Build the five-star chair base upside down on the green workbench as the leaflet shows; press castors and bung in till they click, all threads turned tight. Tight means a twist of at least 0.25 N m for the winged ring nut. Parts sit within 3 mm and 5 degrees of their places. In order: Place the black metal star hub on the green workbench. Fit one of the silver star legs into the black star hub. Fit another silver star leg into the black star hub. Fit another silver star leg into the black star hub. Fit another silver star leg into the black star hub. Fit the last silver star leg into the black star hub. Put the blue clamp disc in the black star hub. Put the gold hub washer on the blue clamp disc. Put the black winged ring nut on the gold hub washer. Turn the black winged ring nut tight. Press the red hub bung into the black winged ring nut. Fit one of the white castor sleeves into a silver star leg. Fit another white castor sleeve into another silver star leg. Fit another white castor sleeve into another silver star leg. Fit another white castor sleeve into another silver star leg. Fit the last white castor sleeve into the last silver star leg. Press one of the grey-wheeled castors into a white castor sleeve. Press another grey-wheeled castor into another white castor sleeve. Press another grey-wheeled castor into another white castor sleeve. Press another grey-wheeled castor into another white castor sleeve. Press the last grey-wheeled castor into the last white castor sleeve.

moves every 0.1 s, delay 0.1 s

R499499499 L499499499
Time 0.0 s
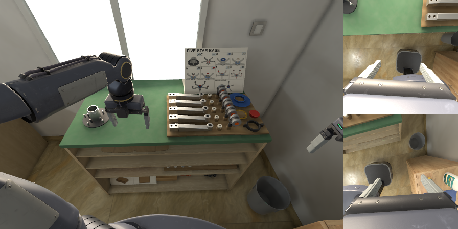C545 R625605313500600500600500491110e584536247 L465607342500600500600500491110e431536273 E505546

R499496499 L499497499
R499490499e500491500 L500490499e500491500
R500481499e500482500 L500481499e500482500
R500474499e500477500 L500475499e500477500
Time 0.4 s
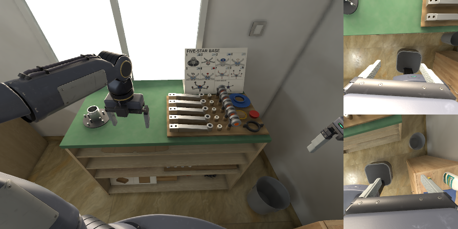C545 R625604313500600500600500491110e584536247 L465607342500600500600500491110e431535273 E505546

R499473499e500478500 L499474499e500478499
R499475499e500479500 L499476499e500479500
R499479499e500478500 L499479499e500478500
R500488499e501481501 L499487499e500481501
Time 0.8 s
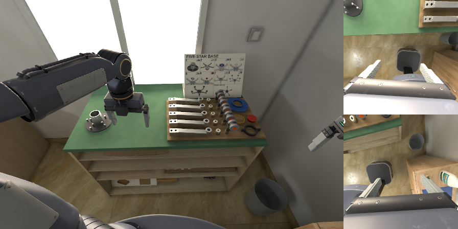C545 R625603313500600500600500491110e584536246 L465606342500600500600500491110e431535273 E505546

L500495499
hold
hold
R499498498
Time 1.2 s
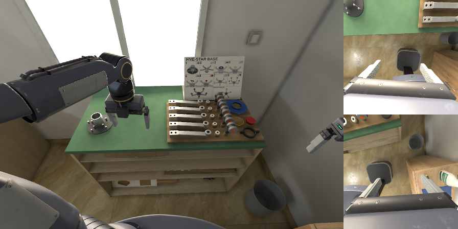C545 R625605313500600500600500491110e584536247 L465608342500600500600500491110e431536273 E505546

hold
R499499499500500500474 L495501494500499500500
L489505485500497500500
L481509475500494500500
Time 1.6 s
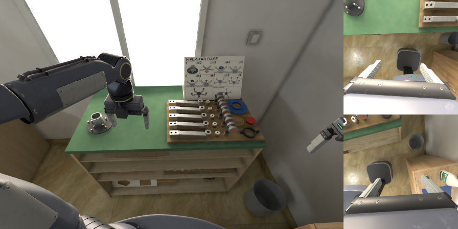C545 R625605313500600500600500491109e584536247 L464608340500600500600500493110e430535270 E505546

L474513466500492500500
L470515461500491500500
L470515459500491500500
L469515459500491500500
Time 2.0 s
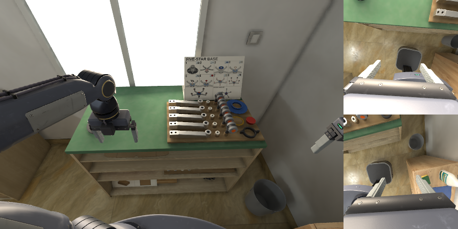C545 R625605313500600500600500491084e584536247 L453614325500600500600500505110e424536255 E505546

L470515459500491500500
L470515460500491500500
L471515461500491500500
L474513465500492500500
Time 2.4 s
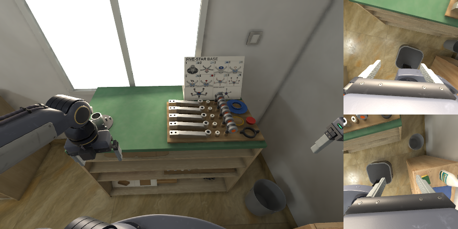C545 R625605313500600500600500491084e585536247 L440621309500600500598500518110e420540236 E505546

L480511472500494500500
L484508478500495500500
L489505485499497501500
L493503492499498501500
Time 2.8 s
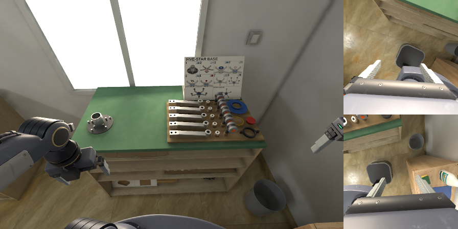C545 R625605313500600500600500491084e585536247 L434625300500600501597500525110e421544226 E505546

hold
L499500499
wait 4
R499499499 L499499499
hold
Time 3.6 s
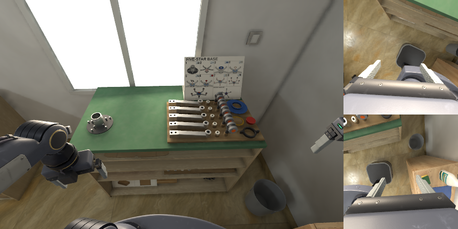C545 R625605313500600500600500491084e584536247 L433625299500600500597500526110e421544225 E505546

hold
R500499499
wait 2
B503504505
B508512514
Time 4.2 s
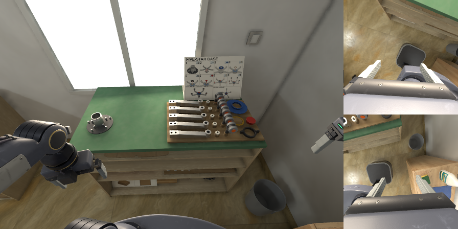C545 R625605313500600500600500491084e584536247 L433625299500600500597500526110e421544225 E505546

B513522524
B519531534
B524538543
B528545551
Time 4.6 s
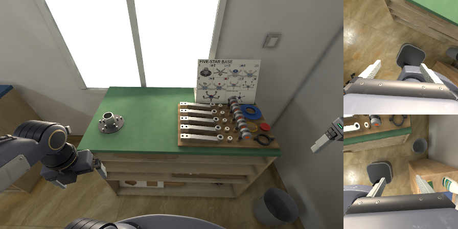C545 R625605313500600500600500491084e584536247 L432625299500600500597500526110e421544225 E505546

B530551557
B533557563
B534560566
B535562568
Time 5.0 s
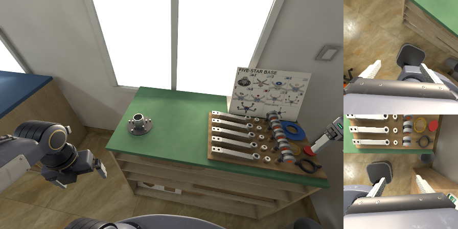C545 R625605313500600500600500491084e584536246 L433625299500600500597500526110e421544224 E505546

B536564571
B535562569
B534559565
B533556562
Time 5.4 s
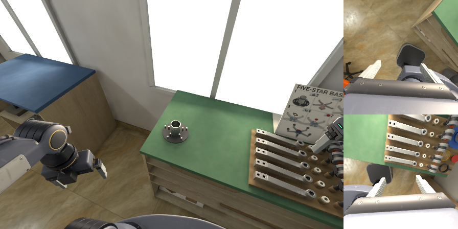C545 R625605313500600500600500491084e584536247 L433625299500600500597500526110e421544224 E505546

B530550556
B526544550
B521535540
B517528532
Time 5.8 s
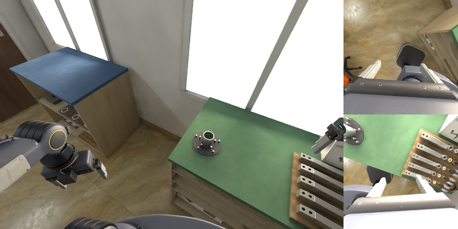C545 R625605312500600500600500491084e585536246 L433625299500600500597500526110e422544224 E505546

B512520522
B506510511
hold
hold
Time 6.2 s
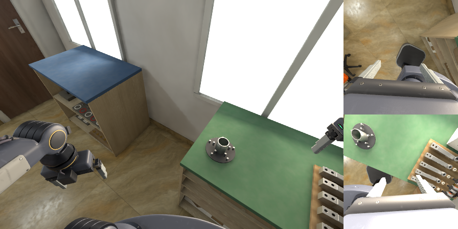C545 R625605312500600500600500491084e585536246 L433625299500600500597500526110e422544224 E505546

hold
hold
hold
hold
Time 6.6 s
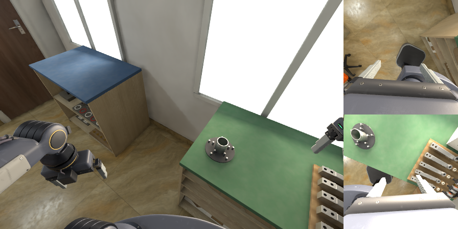C545 R625605313500600500600500491084e584536247 L433625299500600500597500526110e421544225 E505546

hold
E497501
E480504
E450509
E414516
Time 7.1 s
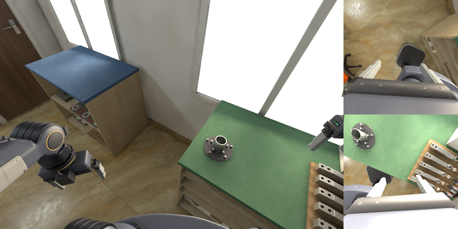C546 R620604321500600500600500497084e583536252 L429625295500600500595500532110e422544220 E501546

E384522
E366525
E365525
E382522
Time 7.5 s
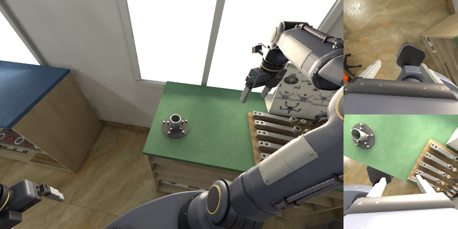C551 R562603367500600500589500546084e563534290 L407623253500600500568500573110e436542184 E473552

E412517
hold
hold
hold
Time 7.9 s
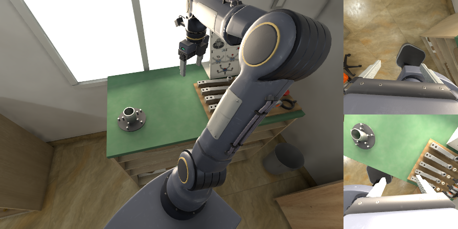C555 R519602380500600500572500570084e543533306 L405622225500600500543500590110e453541167 E456555

hold
hold
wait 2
R488508498
R474517496
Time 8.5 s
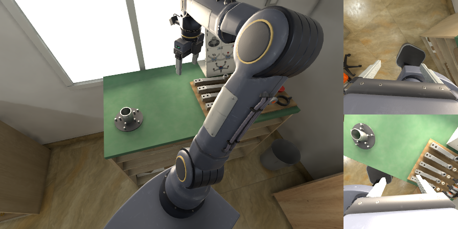C555 R518602380500600500571500570084e542533306 L405622224500600500543500590110e454541167 E455555

R461526493
R454530492
R452533492
R451533492
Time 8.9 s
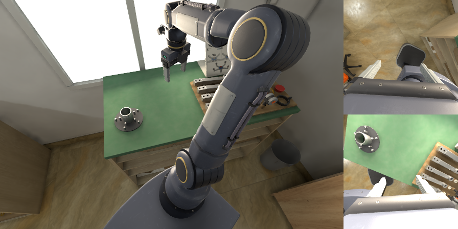C555 R502613377500600500571500570084e539535313 L405622224500600500543500590110e454541167 E455555

R451533492
R451533492
R452533493
R451533492
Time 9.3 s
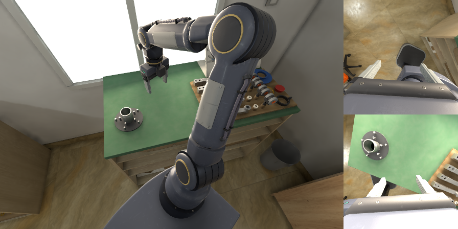C555 R481627374500600500571500570084e530539325 L405622224500600500543500590110e454541167 E455555

R451532492
R452532492
R452532492
R453531493
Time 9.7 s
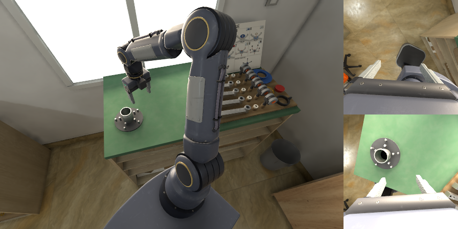C555 R461641371500600500571500570084e516545335 L405622224500600500543500590110e454541167 E455555

R460527494
R467523494
R476516495
R485510497
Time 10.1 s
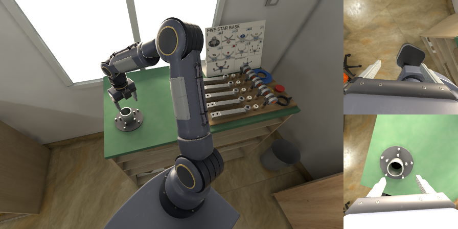C555 R445652369500600500571500570084e504552340 L405622224500600500543500590110e454541167 E455555

R493504499
hold
hold
hold
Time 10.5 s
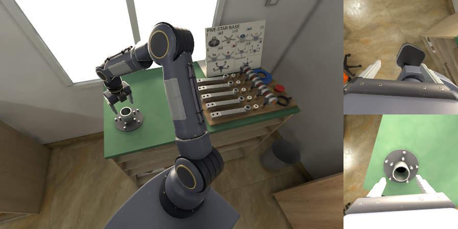C555 R442653369500600500571500570084e502553341 L405622224500600500543500590110e454541167 E455555

hold
hold
R502499499
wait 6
R500512501
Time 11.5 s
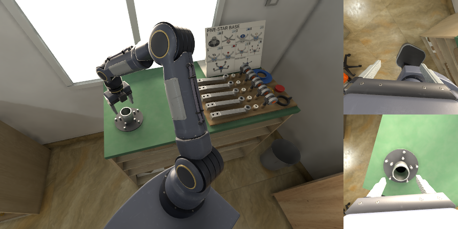C555 R443653369500600500571500570084e503553340 L405622224500600500543500590110e454541167 E455555

R500525502
R501534502
R501532501
R501524499
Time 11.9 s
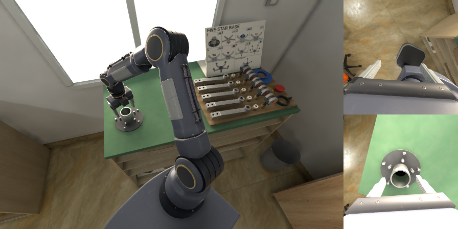C555 R443665370500600500571500570084e499558344 L405622224500600500543500590110e454541167 E455555

R501515499e497509506
R501507499
hold
hold
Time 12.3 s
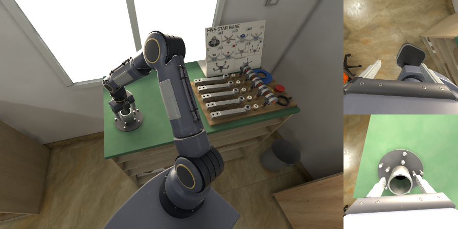C555 R443669369500600500571500570084e498560346 L405622224500600500543500590110e454541167 E455555

hold
R500499500500501500460
R500499500500501500460
R501499499500500500460
R501499499500500500460
R501499500500500500460
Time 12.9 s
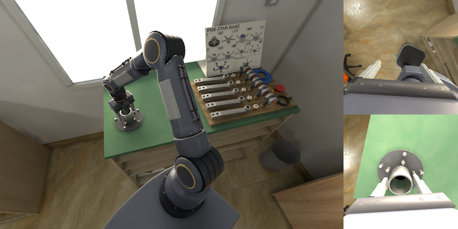C555 R443669369500600500571500570058e498560346 L405622224500600500543500590110e454541167 E455555

R501499500500500500490
R503495501500500500490
R507487504500501500490
R517481510500504500500
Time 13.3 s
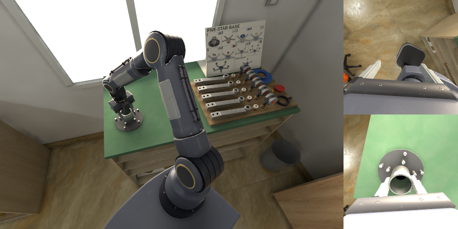C555 R443669369500600499571500570057e499560345 L405622224500600500543500590110e455541167 E455555

R529479517501506501500
R541480522501508500500
R548486526501510500500
R549492528500510500500
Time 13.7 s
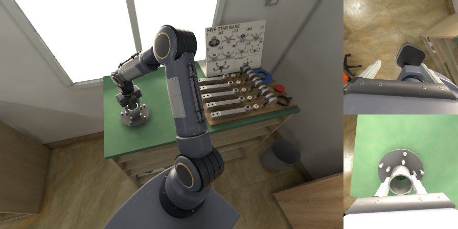C555 R456663377500600500578500563057e510555344 L405621223500600500543500590110e455541166 E455555

R548499526500510500500
R541502523500509500500
R533506518501507500500
R522508511501504500500
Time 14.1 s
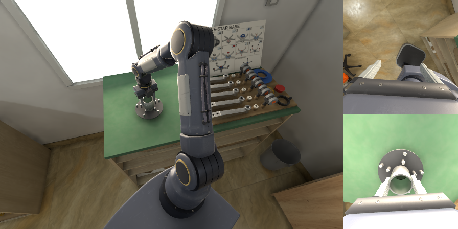C555 R474665387500600500585500552057e518555346 L405621224500600500543500590110e454541166 E455555

R510509505
R502505500
hold
R500497498500500500500
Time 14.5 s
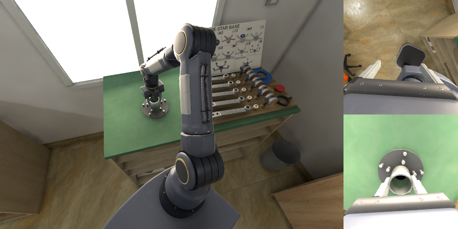C555 R478669390500600500587500550057e518557347 L405621224500600500543500590110e454541166 E455555

hold
hold
hold
hold
hold
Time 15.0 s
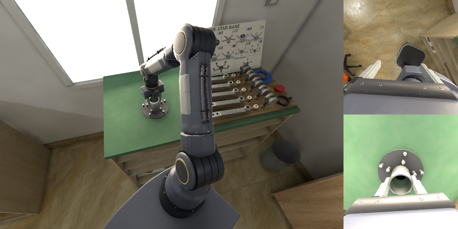C555 R478669390500600500586500550057e518557347 L405622224500600500543500590110e454541167 E455555

R500501499500501500519
hold
hold
hold
R501500499
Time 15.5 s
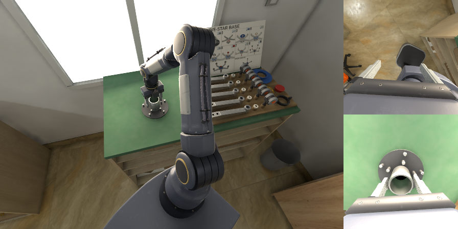C555 R478670390500600500587500550076e517558348 L405622224500600500543500590110e454541167 E455555

hold
R502491499
R502477499
R506464500500503500500e514484487
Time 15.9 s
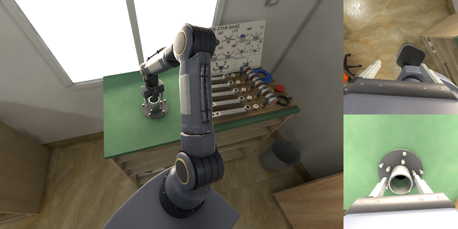C555 R478666390500600500587500549076e518556346 L405622224500600500543500590110e454541167 E455555

R514457501500508500500
R522464503500514500500
R528477504500517500500
R532490505500520500500
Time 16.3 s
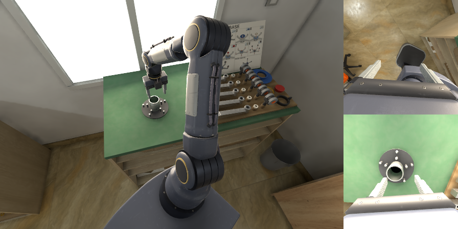C555 R486652391500600500594500534076e525549340 L405622224500600500543500590110e454541167 E455555

R534498506500520500500
R534502506500521500500
R534504505500521500500
R533504505500520500500
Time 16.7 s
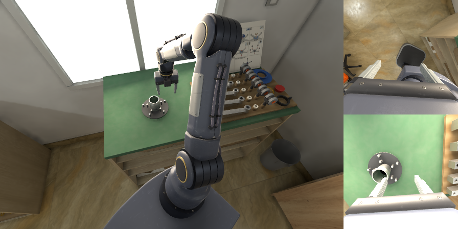C555 R500653394500600500600500505076e529548338 L405622224500600500543500590110e454541167 E455555

R533504505500520500500
R532503505500520500500
R533504505500521500500
R534504505500520500500
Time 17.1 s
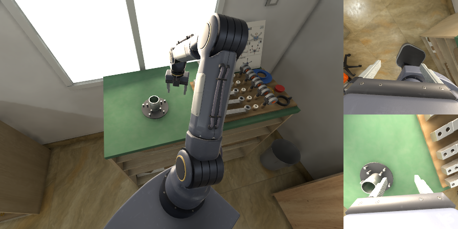C555 R513655396500600500597500476076e532548337 L405622224500600500543500590110e454541167 E455555

R533504505500520500500
R533503505500520499500
R533504505500521499500
R533504505500520500500
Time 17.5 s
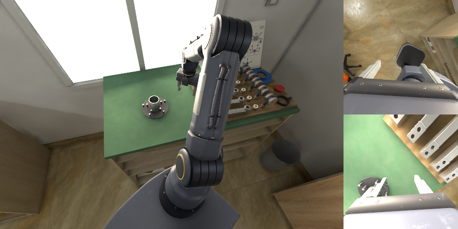C555 R526657398500600500586500450076e535549338 L405622224500600500543500590110e454541167 E455555

R534504505501520500500
R533503505501520500500
R533503505500520500500
R533503506500520500500
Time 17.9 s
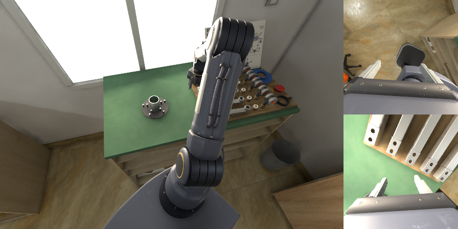C555 R542658401500600500566500425076e538551339 L405622224500600500543500590110e454541167 E455555

R533504505500521500500
R532504505500521500500
R533504505500520500500
R530503505500518500500
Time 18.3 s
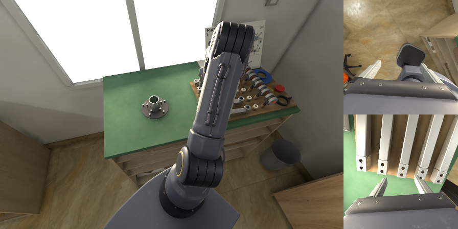C555 R554660403500600500544500410076e540554342 L405622224500600500543500590110e454541167 E455555

R525503503500515499500
R519502502500512499500
R513501501501509500500
R508499501501505500500
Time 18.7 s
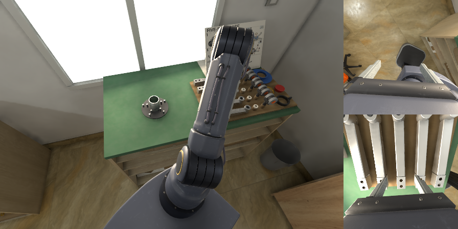C555 R562662404500600500527500404076e542557344 L405622224500600500543500590110e454541167 E455555

R504499500
hold
hold
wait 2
R499499499
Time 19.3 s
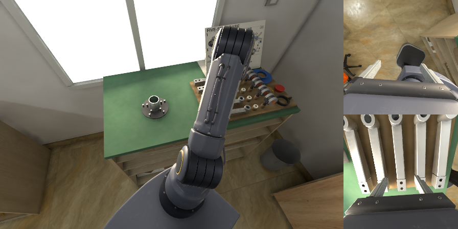C555 R563662405500600500526500403076e542557344 L405622224500600500543500590110e454541167 E455555

R498499499
hold
hold
hold
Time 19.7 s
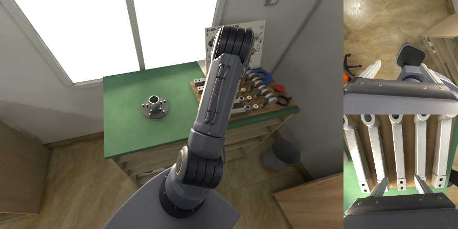C555 R562662405500600500526500403076e542557344 L405622224500600500543500590110e454541167 E455555

R500499499500500500468
hold
hold
hold
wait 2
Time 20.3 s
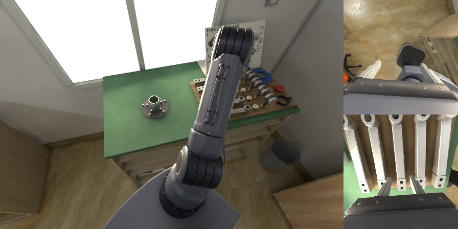C555 R562662405500600500526500403044e542557344 L405622224500600500543500590110e454541167 E455555

R499504499
R498514498500501500500
R498523498
R499526498
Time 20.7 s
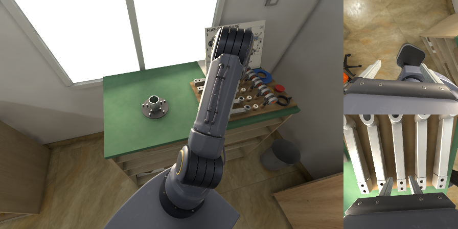C555 R562665404500600500525500403044e542559346 L405622224500600500543500590110e454541167 E455555

R499521499e505511507
R499514499
R501507499
R500503499
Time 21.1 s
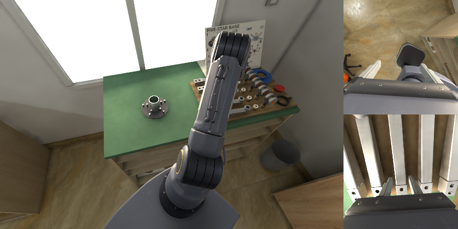C555 R562674404500600500525500403044e543563349 L405622224500600500543500590110e454541167 E455555

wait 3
R500499499500500500460
R500499499500500500460
R500499499500500500460
hold
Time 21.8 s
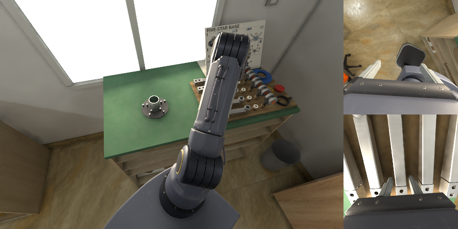C555 R562674404500600500525500403044e544563349 L405622224500600500543500590110e454541167 E455555

R500499499500500500460
hold
hold
hold
R498493498
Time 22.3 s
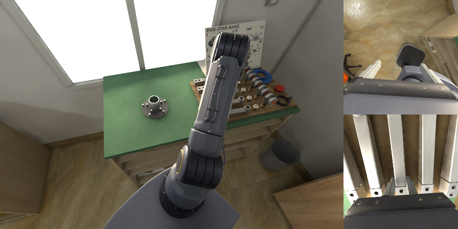C555 R562674404500600500525500403027e544563349 L405622224500600500543500590110e454541167 E455555

R496484497500502500500
R487476494501505500500
R474474487501510499500
R462476482500515499500
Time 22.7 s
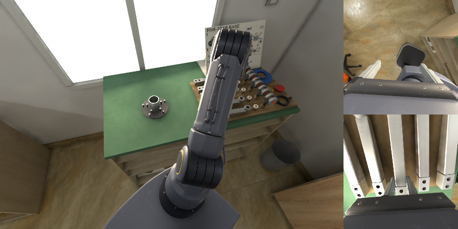C555 R556667402500600500518500402027e540557344 L405622224500600500543500590110e454541167 E455555

R455480479500518499500
R453484478500518500500
R453487477500518500500
R452488477500519500500
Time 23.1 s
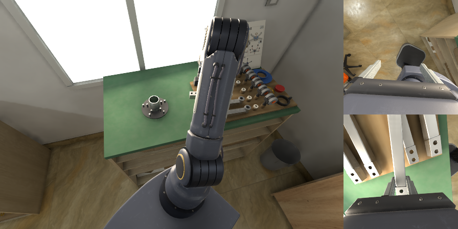C555 R535660392500600500489500401027e532547337 L405622224500600500543500590110e454541167 E455555

R453490478500519500500
R452490478500519500500
R454491478500518500500
R453491477500519500500
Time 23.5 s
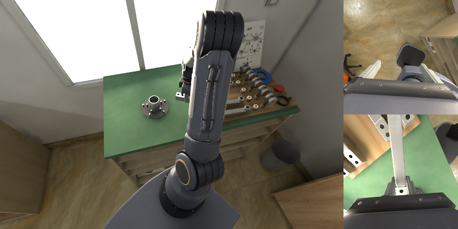C555 R518657385500600500466500406027e525542330 L405622224500600500543500590110e454541167 E455555

R455493478500518500500
R460494481500516499500
R467496484499514499500
R474498487499511500500e492499497
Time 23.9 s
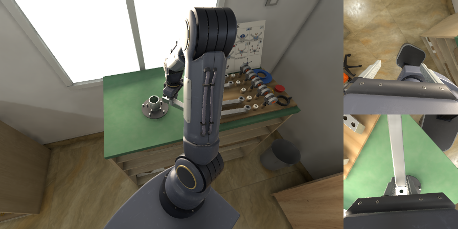C555 R501655377500600500445500417027e519539326 L405622224500600500543500590110e454541167 E455555

R483501491500507500500
R491501495500504500500
hold
hold
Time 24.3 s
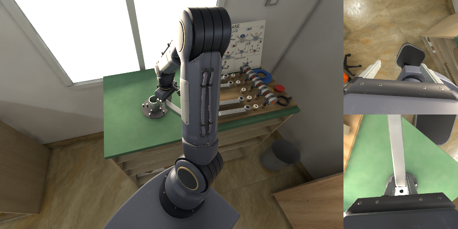C555 R496655375500600500439500421027e517539326 L405622224500600500543500590110e454541167 E455555

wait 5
R501499499
hold
hold
R501511500500501500500
R500524500500502500500
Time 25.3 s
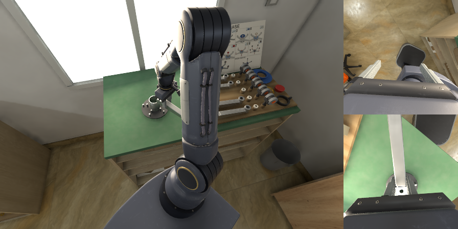C555 R496657375500600500439500421027e516540327 L405622224500600500543500590110e454541167 E455555

R500531500500502499500
R500528500
R500521499
R500516499
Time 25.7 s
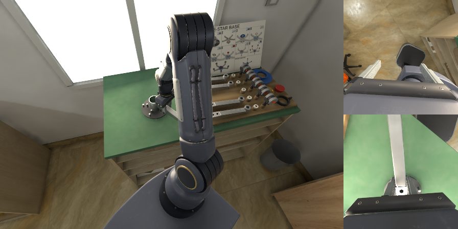C555 R496669375500600500437500422027e511545334 L405622224500600500543500590110e454541167 E455555

R501515499
R501516499
R501515499
R500512499
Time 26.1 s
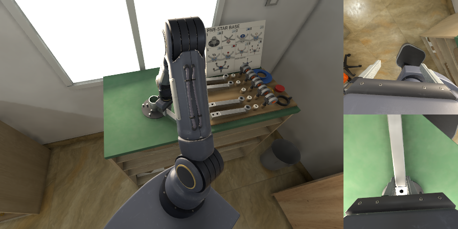C555 R496676375500600500437500422027e508549338 L405622224500600500543500590110e454541167 E455555

R500506499
R501501499
hold
hold
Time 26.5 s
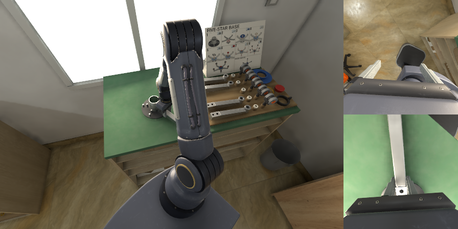C555 R496677375500600500437500422027e508550339 L405622224500600500543500590110e454541167 E455555

R501502499500500500516
hold
hold
hold
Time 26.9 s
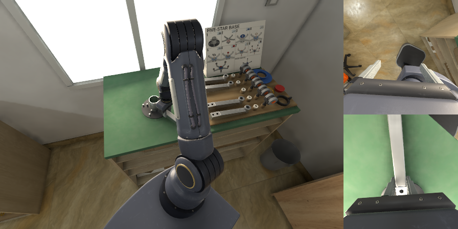C555 R496677375500600500437500422030e508550339 L405622224500600500543500590110e454541167 E455555

hold
hold
R501490499
R503476499500499500500
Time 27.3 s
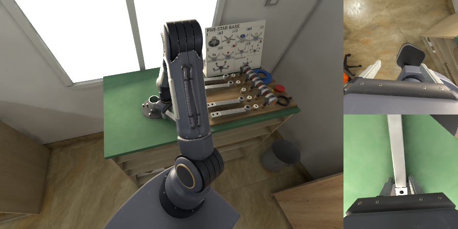C555 R496677375500600500437500422043e508550339 L405622224500600500543500590110e454541167 E455555

R509465499500497500500
R519461498500494500500
R531465498500489500500
R543470498500485500500
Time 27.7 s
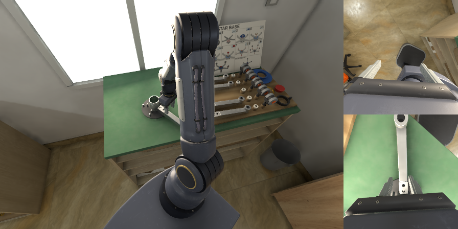C555 R503662375500600500444500417043e518541329 L405622224500600500543500590110e454541167 E455555

R551481497499482500500
R555490497500480500500
R557497497500480500500
R559501497500479500500
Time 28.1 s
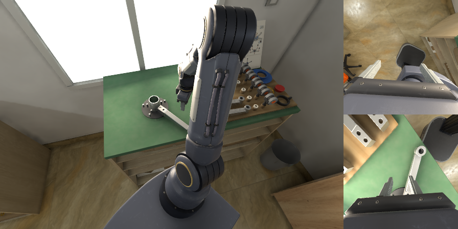C555 R525657374500600500469500405043e531538324 L405622224500600500543500590110e454541167 E455555

R557504497500479499500
R558505497500479499500
R556505497500480500500
R557505497500479500500
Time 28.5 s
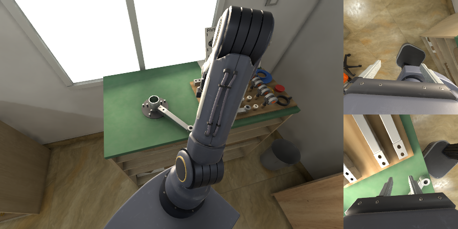C555 R549659373500600500497500400043e538540324 L405622224500600500543500590110e454541167 E455555

R553505497500480500500
R544505498500484499500
R534503498500487499500
R523502498500491500500
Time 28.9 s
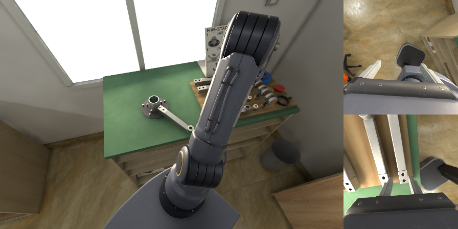C555 R567661372500600500520500402043e543543327 L405622224500600500543500590110e454541167 E455555

R513501499500495500500
R505500500
hold
hold
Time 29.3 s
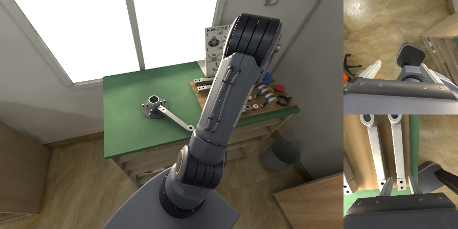C555 R571661372500600500525500403043e544544328 L405622224500600500543500590110e454541167 E455555

hold
R500499499
hold
R499499499
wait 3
R500510499
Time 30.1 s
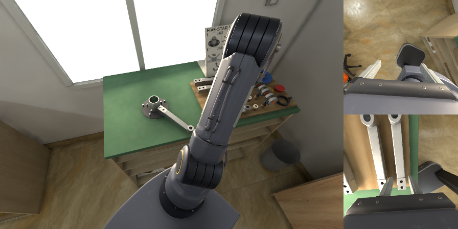C555 R571661372500600500525500403043e544543328 L405622224500600500543500590110e454541167 E455555

R501521499
R501526499
R500524499
R500517499
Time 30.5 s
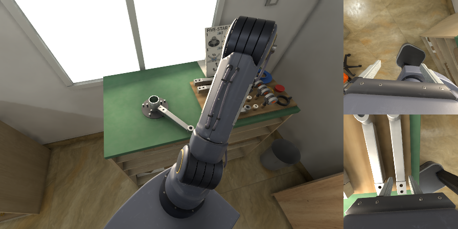C555 R571671371500600500525500403043e545548334 L405622224500600500543500590110e454541167 E455555

R500511499
R500505500
hold
hold
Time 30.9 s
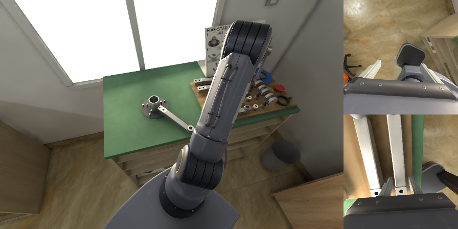C555 R571674371500600500525500403043e546550336 L405622224500600500543500590110e454541167 E455555

hold
R500499499500500500460
R500499499500500500460
R500499499500500500460
hold
R500499500500500500460
R500499500500500500472
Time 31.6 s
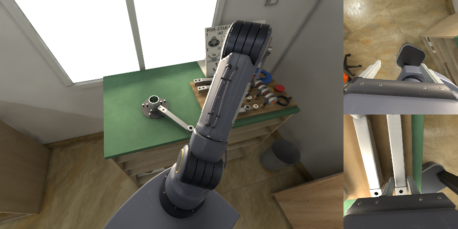C555 R571674371500600500525500403028e546550336 L405622224500600500543500590110e454541167 E455555

hold
hold
R498492500501499500500
R496479501501498500500
R489468504500495500500
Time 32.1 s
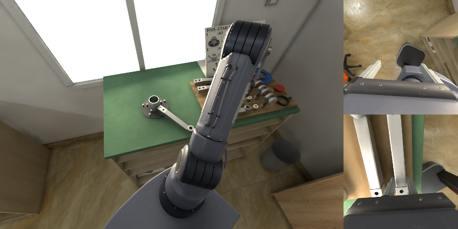C555 R570672371500600500525500403027e545548333 L405622224500600500543500590110e454541167 E455555

R478465508500490500500
R467469513500485499500
R458476517500481499500e492490488
R455484518500480500500
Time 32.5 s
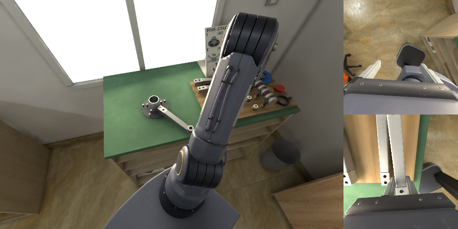C555 R560659376500600500540500409027e541542327 L405622224500600500543500590110e454541167 E455555

R455490518500480500500
R455492518500480500500
R455495518500480500500
R455496518501479500500
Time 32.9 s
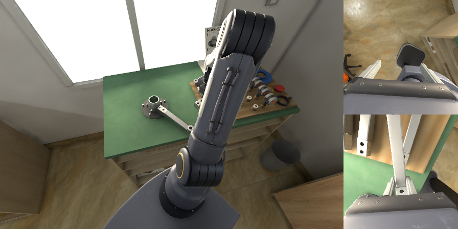C555 R542655384500600499565499424027e537542329 L405622224500600500543500590110e454541167 E455555

R455497518501480500500
R454497518501480500500
R455497518501480500500
R456497518501480500500
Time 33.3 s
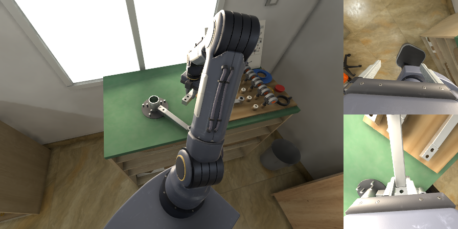C555 R523655391500600500584500446027e532545334 L405622224500600500543500590110e454541167 E455555

R456496518500480500500
R455497517500480500500
R454497518501479500500
R455497518501479500500
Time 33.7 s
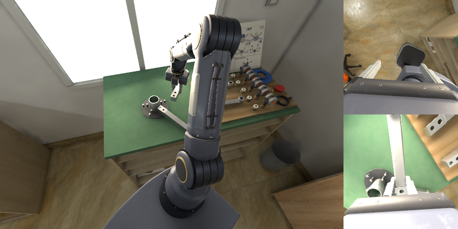C555 R505654399500600499596500472027e525550340 L405622224500600500543500590110e454541167 E455555

R456497518501480500500
R456497518501480500500
R456498517501480500500
R459499516501482500500
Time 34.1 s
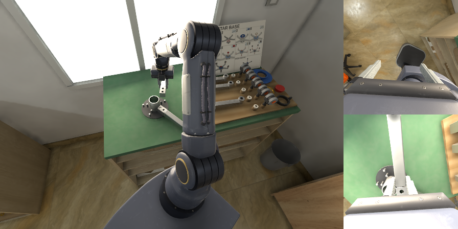C555 R487653407500600500600500501027e516557347 L405622224500600500543500590110e454541167 E455555

R466500513501485500500
R475501510501488501500
R483502507501492501500
R491502504501496500500
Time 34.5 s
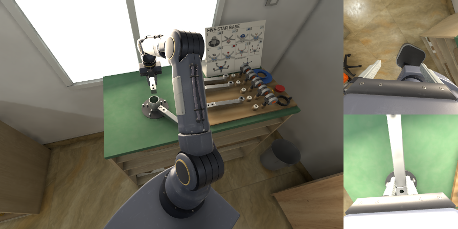C555 R474654412500600500598500521027e510563351 L405622224500600500543500590110e454541167 E455555

R496500501
hold
hold
hold
hold
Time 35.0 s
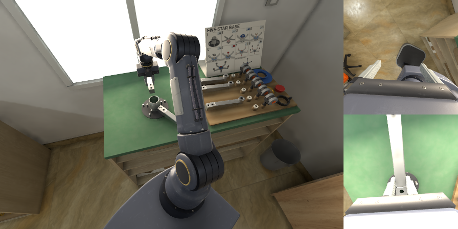C555 R472655413500600500597500523027e509564352 L405622224500600500543500590110e454541167 E455555

hold
R501498500
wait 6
R501511498500498501500
R501524498
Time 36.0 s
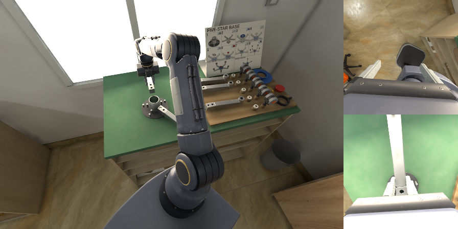C555 R472655413500600500597500523027e509565352 L405622224500600500543500590110e454541167 E455555

R501531498
R500527499
R500522499
R501517499
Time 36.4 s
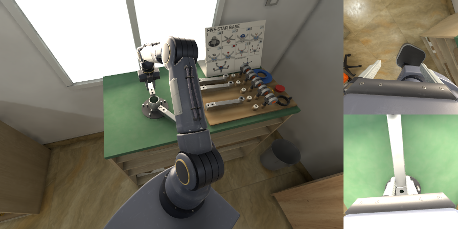C555 R472668412500600500597500525027e508570355 L405622224500600500543500590110e454541167 E455555

R501514499501500500500
R501516499e500510506
R500515499
R500511499
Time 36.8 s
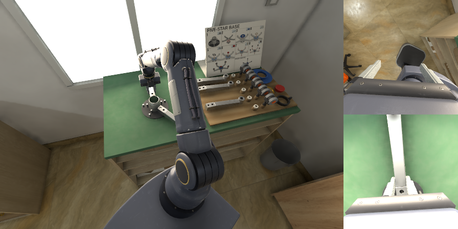C555 R472675412500600500597500525027e508574357 L405622224500600500543500590110e454541167 E455555

R500506499
hold
hold
hold
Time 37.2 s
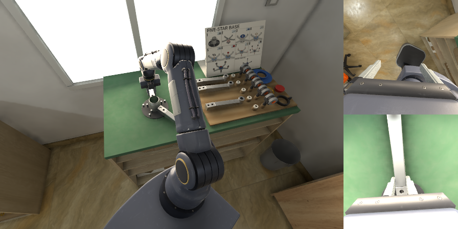C555 R472677413500600500597500525027e507575358 L405622224500600500543500590110e454541167 E455555

R501502499500500500516
hold
hold
hold
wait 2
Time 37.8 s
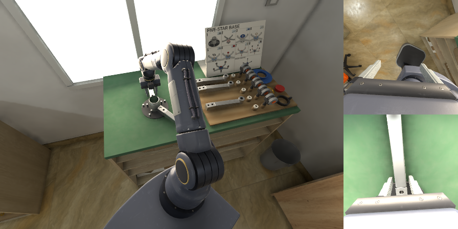C555 R472678412500600500597500525043e507575358 L405622224500600500543500590110e454541167 E455555

R501491499
R502478499
R506467498500503500500
R514464495500507500500
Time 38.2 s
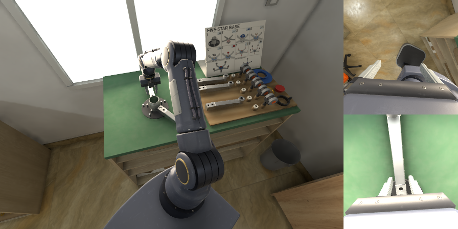C555 R473670412500600500597500523043e509571356 L405622224500600500543500590110e454541167 E455555

R524469493500511500500
R533479490500515500500
R538490489500518500500
R541496489500519500500
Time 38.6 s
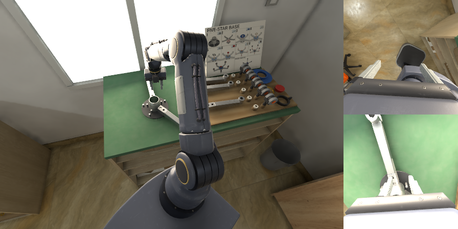C555 R485661409500600500600500504043e516561350 L405622224500600500543500590110e454541167 E455555

R541499490500519500500
R541500489500520500500
R541499489500519500500
R541498488500519500500
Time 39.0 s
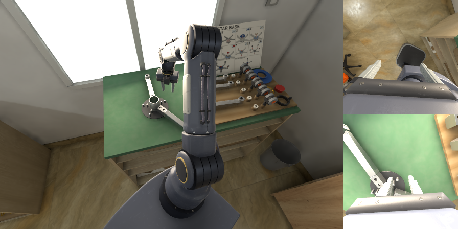C555 R502661405500600500597500476043e523555346 L405622224500600500543500590110e454541167 E455555

R541499489500519500500
R541500489500520500500
R542499489500520500500
R540499489500519500500
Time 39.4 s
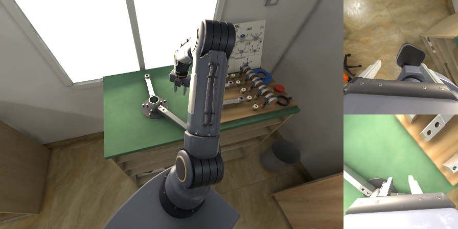C555 R519661400500600500587500450043e529551342 L405622224500600500543500590110e454541167 E455555

R540499489500519500500
R540499488500519500500
R542499489500519499500
R540499489500519500500
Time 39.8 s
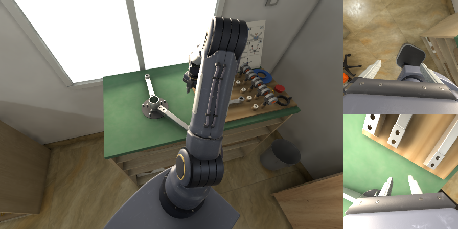C555 R535661396500600500570500429043e534549339 L405622224500600500543500590110e454541167 E455555

R540499489500519500500
R540499488500519500500
R540500489499519500500
R539499490500518500500
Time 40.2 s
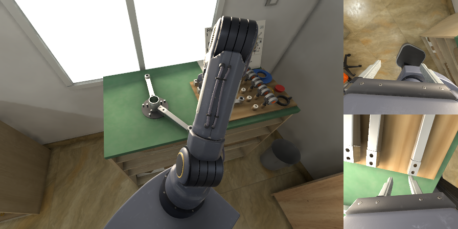C555 R552661392500600500548500412043e539548337 L405622224500600500543500590110e454541167 E455555

R536499490500517500500e513501497
R531499491500514499500
R524500493500511499500
R515500496500507500500
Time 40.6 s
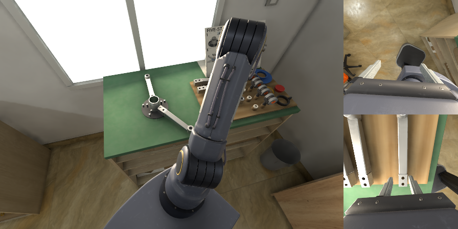C555 R564661389500600500529500404043e543549336 L405622224500600500543500590110e454541167 E455555

R509499497500505500500
hold
R500499499
hold
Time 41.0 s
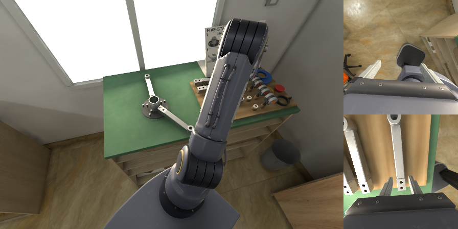C555 R567661388500600500524500403043e543549336 L405622224500600500543500590110e454541167 E455555

hold
hold
hold
R499500499
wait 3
R500509499
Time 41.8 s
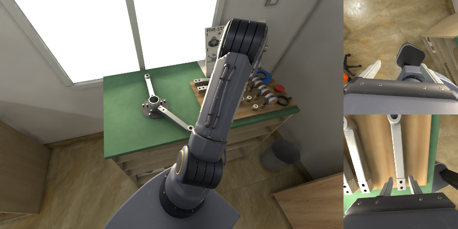C555 R567661388500600500525500403043e543549336 L405622224500600500543500590110e454541167 E455555

R499520499
R499526499
R500524500
R501518499
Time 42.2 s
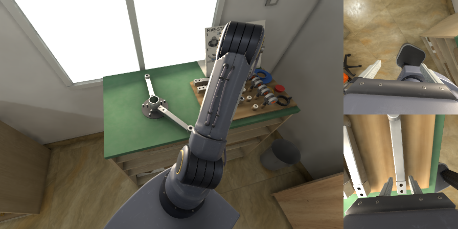C555 R566669388500600500525500403043e544554340 L405622224500600500543500590110e454541167 E455555

R500511499
R499505499
hold
hold
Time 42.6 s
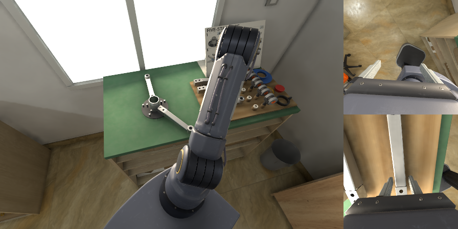C555 R566674388500600500525500403043e544556342 L405622224500600500543500590110e454541167 E455555

hold
R500499499500500500460
R500499499500500500460
R500499500500500500460
R500499500500500500464
hold
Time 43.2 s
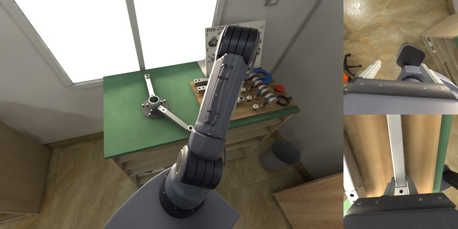C555 R566674388500600500525500403028e544556342 L405622224500600500543500590110e454541167 E455555

hold
R498493499500498500500
R495484499500496500500
R489478500501492500500
R481479500501486500500
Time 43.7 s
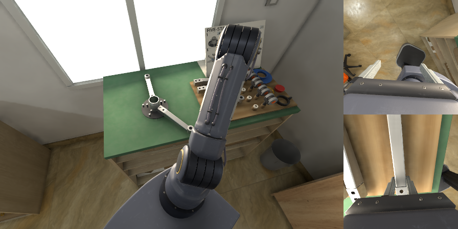C555 R565670388500600500528500404027e543553339 L405622224500600500543500590110e454541167 E455555

R475483500500482499500
R472486500500480499500
R471489499500479500500
R471491500500479500500
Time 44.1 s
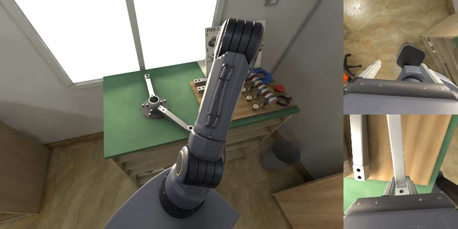C555 R555664388500600500552500415027e541548336 L405622224500600500543500590110e454541167 E455555

R472493500500480500500
R471493500500480500500
R471493500500480500500
R471493500501479500500
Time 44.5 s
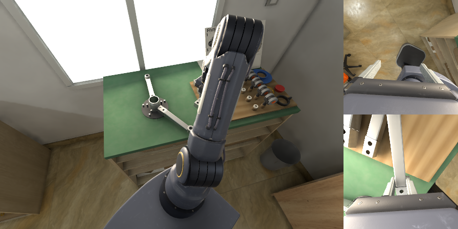C555 R543662389500600500574500433027e538547334 L405622224500600500543500590110e454541167 E455555

R472494500501479499500
R472495500501480499500
R471495500500480500500
R471495500500480500500
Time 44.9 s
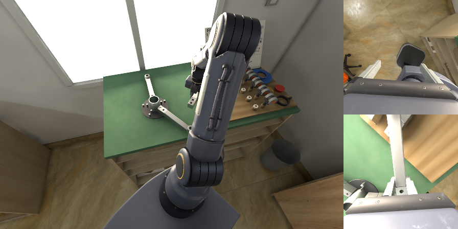C555 R531660389500600500591500458027e536546334 L405622224500600500543500590110e454541167 E455555

R472495500500480500500
R472495500501480500500
R472495500501480500500
R471494500501479500500
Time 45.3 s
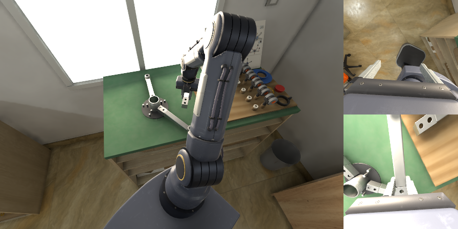C555 R520658389500600500599500486027e533546334 L405622224500600500543500590110e454541167 E455555

R471494500500479500500
R471495500500480500500
R471495500501480500500
R471495500501479501500
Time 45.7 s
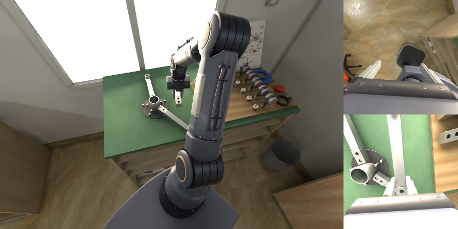C555 R508657389501600500599500515027e530546336 L405622224500600500543500590110e454541167 E455555

R472494500501479501500
R472495500500479500500
R472495500500480500500e495506507
R471495500501480500500
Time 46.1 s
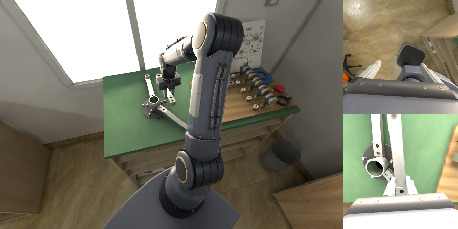C555 R496655390500600500590500543027e528548338 L405622224500600500543500590110e454541167 E455555

R472495499501480501500
R471494500501479501500
R472495500500479500500
R472496500500480500500
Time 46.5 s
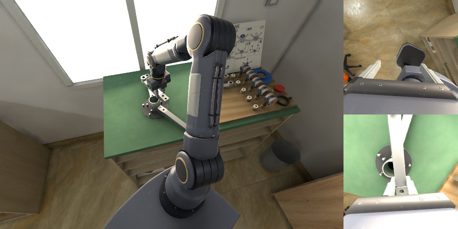C555 R484654390500600500573500568027e524550341 L405622224500600500543500590110e454541167 E455555

R471496500501480501500
R471495500501479501500
R472496499501480501500
R473497499500480500500
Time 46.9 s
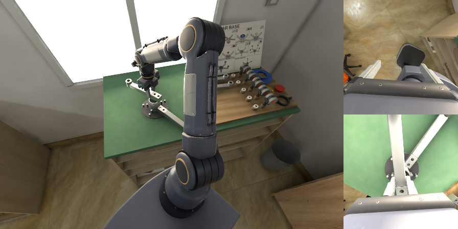C555 R472653390500600500551500586027e519553344 L405622224500600500543500590110e454541167 E455555

R471498500500480500500
R473499501501480501500
R474500500501481501500
R479501500501484501500
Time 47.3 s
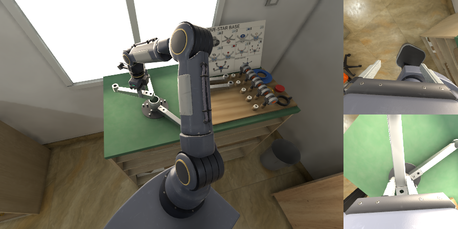C555 R461653391500600500524500597027e514557347 L405622224500600500543500590110e454541167 E455555

R483503499500488501500
R489505499500492501500
R494504499500496500500
hold
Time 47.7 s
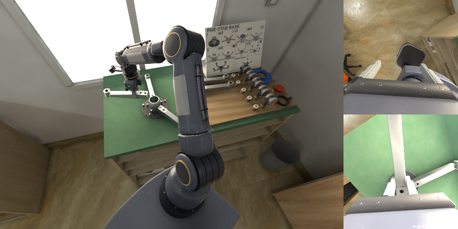C555 R455655391500600500508500600027e510560349 L405622224500600500543500590110e454541167 E455555

hold
R501498499500500501500
hold
hold
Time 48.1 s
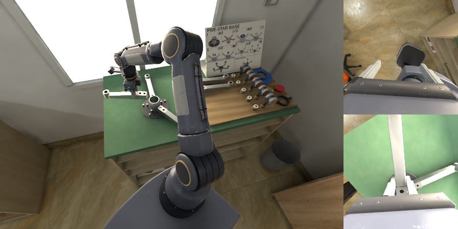C555 R454655391500600500508500600027e510560349 L405622224500600500543500590110e454541167 E455555

hold
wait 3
R501511500500499500500
R502524500500498500500
R502531499
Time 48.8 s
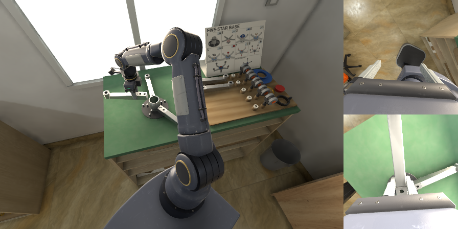C555 R455660391500600500506500600027e509563351 L405622224500600500543500590110e454541167 E455555

R501528499
R501522499
R501517499
R500515499
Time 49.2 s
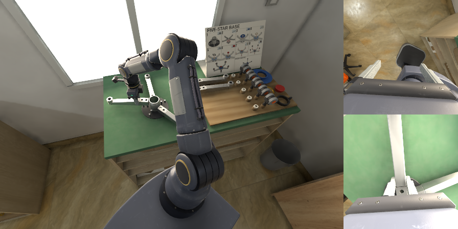C555 R455670391500600500506500600027e507567353 L405622224500600500543500590110e454541167 E455555

R500516499
R501515500
R501511500
R501506499
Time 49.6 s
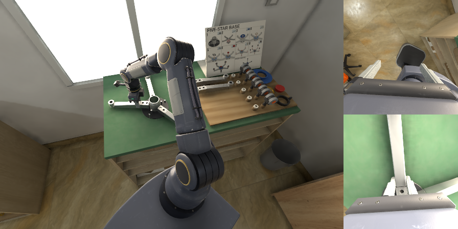C555 R455677391500600500506500600027e506571355 L405622224500600500543500590110e454541167 E455555

hold
hold
R500501499500500500516
hold
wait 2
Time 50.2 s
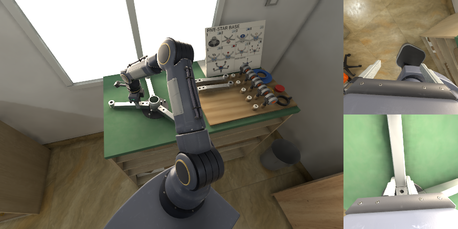C555 R455677391500600500506500600029e505571355 L405622224500600500543500590110e454541167 E455555

hold
R501499499
R501497499
R501486499500503500500
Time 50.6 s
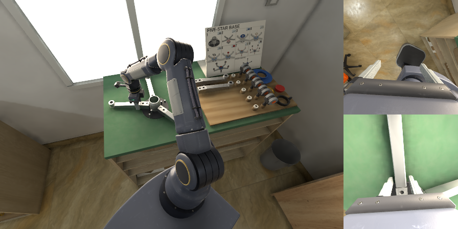C555 R455677391500600500506500600043e506571355 L405622224500600500543500590110e454541167 E455555

R500474498500507500500
R499471497500513500500
R499476496500517500500
R499483495500520500500e501490494
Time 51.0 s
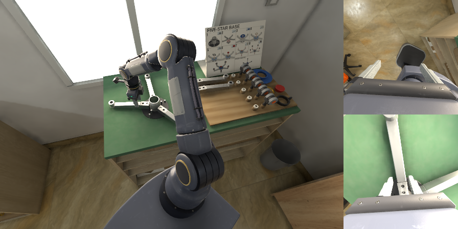C555 R454668390500600500519500598043e507565352 L405622224500600500543500590110e454541167 E455555

R499486495500521500500
R498489496500521500500
R498491496500520500500
R499493496500520500500
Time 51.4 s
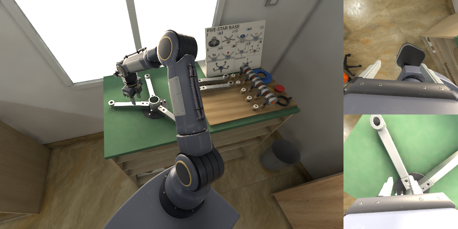C555 R453663389500600500546500589043e506562349 L405622224500600500543500590110e454541167 E455555

R499494496500520500500
R499494495500520500500
R499495495500520500500
R498496495500520500500
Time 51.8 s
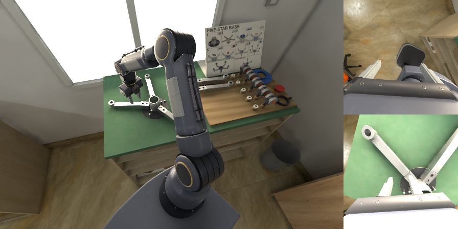C555 R453661387500600500570500572043e504559347 L405622224500600500543500590110e454541167 E455555

R499497496500520500500
R499497496500521500500
R499497496500521500500
R498497496500521500500
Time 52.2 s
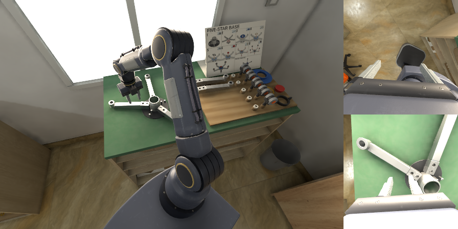C555 R452660386500600500588500548043e502557345 L405622224500600500543500590110e454541167 E455555

R499497496500520500500
R499498496500520500500
R499498495500520500500
R499498495500520500500
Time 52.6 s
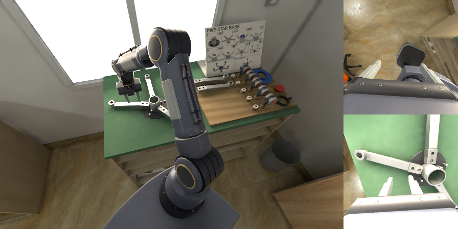C555 R451659384500600500598500521043e500556343 L405622224500600500543500590110e454541167 E455555

R499498495500521500500
R499498496500520500500
R498498496501520500500
R499498496501520500500
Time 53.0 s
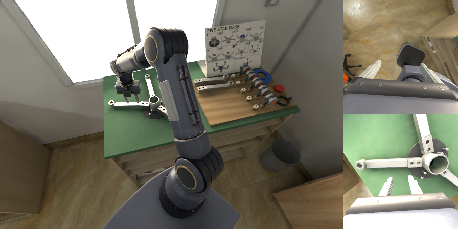C555 R450659383500600500600500492043e498555340 L405622224500600500543500590110e454541167 E455555

R499498495500520500500
R499498496500521501500
R499498496500521500500
R499498496500521500500
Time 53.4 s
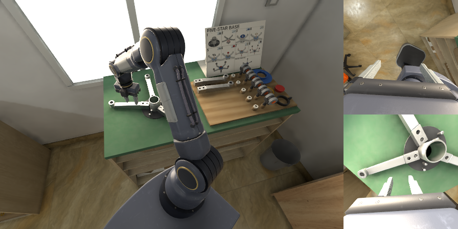C555 R450658381500600500593500463043e496553338 L405622224500600500543500590110e454541167 E455555

R499498496500520500500e497499497
R499499495500520500500
R499499495500520500500
R499498495500521500500
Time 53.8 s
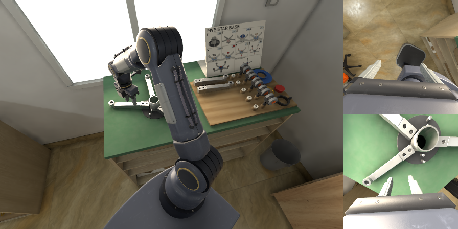C555 R449658380500600500578500438043e494552336 L405622224500600500543500590110e454541167 E455555

R499498496500520500500
R499498497500518500500
R499499497500515500500
R499499497500513500500
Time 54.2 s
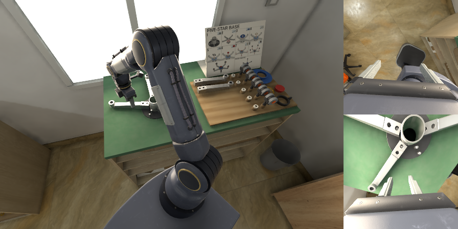C555 R448657379500600500559500419043e492552334 L405622224500600500543500590110e454541167 E455555

R500499497500509500500
R501499499501505500500
hold
hold
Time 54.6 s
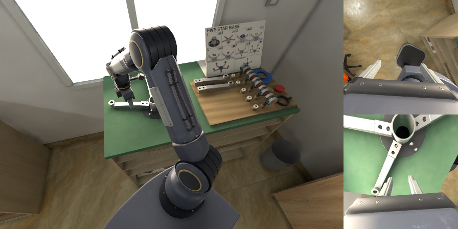C555 R448657378500600500549500413043e492551333 L405622224500600500543500590110e454541167 E455555

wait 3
R501499499
hold
hold
R501499500
hold
B499497499
B498490495
B496479490
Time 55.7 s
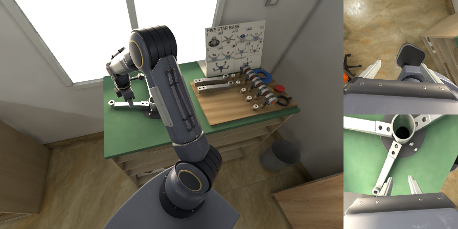C555 R448657378501600501549500413043e493551334 L405622224500600500543500590110e455541168 E455555

B493467484
B491456480
B489447475
B487441472
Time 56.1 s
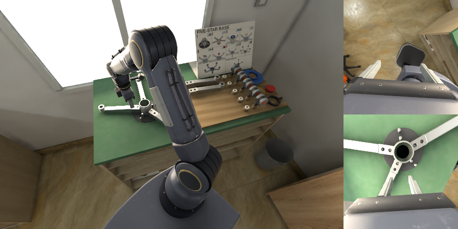C555 R449657378501600501549500413043e496551335 L405622224500600500543500590110e457541169 E455555

B485436470
B485433469
B485433468
B485434468
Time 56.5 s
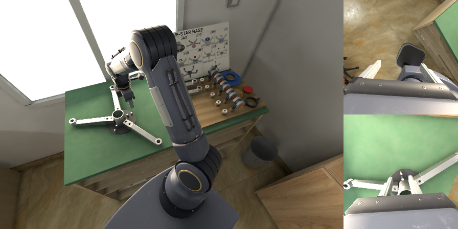C555 R448657378500600500549500413043e496551335 L405622224500600500543500590110e456541169 E455555

B486437470
B487442472
B489449476
R499499498500500500500 B491458480
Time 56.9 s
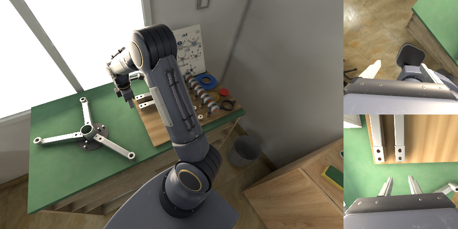C555 R448657378500600500549500413043e494551334 L405622224500600500543500590110e455541168 E455555

B494468485
B496480490
B498491496
hold
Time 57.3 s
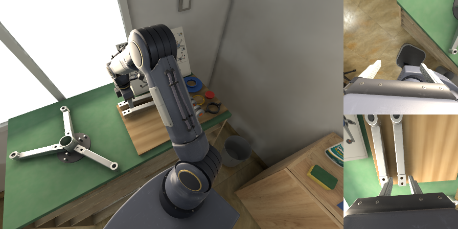C555 R448657377500600500549500413043e491551333 L405622223500600500543501590110e454541166 E455555

hold
hold
hold
R503505500
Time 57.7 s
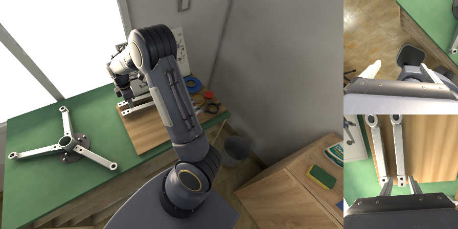C555 R448657378500600500549500413043e492551333 L405622224500600500543500590110e454541167 E455555

R504510499
R504511499
R503507499500501501500
hold
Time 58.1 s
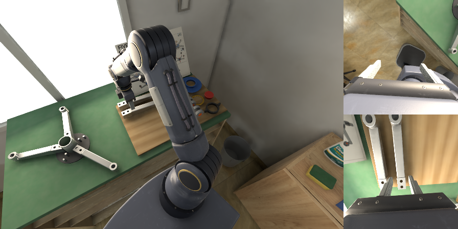C555 R449661378500600500549500413043e491552334 L405622224500600500543500590110e454541167 E455555

hold
hold
R501510500
R502521500
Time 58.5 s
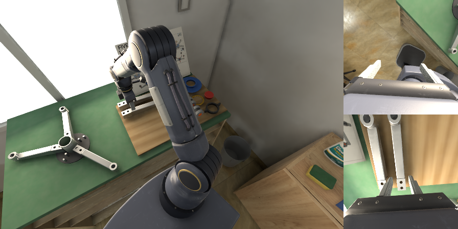C555 R449661378499600500548501412043e491553335 L405622224500600500543500590110e454541167 E455555

R502526500
R501524499
R501518499
R501512499
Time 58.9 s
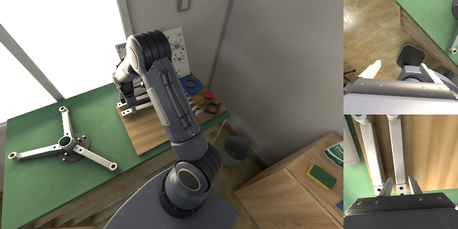C555 R450672378500600500548500413043e488558338 L405622224500600500543500590110e454541167 E455555

R500505500500500500500
hold
hold
hold
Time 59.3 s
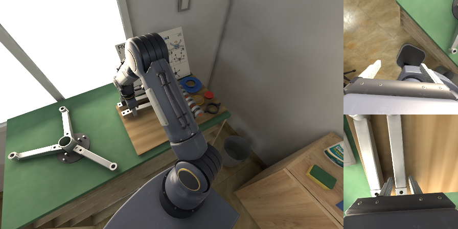C555 R449674378500600500548500413043e487559338 L405622224500600500543500590110e454541167 E455555

R501499500500500500460
R501499500500500500460
R501499499500500500460
hold
R501499499500500500460
R501500500500500500472
hold
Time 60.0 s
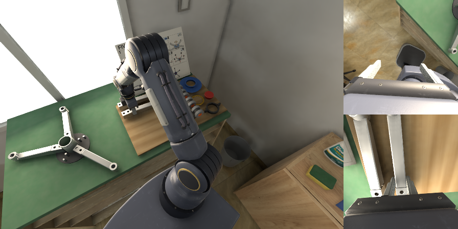C555 R449674378500600500548500413027e487559338 L405622224500600500543500590110e454541167 E455555

hold
R499495499
R496487497
R487480492500498500500
R476478484500496500500
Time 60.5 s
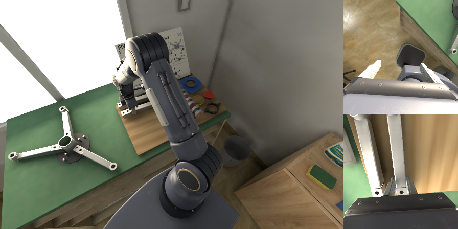C555 R448671377500600500548500413027e487557336 L405622224500600500543500590110e454541167 E455555

R465479477501494500500
R459483473501493500500
R456485472500492500500
R455487472500492500500
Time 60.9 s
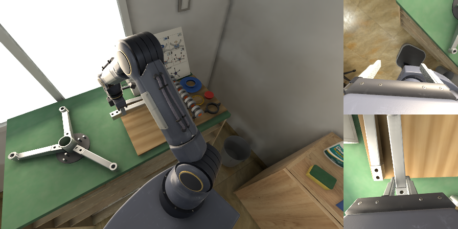C555 R433664368499600500556500417027e481555330 L405622224500600500543500590110e454541167 E455555

R455488471500492500500
R456489471500493500500
R457489472500493500500
R456489472500493500500e478513488
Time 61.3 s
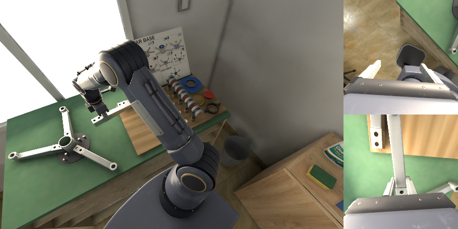C555 R415659356500600499564500424027e471558324 L405622224500600500543500590110e454541167 E455555

R461490475501493500500e480513490
R469492480501495500500e482512490
R476493484500496500500
R484495490500497500500
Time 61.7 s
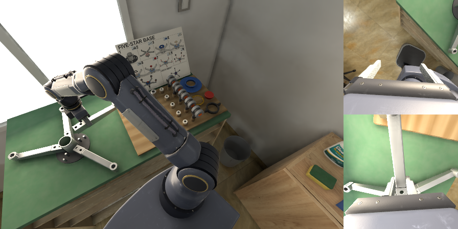C555 R400656347500600500571500429027e464563320 L405622224500600500543500590110e455541167 E455555

R492496495
R497498498
R500498499
hold
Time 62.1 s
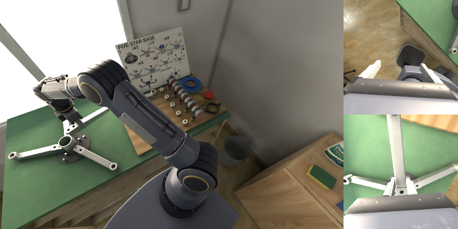C555 R396655345500600500572500431027e463564319 L405622224500600500543500590110e455541167 E455555

R502498500
hold
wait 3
R502511500501499500500
R502524501501498500500
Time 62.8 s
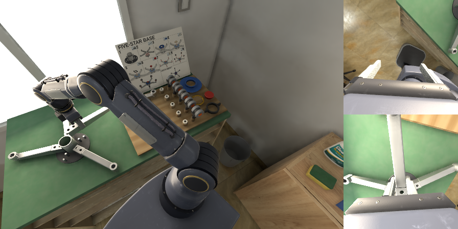C555 R396655345500600500572500431027e462565319 L405622224500600500543500590110e455541167 E455555

R502531501
R501528501
R502522499500500500500
R502516499
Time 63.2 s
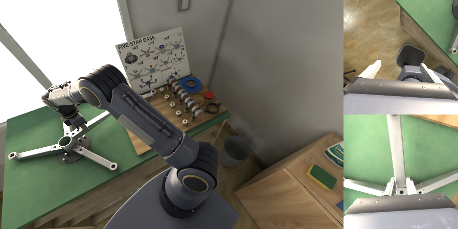C555 R396668345500600500574500432027e459570320 L405622224500600500543500590110e455541167 E455555

R501514500
R501516500
R501515500
R501511500
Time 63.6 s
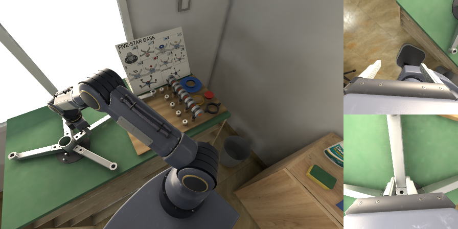C555 R396675345500600500574500432027e458574321 L405622224500600500543500590110e455541167 E455555

R501505500
R501501500
R502501500
hold
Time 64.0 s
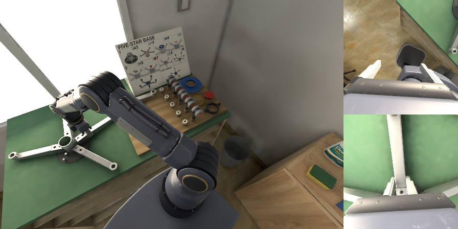C555 R396677345500600500574500432027e457575321 L405622224500600500543500590110e455541167 E455555

R502502500500500500516
hold
hold
hold
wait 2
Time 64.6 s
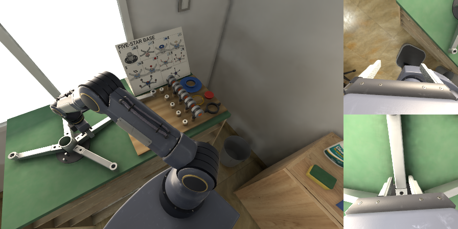C555 R396677345500600500574500432043e457575321 L405622224500600500543500590110e455541167 E455555

R501496500
R502484501
R505471504500501500500
R512464511500502500500
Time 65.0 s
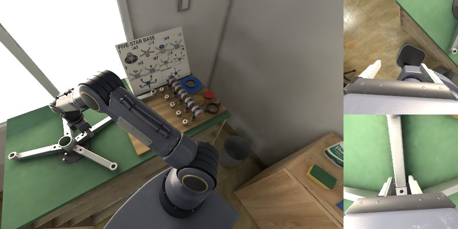C555 R397672346500600500573500432043e459571321 L405622224500600500543500590110e455541167 E455555

R520466519500504500500
R529472530500506500500
R536479537500507500500
R541489541500508500500
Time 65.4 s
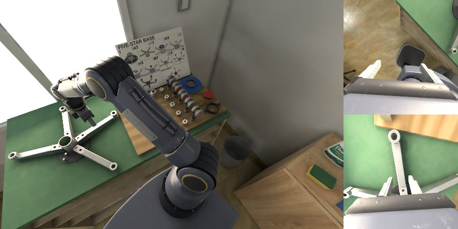C555 R407660357500600500568500427043e468563325 L405622224500600500543500590110e455541167 E455555

R542495542500509500500
R542500543500509500500
R542501542500508500500e522499522
R542503542500508500500e522502522
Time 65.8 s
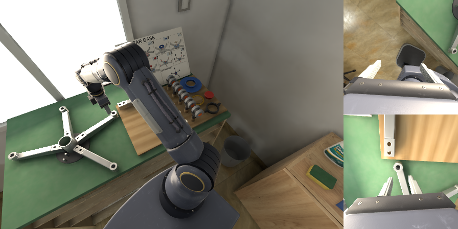C555 R424660374499600500559500419043e477561333 L405622224500600500543500590110e454541167 E455555

R540503540500508500500e519504520
R534502535500507500500e515505516
R529501529500506500500e512504513
R521501520500505500500e508504510
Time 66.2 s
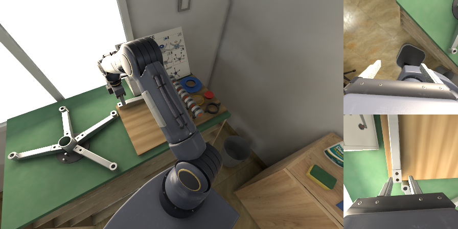C555 R438661389499600500550500413043e484562340 L405622224500600500543500590110e454541167 E455555

R513500512e505503506
R507500506e502502503
Re500501501
hold
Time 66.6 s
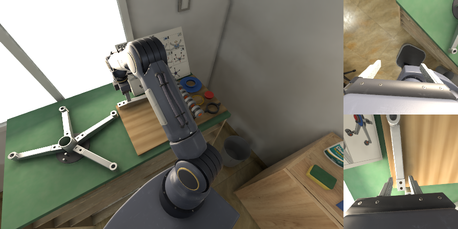C555 R442661392499600500548500412043e486563341 L405622224500600500543500590110e454541167 E455555

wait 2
R499510500
R499520501500499500500
R499526501
R500524501
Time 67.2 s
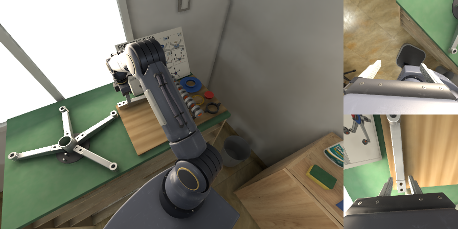C555 R441666393500600500549500413043e484566343 L405622224500600500543500590110e454541167 E455555

R500518499
R501511499
R501505499
hold
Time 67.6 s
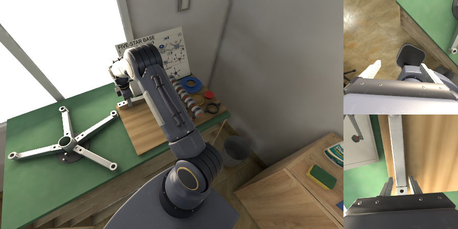C555 R441673393500600500549500413043e482569344 L405622224500600500543500590110e454541167 E455555

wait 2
R501499500500500500460
R500499500500500500460
R500499499500500500460
hold
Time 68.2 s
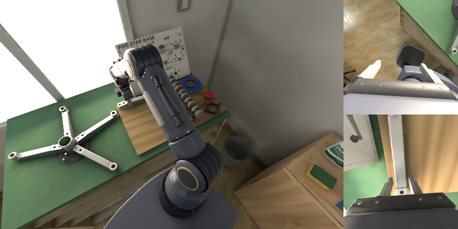C555 R441674393500600500549500413029e482569344 L405622224500600500543500590110e454541167 E455555

R501499499500500500471
hold
R500492499500499500500
R499479497501496500500
R496470493501491500500
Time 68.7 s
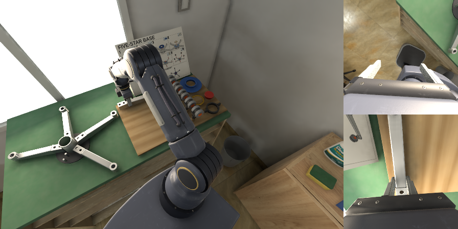C555 R441672392500600499550500413027e483567343 L405622224500600500543500590110e454541167 E455555

R493470488500486499500
R491477485500482499500
R490483484500480500500
R490487484500479500500
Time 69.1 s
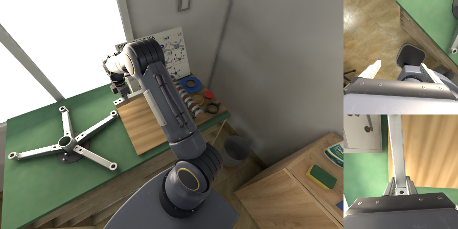C555 R438662388500600500567500426027e485562340 L405622224500600500543500590110e454541167 E455555

R490489484500479500500
R490491484500480500500
R489493484500480500500
R490494484500480499500
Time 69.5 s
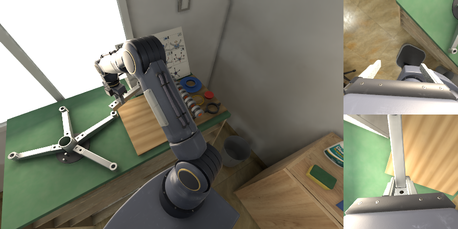C555 R433658381500600499586500448027e485560338 L405622224500600500543500590110e454541167 E455555

R490495484501480500500
R490495484501480500500
R490495484500480500500
R490495485500480500500e500500501
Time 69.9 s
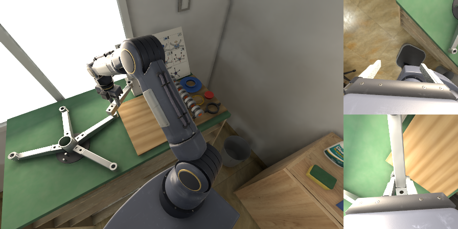C555 R428656375500600500597500476027e484558336 L405622224500600500543500590110e454541167 E455555

R490496485500480500500
R490497485501480500500
R490497483501480500500
R490497484500480500500
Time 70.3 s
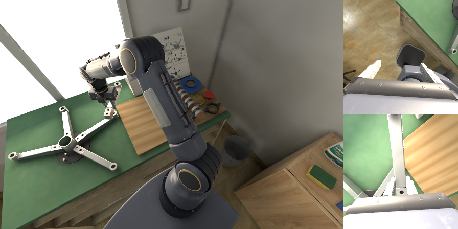C555 R424656369500600500600500504027e484558336 L405622224500600500543500590110e454541167 E455555

R490497484500480500500
R490498485500480500500
R490498483500480500500
R490498484501480500500
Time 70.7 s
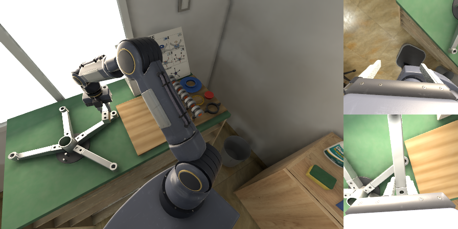C555 R419655362500600499594500533027e482559335 L405622224500600500543500590110e454541167 E455555

R490498484501480501500
R490498485500480501500
R490497485500480500500
R490497485501480500500
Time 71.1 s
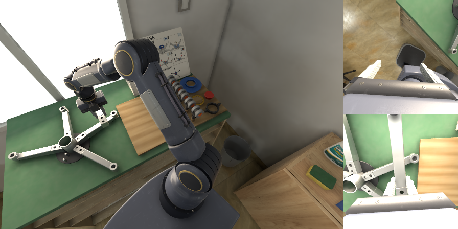C555 R415655356500600499581500559027e480560334 L405622224500600500543500590110e454541167 E455555

R489498484501480501500
R490498484500480501500
R490498484500480500500
R490497484500479500500
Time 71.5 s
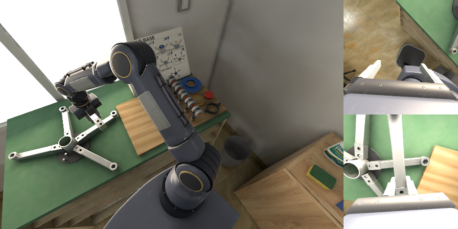C555 R410655350500600500561500579027e478561333 L405622224500600500543500590110e454541167 E455555

R490498484500479500500
R490498484500480501500
R490498484501480501500
R490497484501480501500
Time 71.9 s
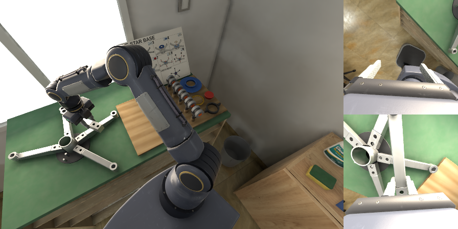C555 R406655343500600500536500593027e475562332 L405622224500600500543500590110e455541167 E455555

R490497484500479500500
R490498485500480500500
R490498485500480501500
R490498484500480501500
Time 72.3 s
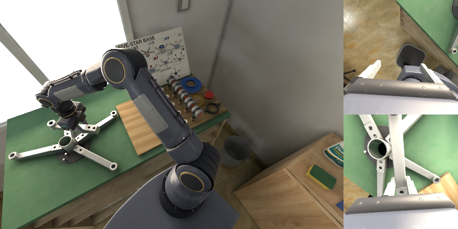C555 R401654337501600500507500600027e472564331 L405622224500600500543500590110e455541167 E455555

R490498485500480501500
R490498484500480501500
R490497485500480501500
R490498484500480500500
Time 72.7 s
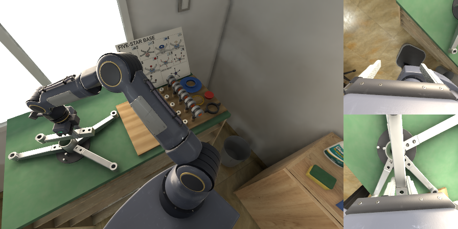C555 R397654331500600500478500597027e469566329 L405622224500600500543500590110e455541167 E455555

R490498484500480500500e491510499
R490498484500480501500e492509499
R490498485500480501500e492507497
R490498484500479501500
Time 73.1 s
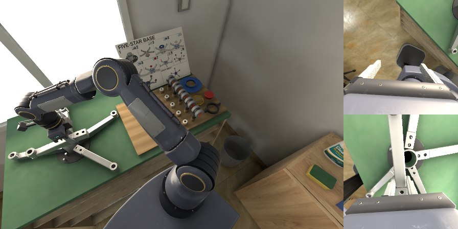C555 R392654324500600500450500587027e465569328 L405622224500600500543500590110e455541167 E455555

R490498484499480501500
R491498484499480501500
R491498485500480500500
R490498484500480500500
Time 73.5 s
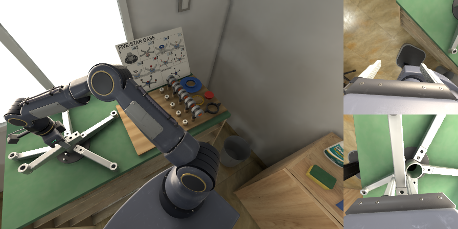C555 R388653318500600500428500569027e462572326 L405622224500600500543500590110e455541167 E455555

R490498484500480501500
R491499485500480501500
R490499485499480501500
R490499485499480500500
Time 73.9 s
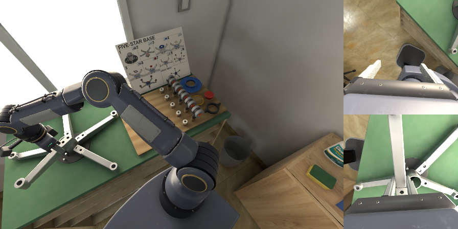C555 R383653312500600501411500545027e458575322 L405622224500600500543500590110e455541167 E455555

R490499485500480500500
R491500485500481501500
R493501488500484501500
R495501491499489500500
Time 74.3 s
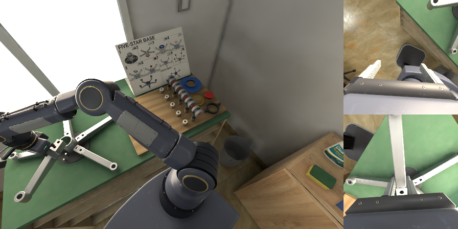C555 R379654306500600500402500519027e454578319 L405622224500600500543500590110e455541167 E455555

R497501493499492500500
R499501496499495500500
hold
hold
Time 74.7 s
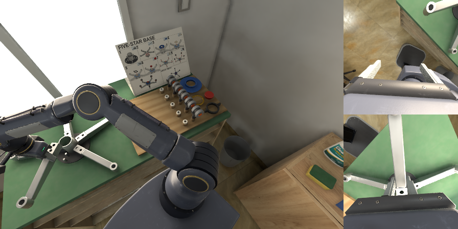C555 R377655304500600500400500508027e453580318 L405622224500600500543500590110e455541167 E455555

hold
R501498500
hold
hold
hold
hold
hold
hold
R502498500
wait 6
R501511500500501500500
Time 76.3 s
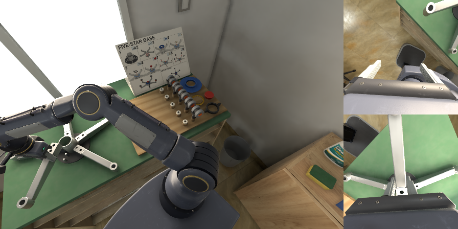C555 R377655304500600500400500509027e453580318 L405622224500600500543500590110e455541167 E455555

R501523499500502500500
R502531499
R501528499
R502522500
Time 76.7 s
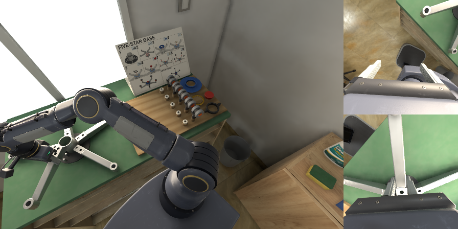C555 R377666303501600500401501510027e451584318 L405622224500600500543500590110e455541167 E455555

R501517499
R501515499
R501516500
R502515500
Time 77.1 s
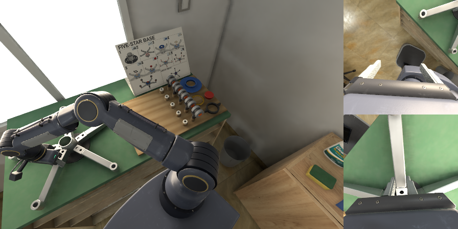C555 R377674303501600500401501510027e449588318 L405622224500600500543500590110e455541167 E455555

R502511500
R502506500
hold
hold
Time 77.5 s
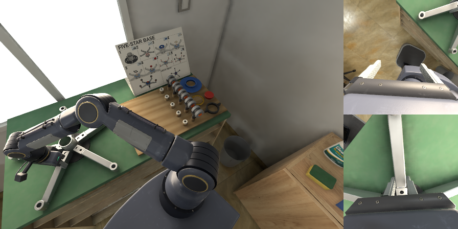C555 R377677303500600500401500510027e449590318 L405622224500600500543500590110e455541167 E455555

R502501500500501500540
R502501500500501500540
R502501500500500500540
R502501500500500500540
R502501500500500500540
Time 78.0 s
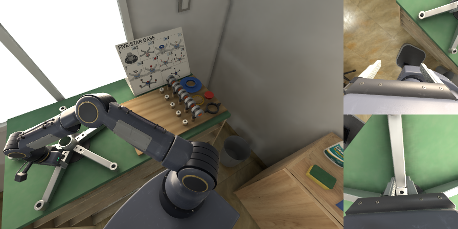C555 R377677303500600500401500510036e449590318 L405622224500600500543500590110e455541167 E455555

R501499501500500500540
R501498500500500500535
hold
R501499500
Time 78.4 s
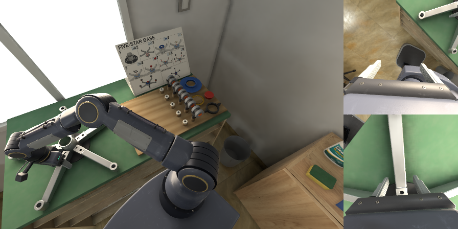C555 R377677303500600500401500511067e449590318 L405622224500600500543500590110e455541167 E455555

hold
hold
hold
hold
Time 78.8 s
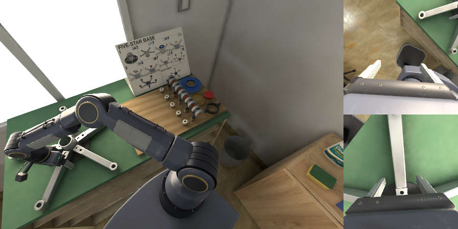C555 R377677303500600500401500511092e449590318 L405622224500600500543500590110e455541167 E455555

hold
R502497500
R503484501e502494503
R505470503500501500500e507485505
R511461508500503500500e513476509
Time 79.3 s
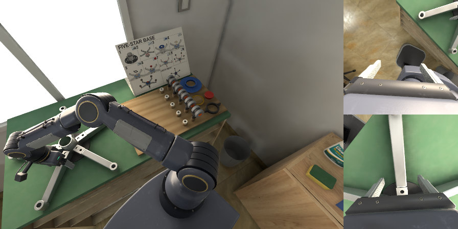C555 R378673304500600500401500511092e451587319 L405622224500600500543500590110e455541167 E455555

R519459514500505500500e519470513
R529462523500508500500e528467521
R537469530500510500500
R542478535500511500500
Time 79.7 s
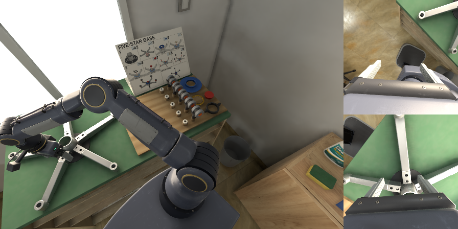C555 R386658311500600500402500519092e462573327 L405622224500600500543500590110e455541167 E455555

R544485536500512499500
R546492537500513499500
R547495538500513500500
R547497538500513500500
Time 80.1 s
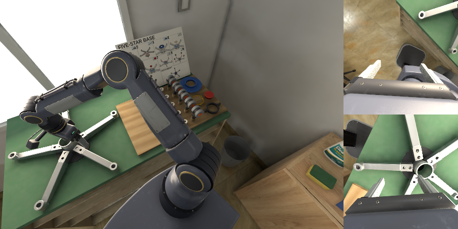C555 R404653326500600500407500536092e478563336 L405622224500600500543500590110e454541167 E455555

R546498537500512500500
R545498537500512499500e539488514
R546498537500513499500
R547498538500513500500
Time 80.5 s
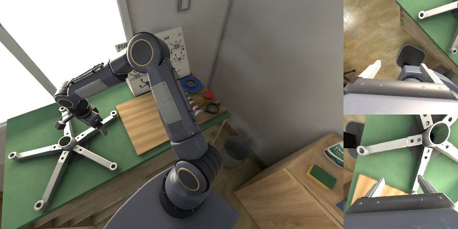C555 R423652341500600500415500552092e494557342 L405622224500600500543500590110e454541167 E455555

R547498537500513500500
R545498536500512500500
R546498538500513499500
R546498538500513500500
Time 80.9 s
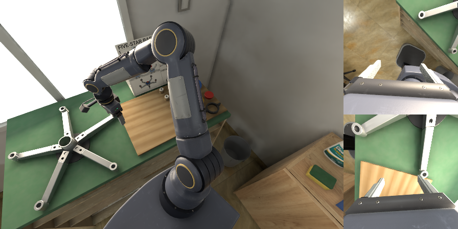C555 R441652356500600500426500567092e509553343 L405622224500600500543500590110e454541167 E455555

R546498538500513500500
R547498537500513500500
R547498537500513500500
R546498538500513500500
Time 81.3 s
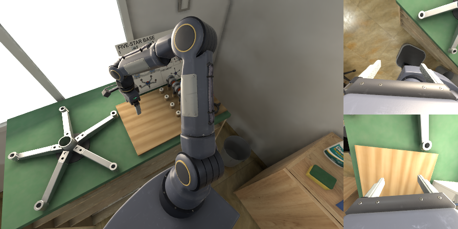C555 R460651372500600500439500579092e521551342 L405622224500600500543500590110e454541167 E455555

R545498537500512500500
R545498537500512499500
R547498538501513499500e520504503
R546498536500513500500
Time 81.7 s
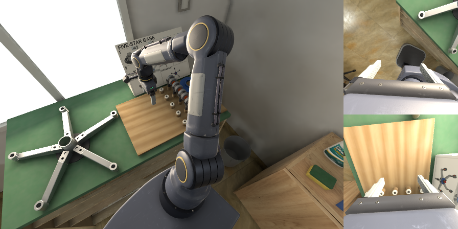C555 R478651387500600500454501589092e529552343 L405622224500600500543500590110e454541167 E455555

R546498537500513500500
R546498537500513500500
R545498537501513500500
R546498537501513500500
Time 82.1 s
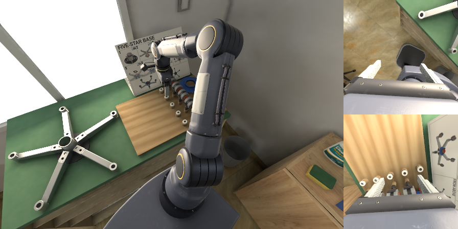C555 R497650403500600499472501596092e535555345 L405622224500600500543500590110e454541167 E455555

R546498537500512500500
R546500537500512499500
R545502536501513499500
R544505536501513500500
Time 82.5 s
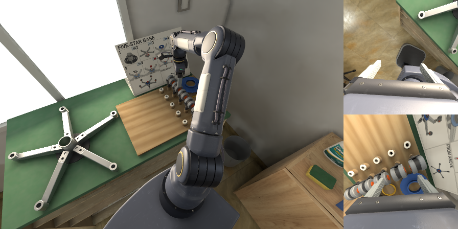C555 R516650418500600499489501599092e538563350 L405622224500600500543500590110e454541167 E455555

R543509535501512500500
R535516528500509500500
R525519520500507500500
R514518511
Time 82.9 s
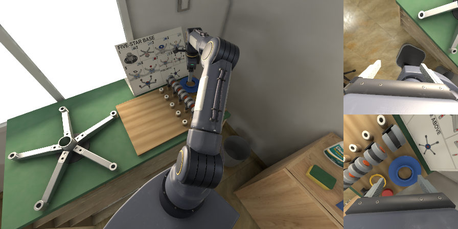C555 R531655431500600499504501600092e540576357 L405622224500600500543500590110e454541167 E455555

R506514505501502499500
R501507500
hold
hold
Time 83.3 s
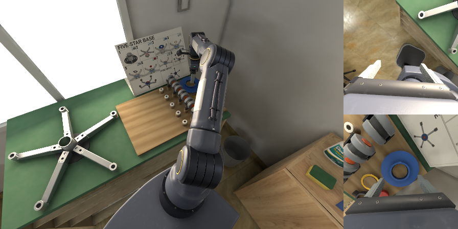C555 R534660433501600500507500600092e540579359 L405622224500600500543500590110e454541167 E455555

hold
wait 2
R499498498
hold
hold
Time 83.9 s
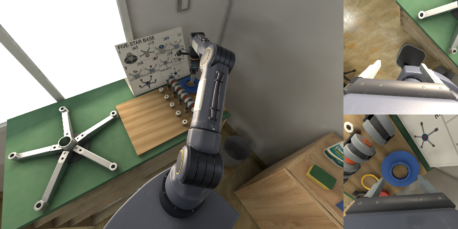C555 R534660433501600500507500600092e540578359 L405622224500600500543500590110e454541167 E455555

hold
R499510499
R498521498
R498529498
R499526499
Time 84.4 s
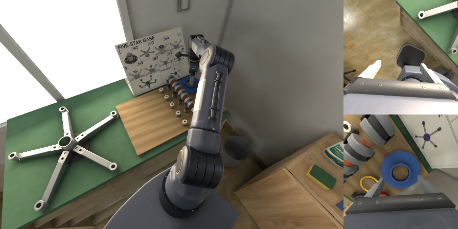C555 R533666433501600500507500600092e540582360 L405622224500600500543500590110e454541167 E455555

R500520499
R500512499
R500505498
hold
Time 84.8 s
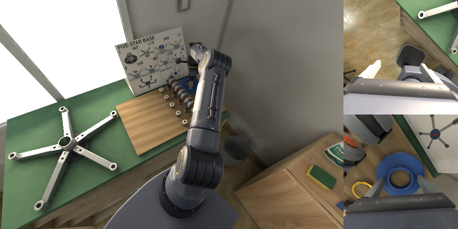C555 R533674433501600500507500600092e540585361 L405622224500600500543500590110e454541167 E455555

hold
hold
R500499499500500501460
R500499499500500501460
R500499499500500500460
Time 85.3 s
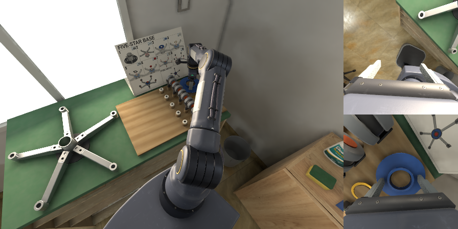C555 R533674433500600500507500600083e540585361 L405622224500600500543500590110e454541167 E455555

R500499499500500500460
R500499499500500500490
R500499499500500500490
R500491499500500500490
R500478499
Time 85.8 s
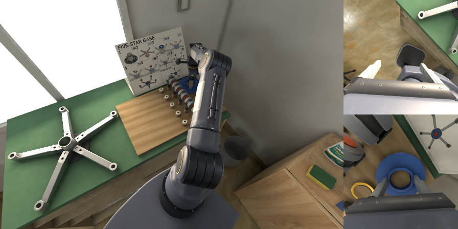C555 R533674433500600499507501600072e540585361 L405622224500600500543500590110e454541167 E455555

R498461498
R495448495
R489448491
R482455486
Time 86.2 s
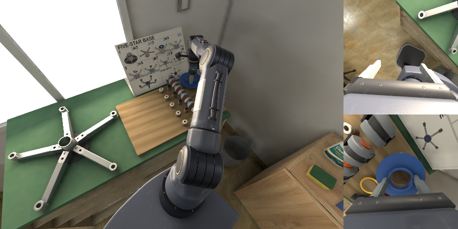C555 R532658432500600500507500600073e539574357 L405622224500600500543500590110e454541167 E455555

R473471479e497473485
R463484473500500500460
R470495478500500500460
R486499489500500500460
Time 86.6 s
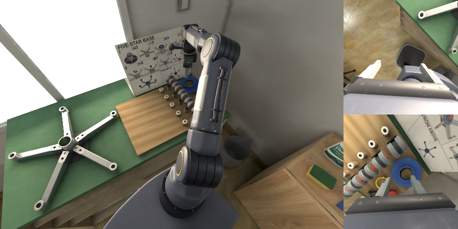C555 R520647424500600500507500600041e537564351 L405622224500600500543500590110e454541167 E455555

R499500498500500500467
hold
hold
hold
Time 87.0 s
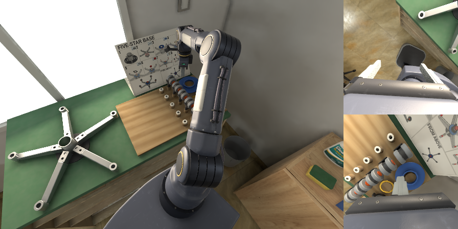C555 R518648423500600500507500600000e537564351 L405622224500600500543500590110e454541167 E455555

hold
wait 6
R510508506501500498540
R520517513503499496540
R527524518503499495540
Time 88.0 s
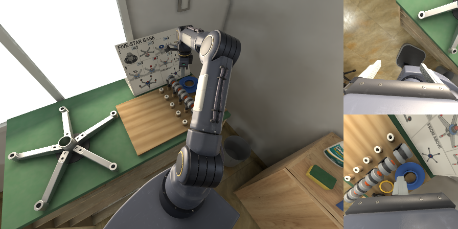C555 R521650425502600501507499600000e537566353 L405622224500600500543500590110e454541167 E455555

R527523517503499496540
R521518513503499497540
R513511508502499498540
R506504503501500498540
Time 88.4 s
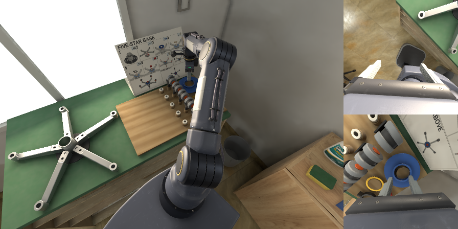C555 R530658431507600505505495600058e538573356 L405622224500600500543500590110e454541167 E455555

R503501501501500499527
hold
hold
hold
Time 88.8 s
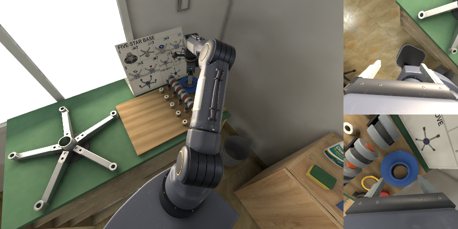C555 R531659432508600505505494600092e538573356 L405622224500600500543500590110e454541167 E455555

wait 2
R500510498
R500521498
R500529498
R500526500
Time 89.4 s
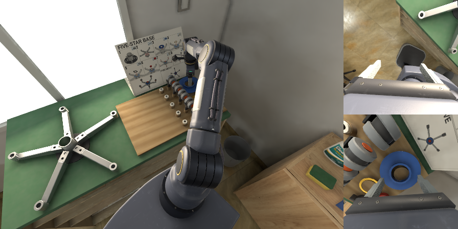C555 R531667432508600505505494600092e538576358 L405622224500600500543500590110e454541167 E455555

R500520499
R500511499
R500504499
hold
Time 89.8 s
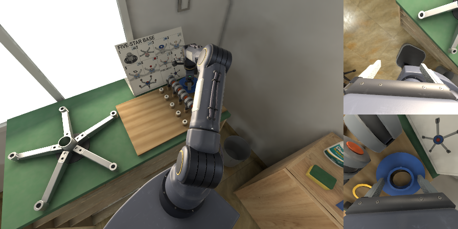C555 R531673432508600505505494600092e538579360 L405622224500600500543500590110e454541167 E455555

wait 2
R500499499500500500460
R500499499500500500460
R500499499500500500460
hold
R500499498500500500460
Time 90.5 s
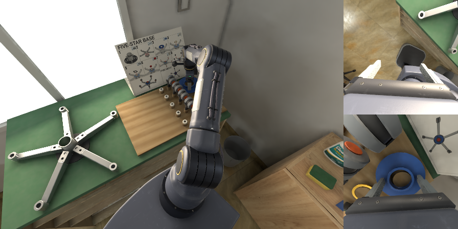C555 R531673432508600505505494600075e538579360 L405622224500600500543500590110e454541167 E455555

R500499499500500500490
R500491499500500500490
R500478499500500500490
R499462499
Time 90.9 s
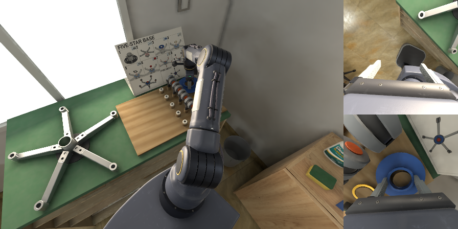C555 R531671432508600505505495600072e538578359 L405622224500600500543500590110e454541167 E455555

R498451497
R496448496
R493455494
R488467490
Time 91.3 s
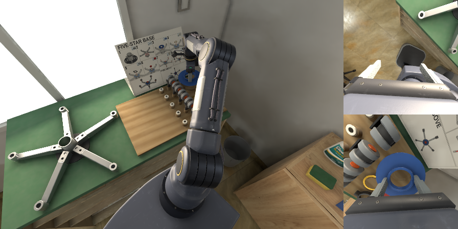C555 R530653431508600505505494600072e537568354 L405622224500600500543500590110e454541167 E455555

R482482485
R473493479
R462499473
R456500468499500501500
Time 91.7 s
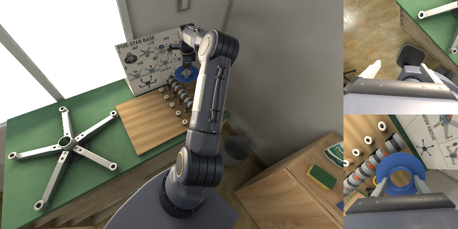C555 R521647425508600505505494600072e534561350 L405622224500600500543500590110e454541167 E455555

R452501465
R453501466499500501500e490488491
R453502466
R453502466499500501500
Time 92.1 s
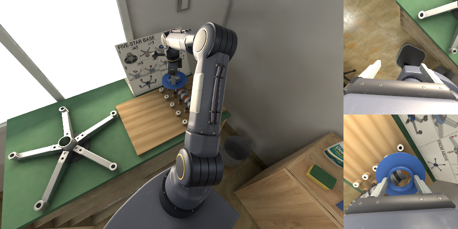C555 R501647411507600504505495600072e530555346 L405622224500600500543500590110e454541167 E455555

R453501466
R452501466500500501500
R452502466500500501500
R453502465499500501500
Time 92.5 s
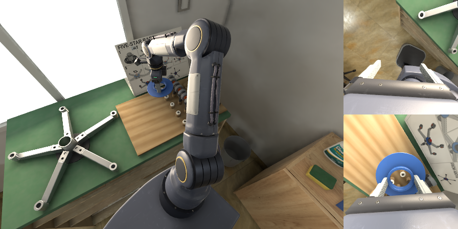C555 R482649398506600504505496600072e522553343 L405622224500600500543500590110e454541167 E455555

R454502466499500502500
R453501466
R453501466
R452501465499500501500
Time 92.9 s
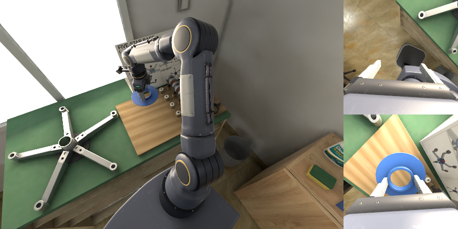C555 R462650384505600503506497600072e513552342 L405622224500600500543500590110e454541167 E455555

R454502466
R452502465e472507500
R452502466500500501500
R452501466
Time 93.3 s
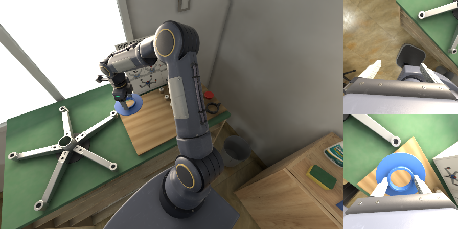C555 R443651371504600502506497600072e502555342 L405622224500600500543500590110e454541167 E455555

R453502466499500501500
R454501466499500502500
R453502466
R454501467
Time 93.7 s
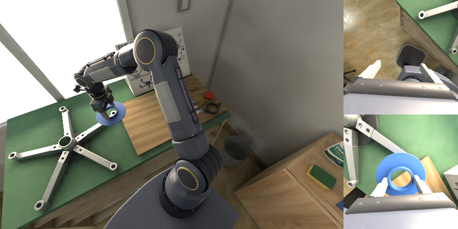C555 R423652357502600501506499600072e488558339 L405622224500600500543500590110e454541167 E455555

R453502466
R454502467500500501500
R454502467499500502500
R454502467
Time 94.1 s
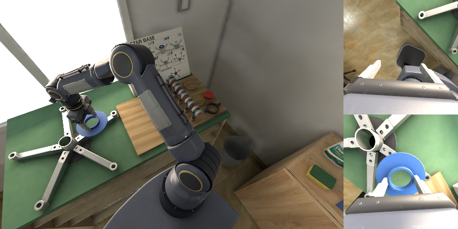C555 R404653343502600501506499600072e472565332 L405622224500600500543500590110e455541167 E455555

R454502467
R458502470
R465502475500500501500
R475504482
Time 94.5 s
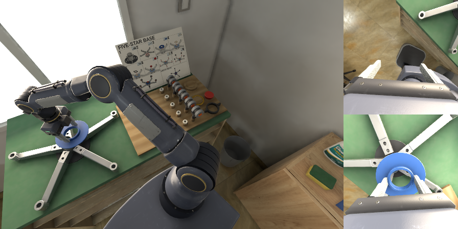C555 R385655331501600500506500600072e458574323 L405622224500600500543500590110e455541167 E455555

R486507489
R495506495
R499503498
R501500500
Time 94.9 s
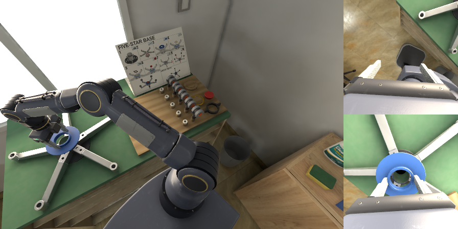C555 R379657327500600500506500600072e455578321 L405622224500600500543500590110e455541167 E455555

hold
hold
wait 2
R503499501
R503499502
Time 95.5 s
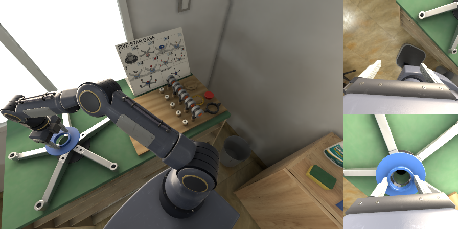C555 R380657327500600500506500600072e455578321 L405622224500600500543500590110e455541167 E455555

hold
hold
hold
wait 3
R502504499
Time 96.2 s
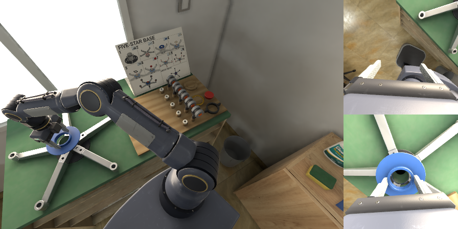C555 R380657327500600500506500600072e455578321 L405622224500600500543500590110e455541167 E455555

R502509499
R502513500
R501514501
R502518500
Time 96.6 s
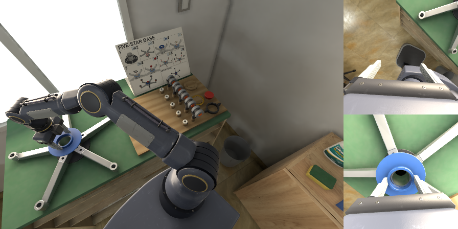C555 R380662327500600500506500600072e454580321 L405622224500600500543500590110e455541167 E455555

R502521500
R501517500
R501512500
hold
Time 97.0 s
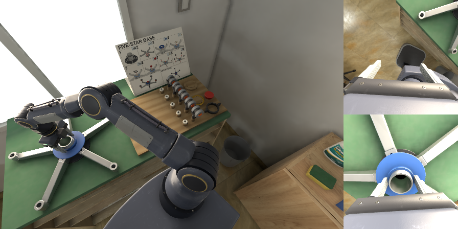C555 R380670327500600500506500600072e453584322 L405622224500600500543500590110e455541167 E455555

R502501500
hold
hold
R502501500499500500520
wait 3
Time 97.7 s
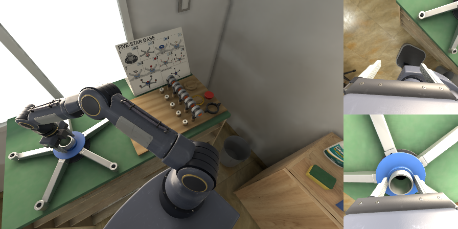C555 R380670327500600501506499600079e453584322 L405622224500600500543500590110e454541167 E455555

hold
hold
R502491500e503498503
R504478501
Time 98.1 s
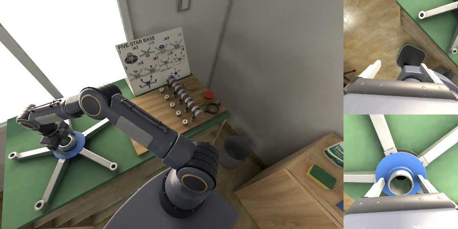C555 R380670327500600500506500600092e453583322 L405622224500600500543500590110e455541167 E455555

R511467505
R520463509500499500500
R533466514500498500500
R543473519500498500500
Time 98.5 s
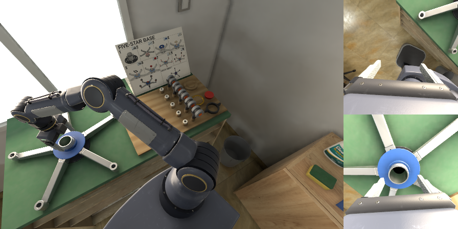C555 R388656330500600500505500600092e462572326 L405622224500600500543500590110e455541167 E455555

R550481522500498500500
R554488524500498500500
R554493524500498500500
R555497525500498499500
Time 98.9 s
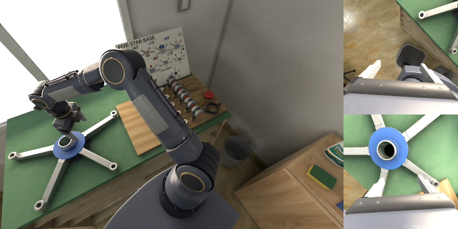C555 R405651339499600500502500600092e480559333 L405622224500600500543500590110e454541167 E455555

R554499524500497499500
R554500524e543486513
R555499524500498500500e543487511
R554499524499498500500
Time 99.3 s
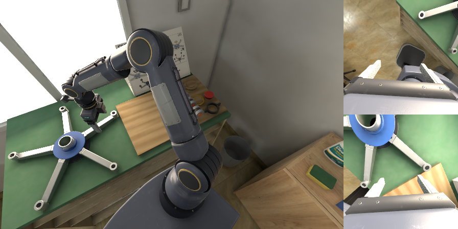C555 R430651350500600500499500600092e497552338 L405622224500600500543500590110e454541167 E455555

R555499525500498500500
R555500524500498500500
R554500524500497499500
R555500525
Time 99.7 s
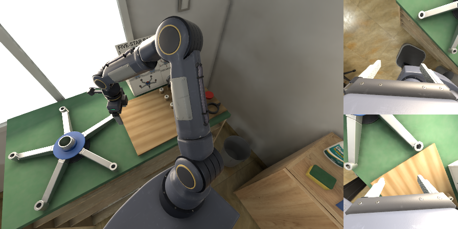C555 R449651359499600500496500600092e513548338 L405622224500600500543500590110e454541167 E455555

R554499524500498500500
R554499523500498500500
R553500523500498500500
R554500524500498499500
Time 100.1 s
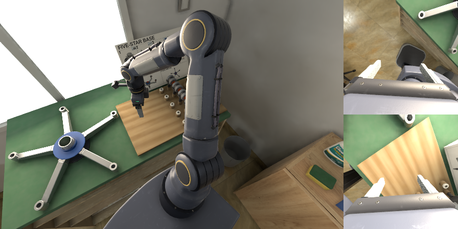C555 R471651369500600500492500600092e526545335 L405622224500600500543500590110e454541167 E455555

R554500524500498500500
R554499524500497500500
R554499524
R554499524500498500500
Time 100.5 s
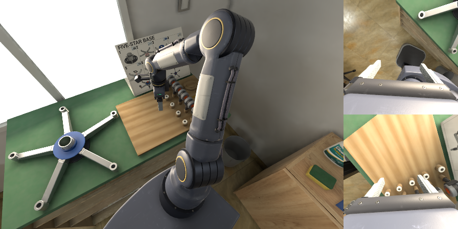C555 R493651379499600500489500599092e535544332 L405622224500600500543500590110e454541167 E455555

R555500524501498500500
R554500524501497499500
R554500524
R553500523500498500500
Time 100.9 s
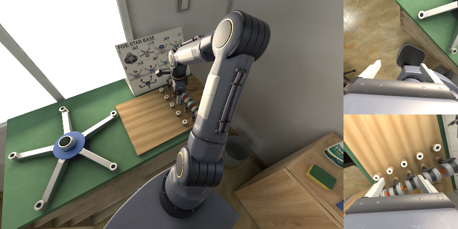C555 R516651389500600500486500599092e541545332 L405622224500600500543500590110e454541167 E455555

R551502522500498500500
R549506521500498500500
R540513518500498500500
R528522512
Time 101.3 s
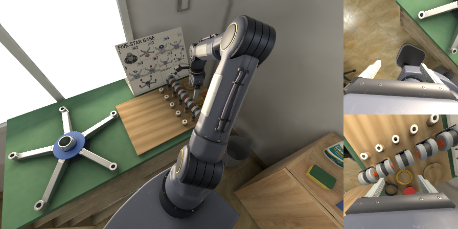C555 R536653398500600500483500599092e546550335 L405622224500600500543500590110e454541167 E455555

R516524507
R507520502
R502512500
hold
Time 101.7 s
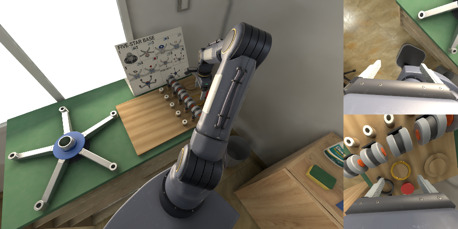C555 R542662400499600500482500598092e548555340 L405622224500600500543500590110e454541167 E455555

hold
hold
hold
R499499499
R498499499
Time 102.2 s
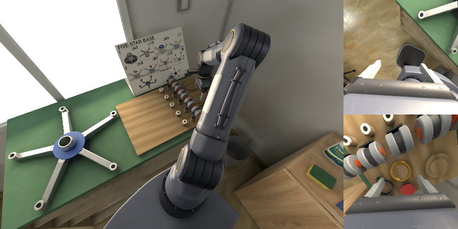C555 R542662400500600500482500598092e548555340 L405622224500600500543500590110e454541167 E455555

R498499499
hold
hold
R499511499e504507504
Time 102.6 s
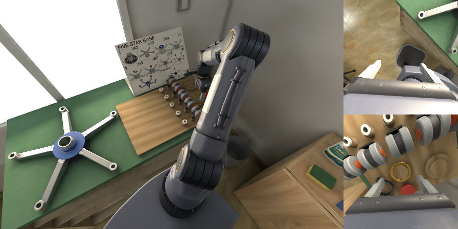C555 R542662400500600500482500598092e548555340 L405622224500600500543500590110e454541167 E455555

R498524499
R499531499
R500528500
R500522499
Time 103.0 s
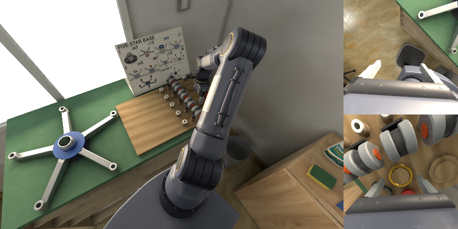C555 R541673400500600500482500598092e549560345 L405621224500600500543500590110e454541167 E455555

R500514499
R500507499
R500502499
hold
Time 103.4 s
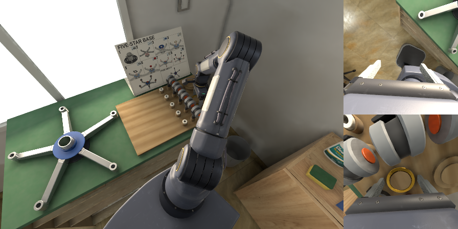C555 R541677400500600500482500598092e549563346 L405622224500600500543500590110e454541167 E455555

hold
R500499499500499500460
R500499499500499500460
R500499499500500500460
hold
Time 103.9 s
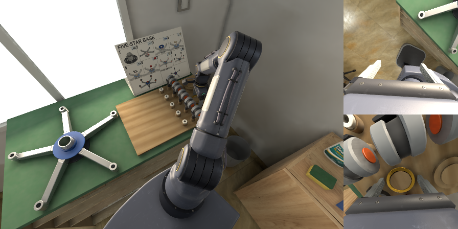C555 R541677400500600500482500598086e549563346 L405622224500600500543500590110e454541167 E455555

R500499499500500500460
R500499499501500500490
R500491499501500500490
R500477499500500500490
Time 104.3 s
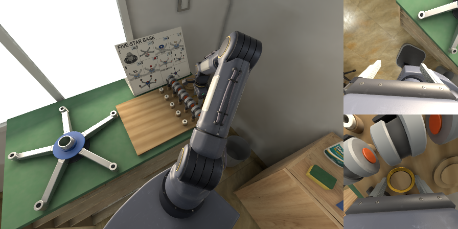C555 R541676400500600500482500598077e549562346 L405622224500600500543500590110e454541167 E455555

R499462499
R497451499
R494451497
R491458495
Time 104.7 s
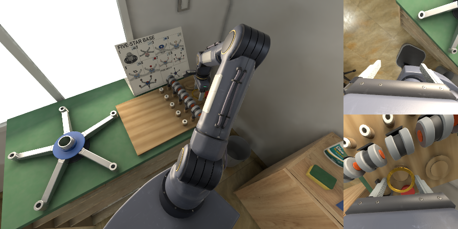C555 R540659400500600500482500598077e548553338 L405622224500600500543500590110e454541167 E455555

R485471492
R476485488
R466496483
R456500479
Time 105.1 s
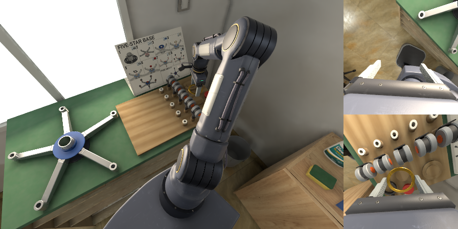C555 R531651396500600500482500598077e545548333 L405622224500600500543500590110e454541167 E455555

R450500477
R446501475
R447501475
R445501474
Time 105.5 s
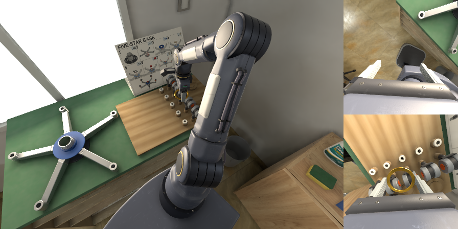C555 R509652386500600500482500598077e539545332 L405622224500600500543500590110e454541167 E455555

R447501475
R447501475
R447502475
R448502475
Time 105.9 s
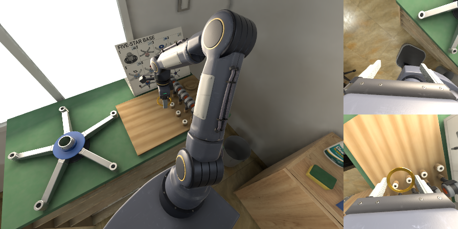C555 R487653376500600500482500598077e531545334 L405622224500600500543500590110e454541167 E455555

R447501475
R448501475
R447501475500500500500e472508510
R447501475
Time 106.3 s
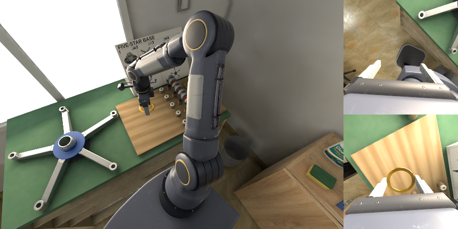C555 R463654365500600500482500598077e520547338 L405622224500600500543500590110e454541167 E455555

R447501475
R447501475
R448501475
R448501475
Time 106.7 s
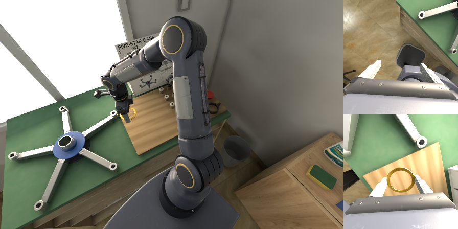C555 R444654356500600500482500598077e506551340 L405622224500600500543500590110e454541167 E455555

R447501475
R447501475
R447501475
R448501475
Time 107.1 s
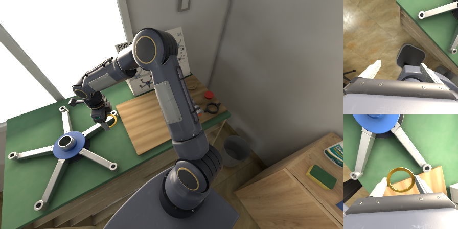C555 R422655346501600500482500598077e489557338 L405622224500600500543500590110e454541167 E455555

R447501475
R448501475
R449501476
R449502476
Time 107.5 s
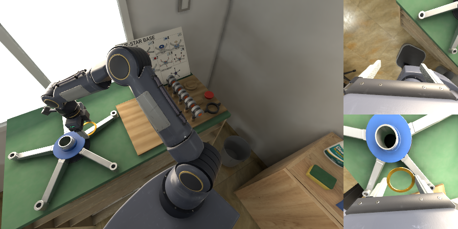C555 R400656336500600500482500598077e471566332 L405622224500600500543500590110e454541167 E455555

R454501479
R460501481
R470500485
R480500490
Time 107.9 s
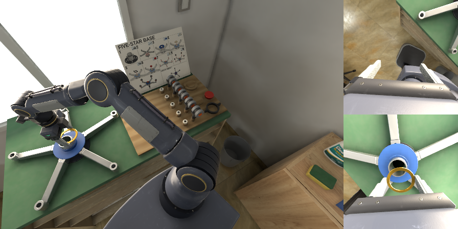C555 R383657329500600500482500598077e458576324 L405622224500600500543500590110e455541167 E455555

R489499495
hold
hold
hold
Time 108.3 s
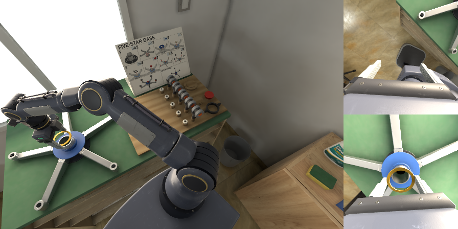C555 R380657327500600500482500598077e456578322 L405622224500600500543500590110e455541167 E455555

hold
hold
R502499501
hold
hold
R502499500
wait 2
B500501500
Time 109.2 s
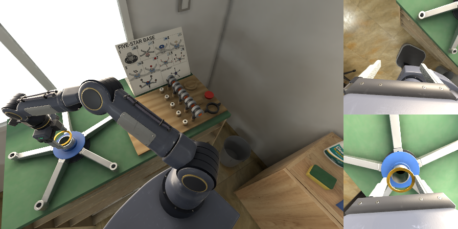C555 R380657328500600500482500598077e456578322 L405622224500600500543500590110e455541167 E455555

B500502500
hold
hold
hold
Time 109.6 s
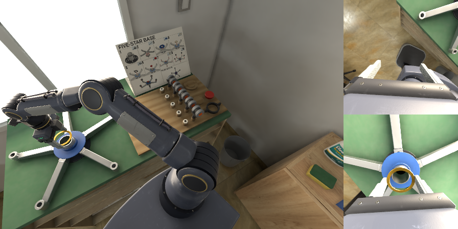C555 R380657328500600500482500598077e456578322 L405622224500600500543500590110e455541167 E455555

hold
hold
R501504500
R501509500
hold
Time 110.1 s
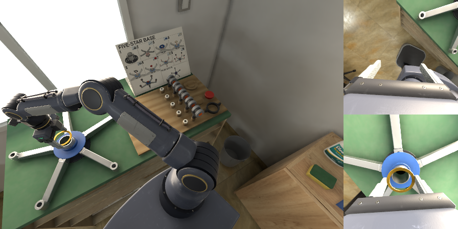C555 R380659328500600500482500598077e455579322 L405622224500600500543500590110e455541167 E455555

R501502500
hold
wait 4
R501506500
R501513499
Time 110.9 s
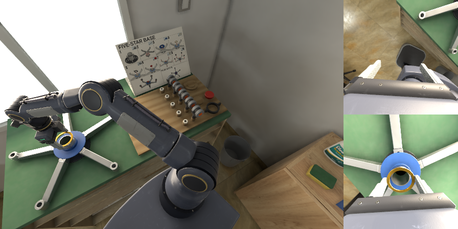C555 R380659328500600500482500598077e455579322 L405622224500600500543500590110e455541167 E455555

R501517499
R501516500
R501515500
R501512500
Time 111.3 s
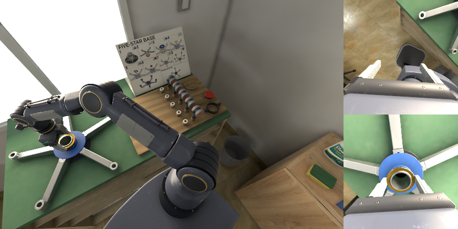C555 R380666328500600500482500598077e454583323 L405622224500600500543500590110e455541167 E455555

R501507499
hold
hold
R502501500500500500516
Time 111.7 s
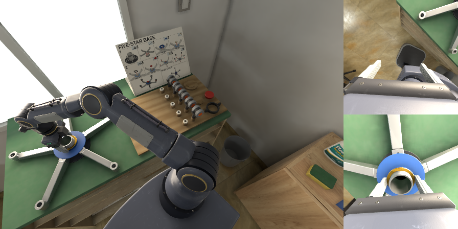C555 R380669327500600500482500598077e453584323 L405622224500600500543500590110e455541167 E455555

hold
hold
hold
hold
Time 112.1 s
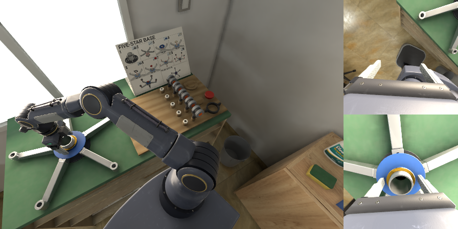C555 R380669327500600500482500598093e453584323 L405622224500600500543500590110e455541167 E455555

hold
R502491500
R504478501
R510466505
R519463510500499500500
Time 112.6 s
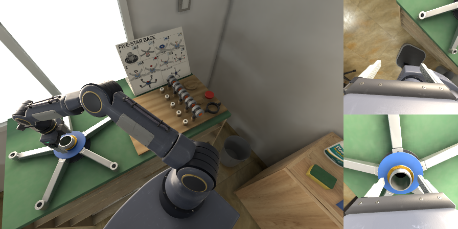C555 R381662328500600500482500598093e456579323 L405622224500600500543500590110e455541167 E455555

R531467516500498500500
R542473521500497500500
R549481524
R552488525500498500500
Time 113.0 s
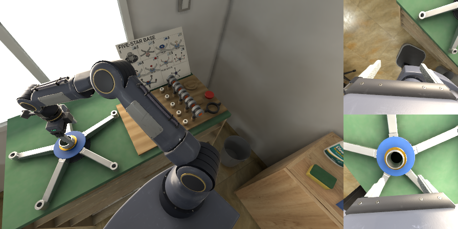C555 R396651336500600500479500598093e470565330 L405622224500600500543500590110e455541167 E455555

R553494525500497500500
R555498525500497500500
R554499523500497500500e542484515
R555500524500497499500
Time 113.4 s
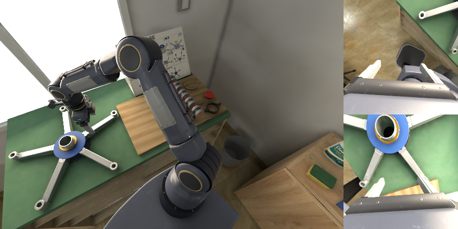C555 R418650346499600500475500597093e488556336 L405622224500600500543500590110e454541167 E455555

R555500523
R555500522500498500500
R555499520500497500500
R556500520500497500500
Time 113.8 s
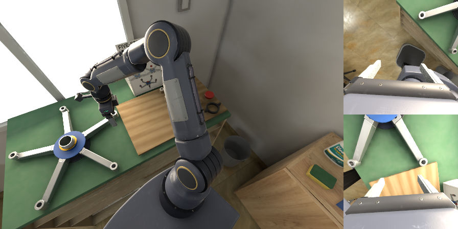C555 R440650355499600500471500596093e505550338 L405622224500600500543500590110e454541167 E455555

R556500520500497499500
R555500519500497499500
R555500518500497500500
R556500517500498500500
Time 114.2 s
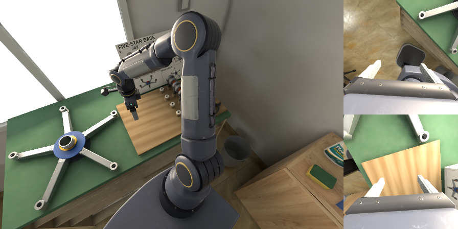C555 R463650363500600500467500594093e520546336 L405622224500600500543500590110e454541167 E455555

R557500517500498500500
R557500516500497500500
R556500515500497500500
R557500515500498499500
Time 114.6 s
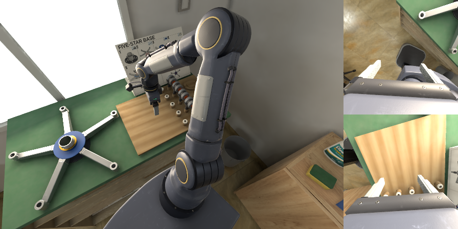C555 R486650370499600500464500593093e532542330 L405622224500600500543500590110e454541167 E455555

R558500515500498499500
R556500514500497500500
R557500513500497500500
R557500513500497500500
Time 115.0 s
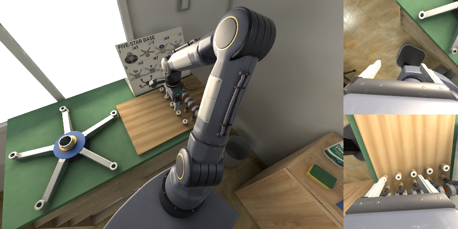C555 R509651376499600500460500592093e540541325 L405622224500600500543500590110e454541167 E455555

R558500512500497500500
R556500511500497500500
R556501511500497499500
R557502511500497499500
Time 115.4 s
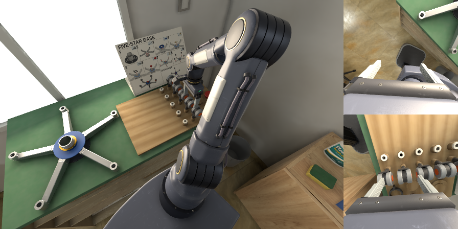C555 R533651381499600500456500590093e545541323 L405622224500600500543500590110e454541167 E455555

R557506510500497500500
R556510509501497500500
R549515507
R537519505500499499500
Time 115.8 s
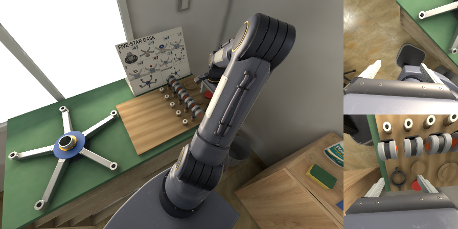C555 R555655385499600500453500588093e549545326 L405622224500600500543500590110e454541167 E455555

R524520503500499499500
R512517501
R504511500
R501504499500500500500
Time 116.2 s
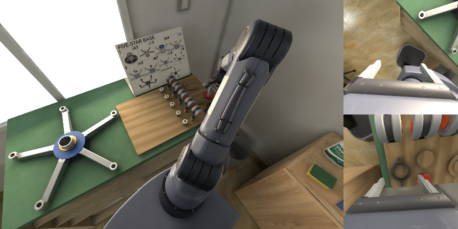C555 R562662386500600500452500588093e552549331 L405622224500600500543500590110e454541167 E455555

hold
hold
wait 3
R498500499
hold
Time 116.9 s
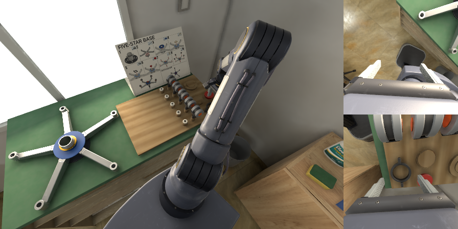C555 R562662386500600500452500588093e552549331 L405622224500600500543500590110e454541167 E455555

hold
R500499499
hold
R500501499
R500511499500499500500
R501523499500498500500
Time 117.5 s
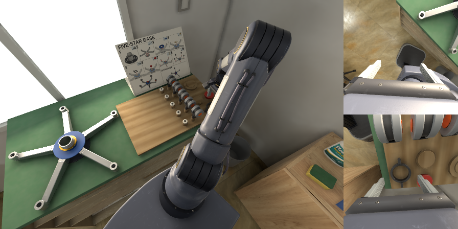C555 R561663386500600500452500588093e553550332 L405622224500600500543500590110e454541167 E455555

R501530499e509517514
R501529500
R500523500
R500514500
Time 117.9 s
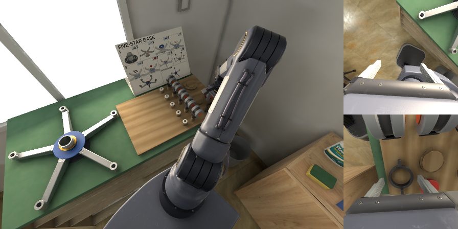C555 R562675386500600499451500587093e556556337 L405621224500600500543500590110e454541167 E455555

R499506499
hold
hold
hold
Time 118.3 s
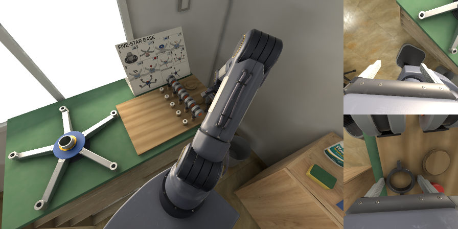C555 R562677386500600500451500587093e556557338 L405621224500600500543500590110e454541167 E455555

R500499499500500500460
R500499499500500500460
R500499499500500500460
R500499500500500500460
R500499500500500500460
R500499499500500500490
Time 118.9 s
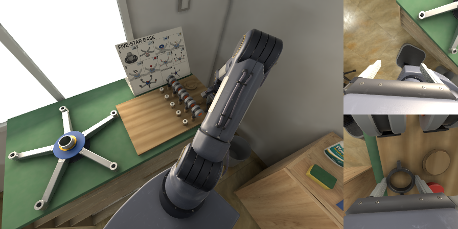C555 R562677386500600499451500587075e556557338 L405621224500600500543500590110e454541167 E455555

R499491499501500500490
R499477499501500500490
R495461499
R490450497
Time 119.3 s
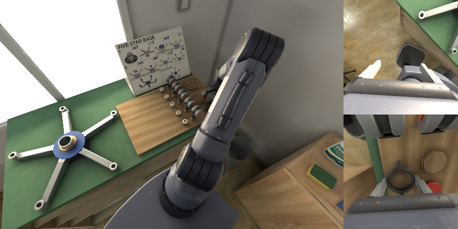C555 R561672386500600500451500587075e554552334 L405621224500600500543500590110e454541167 E455555

R480447496
R469451494
R458461493499500500500
R449471491
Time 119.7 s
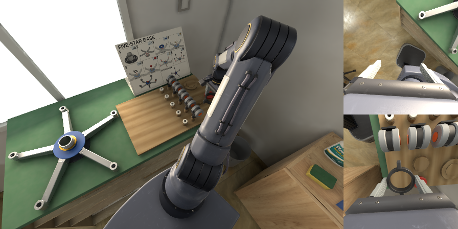C555 R552652384500600500451500587075e548542323 L405621224500600500543500590110e454541167 E455555

R445483489
R443493488
R441499488
R441502488
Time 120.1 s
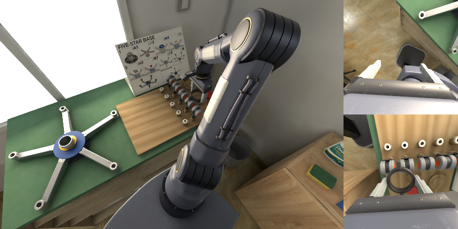C555 R530646380500600500451500587075e544539320 L405621224500600500543500590110e454541167 E455555

R441504487
R442504486
R442504485
R441504485
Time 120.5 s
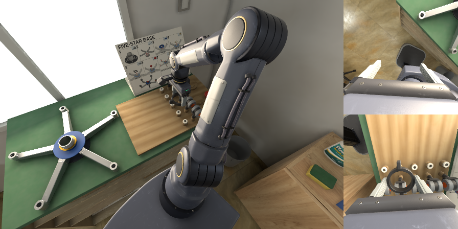C555 R505647375500600500451500587075e539540325 L405621224500600500543500590110e454541167 E455555

R443504484
R444504484
R445504483
R444504483
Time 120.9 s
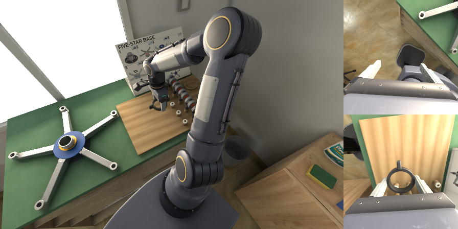C555 R482649369500600500451500587075e530544332 L405622224500600500543500590110e454541167 E455555

R444504482
R443504481e467513517
R444504480
R445504480
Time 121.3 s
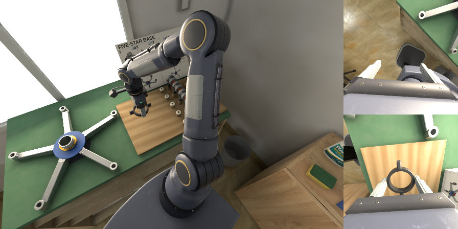C555 R458651361500600500451500587075e516549339 L405622224500600500543500590110e454541167 E455555

R445503479
R444503478
R445504478
R447504478
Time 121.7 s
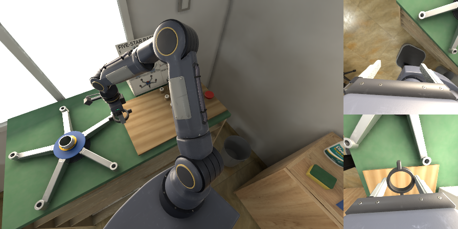C555 R436653353500600500451501587075e499554341 L405622224500600500543500590110e454541167 E455555

R446504476
R447504476
R446504475
R447504475
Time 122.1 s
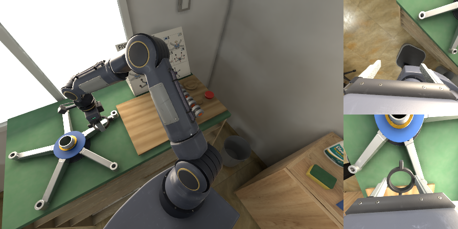C555 R413655344500600500451501587074e480562337 L405622224500600500543500590110e454541167 E455555

R449503475
R450504474
R453503475
R461503479
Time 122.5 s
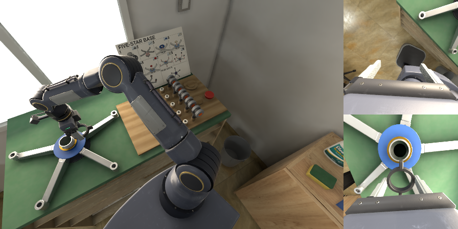C555 R392657333500600499451501587074e463573329 L405622224500600500543500590110e455541167 E455555

R471502484
R480501489
R489500494
hold
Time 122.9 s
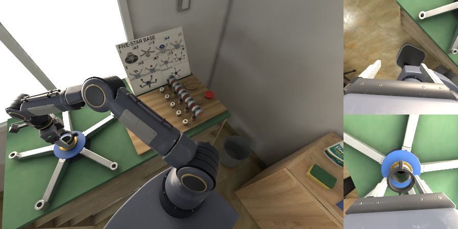C555 R380658327500600500451500587074e456580323 L405622224500600500543500590110e455541167 E455555

hold
hold
R501499500
hold
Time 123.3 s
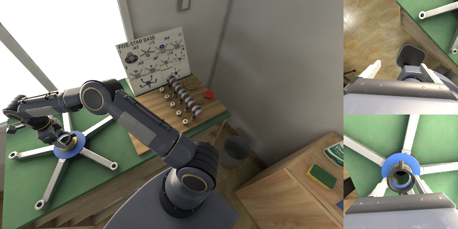C555 R379658327500600500451500587074e455580323 L405622224500600500543500590110e455541167 E455555

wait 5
R503499501
hold
hold
hold
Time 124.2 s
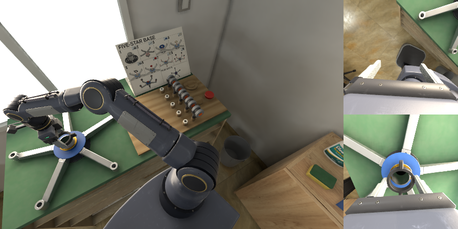C555 R380658327500600500451500587074e456579323 L405622224500600500543500590110e455541167 E455555

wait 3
R501504499
R500509499
R500512500
R501511501
R502512500
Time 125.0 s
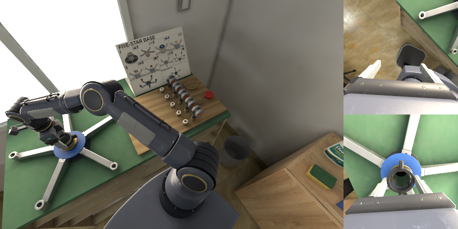C555 R379661327500600500451500587074e455581323 L405622224500600500543500590110e455541167 E455555

R502513500
R501506500
hold
hold
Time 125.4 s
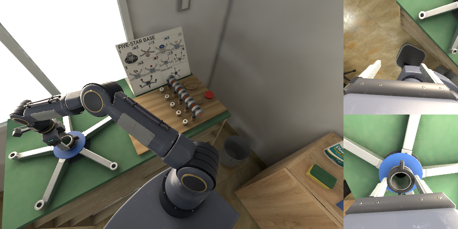C555 R379664327500600500451500587074e454583324 L405622224500600500543500590110e454541167 E455555

hold
R500502500500523500500e499502499
R500502500500546500500
R500502500500558500500
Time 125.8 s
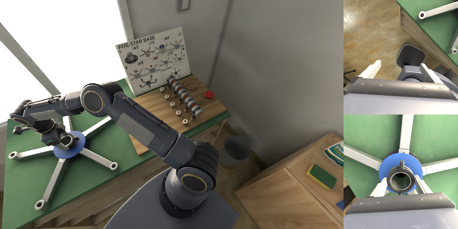C555 R379664328500600500478500598074e454582323 L405622224500600500543500590110e454541167 E455555

R500502501500557500500
R500502500500537500500
R500502500501514500500
hold
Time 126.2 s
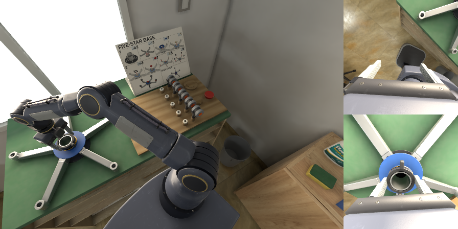C555 R379664328500600500531500595074e453581321 L405622224500600500543500590110e454541167 E455555

hold
R500502500500501500536
hold
hold
hold
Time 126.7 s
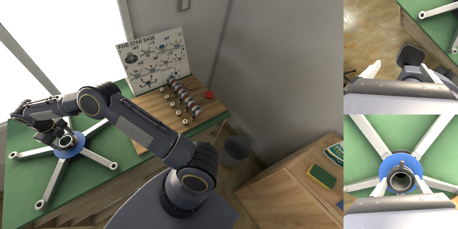C555 R379665328500600500532500595088e453581321 L405622224500600500543500590110e454541167 E455555

hold
hold
R505498498501498500500
R519499488500492500500
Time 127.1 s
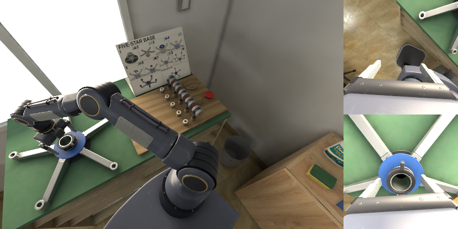C555 R380665327500600500531500595110e454581321 L405622224500600500543500590110e455541167 E455555

R534499476500485501500
R537499466500480501500
R528498462500479500500e513479499
R515499461500480499500
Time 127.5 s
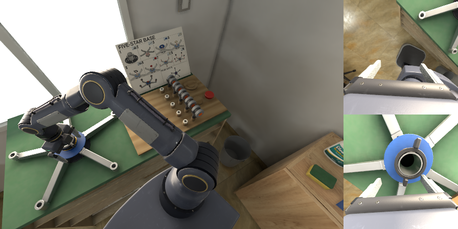C555 R391665315499600500507500600110e460569322 L405622224500600500543500590110e454541167 E455555

R506500463500480499500
R496500467500480500500
R487500473499480500500
R480500484499480500500
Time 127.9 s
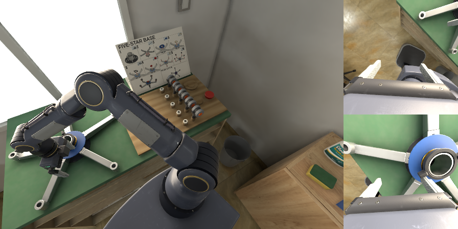C555 R390665302500600500479500598110e458570318 L405622224500600500543500590110e454541167 E455555

R475499494500480500500
R474499506500480500500
R476499516500480500500
R482500529500480500500
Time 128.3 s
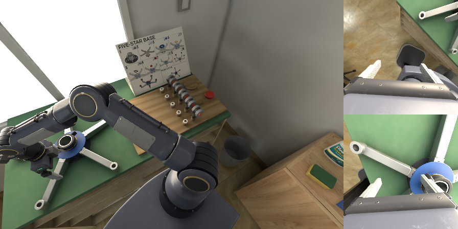C555 R380665303500600500452500588110e452578316 L405622224500600500543500590110e455541167 E455555

R488500537500480501500
R498500543500480501500
R507499544500480501500
R518499544500480500500
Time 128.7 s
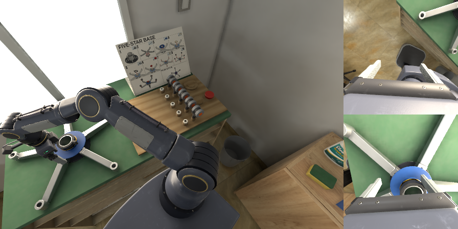C555 R378665320500600500429500571110e453584322 L405622224500600500543500590110e455541167 E455555

R527499538500481500500
R534499530500486500500
R537499519501492500500
R539499506e528479519
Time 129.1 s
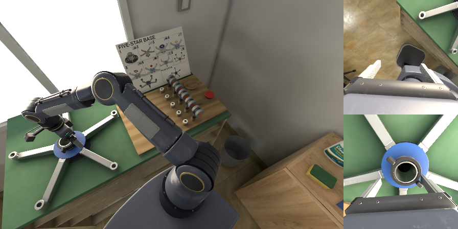C555 R390665332500600500416500554110e463578333 L405622224500600500543500590110e455541167 E455555

R539499495
R534499483
R528500474
R518500467
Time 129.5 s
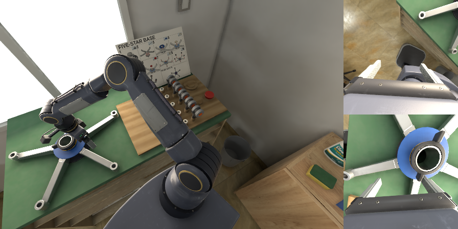C555 R403665326500600500416500554110e472569336 L405622224500600500543500590110e454541167 E455555

R509499463
R497499463
R488499464
R478500471
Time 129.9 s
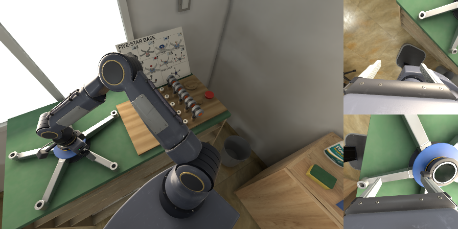C555 R403665312500600500416500554110e468567330 L405622224500600500543500590110e454541167 E455555

R471500479
R466500489
R464499499
R466499511
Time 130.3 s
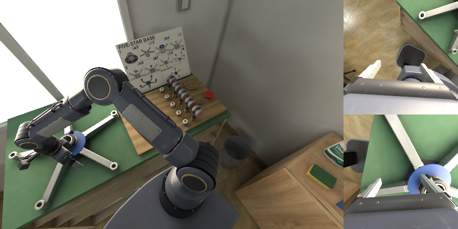C555 R390666307501600500416501554110e459574324 L405622224500600500543500590110e454541167 E455555

R470499520500499501500
R479499529500498501500
R488499536500496501500
R499500540500493501500
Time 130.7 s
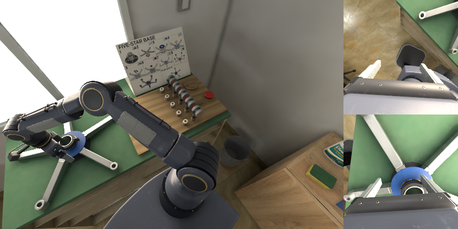C555 R380666317500600500415500552110e454582324 L405622224500600500543500590110e455541167 E455555

R510500541500491501500
R521499537500490500500
R529499532500490500500e524491527
R536499522500490500500e529486526
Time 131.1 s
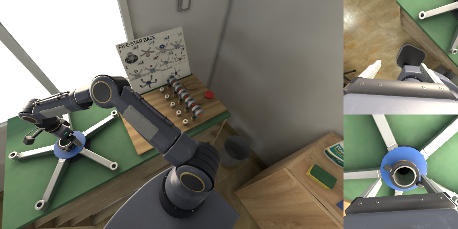C555 R387666332500600499408500539110e461582333 L405622224500600500543500590110e455541167 E455555

R540499513500490500500e531481522
R540499500500489500500e529479516
R537499490500490500500e524480510
R531500481500490500500e518484505
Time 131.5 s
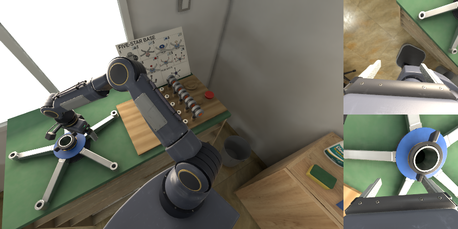C555 R402666334500600499403500525110e473573340 L405622224500600500543500590110e455541167 E455555

R523499475500490500500
R512499470500489499500
R501499468500489499500
R489500469500489500500
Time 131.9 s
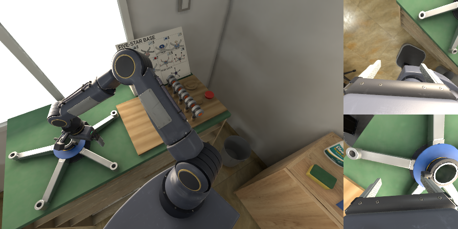C555 R408666323500600500401500511110e474569338 L405622224500600500543500590110e454541167 E455555

R480500473500490500500
R472499482500490500500
R466499491500489500500
R464500503500489500500
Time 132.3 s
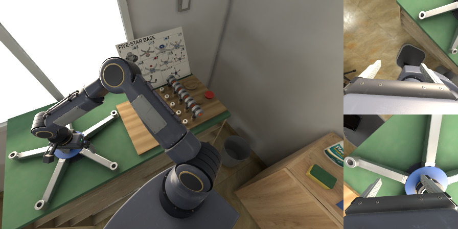C555 R397666315501600500400501496110e466574333 L405622224500600500543500590110e454541167 E455555

R464500513500489501500
R469499524500490501500
R475499532500490501500
R484499538500490500500
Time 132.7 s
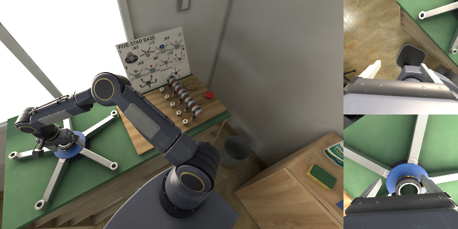C555 R384666324500600500402500481110e458584331 L405622224500600500543500590110e455541167 E455555

R493500543500489500500
R505500542500490501500
R511499538500490501500
R505499517500490501500
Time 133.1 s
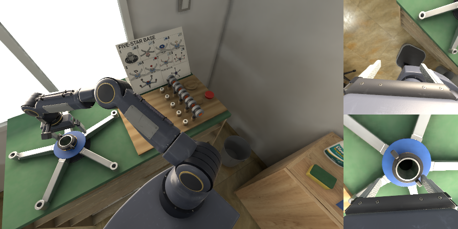C555 R384666340500600499406500467110e460589335 L405622224500600500543500590110e455541167 E455555

R493499496501489500500
R487499477501489500500
R489499470500490500500
R496499470500494500500
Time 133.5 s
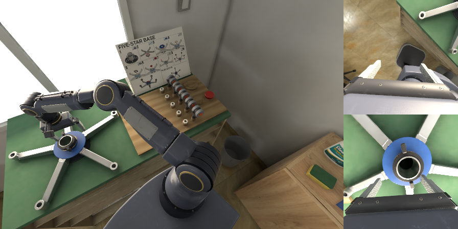C555 R380666334500600500412500453110e456590331 L405622224500600500543500590110e455541167 E455555

R502499474e499497497
R504499485e502497501
hold
hold
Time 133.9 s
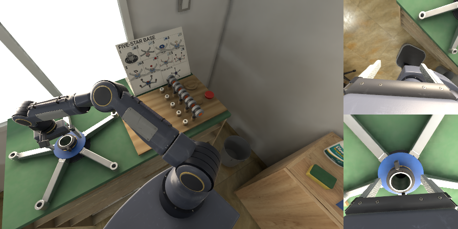C555 R380666327500600500413500451110e456589330 L405622224500600500543500590110e455541167 E455555

hold
R501499500500500500497
hold
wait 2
R502499500500500501497
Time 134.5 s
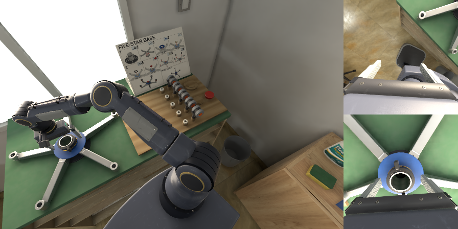C555 R380666327501600500413500451107e456589330 L405622224500600500543500590110e455541167 E455555

hold
R502499500500500500497
R501500500
R501500500500500500497
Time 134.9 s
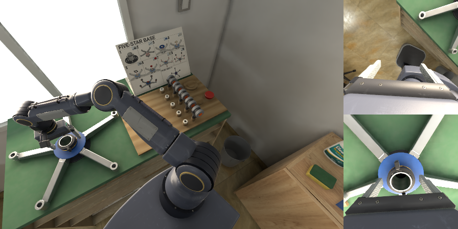C555 R380666327500600500413500451101e456589330 L405622224500600500543500590110e455541167 E455555

hold
R501499500500500500497
hold
R501499499500500500497
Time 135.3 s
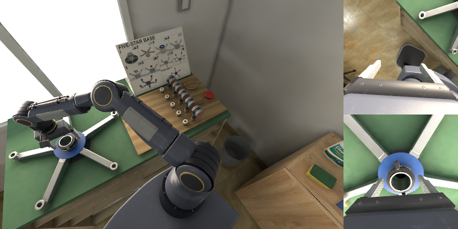C555 R380666327500600500413500451095e456589330 L405622224500600500543500590110e455541167 E455555

hold
R502499500500500500497
hold
R501499500500500500497
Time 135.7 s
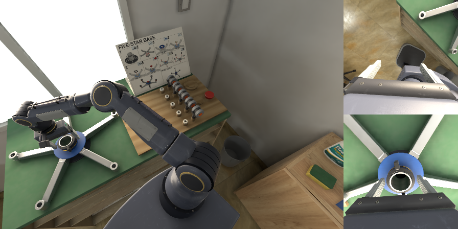C555 R380666327501600500413500451089e456589330 L405622224500600500543500590110e455541167 E455555

R501499500
R501499500500500501497
hold
R501499500500500500497
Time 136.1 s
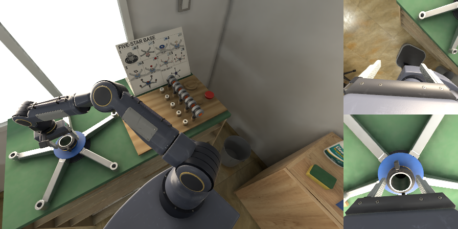C555 R380666327500600500413500451083e456589330 L405622224500600500543500590110e455541167 E455555

hold
R501499500500500500497
R502499500
R502499500500500500497
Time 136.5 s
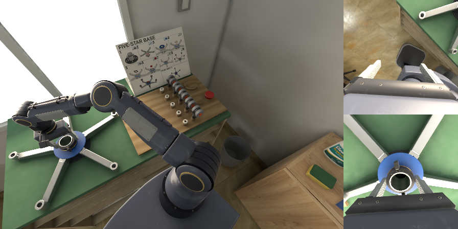C555 R380666327500600500413500451077e456589330 L405622224500600500543500590110e455541167 E455555

hold
R501499500500500500497
hold
R501499500500503500500
R501499500500522500500
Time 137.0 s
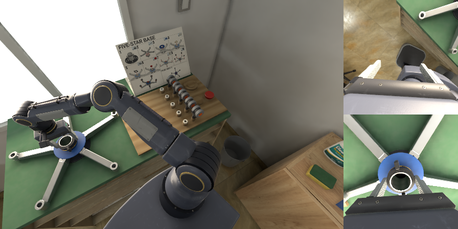C555 R380666327500600500411500454075e456589330 L405622224500600500543500590110e455541167 E455555

R501499500500542500500
R501500500500554500500
R501499500500556500500
R501499500501557500500
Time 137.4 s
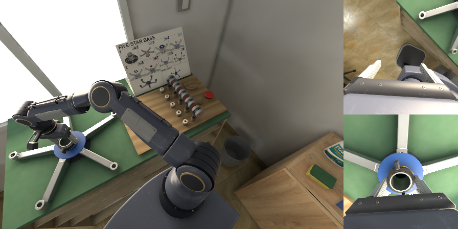C555 R380666327500600499402500517075e456587328 L405622224500600500543500590110e454541167 E455555

R501499500501556500500
R501499500500556500500e499497496
R502499500500554500500
R502499500500547500500
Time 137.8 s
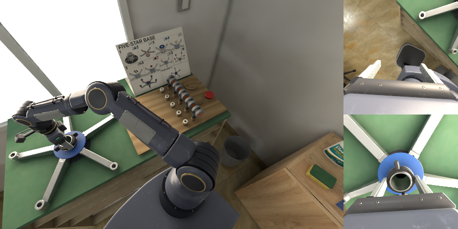C555 R380666327500600500443500582075e455585326 L405622224500600500543500590110e455541167 E455555

R502499500500539500500
R502499500500532500500
R502499500500527500500
R502499500500523500500
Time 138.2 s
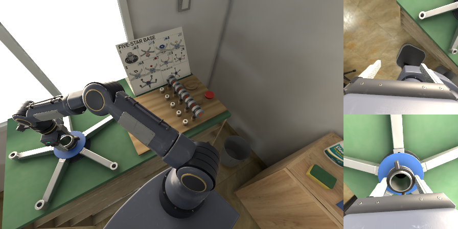C555 R380666327500600500491500600075e455583325 L405622224500600500543500590110e455541167 E455555

R502499500500520500500
R501499500500513500500
hold
hold
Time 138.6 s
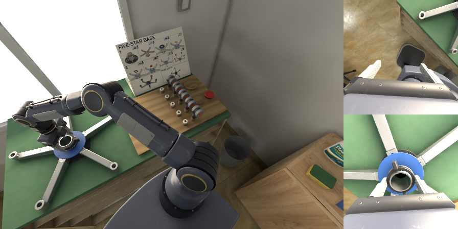C555 R380666327500600500505500600074e455583324 L405622224500600500543500590110e455541167 E455555

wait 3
R501499500500501500496
R501499500500502500500
R501499500500506500500
R501499500500511500500
R501499500500513500500
R501499500500513500500
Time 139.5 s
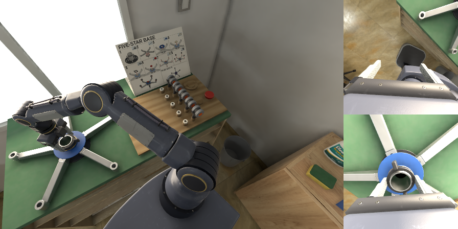C555 R380666327500600500512500599074e454582323 L405622224500600500543500590110e455541167 E455555

R501499500500513500500
R502499500500512500500
R502499500500509500506
hold
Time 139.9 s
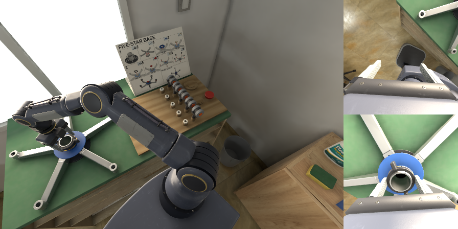C555 R380666328500600500526500596075e454582323 L405622224500600500543500590110e455541167 E455555

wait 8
R501499499500500500510
hold
hold
hold
hold
hold
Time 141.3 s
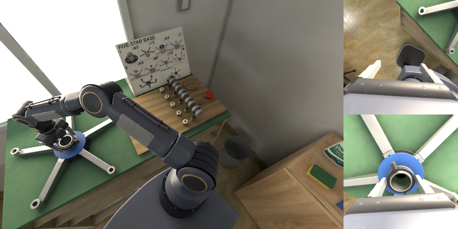C555 R380666327500600500527500596085e454582323 L405622224500600500543500590110e455541167 E455555

R503492501
R505479502
R512469505
R523470510
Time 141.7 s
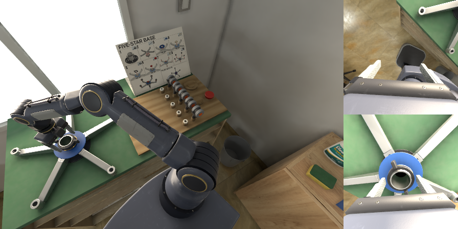C555 R381661328500600500527500596085e457577323 L405622224500600500543500590110e455541167 E455555

R536478517e531470519
R546488521e538471523
R553494524e543472523
R556498525e544474520
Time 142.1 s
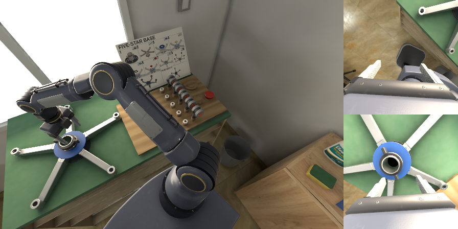C555 R396653335500600500527500596085e471565331 L405622224500600500543500590110e455541167 E455555

R556498525e543477517
R556498525e543480514
R555498525500501500500
R556499525
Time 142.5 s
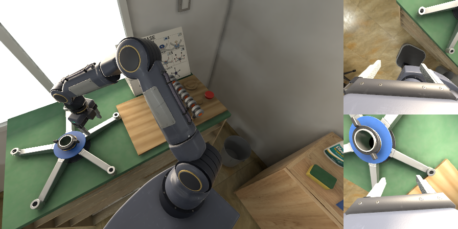C555 R418653345500600500527500596085e490556337 L405622224500600500543500590110e454541167 E455555

R555499524
R555498524
R555498525
R554498524
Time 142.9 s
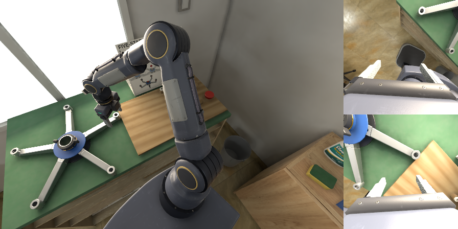C555 R441652355499600500528500596085e506550338 L405621224500600500543500590110e454541167 E455555

R555498525
R555498524
R556499524
R555499524
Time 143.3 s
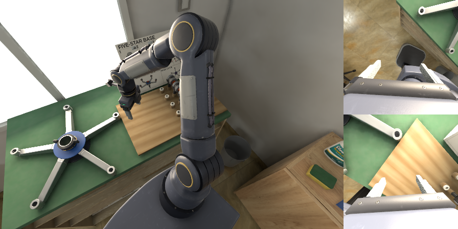C555 R466652366499600500528500596085e521546336 L405621224500600500543500590110e454541167 E455555

R554498525
R555498524
R555498524
R555499524
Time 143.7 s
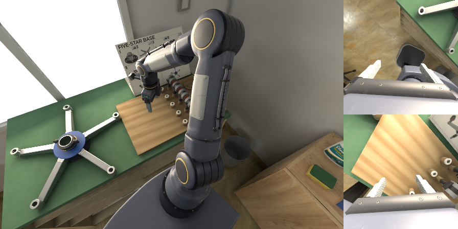C555 R485651375499600500528500596085e531544333 L405621224500600500543500590110e454541167 E455555

R555498525
R554499524
R555498525e519503499
R554499524500501500500
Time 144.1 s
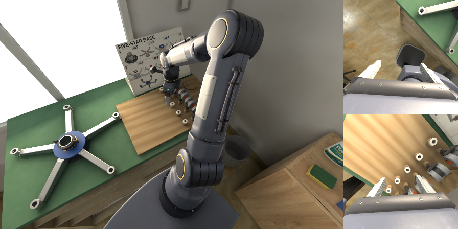C555 R508651386499600500528500596085e539545332 L405621224500600500543500590110e454541167 E455555

R554499524
R554499524
R555499524
R555500524
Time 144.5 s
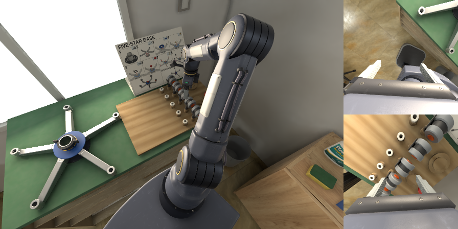C555 R530651396499600500528501596085e545548334 L405622224500600500543500590110e454541167 E455555

R553504523
R552508523
R546513521
R536518516
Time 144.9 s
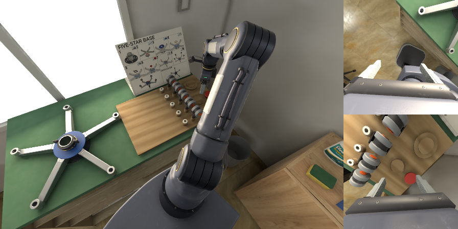C555 R551653405499600499528501596085e551556339 L405622224500600500543500590110e454541167 E455555

R524519510
R513517505
R504510501
R501504499
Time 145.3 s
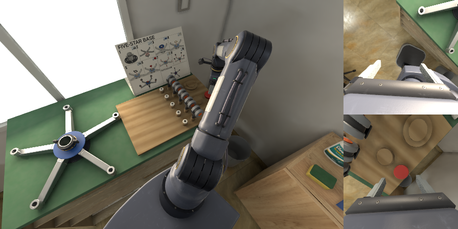C555 R560661409499600499528501596085e553562343 L405621224500600500543500590110e454541167 E455555

R500500499
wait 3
R499499499
R498499498
hold
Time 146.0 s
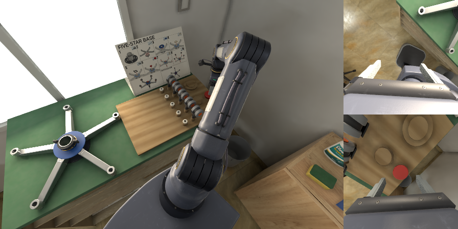C555 R560662409499600500528500596085e553561343 L405622224500600500543500590110e454541167 E455555

hold
hold
R499510499500500500488
R498520498
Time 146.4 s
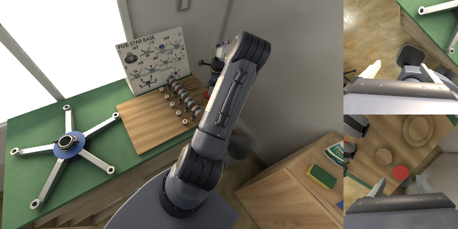C555 R560662409499600500528500596085e553562344 L405622224500600500543500590110e454541167 E455555

R498526498
R499524499
R500518499
R500511499
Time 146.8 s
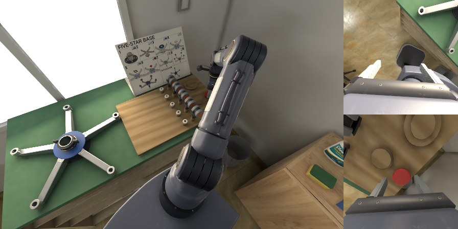C555 R559672409499600499529501596073e554567347 L405622224500600500543500590110e454541167 E455555

R500505499
R500501499
hold
hold
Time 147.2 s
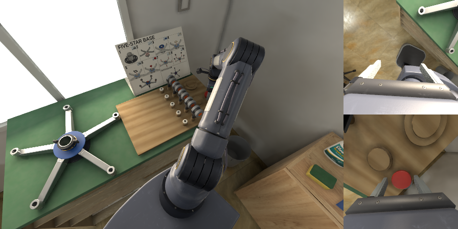C555 R559674409499600500529501596073e554567348 L405622224500600500543500590110e454541167 E455555

R500499499501500500460
R500499499501500500460
R500499499500500500460
hold
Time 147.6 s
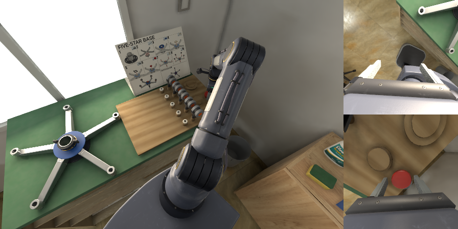C555 R560674409499600500529500596066e554567347 L405622224500600500543500590110e454541167 E455555

R499499499500500500460
R499499499500500500490
R499491499500500500490
R499476499500500500490
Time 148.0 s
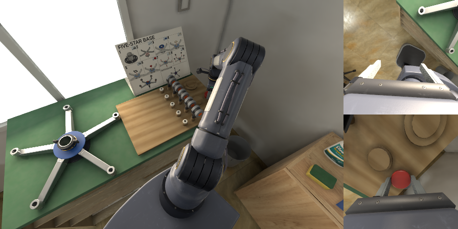C555 R559673409499600500529500596054e554567347 L405622224500600500543500590110e454541167 E455555

R494461496
R487451492
R476451488
R465456484
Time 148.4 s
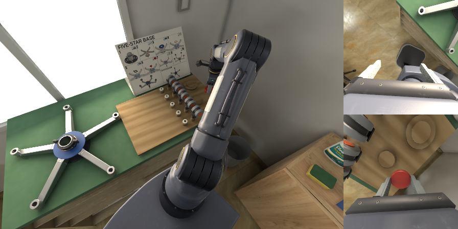C555 R554656407499600500529500596054e551556340 L405622224500600500543500590110e454541167 E455555

R456468479
R451478476
R448488475
R447495475e491488489
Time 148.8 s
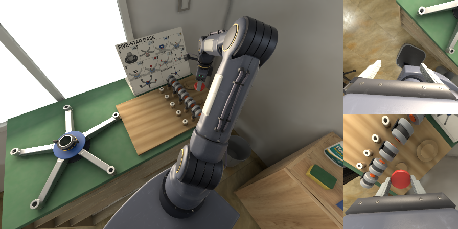C555 R535646398500600500529500596054e545546332 L405622224500600500543500590110e454541167 E455555

R446499474
R447501474
R445501474500500500500
R446501475
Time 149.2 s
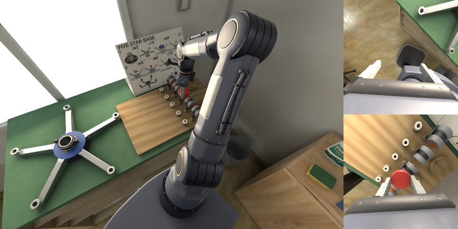C555 R513646388500600500529500596054e540543329 L405622224500600500543500590110e454541167 E455555

R446502475
R446502474
R447502475
R447501475
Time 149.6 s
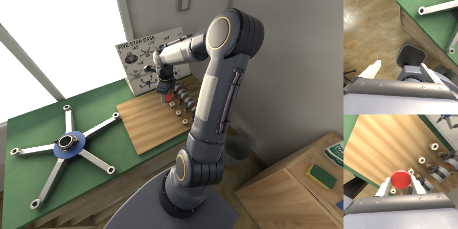C555 R490647378500600500529500596054e534543331 L405622224500600500543500590110e454541167 E455555

R446501474
R445501474
R446502474
R446502474
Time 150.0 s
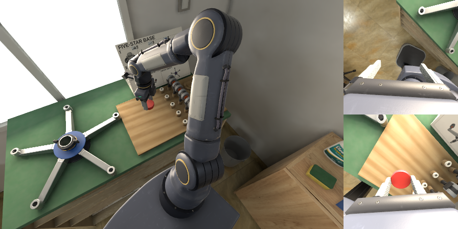C555 R468648367500600500529500596054e523545335 L405622224500600500543500590110e454541167 E455555

R446501474e469510510
R447501475
R447502475
R448502475
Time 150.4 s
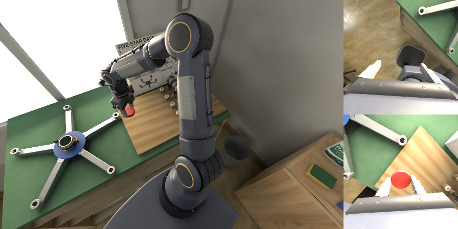C555 R446649357500600500529500596054e509549338 L405622224500600500543500590110e454541167 E455555

R446501474
R446501474
R446501474
R447502475
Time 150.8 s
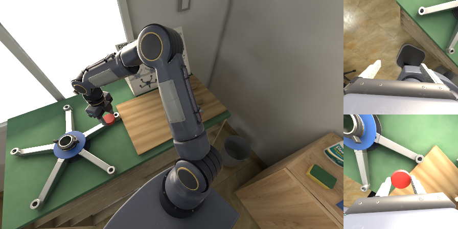C555 R424650347500600500529500596054e492554337 L405622224500600500543500590110e454541167 E455555

R446501474
R447501475
R448501475
R448502475e457528484
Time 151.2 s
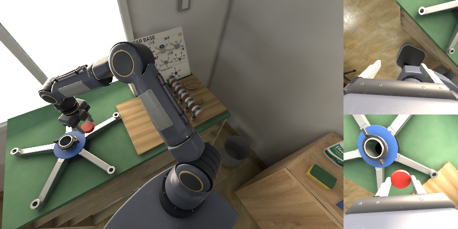C555 R401651337500600500529500596055e474563332 L405622224500600500543500590110e454541167 E455555

R453502477
R459501481
R469500486
R480500490
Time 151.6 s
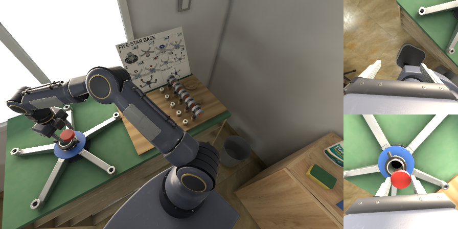C555 R384652329500600500529500596055e460574325 L405622224500600500543500590110e455541167 E455555

R489500494
hold
hold
hold
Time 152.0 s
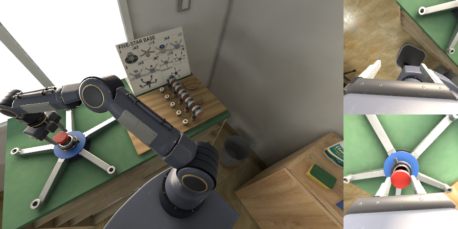C555 R380652327500600500529500596055e457576322 L405622224500600500543500590110e455541167 E455555

hold
hold
R503499501
hold
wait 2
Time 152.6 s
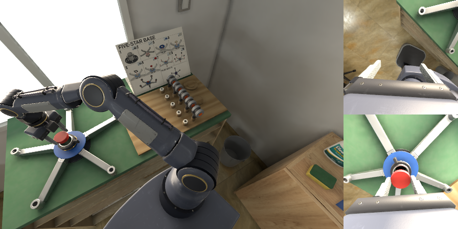C555 R381652327500600500529500596055e457576323 L405622224500600500543500590110e455541167 E455555

hold
B500501500
B501502500
hold
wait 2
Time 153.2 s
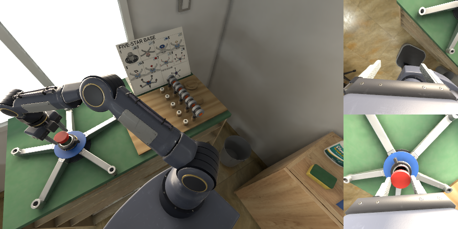C555 R381652327500600500529500596055e458576323 L405622224500600500543500590110e455541167 E455555

R502499501
hold
hold
hold
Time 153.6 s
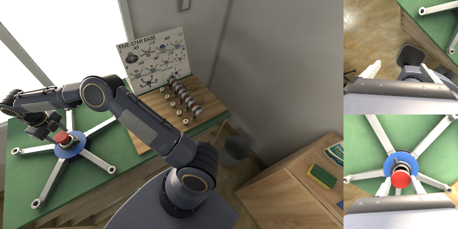C555 R381652328500600500529500596055e457576323 L405622224500600500543500590110e455541167 E455555

R501501500
R501502501
hold
hold
hold
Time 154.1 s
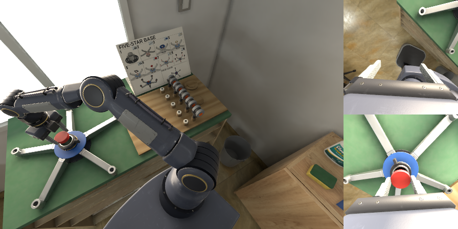C555 R381653328500600500529500596055e457576323 L405622224500600500543500590110e455541167 E455555

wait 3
R501507500
R500515499
R501517499
R501514500
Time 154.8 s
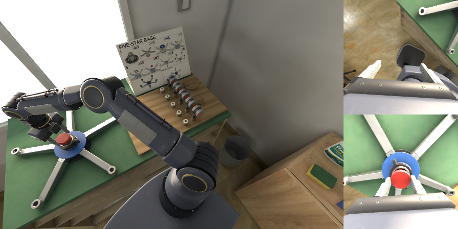C555 R381658328500600500529500596055e456578323 L405622224500600500543500590110e455541167 E455555

R501512500
R501512500
R501512500
R502516500
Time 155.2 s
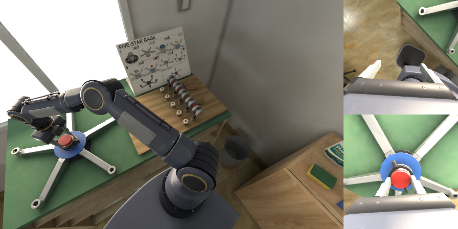C555 R380661328499600500529500596055e455580324 L405622224500600500543500590110e454541167 E455555

R502521500
R502524500
R502524500
hold
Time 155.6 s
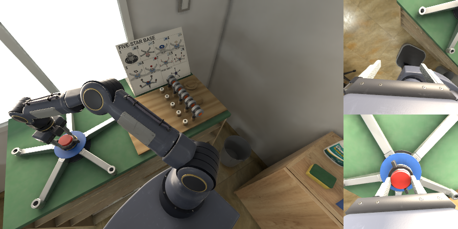C555 R379662328499600500530500596055e454580324 L405622224500600500543500590110e453541168 E455555

hold
R502515500
R502508500
R502502499
R502496499
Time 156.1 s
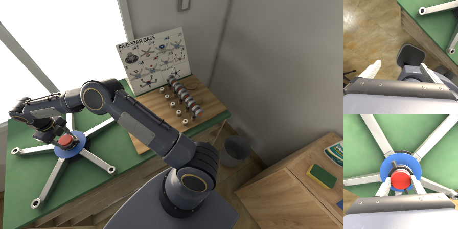C555 R380661328499600500529500596055e455580324 L405622224500600500543500590110e454541167 E455555

R502495499
hold
hold
hold
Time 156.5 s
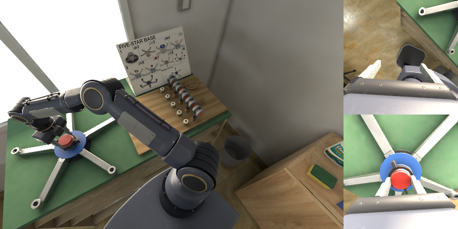C555 R381661328500600500529500596055e456579323 L405622224500600500543500590110e455541167 E455555

R501495499500500500510
hold
hold
hold
hold
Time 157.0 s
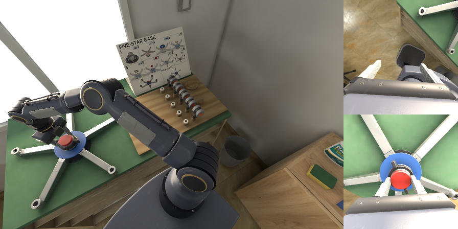C555 R380660327499600500529500596065e456579323 L405622224500600500543500590110e455541167 E455555

R502500501
R503500501
R507494503
R514487506500499500500
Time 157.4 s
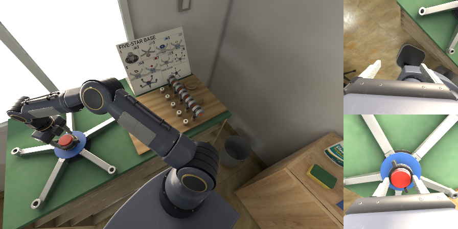C555 R381660328500600500529500596065e457578323 L405622224500600500543500590110e455541167 E455555

R528486512500497500500
R541490517500496500500
R550496521499496500500
R553499522499496500500e541477524
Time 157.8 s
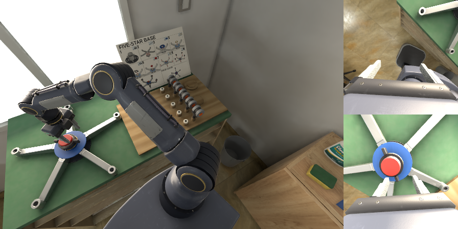C555 R395656334499600500524500597065e468567330 L405622224500600500543500590110e455541167 E455555

R555500523500495500500e542479522
R555501522500495500500e542481518
R555502521500495499500e541482514
R555502520500496499500
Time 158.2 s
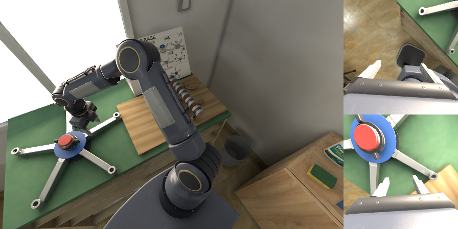C555 R417656343499600500518500598065e486559338 L405622224500600500543500590110e454541167 E455555

R555502520500496500500
R556502521500496500500
R556502520500495499500
R554502519500495499500
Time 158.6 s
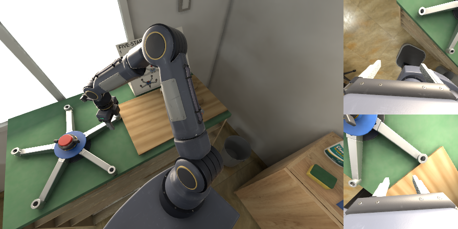C555 R440657351500600500511500599065e503553340 L405622224500600500543500590110e454541167 E455555

R554503519500495500500
R554503518500496500500
R555502518500496500500
R555502518500495500500
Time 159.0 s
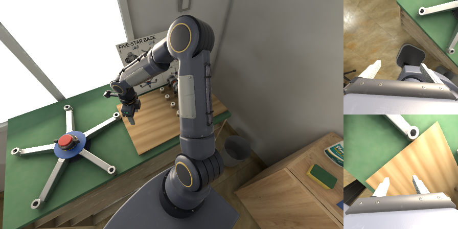C555 R461659359499600500505500600065e518549339 L405622224500600500543500590110e454541167 E455555

R556502518500495500500
R556502517500495499500
R555502517500496499500
R555502517500496500500
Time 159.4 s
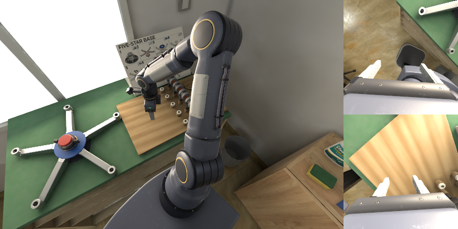C555 R484660366500600500498500600065e531546336 L405622224500600500543500590110e454541167 E455555

R555502517500496500500
R552502515500495500500e524499492
R546502513500496500500e520500494
R538502511500497500500e515500495
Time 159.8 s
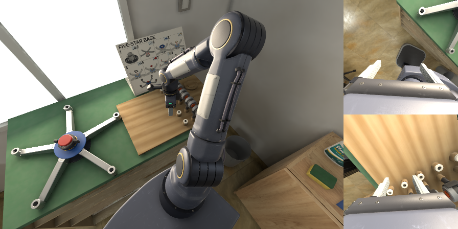C555 R505661373499600499492501600065e540545332 L405622224500600500543500590110e454541167 E455555

R527501507501498499500e509500496
R518500504
R508499502500499500500
hold
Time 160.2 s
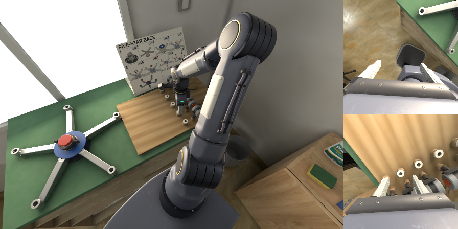C555 R513661375500600500490500599065e543545331 L405622224500600500543500590110e454541167 E455555

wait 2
R500500499
hold
R499501498
hold
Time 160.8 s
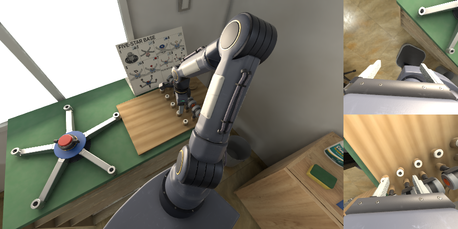C555 R513662375500600500490500599065e543546331 L405622224500600500543500590110e454541167 E455555

hold
R500499499
hold
R500501499500500500475
R499509499
R499518499
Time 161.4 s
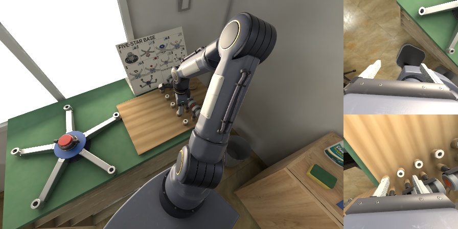C555 R513663375500600500490500599065e543546332 L405622224500600500543500590110e454541167 E455555

R499523499
R500522499
R500516499
R500510499
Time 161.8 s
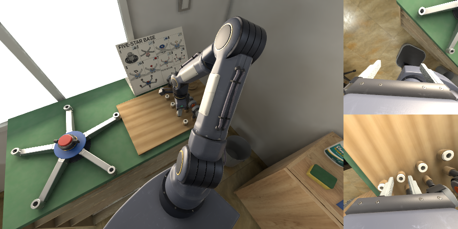C555 R513672375500600499490500599040e542551338 L405622224500600500543500590110e454541167 E455555

hold
hold
hold
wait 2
R501499500
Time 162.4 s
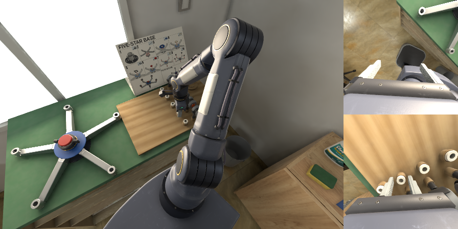C555 R513673375500600500490500599040e542551339 L405622224500600500543500590110e454541167 E455555

hold
hold
hold
R500499499500500500460
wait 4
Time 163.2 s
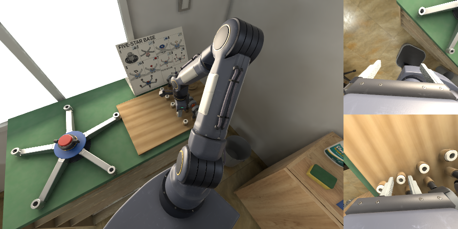C555 R513673375500600499490500599034e542551339 L405622224500600500543500590110e454541167 E455555

hold
hold
hold
R500493499
R500481499
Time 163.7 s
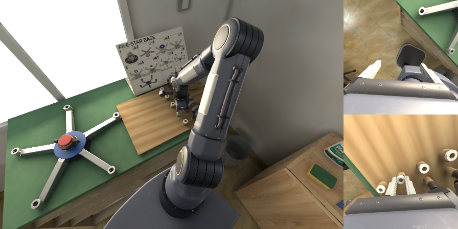C555 R513673375500600499490501599022e542551338 L405622224500600500543500590110e454541167 E455555

R497475498
R492476497
R480482493
R466486488
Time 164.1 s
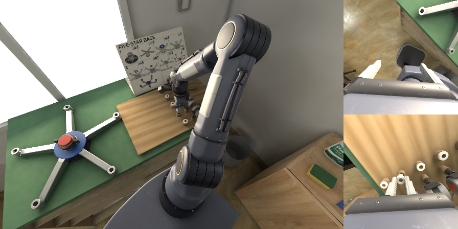C555 R510663374500600500490500599022e541546333 L405622224500600500543500590110e454541167 E455555

R456490483
R452493479
R451496475
R451497472
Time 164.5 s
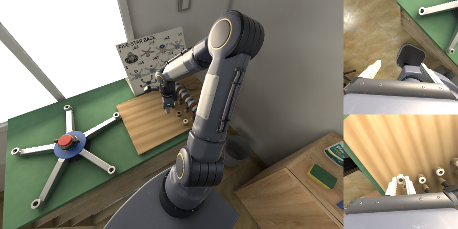C555 R493660367500600500490500599022e534545334 L405622224500600500543500590110e454541167 E455555

R453498469500500500500
R455498467
R456499464
R458499463
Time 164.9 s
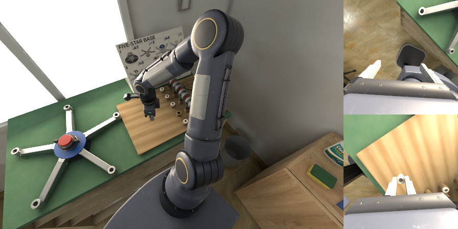C555 R473659355500600500490500599022e524546336 L405622224500600500543500590110e454541167 E455555

R460499461e473503503
R463498459e473503501
R465498457e471502498
R467498454e469501495
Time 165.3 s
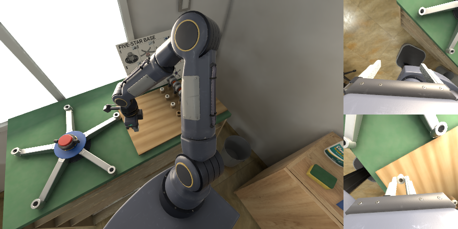C555 R457659338500600500490500599022e512546336 L405622224500600500543500590110e454541167 E455555

R470499453
R472499451
R475498451
R479498451
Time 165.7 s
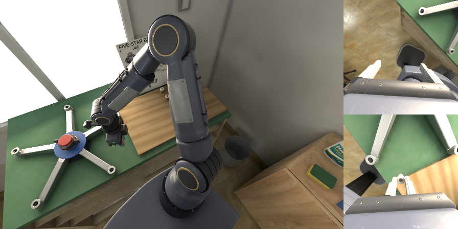C555 R444659319500600500490500599022e499547332 L405622224500600500543500590110e454541167 E455555

R483499454
R487499460
R492499470
R495499479
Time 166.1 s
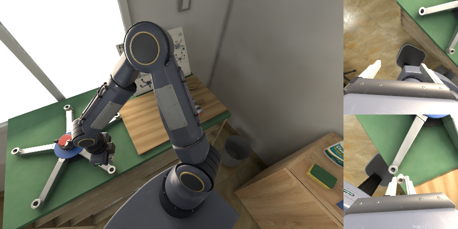C555 R437658302500600500490500599022e489547326 L405622224500600500543500590110e454541167 E455555

R498499488
hold
hold
hold
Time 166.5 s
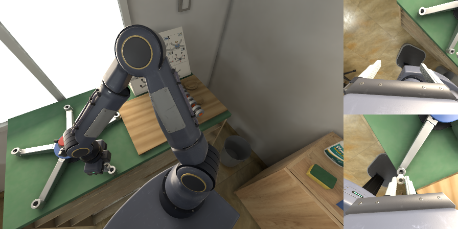C555 R436658297500600500490500599022e488547324 L405622224500600500543500590110e454541167 E455555

hold
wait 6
R501510501
R501521501
R502523501
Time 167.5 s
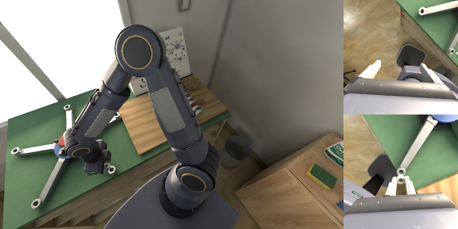C555 R436661298500600500490500599022e485549325 L405622224500600500543500590110e454541167 E455555

R501518500e488510503
R501515500
R502514500
R501512500
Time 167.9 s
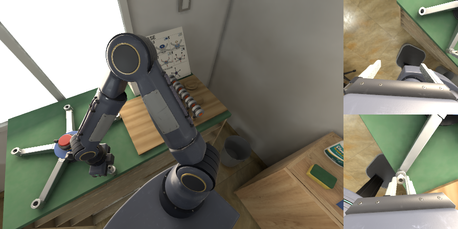C555 R436669298500600500490500599022e480552326 L405622224500600500543500590110e454541167 E455555

R501511500
hold
R501502500
hold
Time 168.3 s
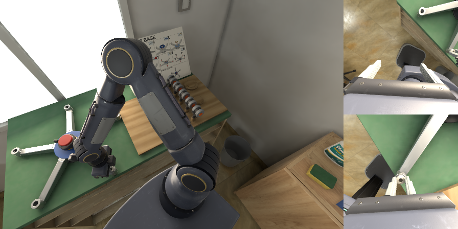C555 R436672298500600500490500599022e478553325 L405622224500600500543500590110e454541167 E455555

hold
R501502500500500500518
hold
hold
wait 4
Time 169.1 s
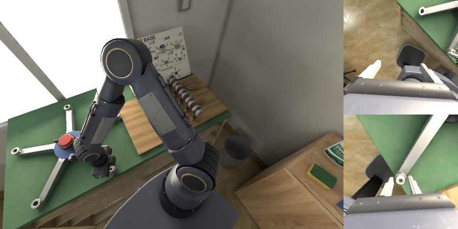C555 R436673298500600499490501599040e478554325 L405622224500600500543500590110e454541167 E455555

hold
R503493503
R505484507
R511479518
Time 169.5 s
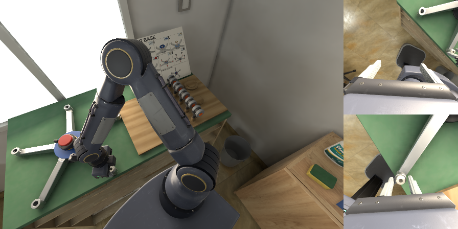C555 R437671299500600500490500599040e481552326 L405622224500600500543500590110e454541167 E455555

R519481533500501500500
R527486544500502500500
R532491548
R535494547500501500500
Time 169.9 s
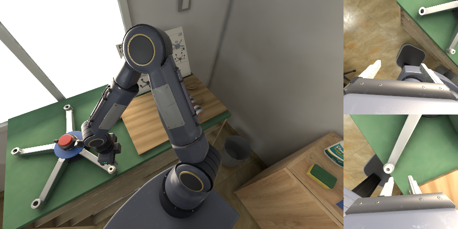C555 R445664312500600500491500600040e497548332 L405622224500600500543500590110e454541167 E455555

R539496546500501500500
R541497544501502500500
R543498541
R546498539
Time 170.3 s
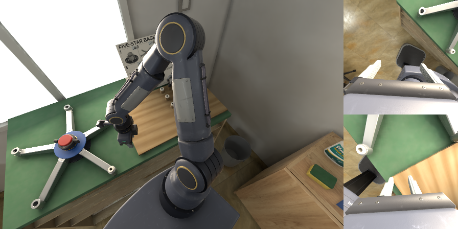C555 R460663331500600500493500600040e514545334 L405622224500600500543500590110e454541167 E455555

R548499537500501500500
R549499534500502500500
R551498531
R553498528500501500500
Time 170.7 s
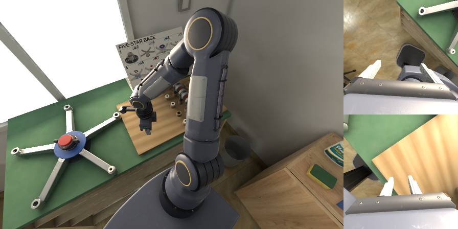C555 R480662346499600500495500600040e529543331 L405622224500600500543500590110e454541167 E455555

R554498525500501500500
R555499522500502499500
R555498518
R552498515
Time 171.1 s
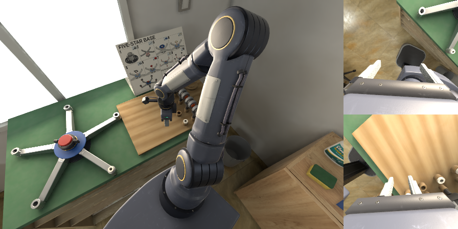C555 R502662356500600499497501600040e539540325 L405622224500600500543500590110e454541167 E455555

R546498511501501500500
R534499507
R524499504
R514499502
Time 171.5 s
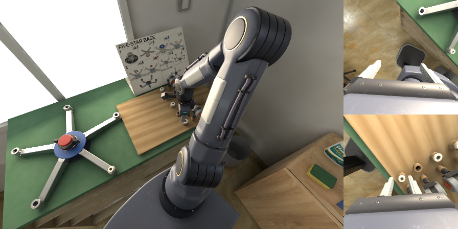C555 R520661360499600500498500600040e543539321 L405622224500600500543500590110e454541167 E455555

hold
hold
hold
R500500499
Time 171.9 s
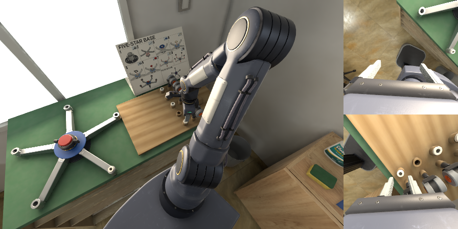C555 R521661360500600500498500600040e543539320 L405622224500600500543500590110e454541167 E455555

hold
R499500499
R499500499
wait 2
R500509499
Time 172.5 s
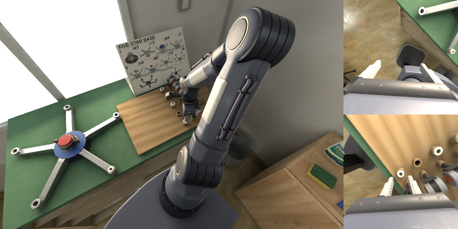C555 R521662360500600500498500600040e543539321 L405622224500600500543500590110e454541167 E455555

R499519499e503510518
R499524499
R500522500
R500516499
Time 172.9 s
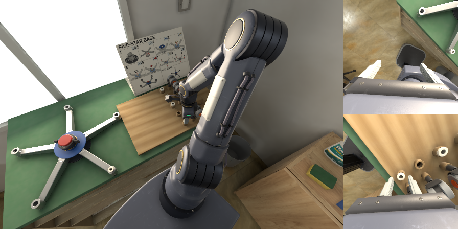C555 R521669360500600500498500600040e544544328 L405622224500600500543500590110e454541167 E455555

R500510499
R500504499
hold
hold
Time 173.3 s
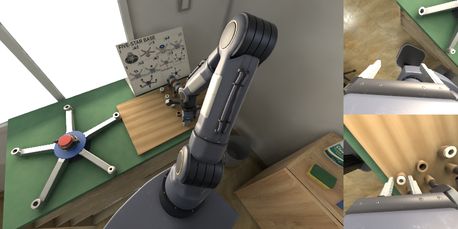C555 R521673360500600500498500600040e543545331 L405622224500600500543500590110e454541167 E455555

hold
hold
R501499500
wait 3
R500499500500500500460
hold
hold
R500500499
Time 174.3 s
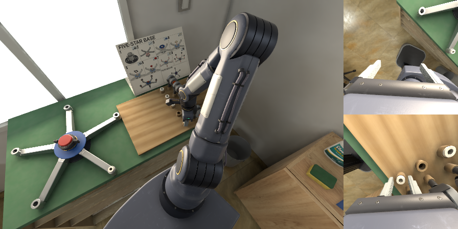C555 R521673360500600500498500600040e543545331 L405622224500600500543500590110e454541167 E455555

hold
hold
hold
hold
R500493499
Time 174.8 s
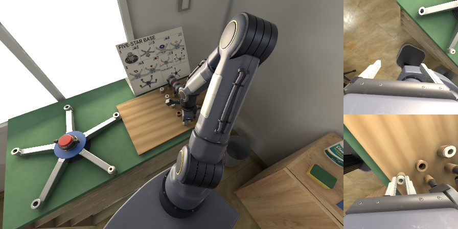C555 R521673360500600500498500600022e543545331 L405622224500600500543500590110e454541167 E455555

R500481499
R496474499
R489475497
R476482494
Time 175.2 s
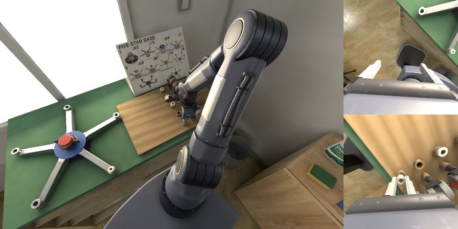C555 R519664360500600500498500600022e543541324 L405622224500600500543500590110e454541167 E455555

R460487491
R448491488
R445494486
R444497484
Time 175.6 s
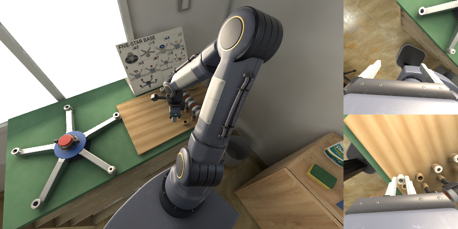C555 R500660355500600500498500600022e538540325 L405622224500600500543500590110e454541167 E455555

R442498482
R443499481
R445499480
R446499479
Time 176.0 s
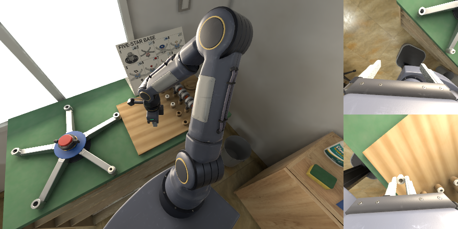C555 R477660348500600500498500600022e527543332 L405622224500600500543500590110e454541167 E455555

R445499477
R447499476
R448499475e462511508
R448499473e461512505
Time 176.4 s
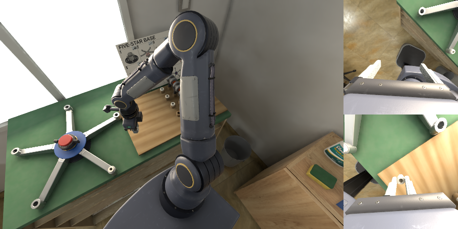C555 R454660338500600500498500600022e511547336 L405622224500600500543500590110e454541167 E455555

R449499472e459512501
R448499470e457512497
R449498469
R452499468
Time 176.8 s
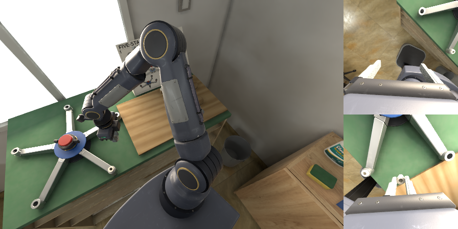C555 R433659327500600500498500600022e494552336 L405622224500600500543500590110e454541167 E455555

R452499466
R454499465
R454498464
R455498463
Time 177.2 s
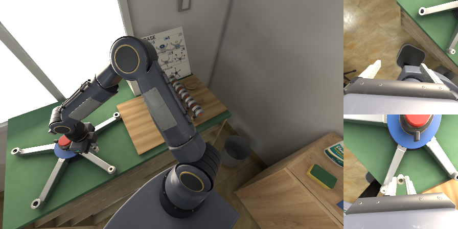C555 R414659313500600500498500600022e477557329 L405622224500600500543500590110e454541167 E455555

R456499462
R457499461e464520476
R459499460e466521474
R459499458e466522469
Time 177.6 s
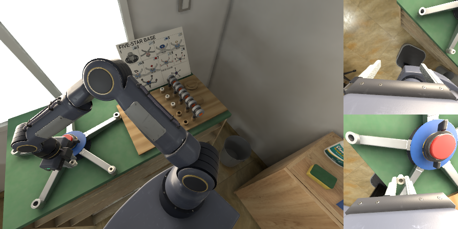C555 R395659297500600500498500600022e462565319 L405622224500600500543500590110e454541167 E455555

R460498456e468523465
R462498455
R464499455
R469499460
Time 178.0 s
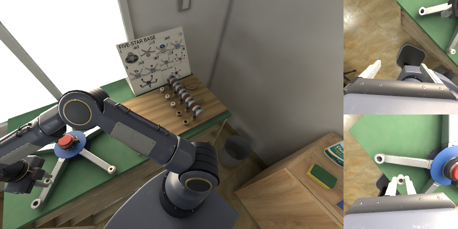C555 R379658279500600500498500600022e449575304 L405622224500600500543500590110e455541167 E455555

R474499464
R480498472
R487499481
R493499489
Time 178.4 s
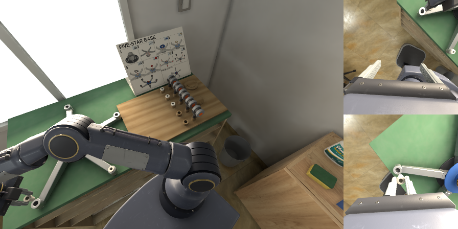C555 R370658267500600500498500600022e443584291 L405622224500600500543500590110e455541167 E455555

hold
hold
hold
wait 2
R502499500
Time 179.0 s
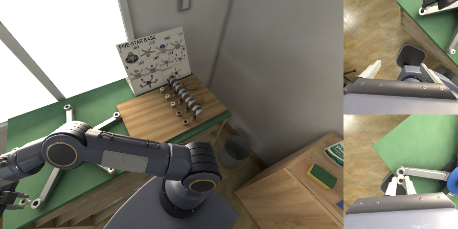C555 R369658266500600500498500600022e443585289 L405622224500600500543500590110e455541167 E455555

R503499501
hold
hold
R501499500
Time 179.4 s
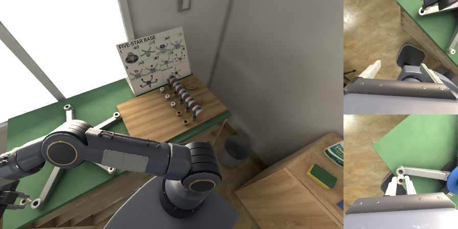C555 R369658266500600500498500600022e443585290 L405622224500600500543500590110e455541167 E455555

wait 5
R501510500
R501520500
R501523500
R501517500
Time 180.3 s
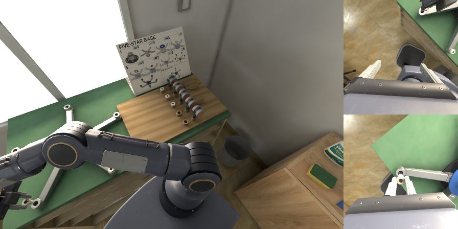C555 R369664266500600500498500600022e442588289 L405622224500600500543500590110e455541167 E455555

R501515500
R501514500
R501512500
R501510500
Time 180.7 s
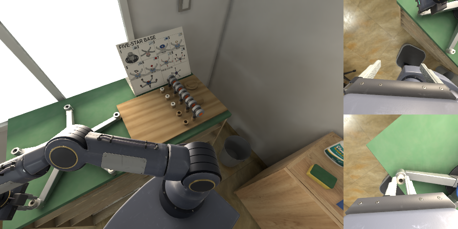C555 R369670266500600500498500600022e441591289 L405622224500600500543500590110e455541167 E455555

R502506500
hold
hold
R502502500500500500518
hold
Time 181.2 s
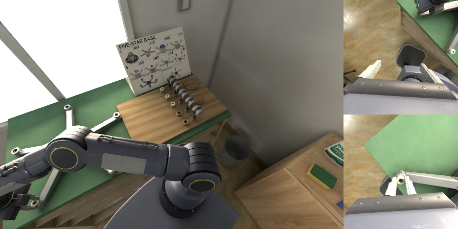C555 R369672266500600500498500600022e441591289 L405622224500600500543500590110e454541167 E455555

hold
R501500500
R502497501
R506488504
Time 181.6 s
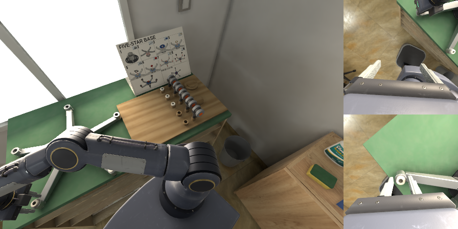C555 R369673266500600500498500600040e441591290 L405622224500600500543500590110e455541167 E455555

R511480509
R522479520
R534483530e520463539
R542488538e526463545
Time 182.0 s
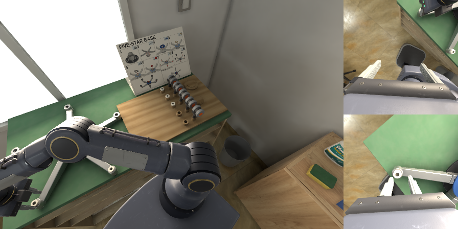C555 R375666271500600500498500600040e447579300 L405622224500600500543500590110e455541167 E455555

R545492540
R545496540
R545497540
R545498540
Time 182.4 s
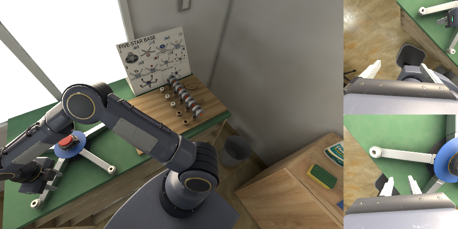C555 R395663290499600500498500600040e459566315 L405622224500600500543500590110e454541167 E455555

R545499540
R546499540e534483529
R546499540e536485528
R545498541
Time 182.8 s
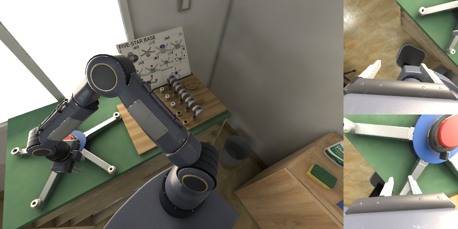C555 R411663304499600500498500600040e474558327 L405622224500600500543500590110e454541167 E455555

R544499540
R545498540
R545499540
R545499541
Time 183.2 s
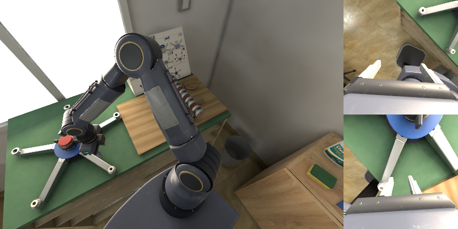C555 R429663320499600500498500600040e490553335 L405622224500600500543500590110e454541167 E455555

R545499540
R545498540
R544498539
R545499540e539497507
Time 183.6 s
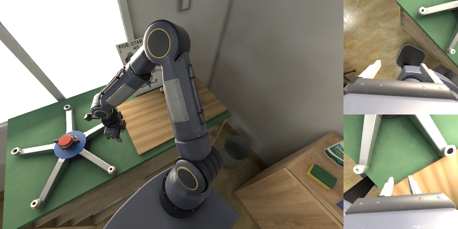C555 R447662337499600500498500600040e506550338 L405622224500600500543500590110e454541167 E455555

R545499540
R544499540
R544498540
R543498540
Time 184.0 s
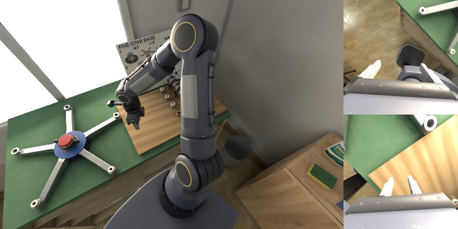C555 R465662354499600500498500600040e521549339 L405622224500600500543500590110e454541167 E455555

R545499540
R545499540
R545499541
R543499540
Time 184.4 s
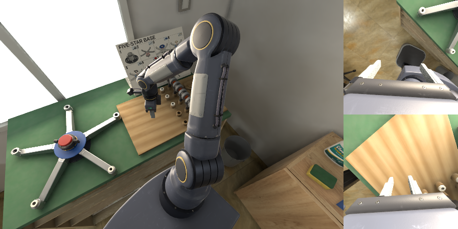C555 R485662372499600500498500600040e531549339 L405622224500600500543500590110e454541167 E455555

R543499539
R537498533
R530499527
R522499519
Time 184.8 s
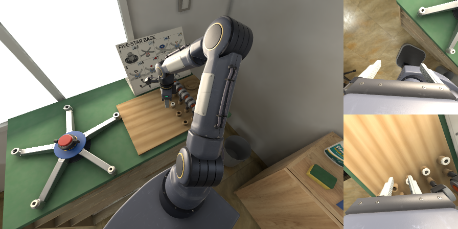C555 R499661385499600500498500600040e538552340 L405622224500600500543500590110e454541167 E455555

R514499512e508505503
R506499505
hold
R500499499
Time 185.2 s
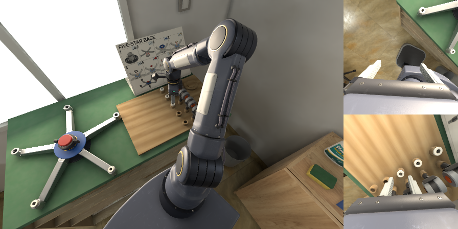C555 R505662390500600500498500600040e540553341 L405622224500600500543500590110e454541167 E455555

hold
hold
hold
R499499499
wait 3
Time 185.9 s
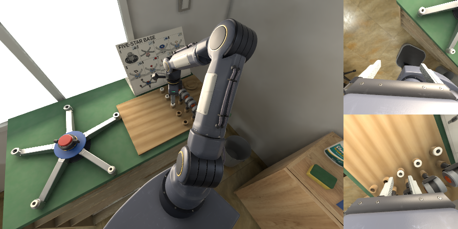C555 R504661390500600500498500600040e540553341 L405622224500600500543500590110e454541167 E455555

R500509499
R499519499
R499524499
R500521499
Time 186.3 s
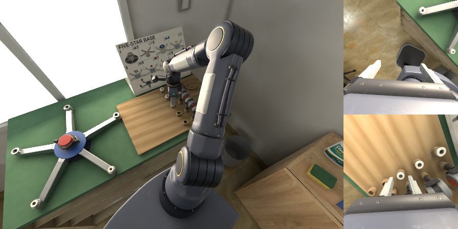C555 R504668390500600500498500600040e539556344 L405622224500600500543500590110e454541167 E455555

R500516499
R500509499
R500504499
R501501499
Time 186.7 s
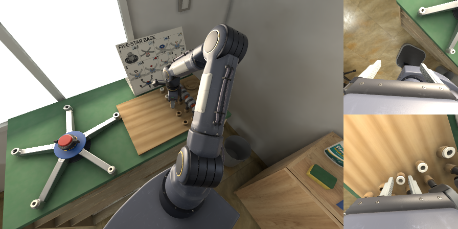C555 R504673390500600500498500600040e538558347 L405622224500600500543500590110e454541167 E455555

hold
hold
R500499499500500500460
hold
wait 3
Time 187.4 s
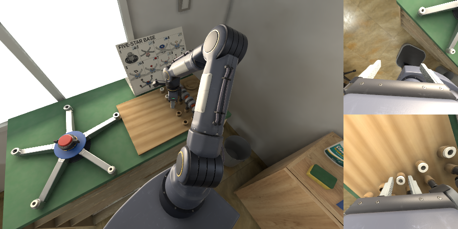C555 R504673390500600500498500600028e538558347 L405622224500600500543500590110e454541167 E455555

hold
hold
hold
R500493499
R500481499
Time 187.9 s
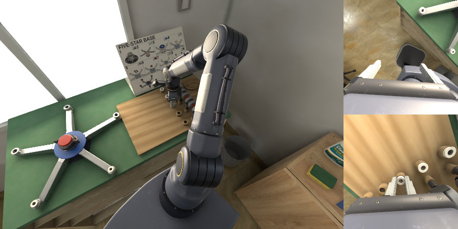C555 R504672390500600500498500600022e538558346 L405622224500600500543500590110e454541167 E455555

R497474499
R492475497
R480481495
R466486491
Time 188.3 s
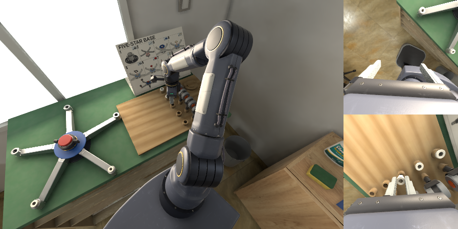C555 R500663389500600500498500600022e537553342 L405622224500600500543500590110e454541167 E455555

R454490488
R448493486
R446495487
R446497486
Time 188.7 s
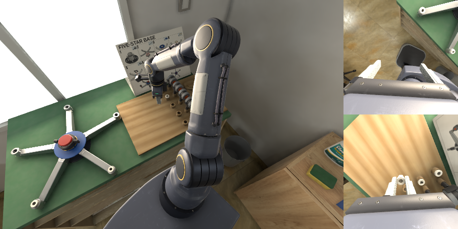C555 R480660384500600500498500600022e528554344 L405622224500600500543500590110e454541167 E455555

R445497486
R446498486
R446498486e468512508
R447498486
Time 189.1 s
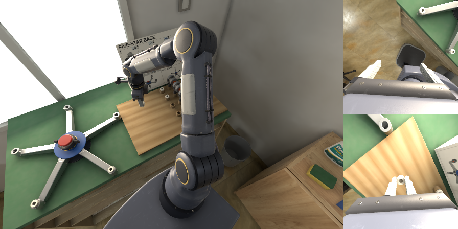C555 R458659379500600500498500600022e515557347 L405622224500600500543500590110e454541167 E455555

R447498486
R447498486
R452498487
R459498490
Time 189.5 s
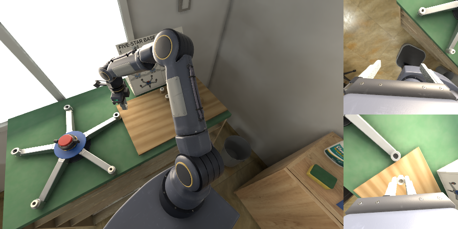C555 R436659373500600500498500600022e501563348 L405622224500600500543500590110e454541167 E455555

R469498492
R480499494
R490499497
R496499499
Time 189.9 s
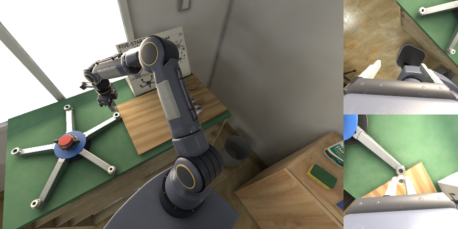C555 R427658371500600500498500600022e493566348 L405622224500600500543500590110e454541167 E455555

hold
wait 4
R502499500
hold
hold
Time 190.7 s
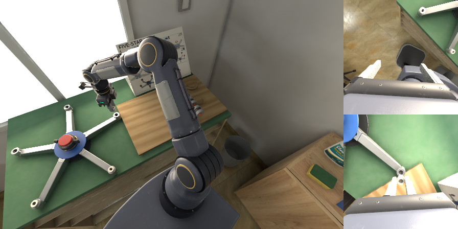C555 R426658371500600500498500600022e493566348 L405622224500600500543500590110e454541167 E455555

hold
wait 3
R501510500
R500520500
R500523500
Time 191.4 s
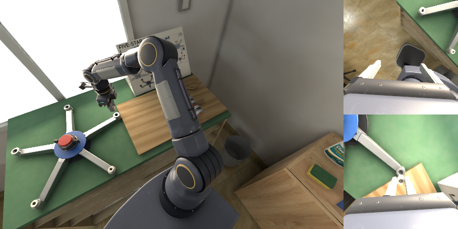C555 R426661371500600500498500600022e492567349 L405622224500600500543500590110e454541167 E455555

R500519500
R501515500
R502514499
R501513499
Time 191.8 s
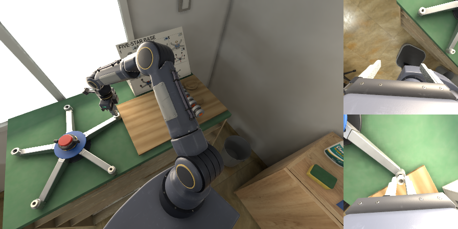C555 R426669372500600500498500600022e490571350 L405622224500600500543500590110e454541167 E455555

R501511499
R501507500
R501502500
hold
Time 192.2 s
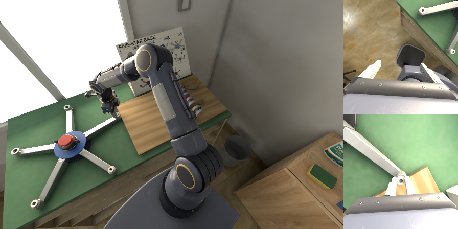C555 R426672371500600500498500600022e489572350 L405622224500600500543500590110e454541167 E455555

hold
R501501500500500500518
hold
hold
hold
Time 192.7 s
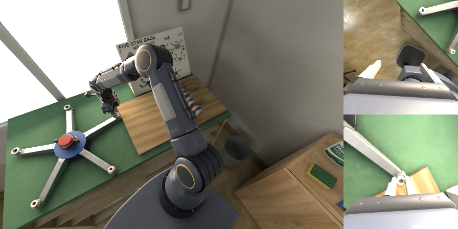C555 R426672371500600500498500600038e489572350 L405622224500600500543500590110e454541167 E455555

hold
hold
R503494501
R506485504
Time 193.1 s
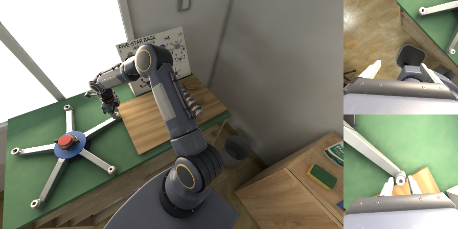C555 R427672372500600500498500600040e490572350 L405622224500600500543500590110e454541167 E455555

R515480511
R527481519e525491505
R537485527
R541489532
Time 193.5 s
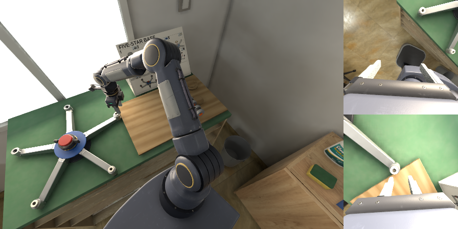C555 R436665379500600500498500600040e499568352 L405622224500600500543500590110e454541167 E455555

R544493534
R544496533
R544497533
R544497534
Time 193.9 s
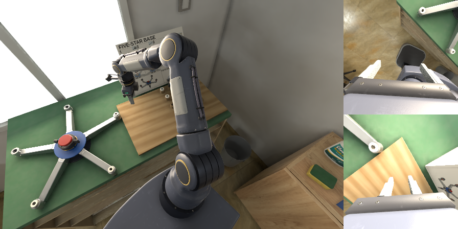C555 R456663395500600500498500600040e511567354 L405622224500600500543500590110e454541167 E455555

R544497534
R544498533
R543498533
R542498532
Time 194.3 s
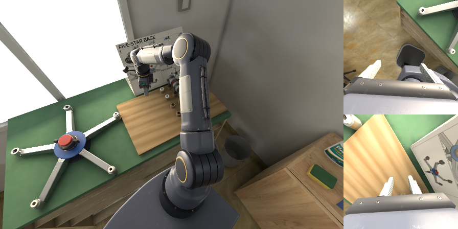C555 R472662407500600499498501600040e520569356 L405622224500600500543500590110e454541167 E455555

R539498530e518510506
R533498525e515510506
R524498518e510508504
R517498512
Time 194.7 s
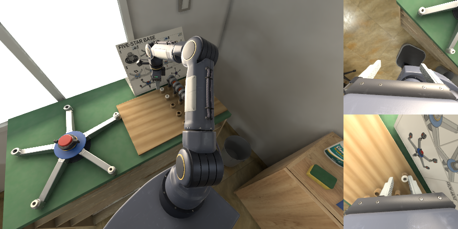C555 R485662417500600499498501600040e525573358 L405622224500600500543500590110e454541167 E455555

R509498506
R504499502
hold
hold
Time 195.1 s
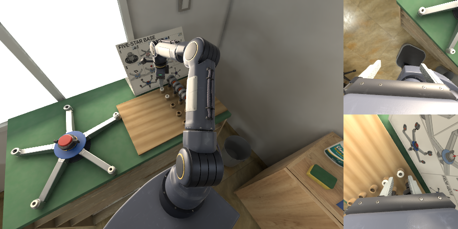C555 R488662419500600500498500600040e526573358 L405622224500600500543500590110e454541167 E455555

hold
hold
hold
R500499498
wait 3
R500508499
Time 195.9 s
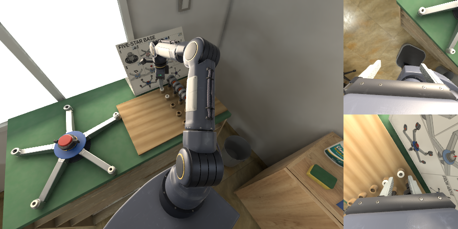C555 R487662419500600500498500600040e526573358 L405622224500600500543500590110e454541167 E455555

R501518498
R502524498
R501521498
R501516499
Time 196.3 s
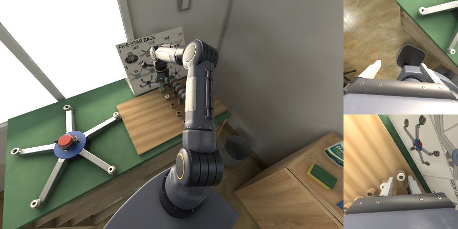C555 R488670419500600500498500600040e526577360 L405622224500600500543500590110e454541167 E455555

R500510499
R500504499
hold
hold
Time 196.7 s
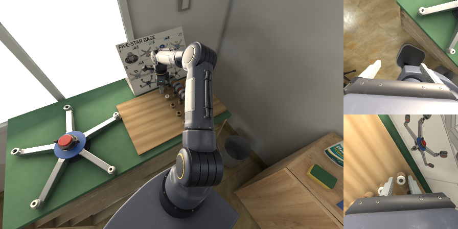C555 R488673419500600500498500600040e526578361 L405622224500600500543500590110e454541167 E455555

hold
R501499499500500500460
hold
hold
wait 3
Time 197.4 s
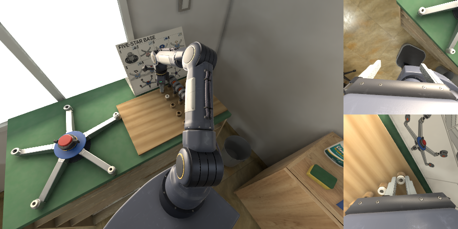C555 R488673419500600500498500600022e526578361 L405622224500600500543500590110e454541167 E455555

R500493499
R500483499
R500473499
R500470499
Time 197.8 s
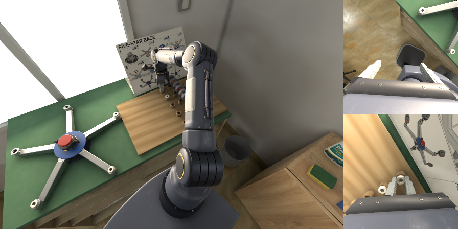C555 R488669419500600500498500600022e526575359 L405622224500600500543500590110e454541167 E455555

R500472499
R500472499
R500477499
hold
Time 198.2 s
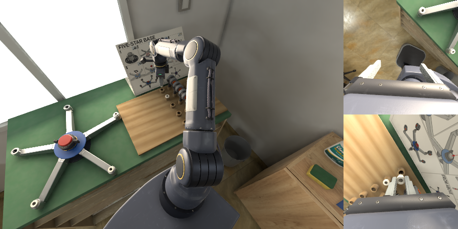C555 R488657419500600500498500600022e526570357 L405622224500600500543500590110e454541167 E455555

hold
hold
R501499499
hold
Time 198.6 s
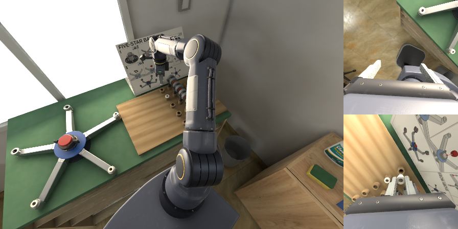C555 R488656419500600500498500600022e526570356 L405622224500600500543500590110e454541167 E455555

hold
R501499499
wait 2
B500501504
B501503516
B503507532
B505510549
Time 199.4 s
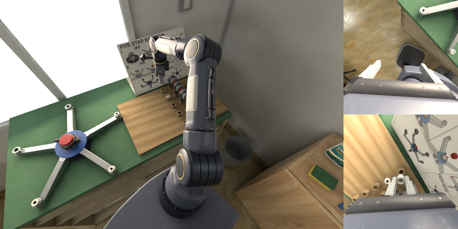C555 R488656419499600499498501600022e524570357 L405622224500600500543500590110e454541166 E455555

B506513561
B506515568
B506516572
B506515571
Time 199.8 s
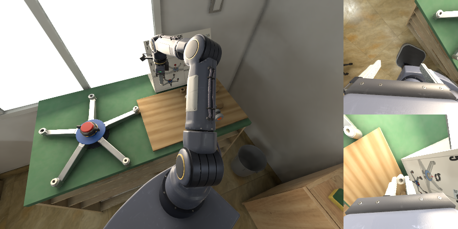C555 R488656419500600499498501600022e522570357 L405622224500600500543500590110e455541165 E455555

R501498499 B505513563
B504511552
B503508537
B502504520
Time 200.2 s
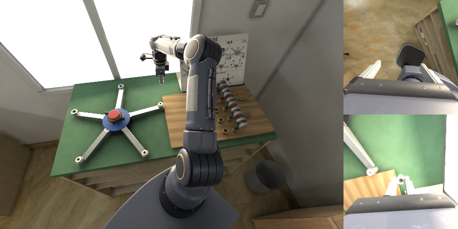C555 R488656419500600500498500600022e525570357 L405622224500600500543500590110e455541166 E455555

B502502511
B503503518
B506506536
B509509552
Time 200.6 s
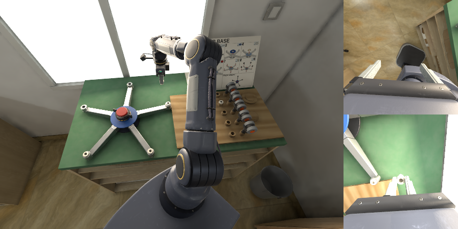C555 R488656419499600499498500600022e523570357 L405622224500600500543500590110e454541166 E455555

B511511563
B512512570
B511512572
B511511567
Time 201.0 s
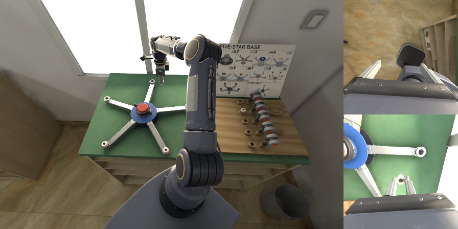C555 R488656419500600499498501600022e523570357 L405622224500600500543500590110e455541166 E455555

B509509558
B508507547
B505505531
hold
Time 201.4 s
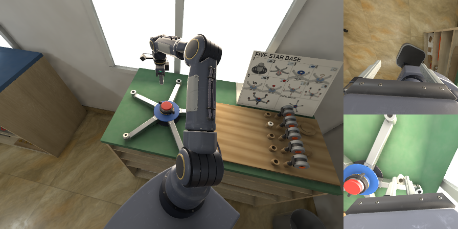C555 R488656419500600500498500600022e526570357 L405622224500600500543500590110e455541166 E455555

hold
hold
hold
hold
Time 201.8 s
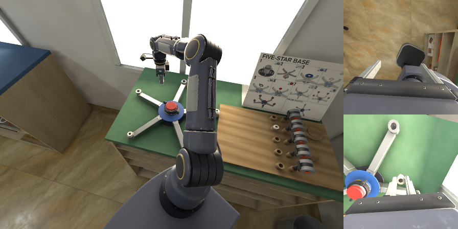C555 R488656419500600500498500600022e526570356 L405622224500600500543500590110e454541167 E455555

hold
hold
R498499499
R488500498
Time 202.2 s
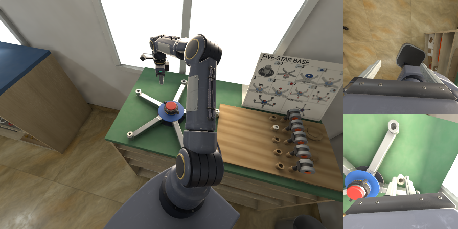C555 R488656419500600500498500600022e526570356 L405622224500600500543500590110e454541167 E455555

R474501496
R460502495
R452502494
R449502494
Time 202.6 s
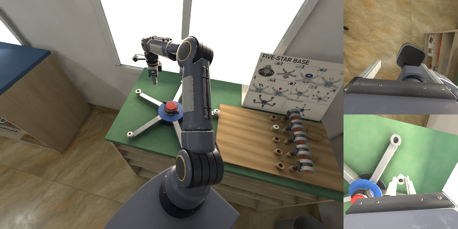C555 R474657418500600499498501600022e518573358 L405622224500600500543500590110e454541167 E455555

R450502494501500500500
R457502495
R466501496
R476501497
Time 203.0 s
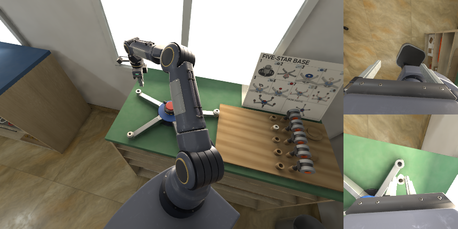C555 R456658416500600500498500600022e505578359 L405622224500600500543500590110e454541167 E455555

R484501498
R493500498
hold
hold
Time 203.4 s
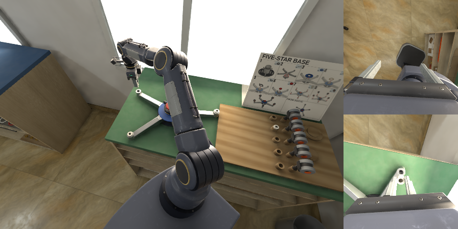C555 R451658415500600500498500600022e502580359 L405622224500600500543500590110e454541167 E455555

hold
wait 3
R501509500
R501520500
R501523500
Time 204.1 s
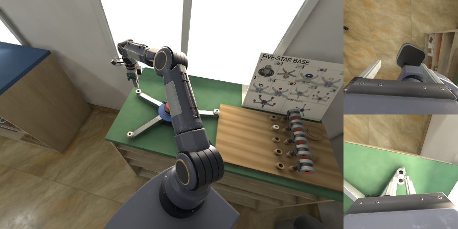C555 R451662416500600500498500600022e502582360 L405622224500600500543500590110e454541167 E455555

R501519499
R501514499
R501514499
R500512499
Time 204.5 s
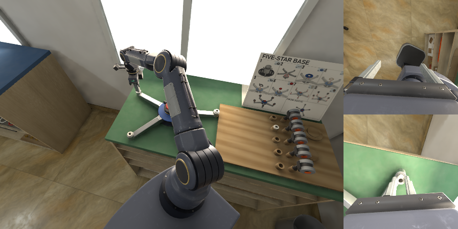C555 R452669416500600500498500600022e501585361 L405622224500600500543500590110e454541167 E455555

R500510499
R501505500
hold
R501501499
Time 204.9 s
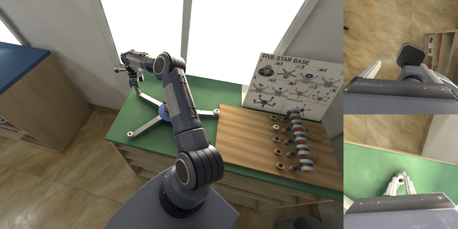C555 R452672416500600500498500600022e501587361 L405622224500600500543500590110e454541167 E455555

hold
R501501499500500500518
hold
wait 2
R500500499
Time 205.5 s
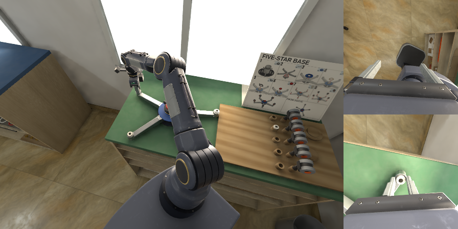C555 R452673416500600500498500600040e501587361 L405622224500600500543500590110e454541167 E455555

hold
R501496499
R504487498
R510476496500501500500
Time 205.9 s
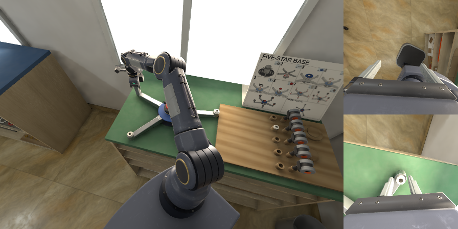C555 R452671415500600500498500600040e502585361 L405622224500600500543500590110e454541167 E455555

R524472491500503500500
R538476486500504500500
R548482483500505500500e542466490
R553487482500506500500
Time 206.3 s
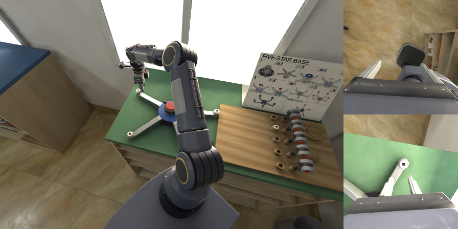C555 R465661411500600500503500600040e514572357 L405622224500600500543500590110e454541167 E455555

R555492481500506500500
R555495481499506500500
R555497480499506500500
R555498480500506500500
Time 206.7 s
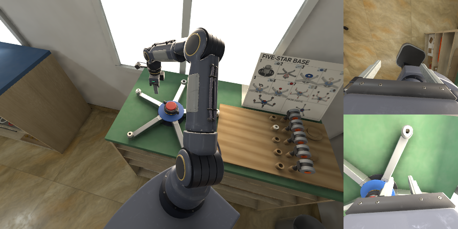C555 R487659403500600500512500599040e529561350 L405622224500600500543500590110e454541167 E455555

R556498480500506500500
R554498480500506500500
R556498480499506500500
R554498480499506500500
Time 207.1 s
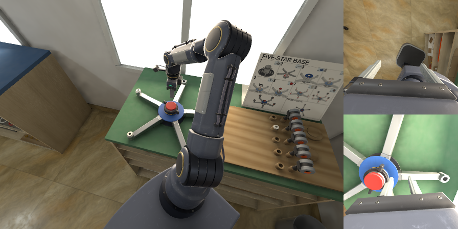C555 R510659395500600500520500598040e540553341 L405622224500600500543500590110e454541167 E455555

R554498481500506500500
R555498481500506499500
R554498481500506500500
R555498480500506500500
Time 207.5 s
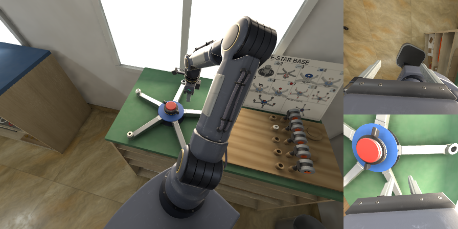C555 R532658388500600500529500596040e547547331 L405622224500600500543500590110e454541167 E455555

R554498480500506500500
R554498481500506499500
R555498481500506499500
R555498481500506500500
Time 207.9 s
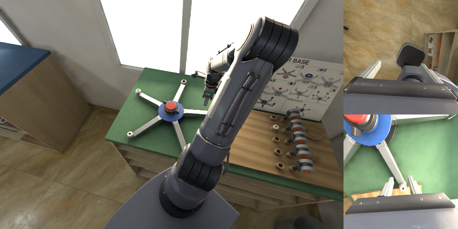C555 R555658380500600501537499593040e551544324 L405622224500600500543500590110e454541167 E455555

R554499481499506500500
R555499481500506500500
R554498481500505500500e514502492
R554498481500506500500
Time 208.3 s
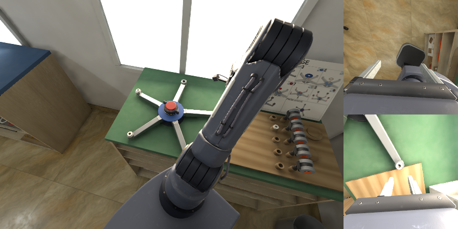C555 R577658372499600500544500590040e556544321 L405622224500600500543500590110e454541167 E455555

R555498480500506499500
R554499481500506499500
R554498481500506500500
R554499481500506500500
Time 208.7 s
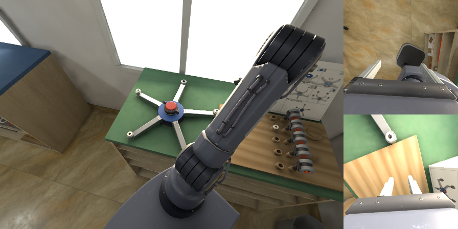C555 R599657365500600500552500586040e562547319 L405622224500600500543500590110e454541167 E455555

R554499480500506500500
R555500480500506499500
R553501481500506499500
R552503482500506500500
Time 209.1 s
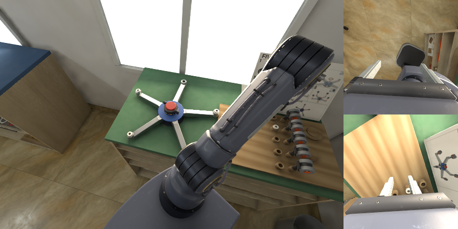C555 R621657357500600500559500581040e571553319 L405622224500600500543500590110e453541167 E455555

R545505484500505500500
R535506487500504500500
R523507491500503499500
R513508495
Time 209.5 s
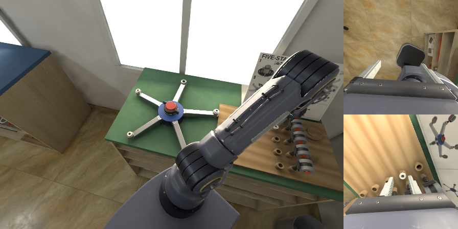C555 R637660351499600500564500577040e579560318 L405622224500600500543500590110e453541167 E455555

R504505498
hold
R499499500
hold
hold
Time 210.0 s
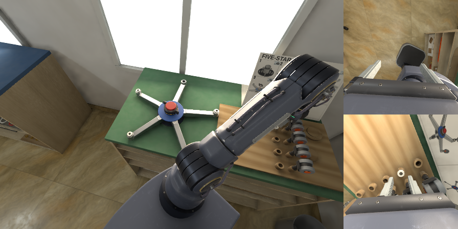C555 R638662351500600500564500577040e580562319 L405622224500600500543500590110e453541167 E455555

hold
R498499501
hold
R498499501
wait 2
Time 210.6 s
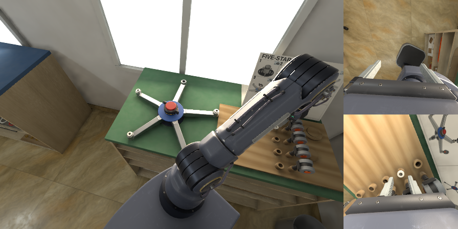C555 R638662351500600500564500577040e580561319 L405622224500600500543500590110e453541167 E455555

R499499499
R499503499
R499513500
R499521501
R499522501
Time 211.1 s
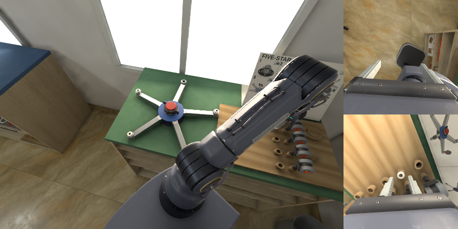C555 R637666352500600500564500577040e581564320 L405622224500600500543500590110e453541167 E455555

R500519500
R500514499
R499508500
hold
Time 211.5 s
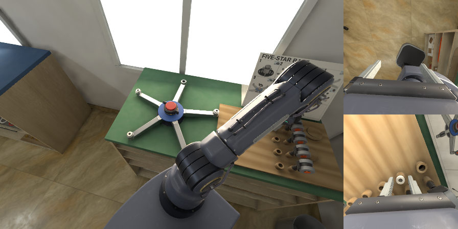C555 R638673352500600500564500577040e583567321 L405622224500600500543500590110e453541167 E455555

hold
hold
R500499499500500500460
hold
hold
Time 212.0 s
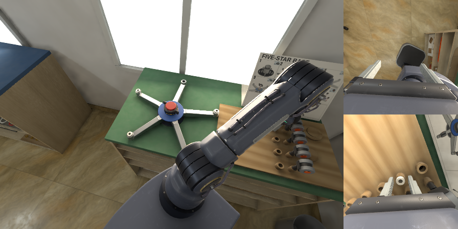C555 R638673352500600500564500577040e583567321 L405622224500600500543500590110e453541167 E455555

hold
hold
hold
R499493500
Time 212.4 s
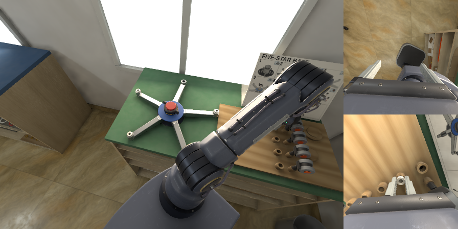C555 R638673352500600500564500577022e583567321 L405622224500600500543500590110e453541167 E455555

R499482500
R497474502
R492474506
R481480512
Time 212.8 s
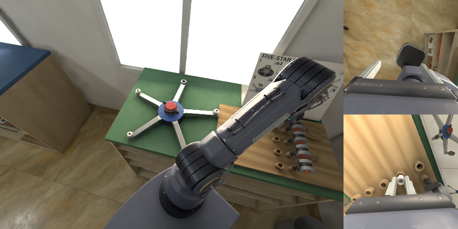C555 R636665353500600500564500577022e580563320 L405622224500600500543500590110e453541167 E455555

R469486522
R459490530
R454493534
R453495533e483490507
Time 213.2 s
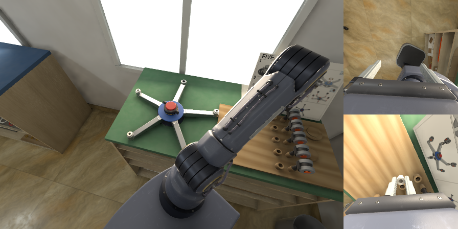C555 R622660364500600500564500577022e572557323 L405622224500600500543500590110e454541167 E455555

R452497534
R452498534
R452499534
R453498533
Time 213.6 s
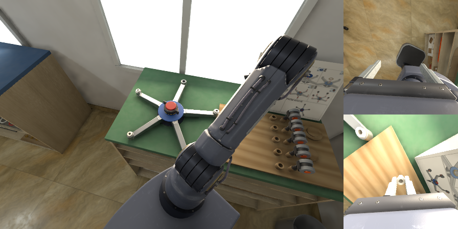C555 R602660378500600500564500577022e565554327 L405622224500600500543500590110e454541167 E455555

R453498534
R453498534
R453499534
R453498534
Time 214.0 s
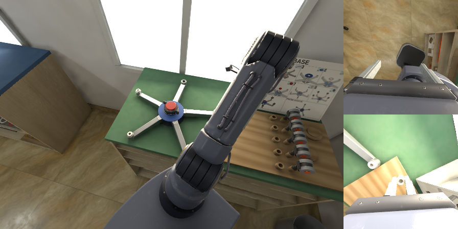C555 R583659392500600500564500577022e559555333 L405622224500600500543500590110e454541167 E455555

R452499534
R454498534
R454498533
R453498534
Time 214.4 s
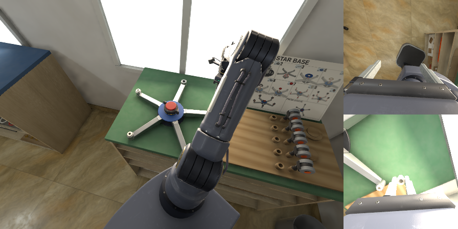C555 R564659407500600500564500577022e553559341 L405622224500600500543500590110e454541167 E455555

R453499533
R452499534
R452499534
R453498534
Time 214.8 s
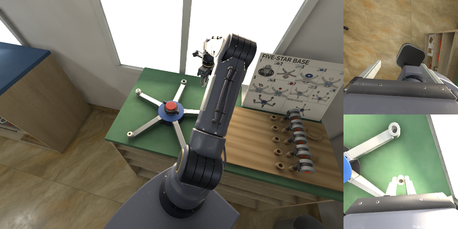C555 R545659421500600500564500577022e544566350 L405622224500600500543500590110e454541167 E455555

R454498533
R458498530
R464499526
R472498520
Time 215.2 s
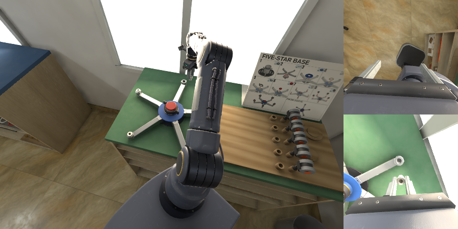C555 R528658434500600500564500577022e534577359 L405622224500600500543500590110e454541167 E455555

R480499513
R489499507
R496499502
hold
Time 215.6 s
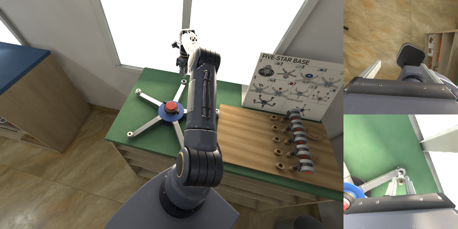C555 R522658438500600500564500577022e530582362 L405622224500600500543500590110e454541167 E455555

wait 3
R501499499
hold
R502498498
R501498498
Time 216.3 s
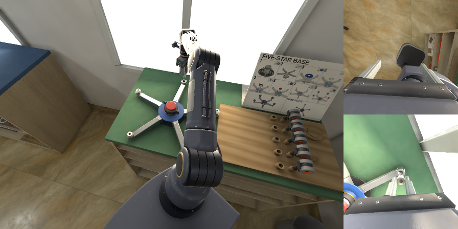C555 R522658438500600500564500577022e530582362 L405622224500600500543500590110e454541167 E455555

hold
hold
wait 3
R500510499
R500520499
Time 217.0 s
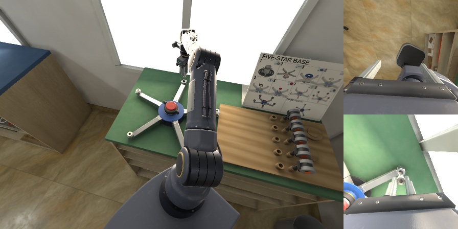C555 R522658438500600500564500577022e530582362 L405622224500600500543500590110e454541167 E455555

R500523499
R500518499
R500514499
R500514499
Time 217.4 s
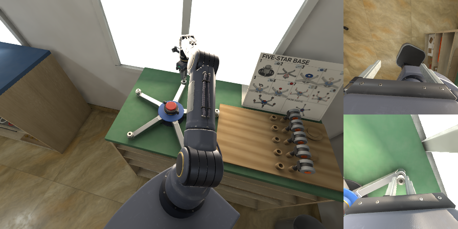C555 R522667438500600500564500577022e530586363 L405622224500600500543500590110e454541167 E455555

R500512499
R501510499
R501505499
hold
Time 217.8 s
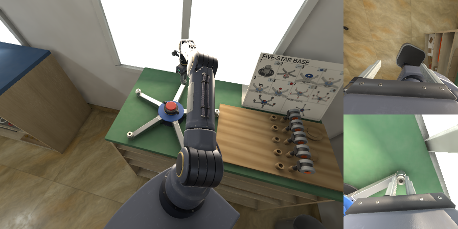C555 R522672438500600500564500577022e530588364 L405622224500600500543500590110e454541167 E455555

hold
R500501499500500500534
hold
hold
hold
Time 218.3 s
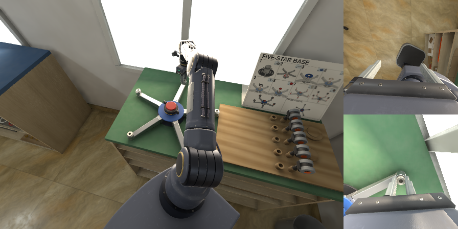C555 R522672438500600500564500577029e530588364 L405622224500600500543500590110e454541167 E455555

hold
hold
R501496499
R505490497501502500500
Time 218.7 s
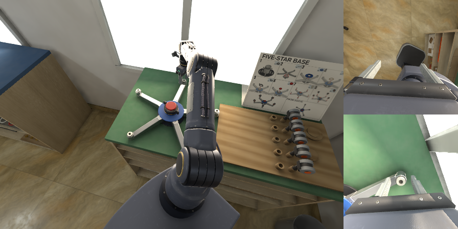C555 R522673438500600500564500577056e530588364 L405622224500600500543500590110e454541167 E455555

R510484494501506500500
R520483488500511500500
R527486484500516501500
R533489481501519501500
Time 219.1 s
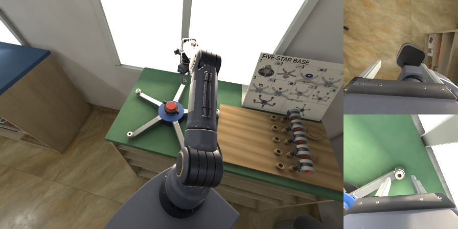C555 R528668435500600500572500570056e534580361 L405622224500600500543500590110e454541167 E455555

R534490480501519501500e522477485
R535491480500520500500e520480485
R535493481500520500500
R535494481501520500500
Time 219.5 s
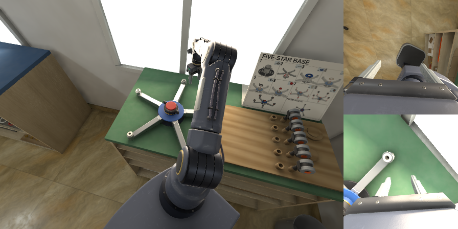C555 R542664427499600501588500547056e542571355 L405622224500600500543500590110e454541167 E455555

R534494480501519500500
R534494480501520500500
R535494480501520500500
R535495480501520500500
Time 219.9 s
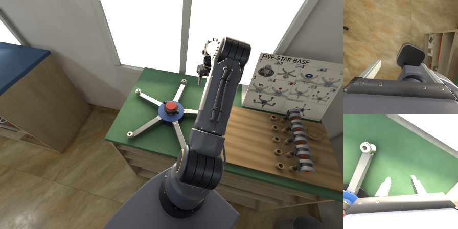C555 R556662420500600503598500520056e547565349 L405622224500600500543500590110e454541167 E455555

R534495481501519501500
R534495481500519500500
R534495481500520500500
R534495480501520500500
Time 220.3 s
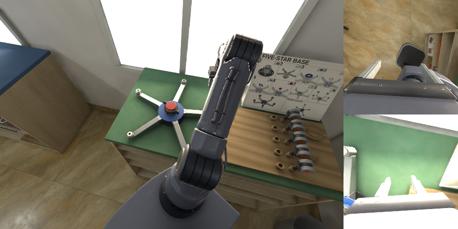C555 R570660412501600504600500492056e551562344 L405622224500600500543500590110e454541167 E455555

R535495480501520500500
R535495480501519500500
R535495480501520499500
R535495480501520499500
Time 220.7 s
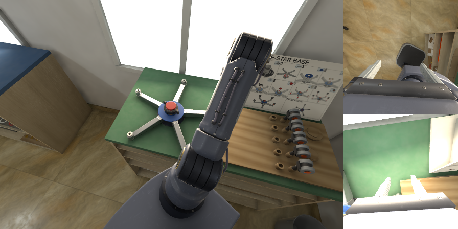C555 R584659404502600505594500465056e555559341 L405622224500600500543500590110e454541167 E455555

R533494481500519500500
R534495481500519500500
R535495481501520499500
R536495480501520499500
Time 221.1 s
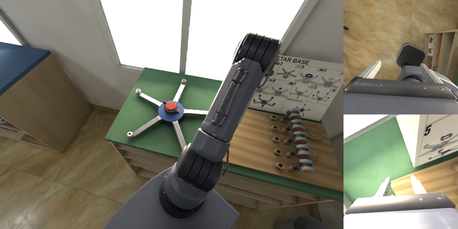C555 R598657396504600505580500440056e558559338 L405622224500600500543500590110e454541167 E455555

R534495481501520499500
R534495480500520499500
R534495480500520499500
R535495480500520499500
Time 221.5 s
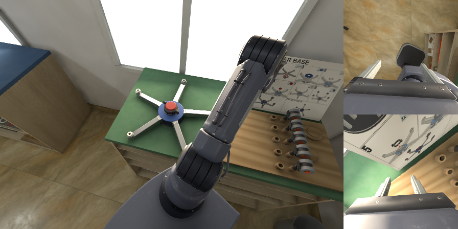C555 R613655389506600504560500420056e561560337 L405622224500600500543500590110e454541167 E455555

R535495480501520499500
R534495481501519499500
R534495480500519499500
R534495480500520499500
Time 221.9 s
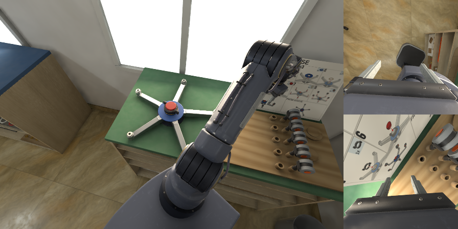C555 R627654381508600503535500406056e566563336 L405622224500600500543500590110e454541167 E455555

R534495480501520499500
R534495480500520499500
R535495480500520499500
R533495481500519499500
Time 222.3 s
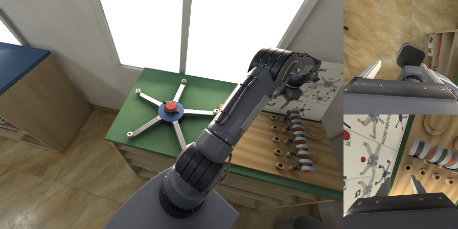C555 R641652373510600500507500400056e572569336 L405622224500600500543500590110e453541167 E455555

R532495481500518499500
R528496483500516499500
R523496485500514499500
R516497489500510499500
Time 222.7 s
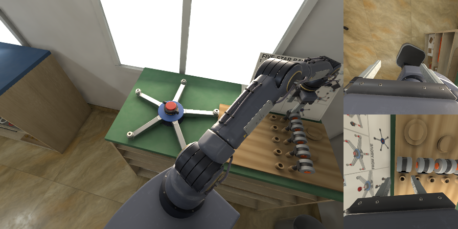C555 R654651366510599498482500402056e579576334 L405622224500600500543500590110e453541167 E455555

R510497494500506499500
R505498497500503500500
R501499499
hold
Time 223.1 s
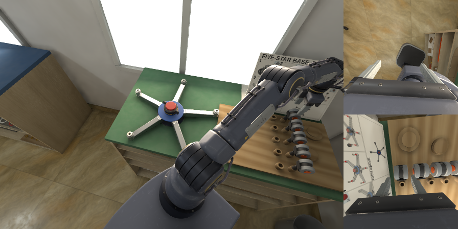C555 R658650363510599497474499403056e582579333 L405622224500600500543500590110e453541167 E455555

hold
hold
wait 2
R498499500
hold
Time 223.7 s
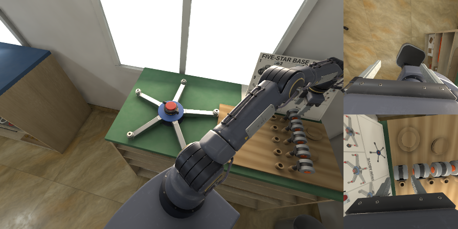C555 R658650364510599497474500403056e582579333 L405622224500600500543500590110e453541167 E455555

hold
hold
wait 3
R498510498
R498522498
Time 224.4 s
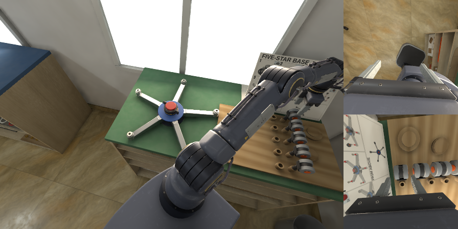C555 R658651364511599497474500403056e582579333 L405622224500600500543500590110e453541167 E455555

R498529498
R499528499
R499521499
R499513500
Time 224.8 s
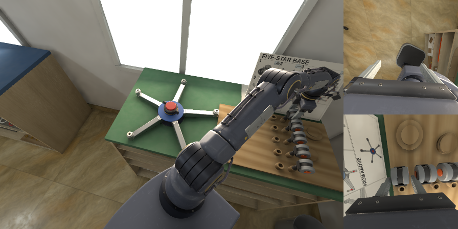C555 R657662363510599497474499403056e582583334 L405622224500600500543500590110e453541167 E455555

R499506500
R499501500
hold
hold
R499499499500500499460
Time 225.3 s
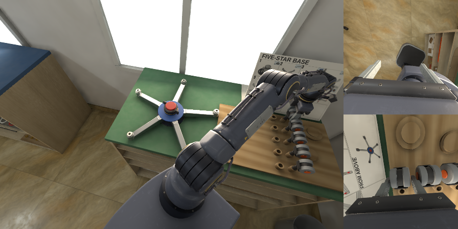C555 R657664363510599497474500403056e583584335 L405622224500600500543500590110e453541167 E455555

R499499499500500499460
R499499500500500500460
hold
R499499499500500500460
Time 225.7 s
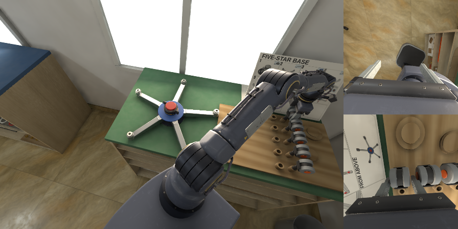C555 R657664363511599497474500403050e583583335 L405622224500600500543500590110e453541167 E455555

R499499499500500500490
R499492499500500500490
R499480499500500500490
R495470500500498500500
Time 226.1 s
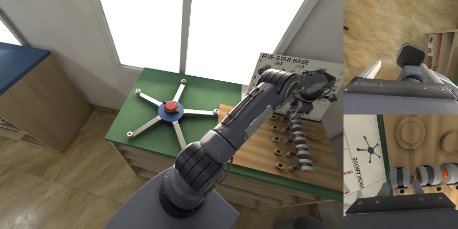C555 R657663363511599497474500403049e582582334 L405622224500600500543500590110e453541167 E455555

R488470502500496500500
R475475506500491500500
R462481510500486500500
R452487512500482500500
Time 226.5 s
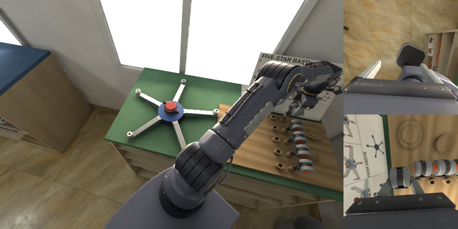C555 R651652365511599498483500401049e574570334 L405622224500600500543500590110e453541167 E455555

R447492513500480500500e469462494
R447495513500480500500e472467491
R446496514500480500500
R447497513500480500500
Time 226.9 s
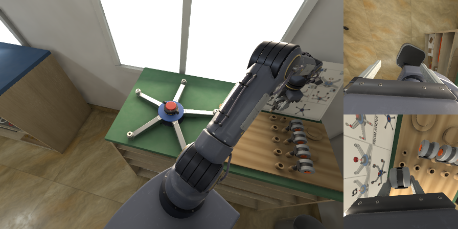C555 R630649371512599501511500401049e562555331 L405622224500600500543500590110e454541167 E455555

R447498513500480500500
R446499513500479500500
R446499514500480500500
R447498513500480500500
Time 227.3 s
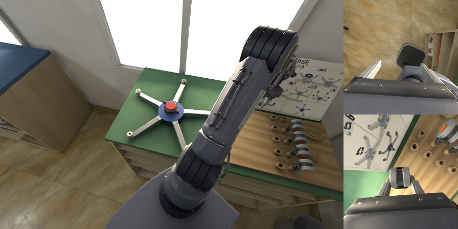C555 R608649376512599505539500408049e553547328 L405622224500600500543500590110e454541167 E455555

R447498513500480500500
R446498513500480500500
R447499513500480500500
R446499513500480500500
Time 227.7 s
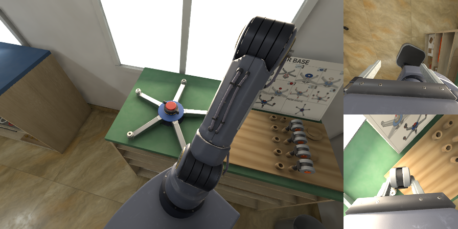C555 R587649382510599508563500422049e548543324 L405622224500600500543500590110e454541167 E455555

R448499513501480500500
R446499514500480500500
R448499513500480500500
R446499514500480500500
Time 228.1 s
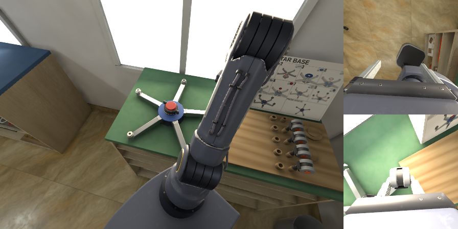C555 R562648389507599511584500446049e544541323 L405622224500600500543500590110e454541167 E455555

R446499513501480500500
R446499513501480500500
R447499513501480500500
R446499513500479501500
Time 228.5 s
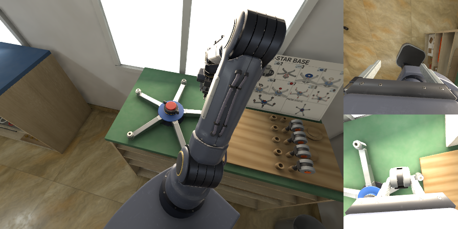C555 R543649394505599513595500469049e541541326 L405622224500600500543500590110e454541167 E455555

R447498513500480501500
R447498513500480500500e493507514
R447499512501480500500
R448499512501480500500
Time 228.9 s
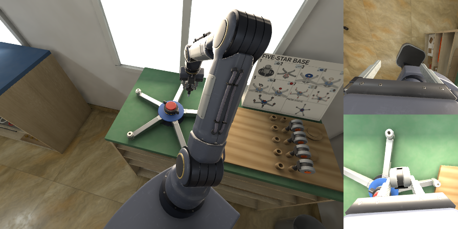C555 R521648399501599514600500497049e537544331 L405622224500600500543500590110e454541167 E455555

R446499513501480501500
R447499513501480500500
R447499512501480500500
R446498512500479500500
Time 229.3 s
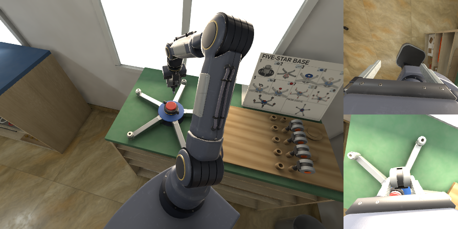C555 R499648405497599514596500526049e531549339 L405622224500600500543500590110e454541167 E455555

R448498512500480501500
R447499512501480501500
R448499512501481501500
R448498512501480500500
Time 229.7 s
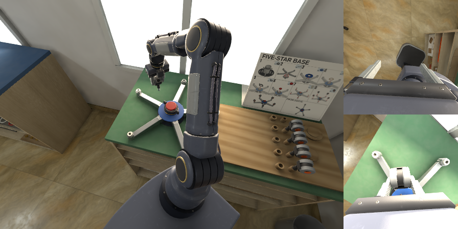C555 R478648410492599513585500553049e522556347 L405622224500600500543500590110e454541167 E455555

R449498512501480500500
R453499510501482501500
R460499508500485501500
R470499506500489501500
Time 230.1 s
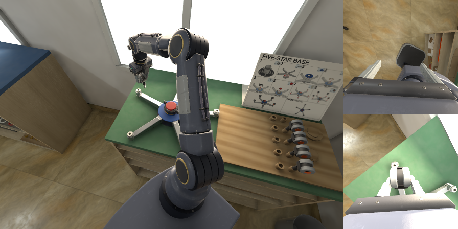C555 R457648415489599511568500573049e511566353 L405622224500600500543500590110e454541167 E455555

R479498504500492500500
R489498502501495500500
hold
R500499500
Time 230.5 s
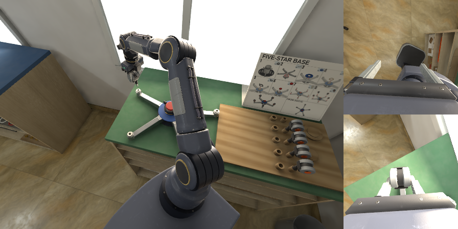C555 R450648417488599510560500580049e507569354 L405622224500600500543500590110e454541167 E455555

hold
hold
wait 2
R502499499
hold
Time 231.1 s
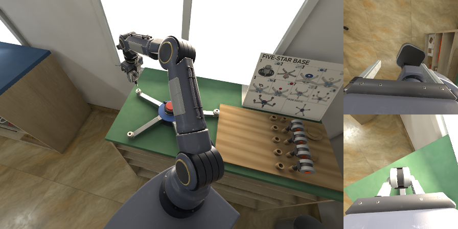C555 R450648417487599510560500580049e507569355 L405622224500600500543500590110e454541167 E455555

hold
hold
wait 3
R500509499
R500519498501500501500
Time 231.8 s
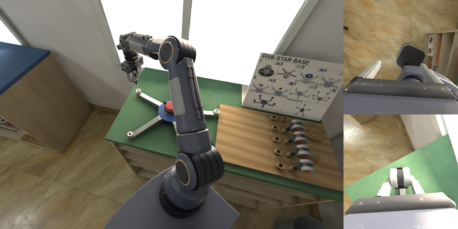C555 R450649417487599510560500580049e507570355 L405622224500600500543500590110e454541167 E455555

R501522498
R501517499
R501512500
R501509499
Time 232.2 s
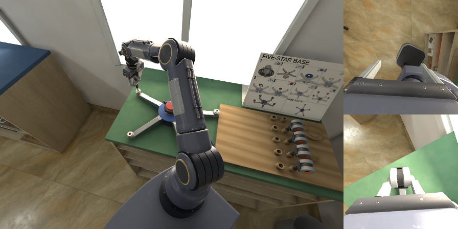C555 R450657417487599510560500580049e507572356 L405622224500600500543500590110e454541167 E455555

R501505499
hold
hold
hold
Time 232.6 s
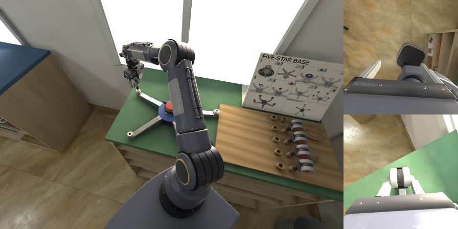C555 R450659417487599510560500580049e507573356 L405622224500600500543500590110e454541167 E455555

R500505499
R500511499
R501516499e500510505
R501515500e501510505
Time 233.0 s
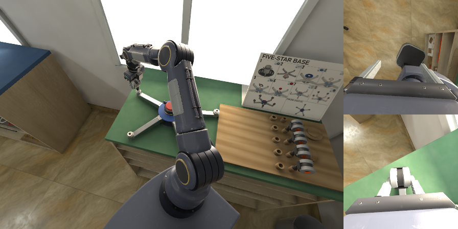C555 R450662417487599510560500580049e506575357 L405622224500600500543500590110e454541167 E455555

R501518499
R501523499
R501524500
hold
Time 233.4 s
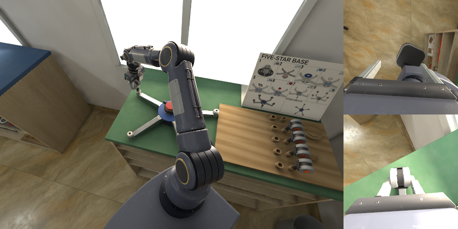C554 R449663418485598512560500580049e506576359 L405622224500600500543500590110e453541168 E455555

hold
R501517500
R501509500
R501502499
R501496499
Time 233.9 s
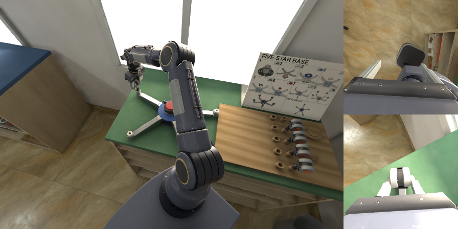C555 R449662418485598512560500580049e507575358 L405622224500600500543500590110e454541167 E455555

R501495499
hold
hold
hold
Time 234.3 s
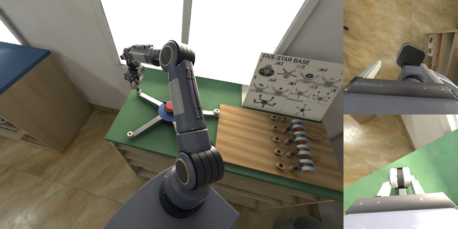C555 R450662417486598511560500580049e507574357 L405621224500600500543500590110e454541166 E455555

R500495500500500499510
R500495500500500499507
hold
hold
R501498498
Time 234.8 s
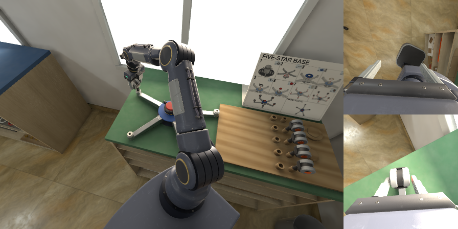C555 R450661417486598511560499580057e507574357 L405622224500600500543500590110e454541167 E455555

R502486498
R504471498500501500500
R510459496500503500500
R517457493499507500500
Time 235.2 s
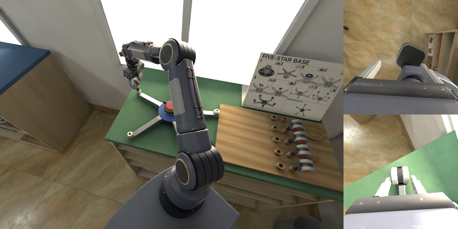C555 R451654417487599511561499579056e509569354 L405622224500600500543500590110e454541167 E455555

R528468490499511500500
R538481487499514500500
R547492485500517500500
R550498483500519499500
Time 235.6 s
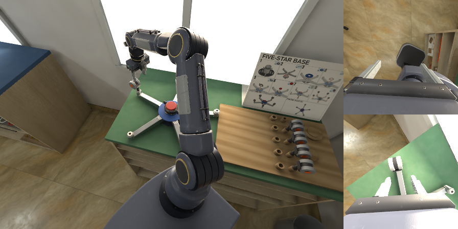C555 R463642413489599512573500568056e518557347 L405622224500600500543500590110e454541167 E455555

R553502482499520499500
R553502482499521500500
R554502482499521500500
R552501482500520500500
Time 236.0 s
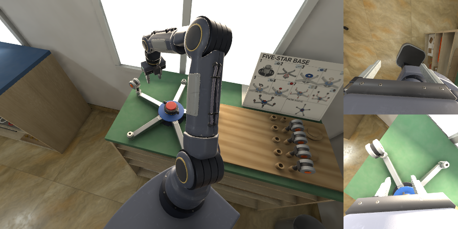C555 R484643406493599514590500545056e528548338 L405622224500600500543500590110e454541167 E455555

R554501481500520499500
R553501481499520499500
R553501481499520500500
R552501482499520500500
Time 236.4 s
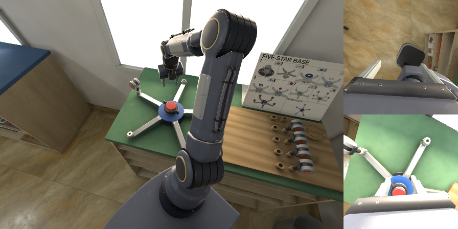C555 R506644399498599515598500517056e535542329 L405622224500600500543500590110e454541167 E455555

R554501482500521500500
R554502482500521500500
R552502482499520500500
R552501481499519500500
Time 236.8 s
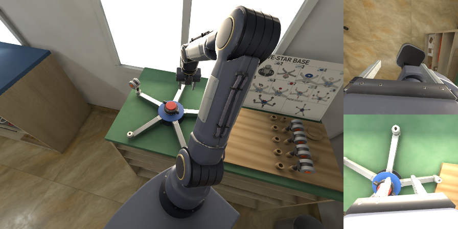C555 R527644391502599515599500488056e540538321 L405622224500600500543500590110e454541167 E455555

R553501481499520500500
R552501482500520500500
R551502482499520499500
R553502481499520499500
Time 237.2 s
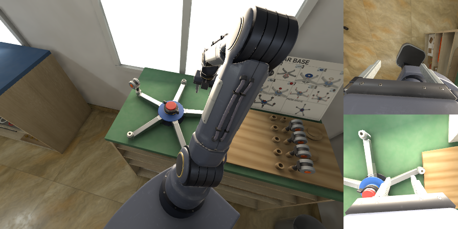C555 R549645384505599513592500461056e542537316 L405622224500600500543500590110e454541167 E455555

R553502481500520500500
R553501482500520500500
R553501482500521500500
R551502482499520500500
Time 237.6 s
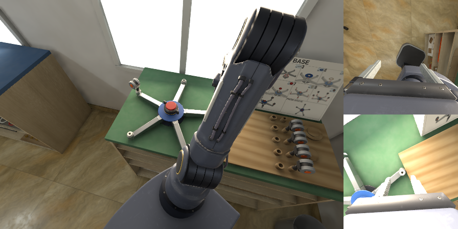C555 R570646377509599511577500436056e544537315 L405622224500600500543500590110e454541167 E455555

R552502481499521500500e510505505
R551502481500520500500e511506507
R552501481500520500500
R552501481500520500500
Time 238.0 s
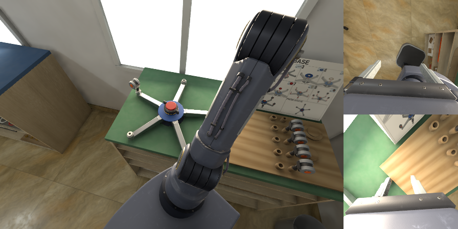C555 R591647369511599507555500417056e548540318 L405622224500600500543500590110e454541167 E455555

R552501481500520500500
R551502481500520500500
R551502482500520500500
R552502481500520500500
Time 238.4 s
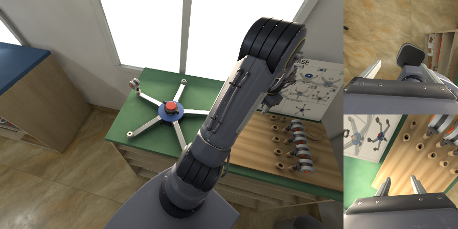C555 R613648361511599504529500404056e554545324 L405622224500600500543500590110e454541167 E455555

R552501481500521500500
R551501481500520500500
R549501482500519500500
R549502482500519500500
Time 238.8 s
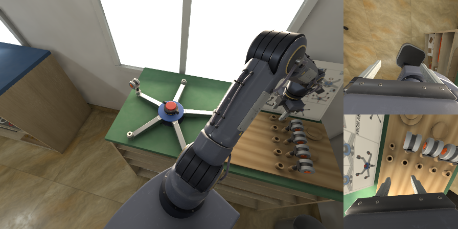C555 R634649354511599500501500400056e564555329 L405622224500600500543500590110e454541167 E455555

R543501485500517500500
R536501487500515500500
R524500490500510499500
R515500493500506499500
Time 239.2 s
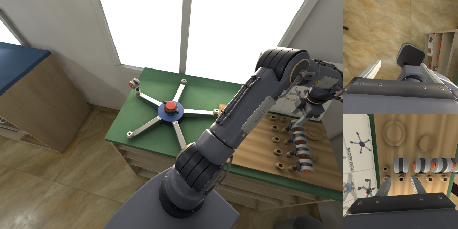C555 R651650348510599497478500403056e574565330 L405622224500600500543500590110e453541167 E455555

R506499497
R502499499
hold
hold
hold
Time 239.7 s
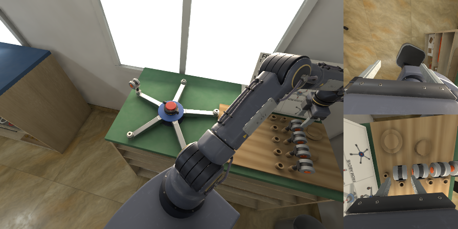C555 R653650347511599497475500403056e575566330 L405622224500600500543500590110e453541167 E455555

hold
R498499500
R498499500500501500500
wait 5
R499510500
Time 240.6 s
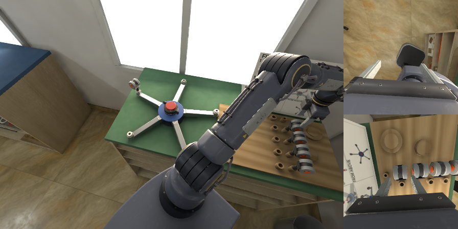C555 R653650347511599497474500404056e575566330 L405622224500600500543500590110e453541167 E455555

R498522500
R498530500
R499527500
R499521499
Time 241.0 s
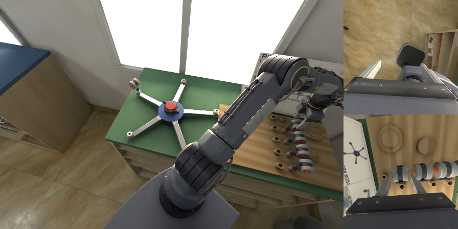C555 R653659347511599497474499404056e577570332 L405622224500600500543500590110e453541167 E455555

R499513499
hold
R499501499
hold
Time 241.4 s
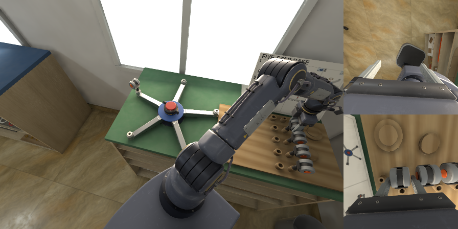C555 R653664347511599497474500404056e578572332 L405622224500600500543500590110e453541167 E455555

hold
R500499500500500500460
R499499500500500500460
R499499499500500500460
R499499499500500500460
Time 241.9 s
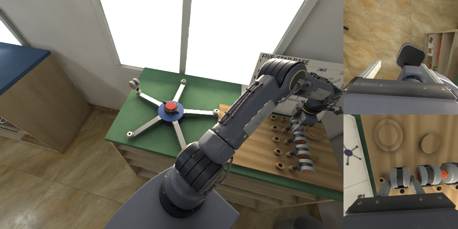C555 R653664347511599497474500404049e578572332 L405622224500600500543500590110e453541167 E455555

R499497499500500500490
R499486499500500500490
R498474500500500500490
R493469504500498500500
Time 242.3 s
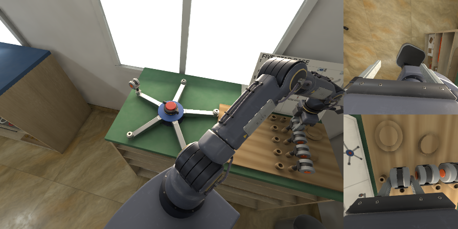C555 R653659347511599497474500404049e577570332 L405622224500600500543500590110e453541167 E455555

R485473510500496500500
R472478519500491499500
R461484527500487499500
R453489533500485500500
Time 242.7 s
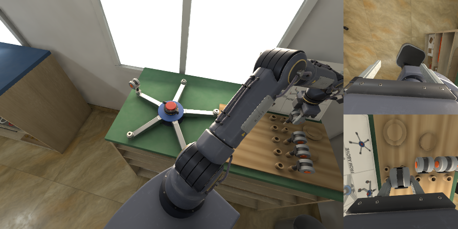C555 R643650354512599498485500401049e568561332 L405622224500600500543500590110e453541167 E455555

R451493534500484500500
R451496533500484500500
R451497534500484500500e479484496
R451498534500484500500
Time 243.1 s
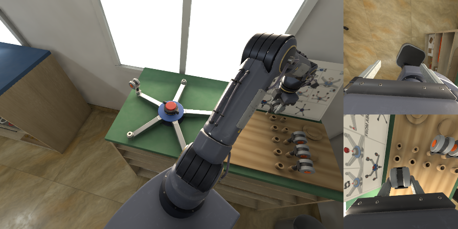C555 R623649368512599500507500400049e558553332 L405622224500600500543500590110e454541167 E455555

R451498534500484500500
R452498534501484499500
R451499534501484500500
R451499534501484500500
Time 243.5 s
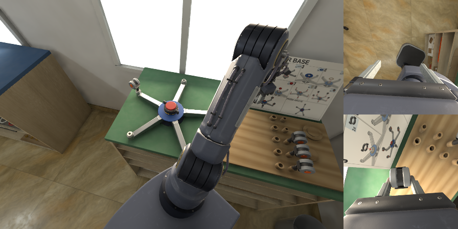C555 R601648384512599504533500406049e551549332 L405621224500600500543500590110e454541167 E455555

R451499534500484500500
R452499533500484500500
R451499534500484500500
R452498533501484499500
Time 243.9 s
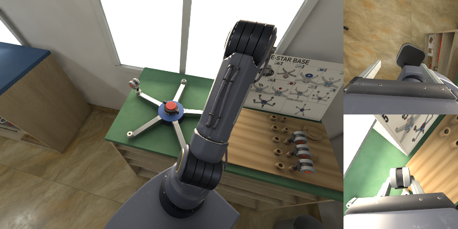C555 R582648398511599507553500415049e545549334 L405622224500600500543500590110e454541167 E455555

R450498534501484499500
R450498533501484500500
R451499533500484500500
R452499534501483500500
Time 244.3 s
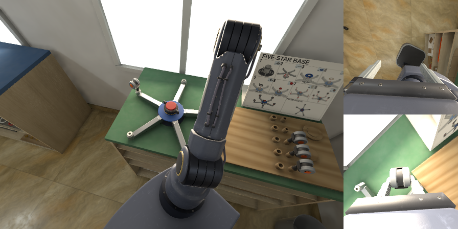C555 R564648411510599510569500428049e540551339 L405622224500600500543500590110e454541167 E455555

R452499533501484500500
R452498533501484500500
R451498533501484500500
R451498533501484500500
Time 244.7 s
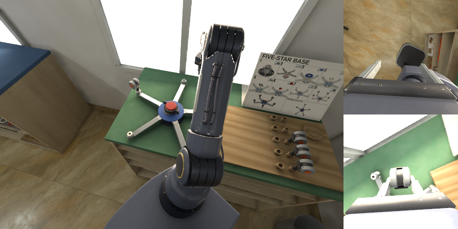C555 R544648425508599513584500446049e533557346 L405622224500600500543500590110e454541167 E455555

R454499531501485500500
R459499528501486500500
R467499523501489500500
R477498515501492500500
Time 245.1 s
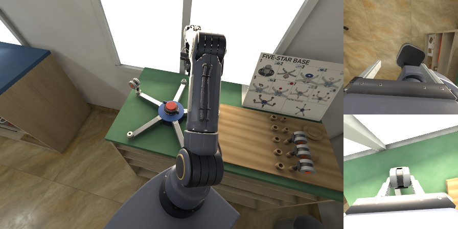C555 R527648436506599515593500463049e527565353 L405622224500600500543500590110e454541167 E455555

R485498509500495500500
R493498503500498500500
hold
hold
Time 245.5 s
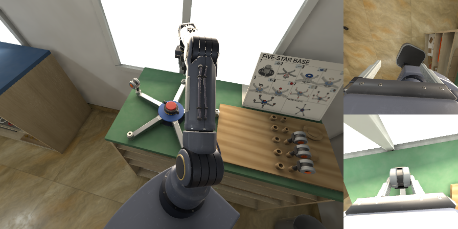C555 R523648439505599515594500467049e525568355 L405622224500600500543500590110e454541167 E455555

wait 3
R501498499
R502498499
hold
hold
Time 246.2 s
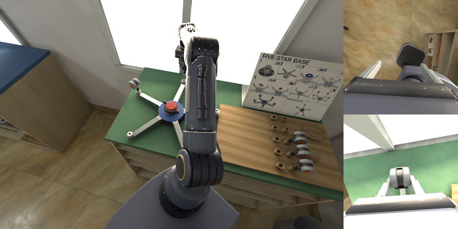C555 R524648439505599515594500467049e525568355 L405622224500600500543500590110e454541167 E455555

R500499498
hold
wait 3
R500508499
R500518499501500499500
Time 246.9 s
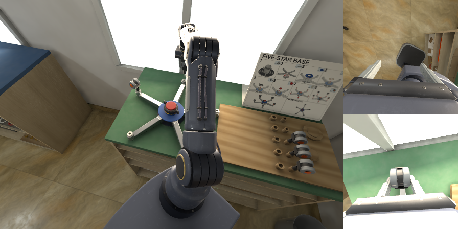C555 R524648439505599515594500467049e525568356 L405622224500600500543500590110e454541167 E455555

R500522498
R500517498
R501512499
R501508499
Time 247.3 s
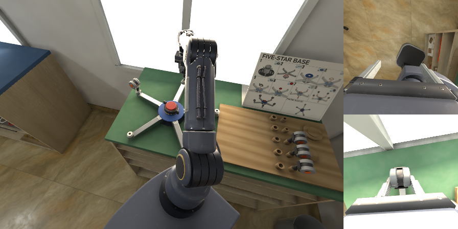C555 R523656439506599515594499467049e525571357 L405622224500600500543500590110e454541167 E455555

R500504499
hold
hold
hold
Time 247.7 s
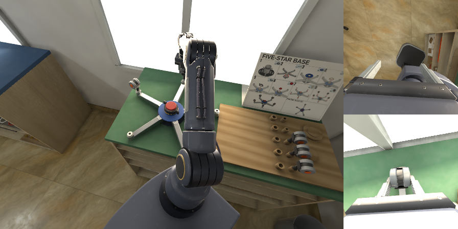C555 R523658439506599515594499467049e524572357 L405622224500600500543500590110e454541167 E455555

R500505498
R500512498
R500516498
R501515499
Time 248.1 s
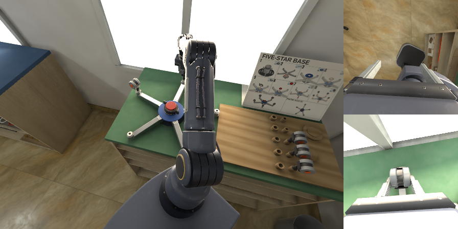C555 R523662439506599515594499467049e524573358 L405622224500600500543500590110e454541167 E455555

R500518499
R500523499
R500524498
hold
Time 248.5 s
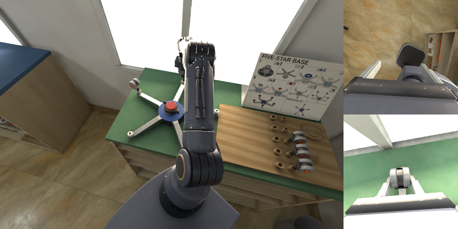C554 R524663441506598518594500467049e524574360 L405622224500600500543500590110e454541168 E455555

hold
R501517498
R501509498
R501502498
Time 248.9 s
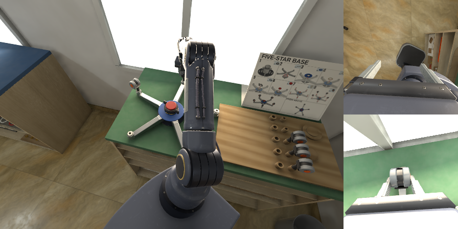C554 R524662440506598518594500467049e524573359 L405622224500600500543500590110e454541168 E455555

R500496498
R500494499
hold
hold
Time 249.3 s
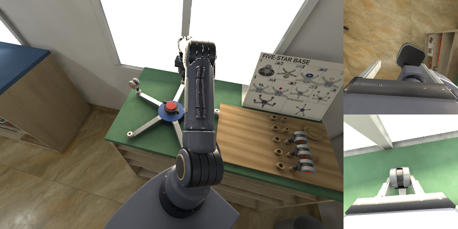C555 R523662439506599516594500467049e524573358 L405621224500600500543500590110e454541166 E455555

R501494499499500500510
R501494499499500500507
hold
R500496498
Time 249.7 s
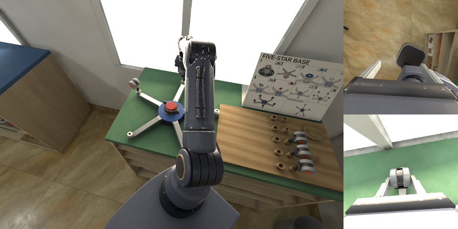C555 R524661439506599516594500467059e525573358 L405621224500600500543500590110e454541167 E455555

R499498498
R499487498500500500500
R499473498500501500500
R495463495500504500500
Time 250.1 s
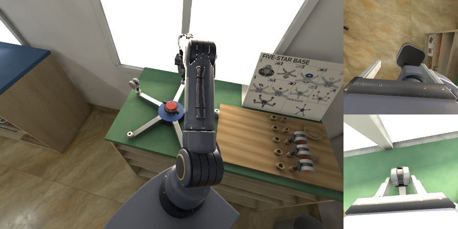C555 R523656439506599515594500466056e524570357 L405622224500600500543500590110e454541167 E455555

R490463492500508500500
R483473488500512500500
R478487486500516500500e489487492
R475500484500518500500e487491494
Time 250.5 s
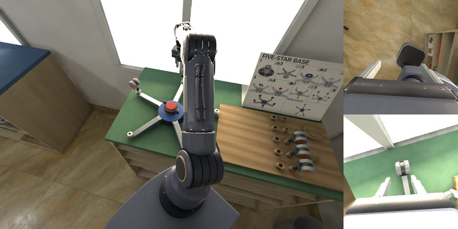C555 R517645435508599514588500452056e521564353 L405622224500600500543500590110e454541167 E455555

R476506484500518500500
R478508485500516500500
R483507488500513500500
R488505491500509500500
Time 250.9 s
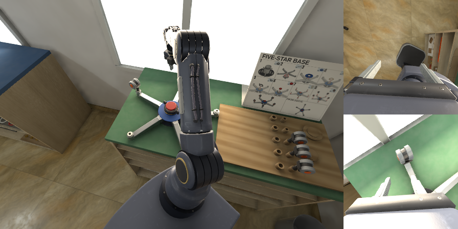C555 R508648430511599512574500433056e515562351 L405622224500600500543500590110e454541167 E455555

R492503494500506500500
R496501497500503500500
hold
hold
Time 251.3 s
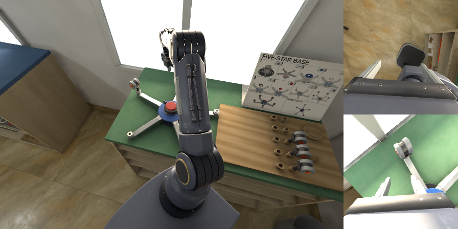C555 R506649428512599511571500429056e513562351 L405622224500600500543500590110e454541167 E455555

hold
B500500498
B500501492
B501502482
B502503472
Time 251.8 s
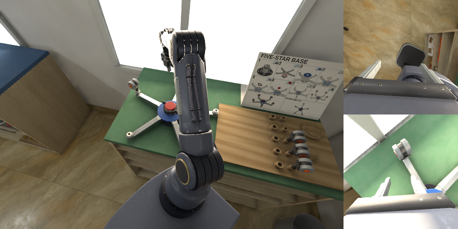C555 R505649428512599511571500429056e513562351 L405622224500600500543500590110e454541167 E455555

B503504462
B503505453
B503505446
B504506438
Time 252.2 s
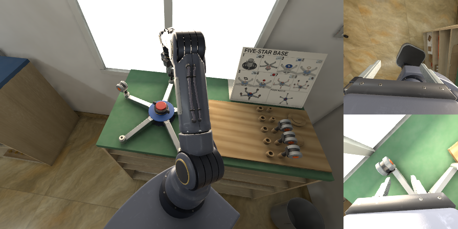C555 R506649429512599511571500429056e513562351 L405622224500600500543500590110e454541167 E455555

B504507432
B505507426
B505508420
B506508418
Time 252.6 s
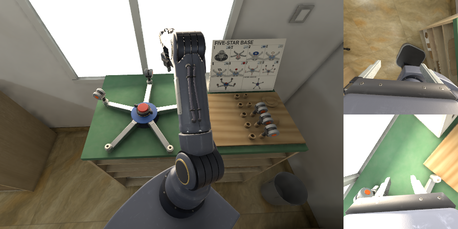C555 R506649429512599511571500429056e513562351 L405622224500600500543500590110e454541167 E455555

B505508415
B506508415
B505509414
B506509413
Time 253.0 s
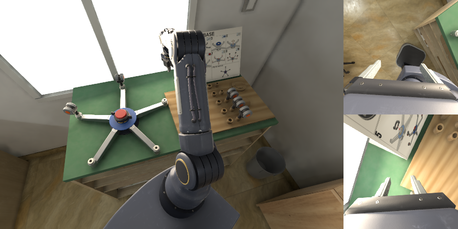C555 R506649428512599511571500429056e513562351 L405622224500600500543500590110e454541167 E455555

B505508418
B505507422
B505507424
B505507430
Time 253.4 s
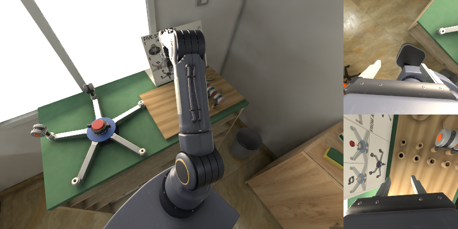C555 R506649429512599511571500429056e511562351 L405622224500600500543500590110e456541166 E455555

B504506439
B503506444
B503505453
B502504461
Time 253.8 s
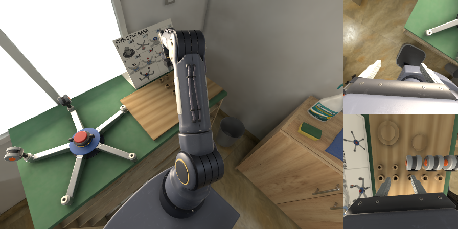C555 R506650428512599511571500429056e513562351 L405622224500600500543500590110e454541167 E455555

B502503471
B501502481
B501501491
hold
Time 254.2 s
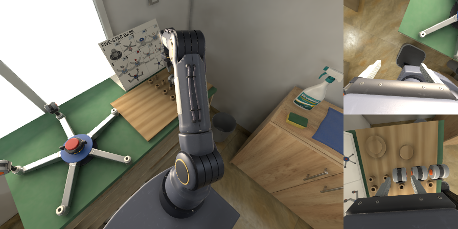C555 R506649429512599511571500429056e513562351 L405622224500600500543500590110e454541167 E455555

hold
R496500498499500502500
R493500497497499503500
R493501496497499503500
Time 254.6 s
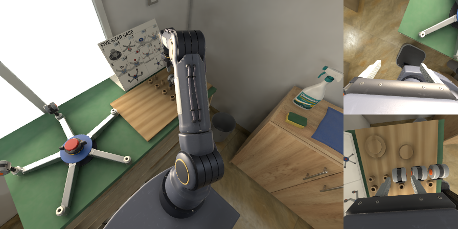C555 R504650428509599510571500429056e514563351 L405622224500600500543500590110e454541167 E455555

R496501497498499502500
R498500498
hold
hold
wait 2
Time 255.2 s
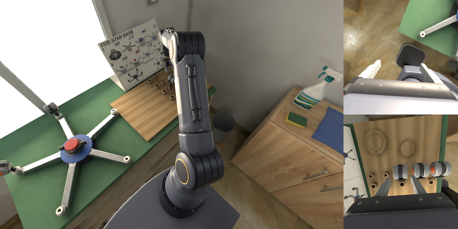C555 R503650428508599508571500430056e514563352 L405622224500600500543500590110e454541167 E455555

hold
hold
hold
hold
R501499499
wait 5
R500511499
R500522499
R500529498
R501527499
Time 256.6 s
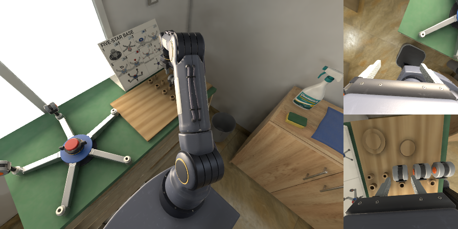C555 R503656428508599508571500430056e513566354 L405622224500600500543500590110e454541167 E455555

R501521499
R500513499
R500505499
hold
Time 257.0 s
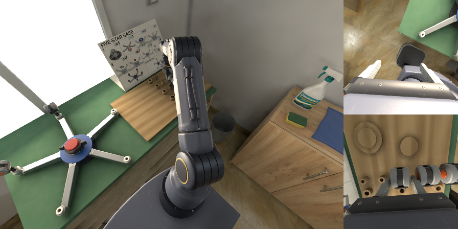C555 R503664428508599508571500430056e512569355 L405622224500600500543500590110e454541167 E455555

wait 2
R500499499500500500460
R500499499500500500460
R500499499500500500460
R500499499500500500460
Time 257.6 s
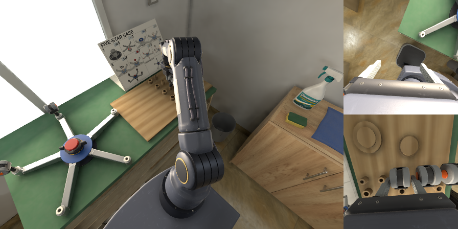C555 R503664428508599508571500430050e512569355 L405622224500600500543500590110e454541167 E455555

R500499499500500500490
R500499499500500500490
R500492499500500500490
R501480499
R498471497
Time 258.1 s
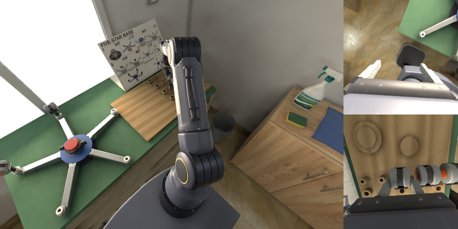C555 R503661427508599507571500430049e513568354 L405622224500600500543500590110e454541167 E455555

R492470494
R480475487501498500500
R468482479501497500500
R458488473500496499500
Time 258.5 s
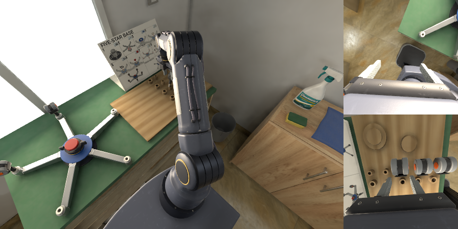C555 R495651423507599509573501432039e511561349 L405622224500600500543500590110e454541167 E455555

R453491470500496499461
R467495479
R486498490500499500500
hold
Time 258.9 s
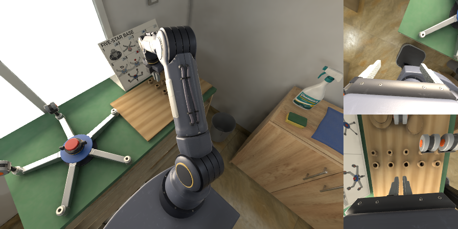C555 R482649415508599509575500434000e505557345 L405622224500600500543500590110e454541167 E455555

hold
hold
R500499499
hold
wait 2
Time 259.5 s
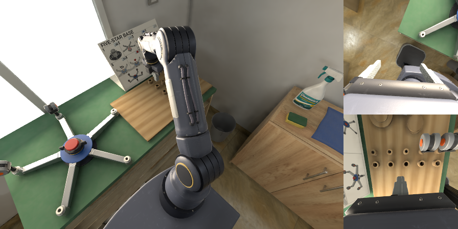C555 R482649415508599509576500434000e505557345 L405622224500600500543500590110e454541167 E455555

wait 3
R510499507500500500540
R520498516500500500540
R531498525500500500540
R536498529500500500540
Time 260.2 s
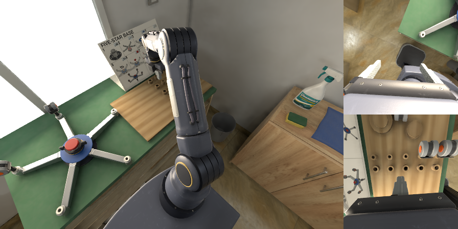C555 R489649421508599509576499435000e508559348 L405622224500600500543500590110e454541167 E455555

R539498531501500500540
R540498533501500500540
R538498531500500500540
R536499529500500500539
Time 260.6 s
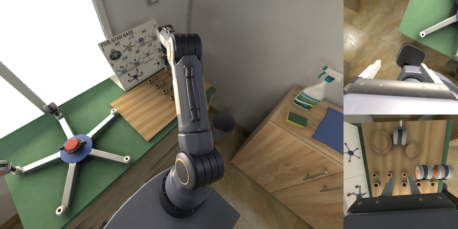C555 R505648434508599509576500434051e513568355 L405622224500600500543500590110e454541167 E455555

R530499524
R524498519
R517498513
R512498509
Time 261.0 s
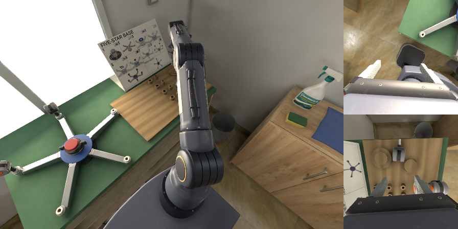C555 R515648443508599509575500434075e517578360 L405622224500600500543500590110e454541167 E455555

hold
R502499500
hold
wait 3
R499499499
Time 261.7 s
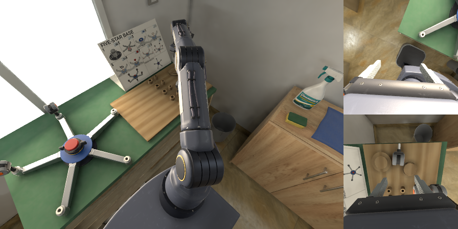C555 R517648444508599509576500434075e518580361 L405622224500600500543500590110e454541167 E455555

hold
R499499499
hold
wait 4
R500491499500500500490
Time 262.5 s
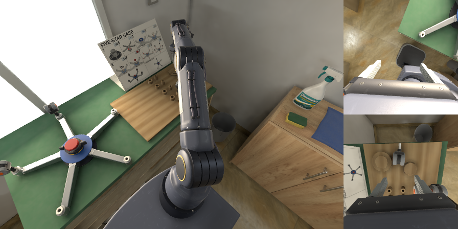C555 R516648444508599509576500434075e518580361 L405622224500600500543500590110e454541167 E455555

R500484499
R500480499
R501482499
R501488498
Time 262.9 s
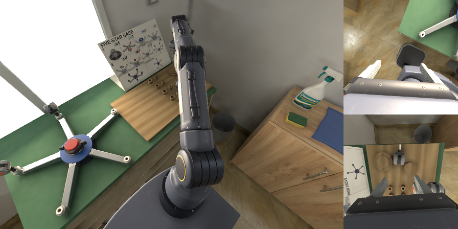C555 R516642444508599509576500434066e518579361 L405622224500600500543500590110e454541167 E455555

hold
R500499498
hold
R500499499
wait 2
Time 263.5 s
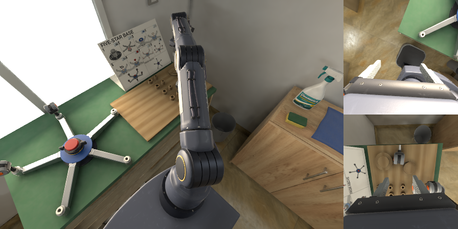C555 R516641444508599509576500434065e518579361 L405622224500600500543500590110e454541167 E455555

R501499485
R502499470
R502496460
R502498458
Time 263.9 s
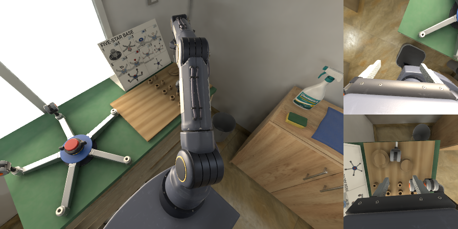C555 R517641435508599509575500434065e519565353 L405622224500600500543500590110e454541167 E455555

R501499465
R501500474
R501500486
hold
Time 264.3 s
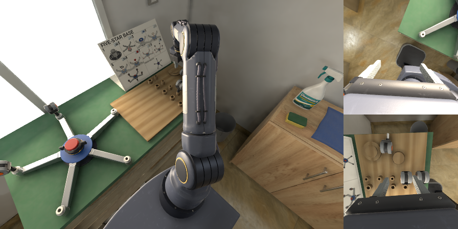C555 R517641424508599509576500434065e521555346 L405622224500600500543500590110e454541167 E455555

hold
hold
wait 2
R501499499500498500500
R501499499500495499500
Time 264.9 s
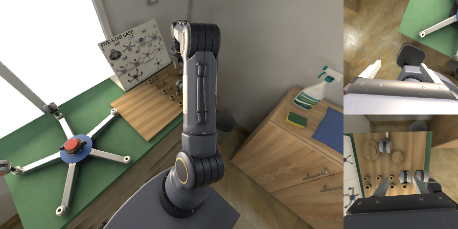C555 R517641424508599509576500435065e521555346 L405622224500600500543500590110e454541167 E455555

R502500499500491498500
R502500499500487497500
R504501499500483495500
R504501499500479494500e495498498
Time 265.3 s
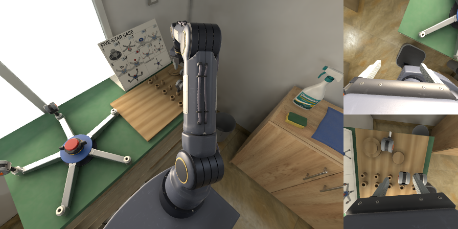C555 R518641424511599511586496449065e521555346 L405622224500600500543500590110e454541167 E455555

R504501499499475493500e493498498
R505501500499472492500e494498498
R506502500498469490500e495498498
R507502500497467489500e495498498
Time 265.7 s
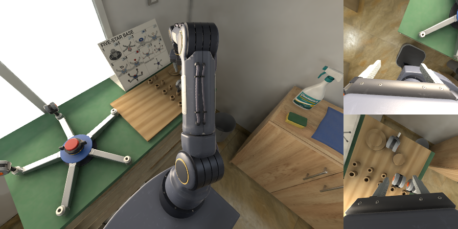C555 R520642425517597514598485486065e519554345 L405622224500600500543500590110e454541167 E455555

R506501500496464488500e494498497
R506501500495461487500e494497497
R506500500494461487500e494497496
R506500500494460486500e493497496
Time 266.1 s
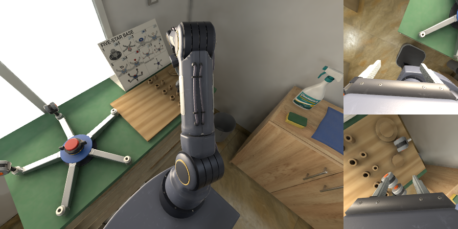C555 R522643425526595519587469538065e517553344 L405622224500600500543500590110e454541167 E455555

R506500500493459485500e493497496
R505499500492459484500e494497496
R505498500491460484500e494497497
R504498500490460484500e494497496
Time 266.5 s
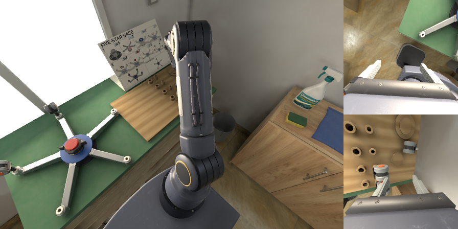C555 R524643426533591526543461582065e514552342 L405622224500600500543500590110e454541167 E455555

R504498500490462484500e494497496
R504498500491464485500e494498496
R503498500491467486500e495498496
R502498500491470486500
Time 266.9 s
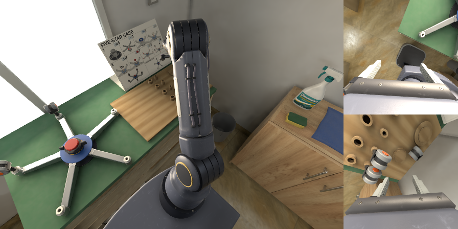C555 R525643426537587532489470595065e512551341 L405622224500600500543500590110e454541167 E455555

R502498500491472486500e496498498
R502499500492475488500
R501498499494479490500e495498497
R502498499495482491500
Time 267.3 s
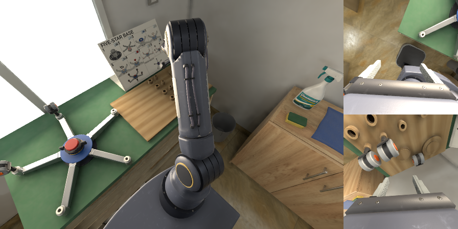C555 R526642426540584536452486586065e511550340 L405622224500600500543500590110e454541167 E455555

R501498499496486493500
R501499500496490495500e498500499
R500500499498495498500
R500499499499498499500
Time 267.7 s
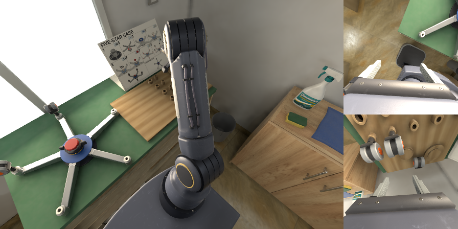C555 R526642426541583538438494578065e510550339 L405622224500600500543500590110e454541167 E455555

hold
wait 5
R501500499
hold
hold
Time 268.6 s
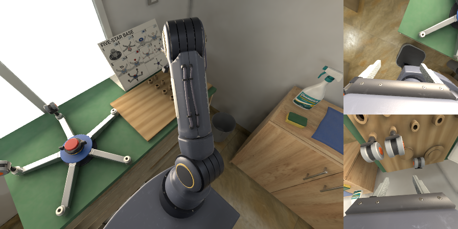C555 R526642426541583538438495578065e510550339 L405622224500600500543500590110e454541167 E455555

hold
R500505509
R500511521
R500518533
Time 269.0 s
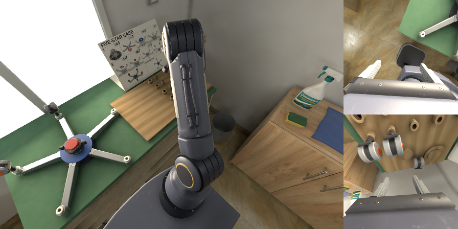C555 R526644431541583538438495578065e509554343 L405622224500600500543500590110e454541167 E455555

R500521540
R501523542
R501522540
R500518534
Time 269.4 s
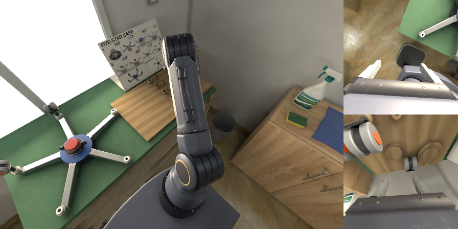C555 R526654447541583537438495578065e508570355 L405622224500600500543500590110e454541167 E455555

R500514527
R500509519
R500506512
hold
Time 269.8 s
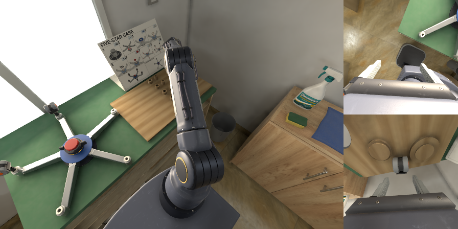C555 R526659456541583537438495578065e509582361 L405622224500600500543500590110e454541167 E455555

hold
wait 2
R500499499
hold
hold
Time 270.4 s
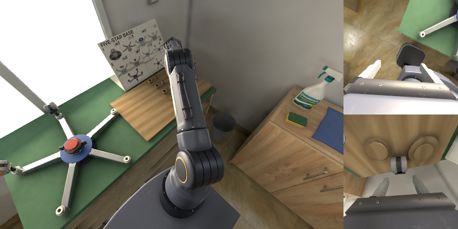C555 R526659457541583538438495578065e509582361 L405622224500600500543500590110e454541167 E455555

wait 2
R500510500501499499500
R499521500502498497500
R499529499
R499527499
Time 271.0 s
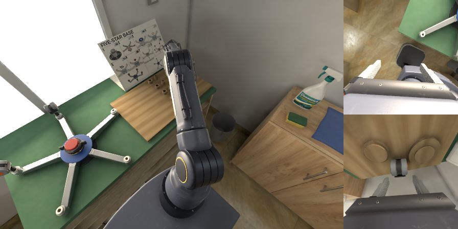C555 R526665457542582540437495577065e507586362 L405622224500600500543500590110e454541167 E455555

R501520499
R501513499
R500506499
R500502499
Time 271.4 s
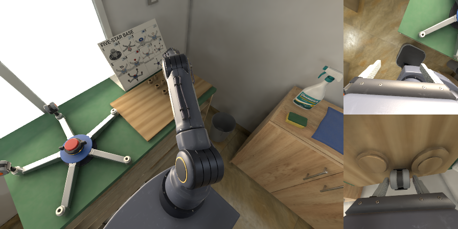C555 R526673457542581540437495577065e507590363 L405622224500600500543500590110e454541167 E455555

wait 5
R500498499500500500460
R500499499500500500460
R500499499500500500460
hold
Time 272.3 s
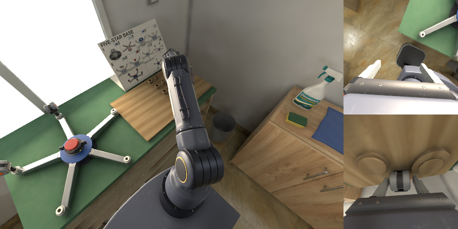C555 R526673457542581540436495577065e507590363 L405622224500600500543500590110e454541167 E455555

hold
R500499499500500500460
R500499499500500500490
R500499499500500500490
R499492498500500500490
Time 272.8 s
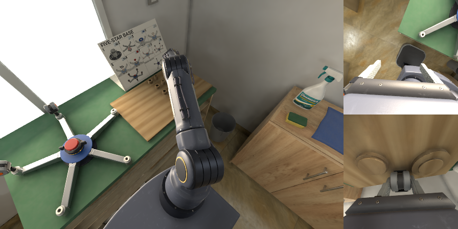C555 R526673457542581540437496577049e507590363 L405622224500600500543500590110e454541167 E455555

R497480497499500501500
R489470491497499504500
R476471480494499508500
R464475471490499512500
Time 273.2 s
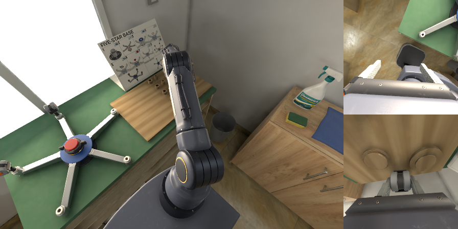C555 R521664453537585537436495577049e508582361 L405622224500600500543500590110e454541166 E455555

R457482466488499514500
R454487464486499515500
R453492464486498515500
R452494463486498515500
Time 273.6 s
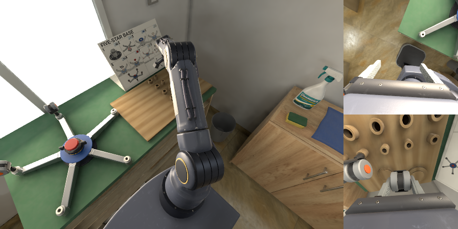C555 R503658440518596521435496576049e510573357 L405622224500600500543500590110e454541167 E455555

R453496463486498515500
R452495462486499515500
R453495463486499515500
R452495463486499515500
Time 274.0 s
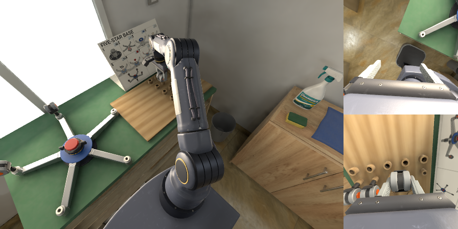C555 R483657425498600502435497576049e511570355 L405622224500600500543500590110e454541167 E455555

R454495464486498515500
R453495463486498515500
R454494463486498515500
R454494464486499515500e495505503
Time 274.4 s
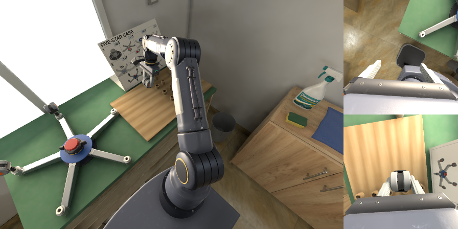C555 R464655411478596483433498574049e511570356 L405622224500600500543500590110e454541167 E455555

R453493463485499515500
R454493463486498514500
R454494463486498514500
R455494464486499514500
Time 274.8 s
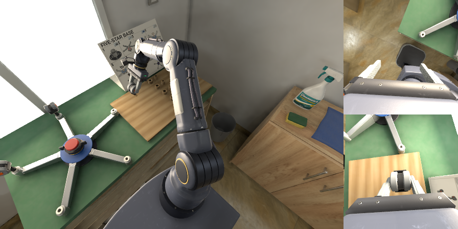C555 R445653396460584464432499573049e509573357 L405622224500600500543500590110e454541167 E455555

R456494465486499514500
R460494468487499513500
R466496473489499511500
R475498479492499509500
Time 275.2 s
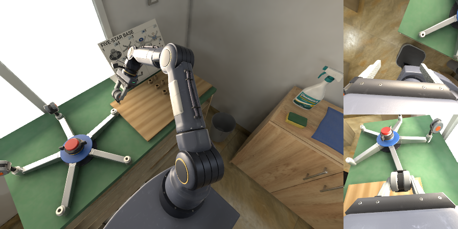C555 R428651383447568449431500572049e507579359 L405622224500600500543500590110e454541167 E455555

R483501486494499506500
R491501492497500503500
hold
hold
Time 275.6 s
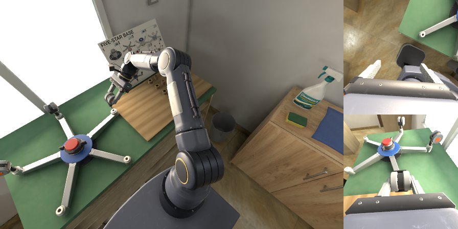C555 R423652379444562445430500572049e505582360 L405622224500600500543500590110e454541167 E455555

hold
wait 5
R501505499501500498500
R501510498503500495500
R501512498
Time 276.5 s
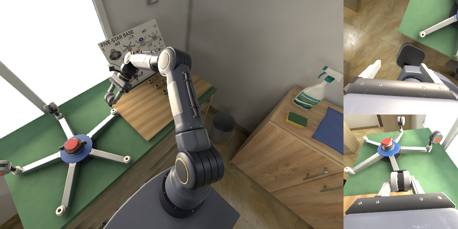C555 R423653379445563446430501572049e504582360 L405622224500600500543500590110e454541167 E455555

R501510499
R502510500
R501510500
R501511499
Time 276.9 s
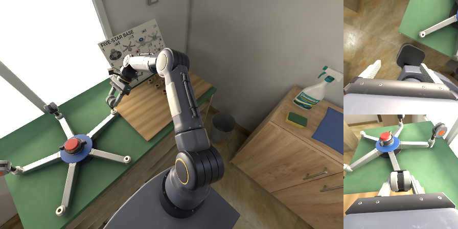C555 R424658379447566447430501572049e504584361 L405622224500600500543500590110e454541167 E455555

R500510499
R500506499
hold
hold
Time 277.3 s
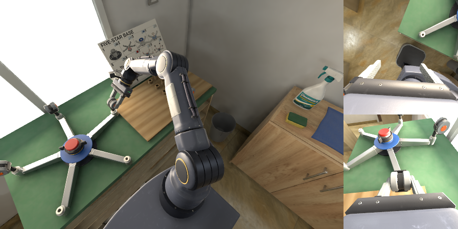C555 R423661379447566447430501572049e503585361 L405622224500600500543500590110e454541167 E455555

hold
R501499499
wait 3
R500499499500500499510
hold
hold
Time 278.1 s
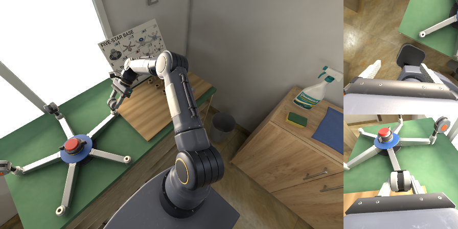C555 R423662379447566447430502572049e503585361 L405622224500600500543500590110e454541167 E455555

hold
hold
hold
R501492500
R501479500
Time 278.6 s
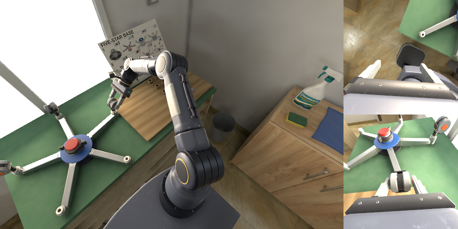C555 R423661379447566447430502572059e503585361 L405622224500600500543500590110e454541167 E455555

R500470499501501500500
R500469499501503500500
R500475500501508499500
R499483501502514498500
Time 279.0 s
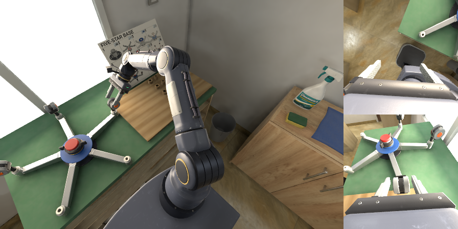C555 R423650379446567449433501574059e506577358 L405622224500600500543500590110e454541167 E455555

R498492501502518497500
R498496501502519497500
R498497502502519496500
R499497502503520496500
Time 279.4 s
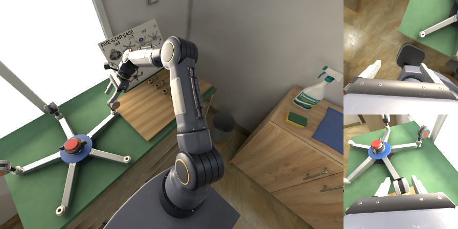C555 R422647380438570466453502588059e510567353 L405622224500600500543500590110e454541167 E455555

R499497502502520496500
R500498501502519496500
R500499502501519496500
R500499501501520496500
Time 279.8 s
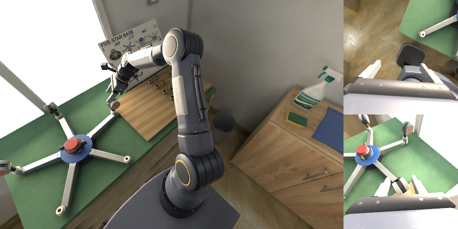C555 R422647381435575485479501598059e510559348 L405622224500600500543500590110e454541167 E455555

R500499502501520496500
R500498501500519495500
R501499501500519495500
R501499501500520496500
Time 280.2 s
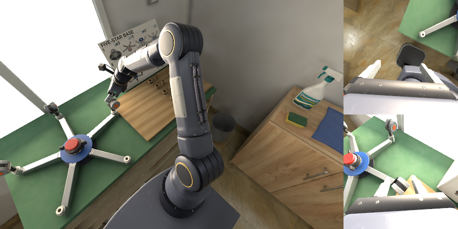C555 R422647382439579503507501600059e506552341 L405622224500600500543500590110e454541167 E455555

R501500501500519496500
R501499501499519496500
R501499501499520495500
R502500500498520495500e468491470
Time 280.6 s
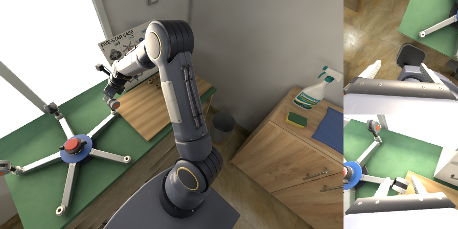C555 R422647383446582519534501594059e497547331 L405622224500600500543500590110e454541167 E455555

R501500500498520496500
R502500500498519497500
R502500500498519497500
R503500500498520496500
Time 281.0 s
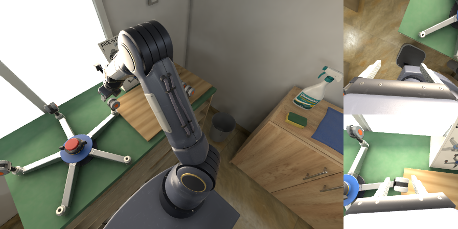C555 R422647383458586530559501581059e485546320 L405622224500600500543500590110e454541167 E455555

R502500500498519496500
R502500500497519497500
R502500500497520498500
R503500499497520498500
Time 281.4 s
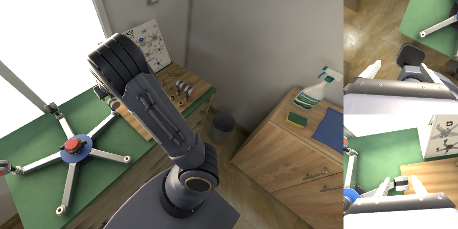C555 R423647383471589536579501561059e473548309 L405622224500600500543500590110e454541167 E455555

R502500498496519498500
R502500499496519498500
R503500499496520498500e476518483
R503500498496519498500
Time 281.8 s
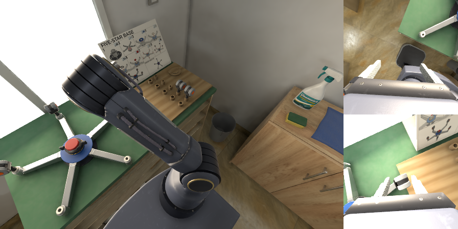C555 R423647383484591538593501537059e464554301 L405622224500600500543500590110e454541167 E455555

R502500498496519498500
R502500498496519499500
R502500498496520500500
R502500498496519500500
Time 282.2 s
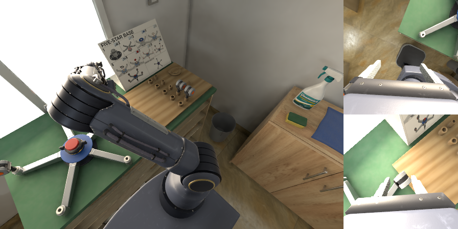C555 R424647382496594535599500510059e458560298 L405622224500600500543500590110e454541167 E455555

R502501498496519500500
R502500498496519500500
R502500498496520501500
R502500497496520501500
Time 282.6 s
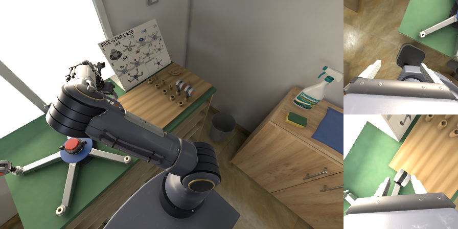C555 R424648381505595529598500483059e454565299 L405622224500600500543500590110e454541167 E455555

R501500497495520501500
R501500497496519501500
R501500498496519502500
R501500497496519503500
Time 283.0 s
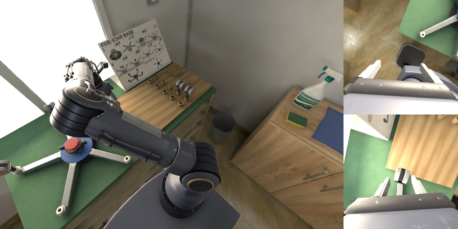C555 R424648380511597521590499456059e452569301 L405622224500600500543500590110e454541167 E455555

R501500497496519503500
R501500498497517502500
R500499498498515502500
R500499498498513502500e497506503
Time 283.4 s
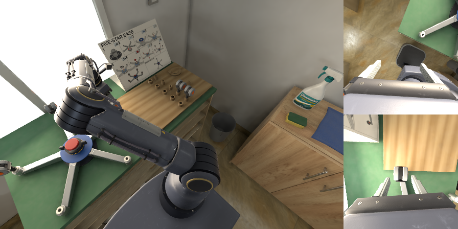C555 R424648379512598513576500434059e452571304 L405622224500600500543500590110e454541167 E455555

R500499499498509502500
R501500499499504501500
hold
hold
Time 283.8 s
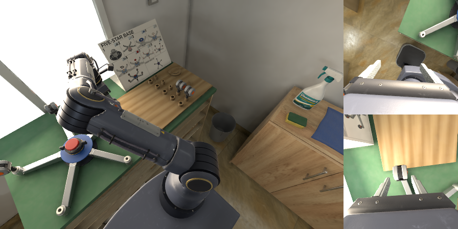C555 R424648379512599510568500427059e451572305 L405622224500600500543500590110e454541167 E455555

hold
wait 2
R502499501
hold
hold
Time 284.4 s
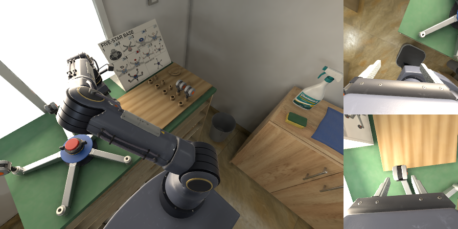C555 R424648379511599510568500427059e451572305 L405622224500600500543500590110e454541167 E455555

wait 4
R501510500500498500500
R500521500500496500500
R501530499500496500500
R501529499
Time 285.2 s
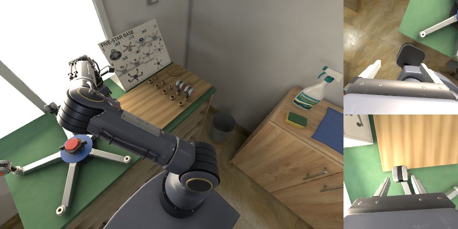C555 R424654379511599511571500429059e450575305 L405622224500600500543500590110e454541167 E455555

R502523500
R501514500
R501506500
hold
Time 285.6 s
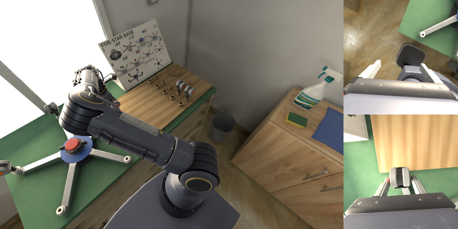C555 R424662379511599511571500430059e449578306 L405622224500600500543500590110e454541167 E455555

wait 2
R501499500500500500460
R501499500500500500460
R501499500500500500460
R501499499500500500460
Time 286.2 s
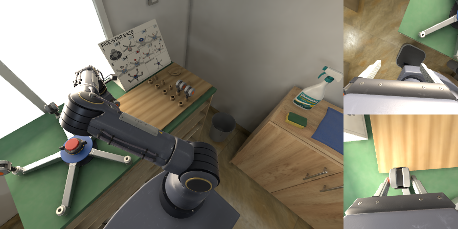C555 R424663379511599511571500430051e449578306 L405622224500600500543500590110e454541167 E455555

R501499499500500500490
R501499500500500500490
R501499500500500500490
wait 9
R501500500500493500500
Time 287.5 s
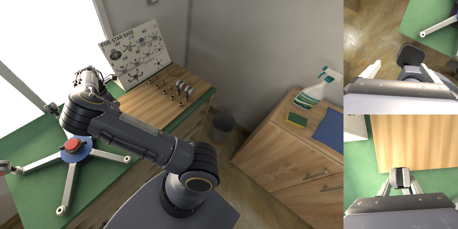C555 R424663379511599511571500430049e449578306 L405622224500600500543500590110e454541167 E455555

R500500500500486500500
R500499500500483500500
R500500501500484500500
R501505500499490501500e500501501
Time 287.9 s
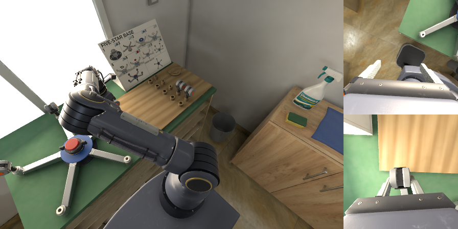C555 R423663379509599513583500444049e450575306 L405622224500600500543500590110e454541167 E455555

R501511500499496500500
R502517499500499500500
R502522500
R501522500
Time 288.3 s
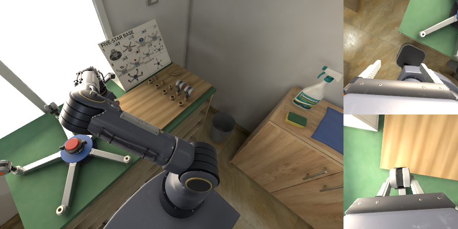C554 R423663380508599514586500449049e449576307 L405622224500600500543500590110e454541168 E455555

hold
hold
R501516499
R501509499
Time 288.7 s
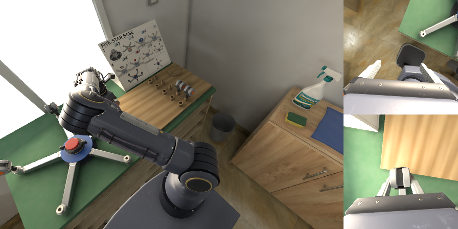C554 R423663380508599515586500449049e449576307 L405622224500600500543500590110e454541168 E455555

R501503499
R501498499
R501496499
hold
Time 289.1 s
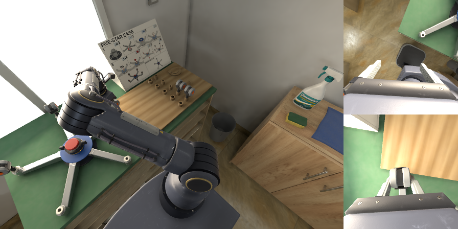C555 R423663379508599514586500449049e450575305 L405622224500600500543500590110e454541167 E455555

hold
R501496500498500500510
R501496500498500500508
hold
hold
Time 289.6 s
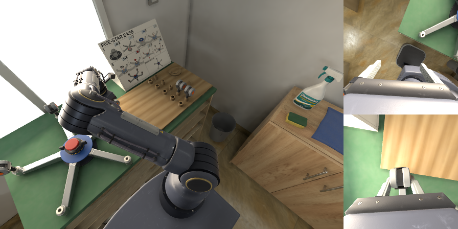C555 R423663379508599514586500449049e450575306 L405622224500600500543500590110e455541167 E455555

R501496499499500500500
R502500499
R502499499
R502485500
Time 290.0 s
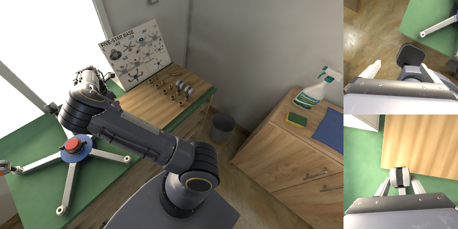C555 R423662379508599513586500449057e450575306 L405622224500600500543500590110e454541167 E455555

R504470501
R510459504
R519458507500501500500
R530470511499503500500e513482502
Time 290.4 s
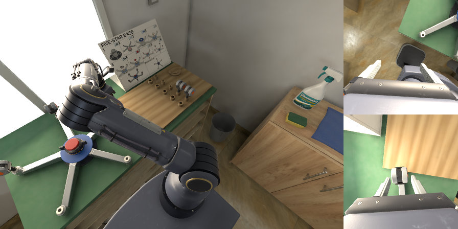C555 R426650381508599513586500449057e455567306 L405622224500600500543500590110e455541167 E455555

R540483515499504500500e512486506
R549496519499504500500
R555501521500504500500
R557505522500504500500
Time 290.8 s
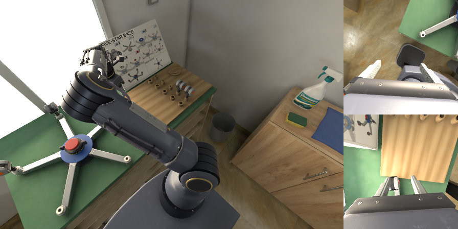C555 R445644388508599511583500444057e460561310 L405622224500600500543500590110e454541167 E455555

R558505522500504501500
R556504522499504501500e517495523
R556504522499504500500
R556504522500504500500
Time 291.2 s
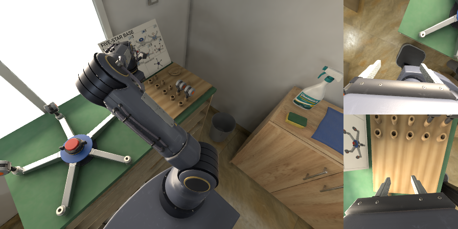C555 R465646396508599510580500440057e468558319 L405622224500600500543500590110e454541167 E455555

R556504521500505500500
R556504521500505500500
R556505521499504500500e521504528
R556504522499504501500e522506529
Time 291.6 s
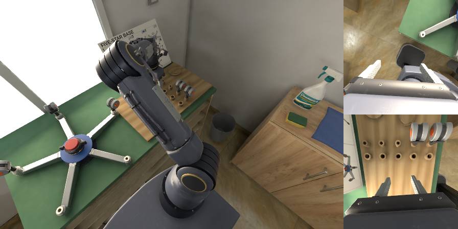C555 R488648405508599509576500435057e477558330 L405622224500600500543500590110e454541167 E455555

R555504521500504501500
R546504518500504500500
R540503515500503500500
R528501510500502500500
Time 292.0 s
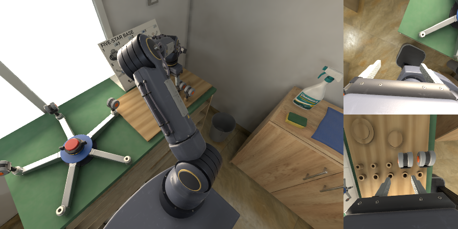C555 R509650413508599508572499431057e486561340 L405622224500600500543500590110e454541167 E455555

R519500506
R508500502
hold
hold
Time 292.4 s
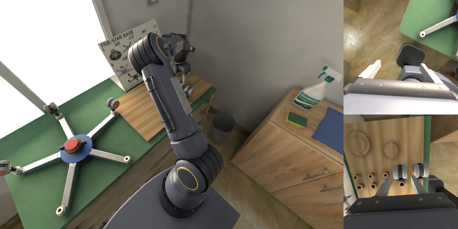C555 R515650416508599508572500430057e488562342 L405622224500600500543500590110e454541167 E455555

R501499499
hold
hold
R500499499
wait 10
R501511499500501500500
R500523499
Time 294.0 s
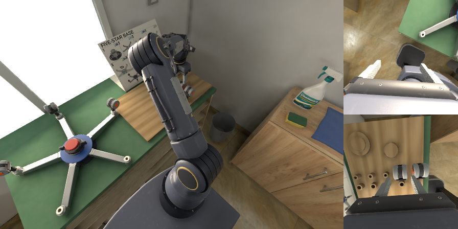C555 R515650416508599508572500430057e488563343 L405622224500600500543500590110e454541167 E455555

R500529499
R500526499
R501521498e496512506
R501513499
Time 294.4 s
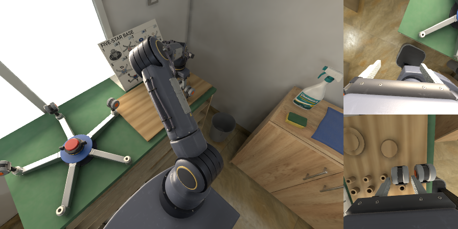C555 R515662415508599507571499430057e487568346 L405622224500600500543500590110e454541167 E455555

R500506499
hold
hold
hold
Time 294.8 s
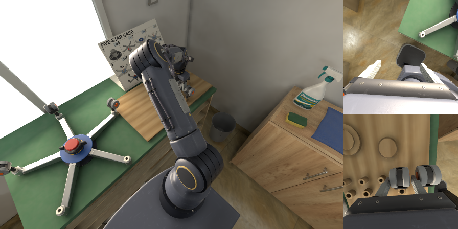C555 R515664415508599507571499430057e487569346 L405622224500600500543500590110e454541167 E455555

hold
hold
R500499500
hold
R500499499
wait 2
R500499499500500500460
R500499499500500500460
R500499500500500500460
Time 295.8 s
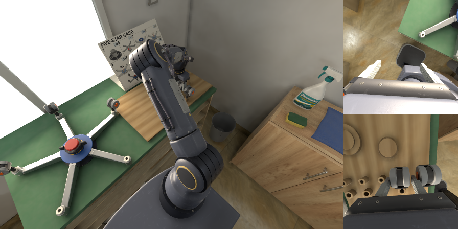C555 R515664415508599507571499430057e486569346 L405622224500600500543500590110e454541167 E455555

hold
R501499499500500500460
R501499499500500500490
R501497499500500500490
R501487499500500500490
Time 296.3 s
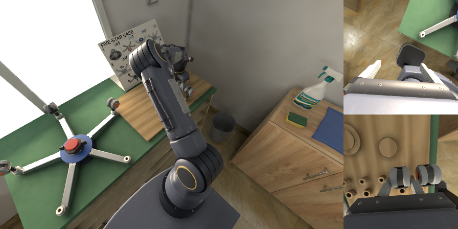C555 R515664415508599507571499430049e487569346 L405622224500600500543500590110e454541167 E455555

R500475498
R497470493501502500500
R491473486500506500500
R482480472500511500500
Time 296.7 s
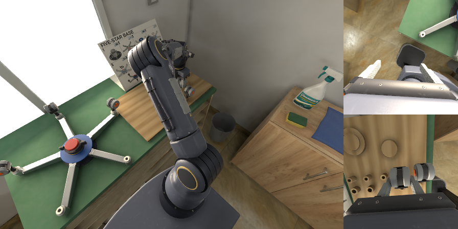C555 R514655414508599508570500428049e486562341 L405622224500600500543500590110e454541167 E455555

R475486461500516500500e476483466
R470492453500519500500e471486461
R469496451500520500500e471490460
R469499451500520500500e472493459
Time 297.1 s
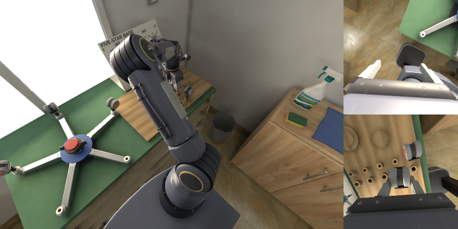C555 R503651398510599506551500414049e475556326 L405622224500600500543500590110e454541167 E455555

R470501451500520500500
R469502450499520500500
R468502450499520500500
R468502450499520500500
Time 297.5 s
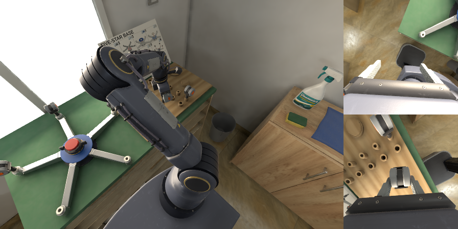C555 R490651378511599503525500403049e466555308 L405622224500600500543500590110e454541167 E455555

R469502452500520500500e480506453
R470501452500520500500e482508451
R471501453500520500500e485509451
R474501458500517500500e491508458
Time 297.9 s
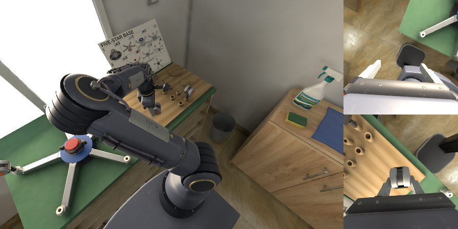C555 R477652359511599500497500400049e458557289 L405622224500600500543500590110e454541167 E455555

R479502466500514500500e494507466
R486501476499510501500e497505476
R491500485499506501500
R496500493500503500500
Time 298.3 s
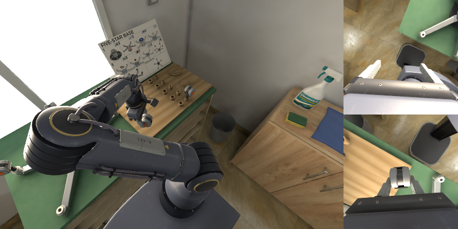C555 R469653346511599498479500402049e457560278 L405622224500600500543500590110e454541167 E455555

R499499497500501500500
hold
hold
hold
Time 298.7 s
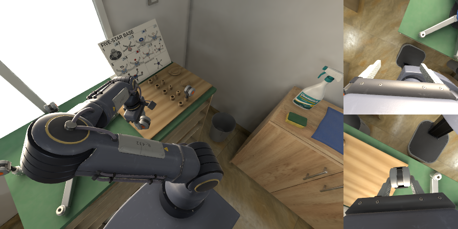C555 R468652345511599497477500403049e456560277 L405622224500600500543500590110e454541167 E455555

hold
R502500501
hold
R501500501
hold
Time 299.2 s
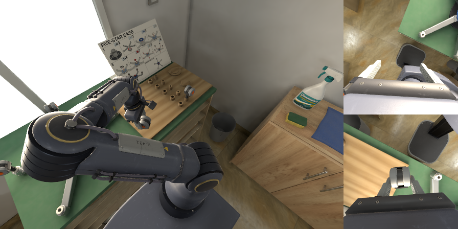C555 R469653345511599497477500403049e456560277 L405622224500600500543500590110e454541167 E455555

hold
hold
B498503500
B494514501
B488528501
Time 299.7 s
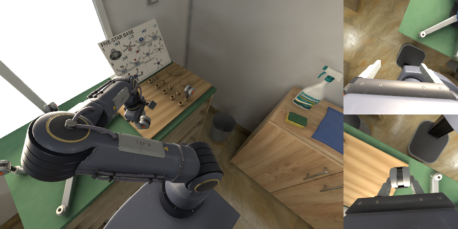C555 R468653345511599497477499403049e456560276 L405621223500600499543501590110e454541166 E455555

B482542502
B478550502
B476554503
B477551502
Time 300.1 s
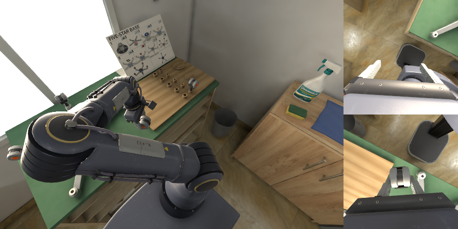C555 R469653345511599497478500403049e457560277 L405622224500600500543500590110e455541167 E455555

B480544502
B485533502
B492520501
hold
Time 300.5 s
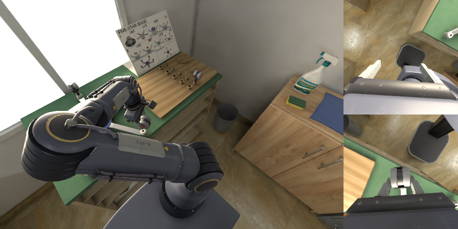C554 R469652346511599498478500403049e457560279 L405622225500600500543500590110e455541169 E455555

hold
hold
hold
hold
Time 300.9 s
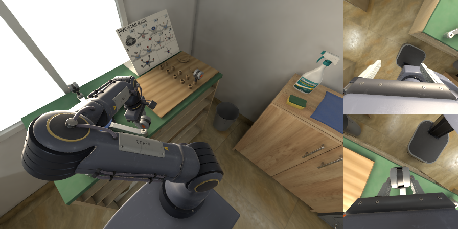C555 R468653345511599497477500403049e456560277 L405622224500600500543500590110e454541167 E455555

R501499499
hold
hold
R502490501500500498500
R503483501499500496500
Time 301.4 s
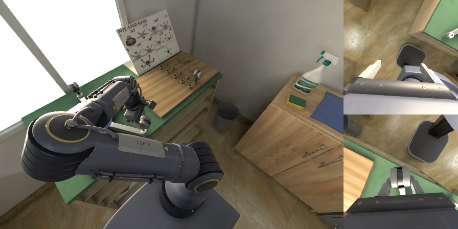C555 R469653345511599497477500403049e457560277 L405622224500600500543500590110e454541167 E455555

R503486501499500496500
R502494500
hold
hold
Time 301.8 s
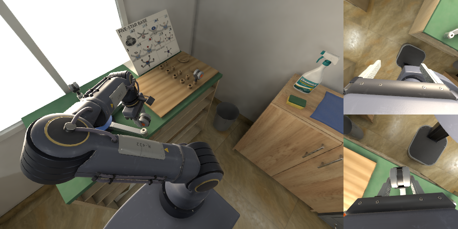C555 R469648346515599496477500403049e457560276 L405622224500600500543500590110e454541167 E455555

hold
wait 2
R501510500
R501520500
R501523500
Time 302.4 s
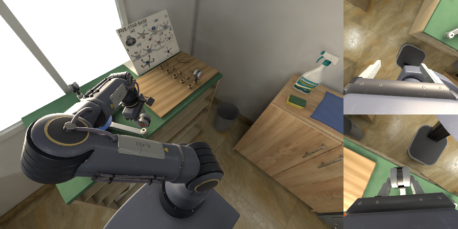C555 R469652346515599496477500403049e455561277 L405622224500600500543500590110e454541167 E455555

R501517500
R501513499
R501509499
R501505500
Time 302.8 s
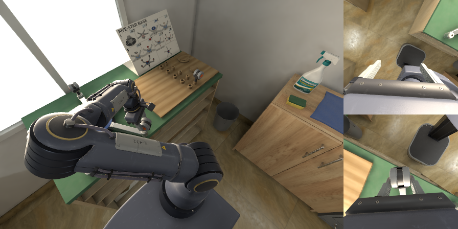C555 R469658346515599496477500403049e454563279 L405622224500600500543500590110e454541167 E455555

hold
hold
hold
R501505500
R501510500
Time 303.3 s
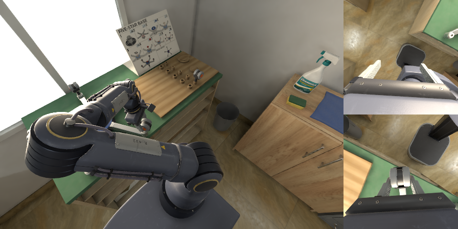C555 R469659346515599496477500403049e453564280 L405622224500600500543500590110e454541167 E455555

R501513500
R501512500
R501512500e495508504
R501516500e493511503
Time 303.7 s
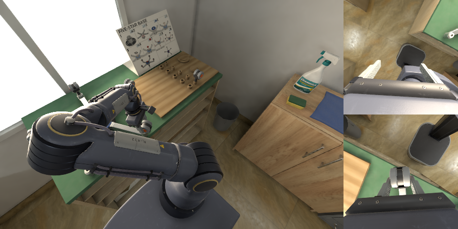C555 R469663346515599496477499403049e452566282 L405622224500600500543500590110e454541168 E455555

R501517500
hold
hold
R501512500
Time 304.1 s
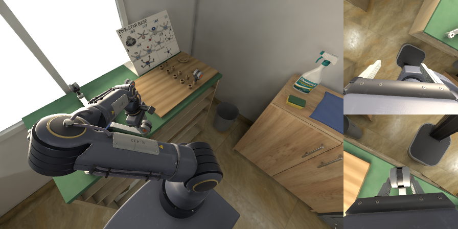C554 R469663347516599497477500403049e451567282 L405622224500600500543500590110e454541168 E455555

R501507500
R501501500
R501497500
R501496500
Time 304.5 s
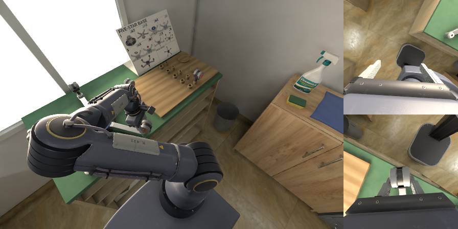C555 R469662346516599497477500403049e452566280 L405622224500600500543500590110e454541167 E455555

hold
hold
R501496500499500501510
R501496500499500501507
hold
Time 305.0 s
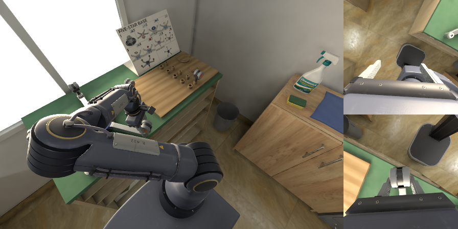C555 R469663346516599497477500403052e452566280 L405622224500600500543500590110e455541167 E455555

hold
R501498500
R501486500
R502472502500499501500
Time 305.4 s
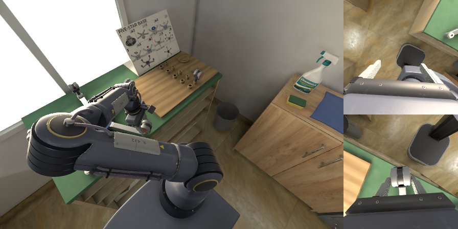C555 R469660346516599496477499403056e453564280 L405622224500600500543500590110e454541167 E455555

R506461506500498501500
R512459513500496500500
R520469522500493500500e511486513
R526482531500490500500
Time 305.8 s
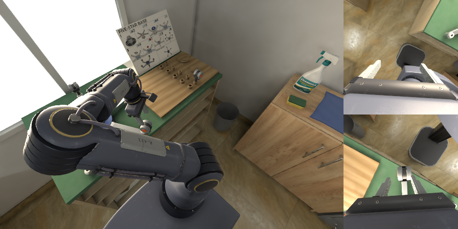C555 R473645351515599497483500401056e459557281 L405622224500600500543500590110e454541167 E455555

R532494539500488500500
R535501544500487501500
R537504545500486501500
R538504546500486501500
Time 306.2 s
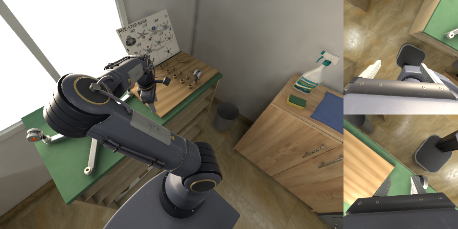C555 R487644368514599499501499400056e464553299 L405622224500600500543500590110e454541167 E455555

R537503545501486500500e517500547
R538503546501486500500e519503546
R538503546501486501500e522505546
R537504545500486501500
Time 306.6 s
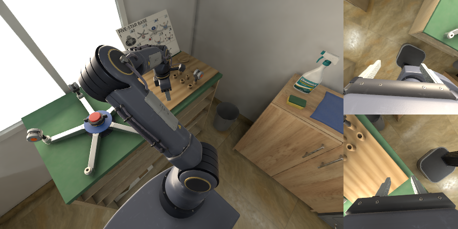C555 R502645387514599502521499402056e472554318 L405622224500600500543500590110e454541167 E455555

R537504545500486501500
R537503545500486501500
R537503545501486501500
R537503546501485501500
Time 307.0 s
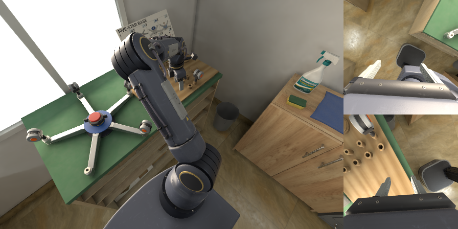C555 R517647406512599504540499409056e484558336 L405622224500600500543500590110e454541167 E455555

R537503546500486501500
R536503544500486501500e531526536
R536504544500486500500
R535504543501486500500
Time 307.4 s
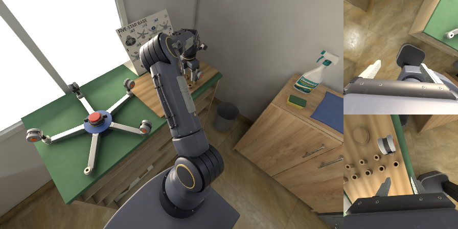C555 R532649425510599506558499419056e498568351 L405622224500600500543500590110e454541167 E455555

R530503537501489501500
R526502531500490501500
R517501522500493501500
R511500514501496500500
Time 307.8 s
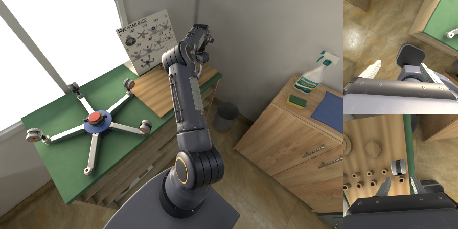C555 R542650438508599507569499428056e512580361 L405621224500600500543500590110e454541167 E455555

R505499506501498500500
hold
hold
hold
hold
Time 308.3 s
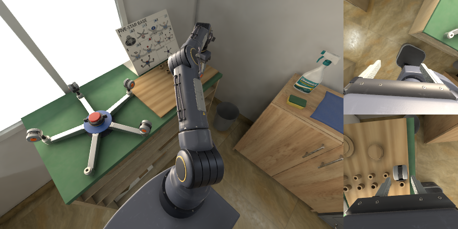C555 R544650440508599507570500429056e514582362 L405622224500600500543500590110e454541167 E455555

hold
R499498498
R499498497
hold
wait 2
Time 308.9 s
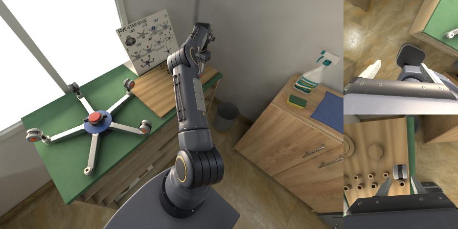C555 R543650439508599507570500429056e513581361 L405622224500600500543500590110e454541167 E455555

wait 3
R500510499
R500522499
R501529499
R501528499
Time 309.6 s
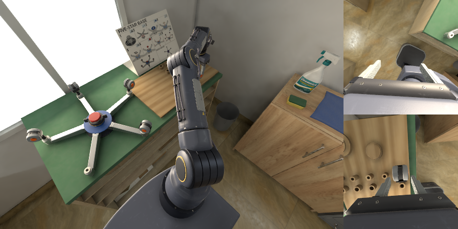C555 R543657439508599507570500429056e513584362 L405622224500600500543500590110e454541167 E455555

R501521499
R500513499
R500505498
R500501498
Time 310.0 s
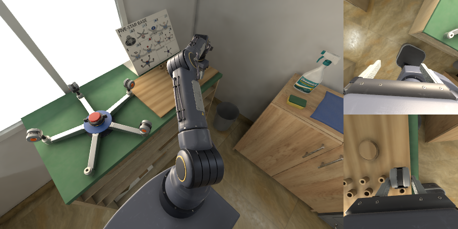C555 R543664439508599507570500429056e513587363 L405622224500600500543500590110e454541167 E455555

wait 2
R500499499500500500460
R500499499500500500460
R500499499500500500460
R500498499
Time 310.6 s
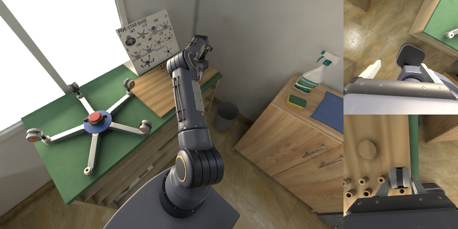C555 R543664439508599507570500429056e513587363 L405622224500600500543500590110e454541167 E455555

hold
R501498499500500500490
R500491499501500500490
R500479499501500500490
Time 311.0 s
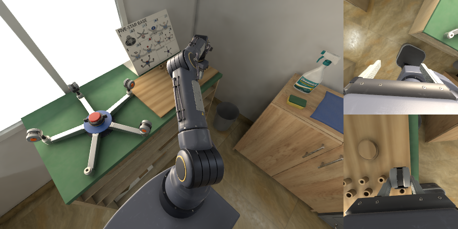C555 R543663439508599507570500429049e513586363 L405621224500600500543500590110e454541167 E455555

R498472497500498500500e496488495
R494475493500495500500
R487482487500490500500
R480488481500485500500
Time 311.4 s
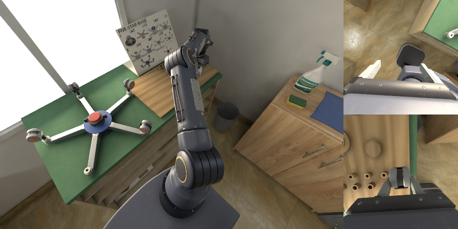C555 R541654437507599508575500434049e510580360 L405622224500600500543500590110e454541167 E455555

R476491477500481500500
R475493476500480500500
R474494475500479500500
R474496475500479500500
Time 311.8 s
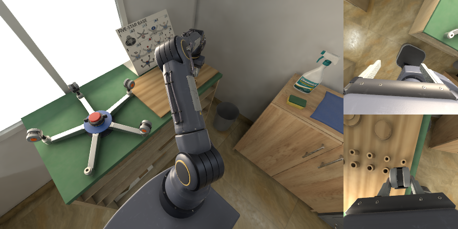C555 R531652428505599510591500458049e503567352 L405622224500600500543500590110e454541167 E455555

R474497475500480500500
R475497476500480500500e490480481
R475497476500480500500
R475498475500479500500
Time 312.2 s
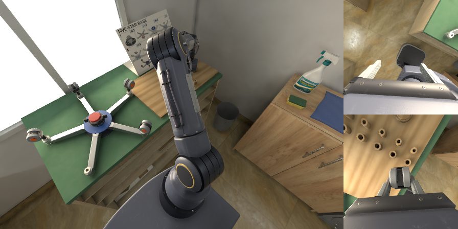C555 R520651418502599512599500486049e499558344 L405622224500600500543500590110e454541167 E455555

R475498475500480500500
R475498474500480500500
R475498475500480500500
R475498474500479500500
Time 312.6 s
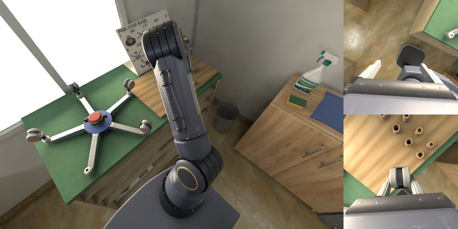C555 R509651408498599512599500515049e499550336 L405622224500600500543500590110e454541167 E455555

R476498475500480500500
R476498474500480500500
R475498474500479500500
R475498474500479500500e502489484
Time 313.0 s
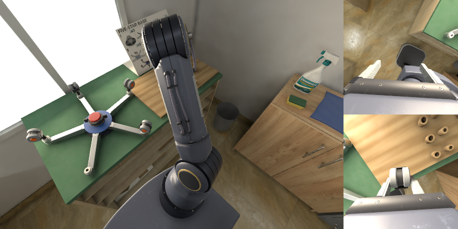C555 R499650398495599511590500543049e500545329 L405622224500600500543500590110e454541167 E455555

R476498474500479501500e502490485
R476499474500480501500
R476499473500480501500
R476499473500480500500
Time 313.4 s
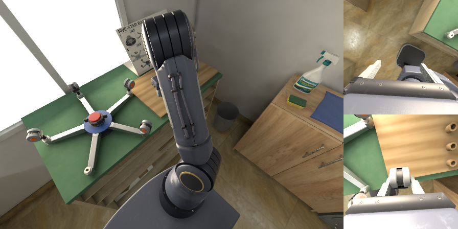C555 R489650388491599509574500567049e501541324 L405622224500600500543500590110e454541167 E455555

R477498474500479500500
R477498474500479500500
R477498474500480501500
R476498473500480501500
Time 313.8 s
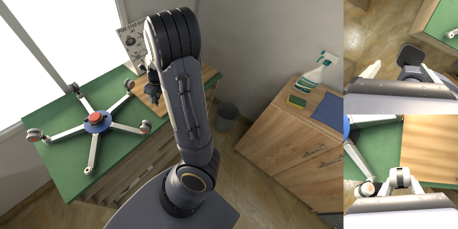C555 R479650377489599507551500586049e503538319 L405622224500600500543500590110e454541167 E455555

R476499473500480500500
R476498473500479500500
R477499472500479500500
R478498473500479501500
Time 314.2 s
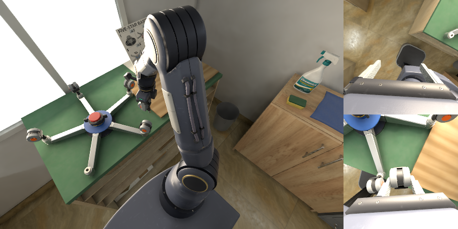C555 R469649366487599503524500597049e504536316 L405622224500600500543500590110e454541167 E455555

R478499473500480501500e497498493
R477498473500480501500
R478499473500480500500
R479499473500480500500
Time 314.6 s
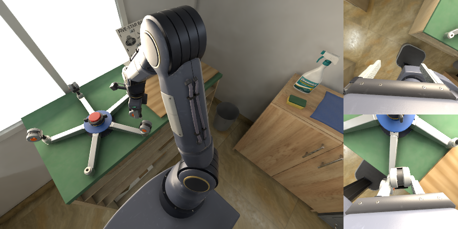C555 R459649356486599500495500600049e503536314 L405622224500600500543500590110e454541167 E455555

R479499473500480500500
R478498473499480501500
R478498472499479501500
R478498473500479501500
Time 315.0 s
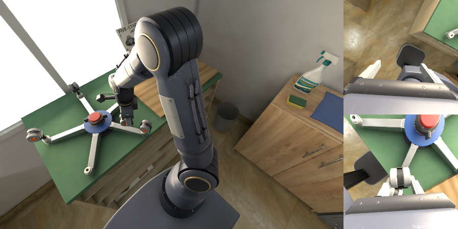C555 R450649345487599495467500594049e501536313 L405622224500600500543500590110e454541167 E455555

R478499472500479500500
R478499472500479500500
R479498473500480501500e488501494
R480498473500480501500e488502494
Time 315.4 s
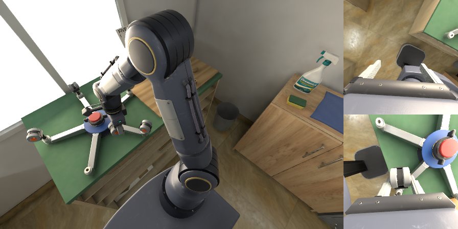C555 R441649333489599492440500580049e497536311 L405622224500600500543500590110e454541167 E455555

R479498472499480501500
R479499472499479500500
R479498472500479500500
R480499472500479501500
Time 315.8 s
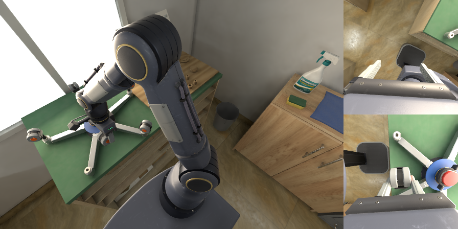C555 R432649322492599488419500559049e491538309 L405622224500600500543500590110e454541167 E455555

R480498472500480501500
R480499473499480500500
R480498472499480500500
R480499472499479501500
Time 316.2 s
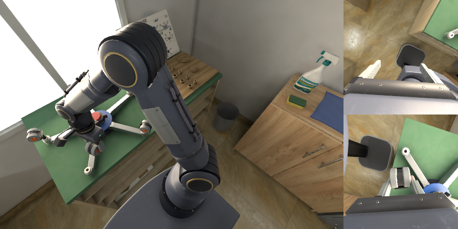C555 R423648311495599486406501534049e485540308 L405622224500600500543500590110e454541167 E455555

R480498473500479501500
R480498473500480501500e481508490
R482498475500482500500
R485499478500484500500
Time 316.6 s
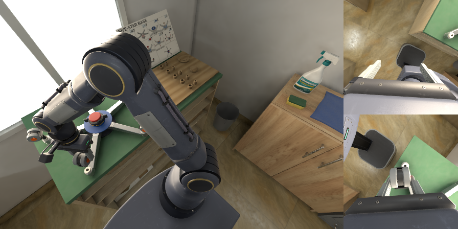C555 R415648300499599485400500506049e478543305 L405622224500600500543500590110e454541167 E455555

R489499484500488500500
R493499488499491501500
R497499493
R499499498500498500500
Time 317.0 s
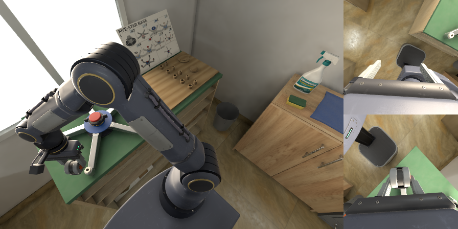C555 R411648295501599484400500492049e475545304 L405622224500600500543500590110e454541167 E455555

hold
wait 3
R502499500
R503499501
hold
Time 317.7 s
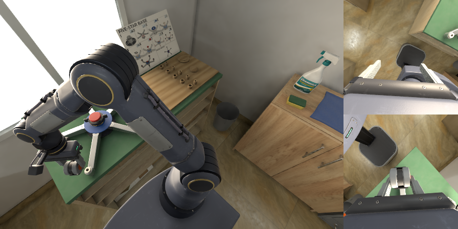C555 R411648295502599485400500491049e475545304 L405622224500600500543500590110e454541167 E455555

hold
hold
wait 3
R502510500
R501520500500500501500
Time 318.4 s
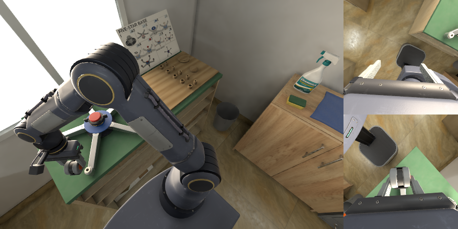C555 R411648295501599485400500492049e474546304 L405622224500600500543500590110e454541167 E455555

R501523500
R501516500
R502512500
R502509500
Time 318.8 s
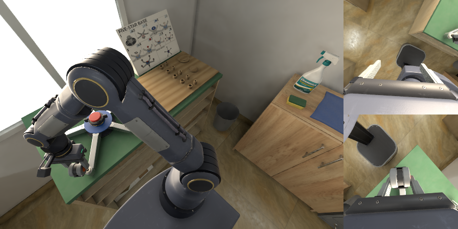C555 R411657295501599485400500491049e471549305 L405622224500600500543500590110e454541167 E455555

R501505500
hold
hold
hold
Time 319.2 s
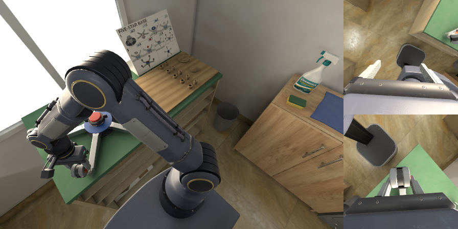C555 R411659295501599485400499491049e470550305 L405622224500600500543500590110e454541167 E455555

R502504500
R502510500
R502514500
R501513500
R501513501
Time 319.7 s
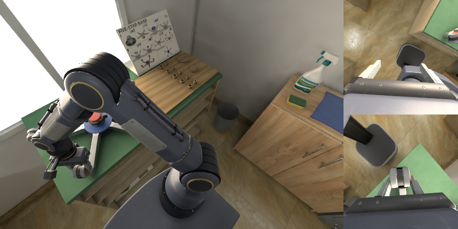C555 R411663295501599484400499491049e468551306 L405622224500600500543500590110e454541167 E455555

R501517501
R501518501
hold
hold
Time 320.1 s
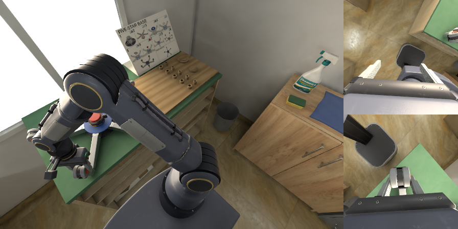C555 R410663295501599484400499491049e467552306 L405622224500600500543500590110e453541168 E455555

hold
R502513501
R502507501
R501502501
R501497501
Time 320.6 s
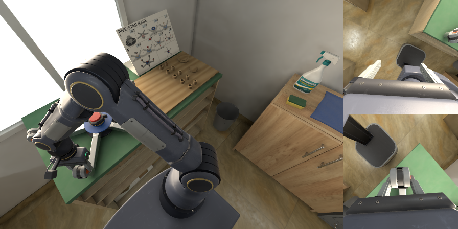C555 R411662295501599484400499491049e468551306 L405622224500600500543500590110e454541167 E455555

R501496501
hold
hold
R501496501501500500521
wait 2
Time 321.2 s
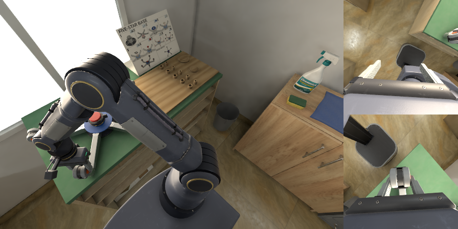C555 R411663295501599484400499491049e468551306 L405622224500600500543500590110e454541167 E455555

hold
hold
hold
R502499500
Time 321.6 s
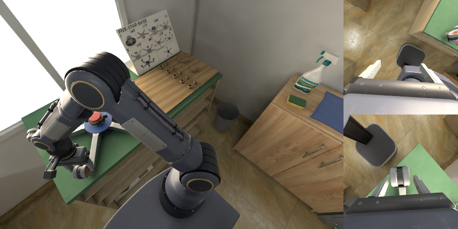C555 R411662295501599485400499491070e469551306 L405622224500600500543500590110e454541167 E455555

R502488500
R503475501e512488494
R508463505501501500500
R515459509503503500500
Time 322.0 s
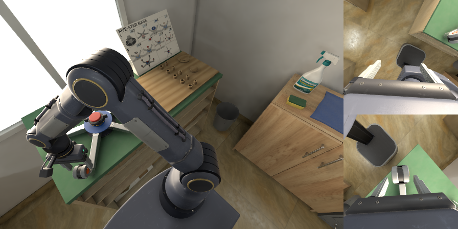C555 R412653296501599485400500492070e473547304 L405622224500600500543500590110e454541167 E455555

R524458517505506500500
R531462522505508500500
R535464526506509500500
R535467526506509500500
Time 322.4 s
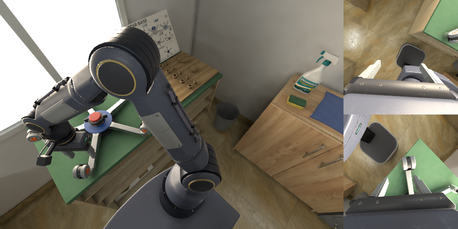C555 R423637304499600492400499502070e490537304 L405622224500600500543500590110e454541167 E455555

R531472522506507499500
R526478518505506499500
R518484512504504499500
R512490508502503499500
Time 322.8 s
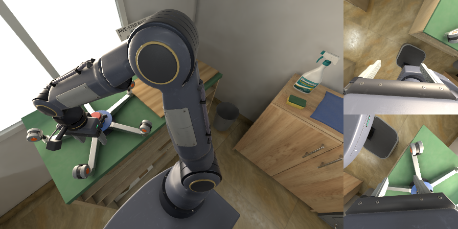C555 R433627312499600499401499511070e502532303 L405622224500600500543500590110e454541167 E455555

R506495504
hold
hold
hold
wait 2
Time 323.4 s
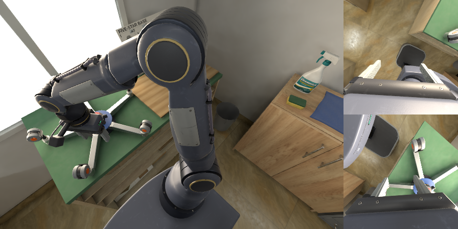C555 R435626313500600500401500512070e504532303 L405622224500600500543500590110e454541167 E455555

R500499499
hold
hold
R501500500
hold
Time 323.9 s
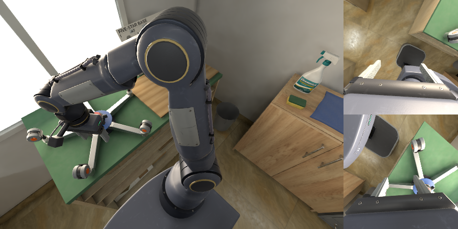C555 R435626313500600500401500512070e504532303 L405622224500600500543500590110e454541167 E455555

hold
hold
hold
hold
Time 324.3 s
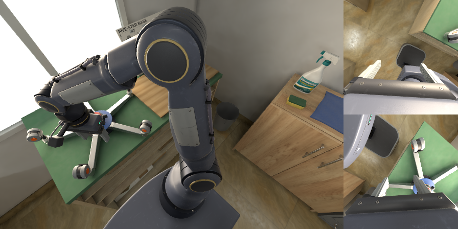C555 R435626313500600500401500512070e504532303 L405622224500600500543500590110e454541167 E455555

hold
hold
hold
hold
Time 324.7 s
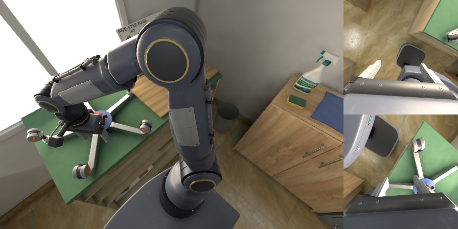C555 R435626313500600500401500512070e504532303 L405622224500600500543500590110e454541167 E455555

done
